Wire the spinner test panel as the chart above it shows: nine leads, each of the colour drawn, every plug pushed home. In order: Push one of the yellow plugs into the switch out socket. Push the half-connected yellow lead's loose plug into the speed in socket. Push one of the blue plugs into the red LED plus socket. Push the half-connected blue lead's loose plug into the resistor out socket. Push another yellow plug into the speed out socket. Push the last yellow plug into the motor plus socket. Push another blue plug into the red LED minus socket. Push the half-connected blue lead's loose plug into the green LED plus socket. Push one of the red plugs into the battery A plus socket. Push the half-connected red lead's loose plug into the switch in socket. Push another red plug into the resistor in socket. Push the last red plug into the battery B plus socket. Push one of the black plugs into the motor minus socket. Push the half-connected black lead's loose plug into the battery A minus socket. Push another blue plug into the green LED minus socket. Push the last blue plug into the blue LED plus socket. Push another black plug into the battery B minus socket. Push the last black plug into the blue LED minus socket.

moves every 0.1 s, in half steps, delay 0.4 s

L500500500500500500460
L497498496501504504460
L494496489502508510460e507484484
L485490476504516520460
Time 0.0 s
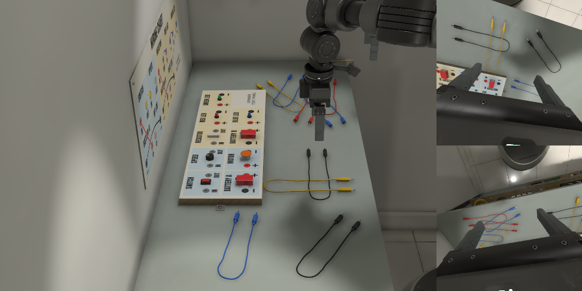C533 R605701683500600500493500400110e614622742 L552705584500600500493500400110e585619535

L477482464506526531460
L469478453510538543463
L461472446514546552500
L461470446518546552500
L467472453521542545500
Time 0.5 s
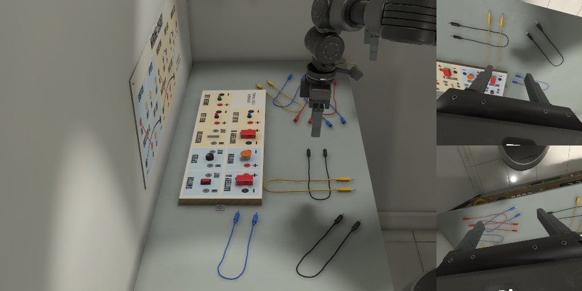C533 R605701683500600500493500400110e614622742 L549703580488599503482500402053e587616528

L475478466518532533500
L483484477515522524500
L492490489508512513500
hold
hold
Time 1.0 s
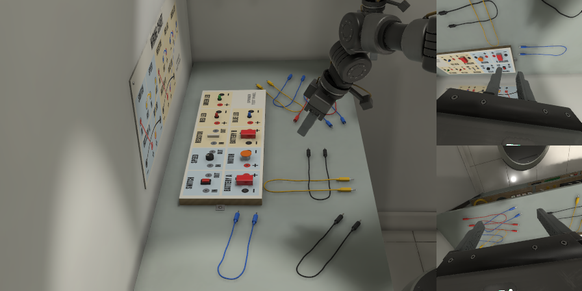C533 R605701683500600500493500400110e614622742 L541696568456586527448500414030e600621498

hold
hold
B502500500
B511500500
B526500500
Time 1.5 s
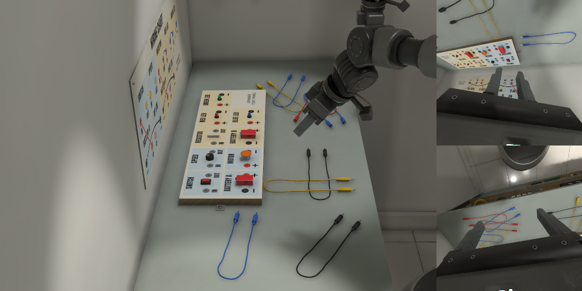C533 R605701683500600500493500400110e614622742 L540695567453582532444500417030e603623493

B540500500
B547500501
B544500501
B533500500
B516500500
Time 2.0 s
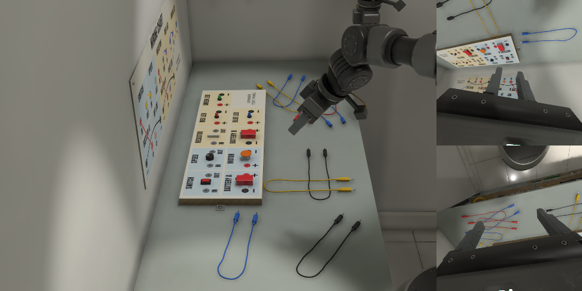C533 R597700684499600500493500400110e604622742 L532694567452582532444500417030e594623494

L520488498
hold
hold
hold
hold
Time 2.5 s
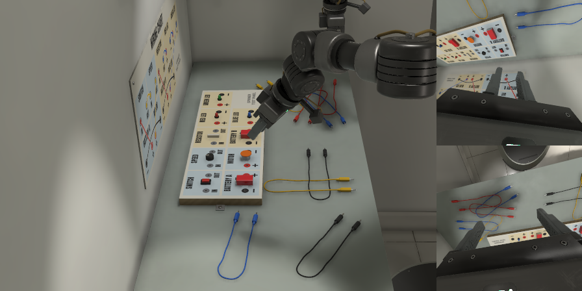C533 R579702685501600500493500400110e590622743 L514696568453583532444501417030e580623494

hold
hold
hold
hold
hold
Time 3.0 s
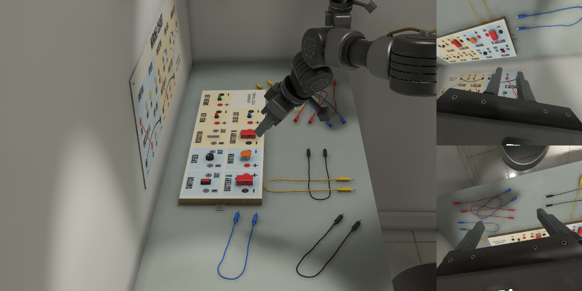C533 R580702685500600500493500400110e590623743 L515696568453582532444500417030e580623495

R494502503500508500460e504488501 L505502493500508498500
R493502507500520502460e511472502 L515504483500518498500
R496498511501538504460e516456501 L538500466497536496500
R501494516501554506460e522442498 L560496450495552497500
R500492520503570506460e523430494 L578494437493566495500
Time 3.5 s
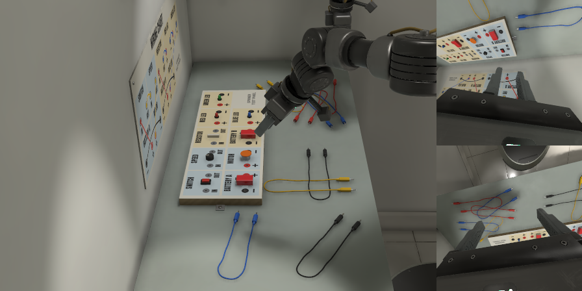C533 R582701685500600500491500400110e591622743 L517695568453582533443500418030e581623494

R497494525503578507461e522432490 L586498429493574495500
R491496530505582507500e515456491 L587500423491580494500
R492496532505584505500e509480496 L589502420491582494500
R493496530507584505500e502490498 L589498420491582496500
R496496531507584505500e501492496 L591498420489580498500
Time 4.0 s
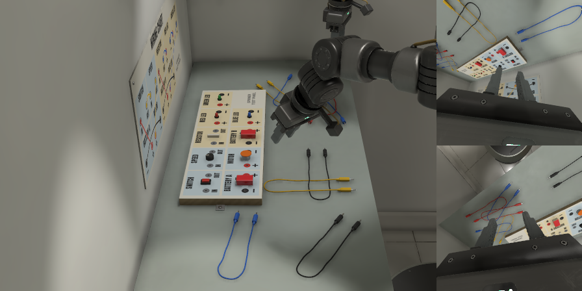C533 R581700689496600503446500416040e595608742 L532695555474585546412499452030e593624481

R498496531509582502500e499492494 L581498424490572500500
R499494529509582502500 L571498434492564500500
R497496529508582500500 L550498452494546499500
R497496529510584500500e502480487 L531500468494530501500
R499496529510584498500e504476487 L515502483496516501500
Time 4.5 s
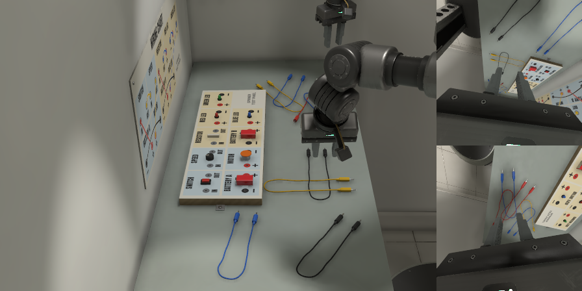C533 R579699697497599512404500474030e597604741 L553695535507589545402499518030e603622475

R499494527509584496500e502484491
R501496526507582497500e505500507
R501496526507582495500e507506513
R501496526505582495500e509510517
R500496524505584493500
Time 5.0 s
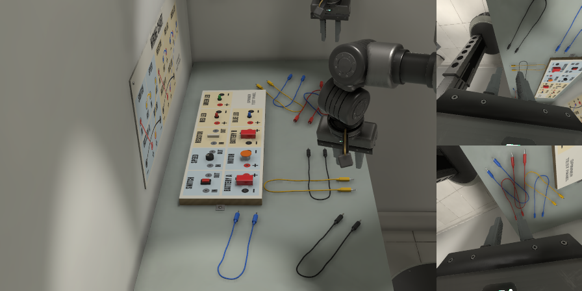C533 R579698704509598517410500544030e597601739 L561695528517591539409499541030e605620474

R500496522505582493500
R500496522504582491500
R498496521502582491500
R498496521500584492500
R498494521501582492500e531518537
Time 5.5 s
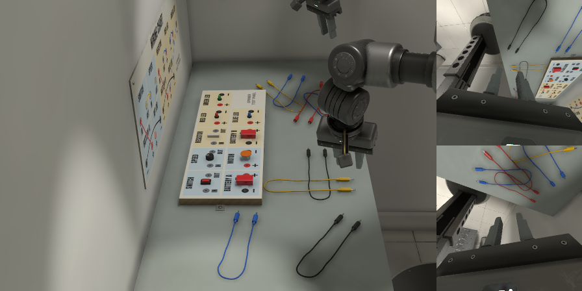C533 R579697710525596510462501593030e599604744 L561695528517591539409500541030e605620474

R496496521499584492500e536520538
R493494520499582492500
R493494518497582493500
R493494518495582495500
R492496520495582495500
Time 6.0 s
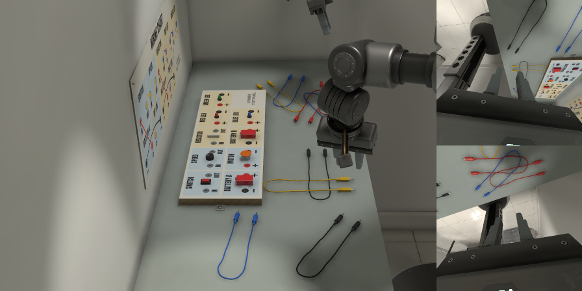C533 R578696715532594489533500594030e606609753 L561695528517591539409500541030e605620474

R492496520495576495500
R491498516493566497500e556526536
R494498511496548499500
R495498507498532498500
hold
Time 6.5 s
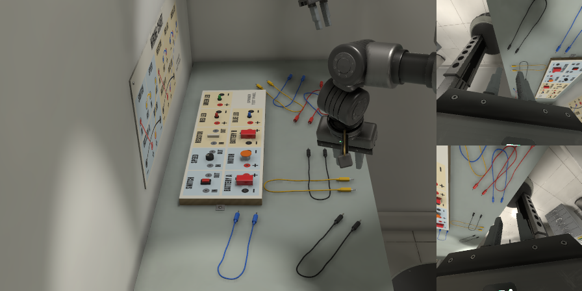C533 R576695720520592466586500551030e619618765 L561694528517591539409500541030e605620474

hold
R500500500500500500500
hold
hold
R500502500 L500502500
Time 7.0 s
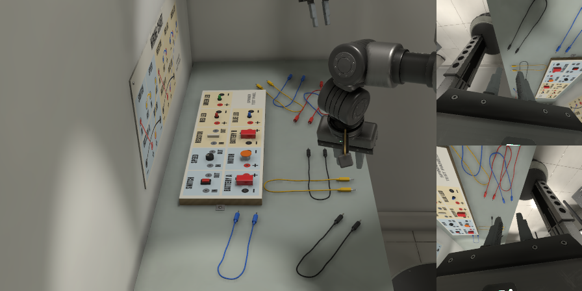C533 R575694722512591459596500528030e625620768 L561695528517591539409500541030e605620474

R500512500e502514502 L500512500e498512502
R500528500e502530502 L500528500e500526502
R500544500e502546502 L500542500e500542500
R500554500e500550502 L500554500e498550500
R500556500e500550502 L500558500e498552500
R500554500e500550500 L500554500e498550500
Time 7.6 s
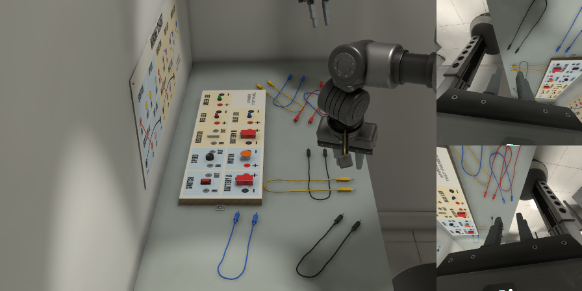C533 R575696722512591459596500527030e626623769 L561696528517591539409500541030e605622474

R500546500e500548500 L500546500e500548500
R500546500e500548500 L500546500e500548500
R500546500e502548502 L502546500e500548500
R500548500e502546500 L500546500e500548500
R500548500e502548500 L500546500e500548500
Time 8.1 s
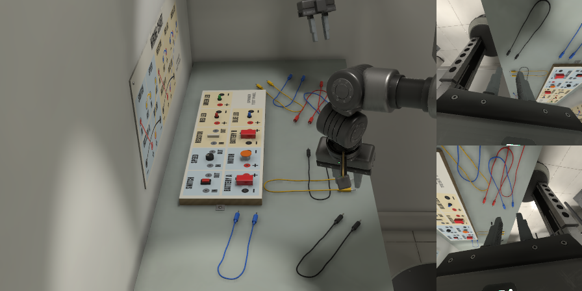C533 R575709722512591459596500527030e625636769 L561709528517591539409500541030e604635474

R500546500e502548500 L500546500e500548500
R500538500e502544500 L500538500e500544500
R500524500e502532500 L500524500e500532500
L500510500e502514500
hold
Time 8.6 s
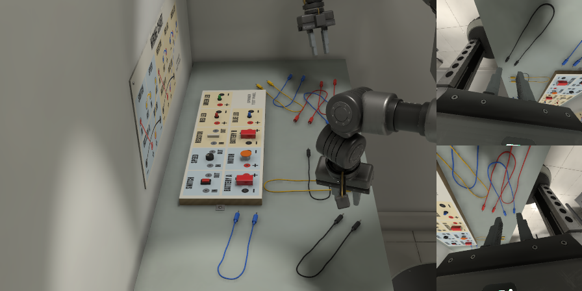C533 R575721722512591459596500527030e625648769 L561721528517591539409500541030e604647474

hold
hold
hold
E503498
E514491
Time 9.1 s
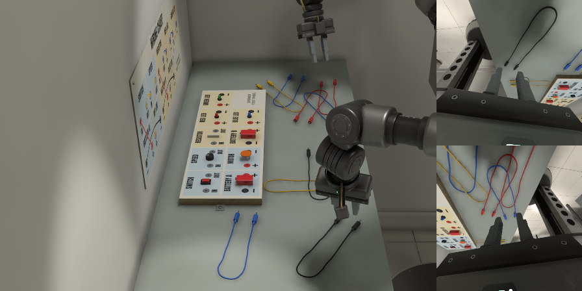C533 R575725722512591459596500527030e626652768 L561725528517591539409500541030e605651474

E526484
E528483
hold
hold
hold
hold
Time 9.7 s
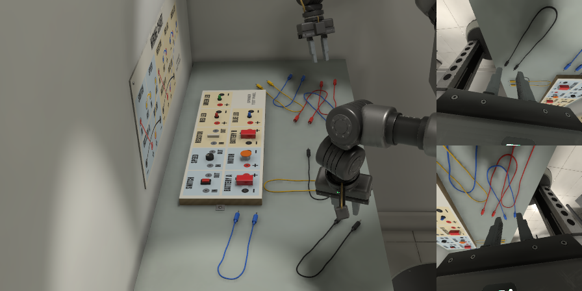C533 R575725722512591459596500528030e626652769 L561725528517591539409500541030e605651474

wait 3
L503504514500506500500
L508508531498514500500
L512516557496528500500
L516522579494538502500
L519528595494544504500
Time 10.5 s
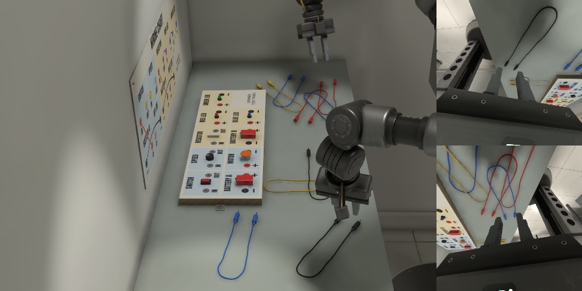C533 R575725722512591459596500528030e626652768 L561726528517591539409500541030e604651475

L519528599494544504500e427484567
L519528601496546504500e422484582
L519528599496546506500e424488590
L519530601496548506500e425494596
L517528601496546506500e429498603
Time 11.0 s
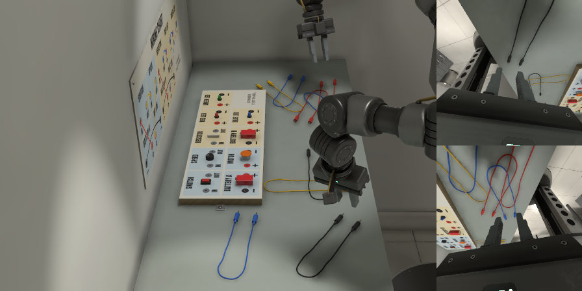C533 R575726722512591459596500527030e626652769 L564731546525592529424500565030e589648487

L517528601498546506500e434502613
L517528601499546508500e442502618
L517528601499546508500e449504622
L517530601499546508500e457506627
L515528599500546506500
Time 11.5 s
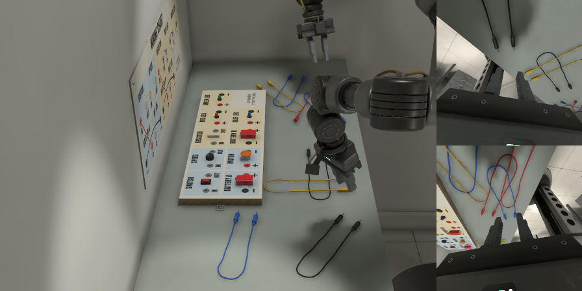C533 R575726722512591460596500528030e626652768 L569738571530595514456501590030e571646512

L515526591500542506500
L511520569500532506500
L509514545502522504500
L504504522502512502500
hold
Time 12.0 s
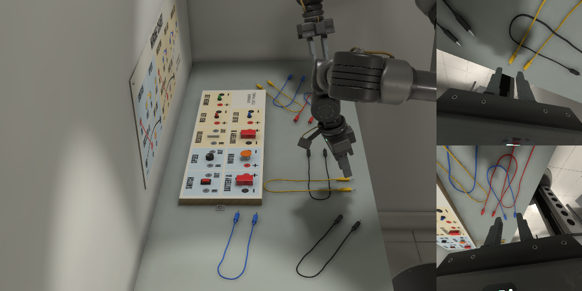C533 R575726722512591459596500528030e626652768 L573745596527596501495500600030e561648544

hold
hold
L500500500
L500504500500498494492
L500508500499498482500
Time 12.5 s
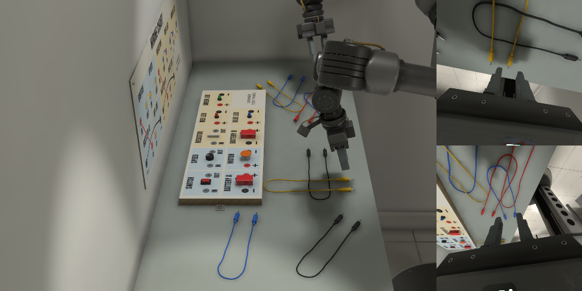C533 R575725722512591459596500528030e626652768 L575748604525597498509500600030e560649552

L500516500498500466500
L500522500497500452500
L500526500494500448500
L500532500495500454500
L500536502498500468500
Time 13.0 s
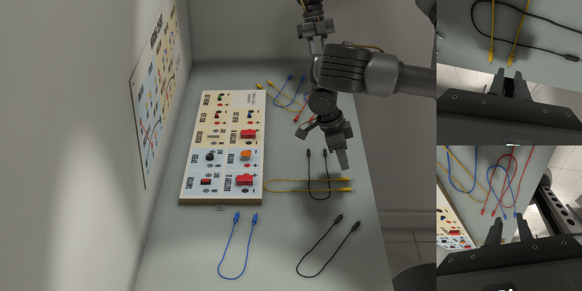C533 R575725722512591459596500527030e626652768 L575749604536593497509500600022e559653552

L500538500499500484500
L502534500
L502526498500500500500
L502516498500500500478
hold
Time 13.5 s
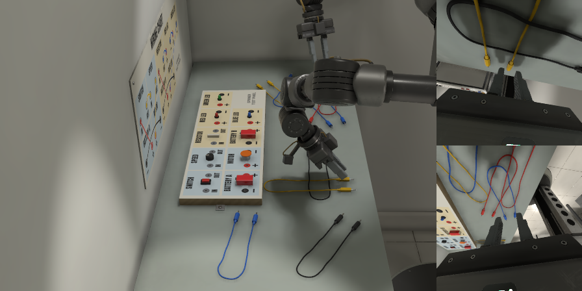C533 R575726722512591459596500527030e626652768 L574757605564577495508500600022e558665562

hold
L500510500
hold
hold
hold
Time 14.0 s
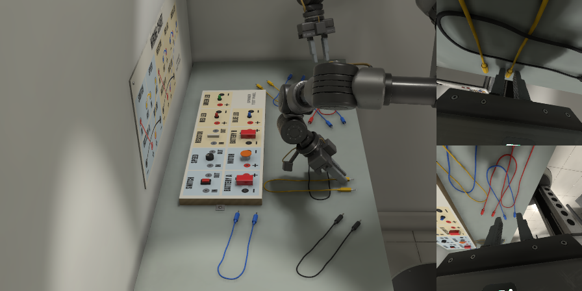C533 R575725722512591459596500528030e626652769 L574759605565576495508500600011e558667563

hold
L500500500
L500486498500500504500
L498456498501502508500
L496426496501504514500e506426475
L491402493504510528500
L487388489505514538500
L483380487507516546500
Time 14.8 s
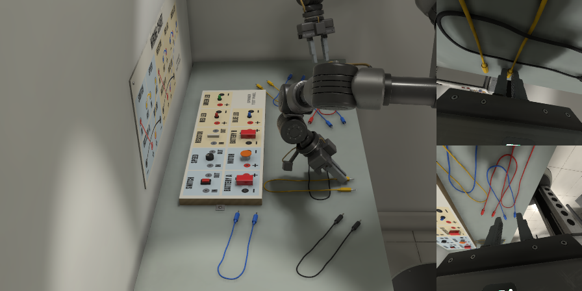C533 R575726722512591459596500527030e626652768 L574758604564577494509500600011e558664562

L483378489509518545500
L481374489509518547500e557376458
L481374489511518547500e567382457
R502500500 L481372491513518547500
L483374493513518545500
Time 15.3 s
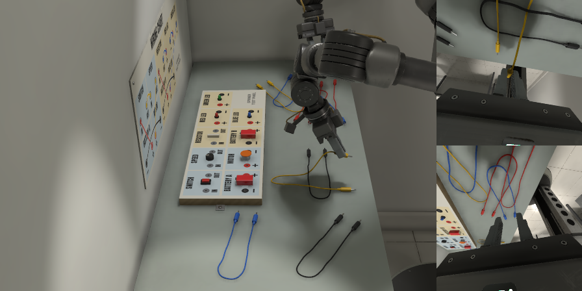C533 R575726722512591459596500528030e625652769 L571732603538592493519500598011e565636551

L481374493515516545500
L481372493517518547500e584426438
L481370493519518545500e585438432
L483368493521518545500e585450430
L484366495523516544500
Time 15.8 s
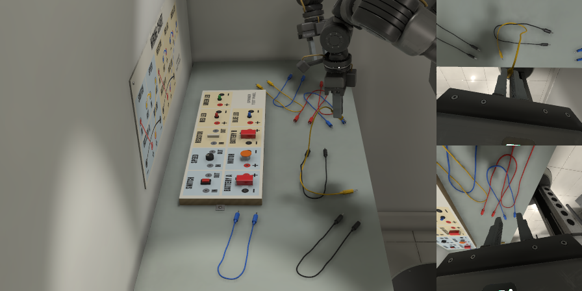C533 R575726722512591459596500528030e626652769 L567700600497600501534500594011e583611539

L484368495523518544500
L484370497523518542500
L486376503523518538500e556498438
L498404522520518531500e537498463
L507438544516518521500
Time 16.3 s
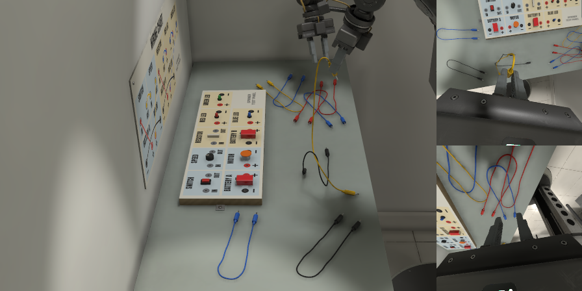C533 R575725722512591459596500528030e626652769 L562667599461590522548499588011e602599521

L517486563509518511500
L519524575504518504500
L522552577500518500500
L523560575500518500500
L525558570500516500500e464500555
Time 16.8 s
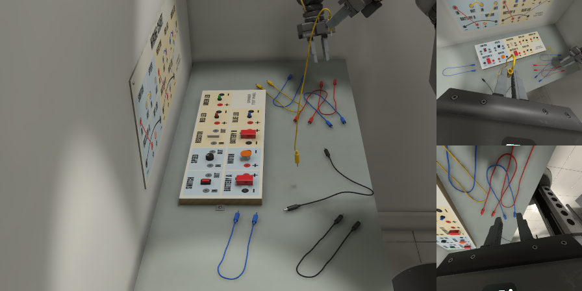C533 R575725721512591459596500527030e626652769 L562644604445572543561500579011e609599514

L525552566502516500500e468500554
L521552547502512500500e471506542
L513558519e474512524
L503574480500496500500
L492586448500488498500
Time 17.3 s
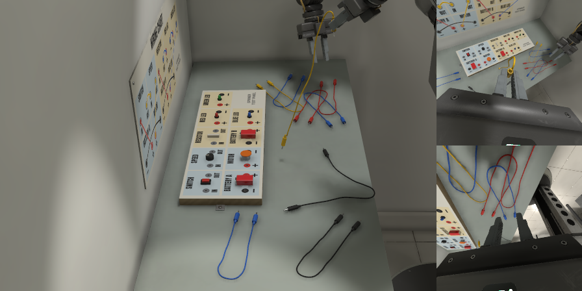C533 R575726722512591459596500528030e626652769 L567656623451571550572500570011e600598527

L479592437493484492500
L464590446487482487500
L443584466485480485500e456532525
L425580483487476487500e450538536
L413576492498476500500e444548536
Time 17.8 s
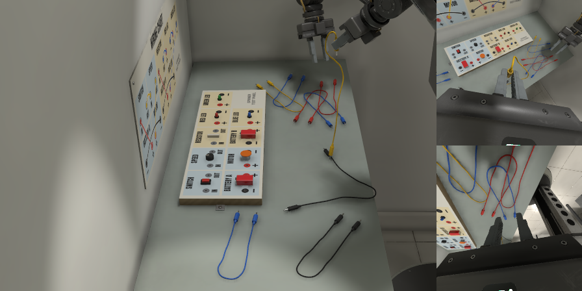C533 R575726722512591459596500527030e626652769 L568674621451571550571499570011e593604529

L407572495509476513500e442558530
L405570493514476523500e442564528
L405570493514476523500e444570530
L403574493509476517500
L401576493505474510500
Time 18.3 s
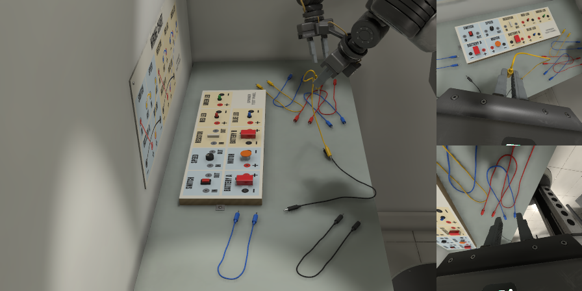C533 R575726722512591459596500527030e626652769 L552694615449578536557500582011e580615536

L401580493502474506500
L401580491502474504500
L401582489500474504500e467574537
L401580489500472504500e471572542
L403576493500474504500e475572544
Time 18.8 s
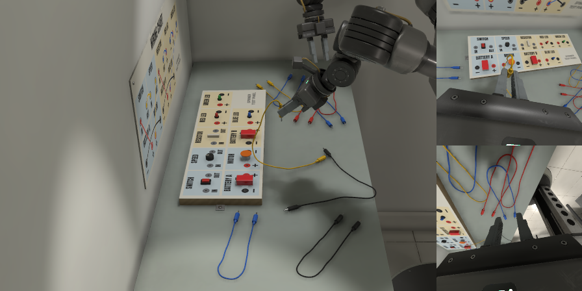C533 R575726722512591459596500527030e626652769 L528713613432568528538500592011e566634543

L411572494502476504500e479574540
L431556493502482504500e486556533
L454536495502488502500e492538523
L476516498500494502500
hold
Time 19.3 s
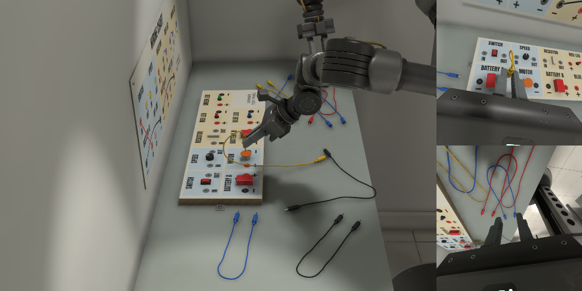C533 R575726722512591459596500527030e626652769 L503733611426566512517501599011e559653552

L500498500
hold
hold
hold
hold
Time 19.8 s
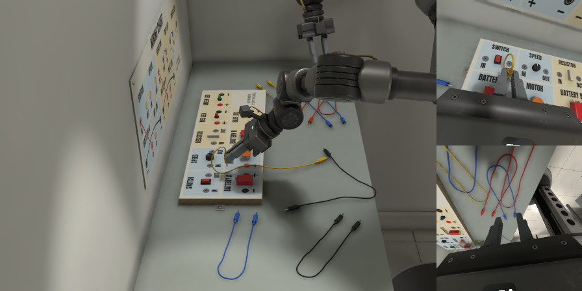C533 R575726722512591459596500528030e626652769 L495740610424565507509500600011e558658555

hold
L482506503500500498500
L462512505
L444520506500500498500
L438524506500500498500
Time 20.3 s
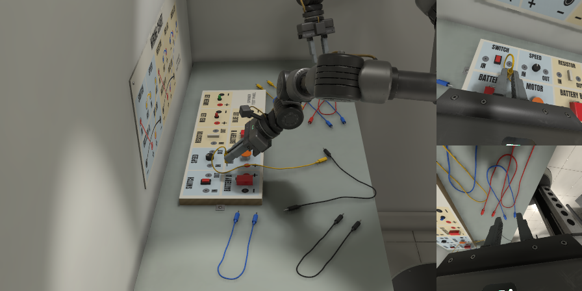C533 R575726722512591459596500527030e626652769 L495740610424565507509500600011e558658555

L452526505500500498500
L474524504
L492522501
L500522500
L502520500
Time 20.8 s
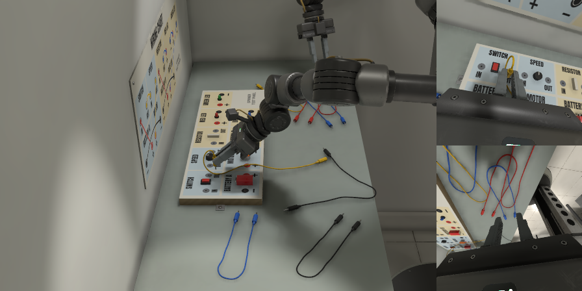C533 R575726722512591459596500527030e626652769 L484744611426567507509500600011e558664559

L502516500
L502516498
hold
hold
hold
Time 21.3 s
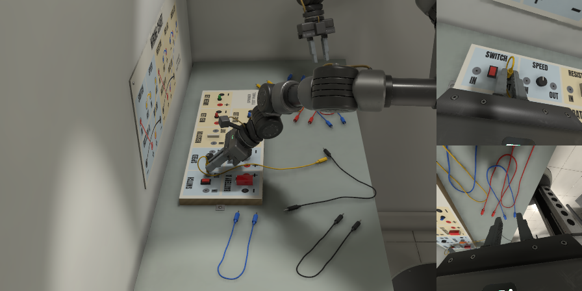C533 R575725722512591459596500527030e626652769 L482749612425566507509500600011e557668560

L502512498
L502520498
L502526498
L502530498500500496500
L500528498499500492500
L500520498499500490500
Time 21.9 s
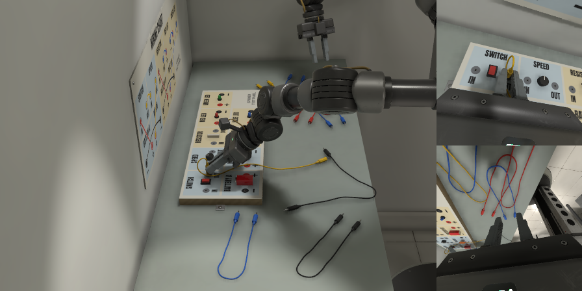C533 R575725722512591459596500527030e626652769 L482750612425566507509500600011e557669560

hold
hold
L500520498497500492500
hold
hold
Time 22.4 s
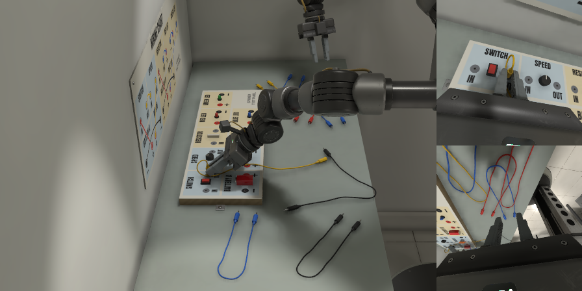C533 R575725722512591459596500528030e626652769 L482752612426566507509499600011e557670561

hold
L502510498500502496500
L502500498500502498500
L502498500500500500500
hold
hold
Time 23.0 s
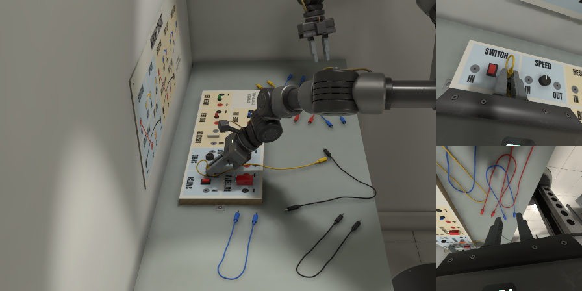C533 R575725722512591459596500528030e626652769 L482752612426567506509500600011e557670561

hold
hold
L500498500500500498510
L502498500500500498507
hold
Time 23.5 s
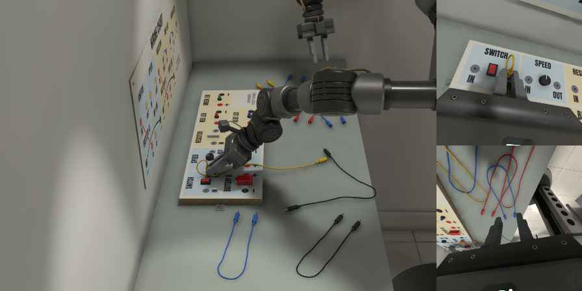C533 R575725722512591459596500527030e626652769 L482752612426567507509500600011e557670561

hold
L502494498
L508486497
L520468497
L532448498
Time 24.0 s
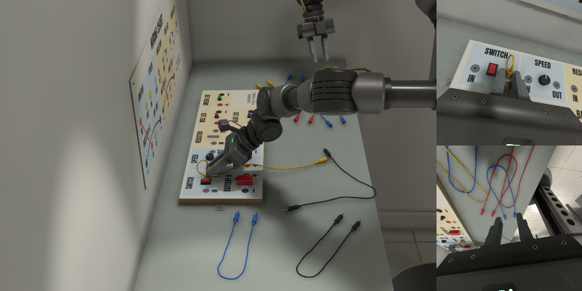C533 R575725722512591459596500528030e626652769 L482751612427567507509500600018e557669561

L538424497
L542408499500498496500
L552408502499494488500
L567424507498488476500
L585458516498482466512
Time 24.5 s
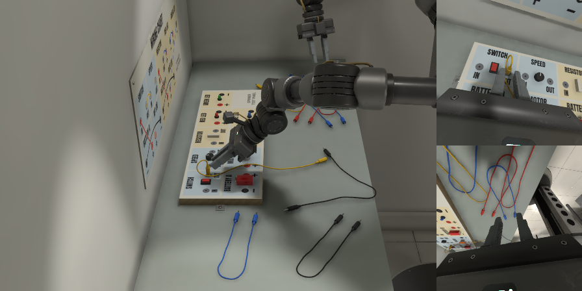C533 R575726722512591459596500528030e626652769 L487742611426567507509500600018e558661557

L602498521499476456500
L614530526500472450500e510484557
L618544528504472448500e510486555
L622546527506472447500e511484547
L624546529508472447500e506496534
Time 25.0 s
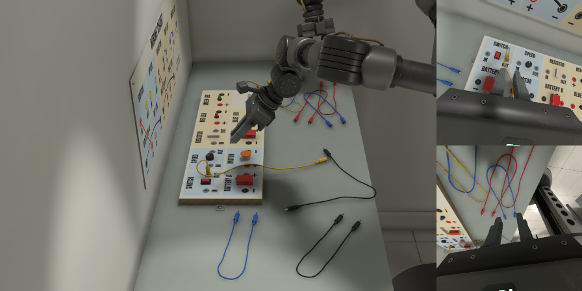C533 R575725722512591459596500528030e626652769 L506727614442581499498499600027e561648560

L624546529510472447500e501508520
L623546531514472447500e492528501
L621544533516472449500
L619542534518474451500
L600534529517478459500
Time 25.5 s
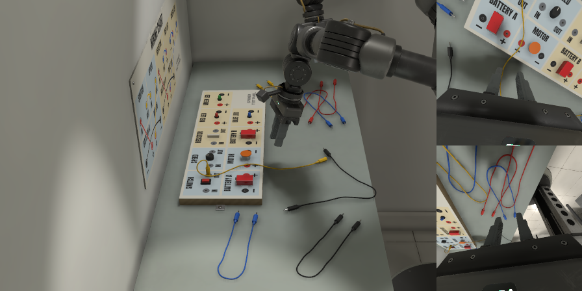C533 R575725722512591459596500528030e626652769 L535738621482598496474499597030e562646570

L574526521514482469500
L545514513509488481500
hold
L506502504
hold
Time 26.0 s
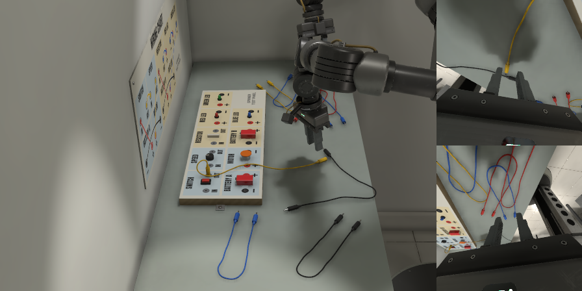C533 R575725722512591459596500528030e626652769 L561747628518598509455500589030e559659564

hold
L500504500505500488492
L500510500512500475500
L500516500521500460500
L500520500527498452500
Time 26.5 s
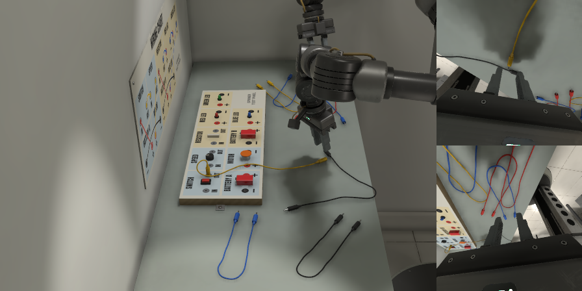C533 R575726722512591459596500527030e626652769 L563748629521597511453500588030e558661563

L498522500528498450500
L498526500525498454500
L500532500518498469500
L502538500509500483500
L502532500504500494500
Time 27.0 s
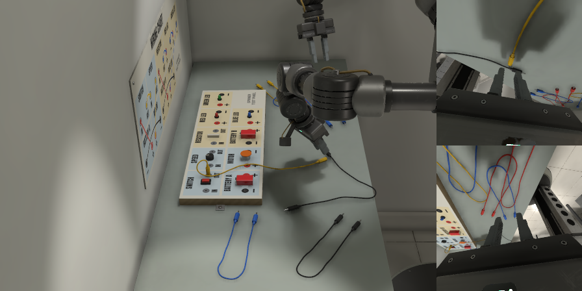C533 R575726722512591459596500527030e626652769 L563752629551582527452500588022e557673558

L500522500502500498478
L500512500
hold
hold
hold
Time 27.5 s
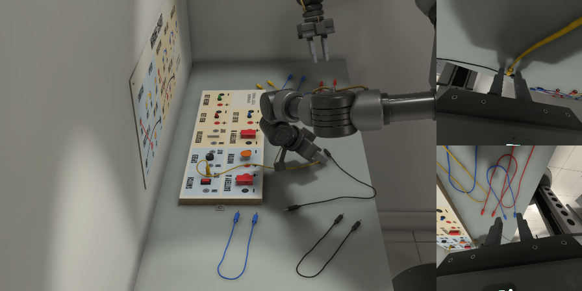C533 R575726722512591459596500527030e626652769 L563759629563570534452500588022e557682560

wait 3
L496494500
L492482501498500502500
L482462499496502506500
L473452494495506510500
L457452489490512523500
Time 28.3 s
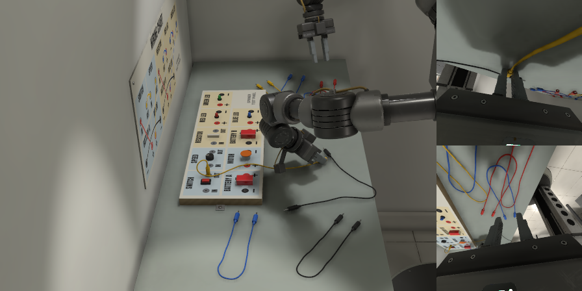C533 R575726722512591459596500528030e626652769 L563759629563570534452500588011e557682560

L441462486484520535500
L429468485481524543500
L425472485479526548500
L423472486482526551500
L421470486484526553500
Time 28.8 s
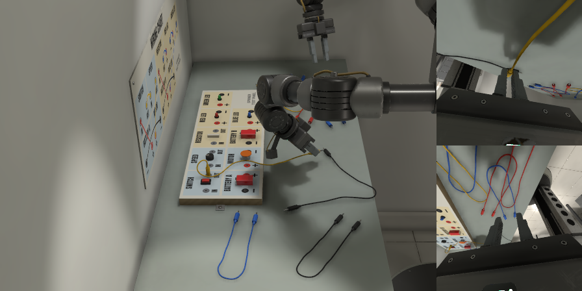C533 R575725722512591459596500527030e626652769 L554749628554581525459499591011e558669565

L421470484488526553500e519436519
L419468486490526555500
L421468488492526555500
L419466490496526554500
L419464490498526554500
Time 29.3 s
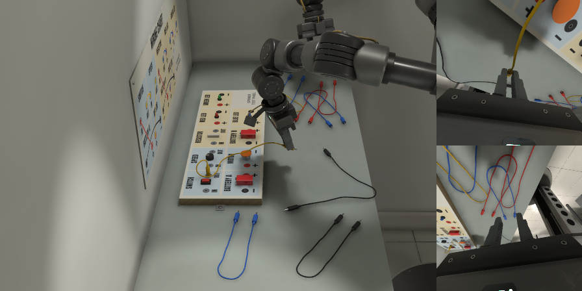C533 R575726722512591459596500528030e626652769 L535742624517598504480500598011e562651576

L419464492500526554500
L421474494502526554500
L421488496506526554500
L424518497510526551500e476540444
L430542497510524549500e465578434
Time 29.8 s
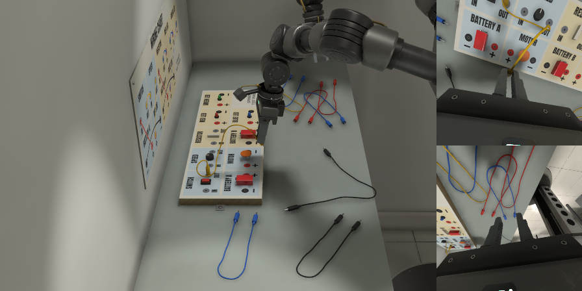C533 R575726722512591459596500528030e626652769 L515734621472596501503500600011e565641574

L445548494509518539500e468584442
L464536495508512527500e479566455
L484518499505506514500e490540469
L496508500e495520486
L500502500
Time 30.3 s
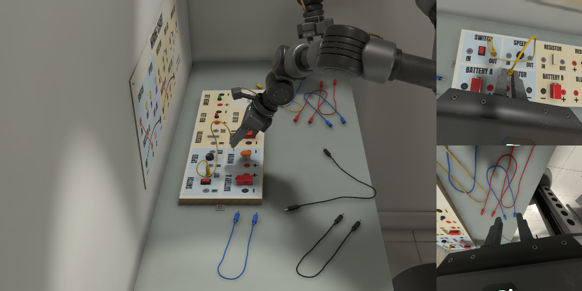C533 R575726722512591459596500527030e626652769 L497738621437576515523500597011e560651562

hold
hold
hold
L484504505
L467510510500502502500
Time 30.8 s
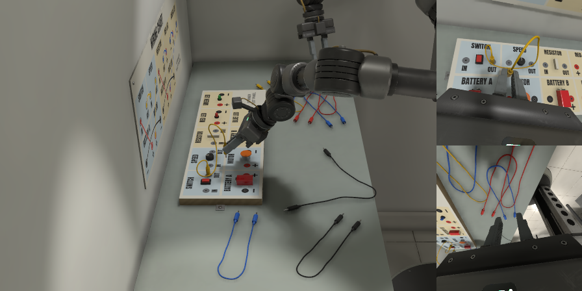C533 R575726722512591459596500527030e626652769 L495740620433572518526500597011e559656558

L449520514
L443524516
L457524511
L478522506
L494522502e498528500
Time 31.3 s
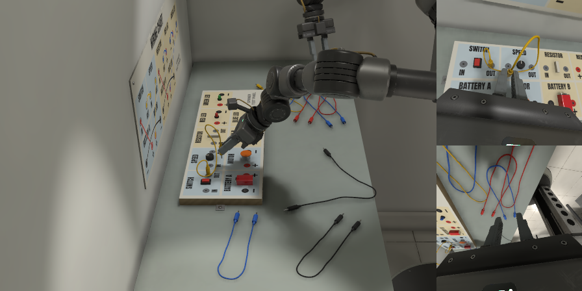C533 R575726722512591459596500527030e626652769 L489742622433571519527500596011e558660561

L500520500e498528494
L500520498e496526496
L500514500
L500510498
hold
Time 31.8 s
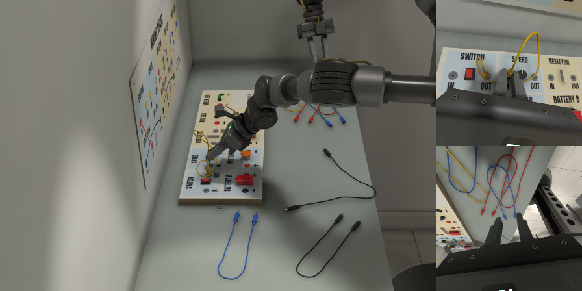C533 R575726722512591459596500527030e626652769 L483748624432571519527500596011e558667564

hold
hold
L500514500
L500518500
L500524500
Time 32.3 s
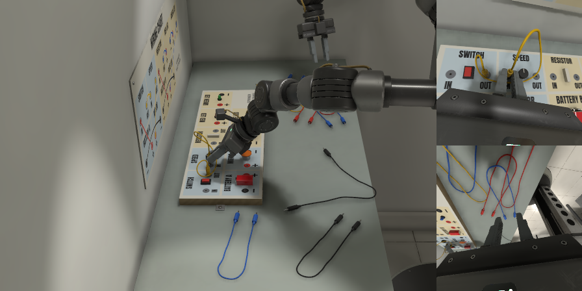C533 R575725722512591459596500527030e626652769 L483749624432571519527500596011e558669563

L500528500
L498526500498500494500
L498522500497500490500
hold
hold
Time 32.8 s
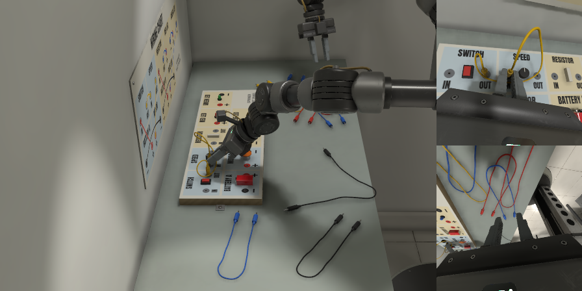C533 R575725722512591459596500528030e626652769 L483751624431570519526500596011e557671564

hold
L500508500500500498500
L500500500500500500500
L500498500
hold
hold
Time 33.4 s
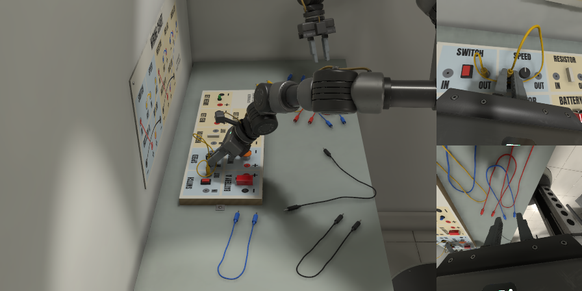C533 R575725722512591459596500528030e626652769 L483752624433572518526500596011e558671564

L500498500500500500510
L500498500500500500507
hold
hold
L502498500
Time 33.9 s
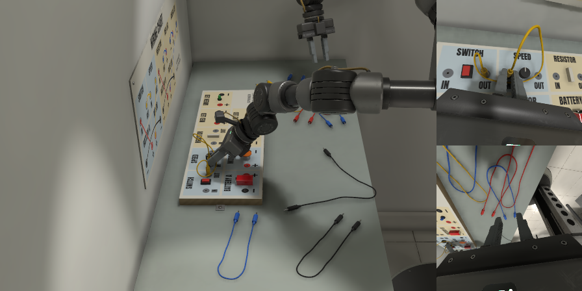C533 R575725722512591459596500527030e626652769 L483752624433572518526500596011e558671564

L508490497
L514476495
L524454492
L531434490
L533414486500496498500
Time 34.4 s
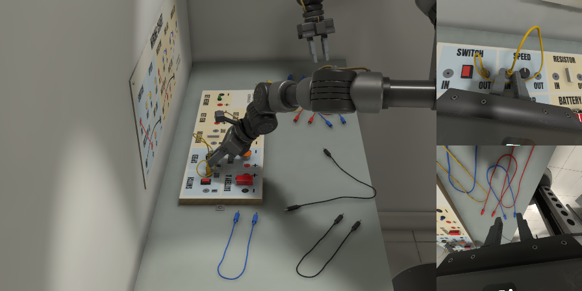C533 R575726722512591459596500527030e626652769 L483751624433572518526500596018e557670564

L528404478497490492500e513420485
L521408462497476484500e516422501
L514426449496464476512
L514458439498452470500
L511482431500446466500
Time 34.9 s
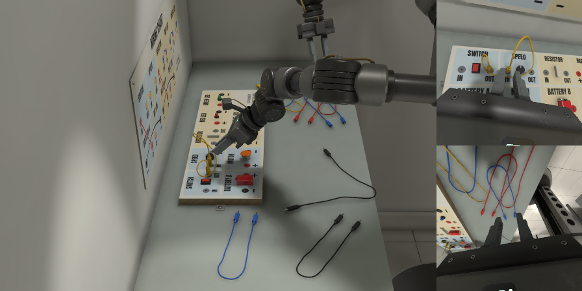C533 R575726722512591459596500528030e626652769 L490736621433572517525500597018e559656558

L511498429501446464500
L513504429505448464500e502498528
L515510431507458463500e501500516
L515516429509466463500e498508500
L513530429510468471500
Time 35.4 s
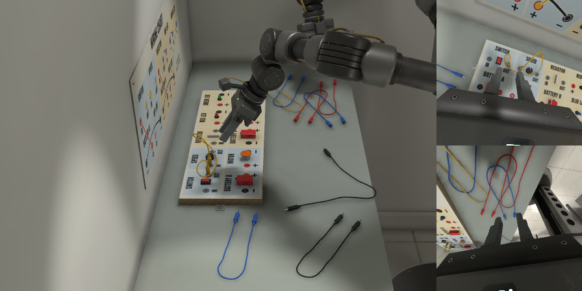C533 R575726722512591459596500528030e626652769 L493723607449586495490499599030e561648562

L509544429509464481500
L507554431507456487500e490528479
L507554433505448490500
L510552437511446485500
L510552443519446481500
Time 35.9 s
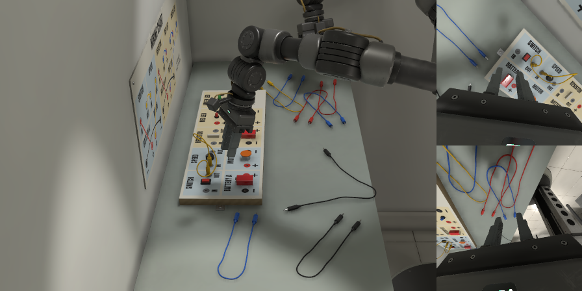C533 R575725722512591459596500528030e626652769 L496728590477597489457500590030e560651561

L510548449526446478500e492546476
L507542459531446480500e494540472
L506530470533448482500e495532464
L507522481533450484500e499528458
L503514488527460488500
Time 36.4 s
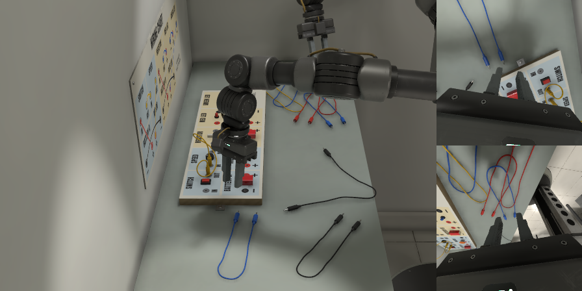C533 R575726722512591459596500527030e626652769 L498741575495600494422500563030e558661556

L502510494520474493500
L500504498510488497500
L500500498504496500500
hold
hold
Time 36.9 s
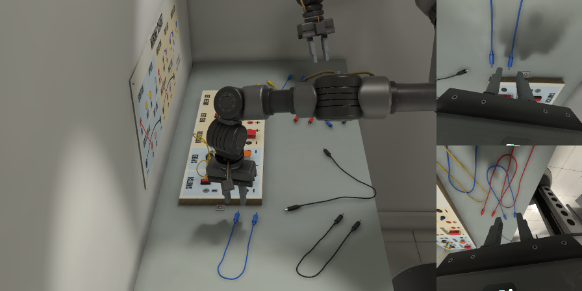C533 R575726722512591459596500527030e626652769 L500748569506598520404501527030e557668547

hold
L500510502510500497492
L500520504520498497500
L498534504528498494500
L496540504532498494500
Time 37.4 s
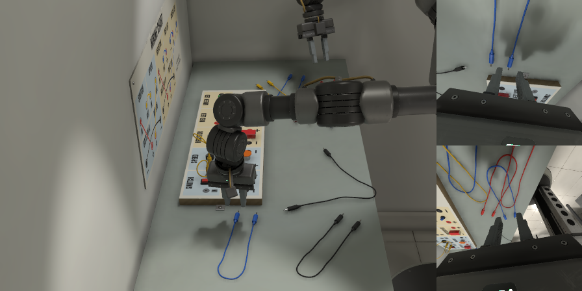C533 R575726722512591459596500527030e626652769 L499748568506597524403500524030e557668546

L498544502524500494500
L500542502
L500530502
L500518500
L500508498
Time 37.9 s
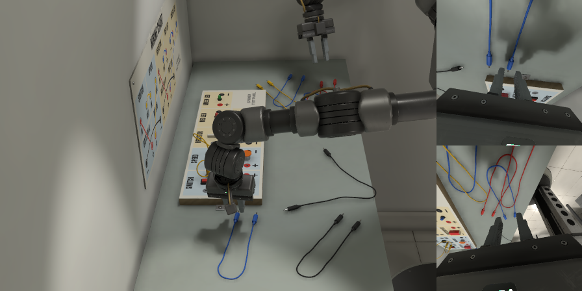C533 R575725722512591459596500527030e626652769 L499755569510590542403500523022e557678546

hold
L500504498500498500500
L500504498500498500478
hold
hold
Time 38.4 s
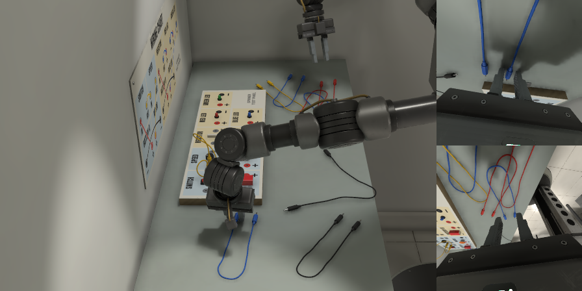C533 R575725722512591459596500527030e626652769 L499760570510589544403500523021e557682547

hold
hold
hold
L500494504
L501482508500502500500
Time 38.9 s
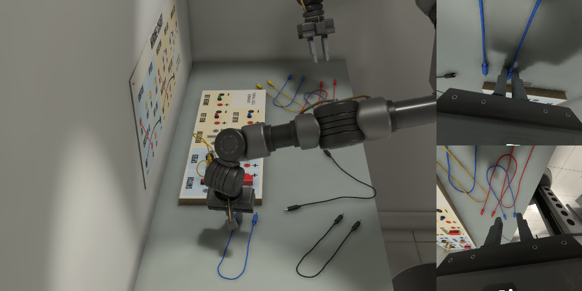C533 R575726722512591459596500528030e626652769 L499760569510589544402500522011e558682546

L507464518498506500500
L520452531494514500500
L542454551486528505500
L561464570480542507500e503438484
L574472579477554512500
L580476584475558514500
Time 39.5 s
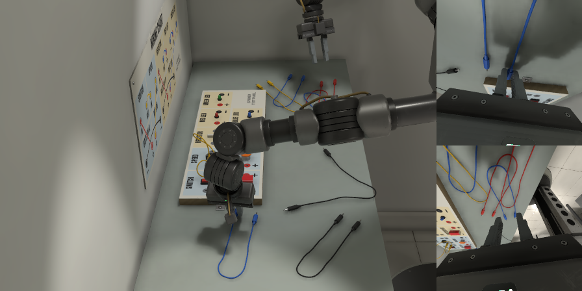C533 R575726722512591459596500528030e626652769 L501754573511590542403500526011e557676545

L578480587475560518500
L576484587477560520500
L568490581479560522500
L564494578482558523500
L560498578484558527500
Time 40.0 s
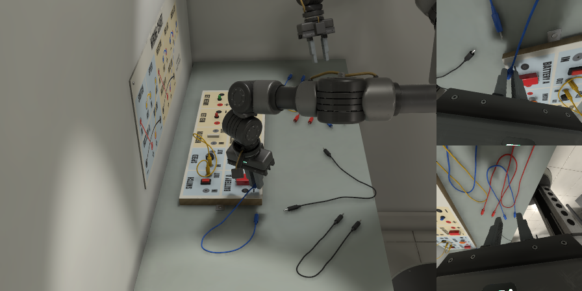C533 R575725722512591459596500528030e626652769 L518747592514597517424499565011e558662546

L558498578486558529500
L556498580490556531500
L554496582492556533500e515472571
L554496586495554538500e520472577
L554496588499552540500e522480581
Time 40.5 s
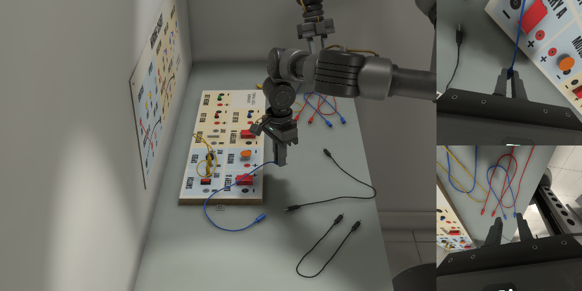C533 R575726722512591459596500528030e626652769 L534746612495600499466500594011e559655560

L557496594503552542500e526486584
L557494596507552540500e524500579
L557494600509554535500e521510569
L557494600510554529500
L560496604512556525500
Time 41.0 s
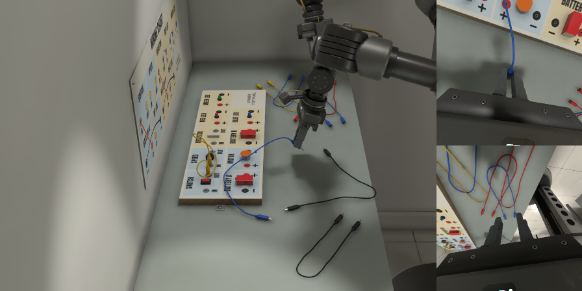C533 R575726722512591459596500528030e626652769 L547745634464593505512500599011e564649580

L560494606514556521500
L558494610516554521500e504538526
L556492614520552521500e493564513
L550492615526550520500e479590493
L538490610528548520500e476590476
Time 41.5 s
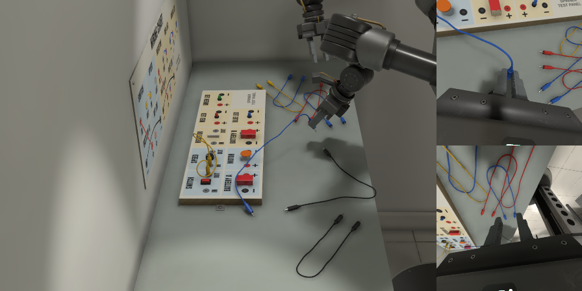C533 R575726722512591459596500528030e626652769 L562744660450580534556500583011e569652595

L519490597532546520500e473582456
L500488584535544519500e474578442
L466486563535530518500e476566444
L435486539529514514500
L405490513512492505500
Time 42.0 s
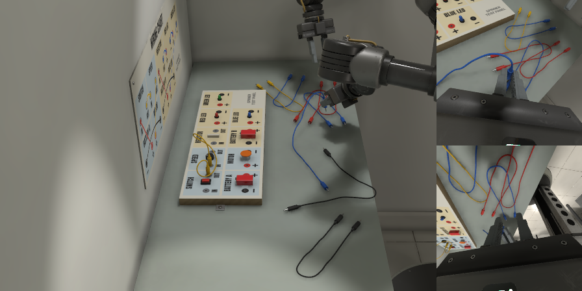C533 R575726722512591459596500527030e626652769 L573742687459562567585500552011e566670594

L385494490498476498500
L375500469489464493500
L374500453487458491500
L376500445487464491500
L378500443492476495500e490484475
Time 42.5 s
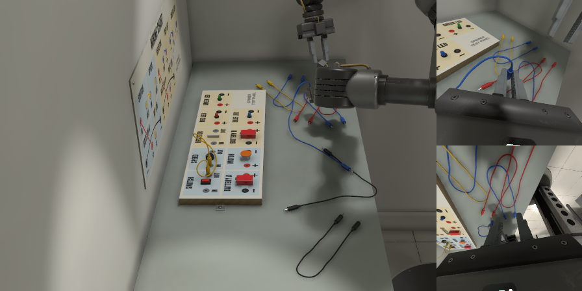C533 R575726722512591459596500527030e626652769 L557739696459546578588500547011e563679586

L377500441498486498500
L381500438502492504500
L385502438509494507500
L394502442511494511500
L417502456511496509500
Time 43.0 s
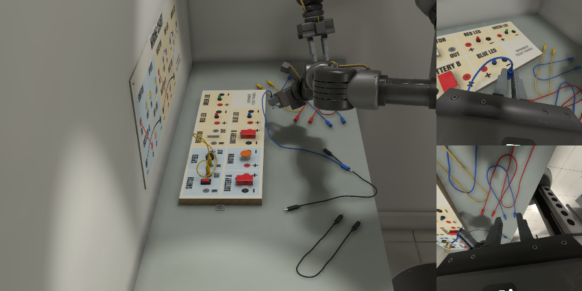C533 R575725722512591459596500528030e626651769 L526740683444555562574500567011e561677580

L444500470507498508500
L471500484
L492498495502500502500
hold
hold
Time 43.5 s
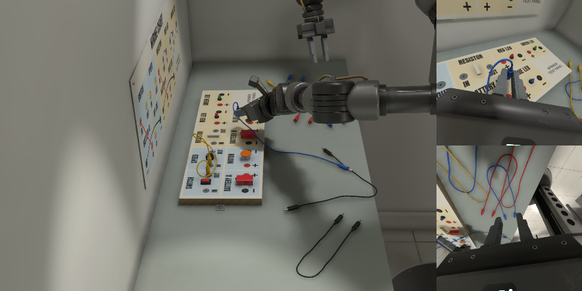C533 R575726722512591459596500527030e626652769 L503740671438547563571500570011e559681570

L500500500
hold
hold
L489504511
L476508526
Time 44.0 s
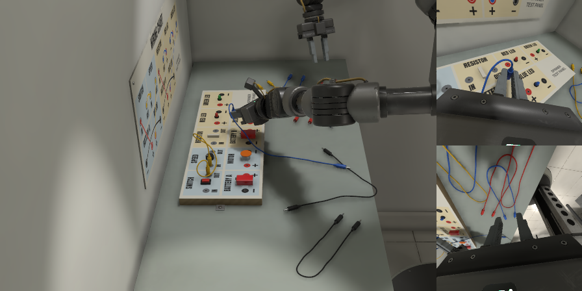C533 R575726722512591459596500527030e626652769 L501740670438546564571500570011e559681569

L461512543
L452514552
L449516550
L457518543
L474518526498498502500
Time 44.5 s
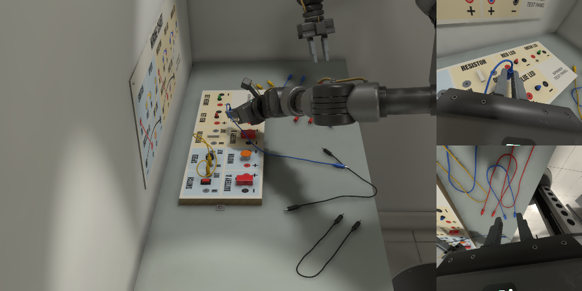C533 R575725722512591460596500528030e626652769 L497742675438546564571499570011e560684576

L489518511
L498520502
L498520500
L500518500
L500514498
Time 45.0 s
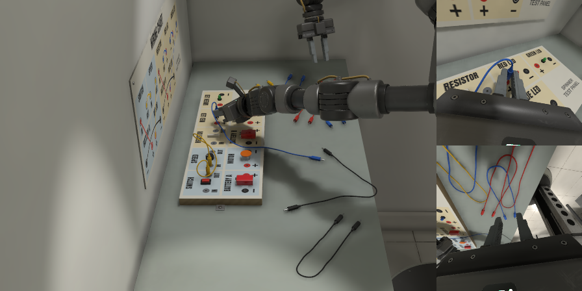C533 R575726722512591459596500528030e626652769 L488746684437546563571500570011e567692592

hold
L500508500500500498500
hold
hold
hold
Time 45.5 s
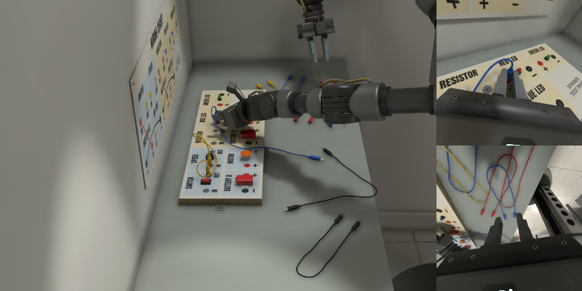C533 R575725722512591459596500528030e626652769 L488749684437545563571501571011e569695594

hold
L502510500
L500516500
L500522500
L500526500
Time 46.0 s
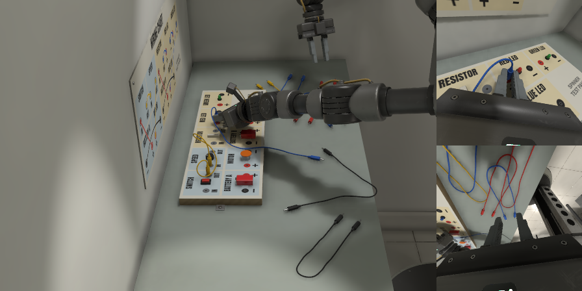C533 R575726722512591459596500528030e626652769 L488750684437546563571500571011e569695595

L500526500496500494500
L500524500493500492500
L500518500
hold
hold
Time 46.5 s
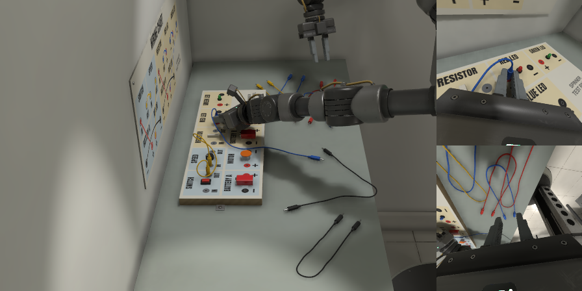C533 R575725722512591459596500527030e626652769 L488752684437545563571500571011e570697596

L500508500
L500500500498502498500
L500498500500502500500
hold
hold
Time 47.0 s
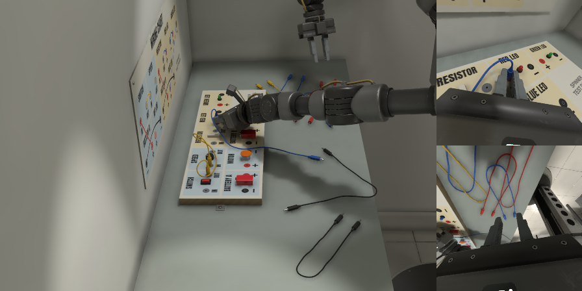C533 R575725722512591459596500528030e626652769 L488752684437546563571500571011e570697596

hold
hold
hold
L500498500500500500510
L500498500500500500507
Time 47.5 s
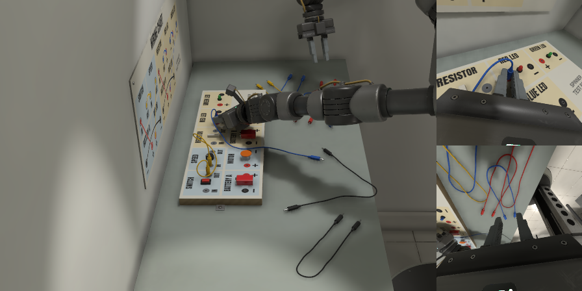C533 R575725722512591459596500527030e626652769 L488752684438546563571500570011e570696595

hold
hold
L502498498
L506492494
L513482487
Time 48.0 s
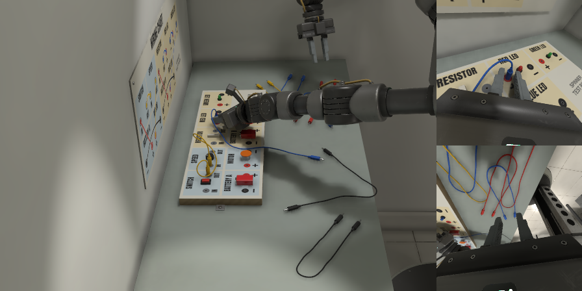C533 R575726722512591459596500528030e626652769 L488751684438546563571500570019e570696595

L522464474496498494500
R500500496 L531446464489498489500
R493500482 L537430453480496479500
R485504463502498502500 L542426439474490474500e479384465
R471508432504496502500 L542432419474478470500
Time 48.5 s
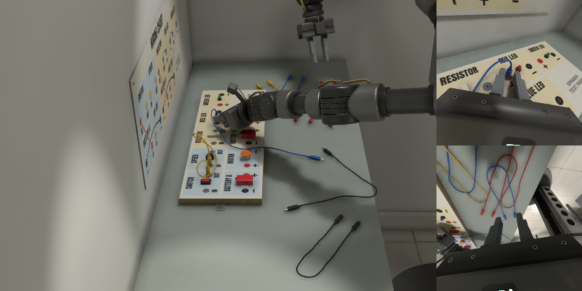C533 R575726722512591459596500527030e626652769 L490748682438548562571500571018e565691589

R459510407504496502500 L543448397476468472512
R452510387504496502500 L544470381480460471500
R449512381504494504500e411488436 L545484372482456471500
R449512379504494504500e408486424 L549494372484454471500
R449512383504494504500e410488416 L551498374486454471500
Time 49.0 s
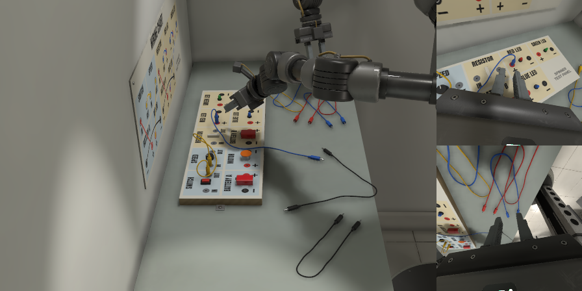C533 R570727710512591461596500530030e616650764 L501732665443569544561500579018e560667577

R450512383504494502500 L553500372490454469500e501454460
R449512381506494504500 L553500372492454469500e507438455
R449512379506494504500 L555500370494454466500e513426455
R451512381504496504500 L557500374496454466500e516426451
R449510383504496504500 L555498374498452466500e520430442
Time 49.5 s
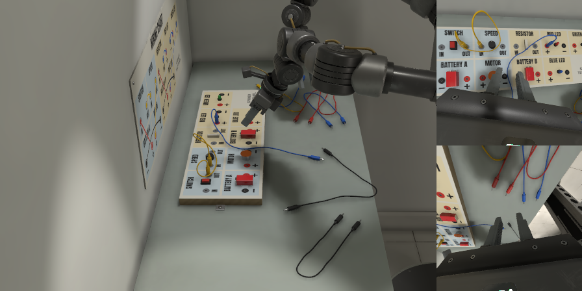C533 R557730681513593466594500535030e594647745 L513730634451586515528499596030e559657566

R449512383504494504500 L557496376500452466500e517452427
R449512383504494504500 L557498376502454466500e513478409
R449512381504494504500 L557498378506454468500e515492397
R449512381506494504500 L555496380510454469500e524484392
R447512383506494504500 L558496382512452469500e532490383
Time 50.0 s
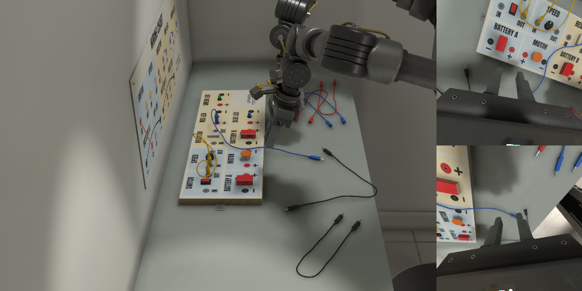C533 R545733651512595471592500539030e576648716 L526729603473596498488499599030e563640551

R450510387504494504500 L558496384514454469500e537504377
R454510393504496504500 L558496384514454471500
R462508417504496504500 L556494386516454473500
R474506444 L554494388520454474500
R486502475 L554494388522454476500
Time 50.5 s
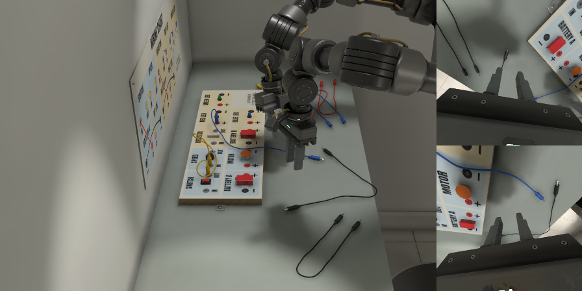C533 R532736622512596476590499544030e569651681 L540728574499600501451499587030e569638523

L552492392523456478500
L551492394523456480500e596536391
L545494403523458482500e596534407
L535496423519468487500
L522496450512480493500
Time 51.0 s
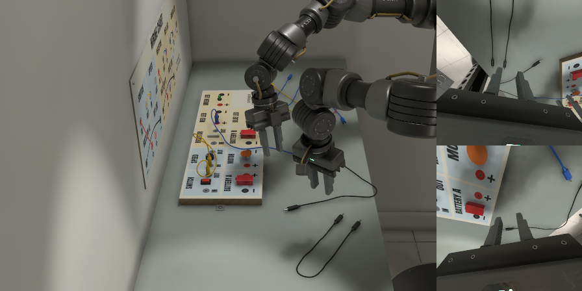C533 R527738609511597478589500546030e571655661 L553727545515596521422499562030e587646490

L510498477506490496500
R498500502 L504498494
hold
hold
hold
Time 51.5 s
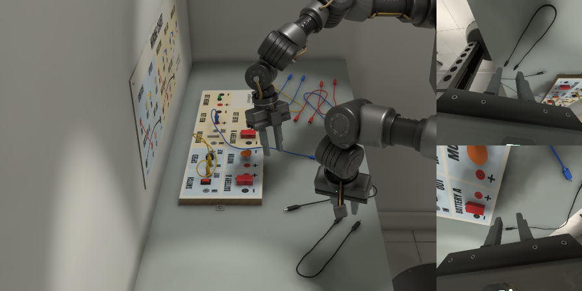C533 R527738609511597478589500546030e571655662 L561726528517591539409499541030e604653474

R513504509500492500500
R530508522500484500500
R553516542500470500500
R572522555500460500500
R585526564500450500500
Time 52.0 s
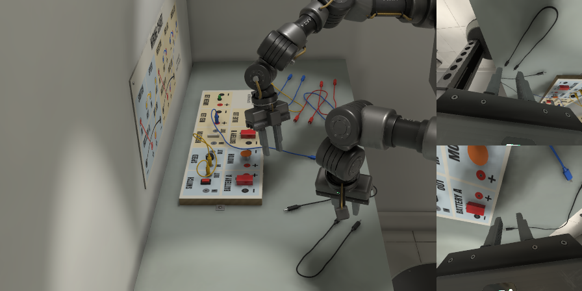C533 R527738609512597479588500547030e571655662 L561726528517590539409500541030e604653474

R587526566500448500500
R587526566500450500500 L500500500
R581524560500454500500e506482552
R564520550500462498500
R544514533500474498500
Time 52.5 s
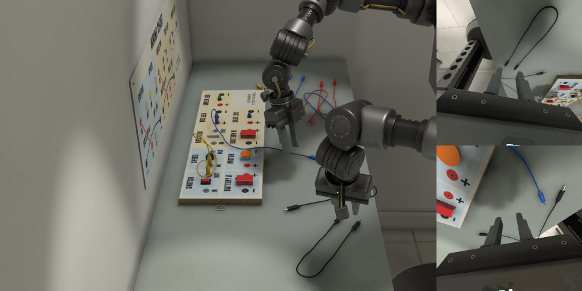C533 R545743622517597484567501574030e569651680 L561726528518590539409500541030e604653474

R523506516
R508502505502496500500
hold
hold
R500504500495500490492
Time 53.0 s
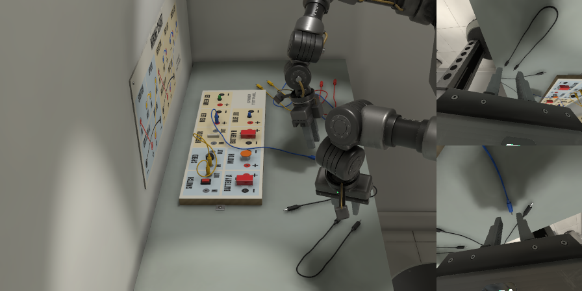C533 R559748633521597489544501590030e570649690 L561726528517590539409500541030e604653474

R500510500488500479500
R500518498483500465500
R500522498479502455500
R500526498479502453500
R500530498481500461500
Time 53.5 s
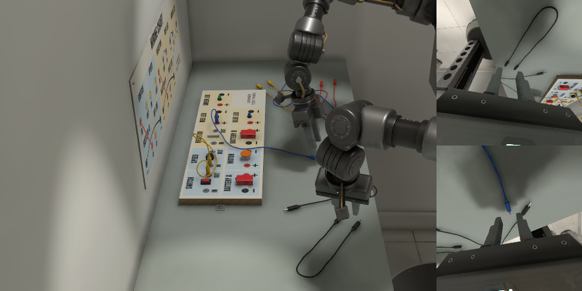C533 R559749633528595487543500590022e569651690 L561726528517590539409500541030e604653474

R502534498486500475500
R502536498
R500530500
R500520500500500500478
hold
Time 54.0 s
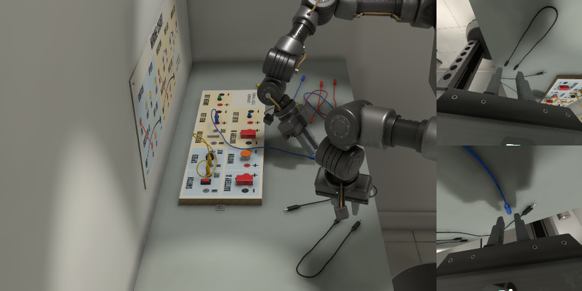C533 R559755632557578472544500590022e567666687 L561726528517591539409500541030e604653474

hold
hold
hold
hold
hold
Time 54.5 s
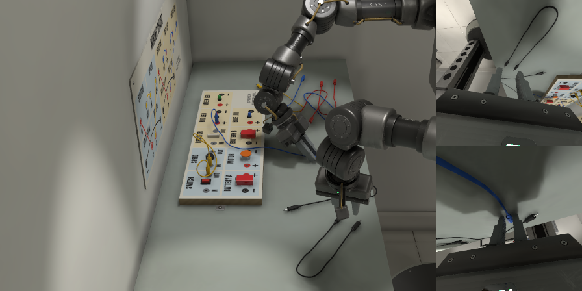C533 R559759632558577472544500590011e566670686 L561726528517591539409500541030e604653474

hold
R498494500
R494482504
R487464511502498506500
R477452520505496512500
R460452531512494525500
R445460540519490539500
R433468547522488549500
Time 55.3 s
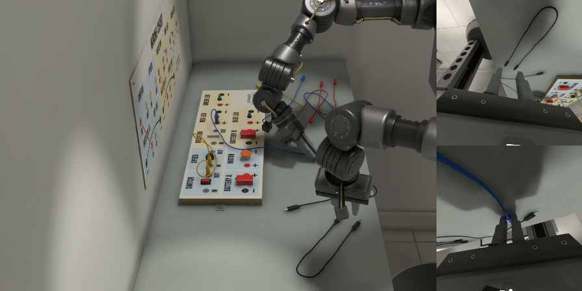C533 R557756633557577472544500590010e567667686 L561726528518590539409500541030e604653474

R427470549522486555500
R424470554522486557500e515444517
R422468554520486559500e514458527
R424466554520486559500e514464531
R422466552518486561500e515468535
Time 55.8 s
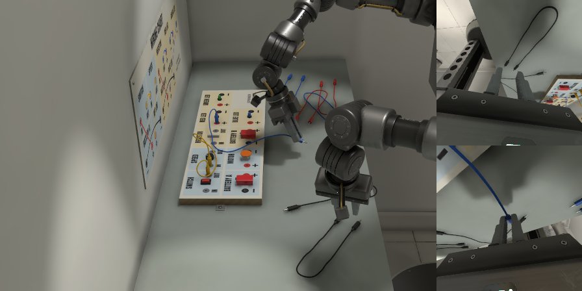C533 R544747643530595488536500593011e569650687 L561726528518590539409500541030e604653474

R421462550516486561500e513476539
R423464548514486561500e511484541
R423468548512486561500e508502550
R425478547510486561500e504516552
R427504545508486560500e496550558
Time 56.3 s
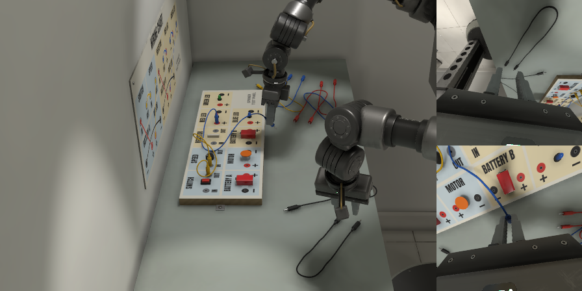C533 R524738656480598505524500597011e573641695 L561726528518590539409500541030e604653474

R431526541508488556500e492572559
R448538534505490544500e492580553
R464534523504494532500e497568542
R483522511501496518500e498546526
hold
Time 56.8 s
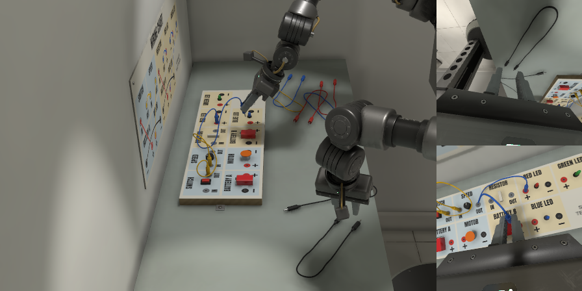C533 R506735667434575508512500599011e573648708 L561726528517590539409500541030e604653474

hold
hold
hold
R488506503
R472510504
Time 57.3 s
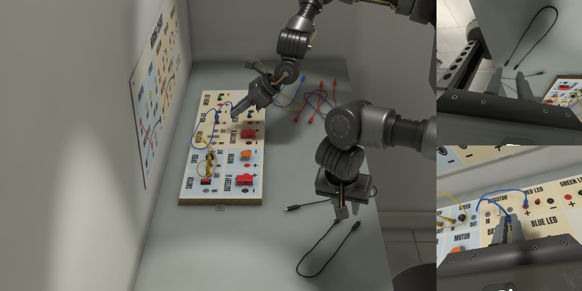C533 R501740670423564507509500600011e573657713 L561726528517590539409500541030e604653474

R452514503500500498500
R440518504
R446520504500500498500
R460520505
R478518502
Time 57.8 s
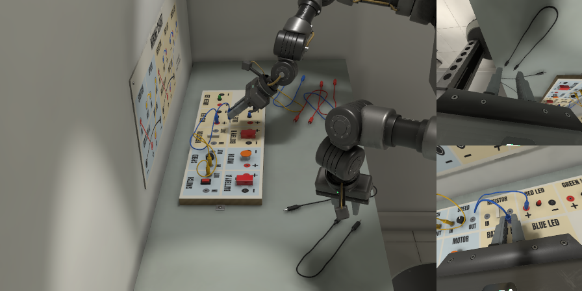C533 R496742671424565507509500600011e572659712 L561726528517591539409500541030e604653474

R494520500
R500520500e498524504
R500518500e499528508
R500516502e500520506
R500512500e502512504
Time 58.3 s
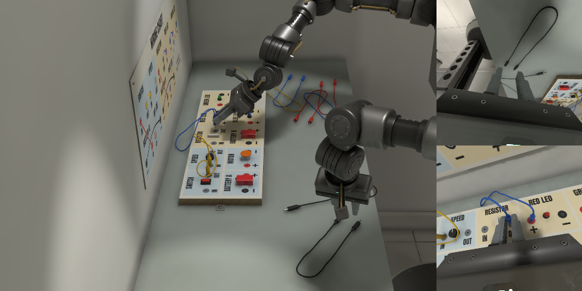C533 R487747671425565507509500600011e570665709 L561726528517591539409500541030e604653474

R500510500
R500510500500500498500
hold
hold
hold
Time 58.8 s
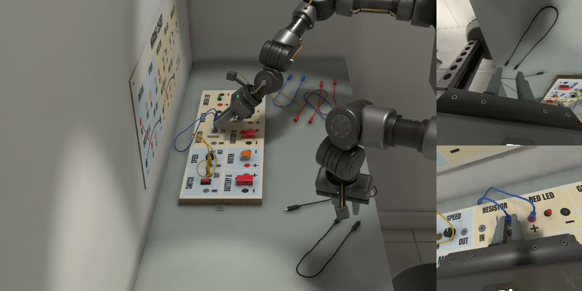C533 R487749671424565507509500600011e570669710 L561726528517591539409500541030e604653474

R500510500
R500518500
R500524500
R500528500
R500528500499500492500
R498522500499500490500
hold
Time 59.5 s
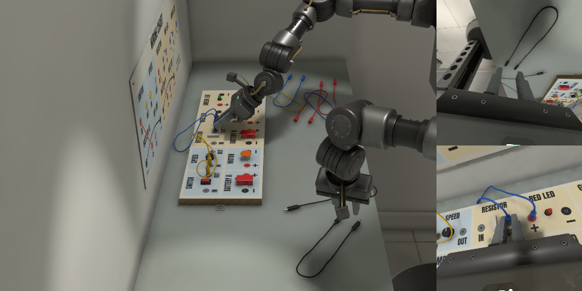C533 R487750671424564507509500600011e570670710 L561725528517591539409500541030e604653474

hold
R500520500
hold
hold
R500508500500500496500
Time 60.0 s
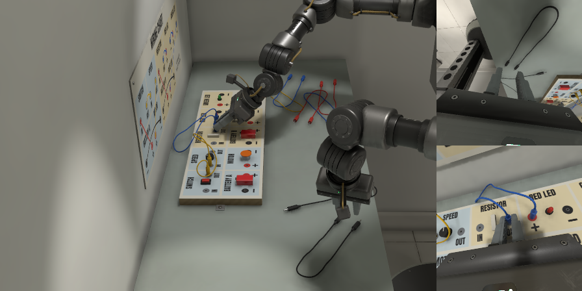C533 R487752671425566507510500600011e570671709 L561725528517591539409500541030e604653474

R500498500500500498500
hold
R500496500
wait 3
R500496500500500502510
R500496500500500502507
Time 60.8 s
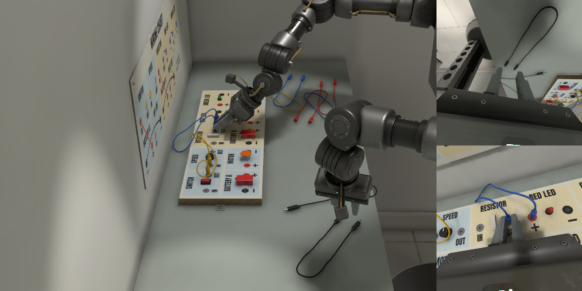C533 R487751671426566507510500600011e570670710 L561726528518590539409500541030e604653474

hold
R502500500
R506498500
R512488499
R520468499
R530446498
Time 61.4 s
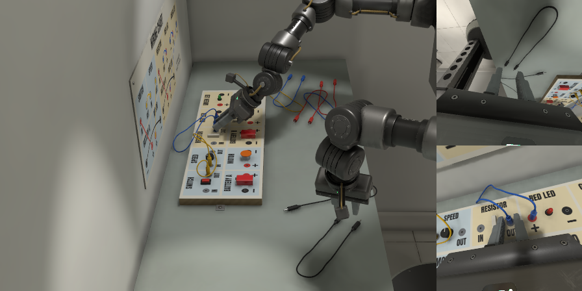C533 R487751671425566507510500600018e570670710 L561726528517590539409500541030e604653474

R538426499500496498500
R540408505500492494500e525422536
R535406518499482486500
R533416536500468478500
R530444550502456470512
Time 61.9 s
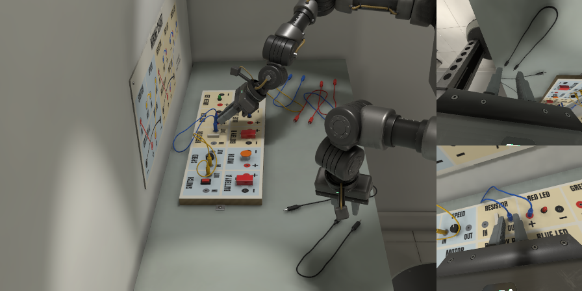C533 R493741671425566507509500600018e572663714 L561726528518590539409500541030e604653474

R530470556504450466500
R528492558506448466500
R528504560510448465500
R530514560514448467500
R531520562516450469500
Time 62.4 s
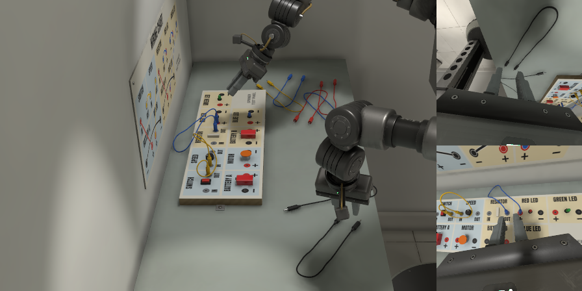C533 R501724680440579489480499598030e582648730 L561726528517590539409500541030e604653474

R531526566518450471500
R531528568522450472500e480508471
R529528568522448476500e478520474
R529530568521446480500e478526477
R529530570517444487500e485522487
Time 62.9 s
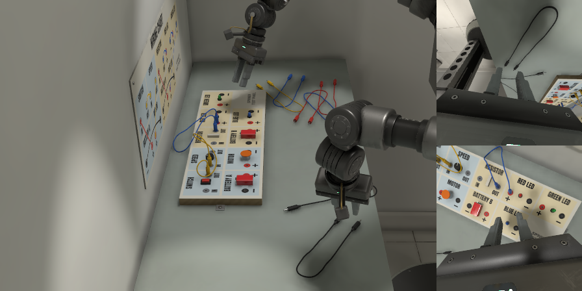C533 R508728695472594479440500580030e585645732 L561726528517591539409500541030e604653474

R529530572513444491500e494526502
R527528574514444493500e498518504
R525528574522444494500e494514496
R523528573530446494500e491508489
R521526571534448494500
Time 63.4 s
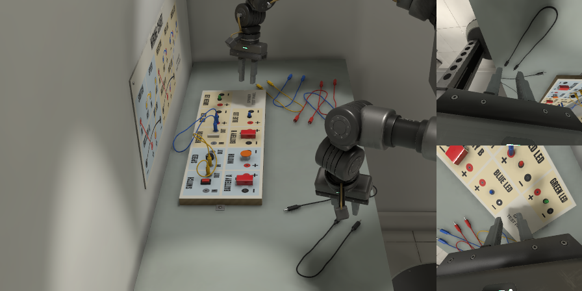C533 R515735712494599487410500544030e581651728 L561726528518590539409500541030e604653474

R519522573536450497500
R519522571540452501500e509498515
R517520567542456505500e514500523
R513518563547460509500e511498519
R510514559549462513500e514500523
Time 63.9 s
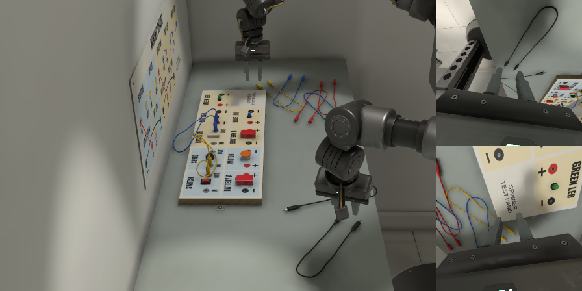C533 R521742731500600510400500500030e580652728 L561726528518590539409500541030e604653474

R508514556543462515500e521512539
R508512550533464512500e528524550
R507510540523472508500e525524544
R504506524513484507500e518514529
R501502510e509500511
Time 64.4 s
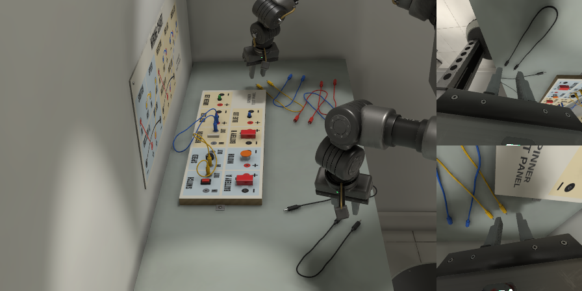C533 R524746746483588544407500464030e584653734 L561726528518590539409500541030e604653474

R500500500502498502500e502498502
hold
hold
hold
hold
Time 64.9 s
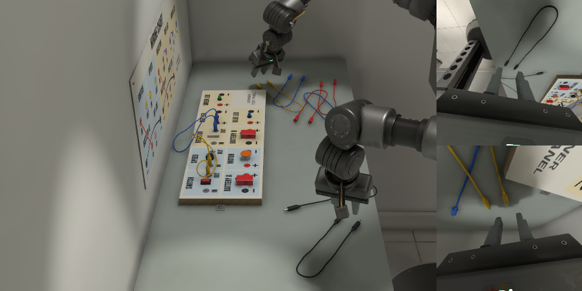C533 R525747752472582550412500452030e588655741 L561726528517591539409500541030e604653474

hold
R500500502
R500500502
R500500502
hold
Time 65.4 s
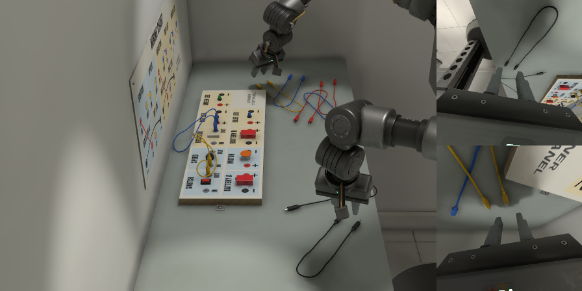C533 R525747752472582550412500452030e588656741 L561726528517591539409500541030e604653474

hold
R504516496510502505492
R508534493521504511500
R507552491523504512500
R503554492519504511500e476562478
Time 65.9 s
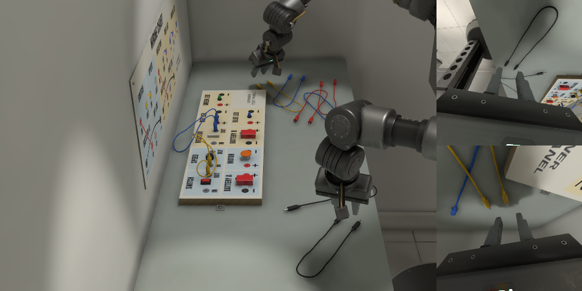C533 R525747752472582550412500452030e588656741 L561726528517591539409500541030e604653474

R502544496
R502530500
R502514500
R502506500
hold
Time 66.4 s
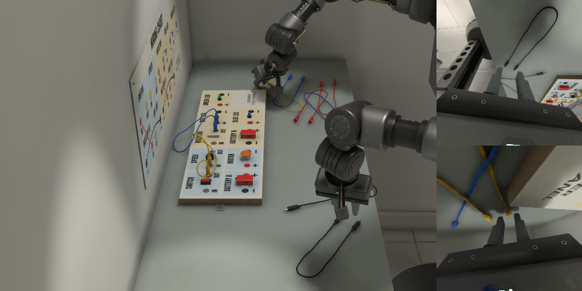C533 R526758751468571563411500455022e582667735 L561726528518590539409500541030e604653474

R500506500500500498479
hold
hold
hold
hold
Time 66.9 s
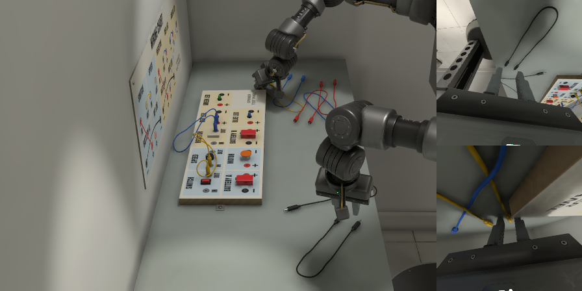C533 R526759751468570563411500455021e582668735 L561726528517590539409500541030e604653474

R502506502
hold
hold
hold
hold
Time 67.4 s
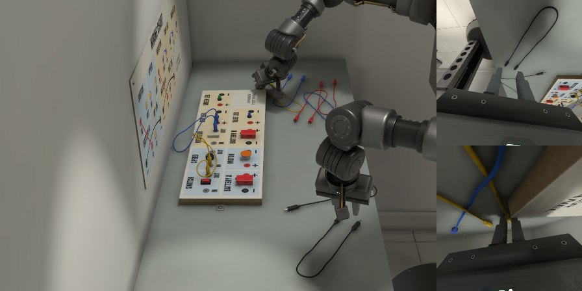C533 R526759750468570563411500454010e582668735 L561726528517590539409500541030e604653474

R502496502
R502484502
R504464500492504497500
R506452496483510493500
R512454493469520488500
R513462489459528483500
R515468487451534482500
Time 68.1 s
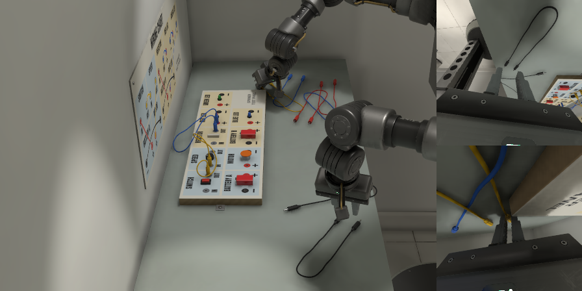C533 R526758751468571563411500455010e583665736 L561726528518591539409500541030e604653474

R515470485447536484500e517474515
R515466483445538488500e519470515
R515460481447540492500e517478515
R513454481450542498500e522480521
R513450479450542500500e528478526
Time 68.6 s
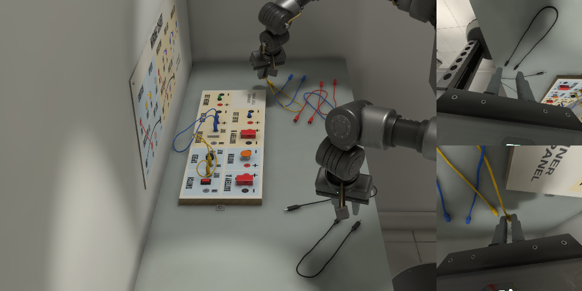C533 R529748748489590542403500474010e587658740 L561726528518590539409500541030e604653474

R515432479452540503500e541468535
R516416477454538505500e553466542
R520398476457536509500e564462548
R520388474459534511500e574460549
R520382476461532513500e580466550
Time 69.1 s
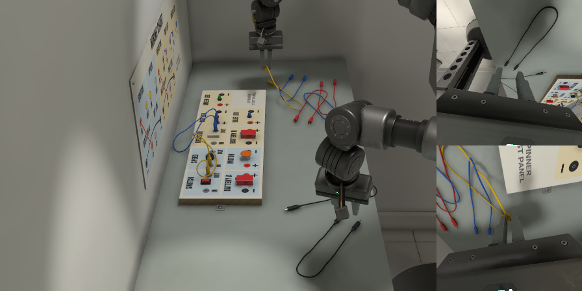C533 R532737743500600500400500509010e593651746 L561726528518590539409500541030e604653474

R520382476465532513500
R521382480475532510500e571472535
R521384482486532507500e559460518
R521384482490530505500e555452508
R521384480488530507500e557456508
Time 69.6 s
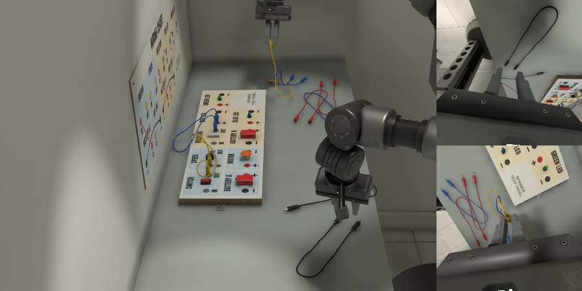C533 R537710737486593467408499539011e612643758 L561726528518590539409500541030e604653474

R519382481481524513500
R519380481474514522500
R521380480468496524500
R523382478470480522500
R523388478483476513500e514450477
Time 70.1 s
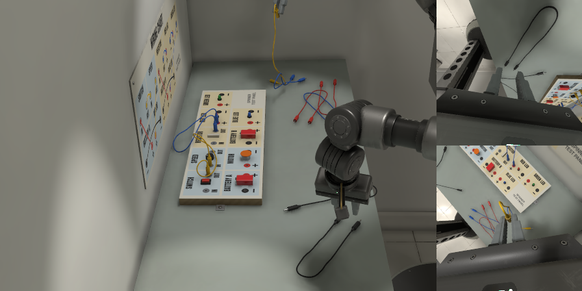C533 R542681733469587461422500562011e627633762 L561726528518590539409500541030e604653474

R522402478498482500500e502414450
R522422472515496489500e499396432
R519444461525504484500e495406428
R519470434521496488500e494440448
R520488410510484495500
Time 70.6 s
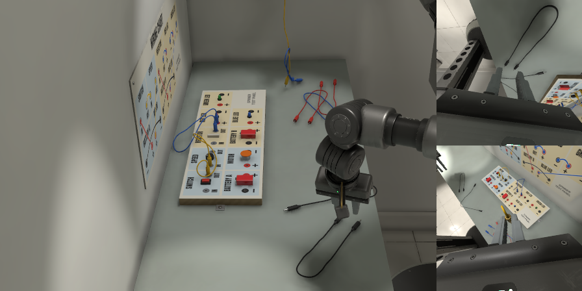C533 R548652728461571441417500556011e634625760 L561726529518591539409500541030e604653474

R519502396500474498500
R518504392494472500500
R518502388494480502500
R518500386494490502500
R516500387494496502500
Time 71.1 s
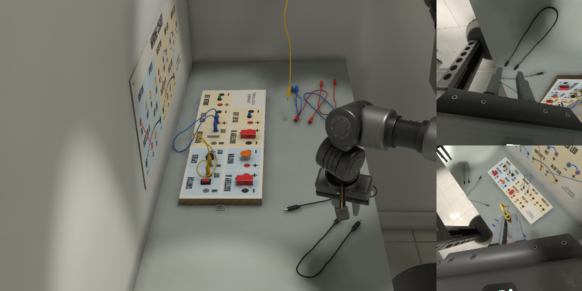C533 R553642712470581449413499550011e632613750 L561726528517590539409500541030e604653474

R516502389492500503500
R516502389
R516502389494500502500
R514502389494502502500
R514506387492508503500
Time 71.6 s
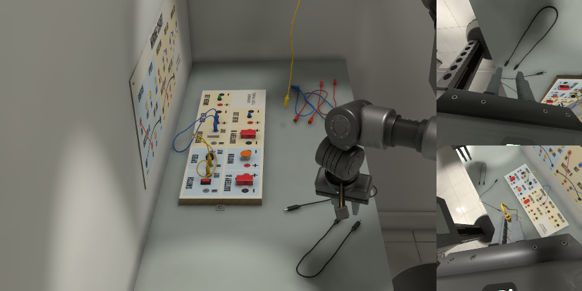C533 R557642685476579444408500539011e626616750 L561726528517591539409500541030e604653474

R512516391494520502500
R510528395494528502500
R511536399494526502500e466478450
R511542399494520502500
R513542399494510504500
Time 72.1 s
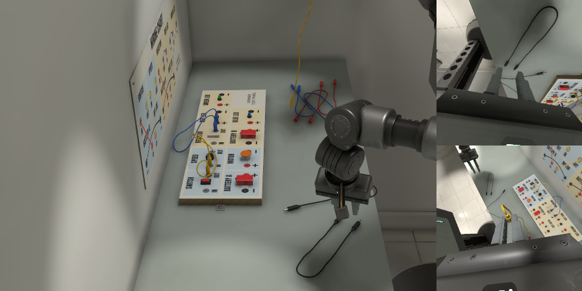C533 R561644657472576442410500543011e617615744 L561726528517591539409500541030e604653474

R513542397494504504500
R514536395
R514528395496500502500e462480413
R515526409496502502500e472482420
R515528429494504502500e477490433
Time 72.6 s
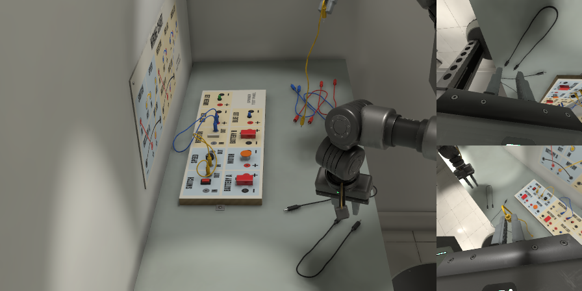C533 R564653632461574445418500557011e607610729 L561726528517591539409500541030e604653474

R509520459496502502500
hold
hold
hold
R502498500
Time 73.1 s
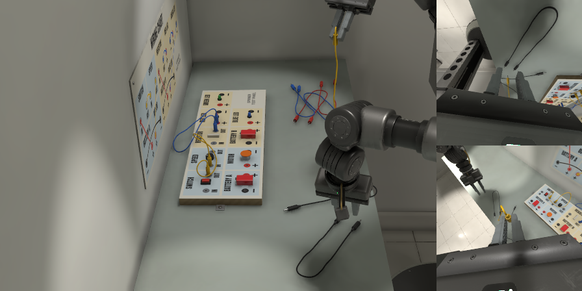C533 R567661610459571443419500559011e599607711 L561726528517590539409500541030e604653474

hold
hold
R500498498
hold
hold
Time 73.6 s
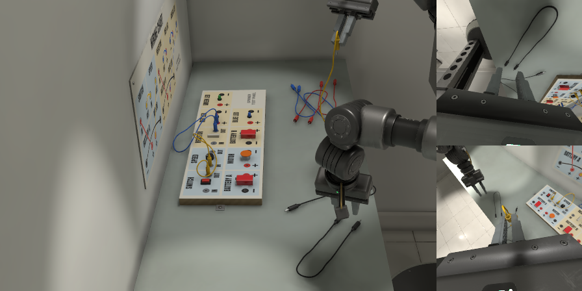C533 R567662609459571443419500559011e599607711 L561726528517591539409500541030e604653474

hold
hold
R503536520500508500500
R505570542500514500500
R506584556500516500500
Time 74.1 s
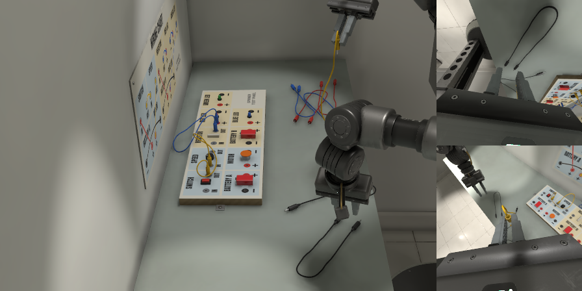C533 R567661609459571443419500559011e599607710 L561726528517590539409500541030e604653474

R502574556500514500500
R491560543500512500500
R476548528500512500500e486518505
R449550522502516500500
R427560521502522500500
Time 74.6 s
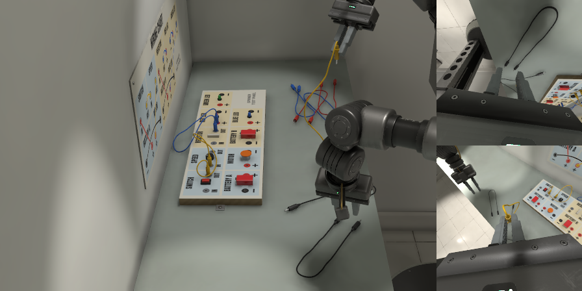C533 R568674617454571446424500565011e597611714 L561726528518590539409500541030e604653474

R410572527500528500500
R402578531500530500500
R400580531500530500500
R402580531500530500500e457560481
R404578529500530502500e460558479
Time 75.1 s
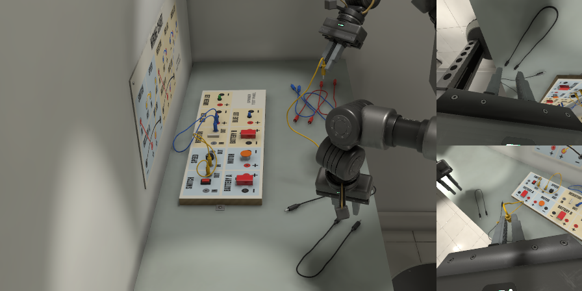C533 R557688624447571454435500576011e589620713 L561726528517591539409500541030e604653474

R402578529500530502500e462562477
R400580531500530502500e464566477
R400578531500530502500
R402578531500530500500
R404578531500530500500
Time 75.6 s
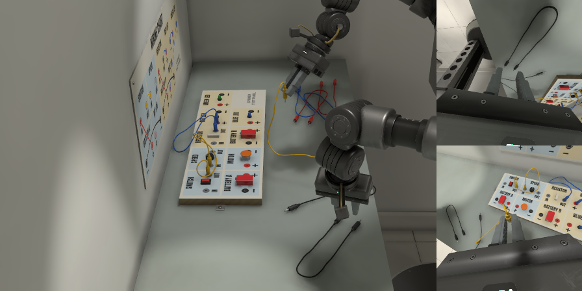C533 R532708631437571469456500590011e578636709 L561726528517591539409500541030e604653474

R410580529500528502500
R420576524500524502500
R441562518500518502500
R463542511498512502500
R482520505
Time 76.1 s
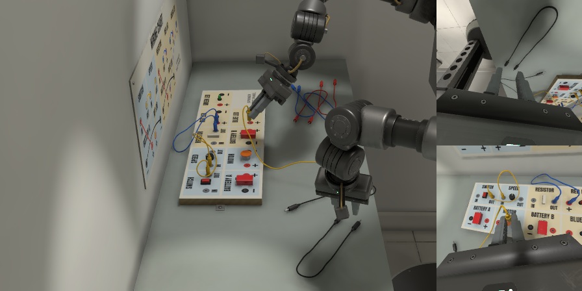C533 R508728639432572486480500598010e570653702 L561726528517591539409500541030e604653474

R494506502500502500500
hold
hold
hold
hold
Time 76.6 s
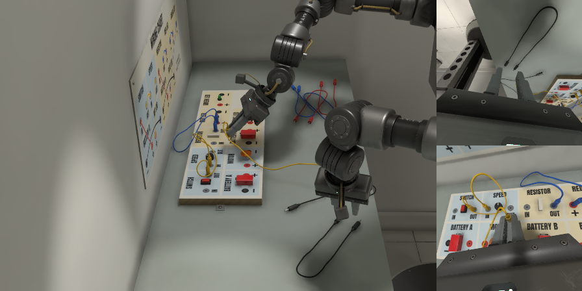C533 R497740642430571494491500600010e568662697 L561726528517591539409500541030e604653474

hold
R500500502
hold
hold
hold
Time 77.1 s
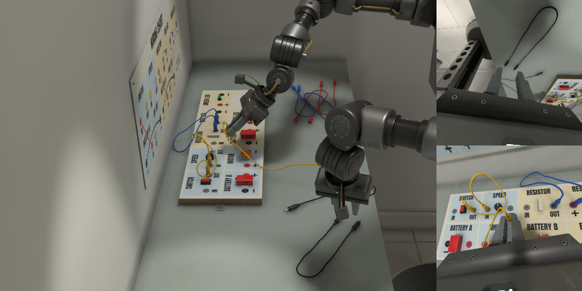C533 R497740642430571494491500600010e568662697 L561726528518590539409500541030e604653474

R482506499
R464512499e497508480
R448520496
R442522496
R458524497
R478522500
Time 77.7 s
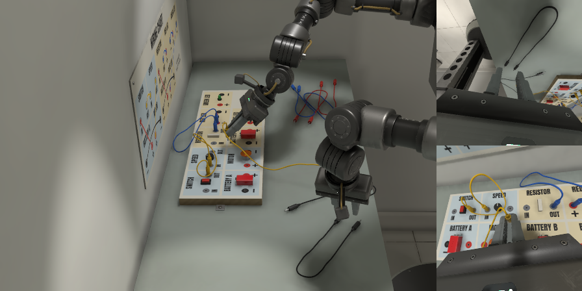C533 R495741642430571494491500600010e568663696 L561726528517591539409500541030e604653474

R494522500
R500522500
R500520500
R500514500
hold
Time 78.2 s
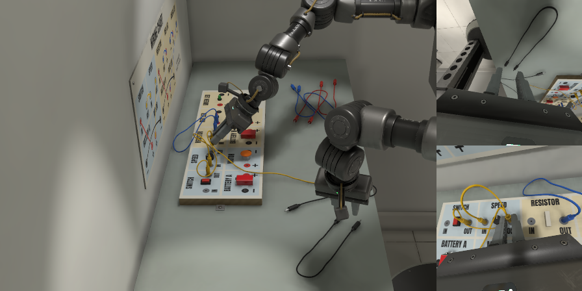C533 R485746641430571494491500600010e567669690 L561726528518590539409500541030e604653474

hold
hold
hold
R500514500
R500522500
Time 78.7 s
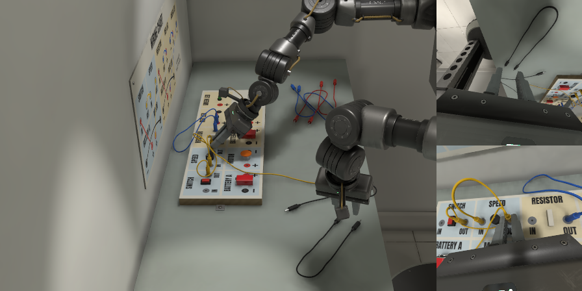C533 R485749641430571494492500600010e567671690 L561726528517591539409500541030e604653474

R500526500
R500526500
R500526500500500494500
R498522500499500490500
R500516500
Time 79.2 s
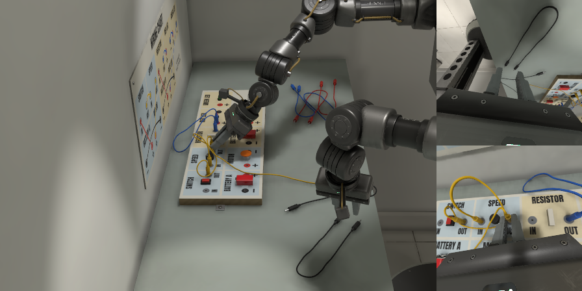C533 R485750641429570494492500600010e566672690 L561725528517591539409500541030e604653474

R500516500502500494500
hold
hold
R500506500500500498500
R500498500500500500500
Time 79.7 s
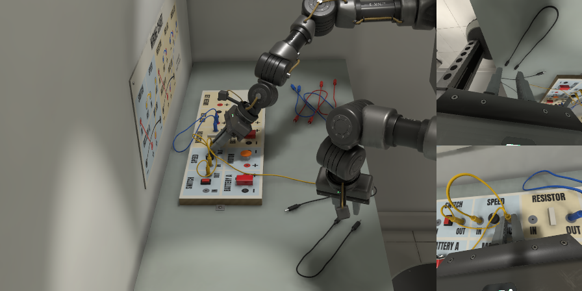C533 R485752641430571494492501600010e566673689 L561726528517591539409500541030e604653474

R500496500
hold
hold
R500496500500500502510
R500496500500500502508
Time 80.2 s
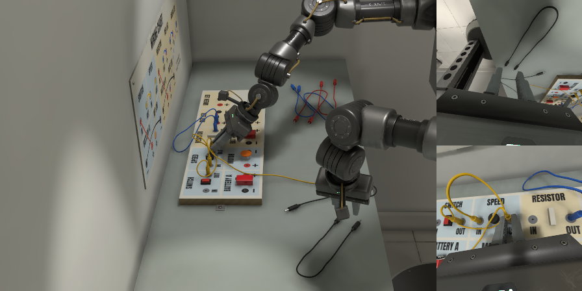C533 R485752641430571494492500600010e566672690 L561726528518590539409500541030e604653474

hold
R502496500
R504498500
R506490500
R512478501
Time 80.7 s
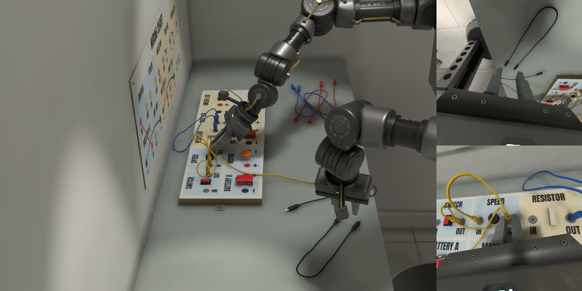C533 R484751641430571494492500600020e566672690 L561726528518590539409500541030e604653474

R524456502
R534434504500500498500
R542412499500502496500e509428517
R546404493499506492500e512420503
R557416478501512484500
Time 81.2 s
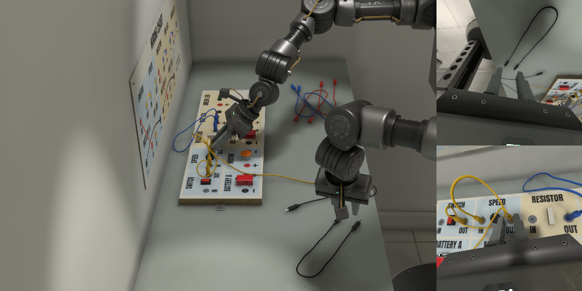C533 R486748641430571494492500600018e567668692 L561726528518590539409500541030e604653474

R572440463502520474512
R585480450500526466500
R594512441499530460500e504486414
R600534439497532458500e507488405
R602538437495534458500e513480405
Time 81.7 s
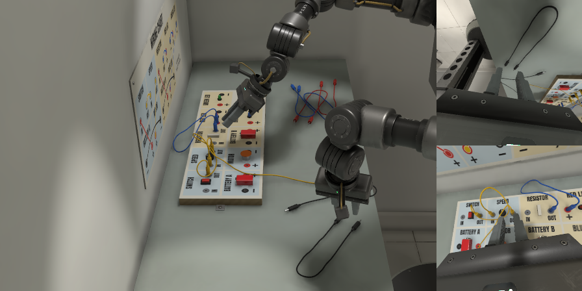C533 R498728639435576498497501600018e569652690 L561726528518591539409500541030e604653474

R604540434491534459500e514486415
R603538432489534459500e511500431
R605540432487534459500e508510445
R603538432485532459500e503522462
R601538431481532461500e497534480
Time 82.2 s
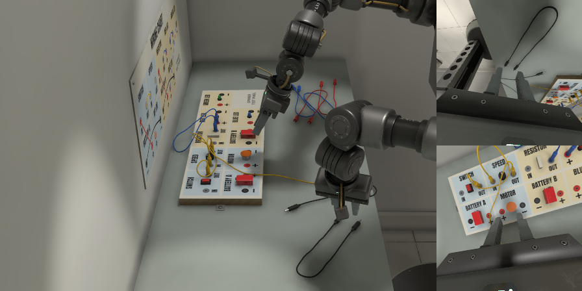C533 R521732624464593508523501597030e571647669 L561726528518590539409500541030e604653474

R601536429479532463500e490552495
R599534431477532466500e486558505
R590532435478530468500
R571524449482522475500
R548516464487514483500
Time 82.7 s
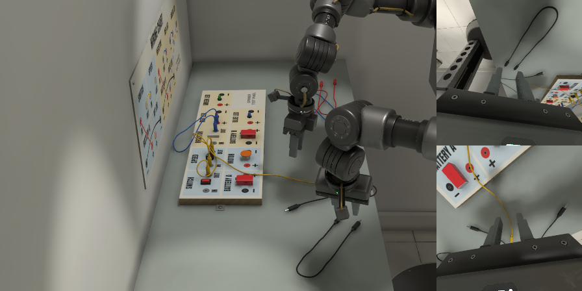C533 R547742607498600501550501587030e571654660 L561726528518590539409500541030e604653474

R525508482493508490500
hold
hold
R500498500
hold
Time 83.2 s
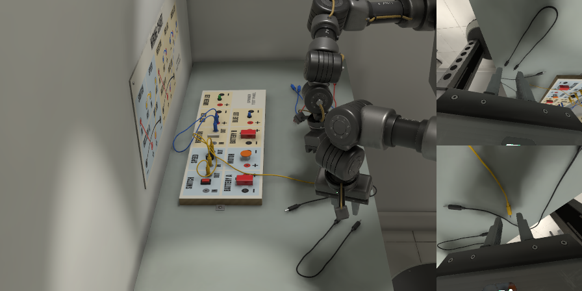C533 R564748594518597485566500575030e569665663 L561726528517590539409500541030e604653474

R500502500494500496492
R500508500487502487500
R500514500476502476500
R500518498467502464500
R500522498461504459500
R500522498461504459500
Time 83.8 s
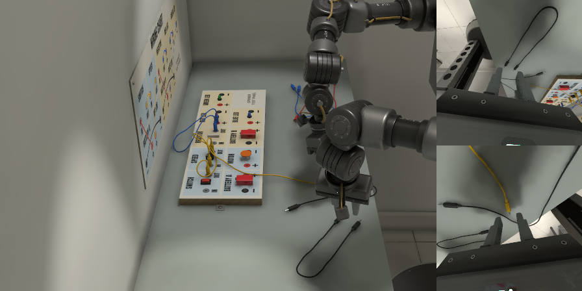C533 R565748594522596480567500574022e568667665 L561726528517590539409500541030e604653474

R500528500467504466500
R500536500480502479500
R500536500
R500528498498500498500
R500516498498500500478
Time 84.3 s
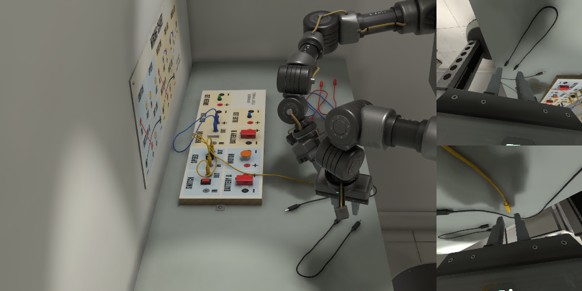C533 R565754593548574454569500572022e567684676 L561726528517591539409500541030e604653474

hold
hold
hold
hold
hold
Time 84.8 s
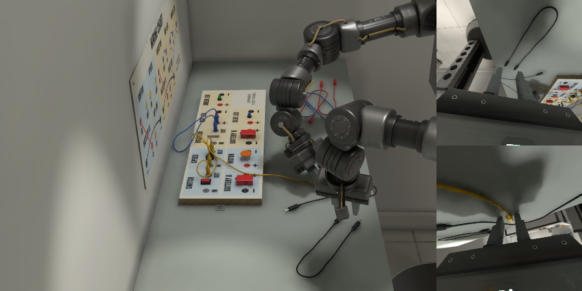C533 R565759594551570451569500572013e568689675 L561726528517591539409500541030e604653474

hold
hold
R498494500
R494482502502500502500
R487466509504498504500
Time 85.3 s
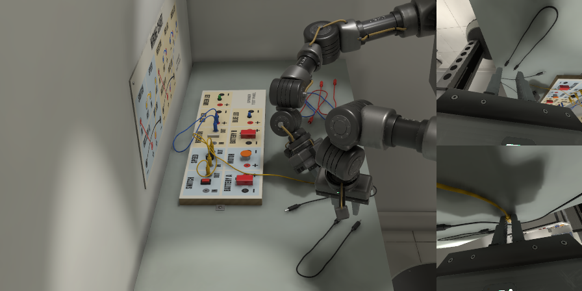C533 R565759594551570451569500572010e568689675 L561726528517591539409500541030e604653474

R481456515509494509500
R470462524518488521500
R460474531528482532500
R452484535535478542500
R449488538536474548500
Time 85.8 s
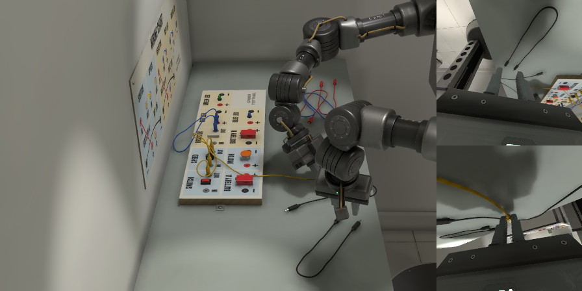C533 R562754595550573454568501573010e567683675 L561726528518590539409500541030e604653474

R447490538534474552500
R443490540534474554500
R443488538530474556500
R440486536528474556500e516442477
R440484534524474558500
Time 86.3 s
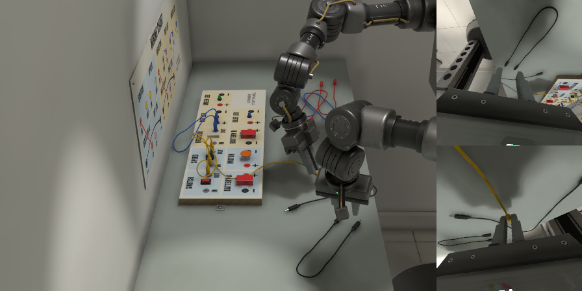C533 R551749603526595483553501585010e569664664 L561726528518590539409500541030e604653474

R440482534522474559500
R442480532518474559500e506476502
R442478530516474559500e501490508
R444478528514474559500e499496510
R448480526510476555500e493510517
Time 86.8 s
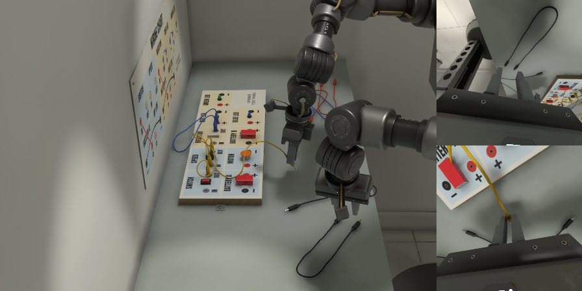C533 R536746613478597507532500595010e572651659 L561726528518590539409500541030e604653474

R461484519507482544500e493512517
R473488514504488530500
R486492507501494516500
hold
hold
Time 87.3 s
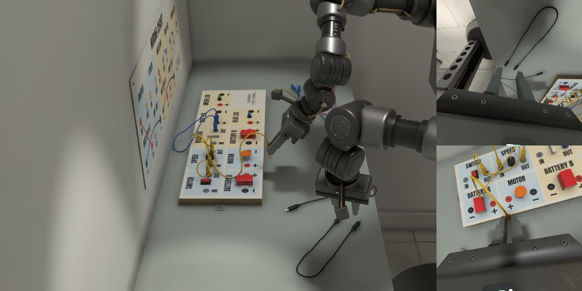C533 R523741619435576507512500599010e572651662 L561726528518590539409500541030e604653474

hold
R482506501e493520509
R464512503e487536519
R446520506e487540519
R442524508e491534511
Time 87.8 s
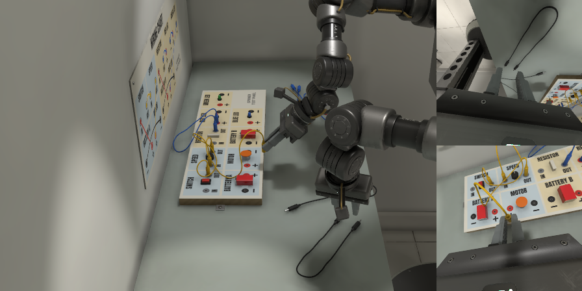C533 R521740620430571506509500600011e571651662 L561726528517590539409500541030e604653474

R456524505500500502500e494530506
R480524501e494532506
R494522500e495532508
R500522502e495530508
R500518502
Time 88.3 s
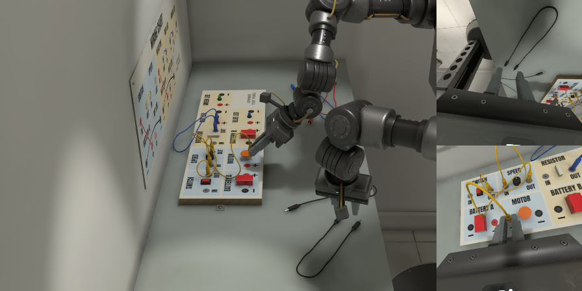C533 R510745621430571506509500600011e569659665 L561726528518591539409500541030e604653474

R500514500
hold
hold
hold
R500514500
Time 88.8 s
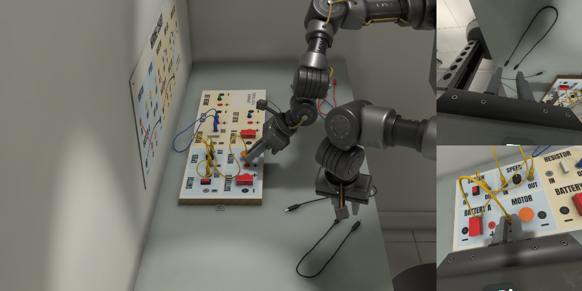C533 R509749621430571506509500600011e568665667 L561726528517591539409500541030e604653474

R500522500
R500526500
R500526500
R500526500499498492500
R500516498499498490500
hold
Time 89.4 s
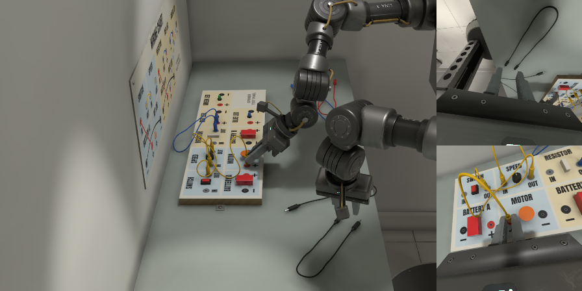C533 R509750621429570506509500600011e568667666 L561725528517591539409500541030e604653474

hold
R500506498500500496500
R500498500500500498500
R500496500
hold
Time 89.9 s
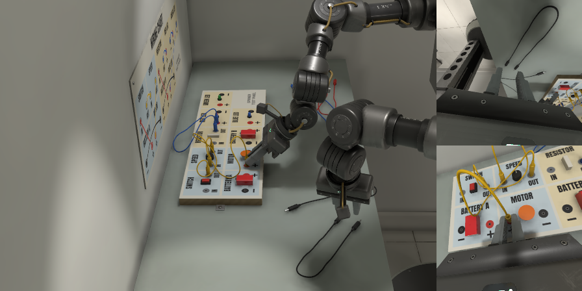C533 R509752621430571506509500600011e568667667 L561725528517591539409500541030e604653474

hold
hold
R500496498500500502500
hold
hold
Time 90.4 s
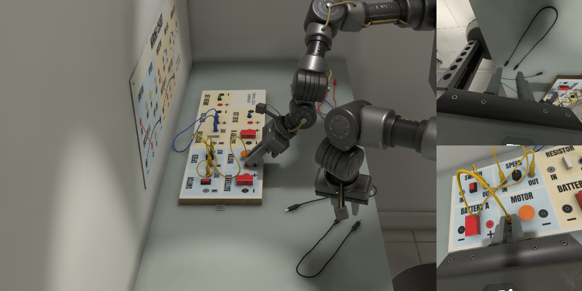C533 R509752621431572506509500600011e568667667 L561726528518590539409500541030e604653474

R500496498498500502510
R500496500498500502507
hold
R502498500500500500500
R504494500
R510486499
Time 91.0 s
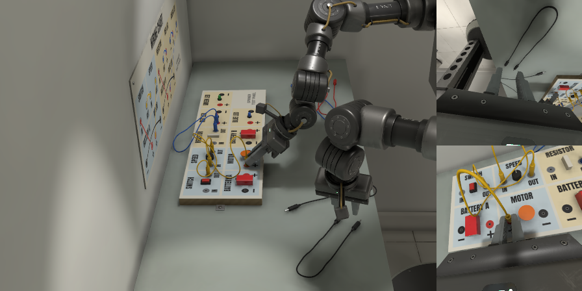C533 R509751621430571506509500600016e568667667 L561726528518590539409500541030e604653474

R520466499
R530446498
R536424501500502498500
R541408507500504496500e514420503
R546406523499512488500e524396502
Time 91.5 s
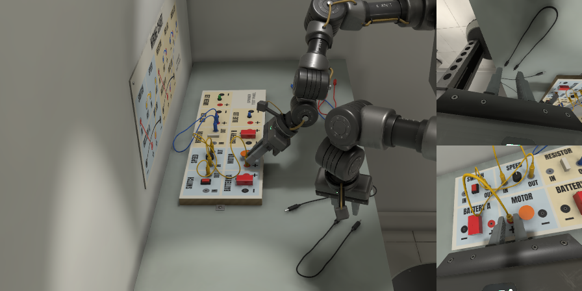C533 R511748621430571506509500600018e568664667 L561726528518590539409500541030e604653474

R557422546497524480500e532388502
R567454567494536470512e535396510
R576494583491544465500e522432528
R581522588487546461500e509464547
R585538590485548459500e501484566
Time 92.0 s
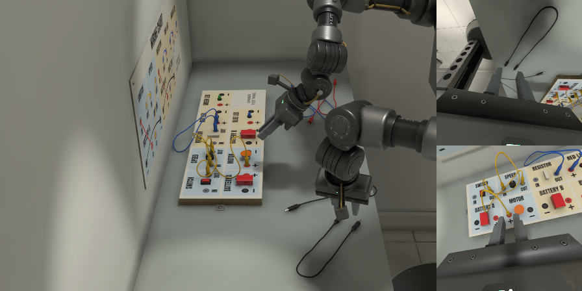C533 R522728625436576510517501599018e572643669 L561726528518590539409500541030e604653474

R585542590481550461500e496500586
R586544586477550464500e494518609
R586542584473548466500e497530627
R586542582472548468500
R584540582470548468500
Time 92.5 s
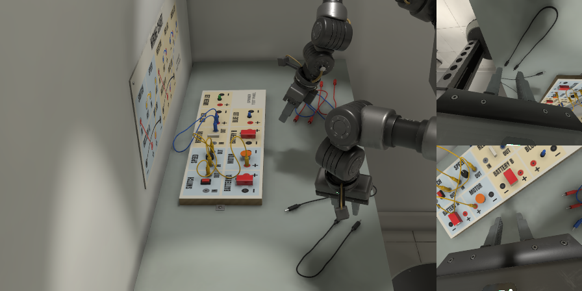C533 R541731645468593519553501585030e575634682 L561726528518590539409500541030e604653474

R584540580468548472500e530566666
R582538578464548477500e550572669
R578538575464546479500e570566665
R565532564469540484500
R547522545477530490500
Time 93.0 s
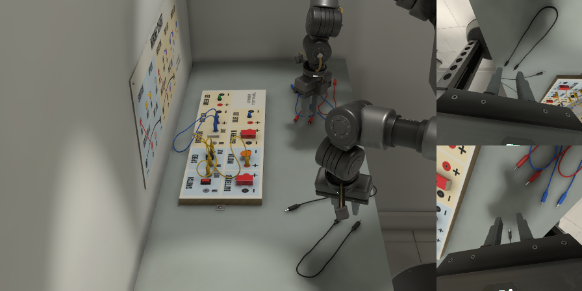C533 R562741666498600501583501556030e578644717 L561726528518590539409500541030e604653474

R528512524485518493500
R511504509
R502500502
hold
hold
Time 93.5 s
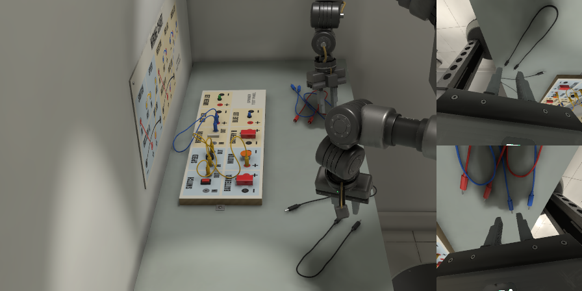C533 R576748679506597477596501529030e593656747 L561725529517591539409500541030e604653474

R500504500488500497492
R500510500475500494500
R500518500459502489500
R498520500447502486500
R498522502443502484500
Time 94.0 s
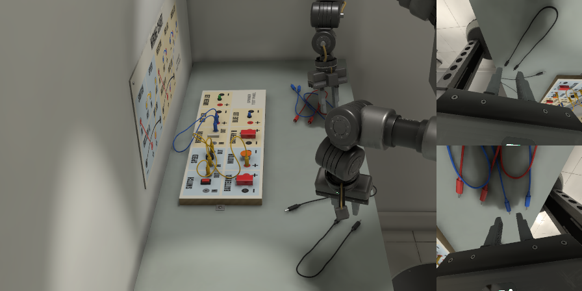C533 R576748679508596474596500528030e595657749 L561726528517590539409500541030e604653474

R498524502449502486500
R498532502463502491500
R498538500480502495500
R500532500
R500522498498500500478
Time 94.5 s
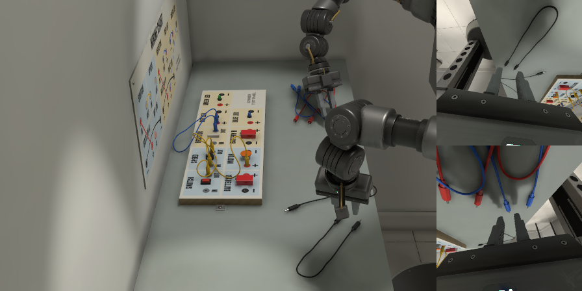C533 R576753679518577439596500527022e607672761 L561725529517591539409500541030e604653474

R500510500
hold
R500506500
hold
hold
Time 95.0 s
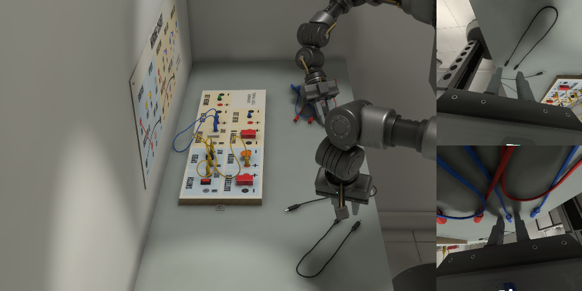C533 R576759680519570431596500527019e608678762 L561726528517591539409500541030e604653474

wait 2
R498496498e496488498
R498482498e498482502
R496450500502502500500
R492422505502506500500
R485392509504512502500
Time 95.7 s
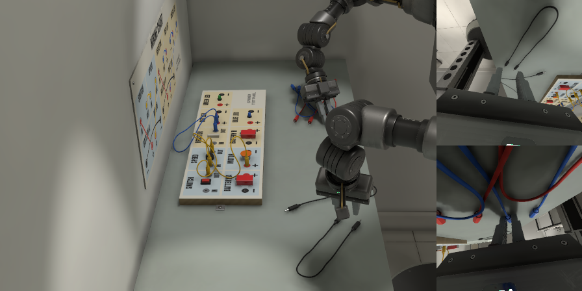C533 R576759680519570431596500527011e608678762 L561726528517591539409500541030e604653474

R481378513504516500500
R477368518504518500500e537438515
R475366518506520500500
R475364516506520500500
R475364516506520500500
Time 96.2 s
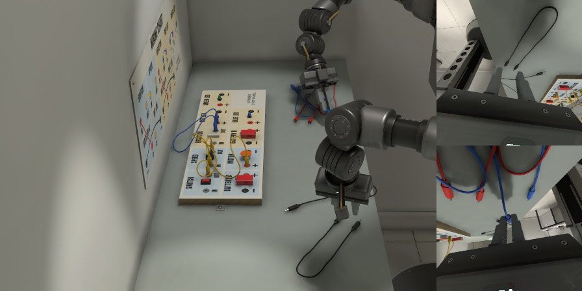C533 R574742681514572432598501521011e613668765 L561726528517590539409500541030e604653474

R473364518506520500500e520440497
R473362518506520500500e518434493
R475364518506520500500e511434485
R473362516506520500500e505432480
R473364516506520500500e500428472
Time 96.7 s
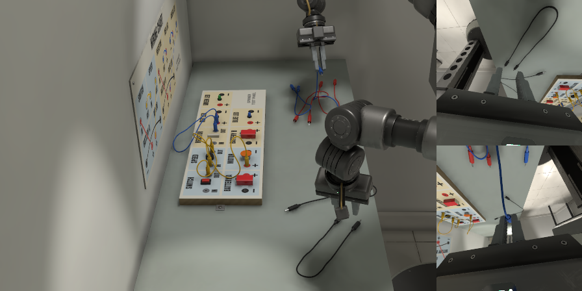C533 R567708685502575434600500503011e621653767 L561726528518590539409500541030e604653474

R473364516506520500500e499420464
R473364518506522500500e509406455
R473364518506522498500e518388441
R475368514506520498500e521382428
R476376504506516500500e518388418
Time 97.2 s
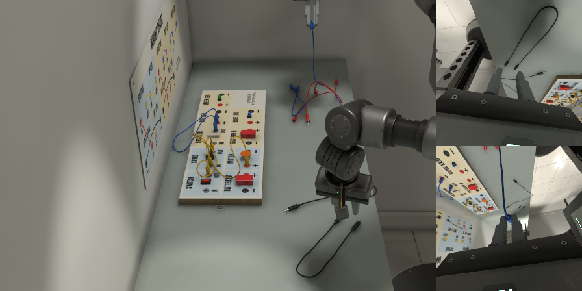C533 R561674690491578439599500486011e623636761 L561726528517591539409500541030e604653474

R480404477e505420427
R484436447
R490470417498492500500
R493492396494486502500
R496502386492482503500
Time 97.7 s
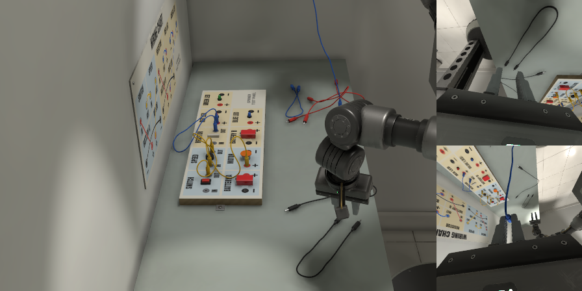C533 R555642693482581444595500470011e626610745 L561726528517591539409500541030e604653474

R498502384492482503500
R500502384492482501500
R499506382494482500500
R497514382494482500500
R498524384492482501500
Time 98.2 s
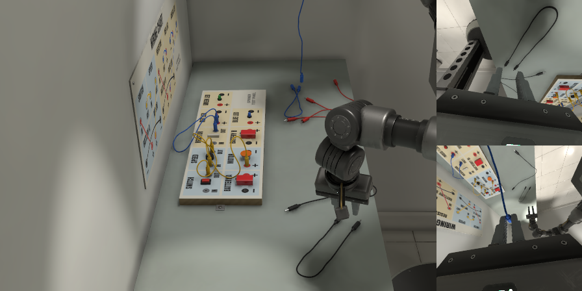C533 R554636670487579441598500478011e616609736 L561726528518591539409500541030e604653474

R498536386492482501500
R498546386492482501500e440528452
R498550384492482501500
R500548384492482501500
R500538384492482501500
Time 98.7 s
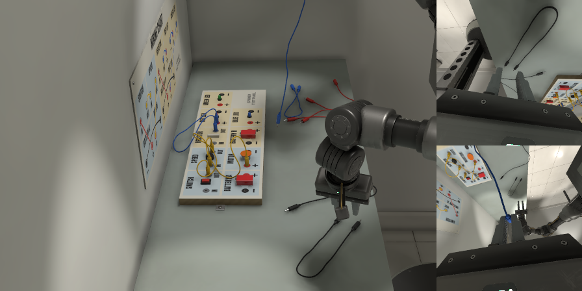C533 R553639640496576436600500493011e601613725 L561726528517591539409500541030e604653474

R498532388494482500500
R499532408498482500500
R502542438504480502500
R506566494516478505500
R505592546527474508500e505488486
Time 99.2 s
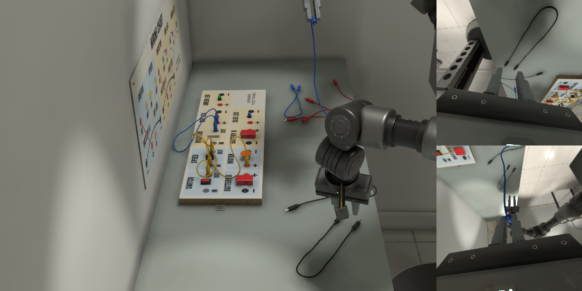C533 R553650612507573432600500509011e588619708 L561726528517591539409500541030e604653474

R498602582535472512500
R485600597539470513500
R469590602541470515500
R453582604541470517500
R445576604542468521500
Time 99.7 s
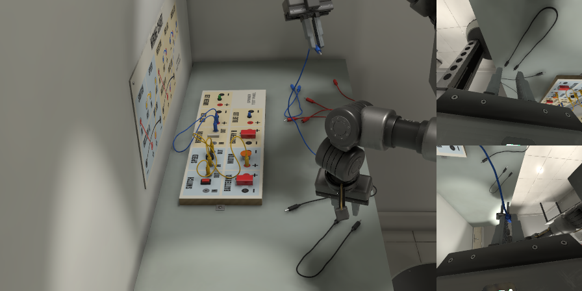C533 R554666607516581443596501529011e586618699 L561726528518590539409500541030e604653474

R442572606540468525500
R440572609538468527500
R437570607536468529500e491510481
R435572605536468531500e476530506
R435570603535468534500e466546531
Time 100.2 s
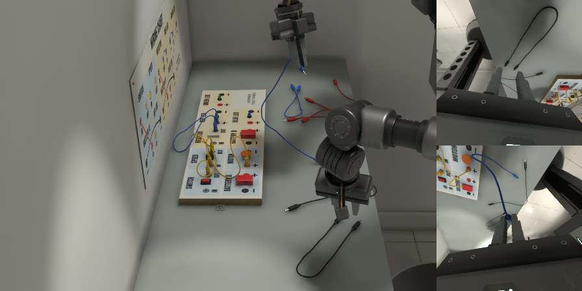C533 R544688632514597478585500553011e589613688 L561726528518590539409500541030e604653474

R435570603533468536500e467552548
R435568603531468536500e472552558
R435568603529468538500e475558570
R435566599525468540500e482558580
R435570595523468540500e483578591
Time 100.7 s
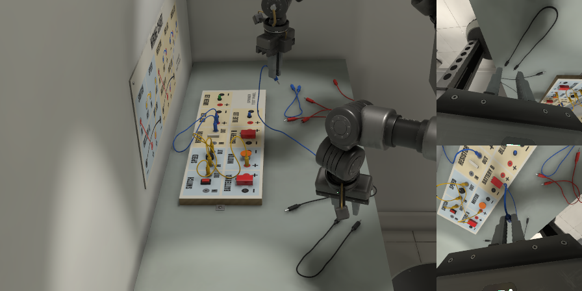C533 R529706658490599508567500574011e583620692 L561726528517590539409500541030e604653474

R435576593519468543500e487592601
R440584587517470541500e494608607
R445584578513474537500e503606598
R460568559508480529500e508590578
R475546538505488520500e510568555
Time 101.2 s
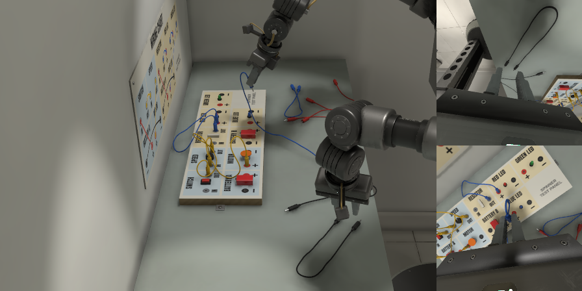C533 R512723682456587522543500590011e578638712 L561726528517590539409500541030e604653474

R487522517503494512500e508540533
hold
hold
hold
hold
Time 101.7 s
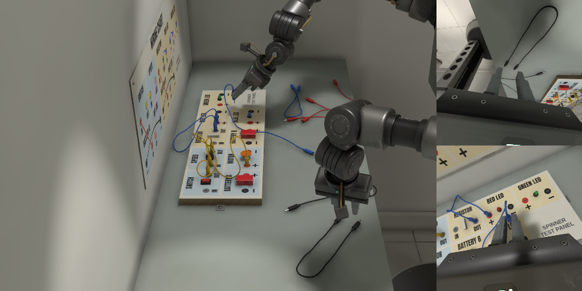C533 R502740698433572519527500596011e579657728 L561726529517591539409500541030e604653474

R482504505
R465512511
R449520514
R443524516
R457524511500500502500
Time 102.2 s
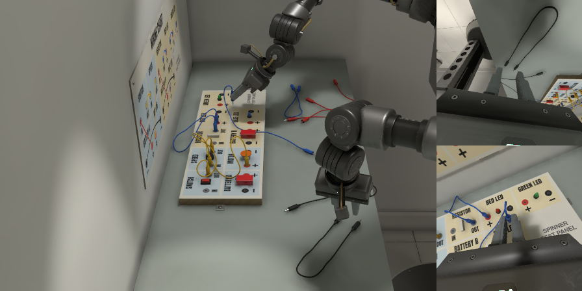C533 R501740698432571519526500596011e579658729 L561726528517591539409500541030e604653474

R480524505
R496522502
R500520502
R500518500
R500514500
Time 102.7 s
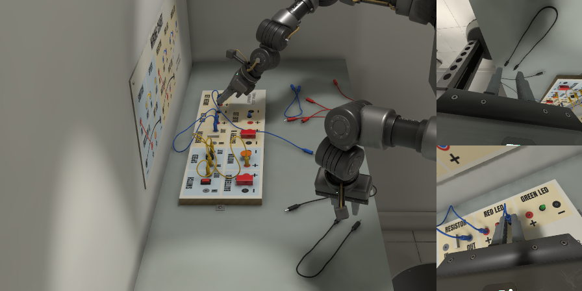C533 R490746701432571519527500596011e576664725 L561726528518591539409500541030e604653474

R500510500
hold
hold
hold
R500514500
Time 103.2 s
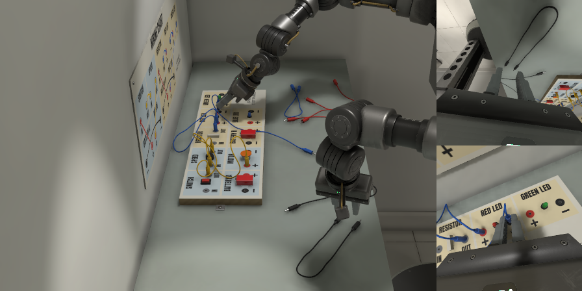C533 R490749701431570519527500596011e576666725 L561726528517591539409500541030e604653474

R500522500
R500526500
R500526500
R498526500498498494500
R498524500497498490500
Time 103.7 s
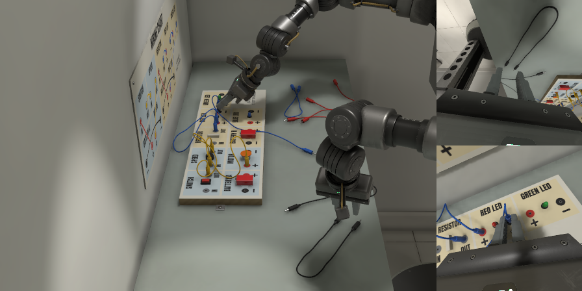C533 R490750701431570519527500596011e576667725 L561726528517591539409500541030e604653474

hold
hold
hold
R500506500498500496500
R500498500500500500500
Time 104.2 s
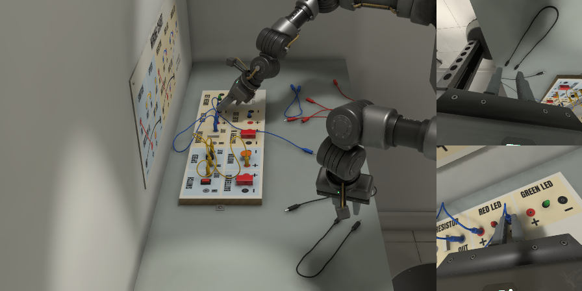C533 R490752701432571519526500596011e576668724 L561725528517591539409500541030e604653474

R500496500
hold
hold
hold
hold
R500496500500500500510
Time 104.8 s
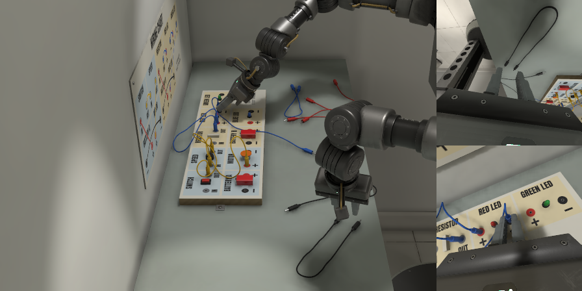C533 R490752701432571519526500596011e576668725 L561726528518590539409500541030e604653474

R500496500500500500507
hold
hold
R504496500
R510486497
R520466495e507470508
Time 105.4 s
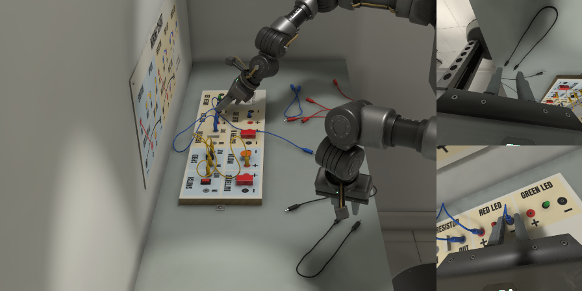C533 R490751701432571519526500596021e576668725 L561726528517590539409500541030e604653474

R530446494e513454513
R535424489e517442515
R539408485498502496500e519432511
R544408473497506488500
R555424458494510478500
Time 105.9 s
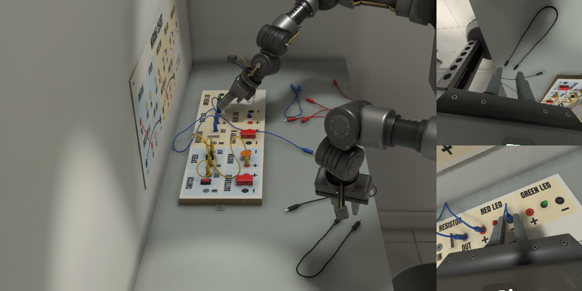C533 R492747700432571519526500596018e577662726 L561726528518590539409500541030e604653474

R568458437490514469512
R581496422487520461500
R590528413483522455500
R594544409481524453500e477488431
R596550409479524453500e479490433
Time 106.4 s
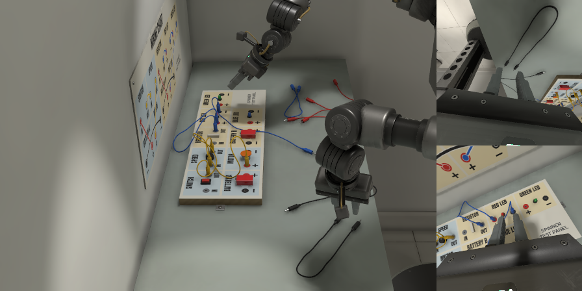C533 R504727694440577519530501595018e580647724 L561726528517591539409500541030e604653474

R597550405477524454500e482496439
R597550403475522456500e483518459
R595548403473522456500e482536473
R593546405471522458500
R590544407471522460500
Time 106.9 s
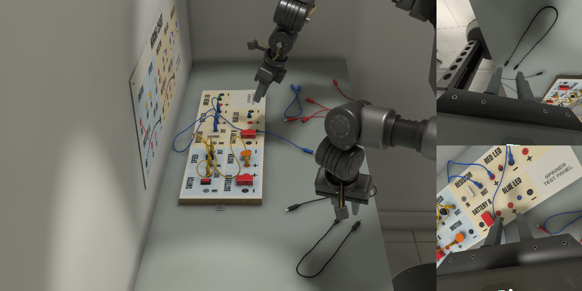C533 R526734672475596513548501588030e574645709 L561726528518591539409500541030e604653474

R578536420473518466500
R560526438480514475500
R535514463487508485500
R517508483493504492500
hold
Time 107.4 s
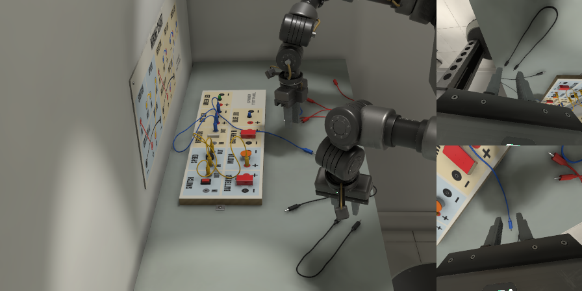C533 R549745649509599492564500577030e570656705 L561726528518591539409500541030e604653474

hold
hold
R500504498491500493492
R500510498483500483500
R500518500474502472500
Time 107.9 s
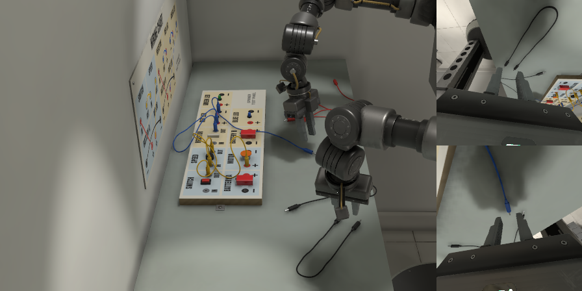C533 R555748643518597484568500574030e570660706 L561726528517590539409500541030e604653474

R500522500467502464500
R500526498465502462500
R500530498470500468500
R500534498480500479500
R502536498491500491500
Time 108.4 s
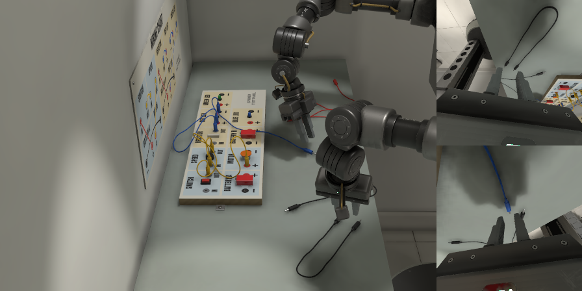C533 R555751642533589469568500573022e570668710 L561726528517591539409500541030e604653474

R502528498
R500520502500500500478
hold
R500506502
hold
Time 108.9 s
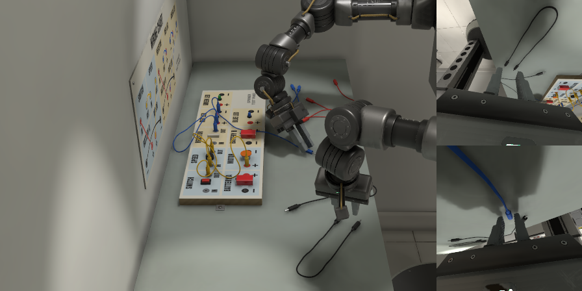C533 R555759642547577456568500573022e570678708 L561726528517590539409500541030e604653474

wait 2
R500496502
R496486506
R491466515502500502500
R484452527507496508500
R473450546515490517500
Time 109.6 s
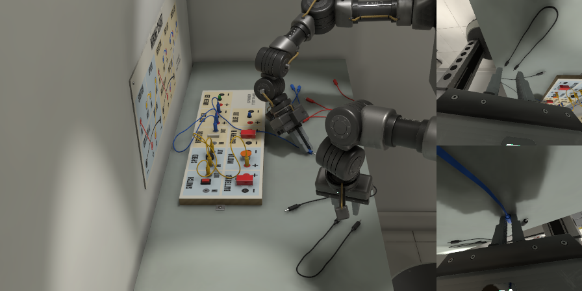C533 R555759642547577456568500573011e570678708 L561726528517590539409500541030e604653474

R460456563524484528500
R448460580531480538500e508410495
R442462588533476544500e514406501
R440464593534476548500
R438462591532476550500
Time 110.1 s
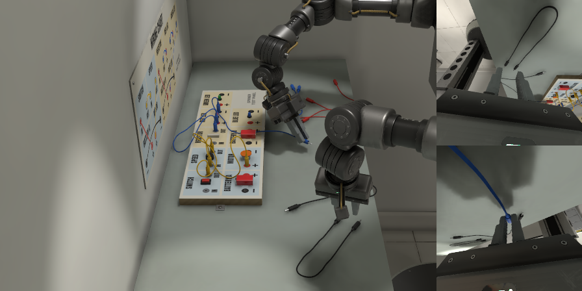C533 R551750649542583463565500576011e570666709 L561726528517591539409500541030e604653474

R434460591530476552500
R434460591528476552500
R434458589526476554500
R434458589524476554500
R436456585520474555500
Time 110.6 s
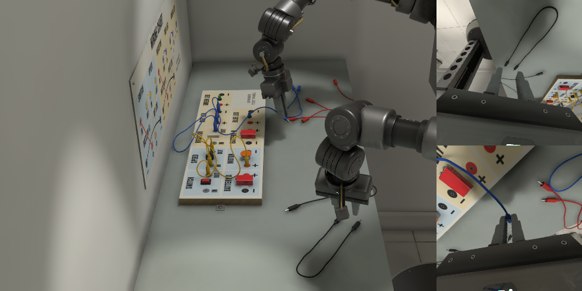C533 R536741671510599494548501587011e575647712 L561726528518590539409500541030e604653474

R436462583516476555500e542504583
R439482579514476555500e541534593
R443508574512478553500e539568599
R449538566507480548500e537586592
R454560557505484542500e538602583
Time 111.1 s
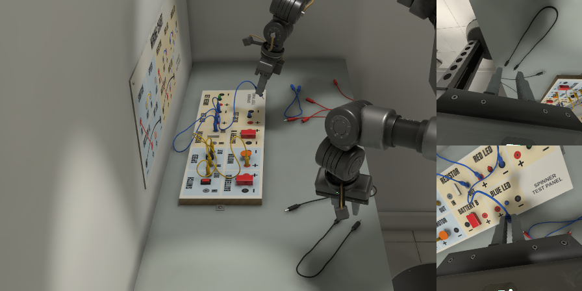C533 R519730693464593511528500596011e584640727 L561726528518590539409500541030e604653474

R467558542504488532500e533598564
R480542530502492524500e525572544
R491520515e516534523
Re507514510
hold
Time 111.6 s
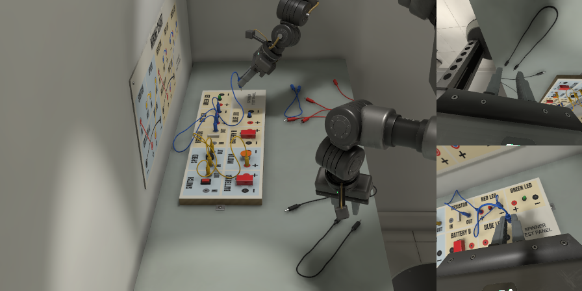C533 R506737709429570509512500599011e592660747 L561726528517590539409500541030e604653474

hold
hold
R482506501
R460510503
R440518504
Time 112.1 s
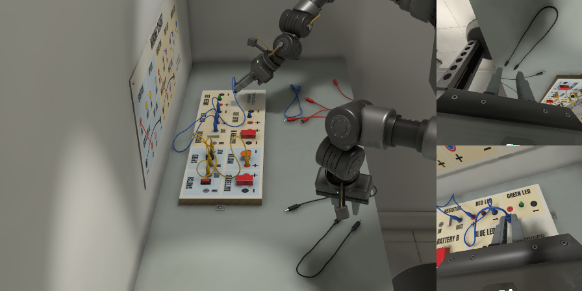C533 R505740712424564507509500600011e594665750 L561726528517590539409500541030e604653474

R434522505
R452524505
R476524504
R494522502
R500522500
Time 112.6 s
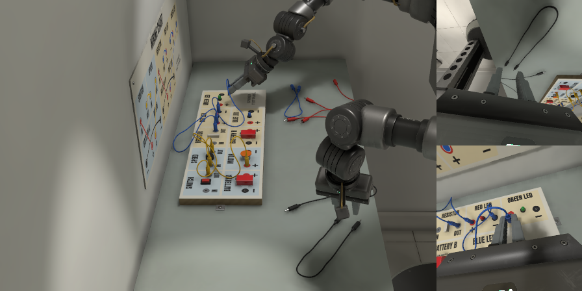C533 R496743712424565507509501600011e589668745 L561726528517591539409500541030e604653474

R500520500
R500516500
R500512500500498500500
hold
R500508500
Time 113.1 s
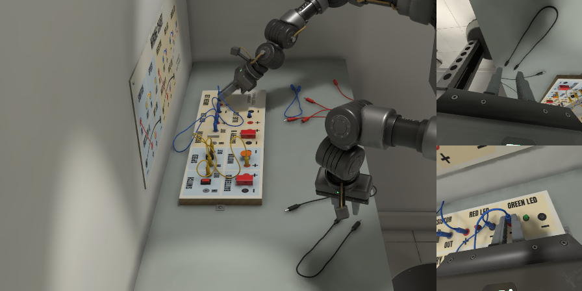C533 R491749713424564507509501600011e587672743 L561726528517591539409500541030e604653474

hold
hold
R500510500
R500518500e494504494
R500524500
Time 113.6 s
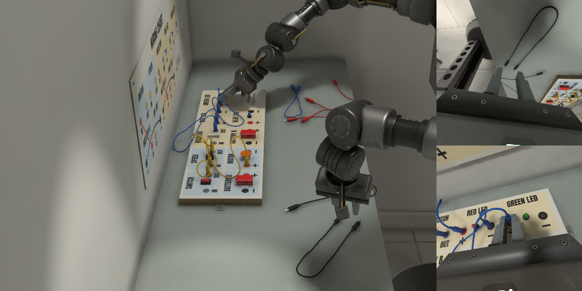C533 R491750713423564507509500600011e587673743 L561726528517591539409500541030e604653474

R500528500
R498528500500500494500
R498526500499500490500
hold
hold
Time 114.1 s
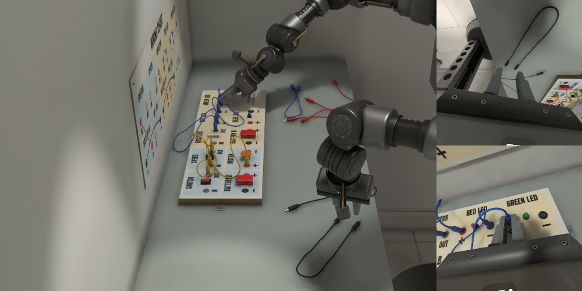C533 R491751713422563507509500600011e587673743 L561725528517591539409500541030e604653474

hold
R500508500500498496500
R500500500500498498500
R500498500
hold
R500498500500500500500
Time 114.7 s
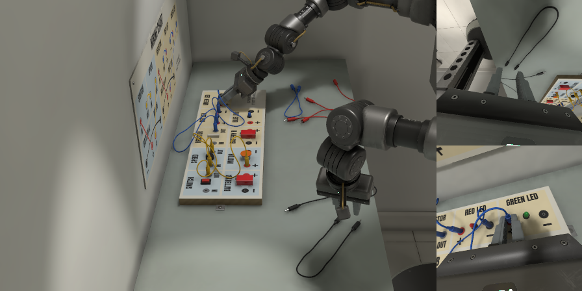C533 R491752713424564507510500600011e586673742 L561726528517591539409500541030e604653474

hold
hold
R500498500500500500510
R500498500500500500507
hold
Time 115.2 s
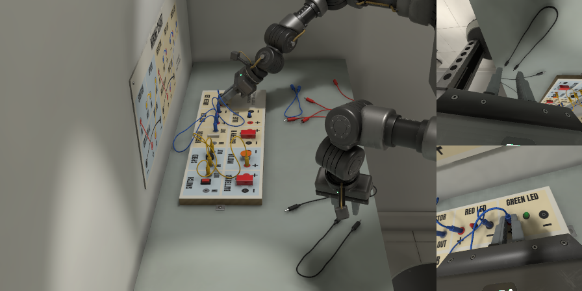C533 R491752713424565507509500600011e587673742 L561726528518591539409500541030e604653474

hold
R504496500
R510488499
R520470499
R530450498
R538426497500498500500
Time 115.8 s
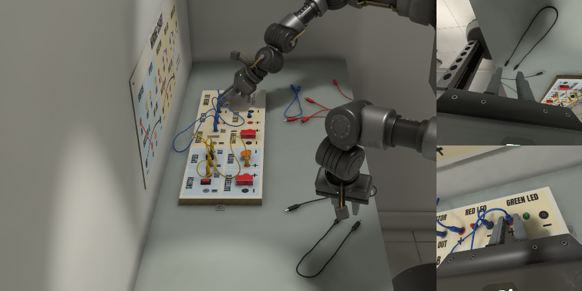C533 R491751713424565507509500600018e587672742 L561726528518590539409500541030e604653474

R544410495500492496500
R548406495499480490500e545432535
R552416496501466484500
R556444498502454478512
R560478498504446472500
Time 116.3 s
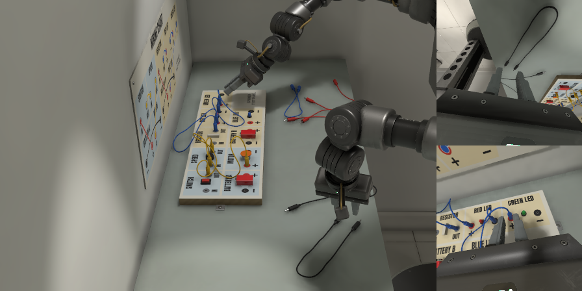C533 R499737712424565505507500600018e593664748 L561726528518590539409500541030e604653474

R562506500506440470500
R562520500508440471500
R562526502512440473500
R564526503514440475500
R565526505516440477500e491492491
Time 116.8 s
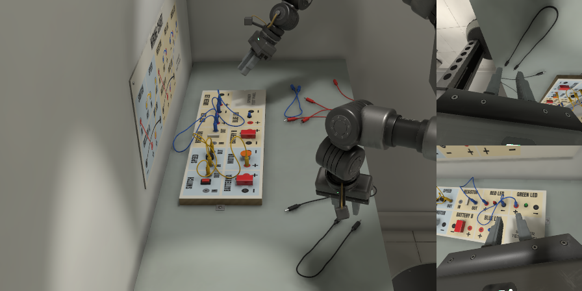C533 R513726712441578481469499595030e604653756 L561726528517590539409500541030e604653474

R565526505519440479500e487490487
R563526508523440480500e481496483
R563526508525440482500e478490479
R563526510525440484500e479496481
R561524510525440488500e481498483
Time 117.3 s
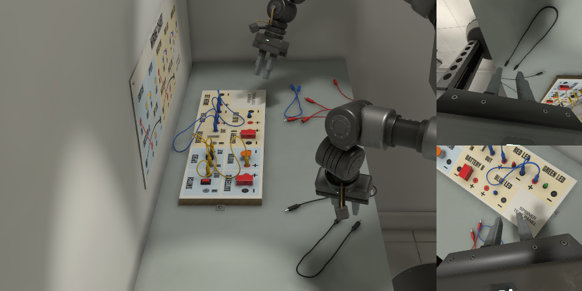C533 R528732713472591469426499567030e604651756 L561726528517591539409500541030e604653474

R559524512527440490500e485496485
R559524514530440494500e487500489
R557522514530442496500
R555524514528442500500
R553522514528442502500
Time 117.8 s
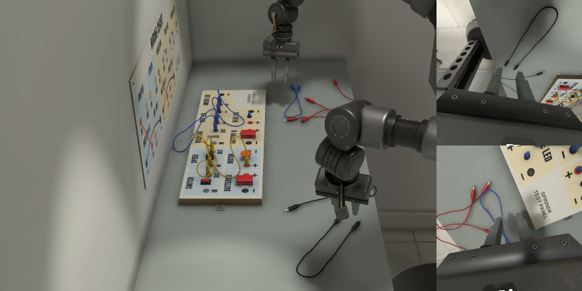C533 R544739715495598482402499521030e600650752 L561726528518591539409500541030e604653474

R553522514529442506500
R551520512527442508500
R547520511525444510500
R539516509521452511500
R529512508515466509500
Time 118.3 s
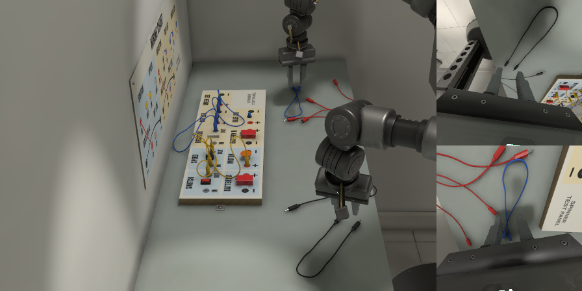C533 R557744719497600507404500471030e599649751 L561726528518590539409500541030e604653474

R516506505506480506500
R506504502502492502500
hold
hold
hold
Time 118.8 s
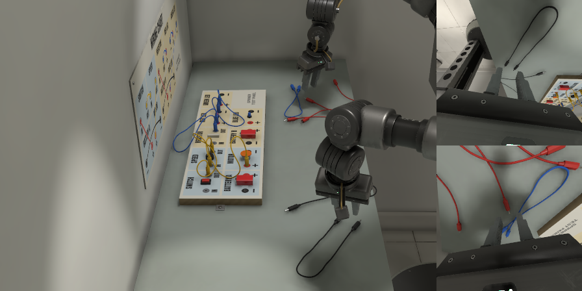C533 R566748721485597519421500439030e601650753 L561726528518590539409500541030e604653474

R502508498508500505492
R502518498517500513500
R504532498523500518500e444512448
R504540498526500520500
R502544498519500515500
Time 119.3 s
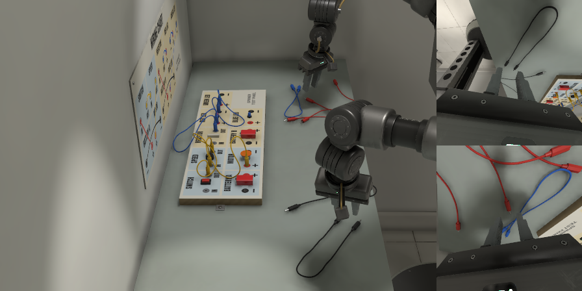C533 R566749721484597520421500438030e600650752 L561726528517591539409500541030e604653474

R500540498
R500530500
R502518502
R502508502
hold
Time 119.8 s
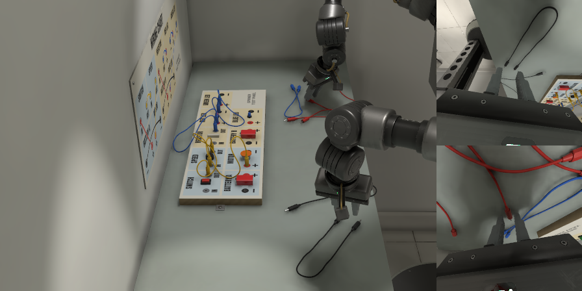C533 R566758720472589536421500438022e588656741 L561726528518590539409500541030e604653474

hold
R502506500500500500479
hold
hold
hold
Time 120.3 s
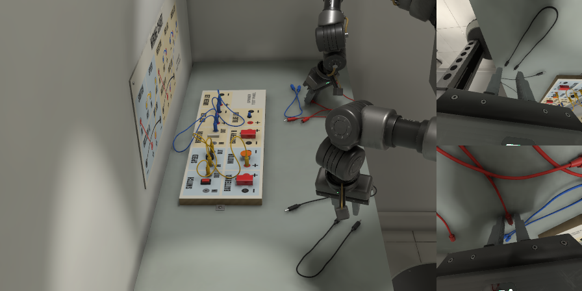C533 R566760720472589536421500438021e587658740 L561726528517590539409500541030e604653474

hold
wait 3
R500496502
R500484500498500498500
R498460498492502495500
R500442496485506489500
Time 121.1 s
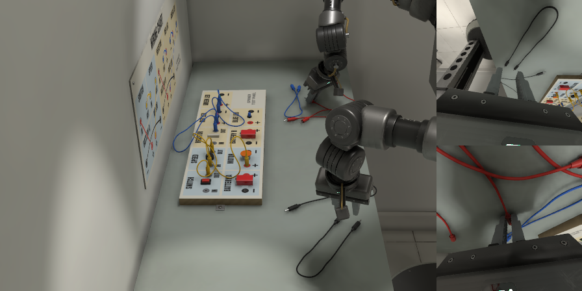C533 R567760720471589536421500438011e587658740 L561726528517590539409500541030e604653474

R501428492475514482500
R501420488466518476500
R495404484468524478500e561438534
R491390485477528486500e547432513
R487378485485532491500e536428495
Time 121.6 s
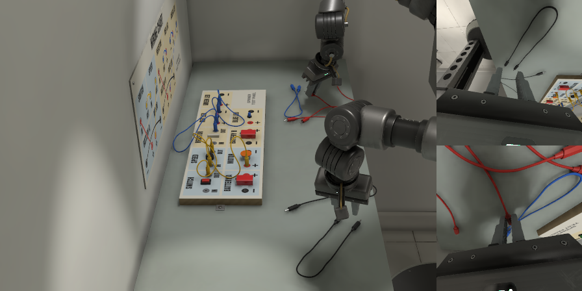C533 R567750719479594529419500442011e594650746 L561726528518590539409500541030e604653474

R489372485487534493500e535422483
R487370483481534491500e541422485
R489372485473534492500e546436493
R487374483467534492500e548444495
R487378481463534493500e546452495
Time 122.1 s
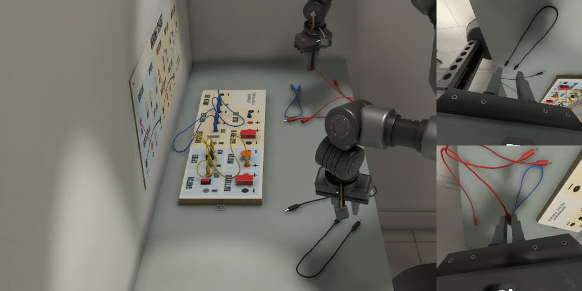C533 R565722716495599512407500463011e607633750 L561726528518590539409500541030e604653474

R486386479457530493500e540472505
R488394479452526495500e535494519
R487400481450524498500e532508526
R485398483450526500500e530512526
R483388483454530501500e530506522
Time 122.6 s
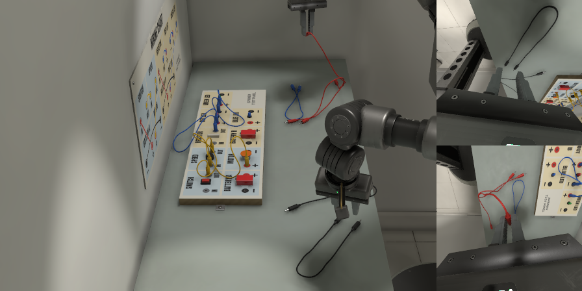C533 R562691711501599484400500491011e618620748 L561726528518590539409500541030e604653474

R481376481460532505500e529494512
R480372479472532504500e530474494
R482378477482532503500e523462480
R485404465492526503500
R488436447498518502500
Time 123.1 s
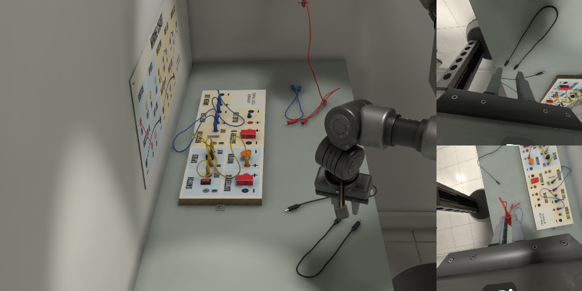C533 R558663707492584447401500515011e626620753 L561725529518591539409500541030e604653474

R493472424494510502500
R497500406488504503500
R501520400484502505500
R501530404484500507500
R501536406484500507500
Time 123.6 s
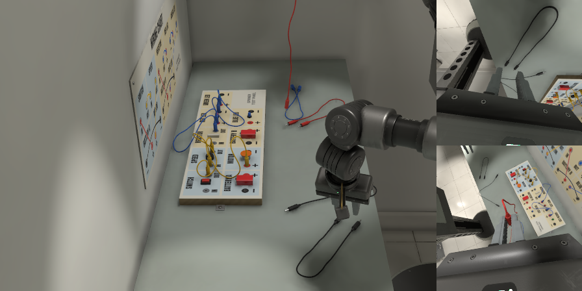C533 R554642695479579443406500534011e627614749 L561726528517590539409500541030e604653474

R501542406484500505500
R501544408486500505500
R501546408486498505500
R501540408484498505500
R503534404484500505500
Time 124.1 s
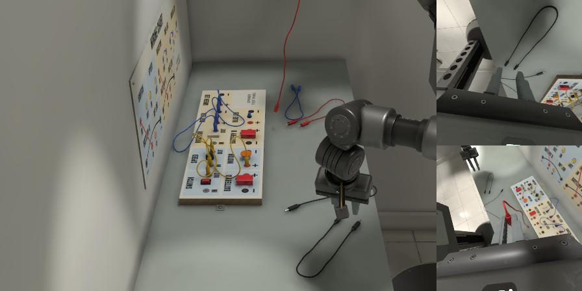C533 R554649671475571434406500535011e620625754 L561726528517591539409500541030e604653474

R503528400484502505500
R501528398486502505500
R497544404488506505500e447510460
R494566412492512505500e447508454
R490588422494518504500
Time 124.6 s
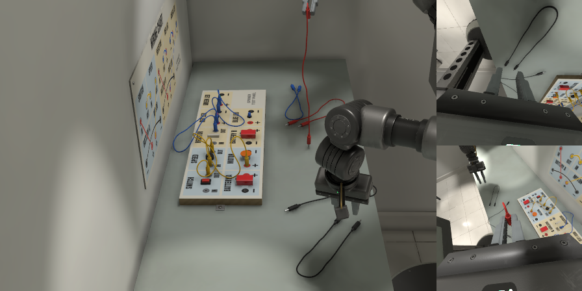C533 R555658647473562426406500535011e609631750 L561726528517591539409500541030e604653474

R485598433496522502500
R476602448496528502500
R467604462496532502500
R462602475496536504500
R459602483496538504500e445542436
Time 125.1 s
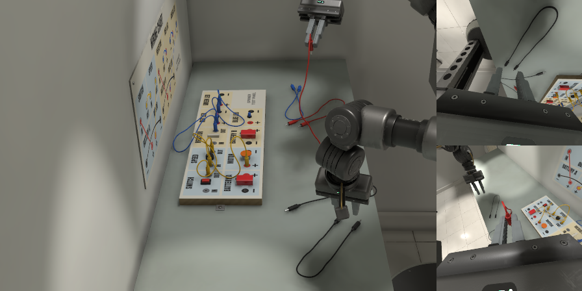C533 R553675626463556426411500545011e594635738 L561726528517591539409500541030e604653474

R457600485496538504500e447542428
R455602487498540504500
R455602487498540506500
R457602487498538506500
R457602489498538506500
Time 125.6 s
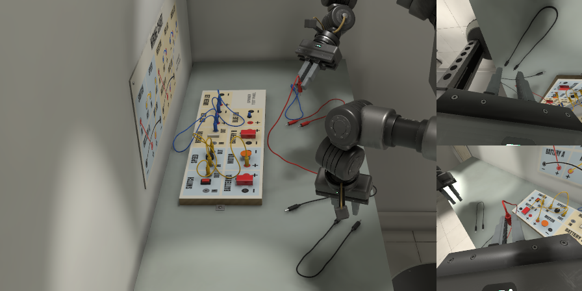C533 R543700619441553438428501569011e580645723 L561726528517591539409500541030e604653474

R459600489498538506500e464562392
R459598491498538506500
R461592491500536506500
R471574494500528504500
R482550495500520502500
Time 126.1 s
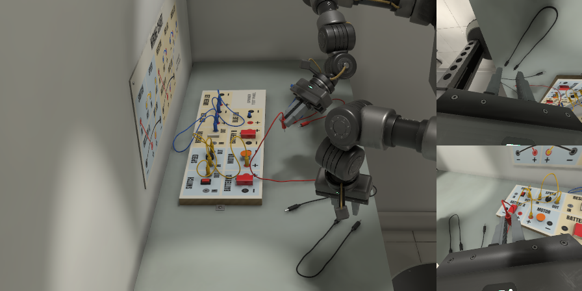C533 R532724615423549460454501589011e569660701 L561726528517591539409500541030e604653474

R490526501
hold
R500502502
hold
hold
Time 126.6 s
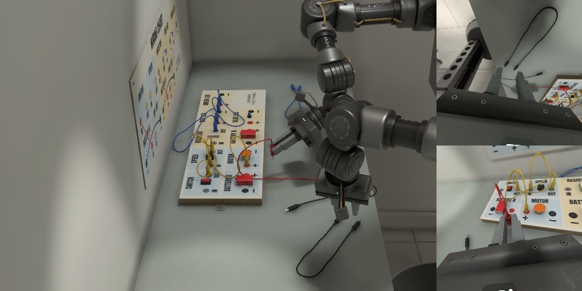C533 R526740613415546476474501596011e566675685 L561726528517591539409500541030e604653474

hold
hold
R486504497500502502500e499492490
R465508492500502504500
R445512486500500506500
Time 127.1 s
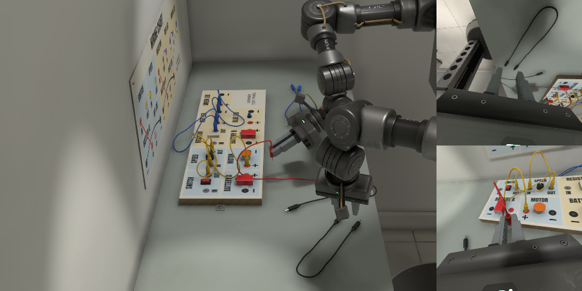C533 R526740614415546477474500597011e566675685 L561726528518590539409500541030e604653474

R430514481498498506500
R430514481498498506500
R441514486498498506500
R463518491
R484520497
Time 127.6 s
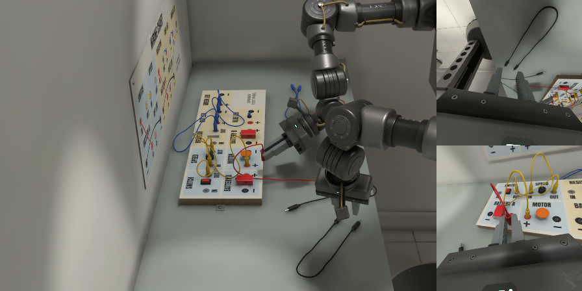C533 R516743611413544478475500597011e566672681 L561726528517591539409500541030e604653474

R498520498498500500500
R500520502
R500518500
R500514502
R500512500
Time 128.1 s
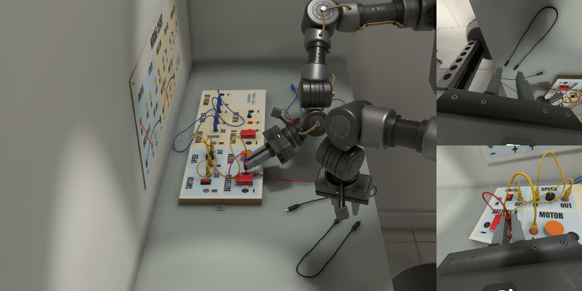C533 R507747609412541476474500597011e567672676 L561726528517591539409500541030e604653474

hold
hold
hold
hold
hold
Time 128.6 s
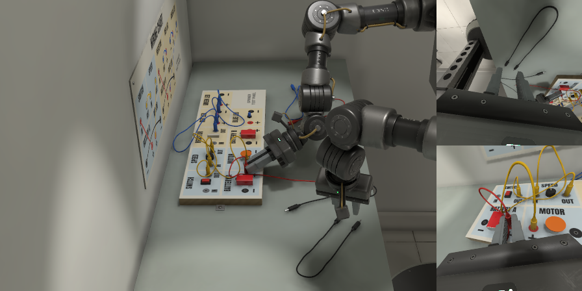C533 R507750609412540476474500597011e567674676 L561726528517591539409500541030e604653474

R500510500
R500518500
R500524500e498522504
R500528500e499528510
R498526500503500492500
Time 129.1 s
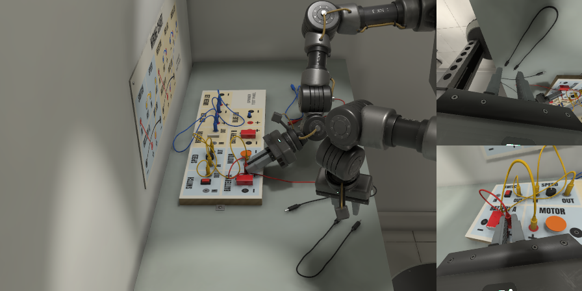C533 R507750609412540476474500597011e567674676 L561726528517591539409500541030e604653474

R498518500503500490500
hold
hold
hold
R500508500502498496500
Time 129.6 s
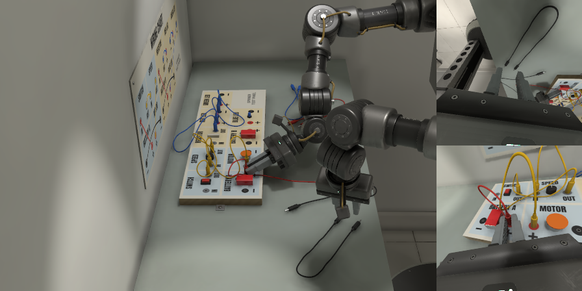C533 R507751609412541477475500597011e567677677 L561725528517591539409500541030e604653474

R500498500500498498500
hold
R500496500
hold
hold
hold
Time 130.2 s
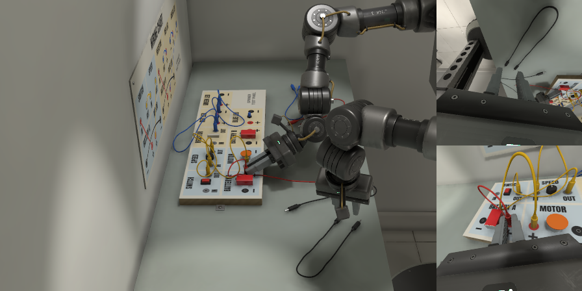C533 R507751609412541477474500597011e566677678 L561726528518590539409500541030e604653474

R500496500500500502510
R500496500500500502507
hold
hold
R506498502 L499502510
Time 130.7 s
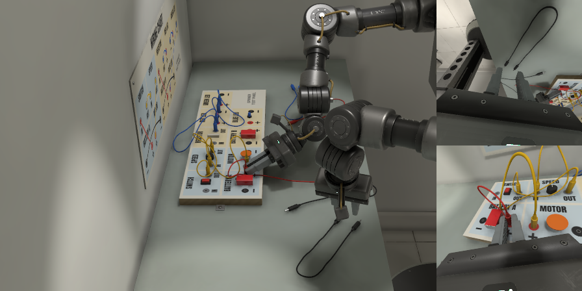C533 R507751609412542476474500597011e566677678 L561726528518590539409500541030e604653474

R512490503 L496504524498502502500
R525476506500500496500 L492506551496506502500
R539458511503500490500 L486506581496508502500
R547442517505502480500e499488540 L483510603496510502500
R548428525508504471500e502480530 L482512610496510502500
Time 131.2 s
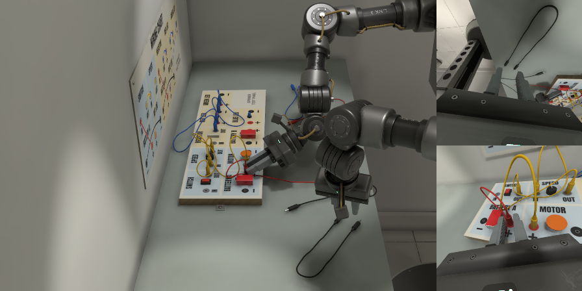C533 R508750609412541476474500597018e566676678 L561726530517591538409500541030e603653475

R543418535508510465500e501456512 L482512610496510502500
R540414553508518465500e506408494 L480512612496510504500
R541424573508528467512e515370487 L480512614496510504500
R545446593506536466500e526360492 L480512618496510504500
R550472607503542464500e531376508 L480512618494510502500
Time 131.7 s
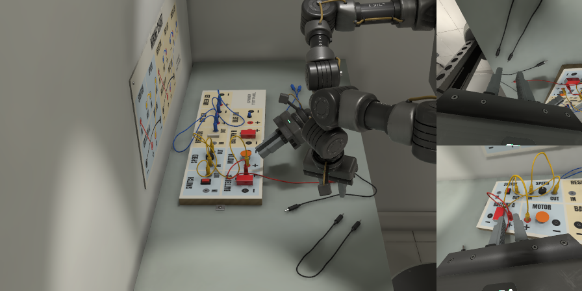C533 R519735614421557480476501597018e566671686 L556729554519592533413500549030e587650488

R554492616501544460500e534396524 L480512618496510504500
R557504620499546458500e537410535 L480512616496510504500
R559508622495548458500e536428554 L480512618496510504500
R563506620491548459500e530458576 L478512618496510504500
R563504618489546459500e525484600 L478512618496510504500
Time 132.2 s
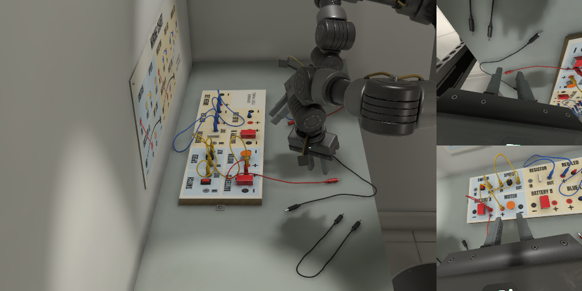C533 R530724636438579502505501600030e572641688 L552732583519594527417500556030e570649512

R562506616485546459500e528500612 L478514618494510504500
R560506614483546461500 L480514618494510504500
R562504612479546463500 L480512616496510504500
R562504610477546466500 L480510612498510506500
R560504608474546468500 L483510599498510506500
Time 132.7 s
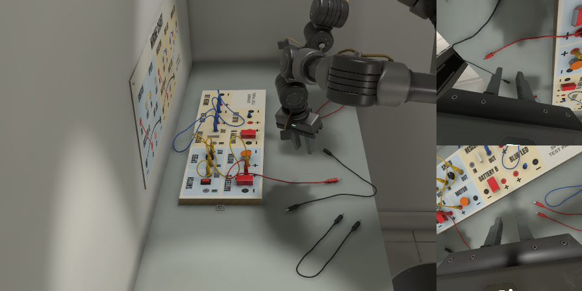C533 R545725665471595513543501590030e580632708 L546735612519596522423501563030e561650543

R560502606472546470500 L487508575498508504500
R557500602470544472500e589536622 L491506547498504502500
R555500600468544476500e598538611
R553498596468544478500 L498500502
R549498595467544482500
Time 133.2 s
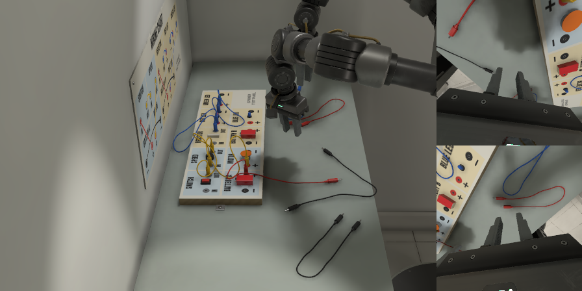C533 R560726692502600497575501567030e594639741 L542738638517597517429500570030e561652573

R544498585469538484500
R533500566477528490500
R519500541485518493500
R507500516
L500500496
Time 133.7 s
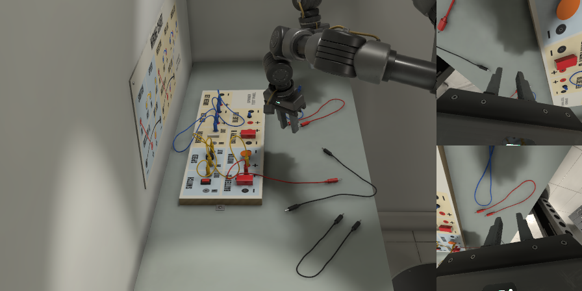C533 R572726716512593466594501535030e620650765 L541738640517597517429500570030e562653576

hold
hold
L511504487500508500500e499490488
L524508468500518500500
R500498498 L542514439500530500500
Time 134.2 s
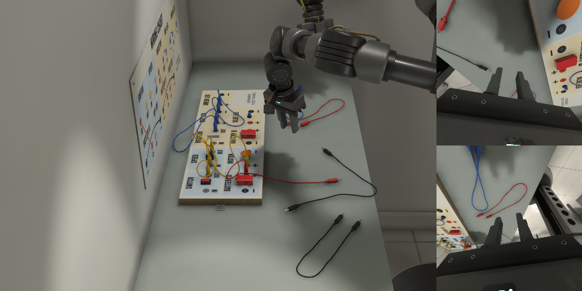C533 R575726721512591459596500527030e626653769 L541738640517597517429500570030e562653576

L556520416500542500500
L565524401500548500500
L569526397500552500500
L567526401500552498500
L564526407498548498500
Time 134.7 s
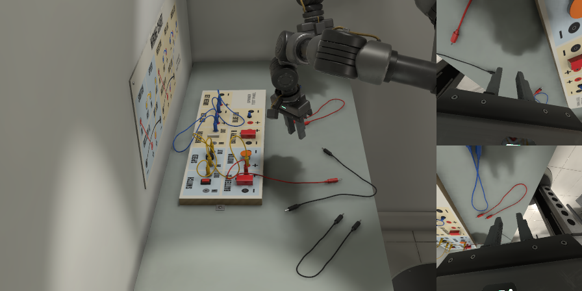C533 R575726722512591459596500527030e626653769 L549741630519597514443500582030e561650567

L551520426498538498500e503490458
L534514447500526500500
L516504475500514500500
L505502492
hold
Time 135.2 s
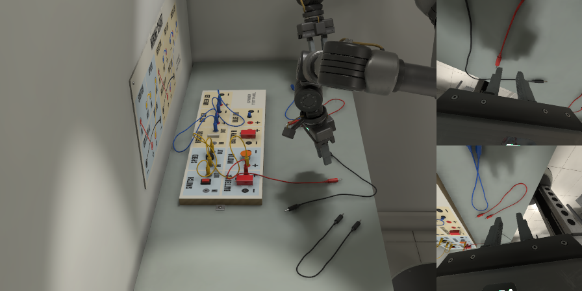C533 R575725721512591459596500527030e625653769 L564747607523597505481500598030e560649550

hold
L502504500501500488492
L502510500504500474500
L500516502505498456500
L498520502506498445500
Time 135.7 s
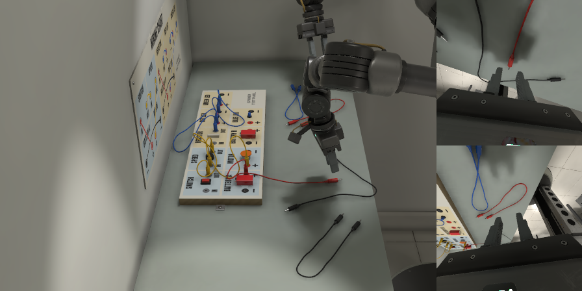C533 R575726722512591459596500527030e625653769 L566748603524597503487500599030e561648548

L498522502508500443500
L500524502508500447500
L500532502505500464500
L500538502503498482500
L500532500
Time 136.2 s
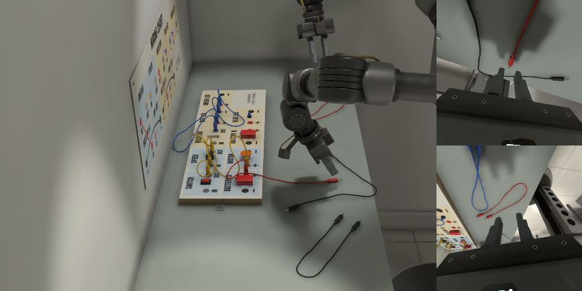C533 R575725721512591459596500527030e625653769 L566752604557582507486500599022e558659552

L502522500500500498478
hold
hold
L502506498
hold
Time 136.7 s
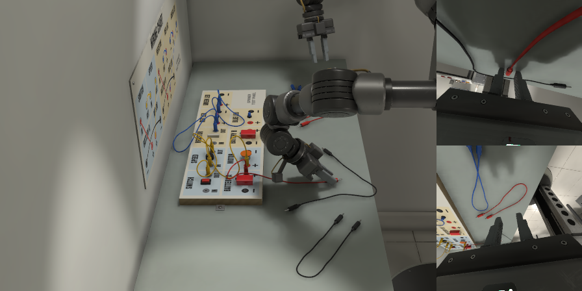C533 R575725722512591459596500527030e625653769 L566759604570571510486500599021e557669559

hold
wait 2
L498496496
L496484494
L488460495500500504500
L478440496499502508500
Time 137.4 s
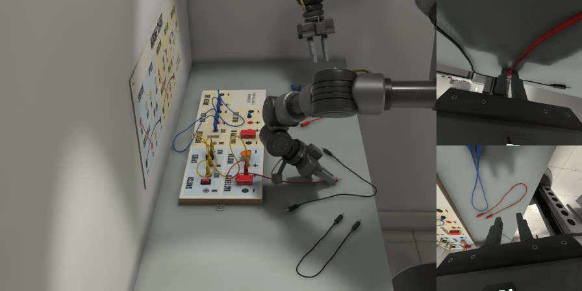C533 R575726722512591459596500527030e626653769 L566759604570570510486500599010e557670560

L462424495497504518500
L447418492496504528500
L431422487495506542500
L419432484494508551500
L413442484494508557500e528412494
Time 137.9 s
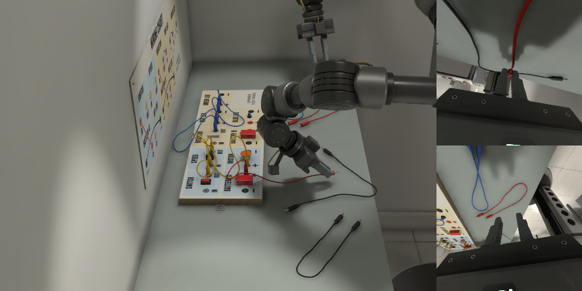C533 R575725721512591459596500527030e625653769 L562749603566575508487500599010e558660559

L409448485496508558500
L405448485496510560500e525440482
L405448485496510558500e519458479
L405450485498508558500e518462475
L405456483498508560500
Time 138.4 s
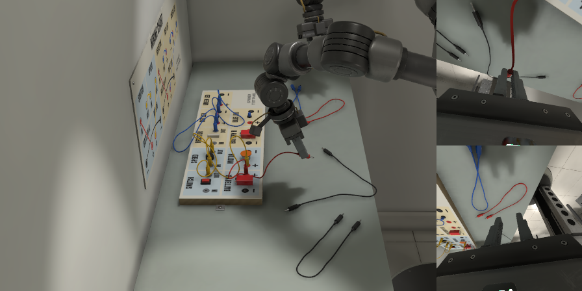C533 R575726722512591459596500527030e625653769 L542732600529596502493500600010e564638556

L405478485500508560500
L409502487500508558500e493518464
L411536488502508556500e475556460
L415562486502508554500e467580460
L421578488504508552500e469588464
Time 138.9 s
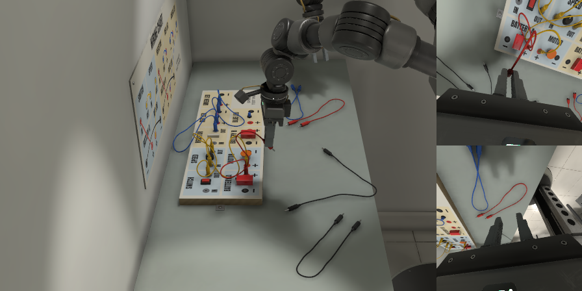C533 R575725722512591459596500527030e625653769 L518721596479598500501501600010e568629551

L429576489503508548500e471600466
L447560492503506536500e480584471
L466542494502504526500
L482522497
hold
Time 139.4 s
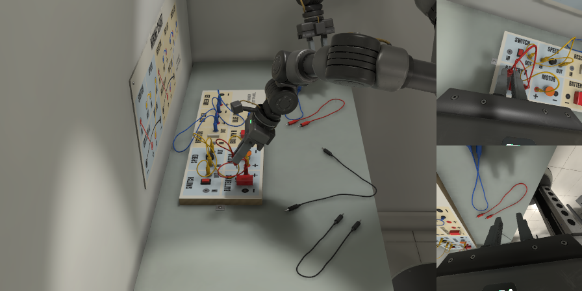C533 R575726721512591459596500527030e626653769 L497735593439579504507501600010e561647542

hold
hold
hold
hold
L484506501
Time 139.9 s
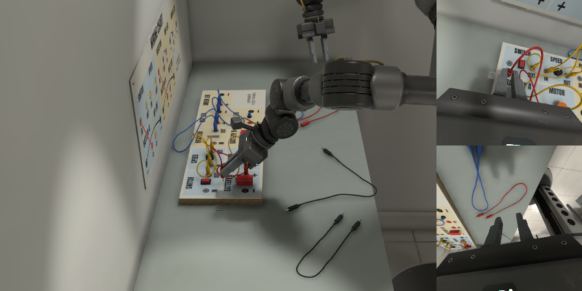C533 R575725722512591459596500527030e626653769 L492740592430571506509501600010e560655540

L464512505
L447520510e491542515
L441522510502500500500e491548515
L456526505
L478524502
L496522500500500500500
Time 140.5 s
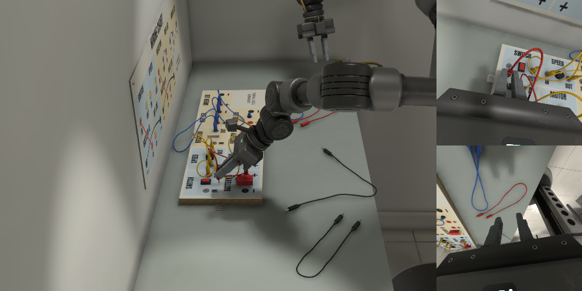C533 R575725722512591459596500527030e625653769 L486742593431572506509501600010e559659542

L500520500
L500518500
L500516500
hold
hold
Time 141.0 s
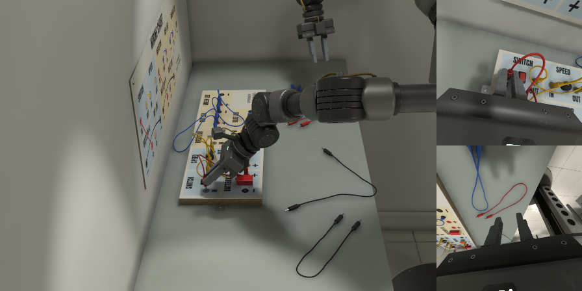C533 R575725722512591459596500527030e625653769 L480748594431572506509500600010e558666545

hold
hold
L500510500
L500518500
L500524500
L500528500
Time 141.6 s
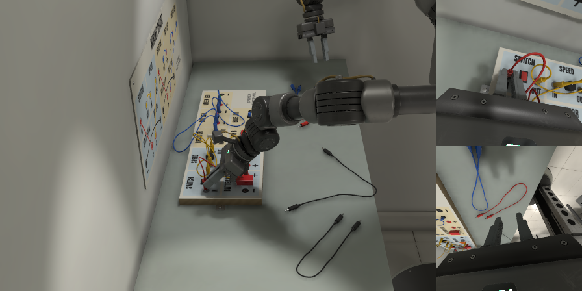C533 R575725722512591459596500527030e625653769 L480750594431572506509500600010e558667545

L500528500500500494500
L498522500499500490500
hold
L500520500
hold
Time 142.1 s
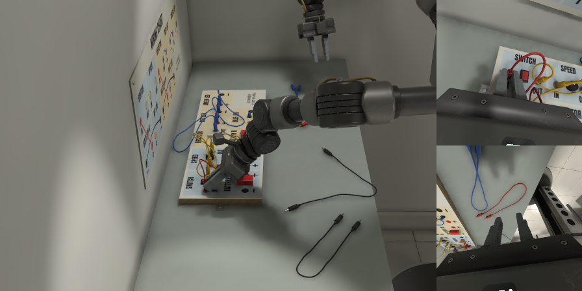C533 R575725722511591459596500527030e625653769 L480752594430571506508500600010e557669545

hold
hold
L500508500500502498500
L500500500
L500498500
L502498500500500500500
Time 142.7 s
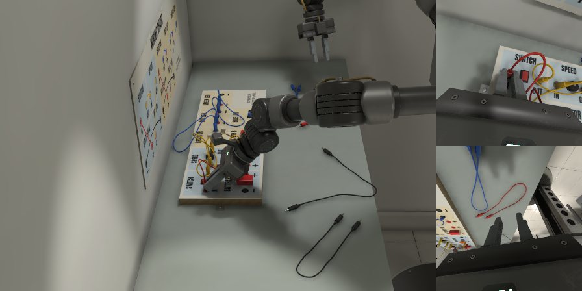C533 R575725722511591459596500527030e625653769 L480751594431572506508500600010e557669545

hold
hold
hold
L500498500500500500510
L500498500500500500508
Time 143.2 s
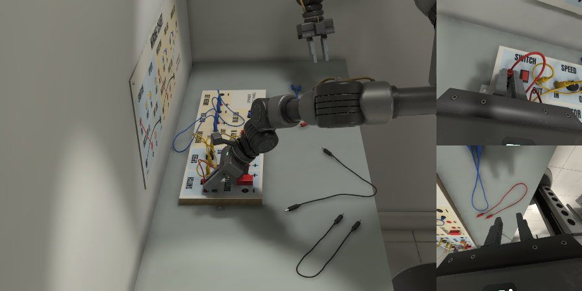C533 R575725722512591459596500527030e626653769 L480751594431572506509500600010e557668545

hold
hold
R498502496500504500500 L504494500
R491506487502512502500 L510484499
R482514473504524502500 L520466497
R471522460506538502500 L530444496
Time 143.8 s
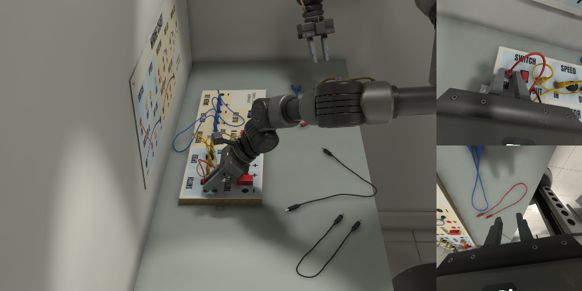C533 R575725722512591459596500527030e625653769 L480751594431572506509500600018e557668545

R462530451506548502500 L538422493500498498500
R458534443508554499500e471506488 L541406487500496494500e515420481
R456534441508558499500e461504483 L548406470499486486500
R454532441508558499500e452502477 L561420452500476476500
R456534443508558499500e444504470 L577448428502466466512
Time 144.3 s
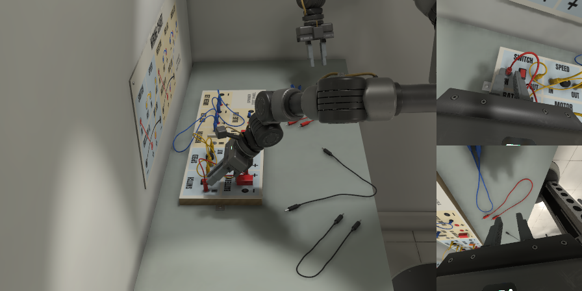C533 R570729716503592461600500508030e624655769 L485743594431572506509500600018e559660541

R456534443508558497500e435500461 L590476411503458458500
R458534441508558497500 L597496403507452453500
R458534443508558497500 L603504400511448451500e524470450
R458534443506556496500 L605506402515448451500e534462439
R460532447506554496500 L607506404519448453500e539470425
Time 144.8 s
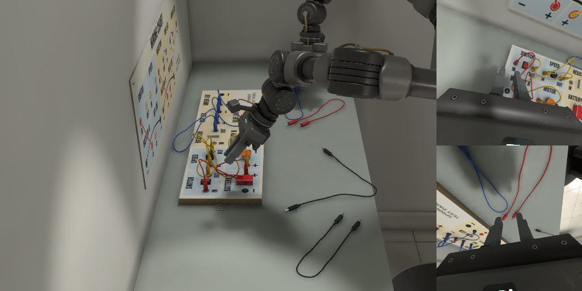C533 R559738702487595470592500460030e610656761 L500724583445583496491499600022e564643534

R471526456504546496500 L608506408523450454500e543496403
R478518468504534498500 L606504408527448456500e550514386
R487510481502520498500 L604504410531450460500e561528377
L604502412533448462500
L602500416538450465500
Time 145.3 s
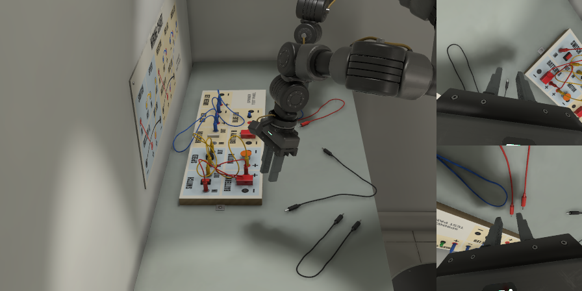C533 R549746688480597484563500422030e592657746 L525725559484598492450499587030e572638516

R502498500 L597498421538452471500
L583500432534458475500
L560500448527468482500
L534500469517482489500
L513500489508492495500
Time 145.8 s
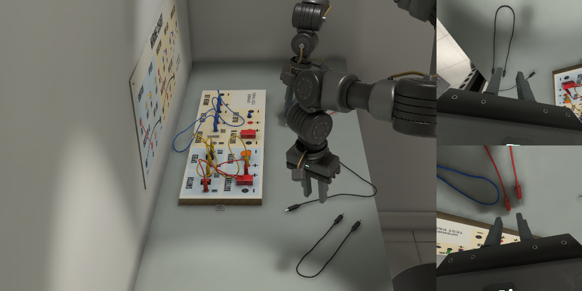C533 R547748685480597487553500415030e589657742 L550726538513597520419499558030e593647484

L504500500
hold
hold
R500504500495500510492
R500510502486502523500
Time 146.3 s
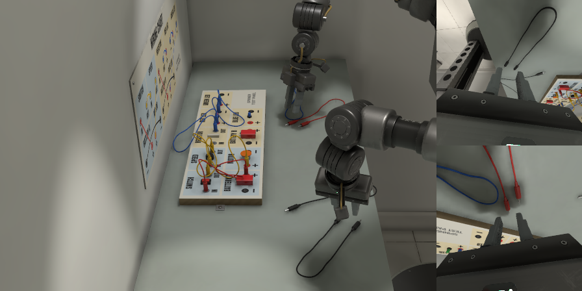C533 R547748684479597487553500415030e589657742 L561726528517591539409500541030e604654474

R502518504477504538500
R504520504471504546500
R504522504470504550500
R504524504471504546500
R502530506482504533500
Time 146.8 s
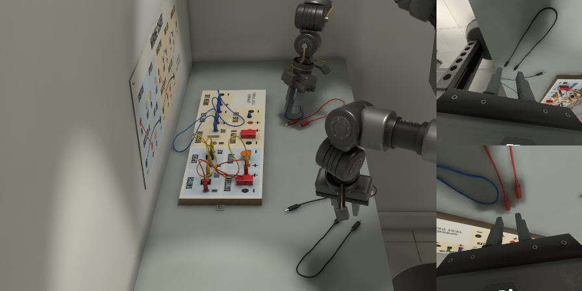C533 R547749684470594482552500415022e595663750 L561726528517591539409500541030e604654474

R500536506491504519500
R500532500
R500522498498500504478
R500510498 L500500500
hold
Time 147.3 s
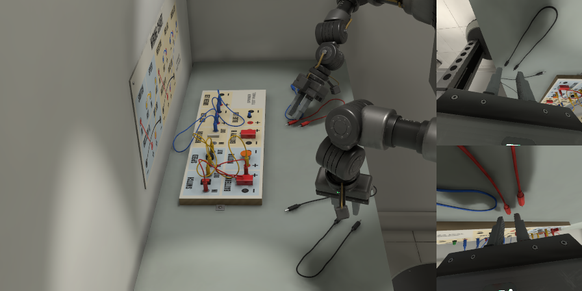C533 R548756685440573466549500413022e612683764 L561726528517591539409500541030e604654474

R500506502500500498500
R498506504
hold
hold
hold
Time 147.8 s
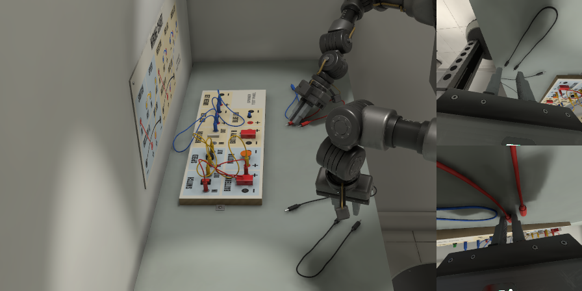C533 R548759685438570465549500413010e614686765 L561726528517591539409500541030e604654474

R496496500
R492482499e488478497
R485462491502494498500
R481452481506486494500
R470454472511474485500
R462462469516460477500
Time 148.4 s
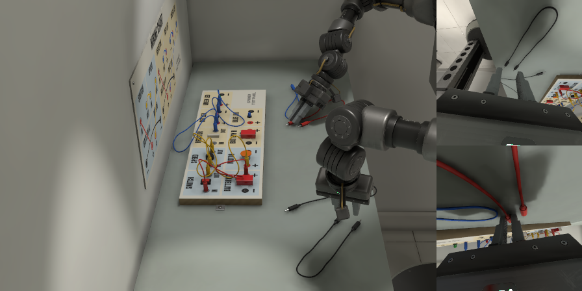C533 R547759685438571466549500413010e613684765 L561726528517591539409500541030e604654474

R456470469522450472500
R454470467526446474500e414428420
R456472469530444476500e411426402
R458470469533444480500
R460470471535444481500
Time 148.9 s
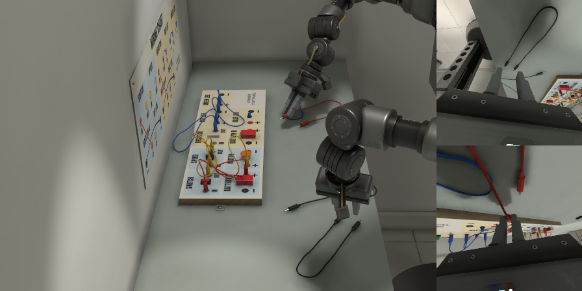C533 R540749680455580460567500425010e600671756 L561726528517591539409500541030e604654474

R460470473535444485500
R460470477537444489500
R460472477538444493500
R462472479538444499500
R462472479534442502500
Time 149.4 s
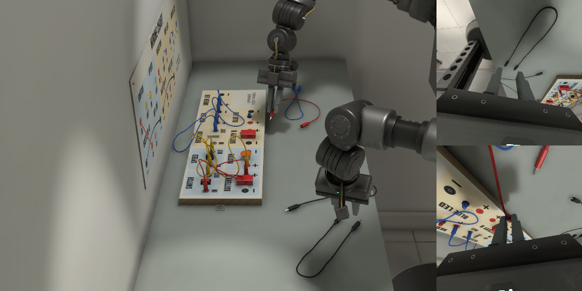C533 R530741672489595470594500465010e580654729 L561726528517591539409500541030e604654474

R467474484530440506500
R471478486527438506500e494484414
R473482488525438510500e495494436
R471484486525438512500e500492446
R467484482525440516500e503490454
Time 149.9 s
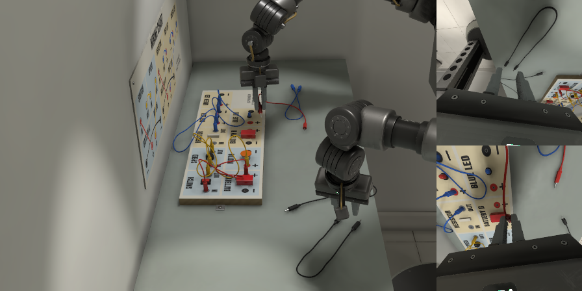C533 R520734666500600498599500514010e572644695 L561726528517591539409500541030e604654474

R462482477528440520500e503490462
R462490475526444526500e500496478
R460502475526446530500e499504490
R460520473524452532500
R460534469523458536500e491528491
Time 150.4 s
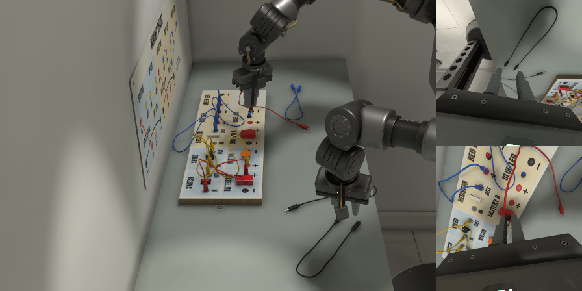C533 R512730663486597517578500563010e572642682 L561726528517591539409500541030e604654474

R462544467519462539500e486544497
R465546466515466539500e483560509
R476538476510470531500e483558519
R485526485506478522500e490542527
R494512494503486510500e493524521
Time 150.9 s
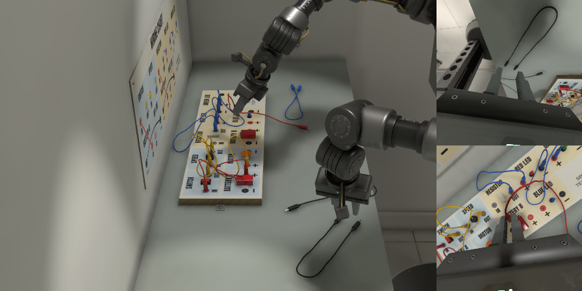C533 R502733655452584525545499589010e570647679 L561726528517591539409500541030e604654474

hold
R500500500
hold
hold
hold
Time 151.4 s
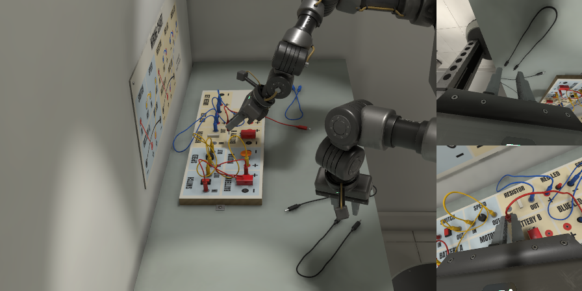C533 R497740651432571519526500597010e568656683 L561726528517591539409500541030e604654474

hold
R500500502
hold
hold
R484506505
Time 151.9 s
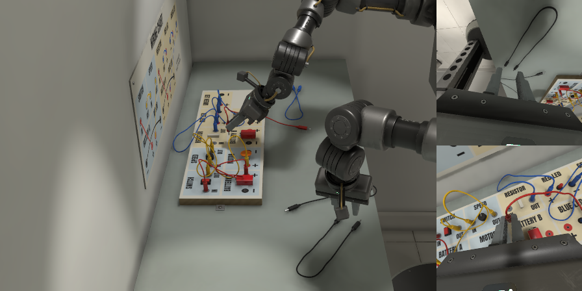C533 R497740651432571518526500597010e568656683 L561726528517591539409500541030e604654474

R467512508500500502500
R449520512
R443522512e494546500
R457524509500500502500e494548502
R478524506e496536502
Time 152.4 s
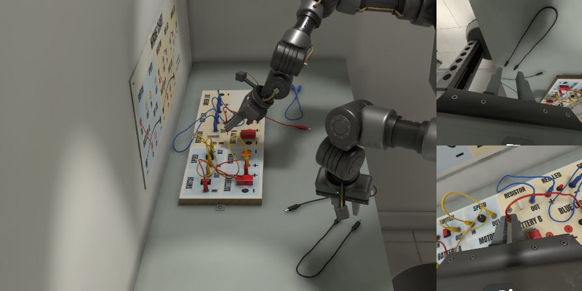C533 R494741652432571519526500597010e568657682 L561726528517591539409500541030e604654474

R494522502e498522500
R500520500e502512498
R502520500
R500514500
R500510502
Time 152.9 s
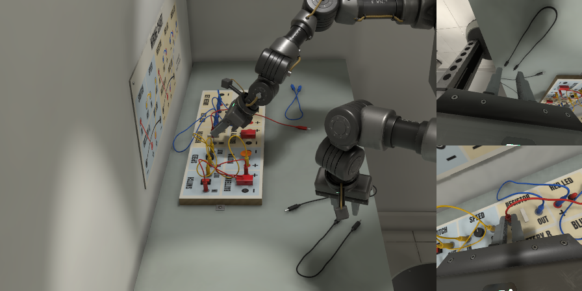C533 R486747654432570519526500596010e567666682 L561726528517591539409500541030e604654474

hold
hold
hold
hold
R500510502
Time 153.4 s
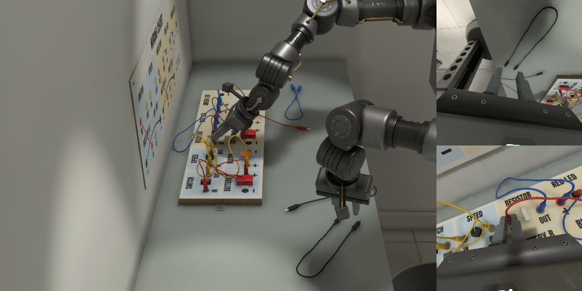C533 R486749653431570519526500597010e566668681 L561726528517591539409500541030e604654474

R500518502
R500524502
R500528502
R498526502500500494500
R498520502497500490500
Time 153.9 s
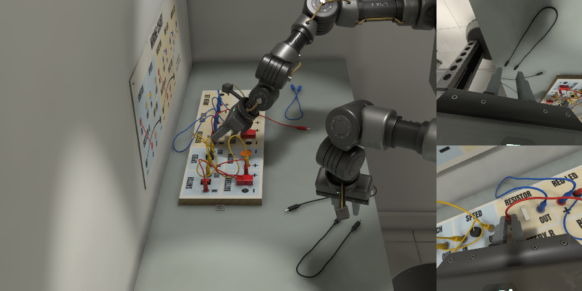C533 R486750653431570519526500596010e566669681 L561726528517591539409500541030e604654474

hold
hold
hold
hold
R500508502500500498500
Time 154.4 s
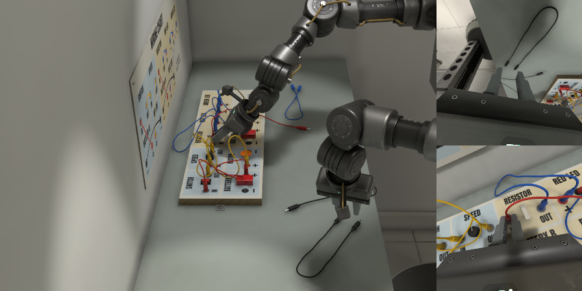C533 R486752653432571518526500596010e566670681 L561726528517591539409500541030e604654474

R500498502500500500500
R500496502
R500496502500500500500
hold
hold
hold
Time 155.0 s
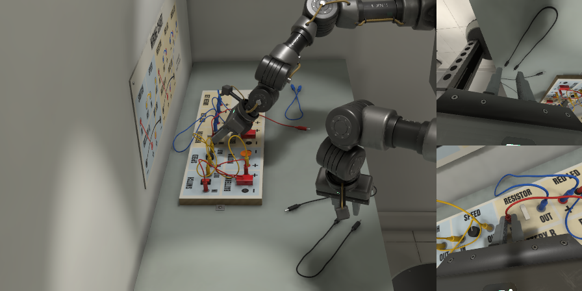C533 R486752653432571518526500596010e566669682 L561726528517591539409500541030e604654474

R500496502502500502510
R500496502502500502508
hold
hold
R504498498
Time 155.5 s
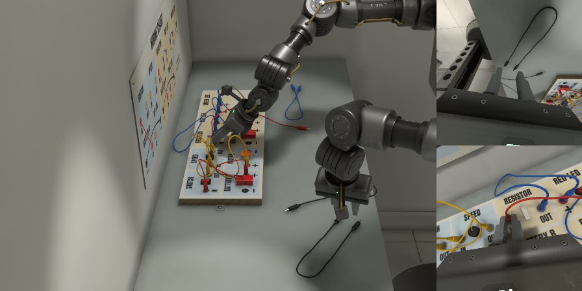C533 R486751653432571518526500597014e566669682 L561726528517591539409500541030e604654474

R510488497
R520468495
R530446494
R535424491498500498500
R538408493498500496500
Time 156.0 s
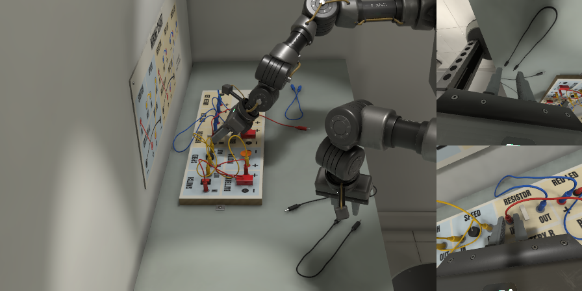C533 R486750653431570519526500597018e566668682 L561726528517591539409500541030e604654474

R546408503497502488500e516420523
R559424516494504478500
R574454529492504467512
R587494538489506459500
R595526543487506453500
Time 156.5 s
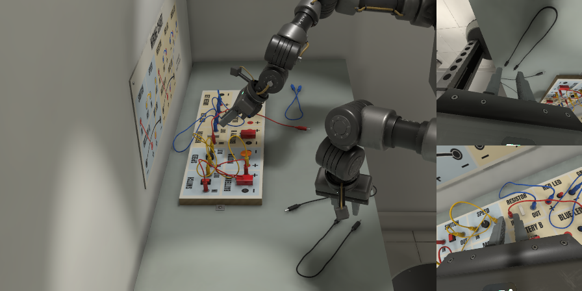C533 R495732652434573518526500597018e569653687 L561726528517591539409500541030e604654474

R599544543484506451500e511502565
R601550543484506451500e512498559
R601550541484506451500e512506557
R603548541484506451500e513518563
R603548539482506451500
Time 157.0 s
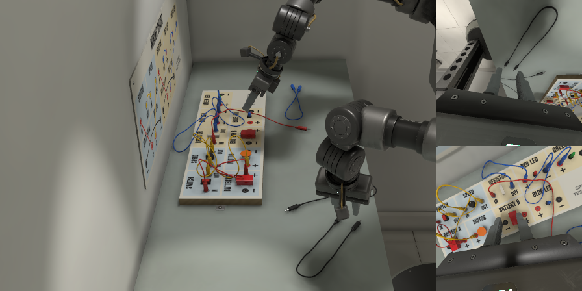C533 R516730661462592512530500595030e572647701 L561726528517591539409500541030e604654474

R599546539483506453500
R597546539483504453500
R583538532485504461500
R564528523488504471500
R537514513493502482500
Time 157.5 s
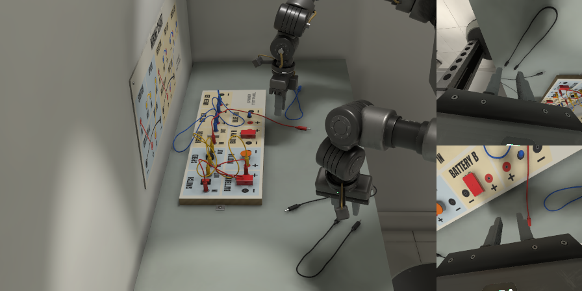C533 R541742671500600500535500594030e575651717 L561726528517591539409500541030e604654474

R516506505497500490500
hold
hold
hold
R500508502495500492492
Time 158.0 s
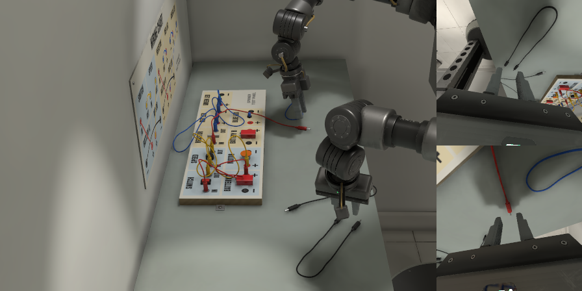C533 R554748676522597491537500593030e577658725 L561726528517591539409500541030e604654474

R502520500493500482500
R500534500490500473500
R500542498488500469500
R498544498490500479500
R500540498495500490500
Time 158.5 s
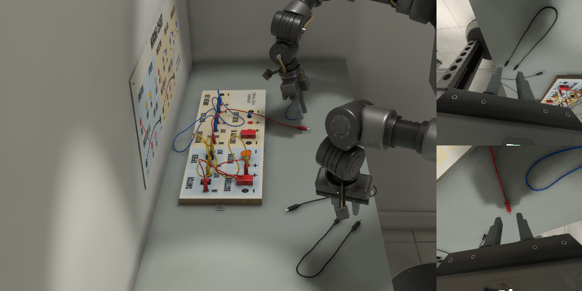C533 R555750676528595489537500593025e576660724 L561726528517591539409500541030e604654474

R502530500
R502518500
hold
R500506500
hold
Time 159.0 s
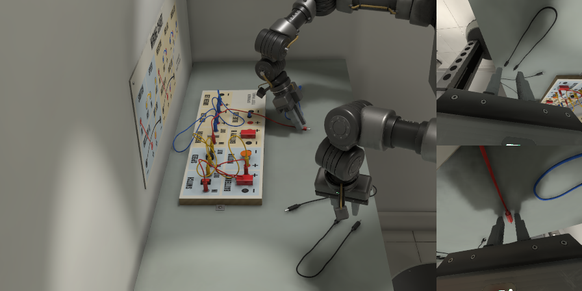C533 R554759675542589483537500593022e573669717 L561726528517591539409500541030e604654474

R500506500500500500478
hold
hold
hold
hold
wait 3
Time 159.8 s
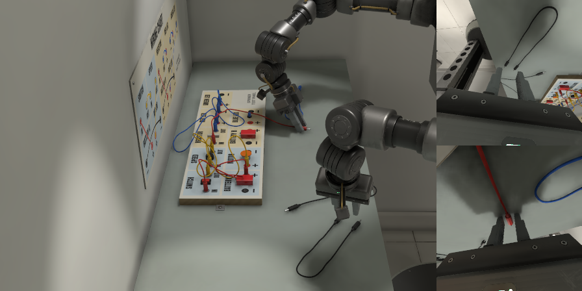C533 R554760675542589483537500593015e573669717 L561726528517591539409500541030e604654474

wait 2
R498496500
R494484500
R488466501502498504500
R484456501505494512500
R478462502510488527500e509452507
R476474502513482541500e513452517
R472484504516480551500e518456527
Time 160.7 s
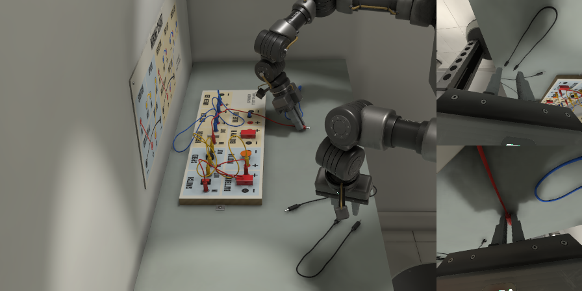C533 R553757676541590484537500593011e573667717 L561726528517591539409500541030e604654474

R470488504514478557500
R470488502512476559500
R470486500510474561500
R470486500508476562500
R470484498504476562500
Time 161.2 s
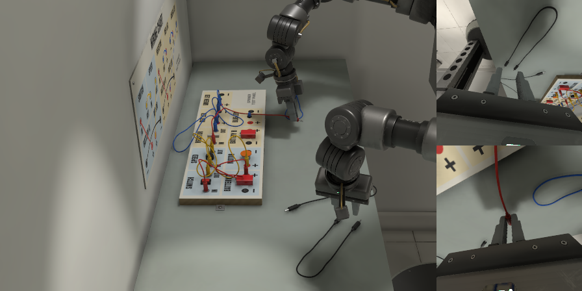C533 R547751676509600498523500597011e576656721 L561726528517591539409500541030e604654474

R468482496502476562500
R470482496500474562500e517520539
R471482494496474562500e524542554
R473480492494474561500e537562574
R480482495494480551500
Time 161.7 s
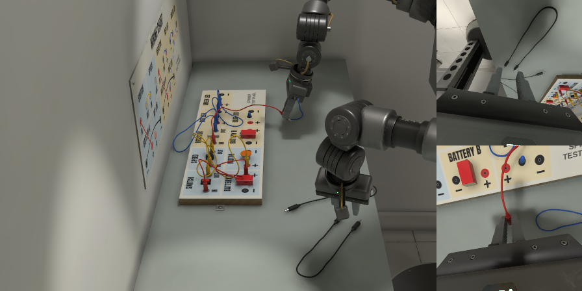C533 R539747676457590500501500600011e580654728 L561726528517591539409500541030e604654474

R484486497493484541500
R488488495492486535500
R488486497492488533500
R490486501494490529500
R490488505496492522500
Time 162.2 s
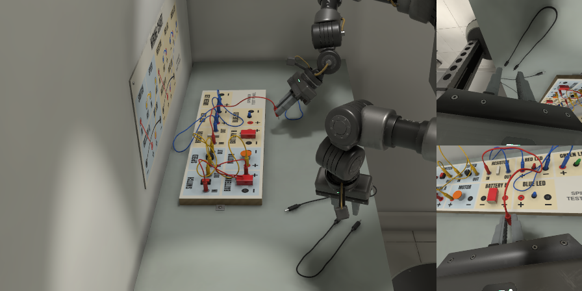C533 R534743674423563486482500598011e588668743 L561726528517591539409500541030e604654474

hold
hold
hold
hold
hold
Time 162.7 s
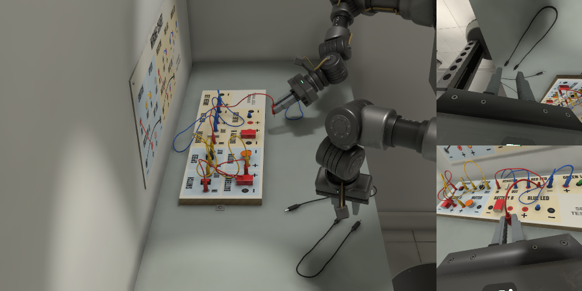C533 R532740674414546478475500597011e601688755 L561726528517591539409500541030e604654474

hold
R484502495
R465506490500500502500
R443512484
R430516481500500502500
R430518481498498502500e463500465
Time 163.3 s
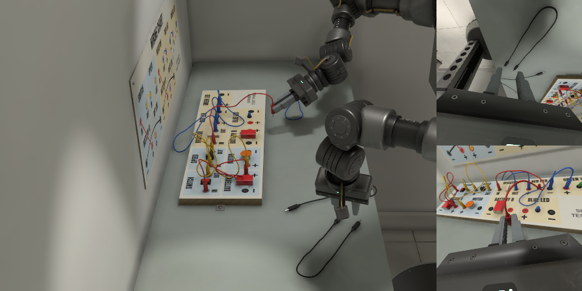C533 R531740674414545477475500597011e601688755 L561726528517591539409500541030e604654474

R441518484
R463518493500500502500
R484518497
R498522500
R500520500
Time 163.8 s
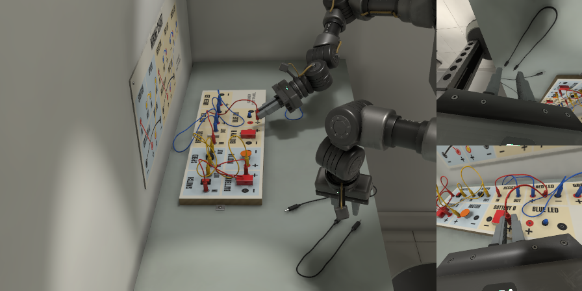C533 R516744670413544477474500597011e593689747 L561726528517591539409500541030e604654474

R502518500
R500512500
hold
R498508500
hold
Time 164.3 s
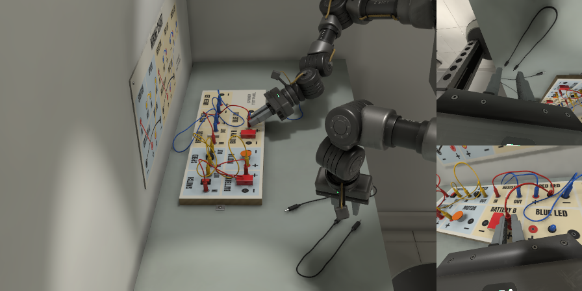C533 R513748669413543477474500597011e592692745 L561726528517591539409500541030e604654474

hold
R500504500500500500500
hold
hold
hold
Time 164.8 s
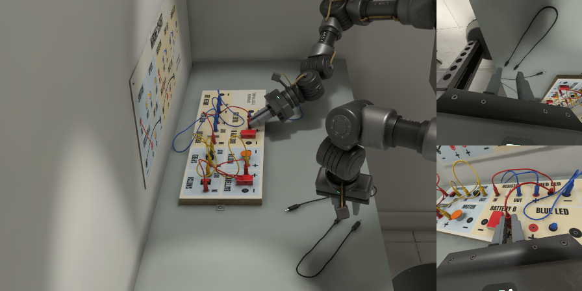C533 R513750669413543477474500597011e592693745 L561726528517591539409500541030e604654474

R500510500
R500518500
R500524500
R498528500
R498528500502500494500
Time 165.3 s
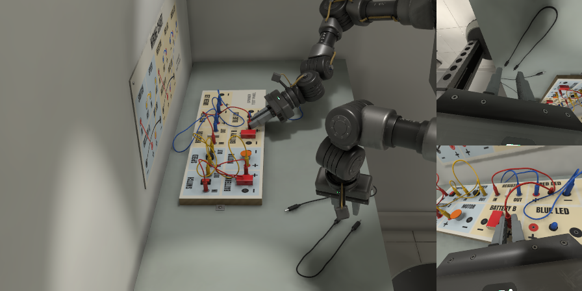C533 R513750669412542477474500597011e592694745 L561726528517591539409500541030e604654474

R498520500501500490500
hold
hold
hold
R500508500502498498500
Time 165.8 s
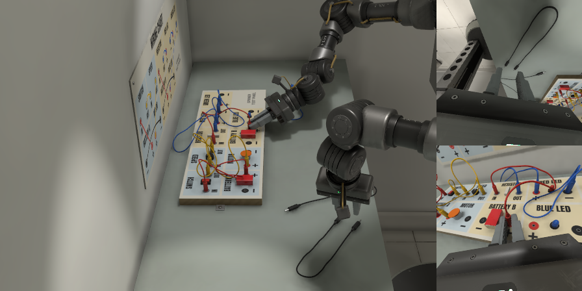C533 R513751669412543477475500597011e592695744 L561725528517591539409500541030e604654474

R500498502502498500500
R500496502
R500496500500500500500
hold
hold
hold
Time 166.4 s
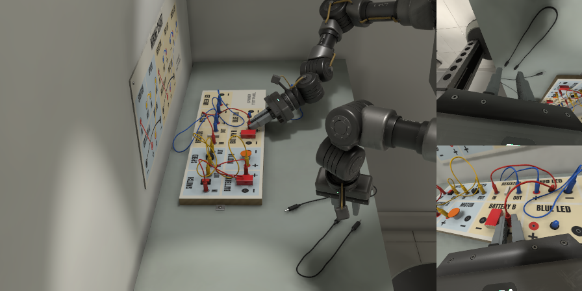C533 R513751669413543477474500597011e592694745 L561726528517591539409500541030e604654474

R500496500500500500510
R500496502500500500507
hold
R502502500
R506498500 L501504508498500500500
R512490501 L501514520496502500500
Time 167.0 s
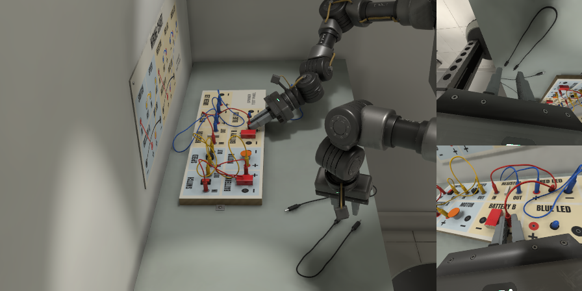C533 R513751669413543477474500597020e592694745 L561726528517591539409500541030e604654474

R523474506500500498500 L505528542494508502500
R537458511501500492500 L507542566490512505500e460496527
R543448511503500484500e499416518 L508548578490512507500
R541442513506504475500e482388497 L507548576490510507500
R535438516508506471500e476376480 L505546568490510507500
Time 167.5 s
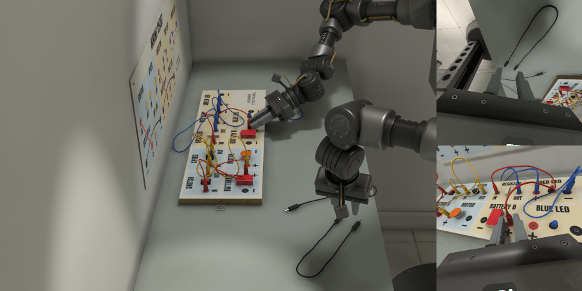C533 R514749669413544477474500597018e593693746 L561727531517591537409500542030e602654475

R536434523508514467500e469368462 L505548570490510507500
R539432537507524463512e472360448 L506552578490512507500
R542442551507534461500e480368445 L505546574490512507500
R544464561505540462500 L506534556492508505500
R549484563503546460500 L502518532496504504500
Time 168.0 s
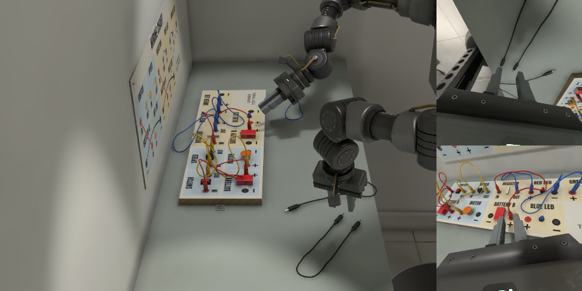C533 R524736672421558480476501597018e590668746 L562739549516595527414500551030e588655486

R552496558501546460500e500440470
R552502554497546460500e508442477 L500502502
R554504554495546460500e516454493
R554504554491546461500e519472507
R554504554487544461500e525474516
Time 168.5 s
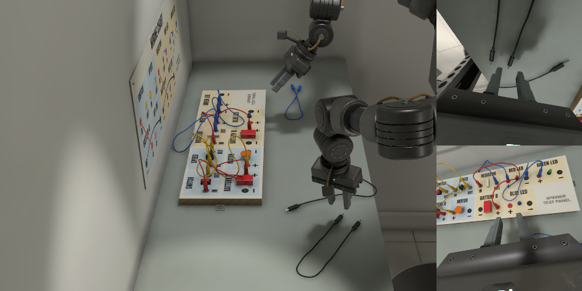C533 R535726685441581503506501600030e588645737 L563748563514597520418500557030e578656497

R554504552483544463500e530478524
R554500548481544465500
R553500546480546467500
R551500546476546468500
R549500545474544470500
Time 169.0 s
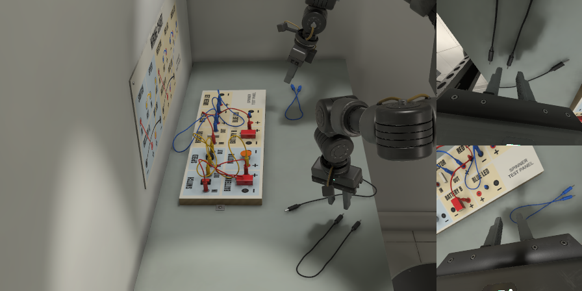C533 R548727698473596512543501590030e594636739 L563748563513597520418500557030e578657497

R549498545472542472500
R549498543470542476500
R547498541468544478500
R545498539468544480500
R543496539469542484500
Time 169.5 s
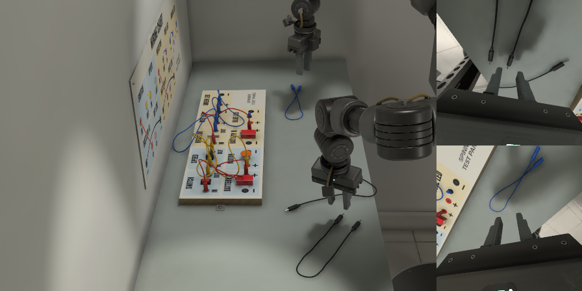C533 R561727710502600497574501567030e605641752 L563748562514597520418500557030e578657497

R534496532473534488500
R524498522479524491500
R513500511488514495500
hold
hold
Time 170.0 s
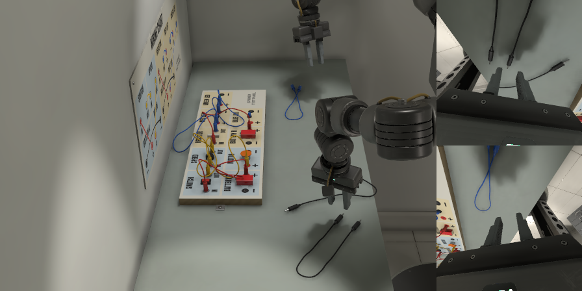C533 R572726720512594467594501535030e622651767 L563748563514597520418500557030e578657497

hold
hold
hold
hold
hold
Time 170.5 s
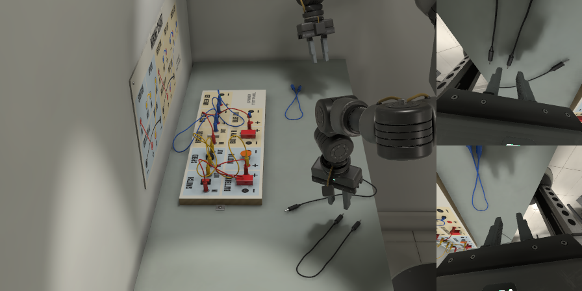C533 R575726722511590459596500527030e626653769 L563748562513597520418500557030e578657497

R502498498
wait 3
L500504500510502493492
L500510500521502484500
L500516498536502473500
L500518498546502469500
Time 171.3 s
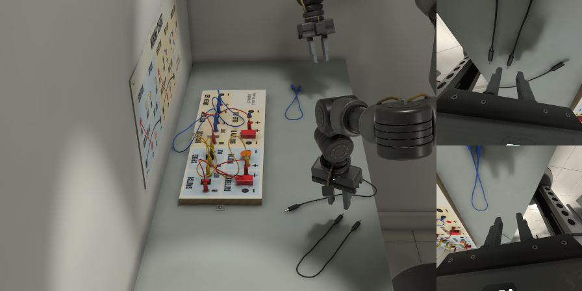C533 R575726722511591459596500527030e626653769 L564748562513597520418500557030e578657497

L498522496548502466500
L498524496544504469500
L500532498530502478500
L500538500515500489500
L502532502
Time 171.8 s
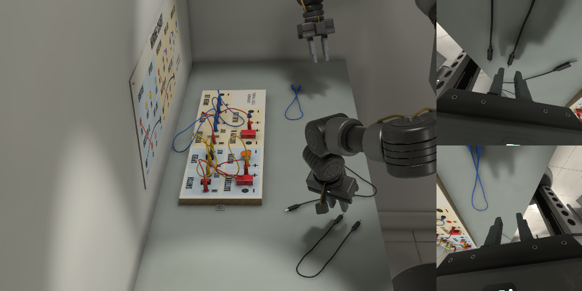C533 R575726721511591459596500527030e626653769 L564751562531585543419500558022e582667490

L502522500502500500478
R500500500 L500510500
hold
hold
hold
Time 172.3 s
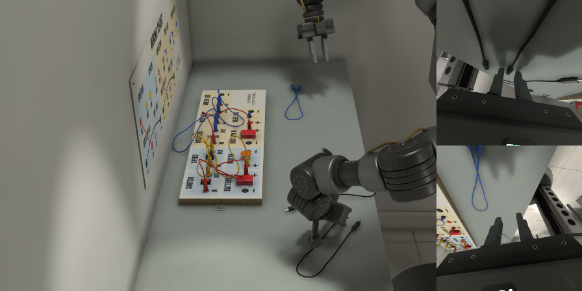C533 R575726722511591459596500527030e626653769 L563759562542571557420500559022e581675491

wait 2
L498494504
L497484508498500502500
L495466518496504502500
L496454528490508507500
L498454550481516515500
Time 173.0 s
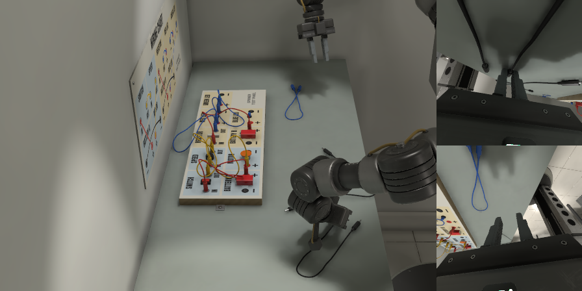C533 R575726722511591459596500527030e626653769 L563759562542570557420500559011e581675491

L497462570474522522500e453442568
Re502492498 L494472585468528530500e439434601
L488476589466532535500
L480474590467534539500
L476476586467534542500
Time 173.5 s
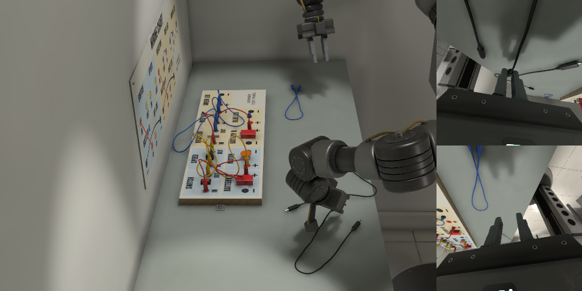C533 R575725721511591459596500527030e626653769 L562751570541578547424500565011e575667499

L470474586471534544500
L464472585473534546500
L458470583477534546500
L452470584479534548500
L446470582483534549500e520452633
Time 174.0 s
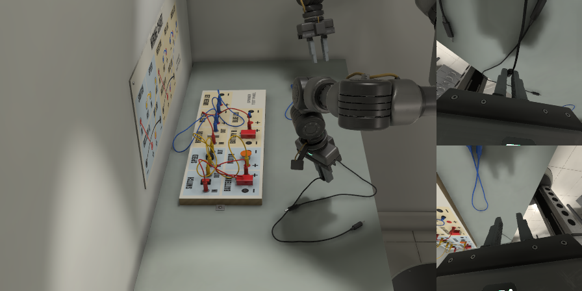C533 R575726722511591459596500527030e626652769 L558745591521597513445500584011e562650532

L442468582485534547500
L438468583491534541500
L434472583494534532500
L429488577498532532500
L429504569499530536500
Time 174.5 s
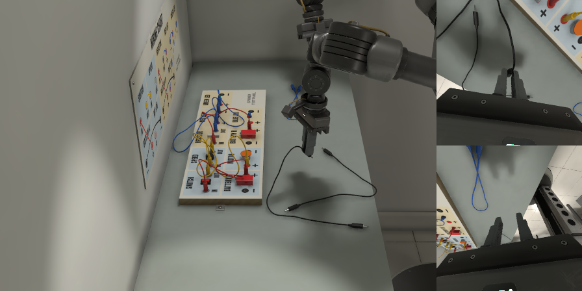C533 R575726722511591459596500527030e626652769 L546737612481598495472500596011e565638566

L436524557501526544500
L447536544502520550500e493558541
L462536529503514542500e484570523
L475526518502510530500e485560509
L486514507503504516500e490536501
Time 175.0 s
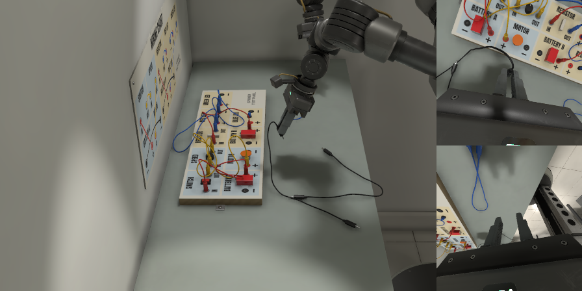C533 R575726722511591459596500527030e626652769 L530734632451587499500501600011e568640583

hold
hold
hold
hold
hold
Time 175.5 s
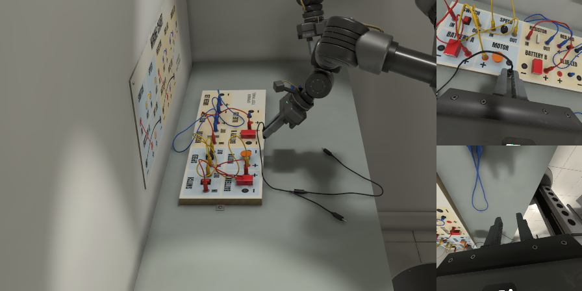C533 R575726722511591459596500527030e626652769 L523740638430571506509500600011e566652587

hold
L500502498
hold
hold
hold
L482504501500500502500
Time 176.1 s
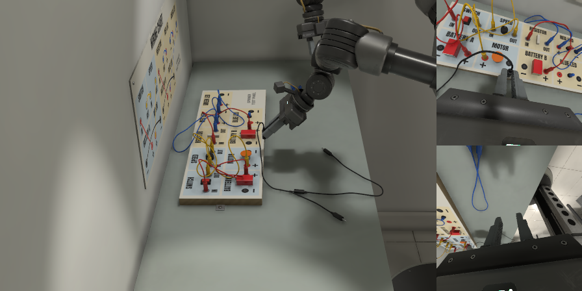C533 R575726722511591459596500527030e626652769 L523740638430571506509500600011e566652587

L464510503500500504500e489530491
L446518504501500508500e485546487
L440524504501500508500e487548491
L454526503500502506500e492538495
L478522502500502504500e494530496
L496520500e493530492
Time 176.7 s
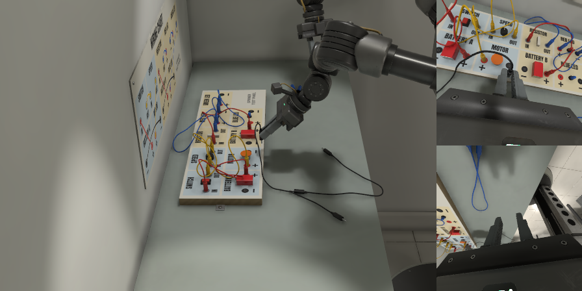C533 R575726722511591459596500527030e626652769 L518742638429570506509500600011e564657585

L500520500e494530494
L500520500e496524498
L500514500e498514500
L500514498
hold
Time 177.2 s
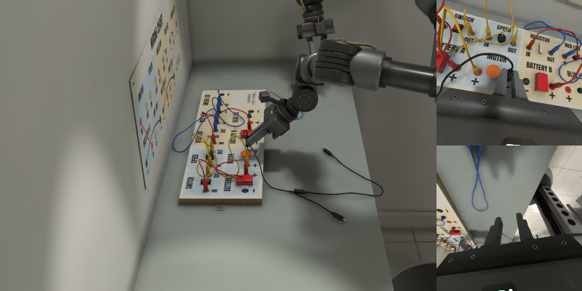C533 R575726722511591459596500527030e626652769 L511748639427568507509500600011e562665584

hold
hold
L500508498
L500516498
L500522498
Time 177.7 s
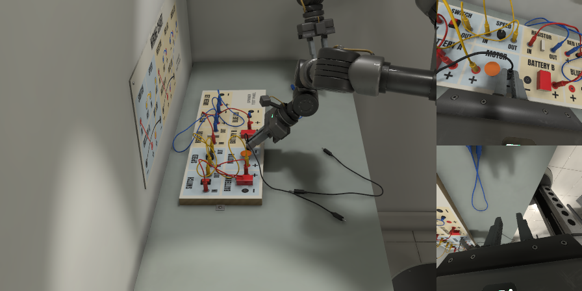C533 R575726722511591459596500527030e626652769 L511750639426567507510500600011e562667584

L498526498
L498526498499500492500
L498518498499500490500
hold
hold
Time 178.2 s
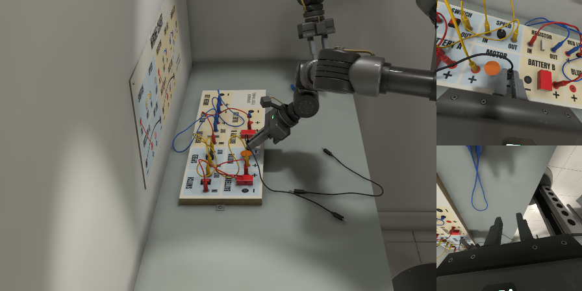C533 R575725722511591459596500527030e626652769 L511751639425566507509500600011e562669584

hold
hold
L498508498498500496500
L500500498498500498500
L500498498
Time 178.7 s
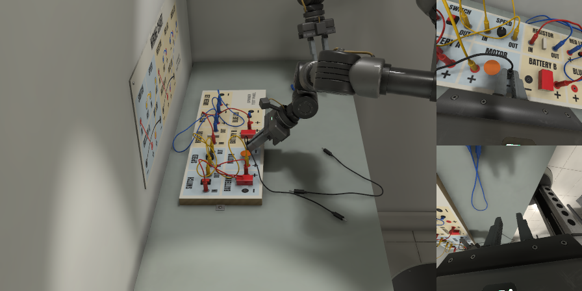C533 R575726722511591459596500527030e626652769 L511752639427568507509499600011e562669584

L500498498500500500500
hold
hold
hold
L500498498500498500510
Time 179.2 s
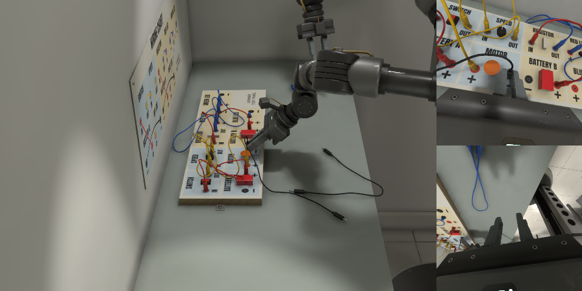C533 R575726722511591459596500527030e626652769 L511752639427568507510500600011e562668584

L500498498500498500507
hold
hold
L504494500
L510486499
L520468499
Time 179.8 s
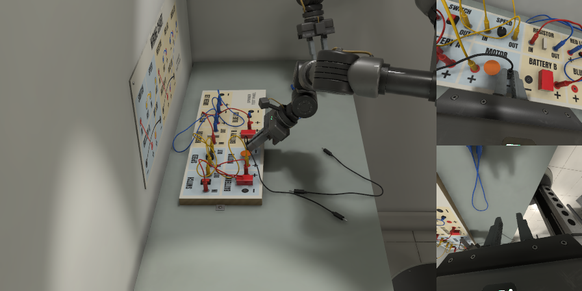C533 R575726722511591459596500527030e626652769 L510752639427568507509500600017e562668584

L532446496
L538424493500502500500
L539408487498504496500e509418485
L540406473497508488500e514394469
L545418453496514478500e509398431
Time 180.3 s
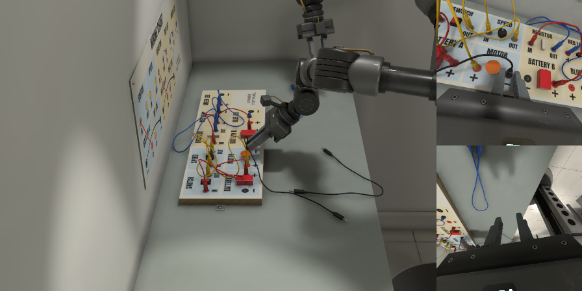C533 R575726722511591459596500527030e626652769 L513747639427568507509500600018e562664583

L553448428496520470512e500426394
L558486412493526462500
L563518401489528457500
L563536399487530455500
L565544399485530457500
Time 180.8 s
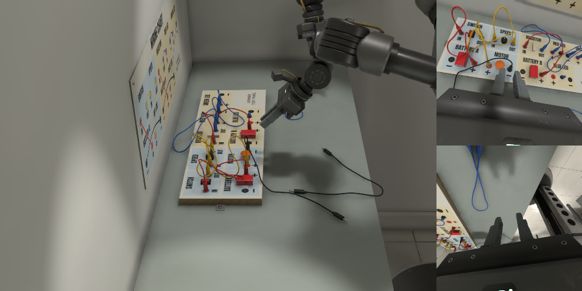C533 R575726722511590459596500527030e626652769 L524726632434575510516500599018e564642570

L567544397483530459500
L567544397481530459500
L567544395479530459500e509510431
L565542395477530462500
L565540395475530462500
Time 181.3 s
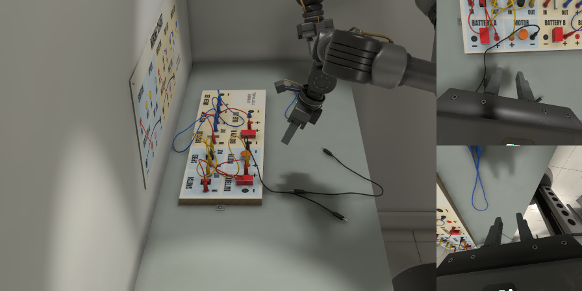C533 R575726722511591459596500527030e626652769 L539732608466593514540501592030e563643541

L565540395473530464500
L561538397473530466500
L552532408474526472500
L539524431480518479500
L523514460487510487500
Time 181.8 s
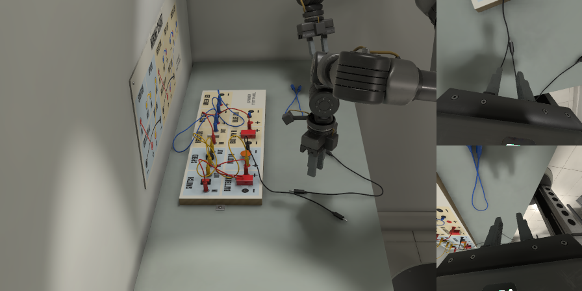C533 R575726722511591459596500527030e626652769 L555742582500600500562501579030e565647528

L511506481
L504500496498502498500
hold
L500500500
L500502500498500500492
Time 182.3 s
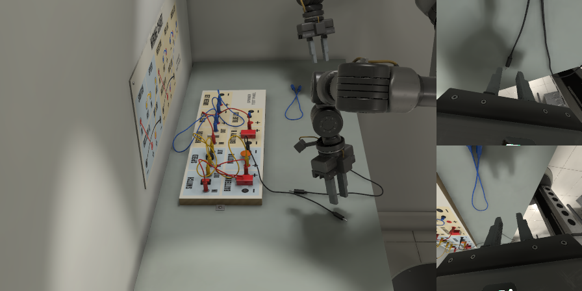C533 R575726722511591459596500527030e626652769 L565748565516597482574500567030e564649526

L498510500494502494500
L498518500485504487500e484508551
L496532500478506479500e478512582
L496542502474506480500e477518600
L496544502481504485500e482530578
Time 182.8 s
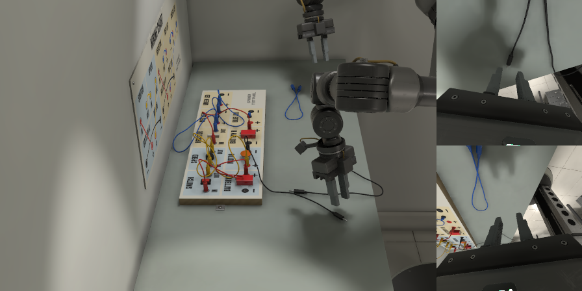C533 R575726722511591459596500527030e626652769 L565748565516597481574500567024e564650528

L500540500e489530541
L500528496
L502518496
L500508500
L500504502500500500500
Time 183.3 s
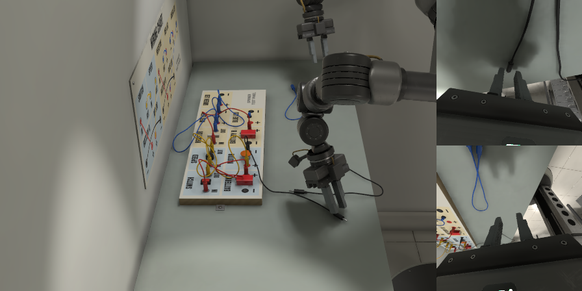C533 R575726722511591459596500527030e626652769 L564757566529589465577500564022e559655546

L500504502500500500479
hold
hold
hold
hold
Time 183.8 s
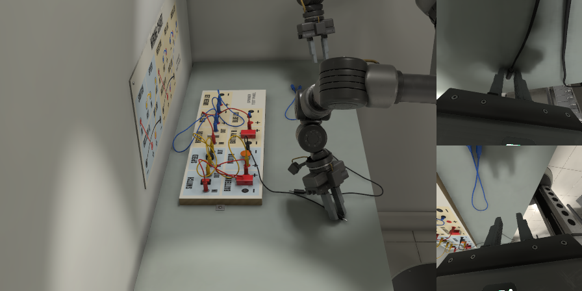C533 R575726722511591459596500527030e626652769 L564760565529589465577500564021e559657546

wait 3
L496494500
L492482501
L486466505504498504500
L479454510511496507500
L469460516521492519500
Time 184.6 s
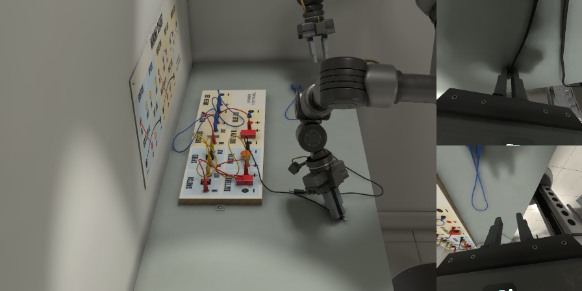C533 R575726722511591459596500527030e626652769 L564760565529589465577500564011e559657547

L459470521532488528500
L454480523539486537500
L450484526543484541500
L448484528543482545500
L446482528541482545500
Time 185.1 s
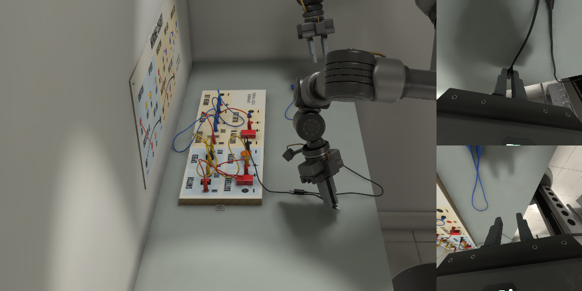C533 R575726722511591459596500527030e626652769 L558751569520596478574500568011e562649537

L446480526539484547500
L448478524540484549500e533526423
L448478524538484549500e531532428
L447478522538484551500e526546440
L445476522536484552500e524564442
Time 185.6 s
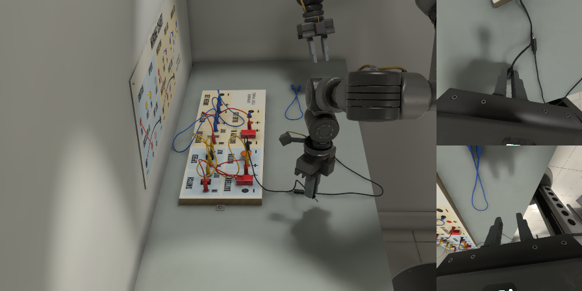C533 R575726722511591459596500527030e626652769 L544747575483598513563500578011e569650513

L447476522534482552500e522578448
L449482520530484552500e525600452
L455490517528486550500e531622452
L465502509521488541500e531620462
L476508502514490529500e526602478
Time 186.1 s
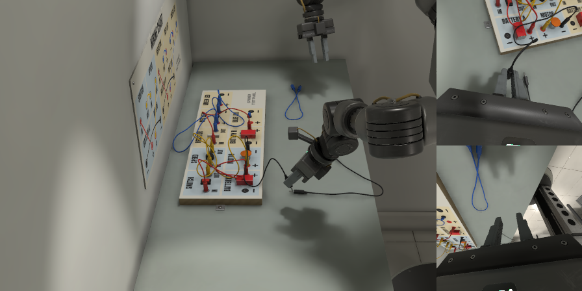C533 R575726722511591459596500527030e626652769 L531741581442573535551500586011e575662499

L486506499507494518500
hold
L500502502
hold
hold
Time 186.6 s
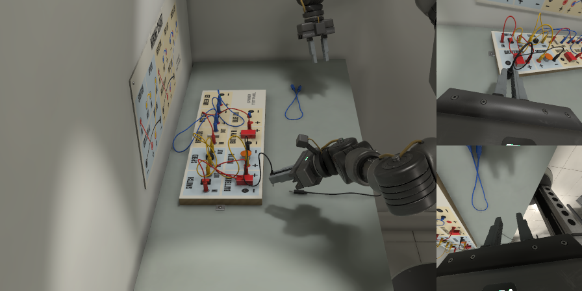C533 R575726721511591459596500527030e626652769 L523740583420547538542500591011e581685492

hold
hold
L502500502
L502500504
hold
hold
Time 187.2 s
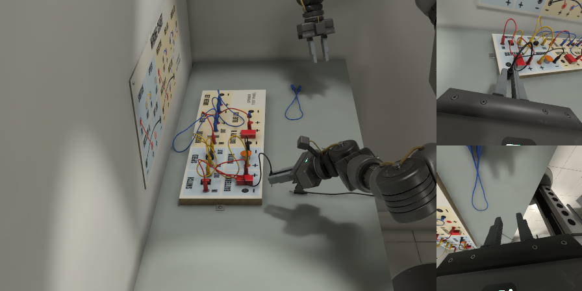C533 R575726722511591459596500527030e626652769 L523740583419546538543500591011e581687491

hold
L484504507
L467508514500500502500
L446512526502500504500
L434516531
L434516531502500504500
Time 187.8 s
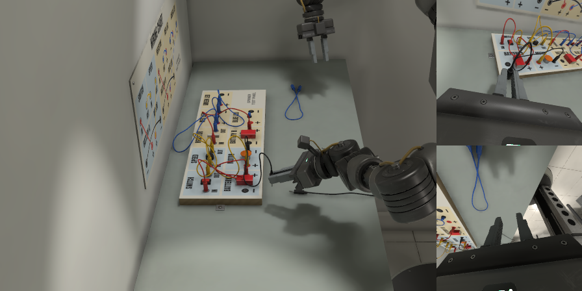C533 R575726722511591459596500527030e626652769 L523740584420546538543500590011e581687492

L446516526
L467518516
L484520507
L496522500e497510508
L500520498e498510506
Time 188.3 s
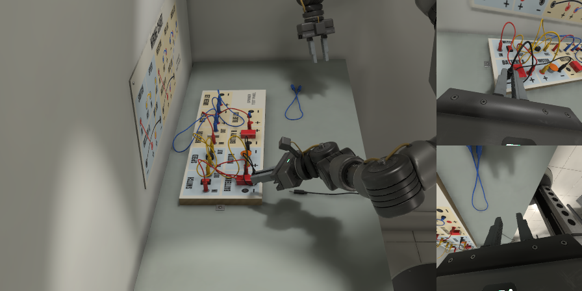C533 R575726722511591459596500527030e626652769 L509744590419543538543500590011e574690501

L500516500e500510504
L502514500e500510504
L500514500e498506504
hold
hold
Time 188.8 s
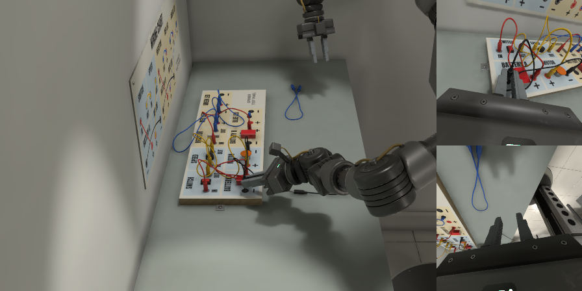C533 R575726722511591459596500527030e626652769 L506748592418543538542500591011e573693504

hold
hold
L500510500
L500518500
L500524500
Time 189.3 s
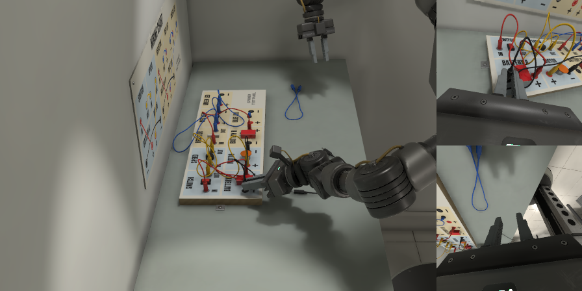C533 R575726722511591459596500527030e626652769 L506750592418543538542500591011e573693504

L500528500
L498528502498500494500
L498522502495500492500
hold
hold
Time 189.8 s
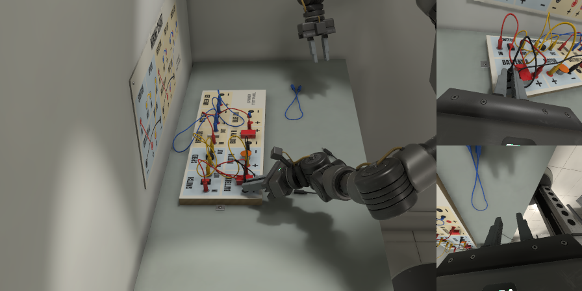C533 R575725722511591459596500527030e626652769 L506751592417541539542500591011e574695504

L500518500498502494500
hold
hold
hold
L500508500498500498500
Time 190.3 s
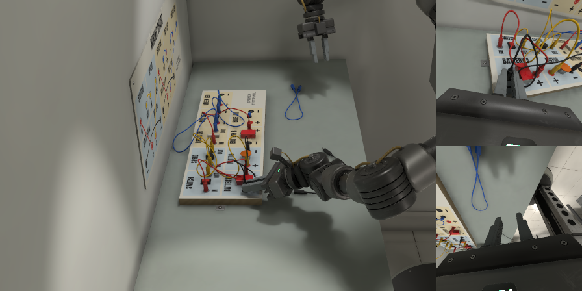C533 R575726722511591459596500527030e626652769 L506752592418543538542500591011e573695505

L500500500500500500500
L500498500
hold
hold
hold
hold
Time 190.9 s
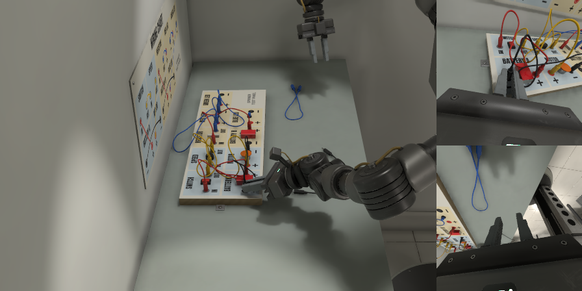C533 R575726722511591459596500527030e626652769 L506752592418543538542500591011e573695504

hold
L500496500500500500510
L500496500500500502507
hold
L502502500
L502500500
R498506506504494502500 L508494497
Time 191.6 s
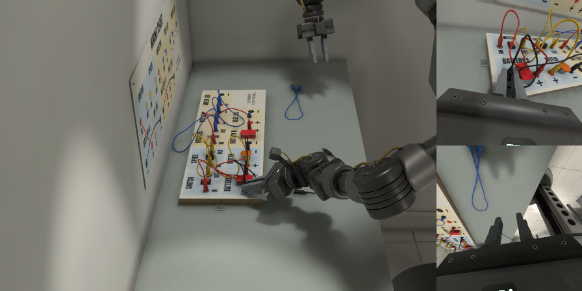C533 R575726722511591459596500527030e626652769 L506751592418543538542500591021e573694504

R497510512508488503500 L516484493500500498500
R495512516510474503500 L529466486498500494500
R495512516510460503500 L539450481495500488500e504434474
R499510514508452503500 L543440479490498479500e491396489
R501508512506450504500 L536434477488496473500e480374507
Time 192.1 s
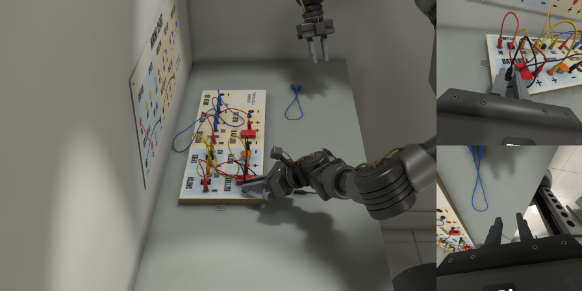C533 R574727723512592462595500531030e625652768 L507750591418543538542500591018e574694503

R501508512504448504500 L536428471486488467500
R499508514504442506500 L535428457485478465500
R497510516507440508500 L534436443485466463512
R493512519509438509500 L537458433487458463500
R492514523509440511500 L539480431489454461500e497412548
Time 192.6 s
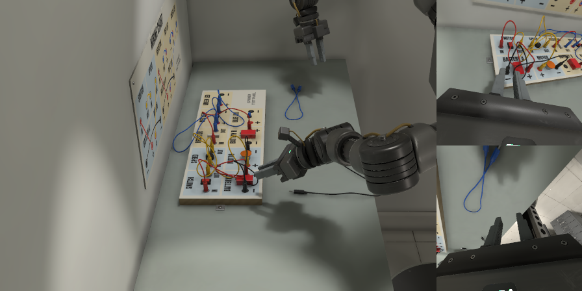C533 R574729726522594475576500565030e616647762 L517735586426559533540499592018e572670502

R490516525507440514500 L543494431491454461500e504430534
R488518523505440516500 L545500433495452460500e512432523
R488518523503442518500 L547502434499452460500e515450509
R485516521502446524500 L548502436503454460500e518468493
R485516519500450532500 L548504436505454460500e521474482
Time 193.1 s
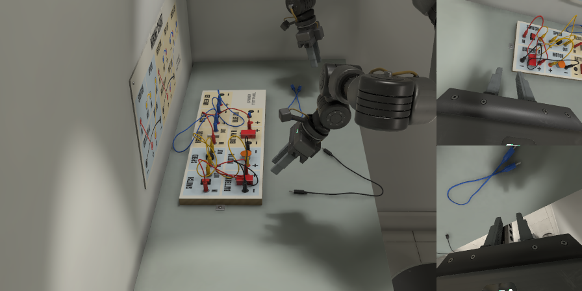C533 R572732731522597492533500594030e610644758 L526726571443582506509499600030e571646512

R481516517499454536500 L548504438509454459500e526476474
R479518520495458538500e570544551 L548500442511454461500e528488466
R481520521492458535500e570558549 L548500444515454463500e529504452
R483520521492454525500e553556536 L546500447518456467500
R487520521497450510500e528536520 L544500447520454467500
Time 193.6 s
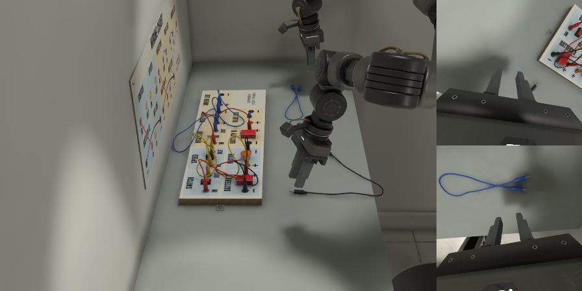C533 R568737736502600500487500599030e618646763 L538727556474596492469499595030e577637509

R491518519502446498500e494512500 L544500445522454468500
R491516517504444494500 L542500447526456470500
R491514517502442498500 L540498449528456474500
R493518517498442502500e496522502 L541498451528456476500
R493516517492442507500 L539494455528458478500
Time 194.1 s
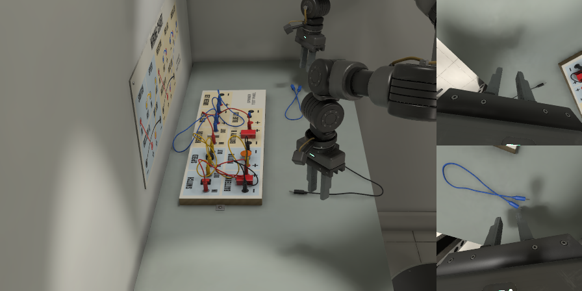C533 R565742742487599492448500585030e627656770 L550726542504600504435500576030e585640495

R493516517489442509500e509528507 L533496464527464482500
R491516517487444509500e502524504 L524496472521474488500
R493514513488452505500 L513498483512484493500
R495510508490464503500
R496506506494478502500 L500502498
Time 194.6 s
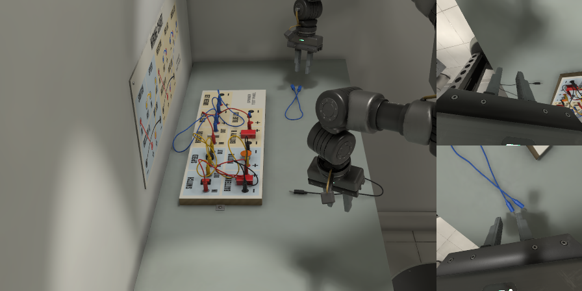C533 R563746746491598484413500550030e626660770 L559726531517593532412500547030e600650478

L500502500500500500500
L502500500
hold
hold
hold
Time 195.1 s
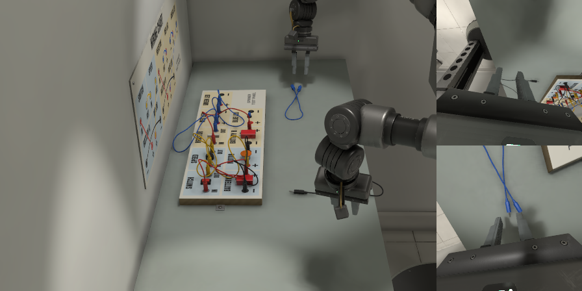C533 R561748748494597475403500524030e625662770 L561726528517591538409500541030e604652474

hold
hold
L498498500
hold
hold
hold
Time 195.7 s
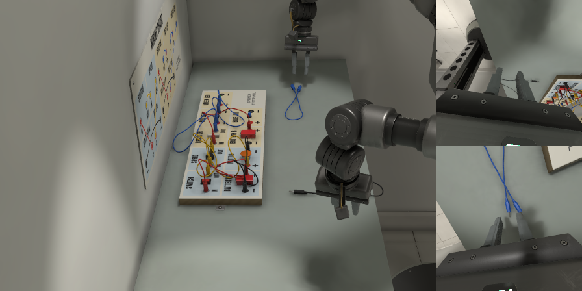C533 R561748748493597475403500524030e625662770 L561726528517591538409500541030e604652474

R502508496488502503487
R502516494478506506500
R502522494473508508500 L502500500
R502520496473508508500
R502520496480506505500
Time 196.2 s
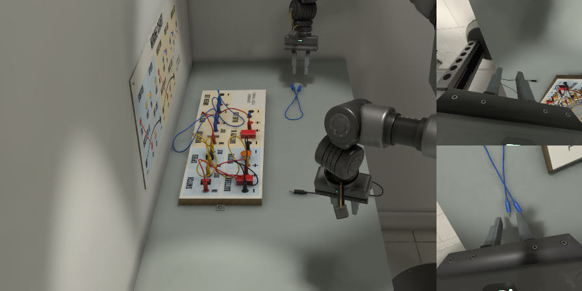C533 R561748747493596473403500525030e625663771 L560725528517591538409500541030e604652474

R500520498
R500526498
R500532500
R500528498
R498516494
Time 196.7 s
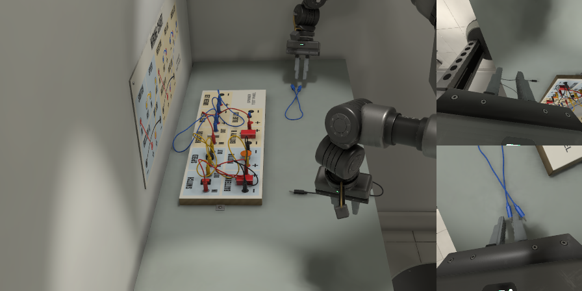C533 R561754746486589456405500530017e630669773 L561725528517591538409500541030e604652474

R497506486
R495502482
R495500480
R495500480
R497502486
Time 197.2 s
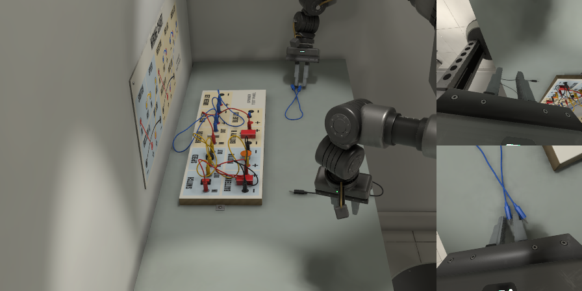C533 R561759745486589456405500530017e629671772 L561725528517591538409500541030e604652474

R497504492
hold
R498504498
hold
R500502500500500500483
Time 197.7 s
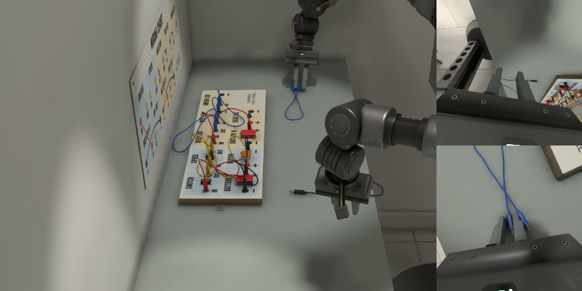C533 R560759741486589457405500530016e628671772 L561725528517591538409500541030e604652474

hold
hold
hold
hold
hold
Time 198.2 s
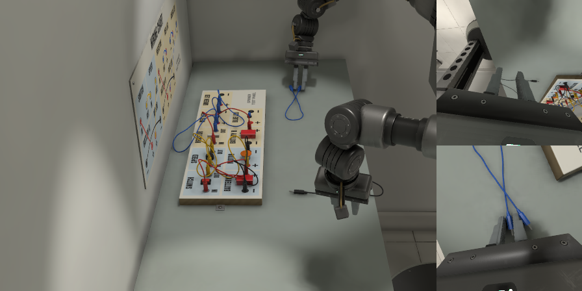C533 R560760741486589456405500530011e627671772 L561725528517591538409500541030e604652474

R500488500
R500480494500504500500
R500476474502520500500
R503480454504538498500
R503488436506552498500
R503498424506562496500e504498500
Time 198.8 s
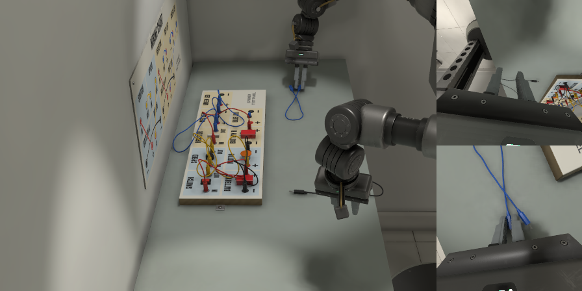C533 R560758741486589457405500531011e628671772 L561725528517591538409500541030e604652474

R502502418506566496500
R504502415506568494500
R506502417506568494500
R506502417504568494500
R508502419503568492500
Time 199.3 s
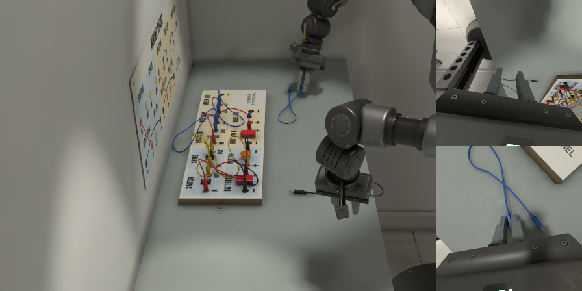C533 R560756725472591471427500569011e630670773 L561725528517591538409500541030e604652474

R508504419503568492500e370472419
R508502417501568492500
R508502417501568492500
R512502417499568490500
R512502419499566490500
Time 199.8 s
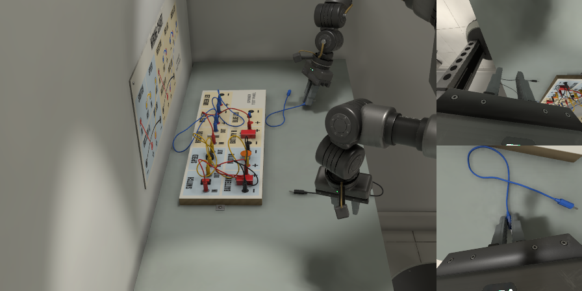C533 R562756705467594492477500597011e608667762 L561725528517591538409500541030e604652474

R509508433499558492500e421482379
R508514449500544496500e445484402
R504518472498526498500e472490444
R503516490498510498510e488496473
R500510502498502498505e500498496
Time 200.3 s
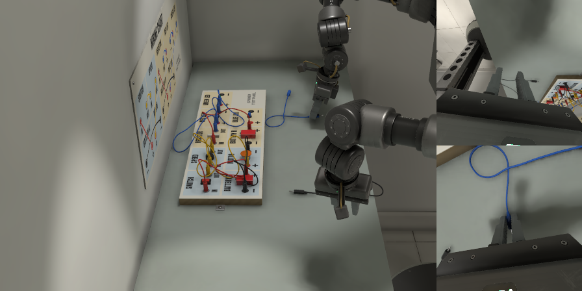C533 R565757685474596509532500595011e580661731 L561725528517591538409500541030e604652474

R500508502
R500502500500500500500
hold
hold
R500500502
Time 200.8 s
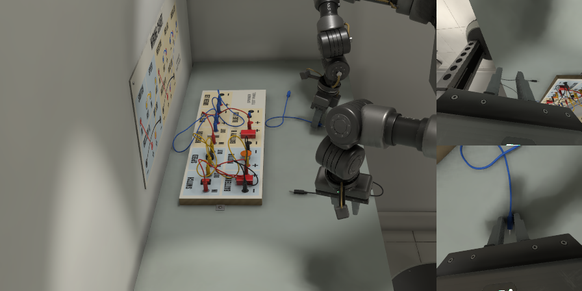C533 R565760681477597511542500591020e577660724 L561725528517591538409500541030e604652474

R496502504495500492500
R492502505491500481500
R494502502486500469500
R502500500481500461500
R510498495479500455500
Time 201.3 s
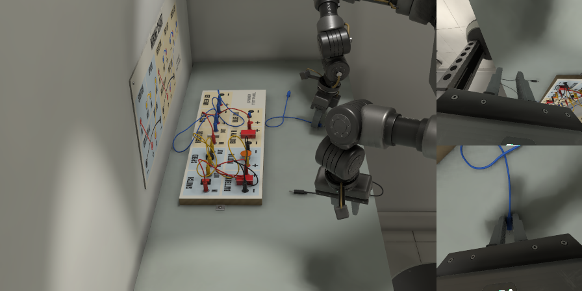C533 R565760681478597510542500591016e577660724 L561725528517591538409500541030e604652474

R514496493477500454500
R510496493477500454500
R504498500479500455500
R500498502479500455500
R500496500481500455500
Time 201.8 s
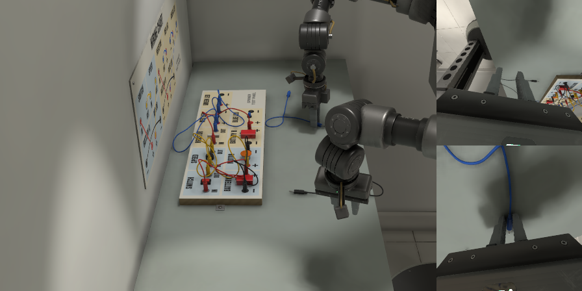C533 R566760681511599495542500591016e581662733 L561725528517591538409500541030e604652474

R500496498483500463500
R500496498488500473500
R502498500493502484500
hold
R502500500
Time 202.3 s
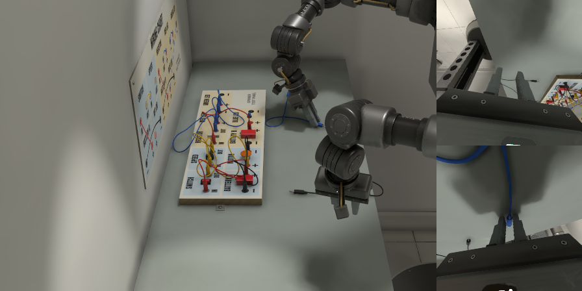C533 R566759681546586479542500591016e578667728 L561725528517591538409500541030e604652474

hold
hold
R500504500
R500508500500498500484
hold
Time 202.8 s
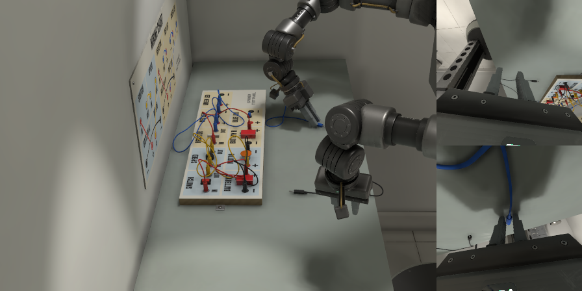C533 R566759681552582475543500590016e577669726 L561725528517591538409500541030e604652474

hold
hold
hold
hold
R500502502
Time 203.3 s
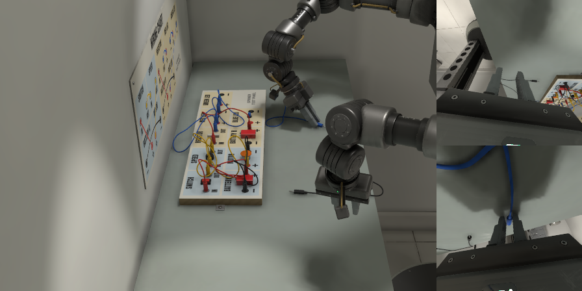C533 R566760680552582476542500591011e576669726 L561725528517591538409500541030e604652474

R502498500
R514498495e503490510
R525498490e507496516
R531498486e507502520
R529500486500500500510e507504516
R520500493500500500505
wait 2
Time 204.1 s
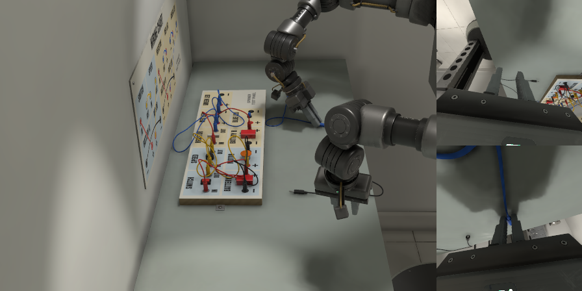C533 R569759679552582476542500591011e578669728 L561725528517591538409500541030e604652474

R502500498
R508500495
R512500495
R510500497
hold
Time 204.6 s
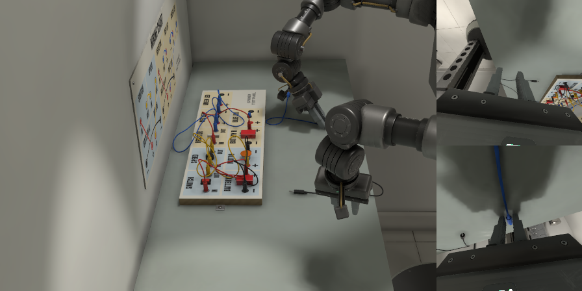C533 R573759678552582476542500591016e578669729 L561725528517591538409500541030e604653474

hold
hold
R500502500
R500506500500502500484
hold
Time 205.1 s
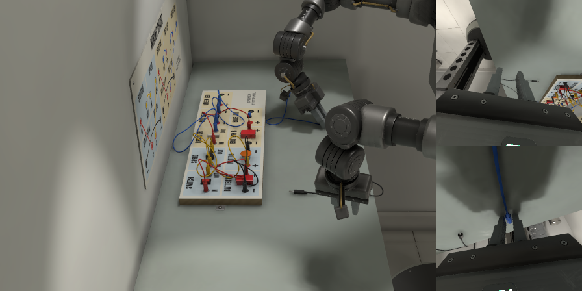C533 R574759677552582476542500591016e579669730 L561725528517591538409500541030e604653474

hold
hold
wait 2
R500496504
R496484506
R495464512502498506500
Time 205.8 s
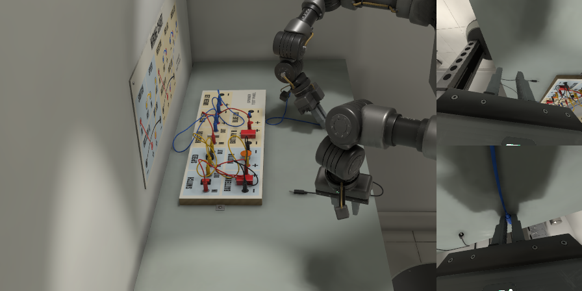C533 R574760677552582475543500590011e579669730 L561725528517591538409500541030e604653474

R494452523505496512500
R497456538512492525500
R498468554517490539500
R493476565522488551500
R481478570522488557500
R465478569520486559500
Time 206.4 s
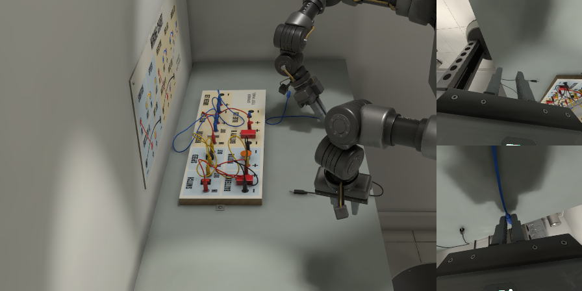C533 R573753680547585478541500591011e582662734 L561725528517591538409500541030e604653474

R449476570520486559500
R431474569518486559500e543476539
R417474570518486559500
R403474569516486559500
R393474568514486559500
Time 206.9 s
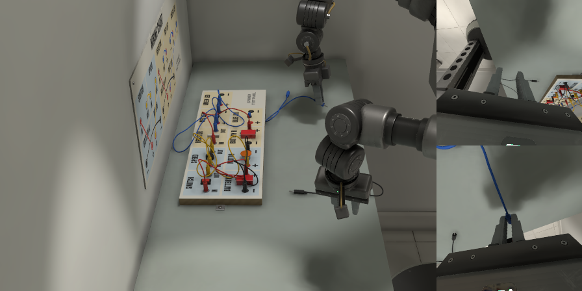C533 R568747696506600498531501595011e594652747 L561725528517591538409500541030e604653474

R384472566512488557500
R382474561510490553500e541536541
R382478555508490550500e535540534
R383484551507490546500e528548528
R387500548505490542500e520558523
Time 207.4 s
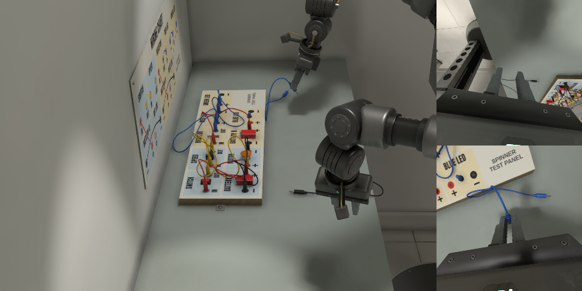C533 R545740713457590508519500598011e604655757 L561725528517591538409500541030e604652474

R397516544503492538500e511556513
R422526534502494528500e498548504
R448522524503496520500e494540500
R475512510
R490506503500498504500
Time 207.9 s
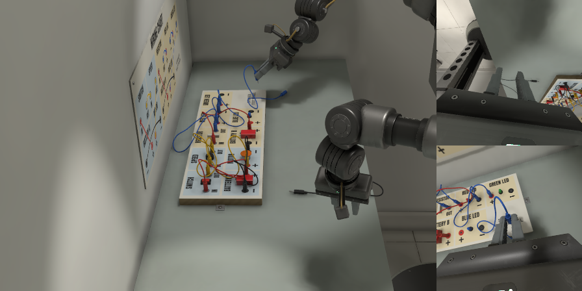C533 R517736726426567509511500599011e609666762 L561725528517591538409500541030e604652474

hold
hold
hold
hold
hold
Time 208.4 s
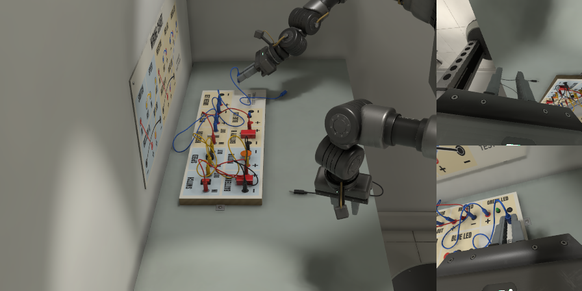C533 R508740730418557508509500600011e609671762 L561725528517591538409500541030e604653474

R500500498
hold
R500502498
hold
hold
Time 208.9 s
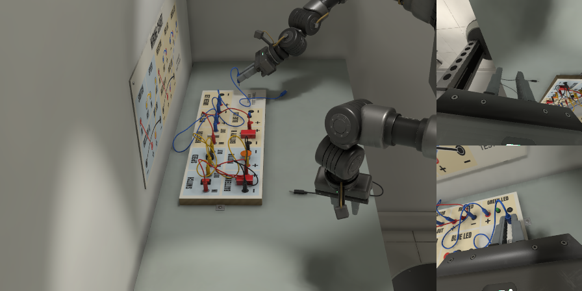C533 R508740730418557507509500600011e609671762 L561725528517591538409500541030e604653474

hold
hold
R498500500
R486502501
R470506502
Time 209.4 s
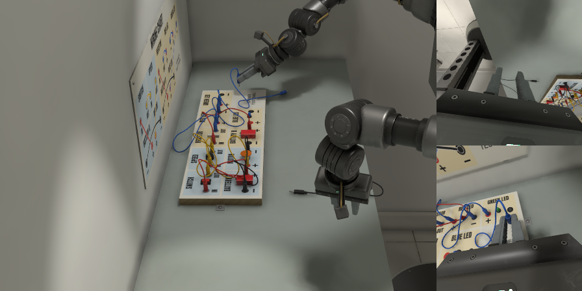C533 R507741730418557507509500600011e608671762 L561725528517591538409500541030e604653474

R450512504
R438516504
R440518504
R454518503
R476518502
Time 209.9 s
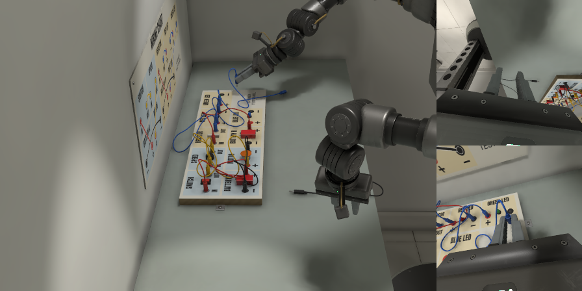C533 R504741730418557507509500600011e605672760 L561725528517591538409500541030e604653474

R492518501
R500518500
R500520500
R500516500e494500494
R500514500e496500496
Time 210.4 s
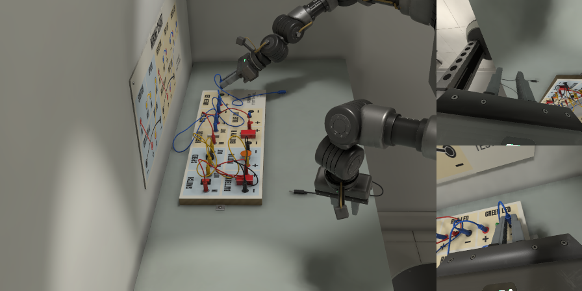C533 R492746731419558507509500600011e598676754 L561725528517591538409500541030e604653474

hold
hold
hold
R500512498
R498514498
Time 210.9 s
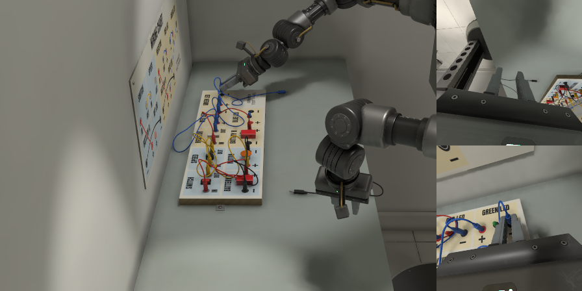C533 R492749731418557508509499600011e597677753 L561725528517591538409500541030e604652474

R498514498498500498500
R500510496
R502508498
hold
R502508500
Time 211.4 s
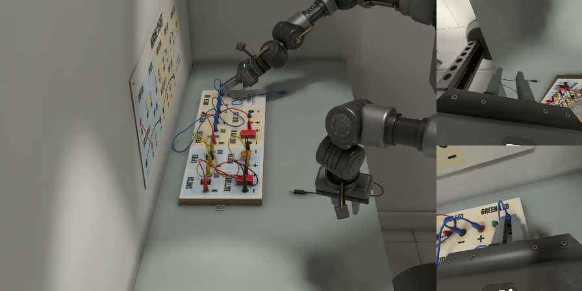C533 R492750731418557508509500600011e597677753 L561725528517591538409500541030e604652474

R500508500
hold
R500508498
hold
hold
R500512498
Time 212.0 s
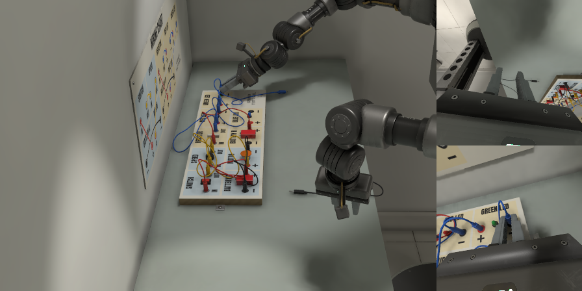C533 R492750731418557508509500600011e597677753 L561725528517591538409500541030e604652474

R500516498
R500522498
R500526498
R498526498499498492500
R498524498499498488500
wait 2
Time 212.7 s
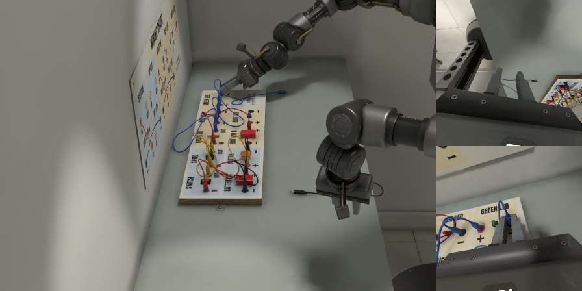C533 R492751731417556508510500600011e597678753 L561725528517591538409500541030e604652474

hold
R500508498500500498500
R500498498500500500500
R500496498
hold
hold
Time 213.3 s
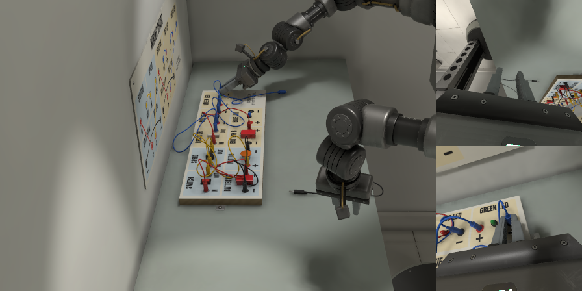C533 R492752731419558508509500600011e596678752 L561725528517591538409500541030e604652474

hold
hold
R500496498498498500510
R500496498498498500507
hold
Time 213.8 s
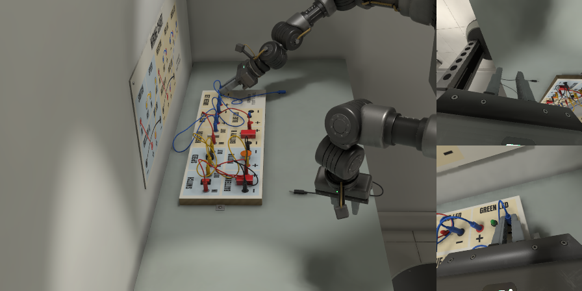C533 R492751731419558508510499600011e596678753 L561725528517591538409500541030e604652474

hold
R506498502
R512490501
R520474499
R532454498500500498500
R542434497500500494500
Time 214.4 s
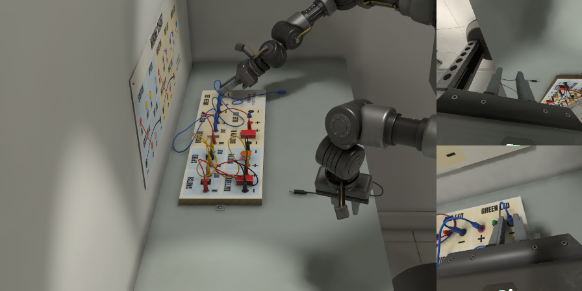C533 R492751731419558507509500600018e597677753 L561725528517591538409500541030e604652474

R546418499499500486500e532436522
R552412500498496478500e529424516
R558420504498490468500
R569452509499486460512
R575490511499484454500
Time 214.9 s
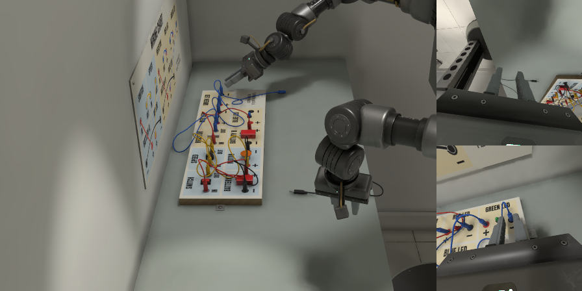C533 R499741730421560507509500600018e603669759 L561725528517591538409500541030e604652474

R581526514500482450500
R583548516502482448500
R585560516504480448500
R587562516506480447500
R586560518506480449500
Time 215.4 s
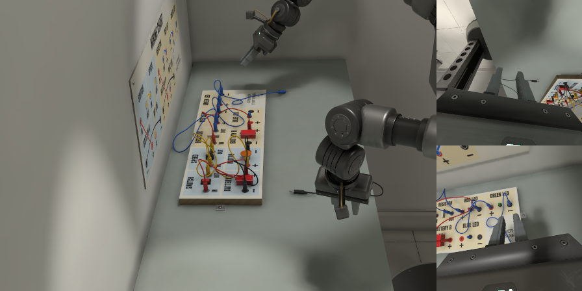C533 R515728732441581499498500600028e609656760 L561725528517591538409500541030e604652474

R584556518509482451500e466492472
R571546515507484459500e466496472
R553532510508488469500
R533520508505494482500
hold
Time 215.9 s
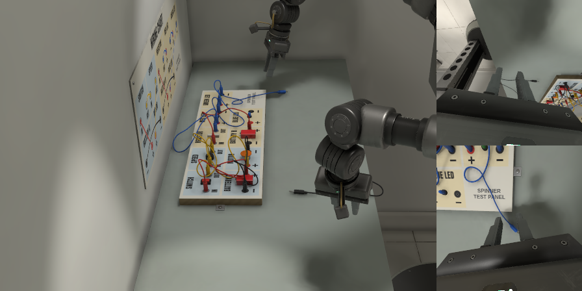C533 R536743736481598496482500598030e604655757 L561725528517591538409500541030e604652474

hold
hold
R498508498498486506492e511514513
R498516496495472514500e526528528
R496526494490458523500
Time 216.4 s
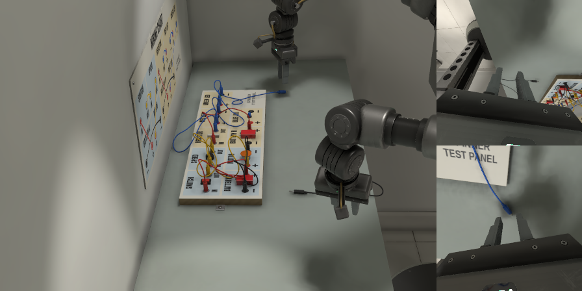C533 R546749738499600500475500597030e600655754 L561725528517591538409500541030e604652474

R496532494488452525500
R496538494489460521500
R498544494493476513500
R498538496496490506500
R500526498498496502478
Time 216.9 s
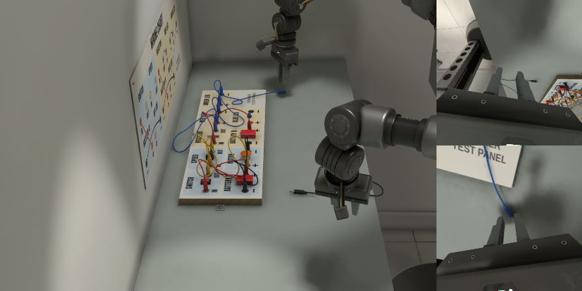C533 R545752737489599494455500589022e607661760 L561725528517591538409500541030e604652474

R500512500
hold
hold
hold
hold
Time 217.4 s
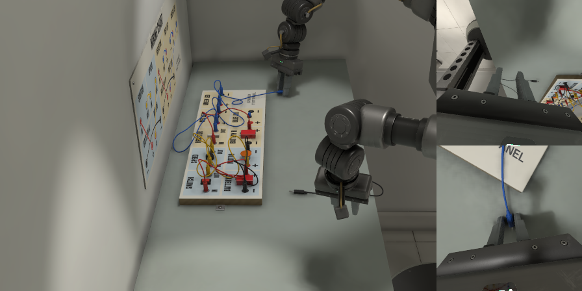C533 R544760736483598488441500581017e609666762 L561725528517591538409500541030e604652474

R500496500500502500500
R502486494500506500500
R500476476502520498500
R503472454504536494500
R505476431503550492500
R506482419503560492500
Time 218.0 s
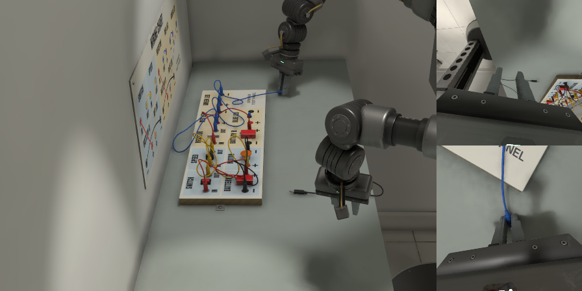C533 R545759736483598488443500582011e609665762 L561725528517591538409500541030e604652474

R506486413503564490500e445484454
R506488413501566490500e438480442
R508486411499566490500e440486440
R510486411499566490500e441490436
R510486411497566490500
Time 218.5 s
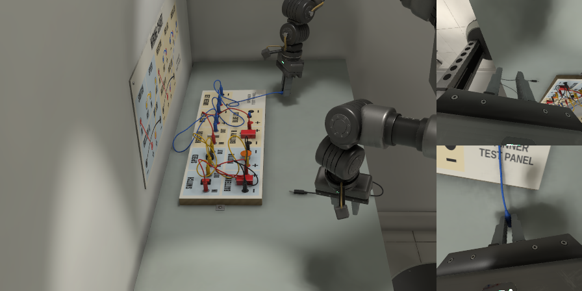C533 R546754719486599497482500598011e600662755 L561725528517591538409500541030e604652474

R508490409497568490500e447488432
R508504411495566490500e451492431
R506518413495564490500e455504437
R507538431495552492500e464528450
R504550450496536496500e473538464
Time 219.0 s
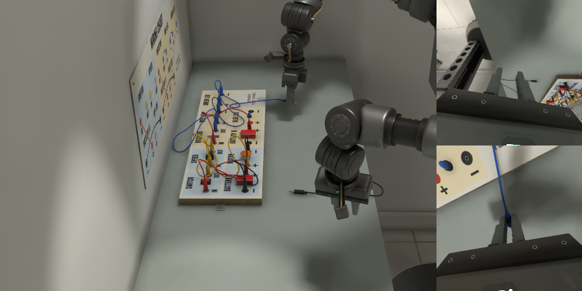C533 R548751697494600502538500592011e586659740 L561725528517591538409500541030e604652474

R502544474498520498500
R501526492498508500510
R500512500498502500505
hold
hold
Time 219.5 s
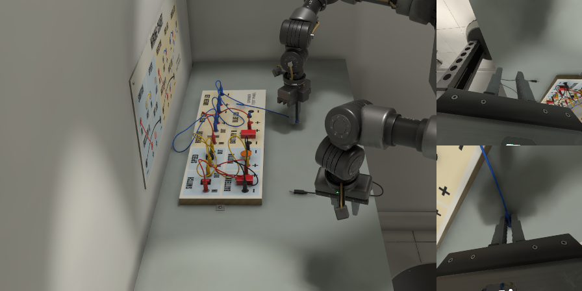C533 R549760682500600500570500571011e578664728 L561725528517591538409500541030e604652474

hold
hold
R500500500
R500500500496500494500
R500498500487500487500
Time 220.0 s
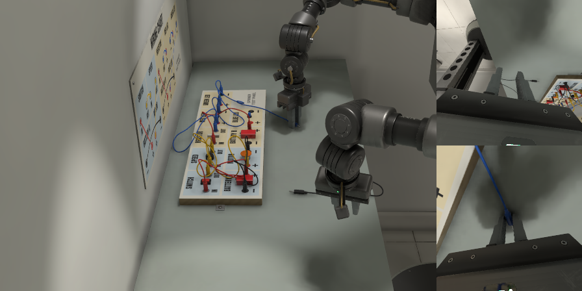C533 R549761682500600500571500570016e578665728 L561725528517591538409500541030e604652474

R500496502478500479500
R498494502472500474500
R498496502470500470500
R498496500468500468500
R500496500468500468500
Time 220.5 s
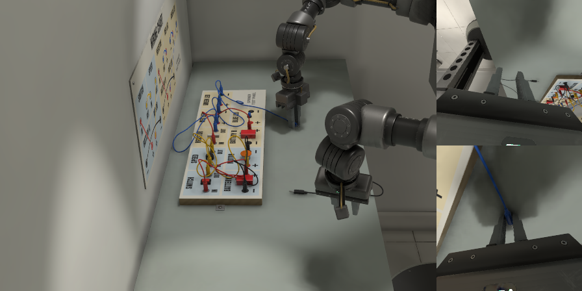C533 R549761682508599492571500570016e579666730 L561725528517591538409500541030e604652474

R502496500470500470500
R502496500476500476500
R500498498483500483500
R500498498489500491500
hold
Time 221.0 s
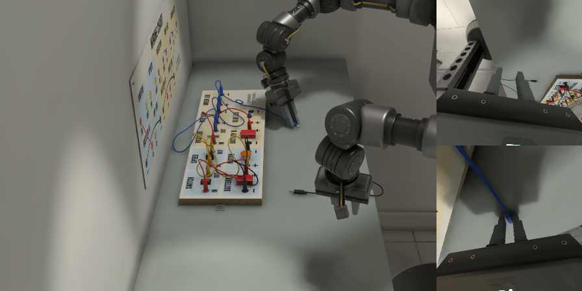C533 R549759682533588467571500570016e578671729 L561725528517591538409500541030e604652474

hold
hold
hold
hold
R500500502
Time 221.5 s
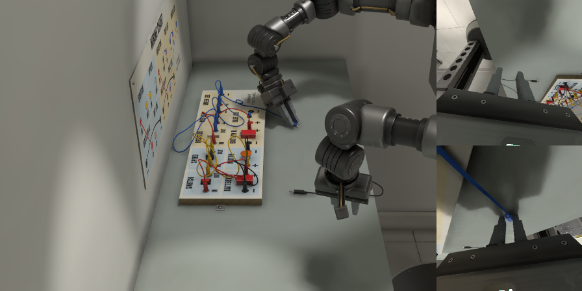C533 R549759682540582459571500571016e576673726 L561725528517591538409500541030e604652474

hold
hold
hold
hold
hold
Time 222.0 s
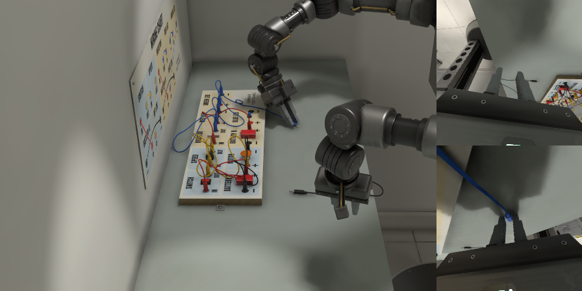C533 R549759682540582459571500571016e577673726 L561725528517591538409500541030e604652474

R496504504
R493508509500500500484
hold
hold
hold
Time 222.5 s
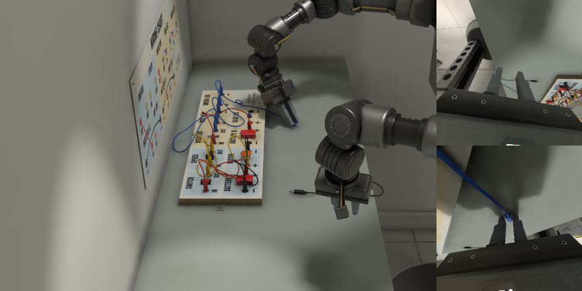C533 R549759682540582459571500570016e576673726 L561725528517591538409500541030e604652474

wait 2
R496496500
R494484498
R490464495504498504500
R487452493509494509500
R486456495520486521500
R484466499528480530500
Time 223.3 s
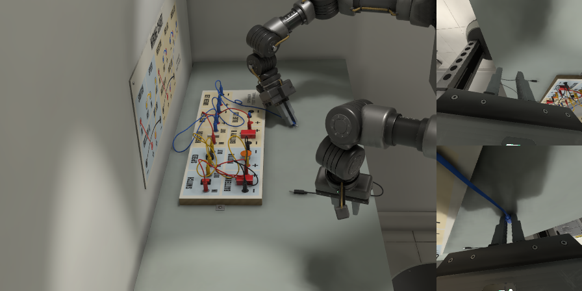C533 R547759683540582459571500570011e576673725 L561725528517591538409500541030e604652474

R480474501535476540500
R478476504535474546500
R478476502534474552500
R478474502532474554500e510450497
R476474500530472554500e510450495
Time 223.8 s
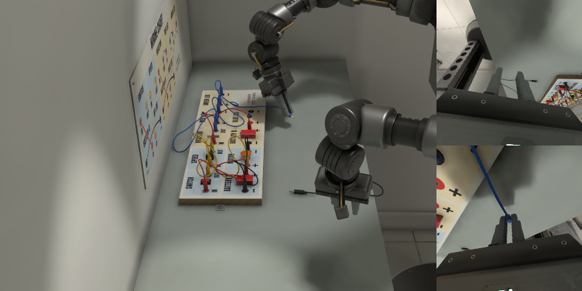C533 R544749682526594480562500579011e576661724 L561725528517591538409500541030e604652474

R476472498528472554500
R476474496524474556500
R476474496522474557500
R474480496520474559500
R473486494516472559500
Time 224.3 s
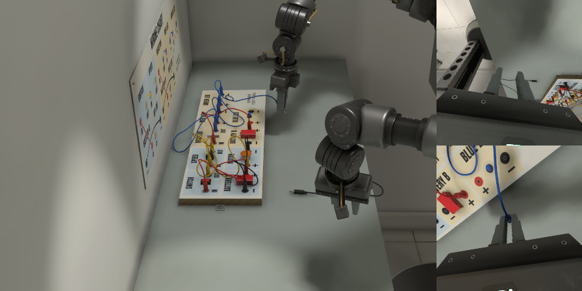C533 R538743682483598508541500591011e579649724 L561725528517591538409500541030e604652474

R477498492512472559500
R479506491510476555500
R485510491507482544500
R489510493504486532500e489534493
Re496516498
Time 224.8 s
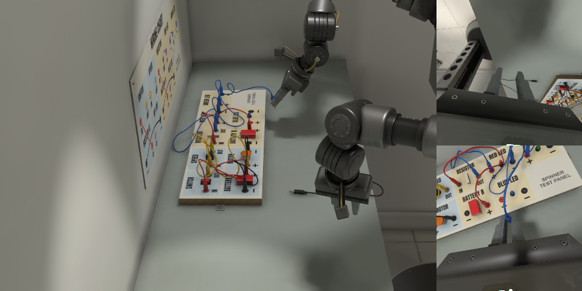C533 R532739681435575512519500598011e578650722 L561725528517591538409500541030e604652474

hold
R500500500
hold
hold
hold
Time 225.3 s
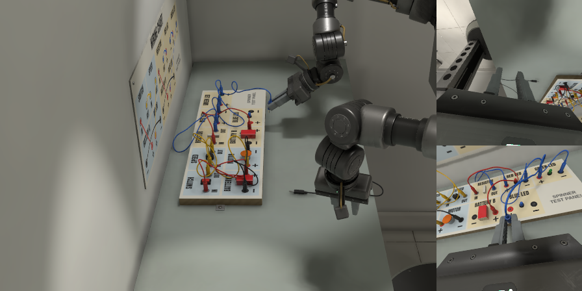C533 R529741679419558507509500600011e575657720 L561725528517591538409500541030e604652474

R486504503500500498500
R468508504500500494500
R448514508499500488500
R438516506499500486500
R442518504497498488500
R456518503497498490500
R474518502
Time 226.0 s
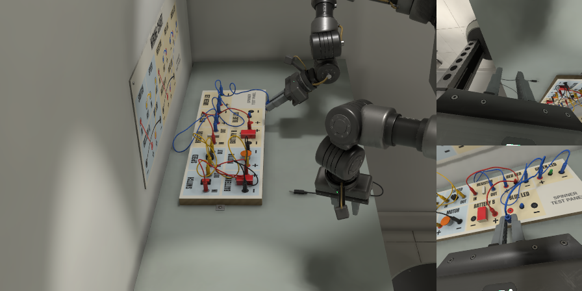C533 R525742680420560508509500600011e577659725 L561725528517591538409500541030e604652474

R492520501
R500522500
R500520502
R500516500
R500512500
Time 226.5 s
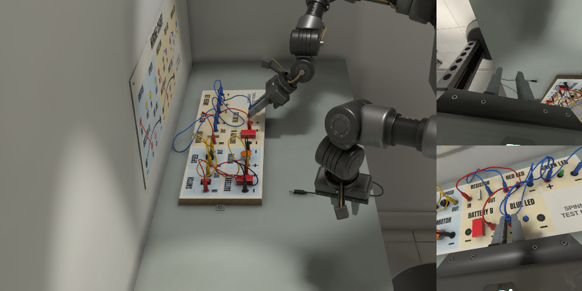C533 R514747681426567507509500600011e578662727 L561725528517591538409500541030e604652474

Re500498496
R500504500
hold
hold
hold
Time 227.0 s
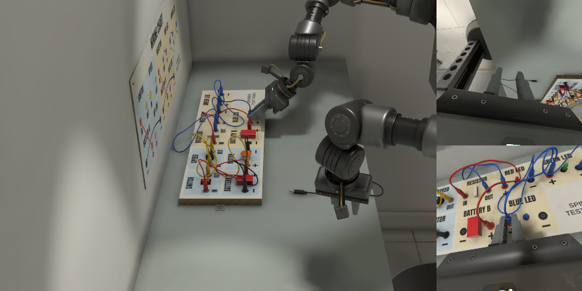C533 R514750681425566507509500600011e577665727 L561725528517591538409500541030e604652474

R500510500
R500518500
R500524500
R500524500e498524504
R500522500500500494500e503526508
R498520500499500490500e502520506
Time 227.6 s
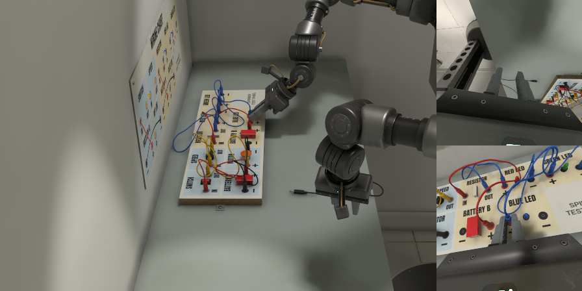C533 R514751681425566507509500600011e577665727 L561725528517591538409500541030e604652474

R500514500e502512504
R500514500500500494500
hold
hold
hold
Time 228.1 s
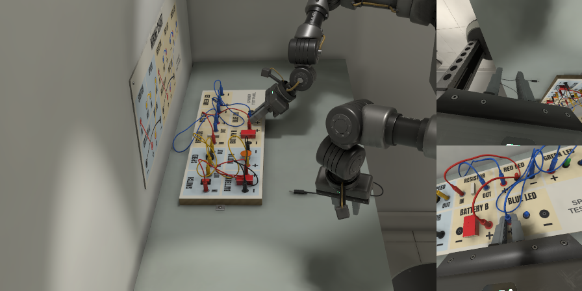C533 R514753681426567507509500600011e578669728 L561725528517591538409500541030e604652474

R498518500499498490500
R498522500499498484500
R498522500499500484500
R498522500499500492500
R500522500500498506500
R502522500501498518500
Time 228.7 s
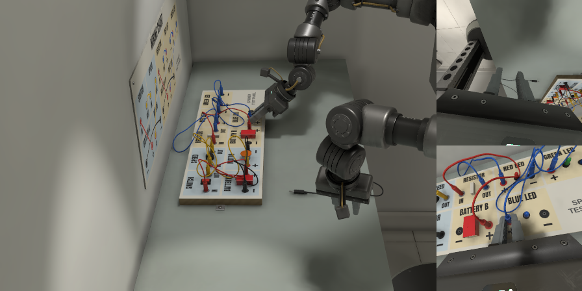C533 R514753681428569507509500600011e577668728 L561725528517591538409500541030e604652474

R502522502501500514500
R502522502498500504500
R500522502493500490500
R500522502491498483500
R500522500501498482500
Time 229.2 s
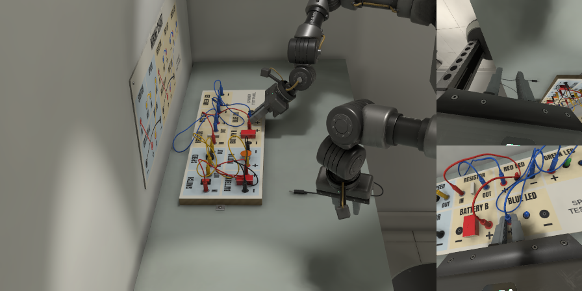C533 R514753681423563507509500600011e578671729 L561725528517591538409500541030e604652474

R500522498513500487500
R500522498513500491500
hold
R500522500496498494500
R502522502492498495500
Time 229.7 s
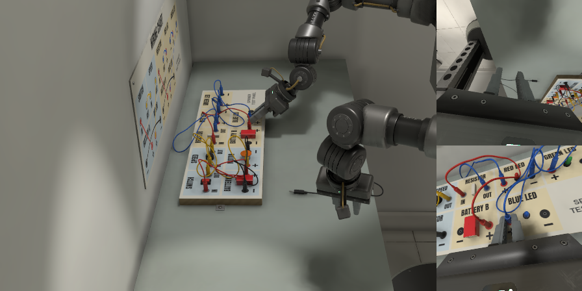C533 R514753681426567506509500600011e577669727 L561725528517591538409500541030e604652474

hold
hold
hold
R500510500498500496500
R500498500498500498500
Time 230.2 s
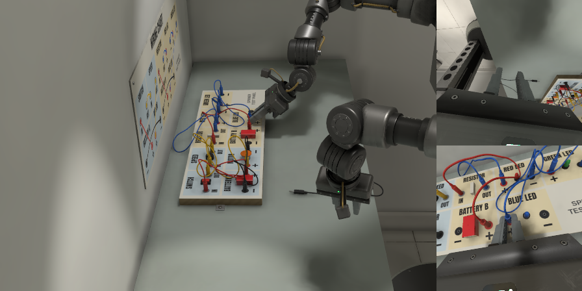C533 R514753681426567507509499600011e578670728 L561725528517591538409500541030e604652474

R500496500
hold
hold
R500496500500500502510
R502496500500500502507
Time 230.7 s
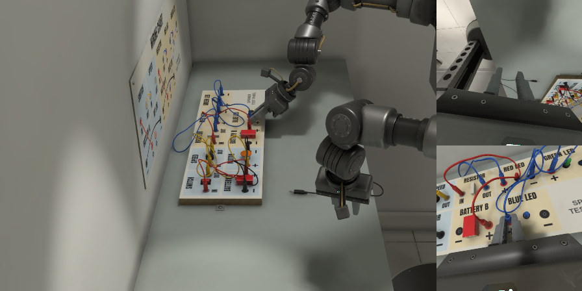C533 R514753681426567507509500600011e578669729 L561725528517591538409500541030e604652474

hold
R502498500
R502500500 L500500502
R506494500 L501504516500496500500
R512482499 L503508538498492500500
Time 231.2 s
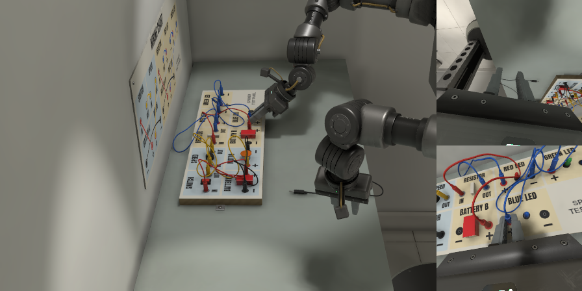C533 R514752681426567507509500600018e578669729 L561725528517591538409500541030e604652474

R524462498e502468500 L505514568496484502500
R532444498e504452498 L507518594496478502500
R538424499500502498500e505430492 L508520612496474502500
R538410505500504494500e509420489 L508522616496472502500
R539406515499512486500 L508524618496472500500
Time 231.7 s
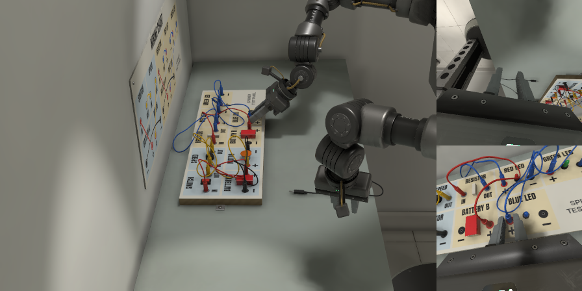C533 R516750681426567507509500600018e578666729 L561726533516591538407500537030e603653475

R544414529498520478512 L509524620496472500500e427492567
R549438541496530470500e527406490 L509522620494472500500e422488580
R554464550491536465500e530422496 L508522618494472502500e420490592
R558488554489538461500e529450510 L508522618496472502500e419494604
R560502554485540459500 L508524618496472500500e422496616
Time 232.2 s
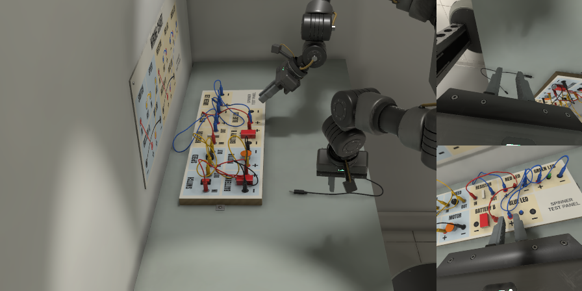C533 R525730682430571509514500599018e582647728 L563732560506593536401501516030e589652486

R562508552483540459500e528486532 L509524620496472500500e427498632
R562508552481540461500e533482534 L508524618494472500500e438498639
R562506550477540464500e537488541 L508522618494472500500e446500646
R561504546475540466500 L508520616496472498500e460502647
R561504546474538468500 L510522616496474498500e472506646
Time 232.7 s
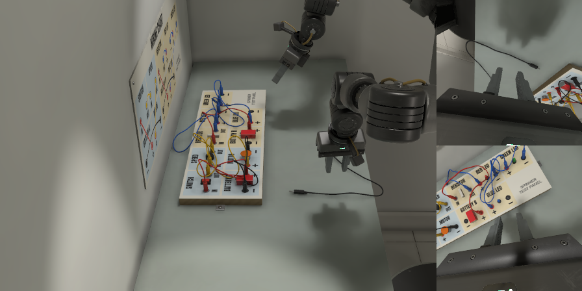C533 R539724694459589519543501590030e589635732 L565738590497595532400500492030e569651513

R559504546472538470500 L510524616496474498500e482512646
R557502544470538472500 L510522614496474498500e494512643
R557502542468538474500 L510520606496474498500
R557502540466538476500 L508516582496480500500
R555500540464538479500 L506510554498486500500
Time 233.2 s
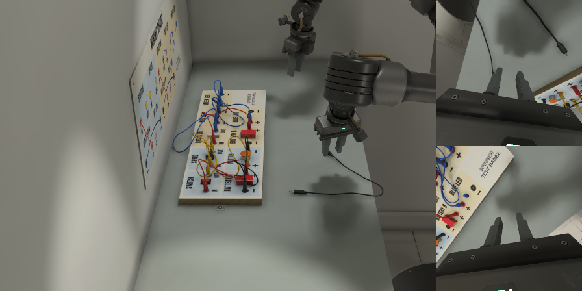C533 R554725706492599507570500571030e600636745 L567744619492596526405500468030e560652550

R551498538465538481500 L502504526
R546498533467534484500 L501502508
R534498526475528490500
R523500516483518493500
R511500507492508497500
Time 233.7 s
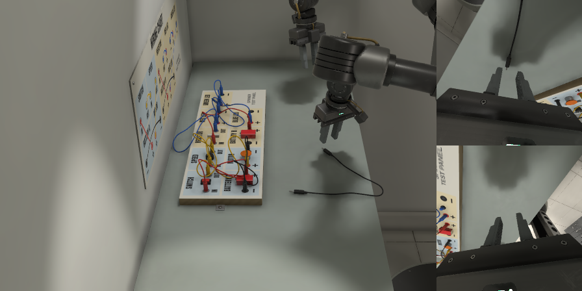C533 R568726717510597477590501544030e616646762 L569748640489597521412500452030e561654572

R504500502496502498500
hold
hold
hold
L500508500511500507492
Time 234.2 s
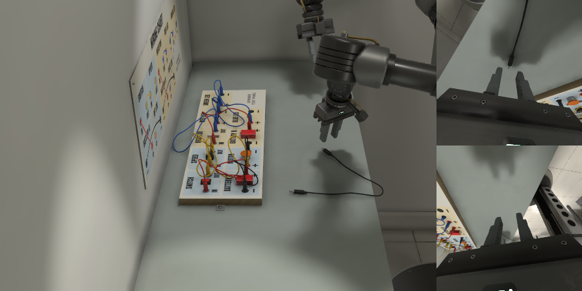C533 R574726722511591459596500527030e626652769 L569748640488597521412500452030e561654572

L498516498525498514500
L498526496540498521500
L500530496546498523500
L502538496535498519500e488582439
L500542498519498513500
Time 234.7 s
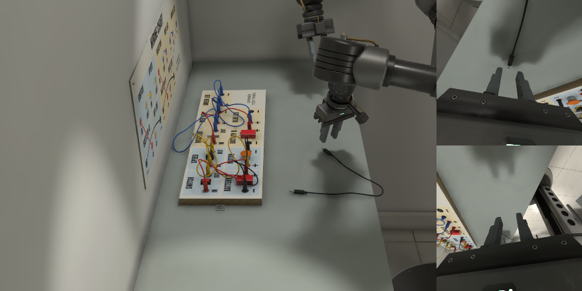C533 R575726722511591459596500528030e626652769 L569750640484595528412500452027e560657569

L500536502508500505500
L500526502504500502478
hold
L500504498500500500500
hold
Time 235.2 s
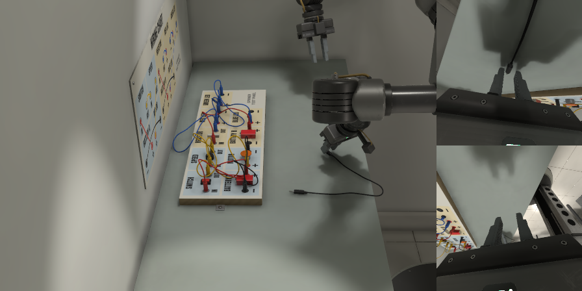C533 R574726722511591459596500528030e626652769 L568758640472582549413500451022e557674557

L500504500
hold
hold
hold
L498494500
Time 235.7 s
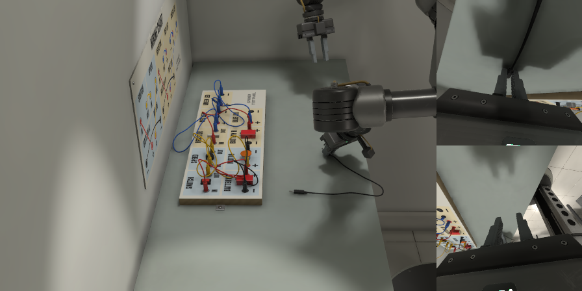C533 R575726722511591459596500528030e626652769 L569760640471582550413500451011e557676555

L494482502
L486462505498506498500
L480452505494512496500
L474456506485526493500
L471466510477538492500e505438510
L467474510471548490500
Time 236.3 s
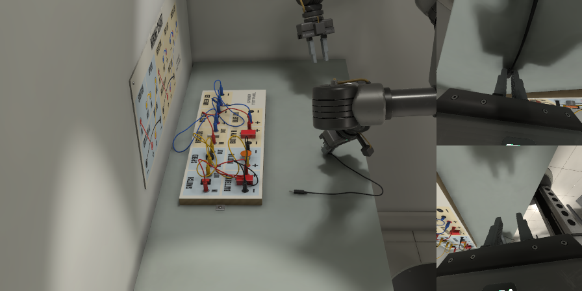C533 R574726722511591459596500528030e626652769 L567756640473582550412500452011e557673555

L465476511467552492500
L465476509466554494500
L466476506466554498500
L466478504468552500500
L466478502470554504500
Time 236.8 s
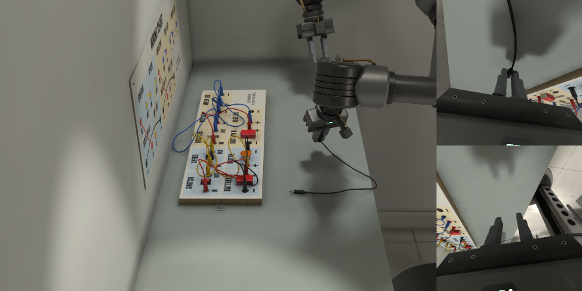C533 R574726722511591459596500528030e626652769 L560748642493592538401500483011e558659559

L466476502476556506500e532456578
L466474504484560505500e531460564
L468476504490562505500e528468550
L472478504494562504500e525474544
L476482502493562509500e523480540
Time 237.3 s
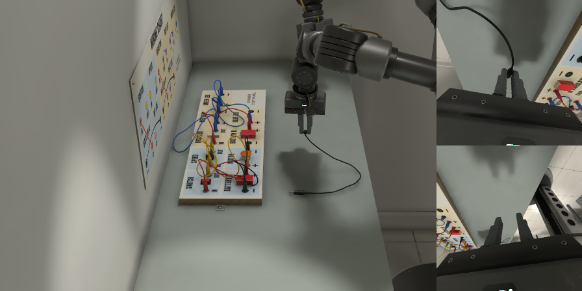C533 R574726722511591459596500528030e626652769 L551742643504599513405500530011e564648579

L478484500489564513500e519492541
L482488499487562515500e514500533
L482490499489562517500e510502523
L480490499491562519500e507498514
L478490500492560523500e507492508
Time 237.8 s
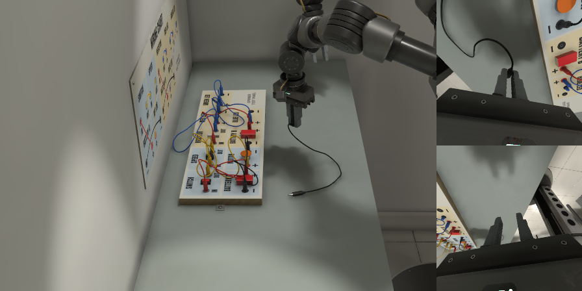C533 R574725722511591459596500528030e626652769 L544737644503600503434500575011e570642590

L478490500492554529500e504490500
L476490500493548537500e502488494
L474490500495544544500
L472492502497542548500e499486484
L470498502501540546500e484508471
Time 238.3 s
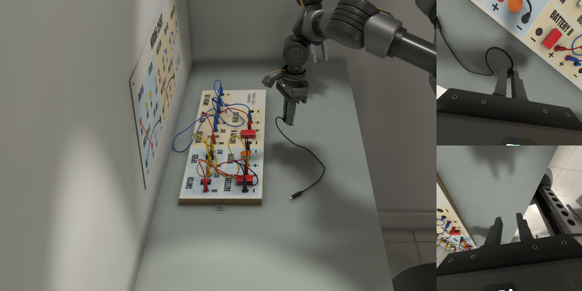C533 R574726722511591459596500528030e626652769 L539735644484599497480500598011e572641593

L470504502505538544500e473526462
L466508498507528546500e476530472
L466512496512520549500e479538481
L472520498513522547500e474550474
L480528499513528541500
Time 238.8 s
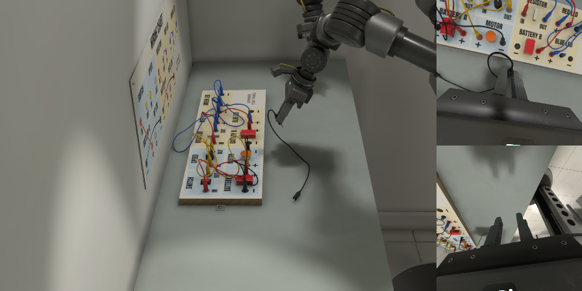C533 R575726722511591459596500528030e626652769 L532733645449585508516500599011e570641588

L486526497510528529500
L492520499507522518500e479532453
L496510498505512508500e483526463
L500504500e493512480
hold
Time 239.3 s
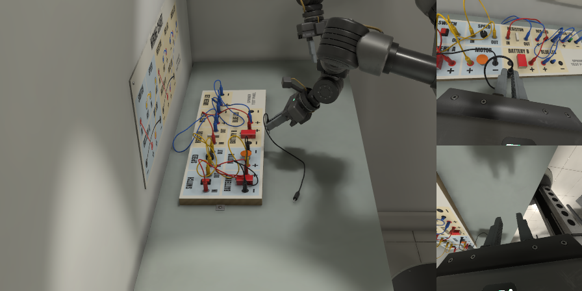C533 R574726722511591459596500528030e626652769 L526739644426561529537501593011e564652581

hold
hold
hold
L498500498500502500500
L492502503
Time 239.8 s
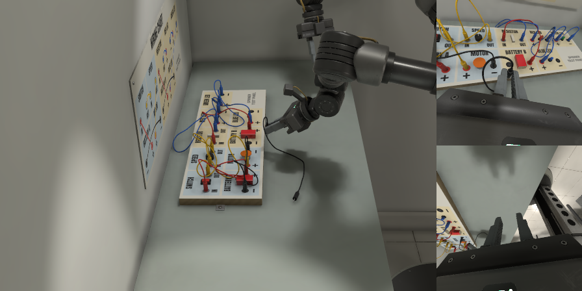C533 R575726722511591459596500528030e626652769 L525740644426558534542500591011e562655576

L481504509
L465510521
L450514528e494534498
L446518530e492544499
L452520524
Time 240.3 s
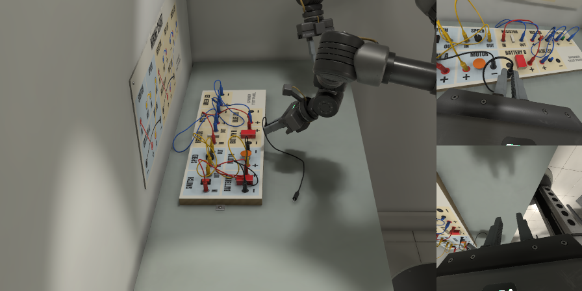C533 R575726722511591459596500528030e626652769 L523741645426558535543500590011e561655576

L469520516
L486520507
L498518502
L500518500e498520498
L500518500e494528494
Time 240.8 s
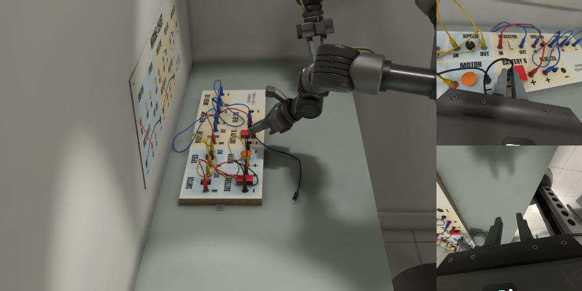C533 R574726722511591459596500528030e626652769 L512745651426558535543500591011e560663577

L500516498e495528486
Le497518488
L500510500
L500506502
hold
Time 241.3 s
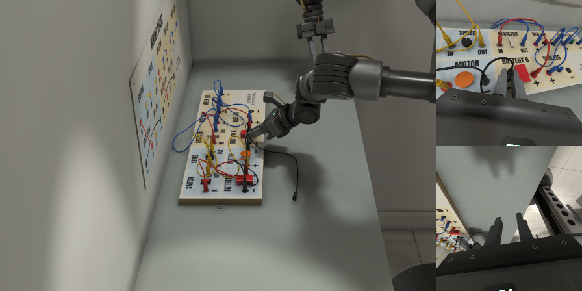C533 R575725722511591459596500528030e626652769 L512749651426557535542500591011e560668576

L500504502500500500500
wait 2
L500512500
L500520500
L500524500
L500524500
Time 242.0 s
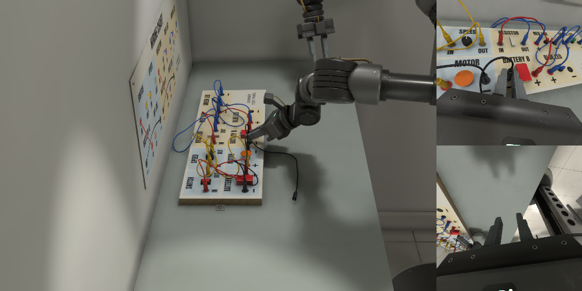C533 R575725722511591459596500528030e626652769 L512749651426557535542500591011e560670575

L498524500498500494500
L498522502495500490500
hold
hold
hold
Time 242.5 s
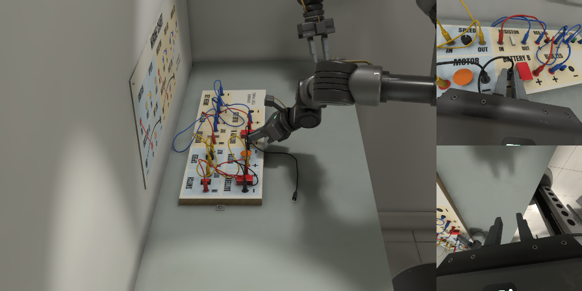C533 R575725722511591459596501528030e626652769 L512752651425556535542500591011e560672576

L500506500500502498500
L500498500500502500500
L500496500
hold
hold
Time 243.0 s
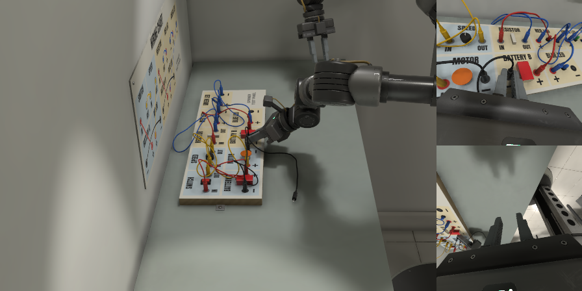C533 R575725722511591459596500528030e626652769 L512752651426558534542500591011e560672576

hold
hold
L500496500500500500510
L500496500500500500507
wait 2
R497502492500502500500 L504498498
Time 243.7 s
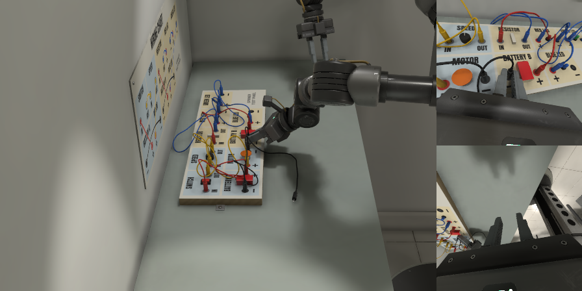C533 R574726722511591459596500528030e626652769 L512752651427558535543500590011e559671575

R492502476500504500500 L510490495
R486504449500506500500 L519472491
R480508419500510500500e463494481 L531452484500500498500
R474510396500512500500 L536432477498498494500
R472512384500514500500 L538418469495494486500
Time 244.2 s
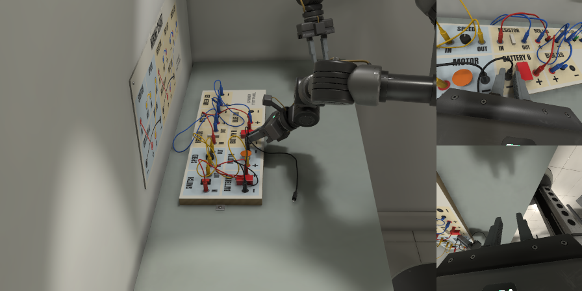C533 R574726721511591459596500527030e625652768 L512751651427558535543500590018e559670575

R469512382500516500500 L537412455491488481500e511416485
R469512380500516500500 L534412437490480477500e517406485
R469512380500516502500 L532432415490472473512
R469512380498514502500e425498437 L533456395490464469500e518424473
R469510380498514500500 L534480381492458467500e520428468
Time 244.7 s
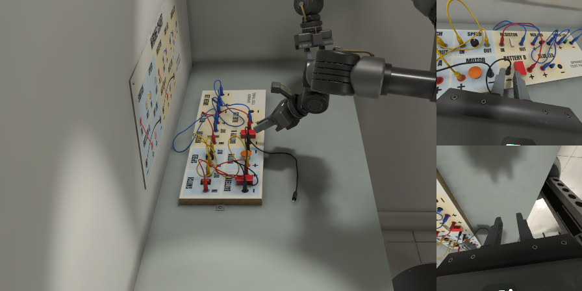C533 R568728698508591459598500518030e612651761 L520736646429563532541499591018e560656570

R469512380500516500500 L537496375493454464500e523430464
R469512382500516502500 L541504371495452460500e516450445
R467512380498516502500 L543506371497452458500e511468427
R467512380498516500500 L543506371501452460500e514470415
R467512380500516500500 L543508373505454462500e515480405
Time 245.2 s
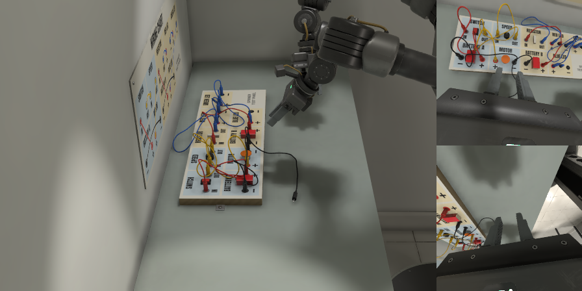C533 R561731669503591458600499505030e592651745 L528724623441580509515499599030e565637562

R469512382500514502500 L545506376509454461500e516492389
R469512380500514502500 L547504378511452461500
R469512382500516502500 L545504378513452463500
R469512382500516500500 L544504381517452463500
R468514384498516502500 L544504381521454464500
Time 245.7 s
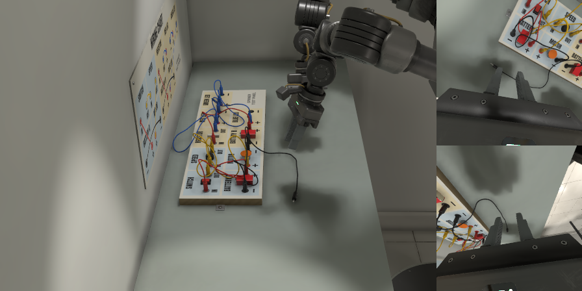C533 R553734639497591458600499491030e576653720 L539725592470595493475499597030e568631540

R470518384500514502500e480518383 L544502383524454466500e560534361
R470526388500514502500e488520385 L542502385524454470500e573536366
R475538398500512500500e492532390 L540500389526454472500e583540374
R478546417500512500500e498538412 L538500391528454476500
R484538443500508502500 L535498397528456478500
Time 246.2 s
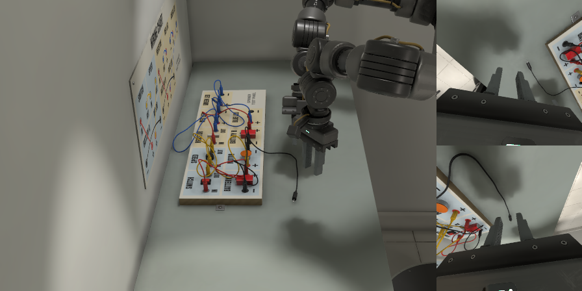C533 R545738610491591459598500479030e568657692 L549726562502600503439499579030e578638506

R490524471 L528498414525464482500
R495510490498502502500 L521498436519474489500
L512498465512484495500
L505498488
hold
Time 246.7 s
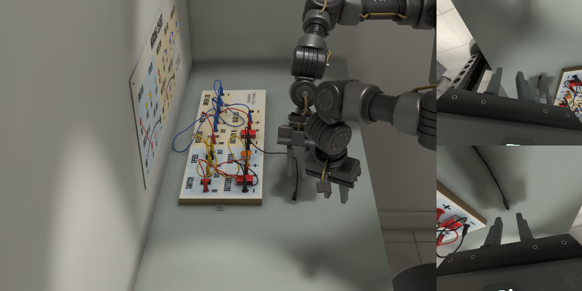C533 R540747589488591460595500470030e567664672 L558726535517594530413500550030e600649478

L500500500
hold
R500500500498500500492
R498508500488498503500
R498516500474498508500 L500500502
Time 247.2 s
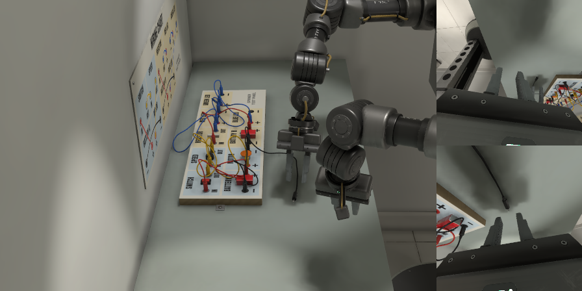C533 R540748588487591460595500470030e567665672 L561725528517591539409499541030e605652474

R496528502461496511500
R496534504453496513500
R498540506463496511500
R500542504478498508500e509562543
R500536498e505534510
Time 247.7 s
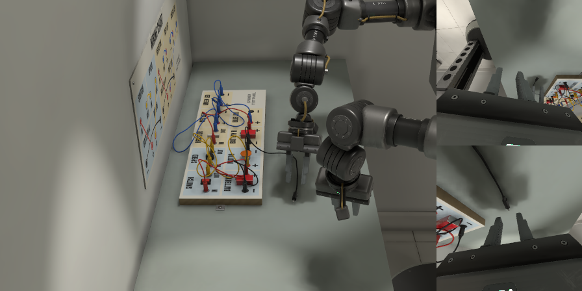C533 R539750588485585450596500471030e566673682 L561725528517591539409499541030e605652474

R500524496496500502478e502518500
R502512498498500500500e502512504
Re502506504
R500506502
hold
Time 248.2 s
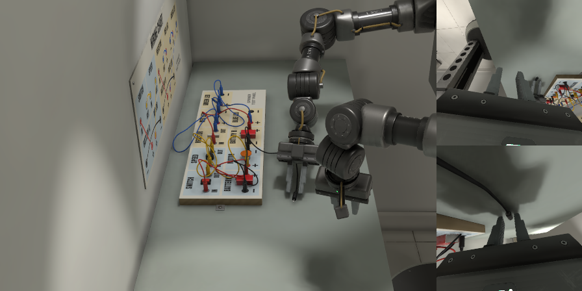C533 R539759588481571432596500473015e568687692 L561726528517591539409500541030e605652474

hold
hold
hold
R500496504
R501484508
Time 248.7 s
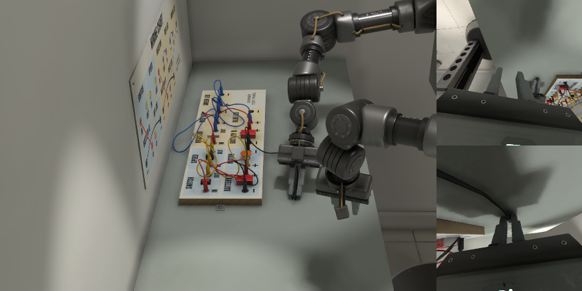C533 R539759588481570431596500473010e568687692 L561725528517591539409499541030e605652474

R499460516504498500500
R500438524506494498500
R501418536510488497500e495418520
R503410546516480497500e501402514
R500414560524474496500e505392512
R501426572530468494500e510392503
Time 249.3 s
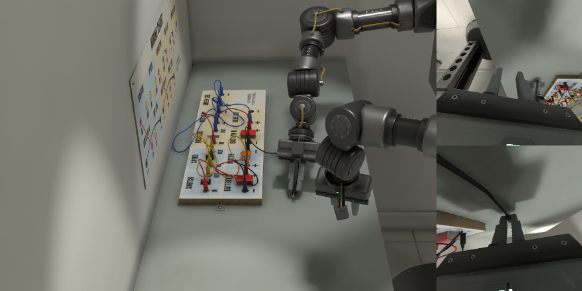C533 R539752591482572433597500474010e567682695 L561725528517591539409500541030e605652474

R500444586536462495500
R501464596540456499500
R499476598540454503500
R499484600540454505500
R497484602541456509500
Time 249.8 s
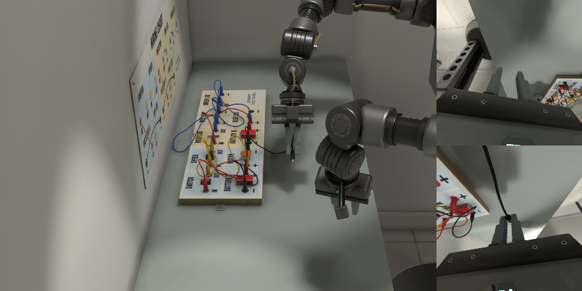C533 R539733607498585447600500497010e569657697 L561726528517591539409500541030e605652474

R495484603541456511500e523428464
R491484603539454515500e526430468
R491484603539454517500
R489484603538454521500e522454496
R489484601534456524500e515472515
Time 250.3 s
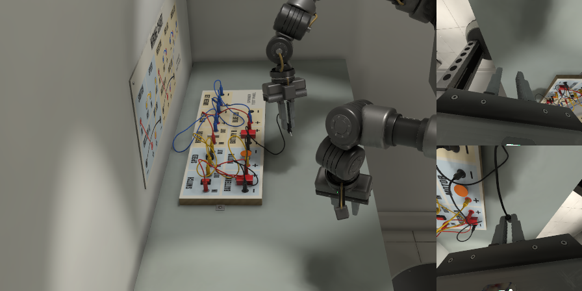C533 R538728631507597479594501535010e573638692 L561725528517591539409500541030e605652474

R487484601532454526500e517478535
R485484599530454528500e517480545
R485482597528454530500e518484557
R485482595526456532500e523484569
R485490591523456534500e522500583
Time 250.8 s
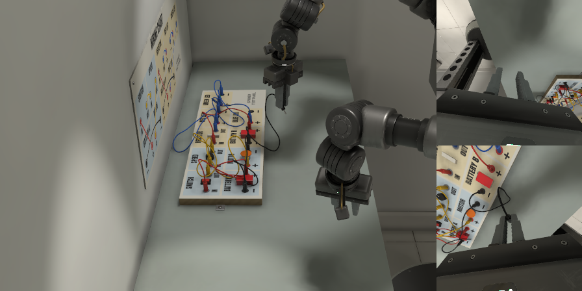C533 R536725656491599509573501568010e579628693 L561726528517591539409500541030e605652474

R484502587519458535500e517526601
R486530583514460533500e510556612
R488556577510462533500e508584618
R487576569508464531500e515608623
R488578563506466530500e529624626
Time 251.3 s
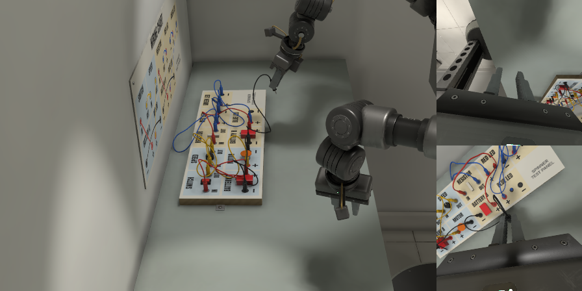C533 R532722679458589519541500591010e584627712 L561725528517591539409499541030e605652474

R491562549504474524500e540612609
R496542534501482518500e540582581
R499520516501492510500e525542542
R498506504e509516515
hold
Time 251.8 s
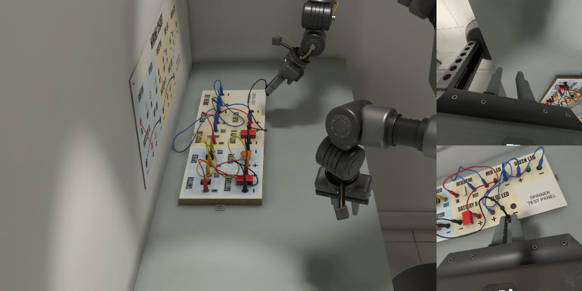C533 R529738696434574509513500599010e589652741 L561725528517591539409500541030e605652474

hold
hold
R484506501
R464512503500500502500
R444520502
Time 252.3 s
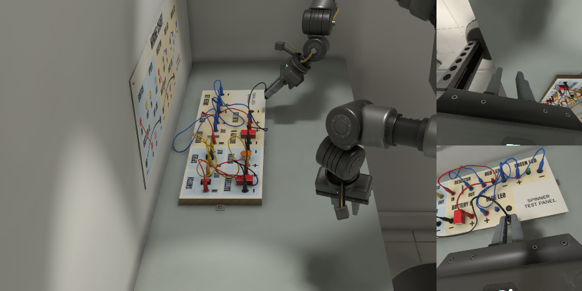C533 R528740698430571507509500600010e592658746 L561726528517591539409500541030e605652474

R438524500
R454524501
R476522502
R494522500
R500520500500500502500
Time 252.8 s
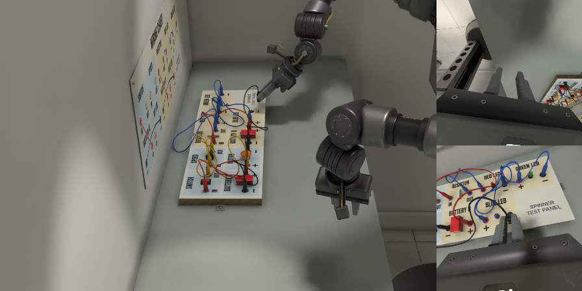C533 R519744698430571507509499600010e590662745 L561725528517591539409500541030e605652474

R502520500
R500516500
hold
hold
hold
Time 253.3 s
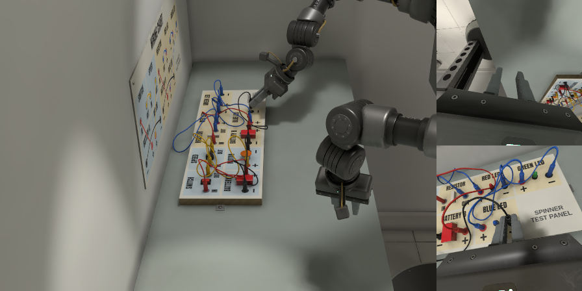C533 R516749699429570507509500600010e588666744 L561725528517591539409499541030e605652474

R500510500
R500518500
R500524500
R500528500
R500528500498498494500e498504496 L496500502500500498500
R500518500497498490500e494496494
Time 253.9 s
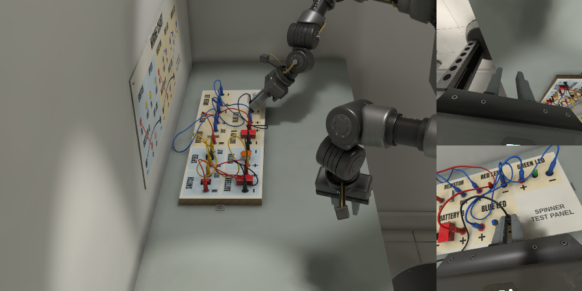C533 R516750699429570507510500600010e588668744 L561725528517591539409499541030e605652474

hold
R500518500 L496502500
hold
hold
hold
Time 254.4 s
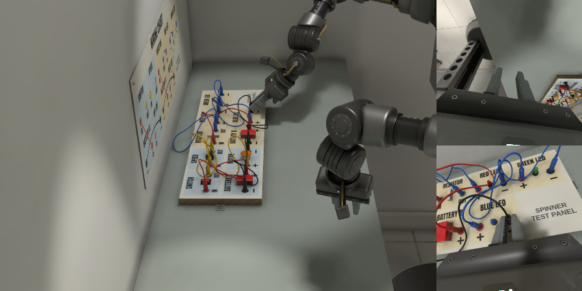C533 R516752699429570506509500600010e588668744 L561725528517591539409500541030e604652474

R500508500500500498500
R500498500500500500500
R500496500
hold
hold
hold
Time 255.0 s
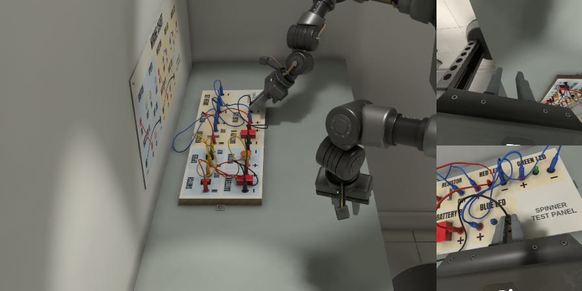C533 R516752699429570507509500600010e588667744 L561726528517591539409500541030e604652474

hold
R500496500500500502510
R500496500500500502508 L502500500
hold
hold
R504498500
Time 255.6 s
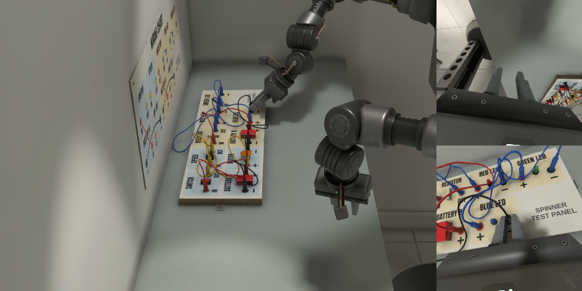C533 R516752699430571506509500600013e588667744 L560725528517591539409500541030e604652474

R510490499
R518472499
R526452498
R532430496
R534416494e514434501
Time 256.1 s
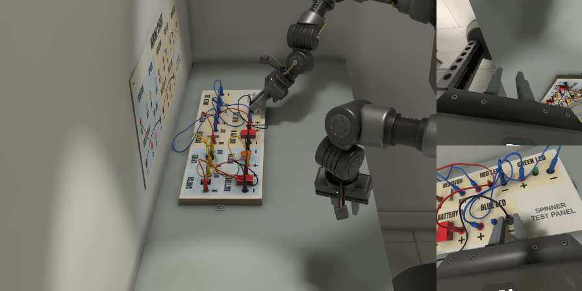C533 R517750699429570506509500600018e589667744 L561725528517591539409500541030e604652474

R533410484500498500500e512428493
R530412468500494502500e507428483
R530422446500490504532
R535440423500488506500
R539458407500484506500
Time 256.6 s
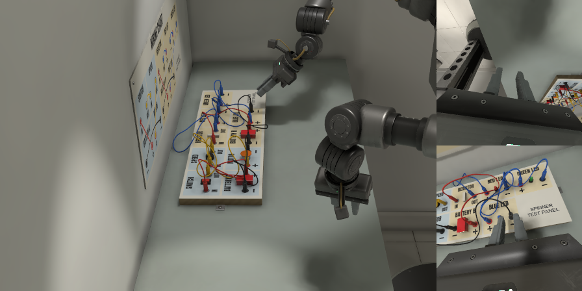C533 R524733697429570506508500600018e592654745 L561725528517591539409500541030e604652474

R541472399500484506500
R538480411500484506500
R527486434500488506500
R517492463
R507496485
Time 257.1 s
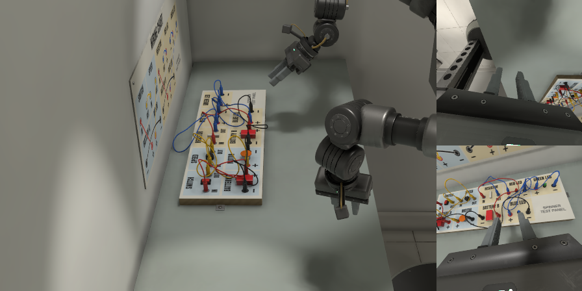C533 R533719678425566497497501600050e587641733 L561725528517591539409500541030e604652474

hold
hold
R500500500
hold
hold
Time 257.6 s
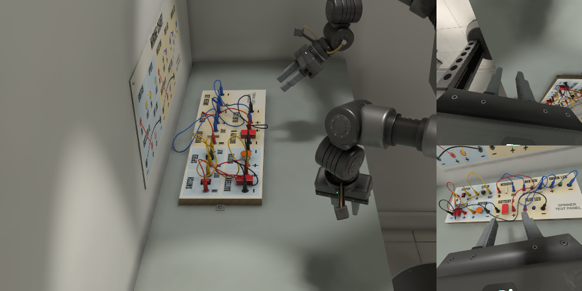C533 R537717669424564494492500600050e583637724 L561725528517591539409500541030e604652474

hold
hold
hold
hold
hold
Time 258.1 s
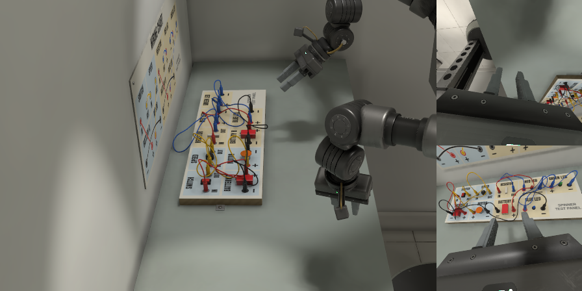C533 R537717669424564494492500600050e583637724 L561725528517591539409500541030e604652474

hold
hold
hold
hold
hold
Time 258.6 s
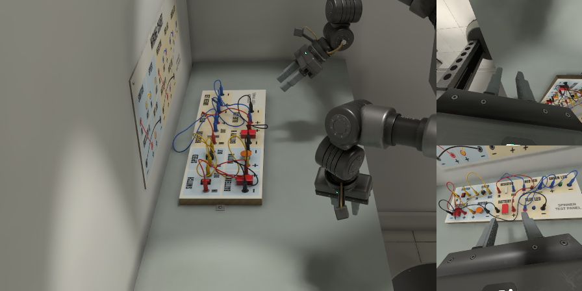C533 R537717669424564494492500600050e583637724 L561725528517591539409500541030e604652474

done
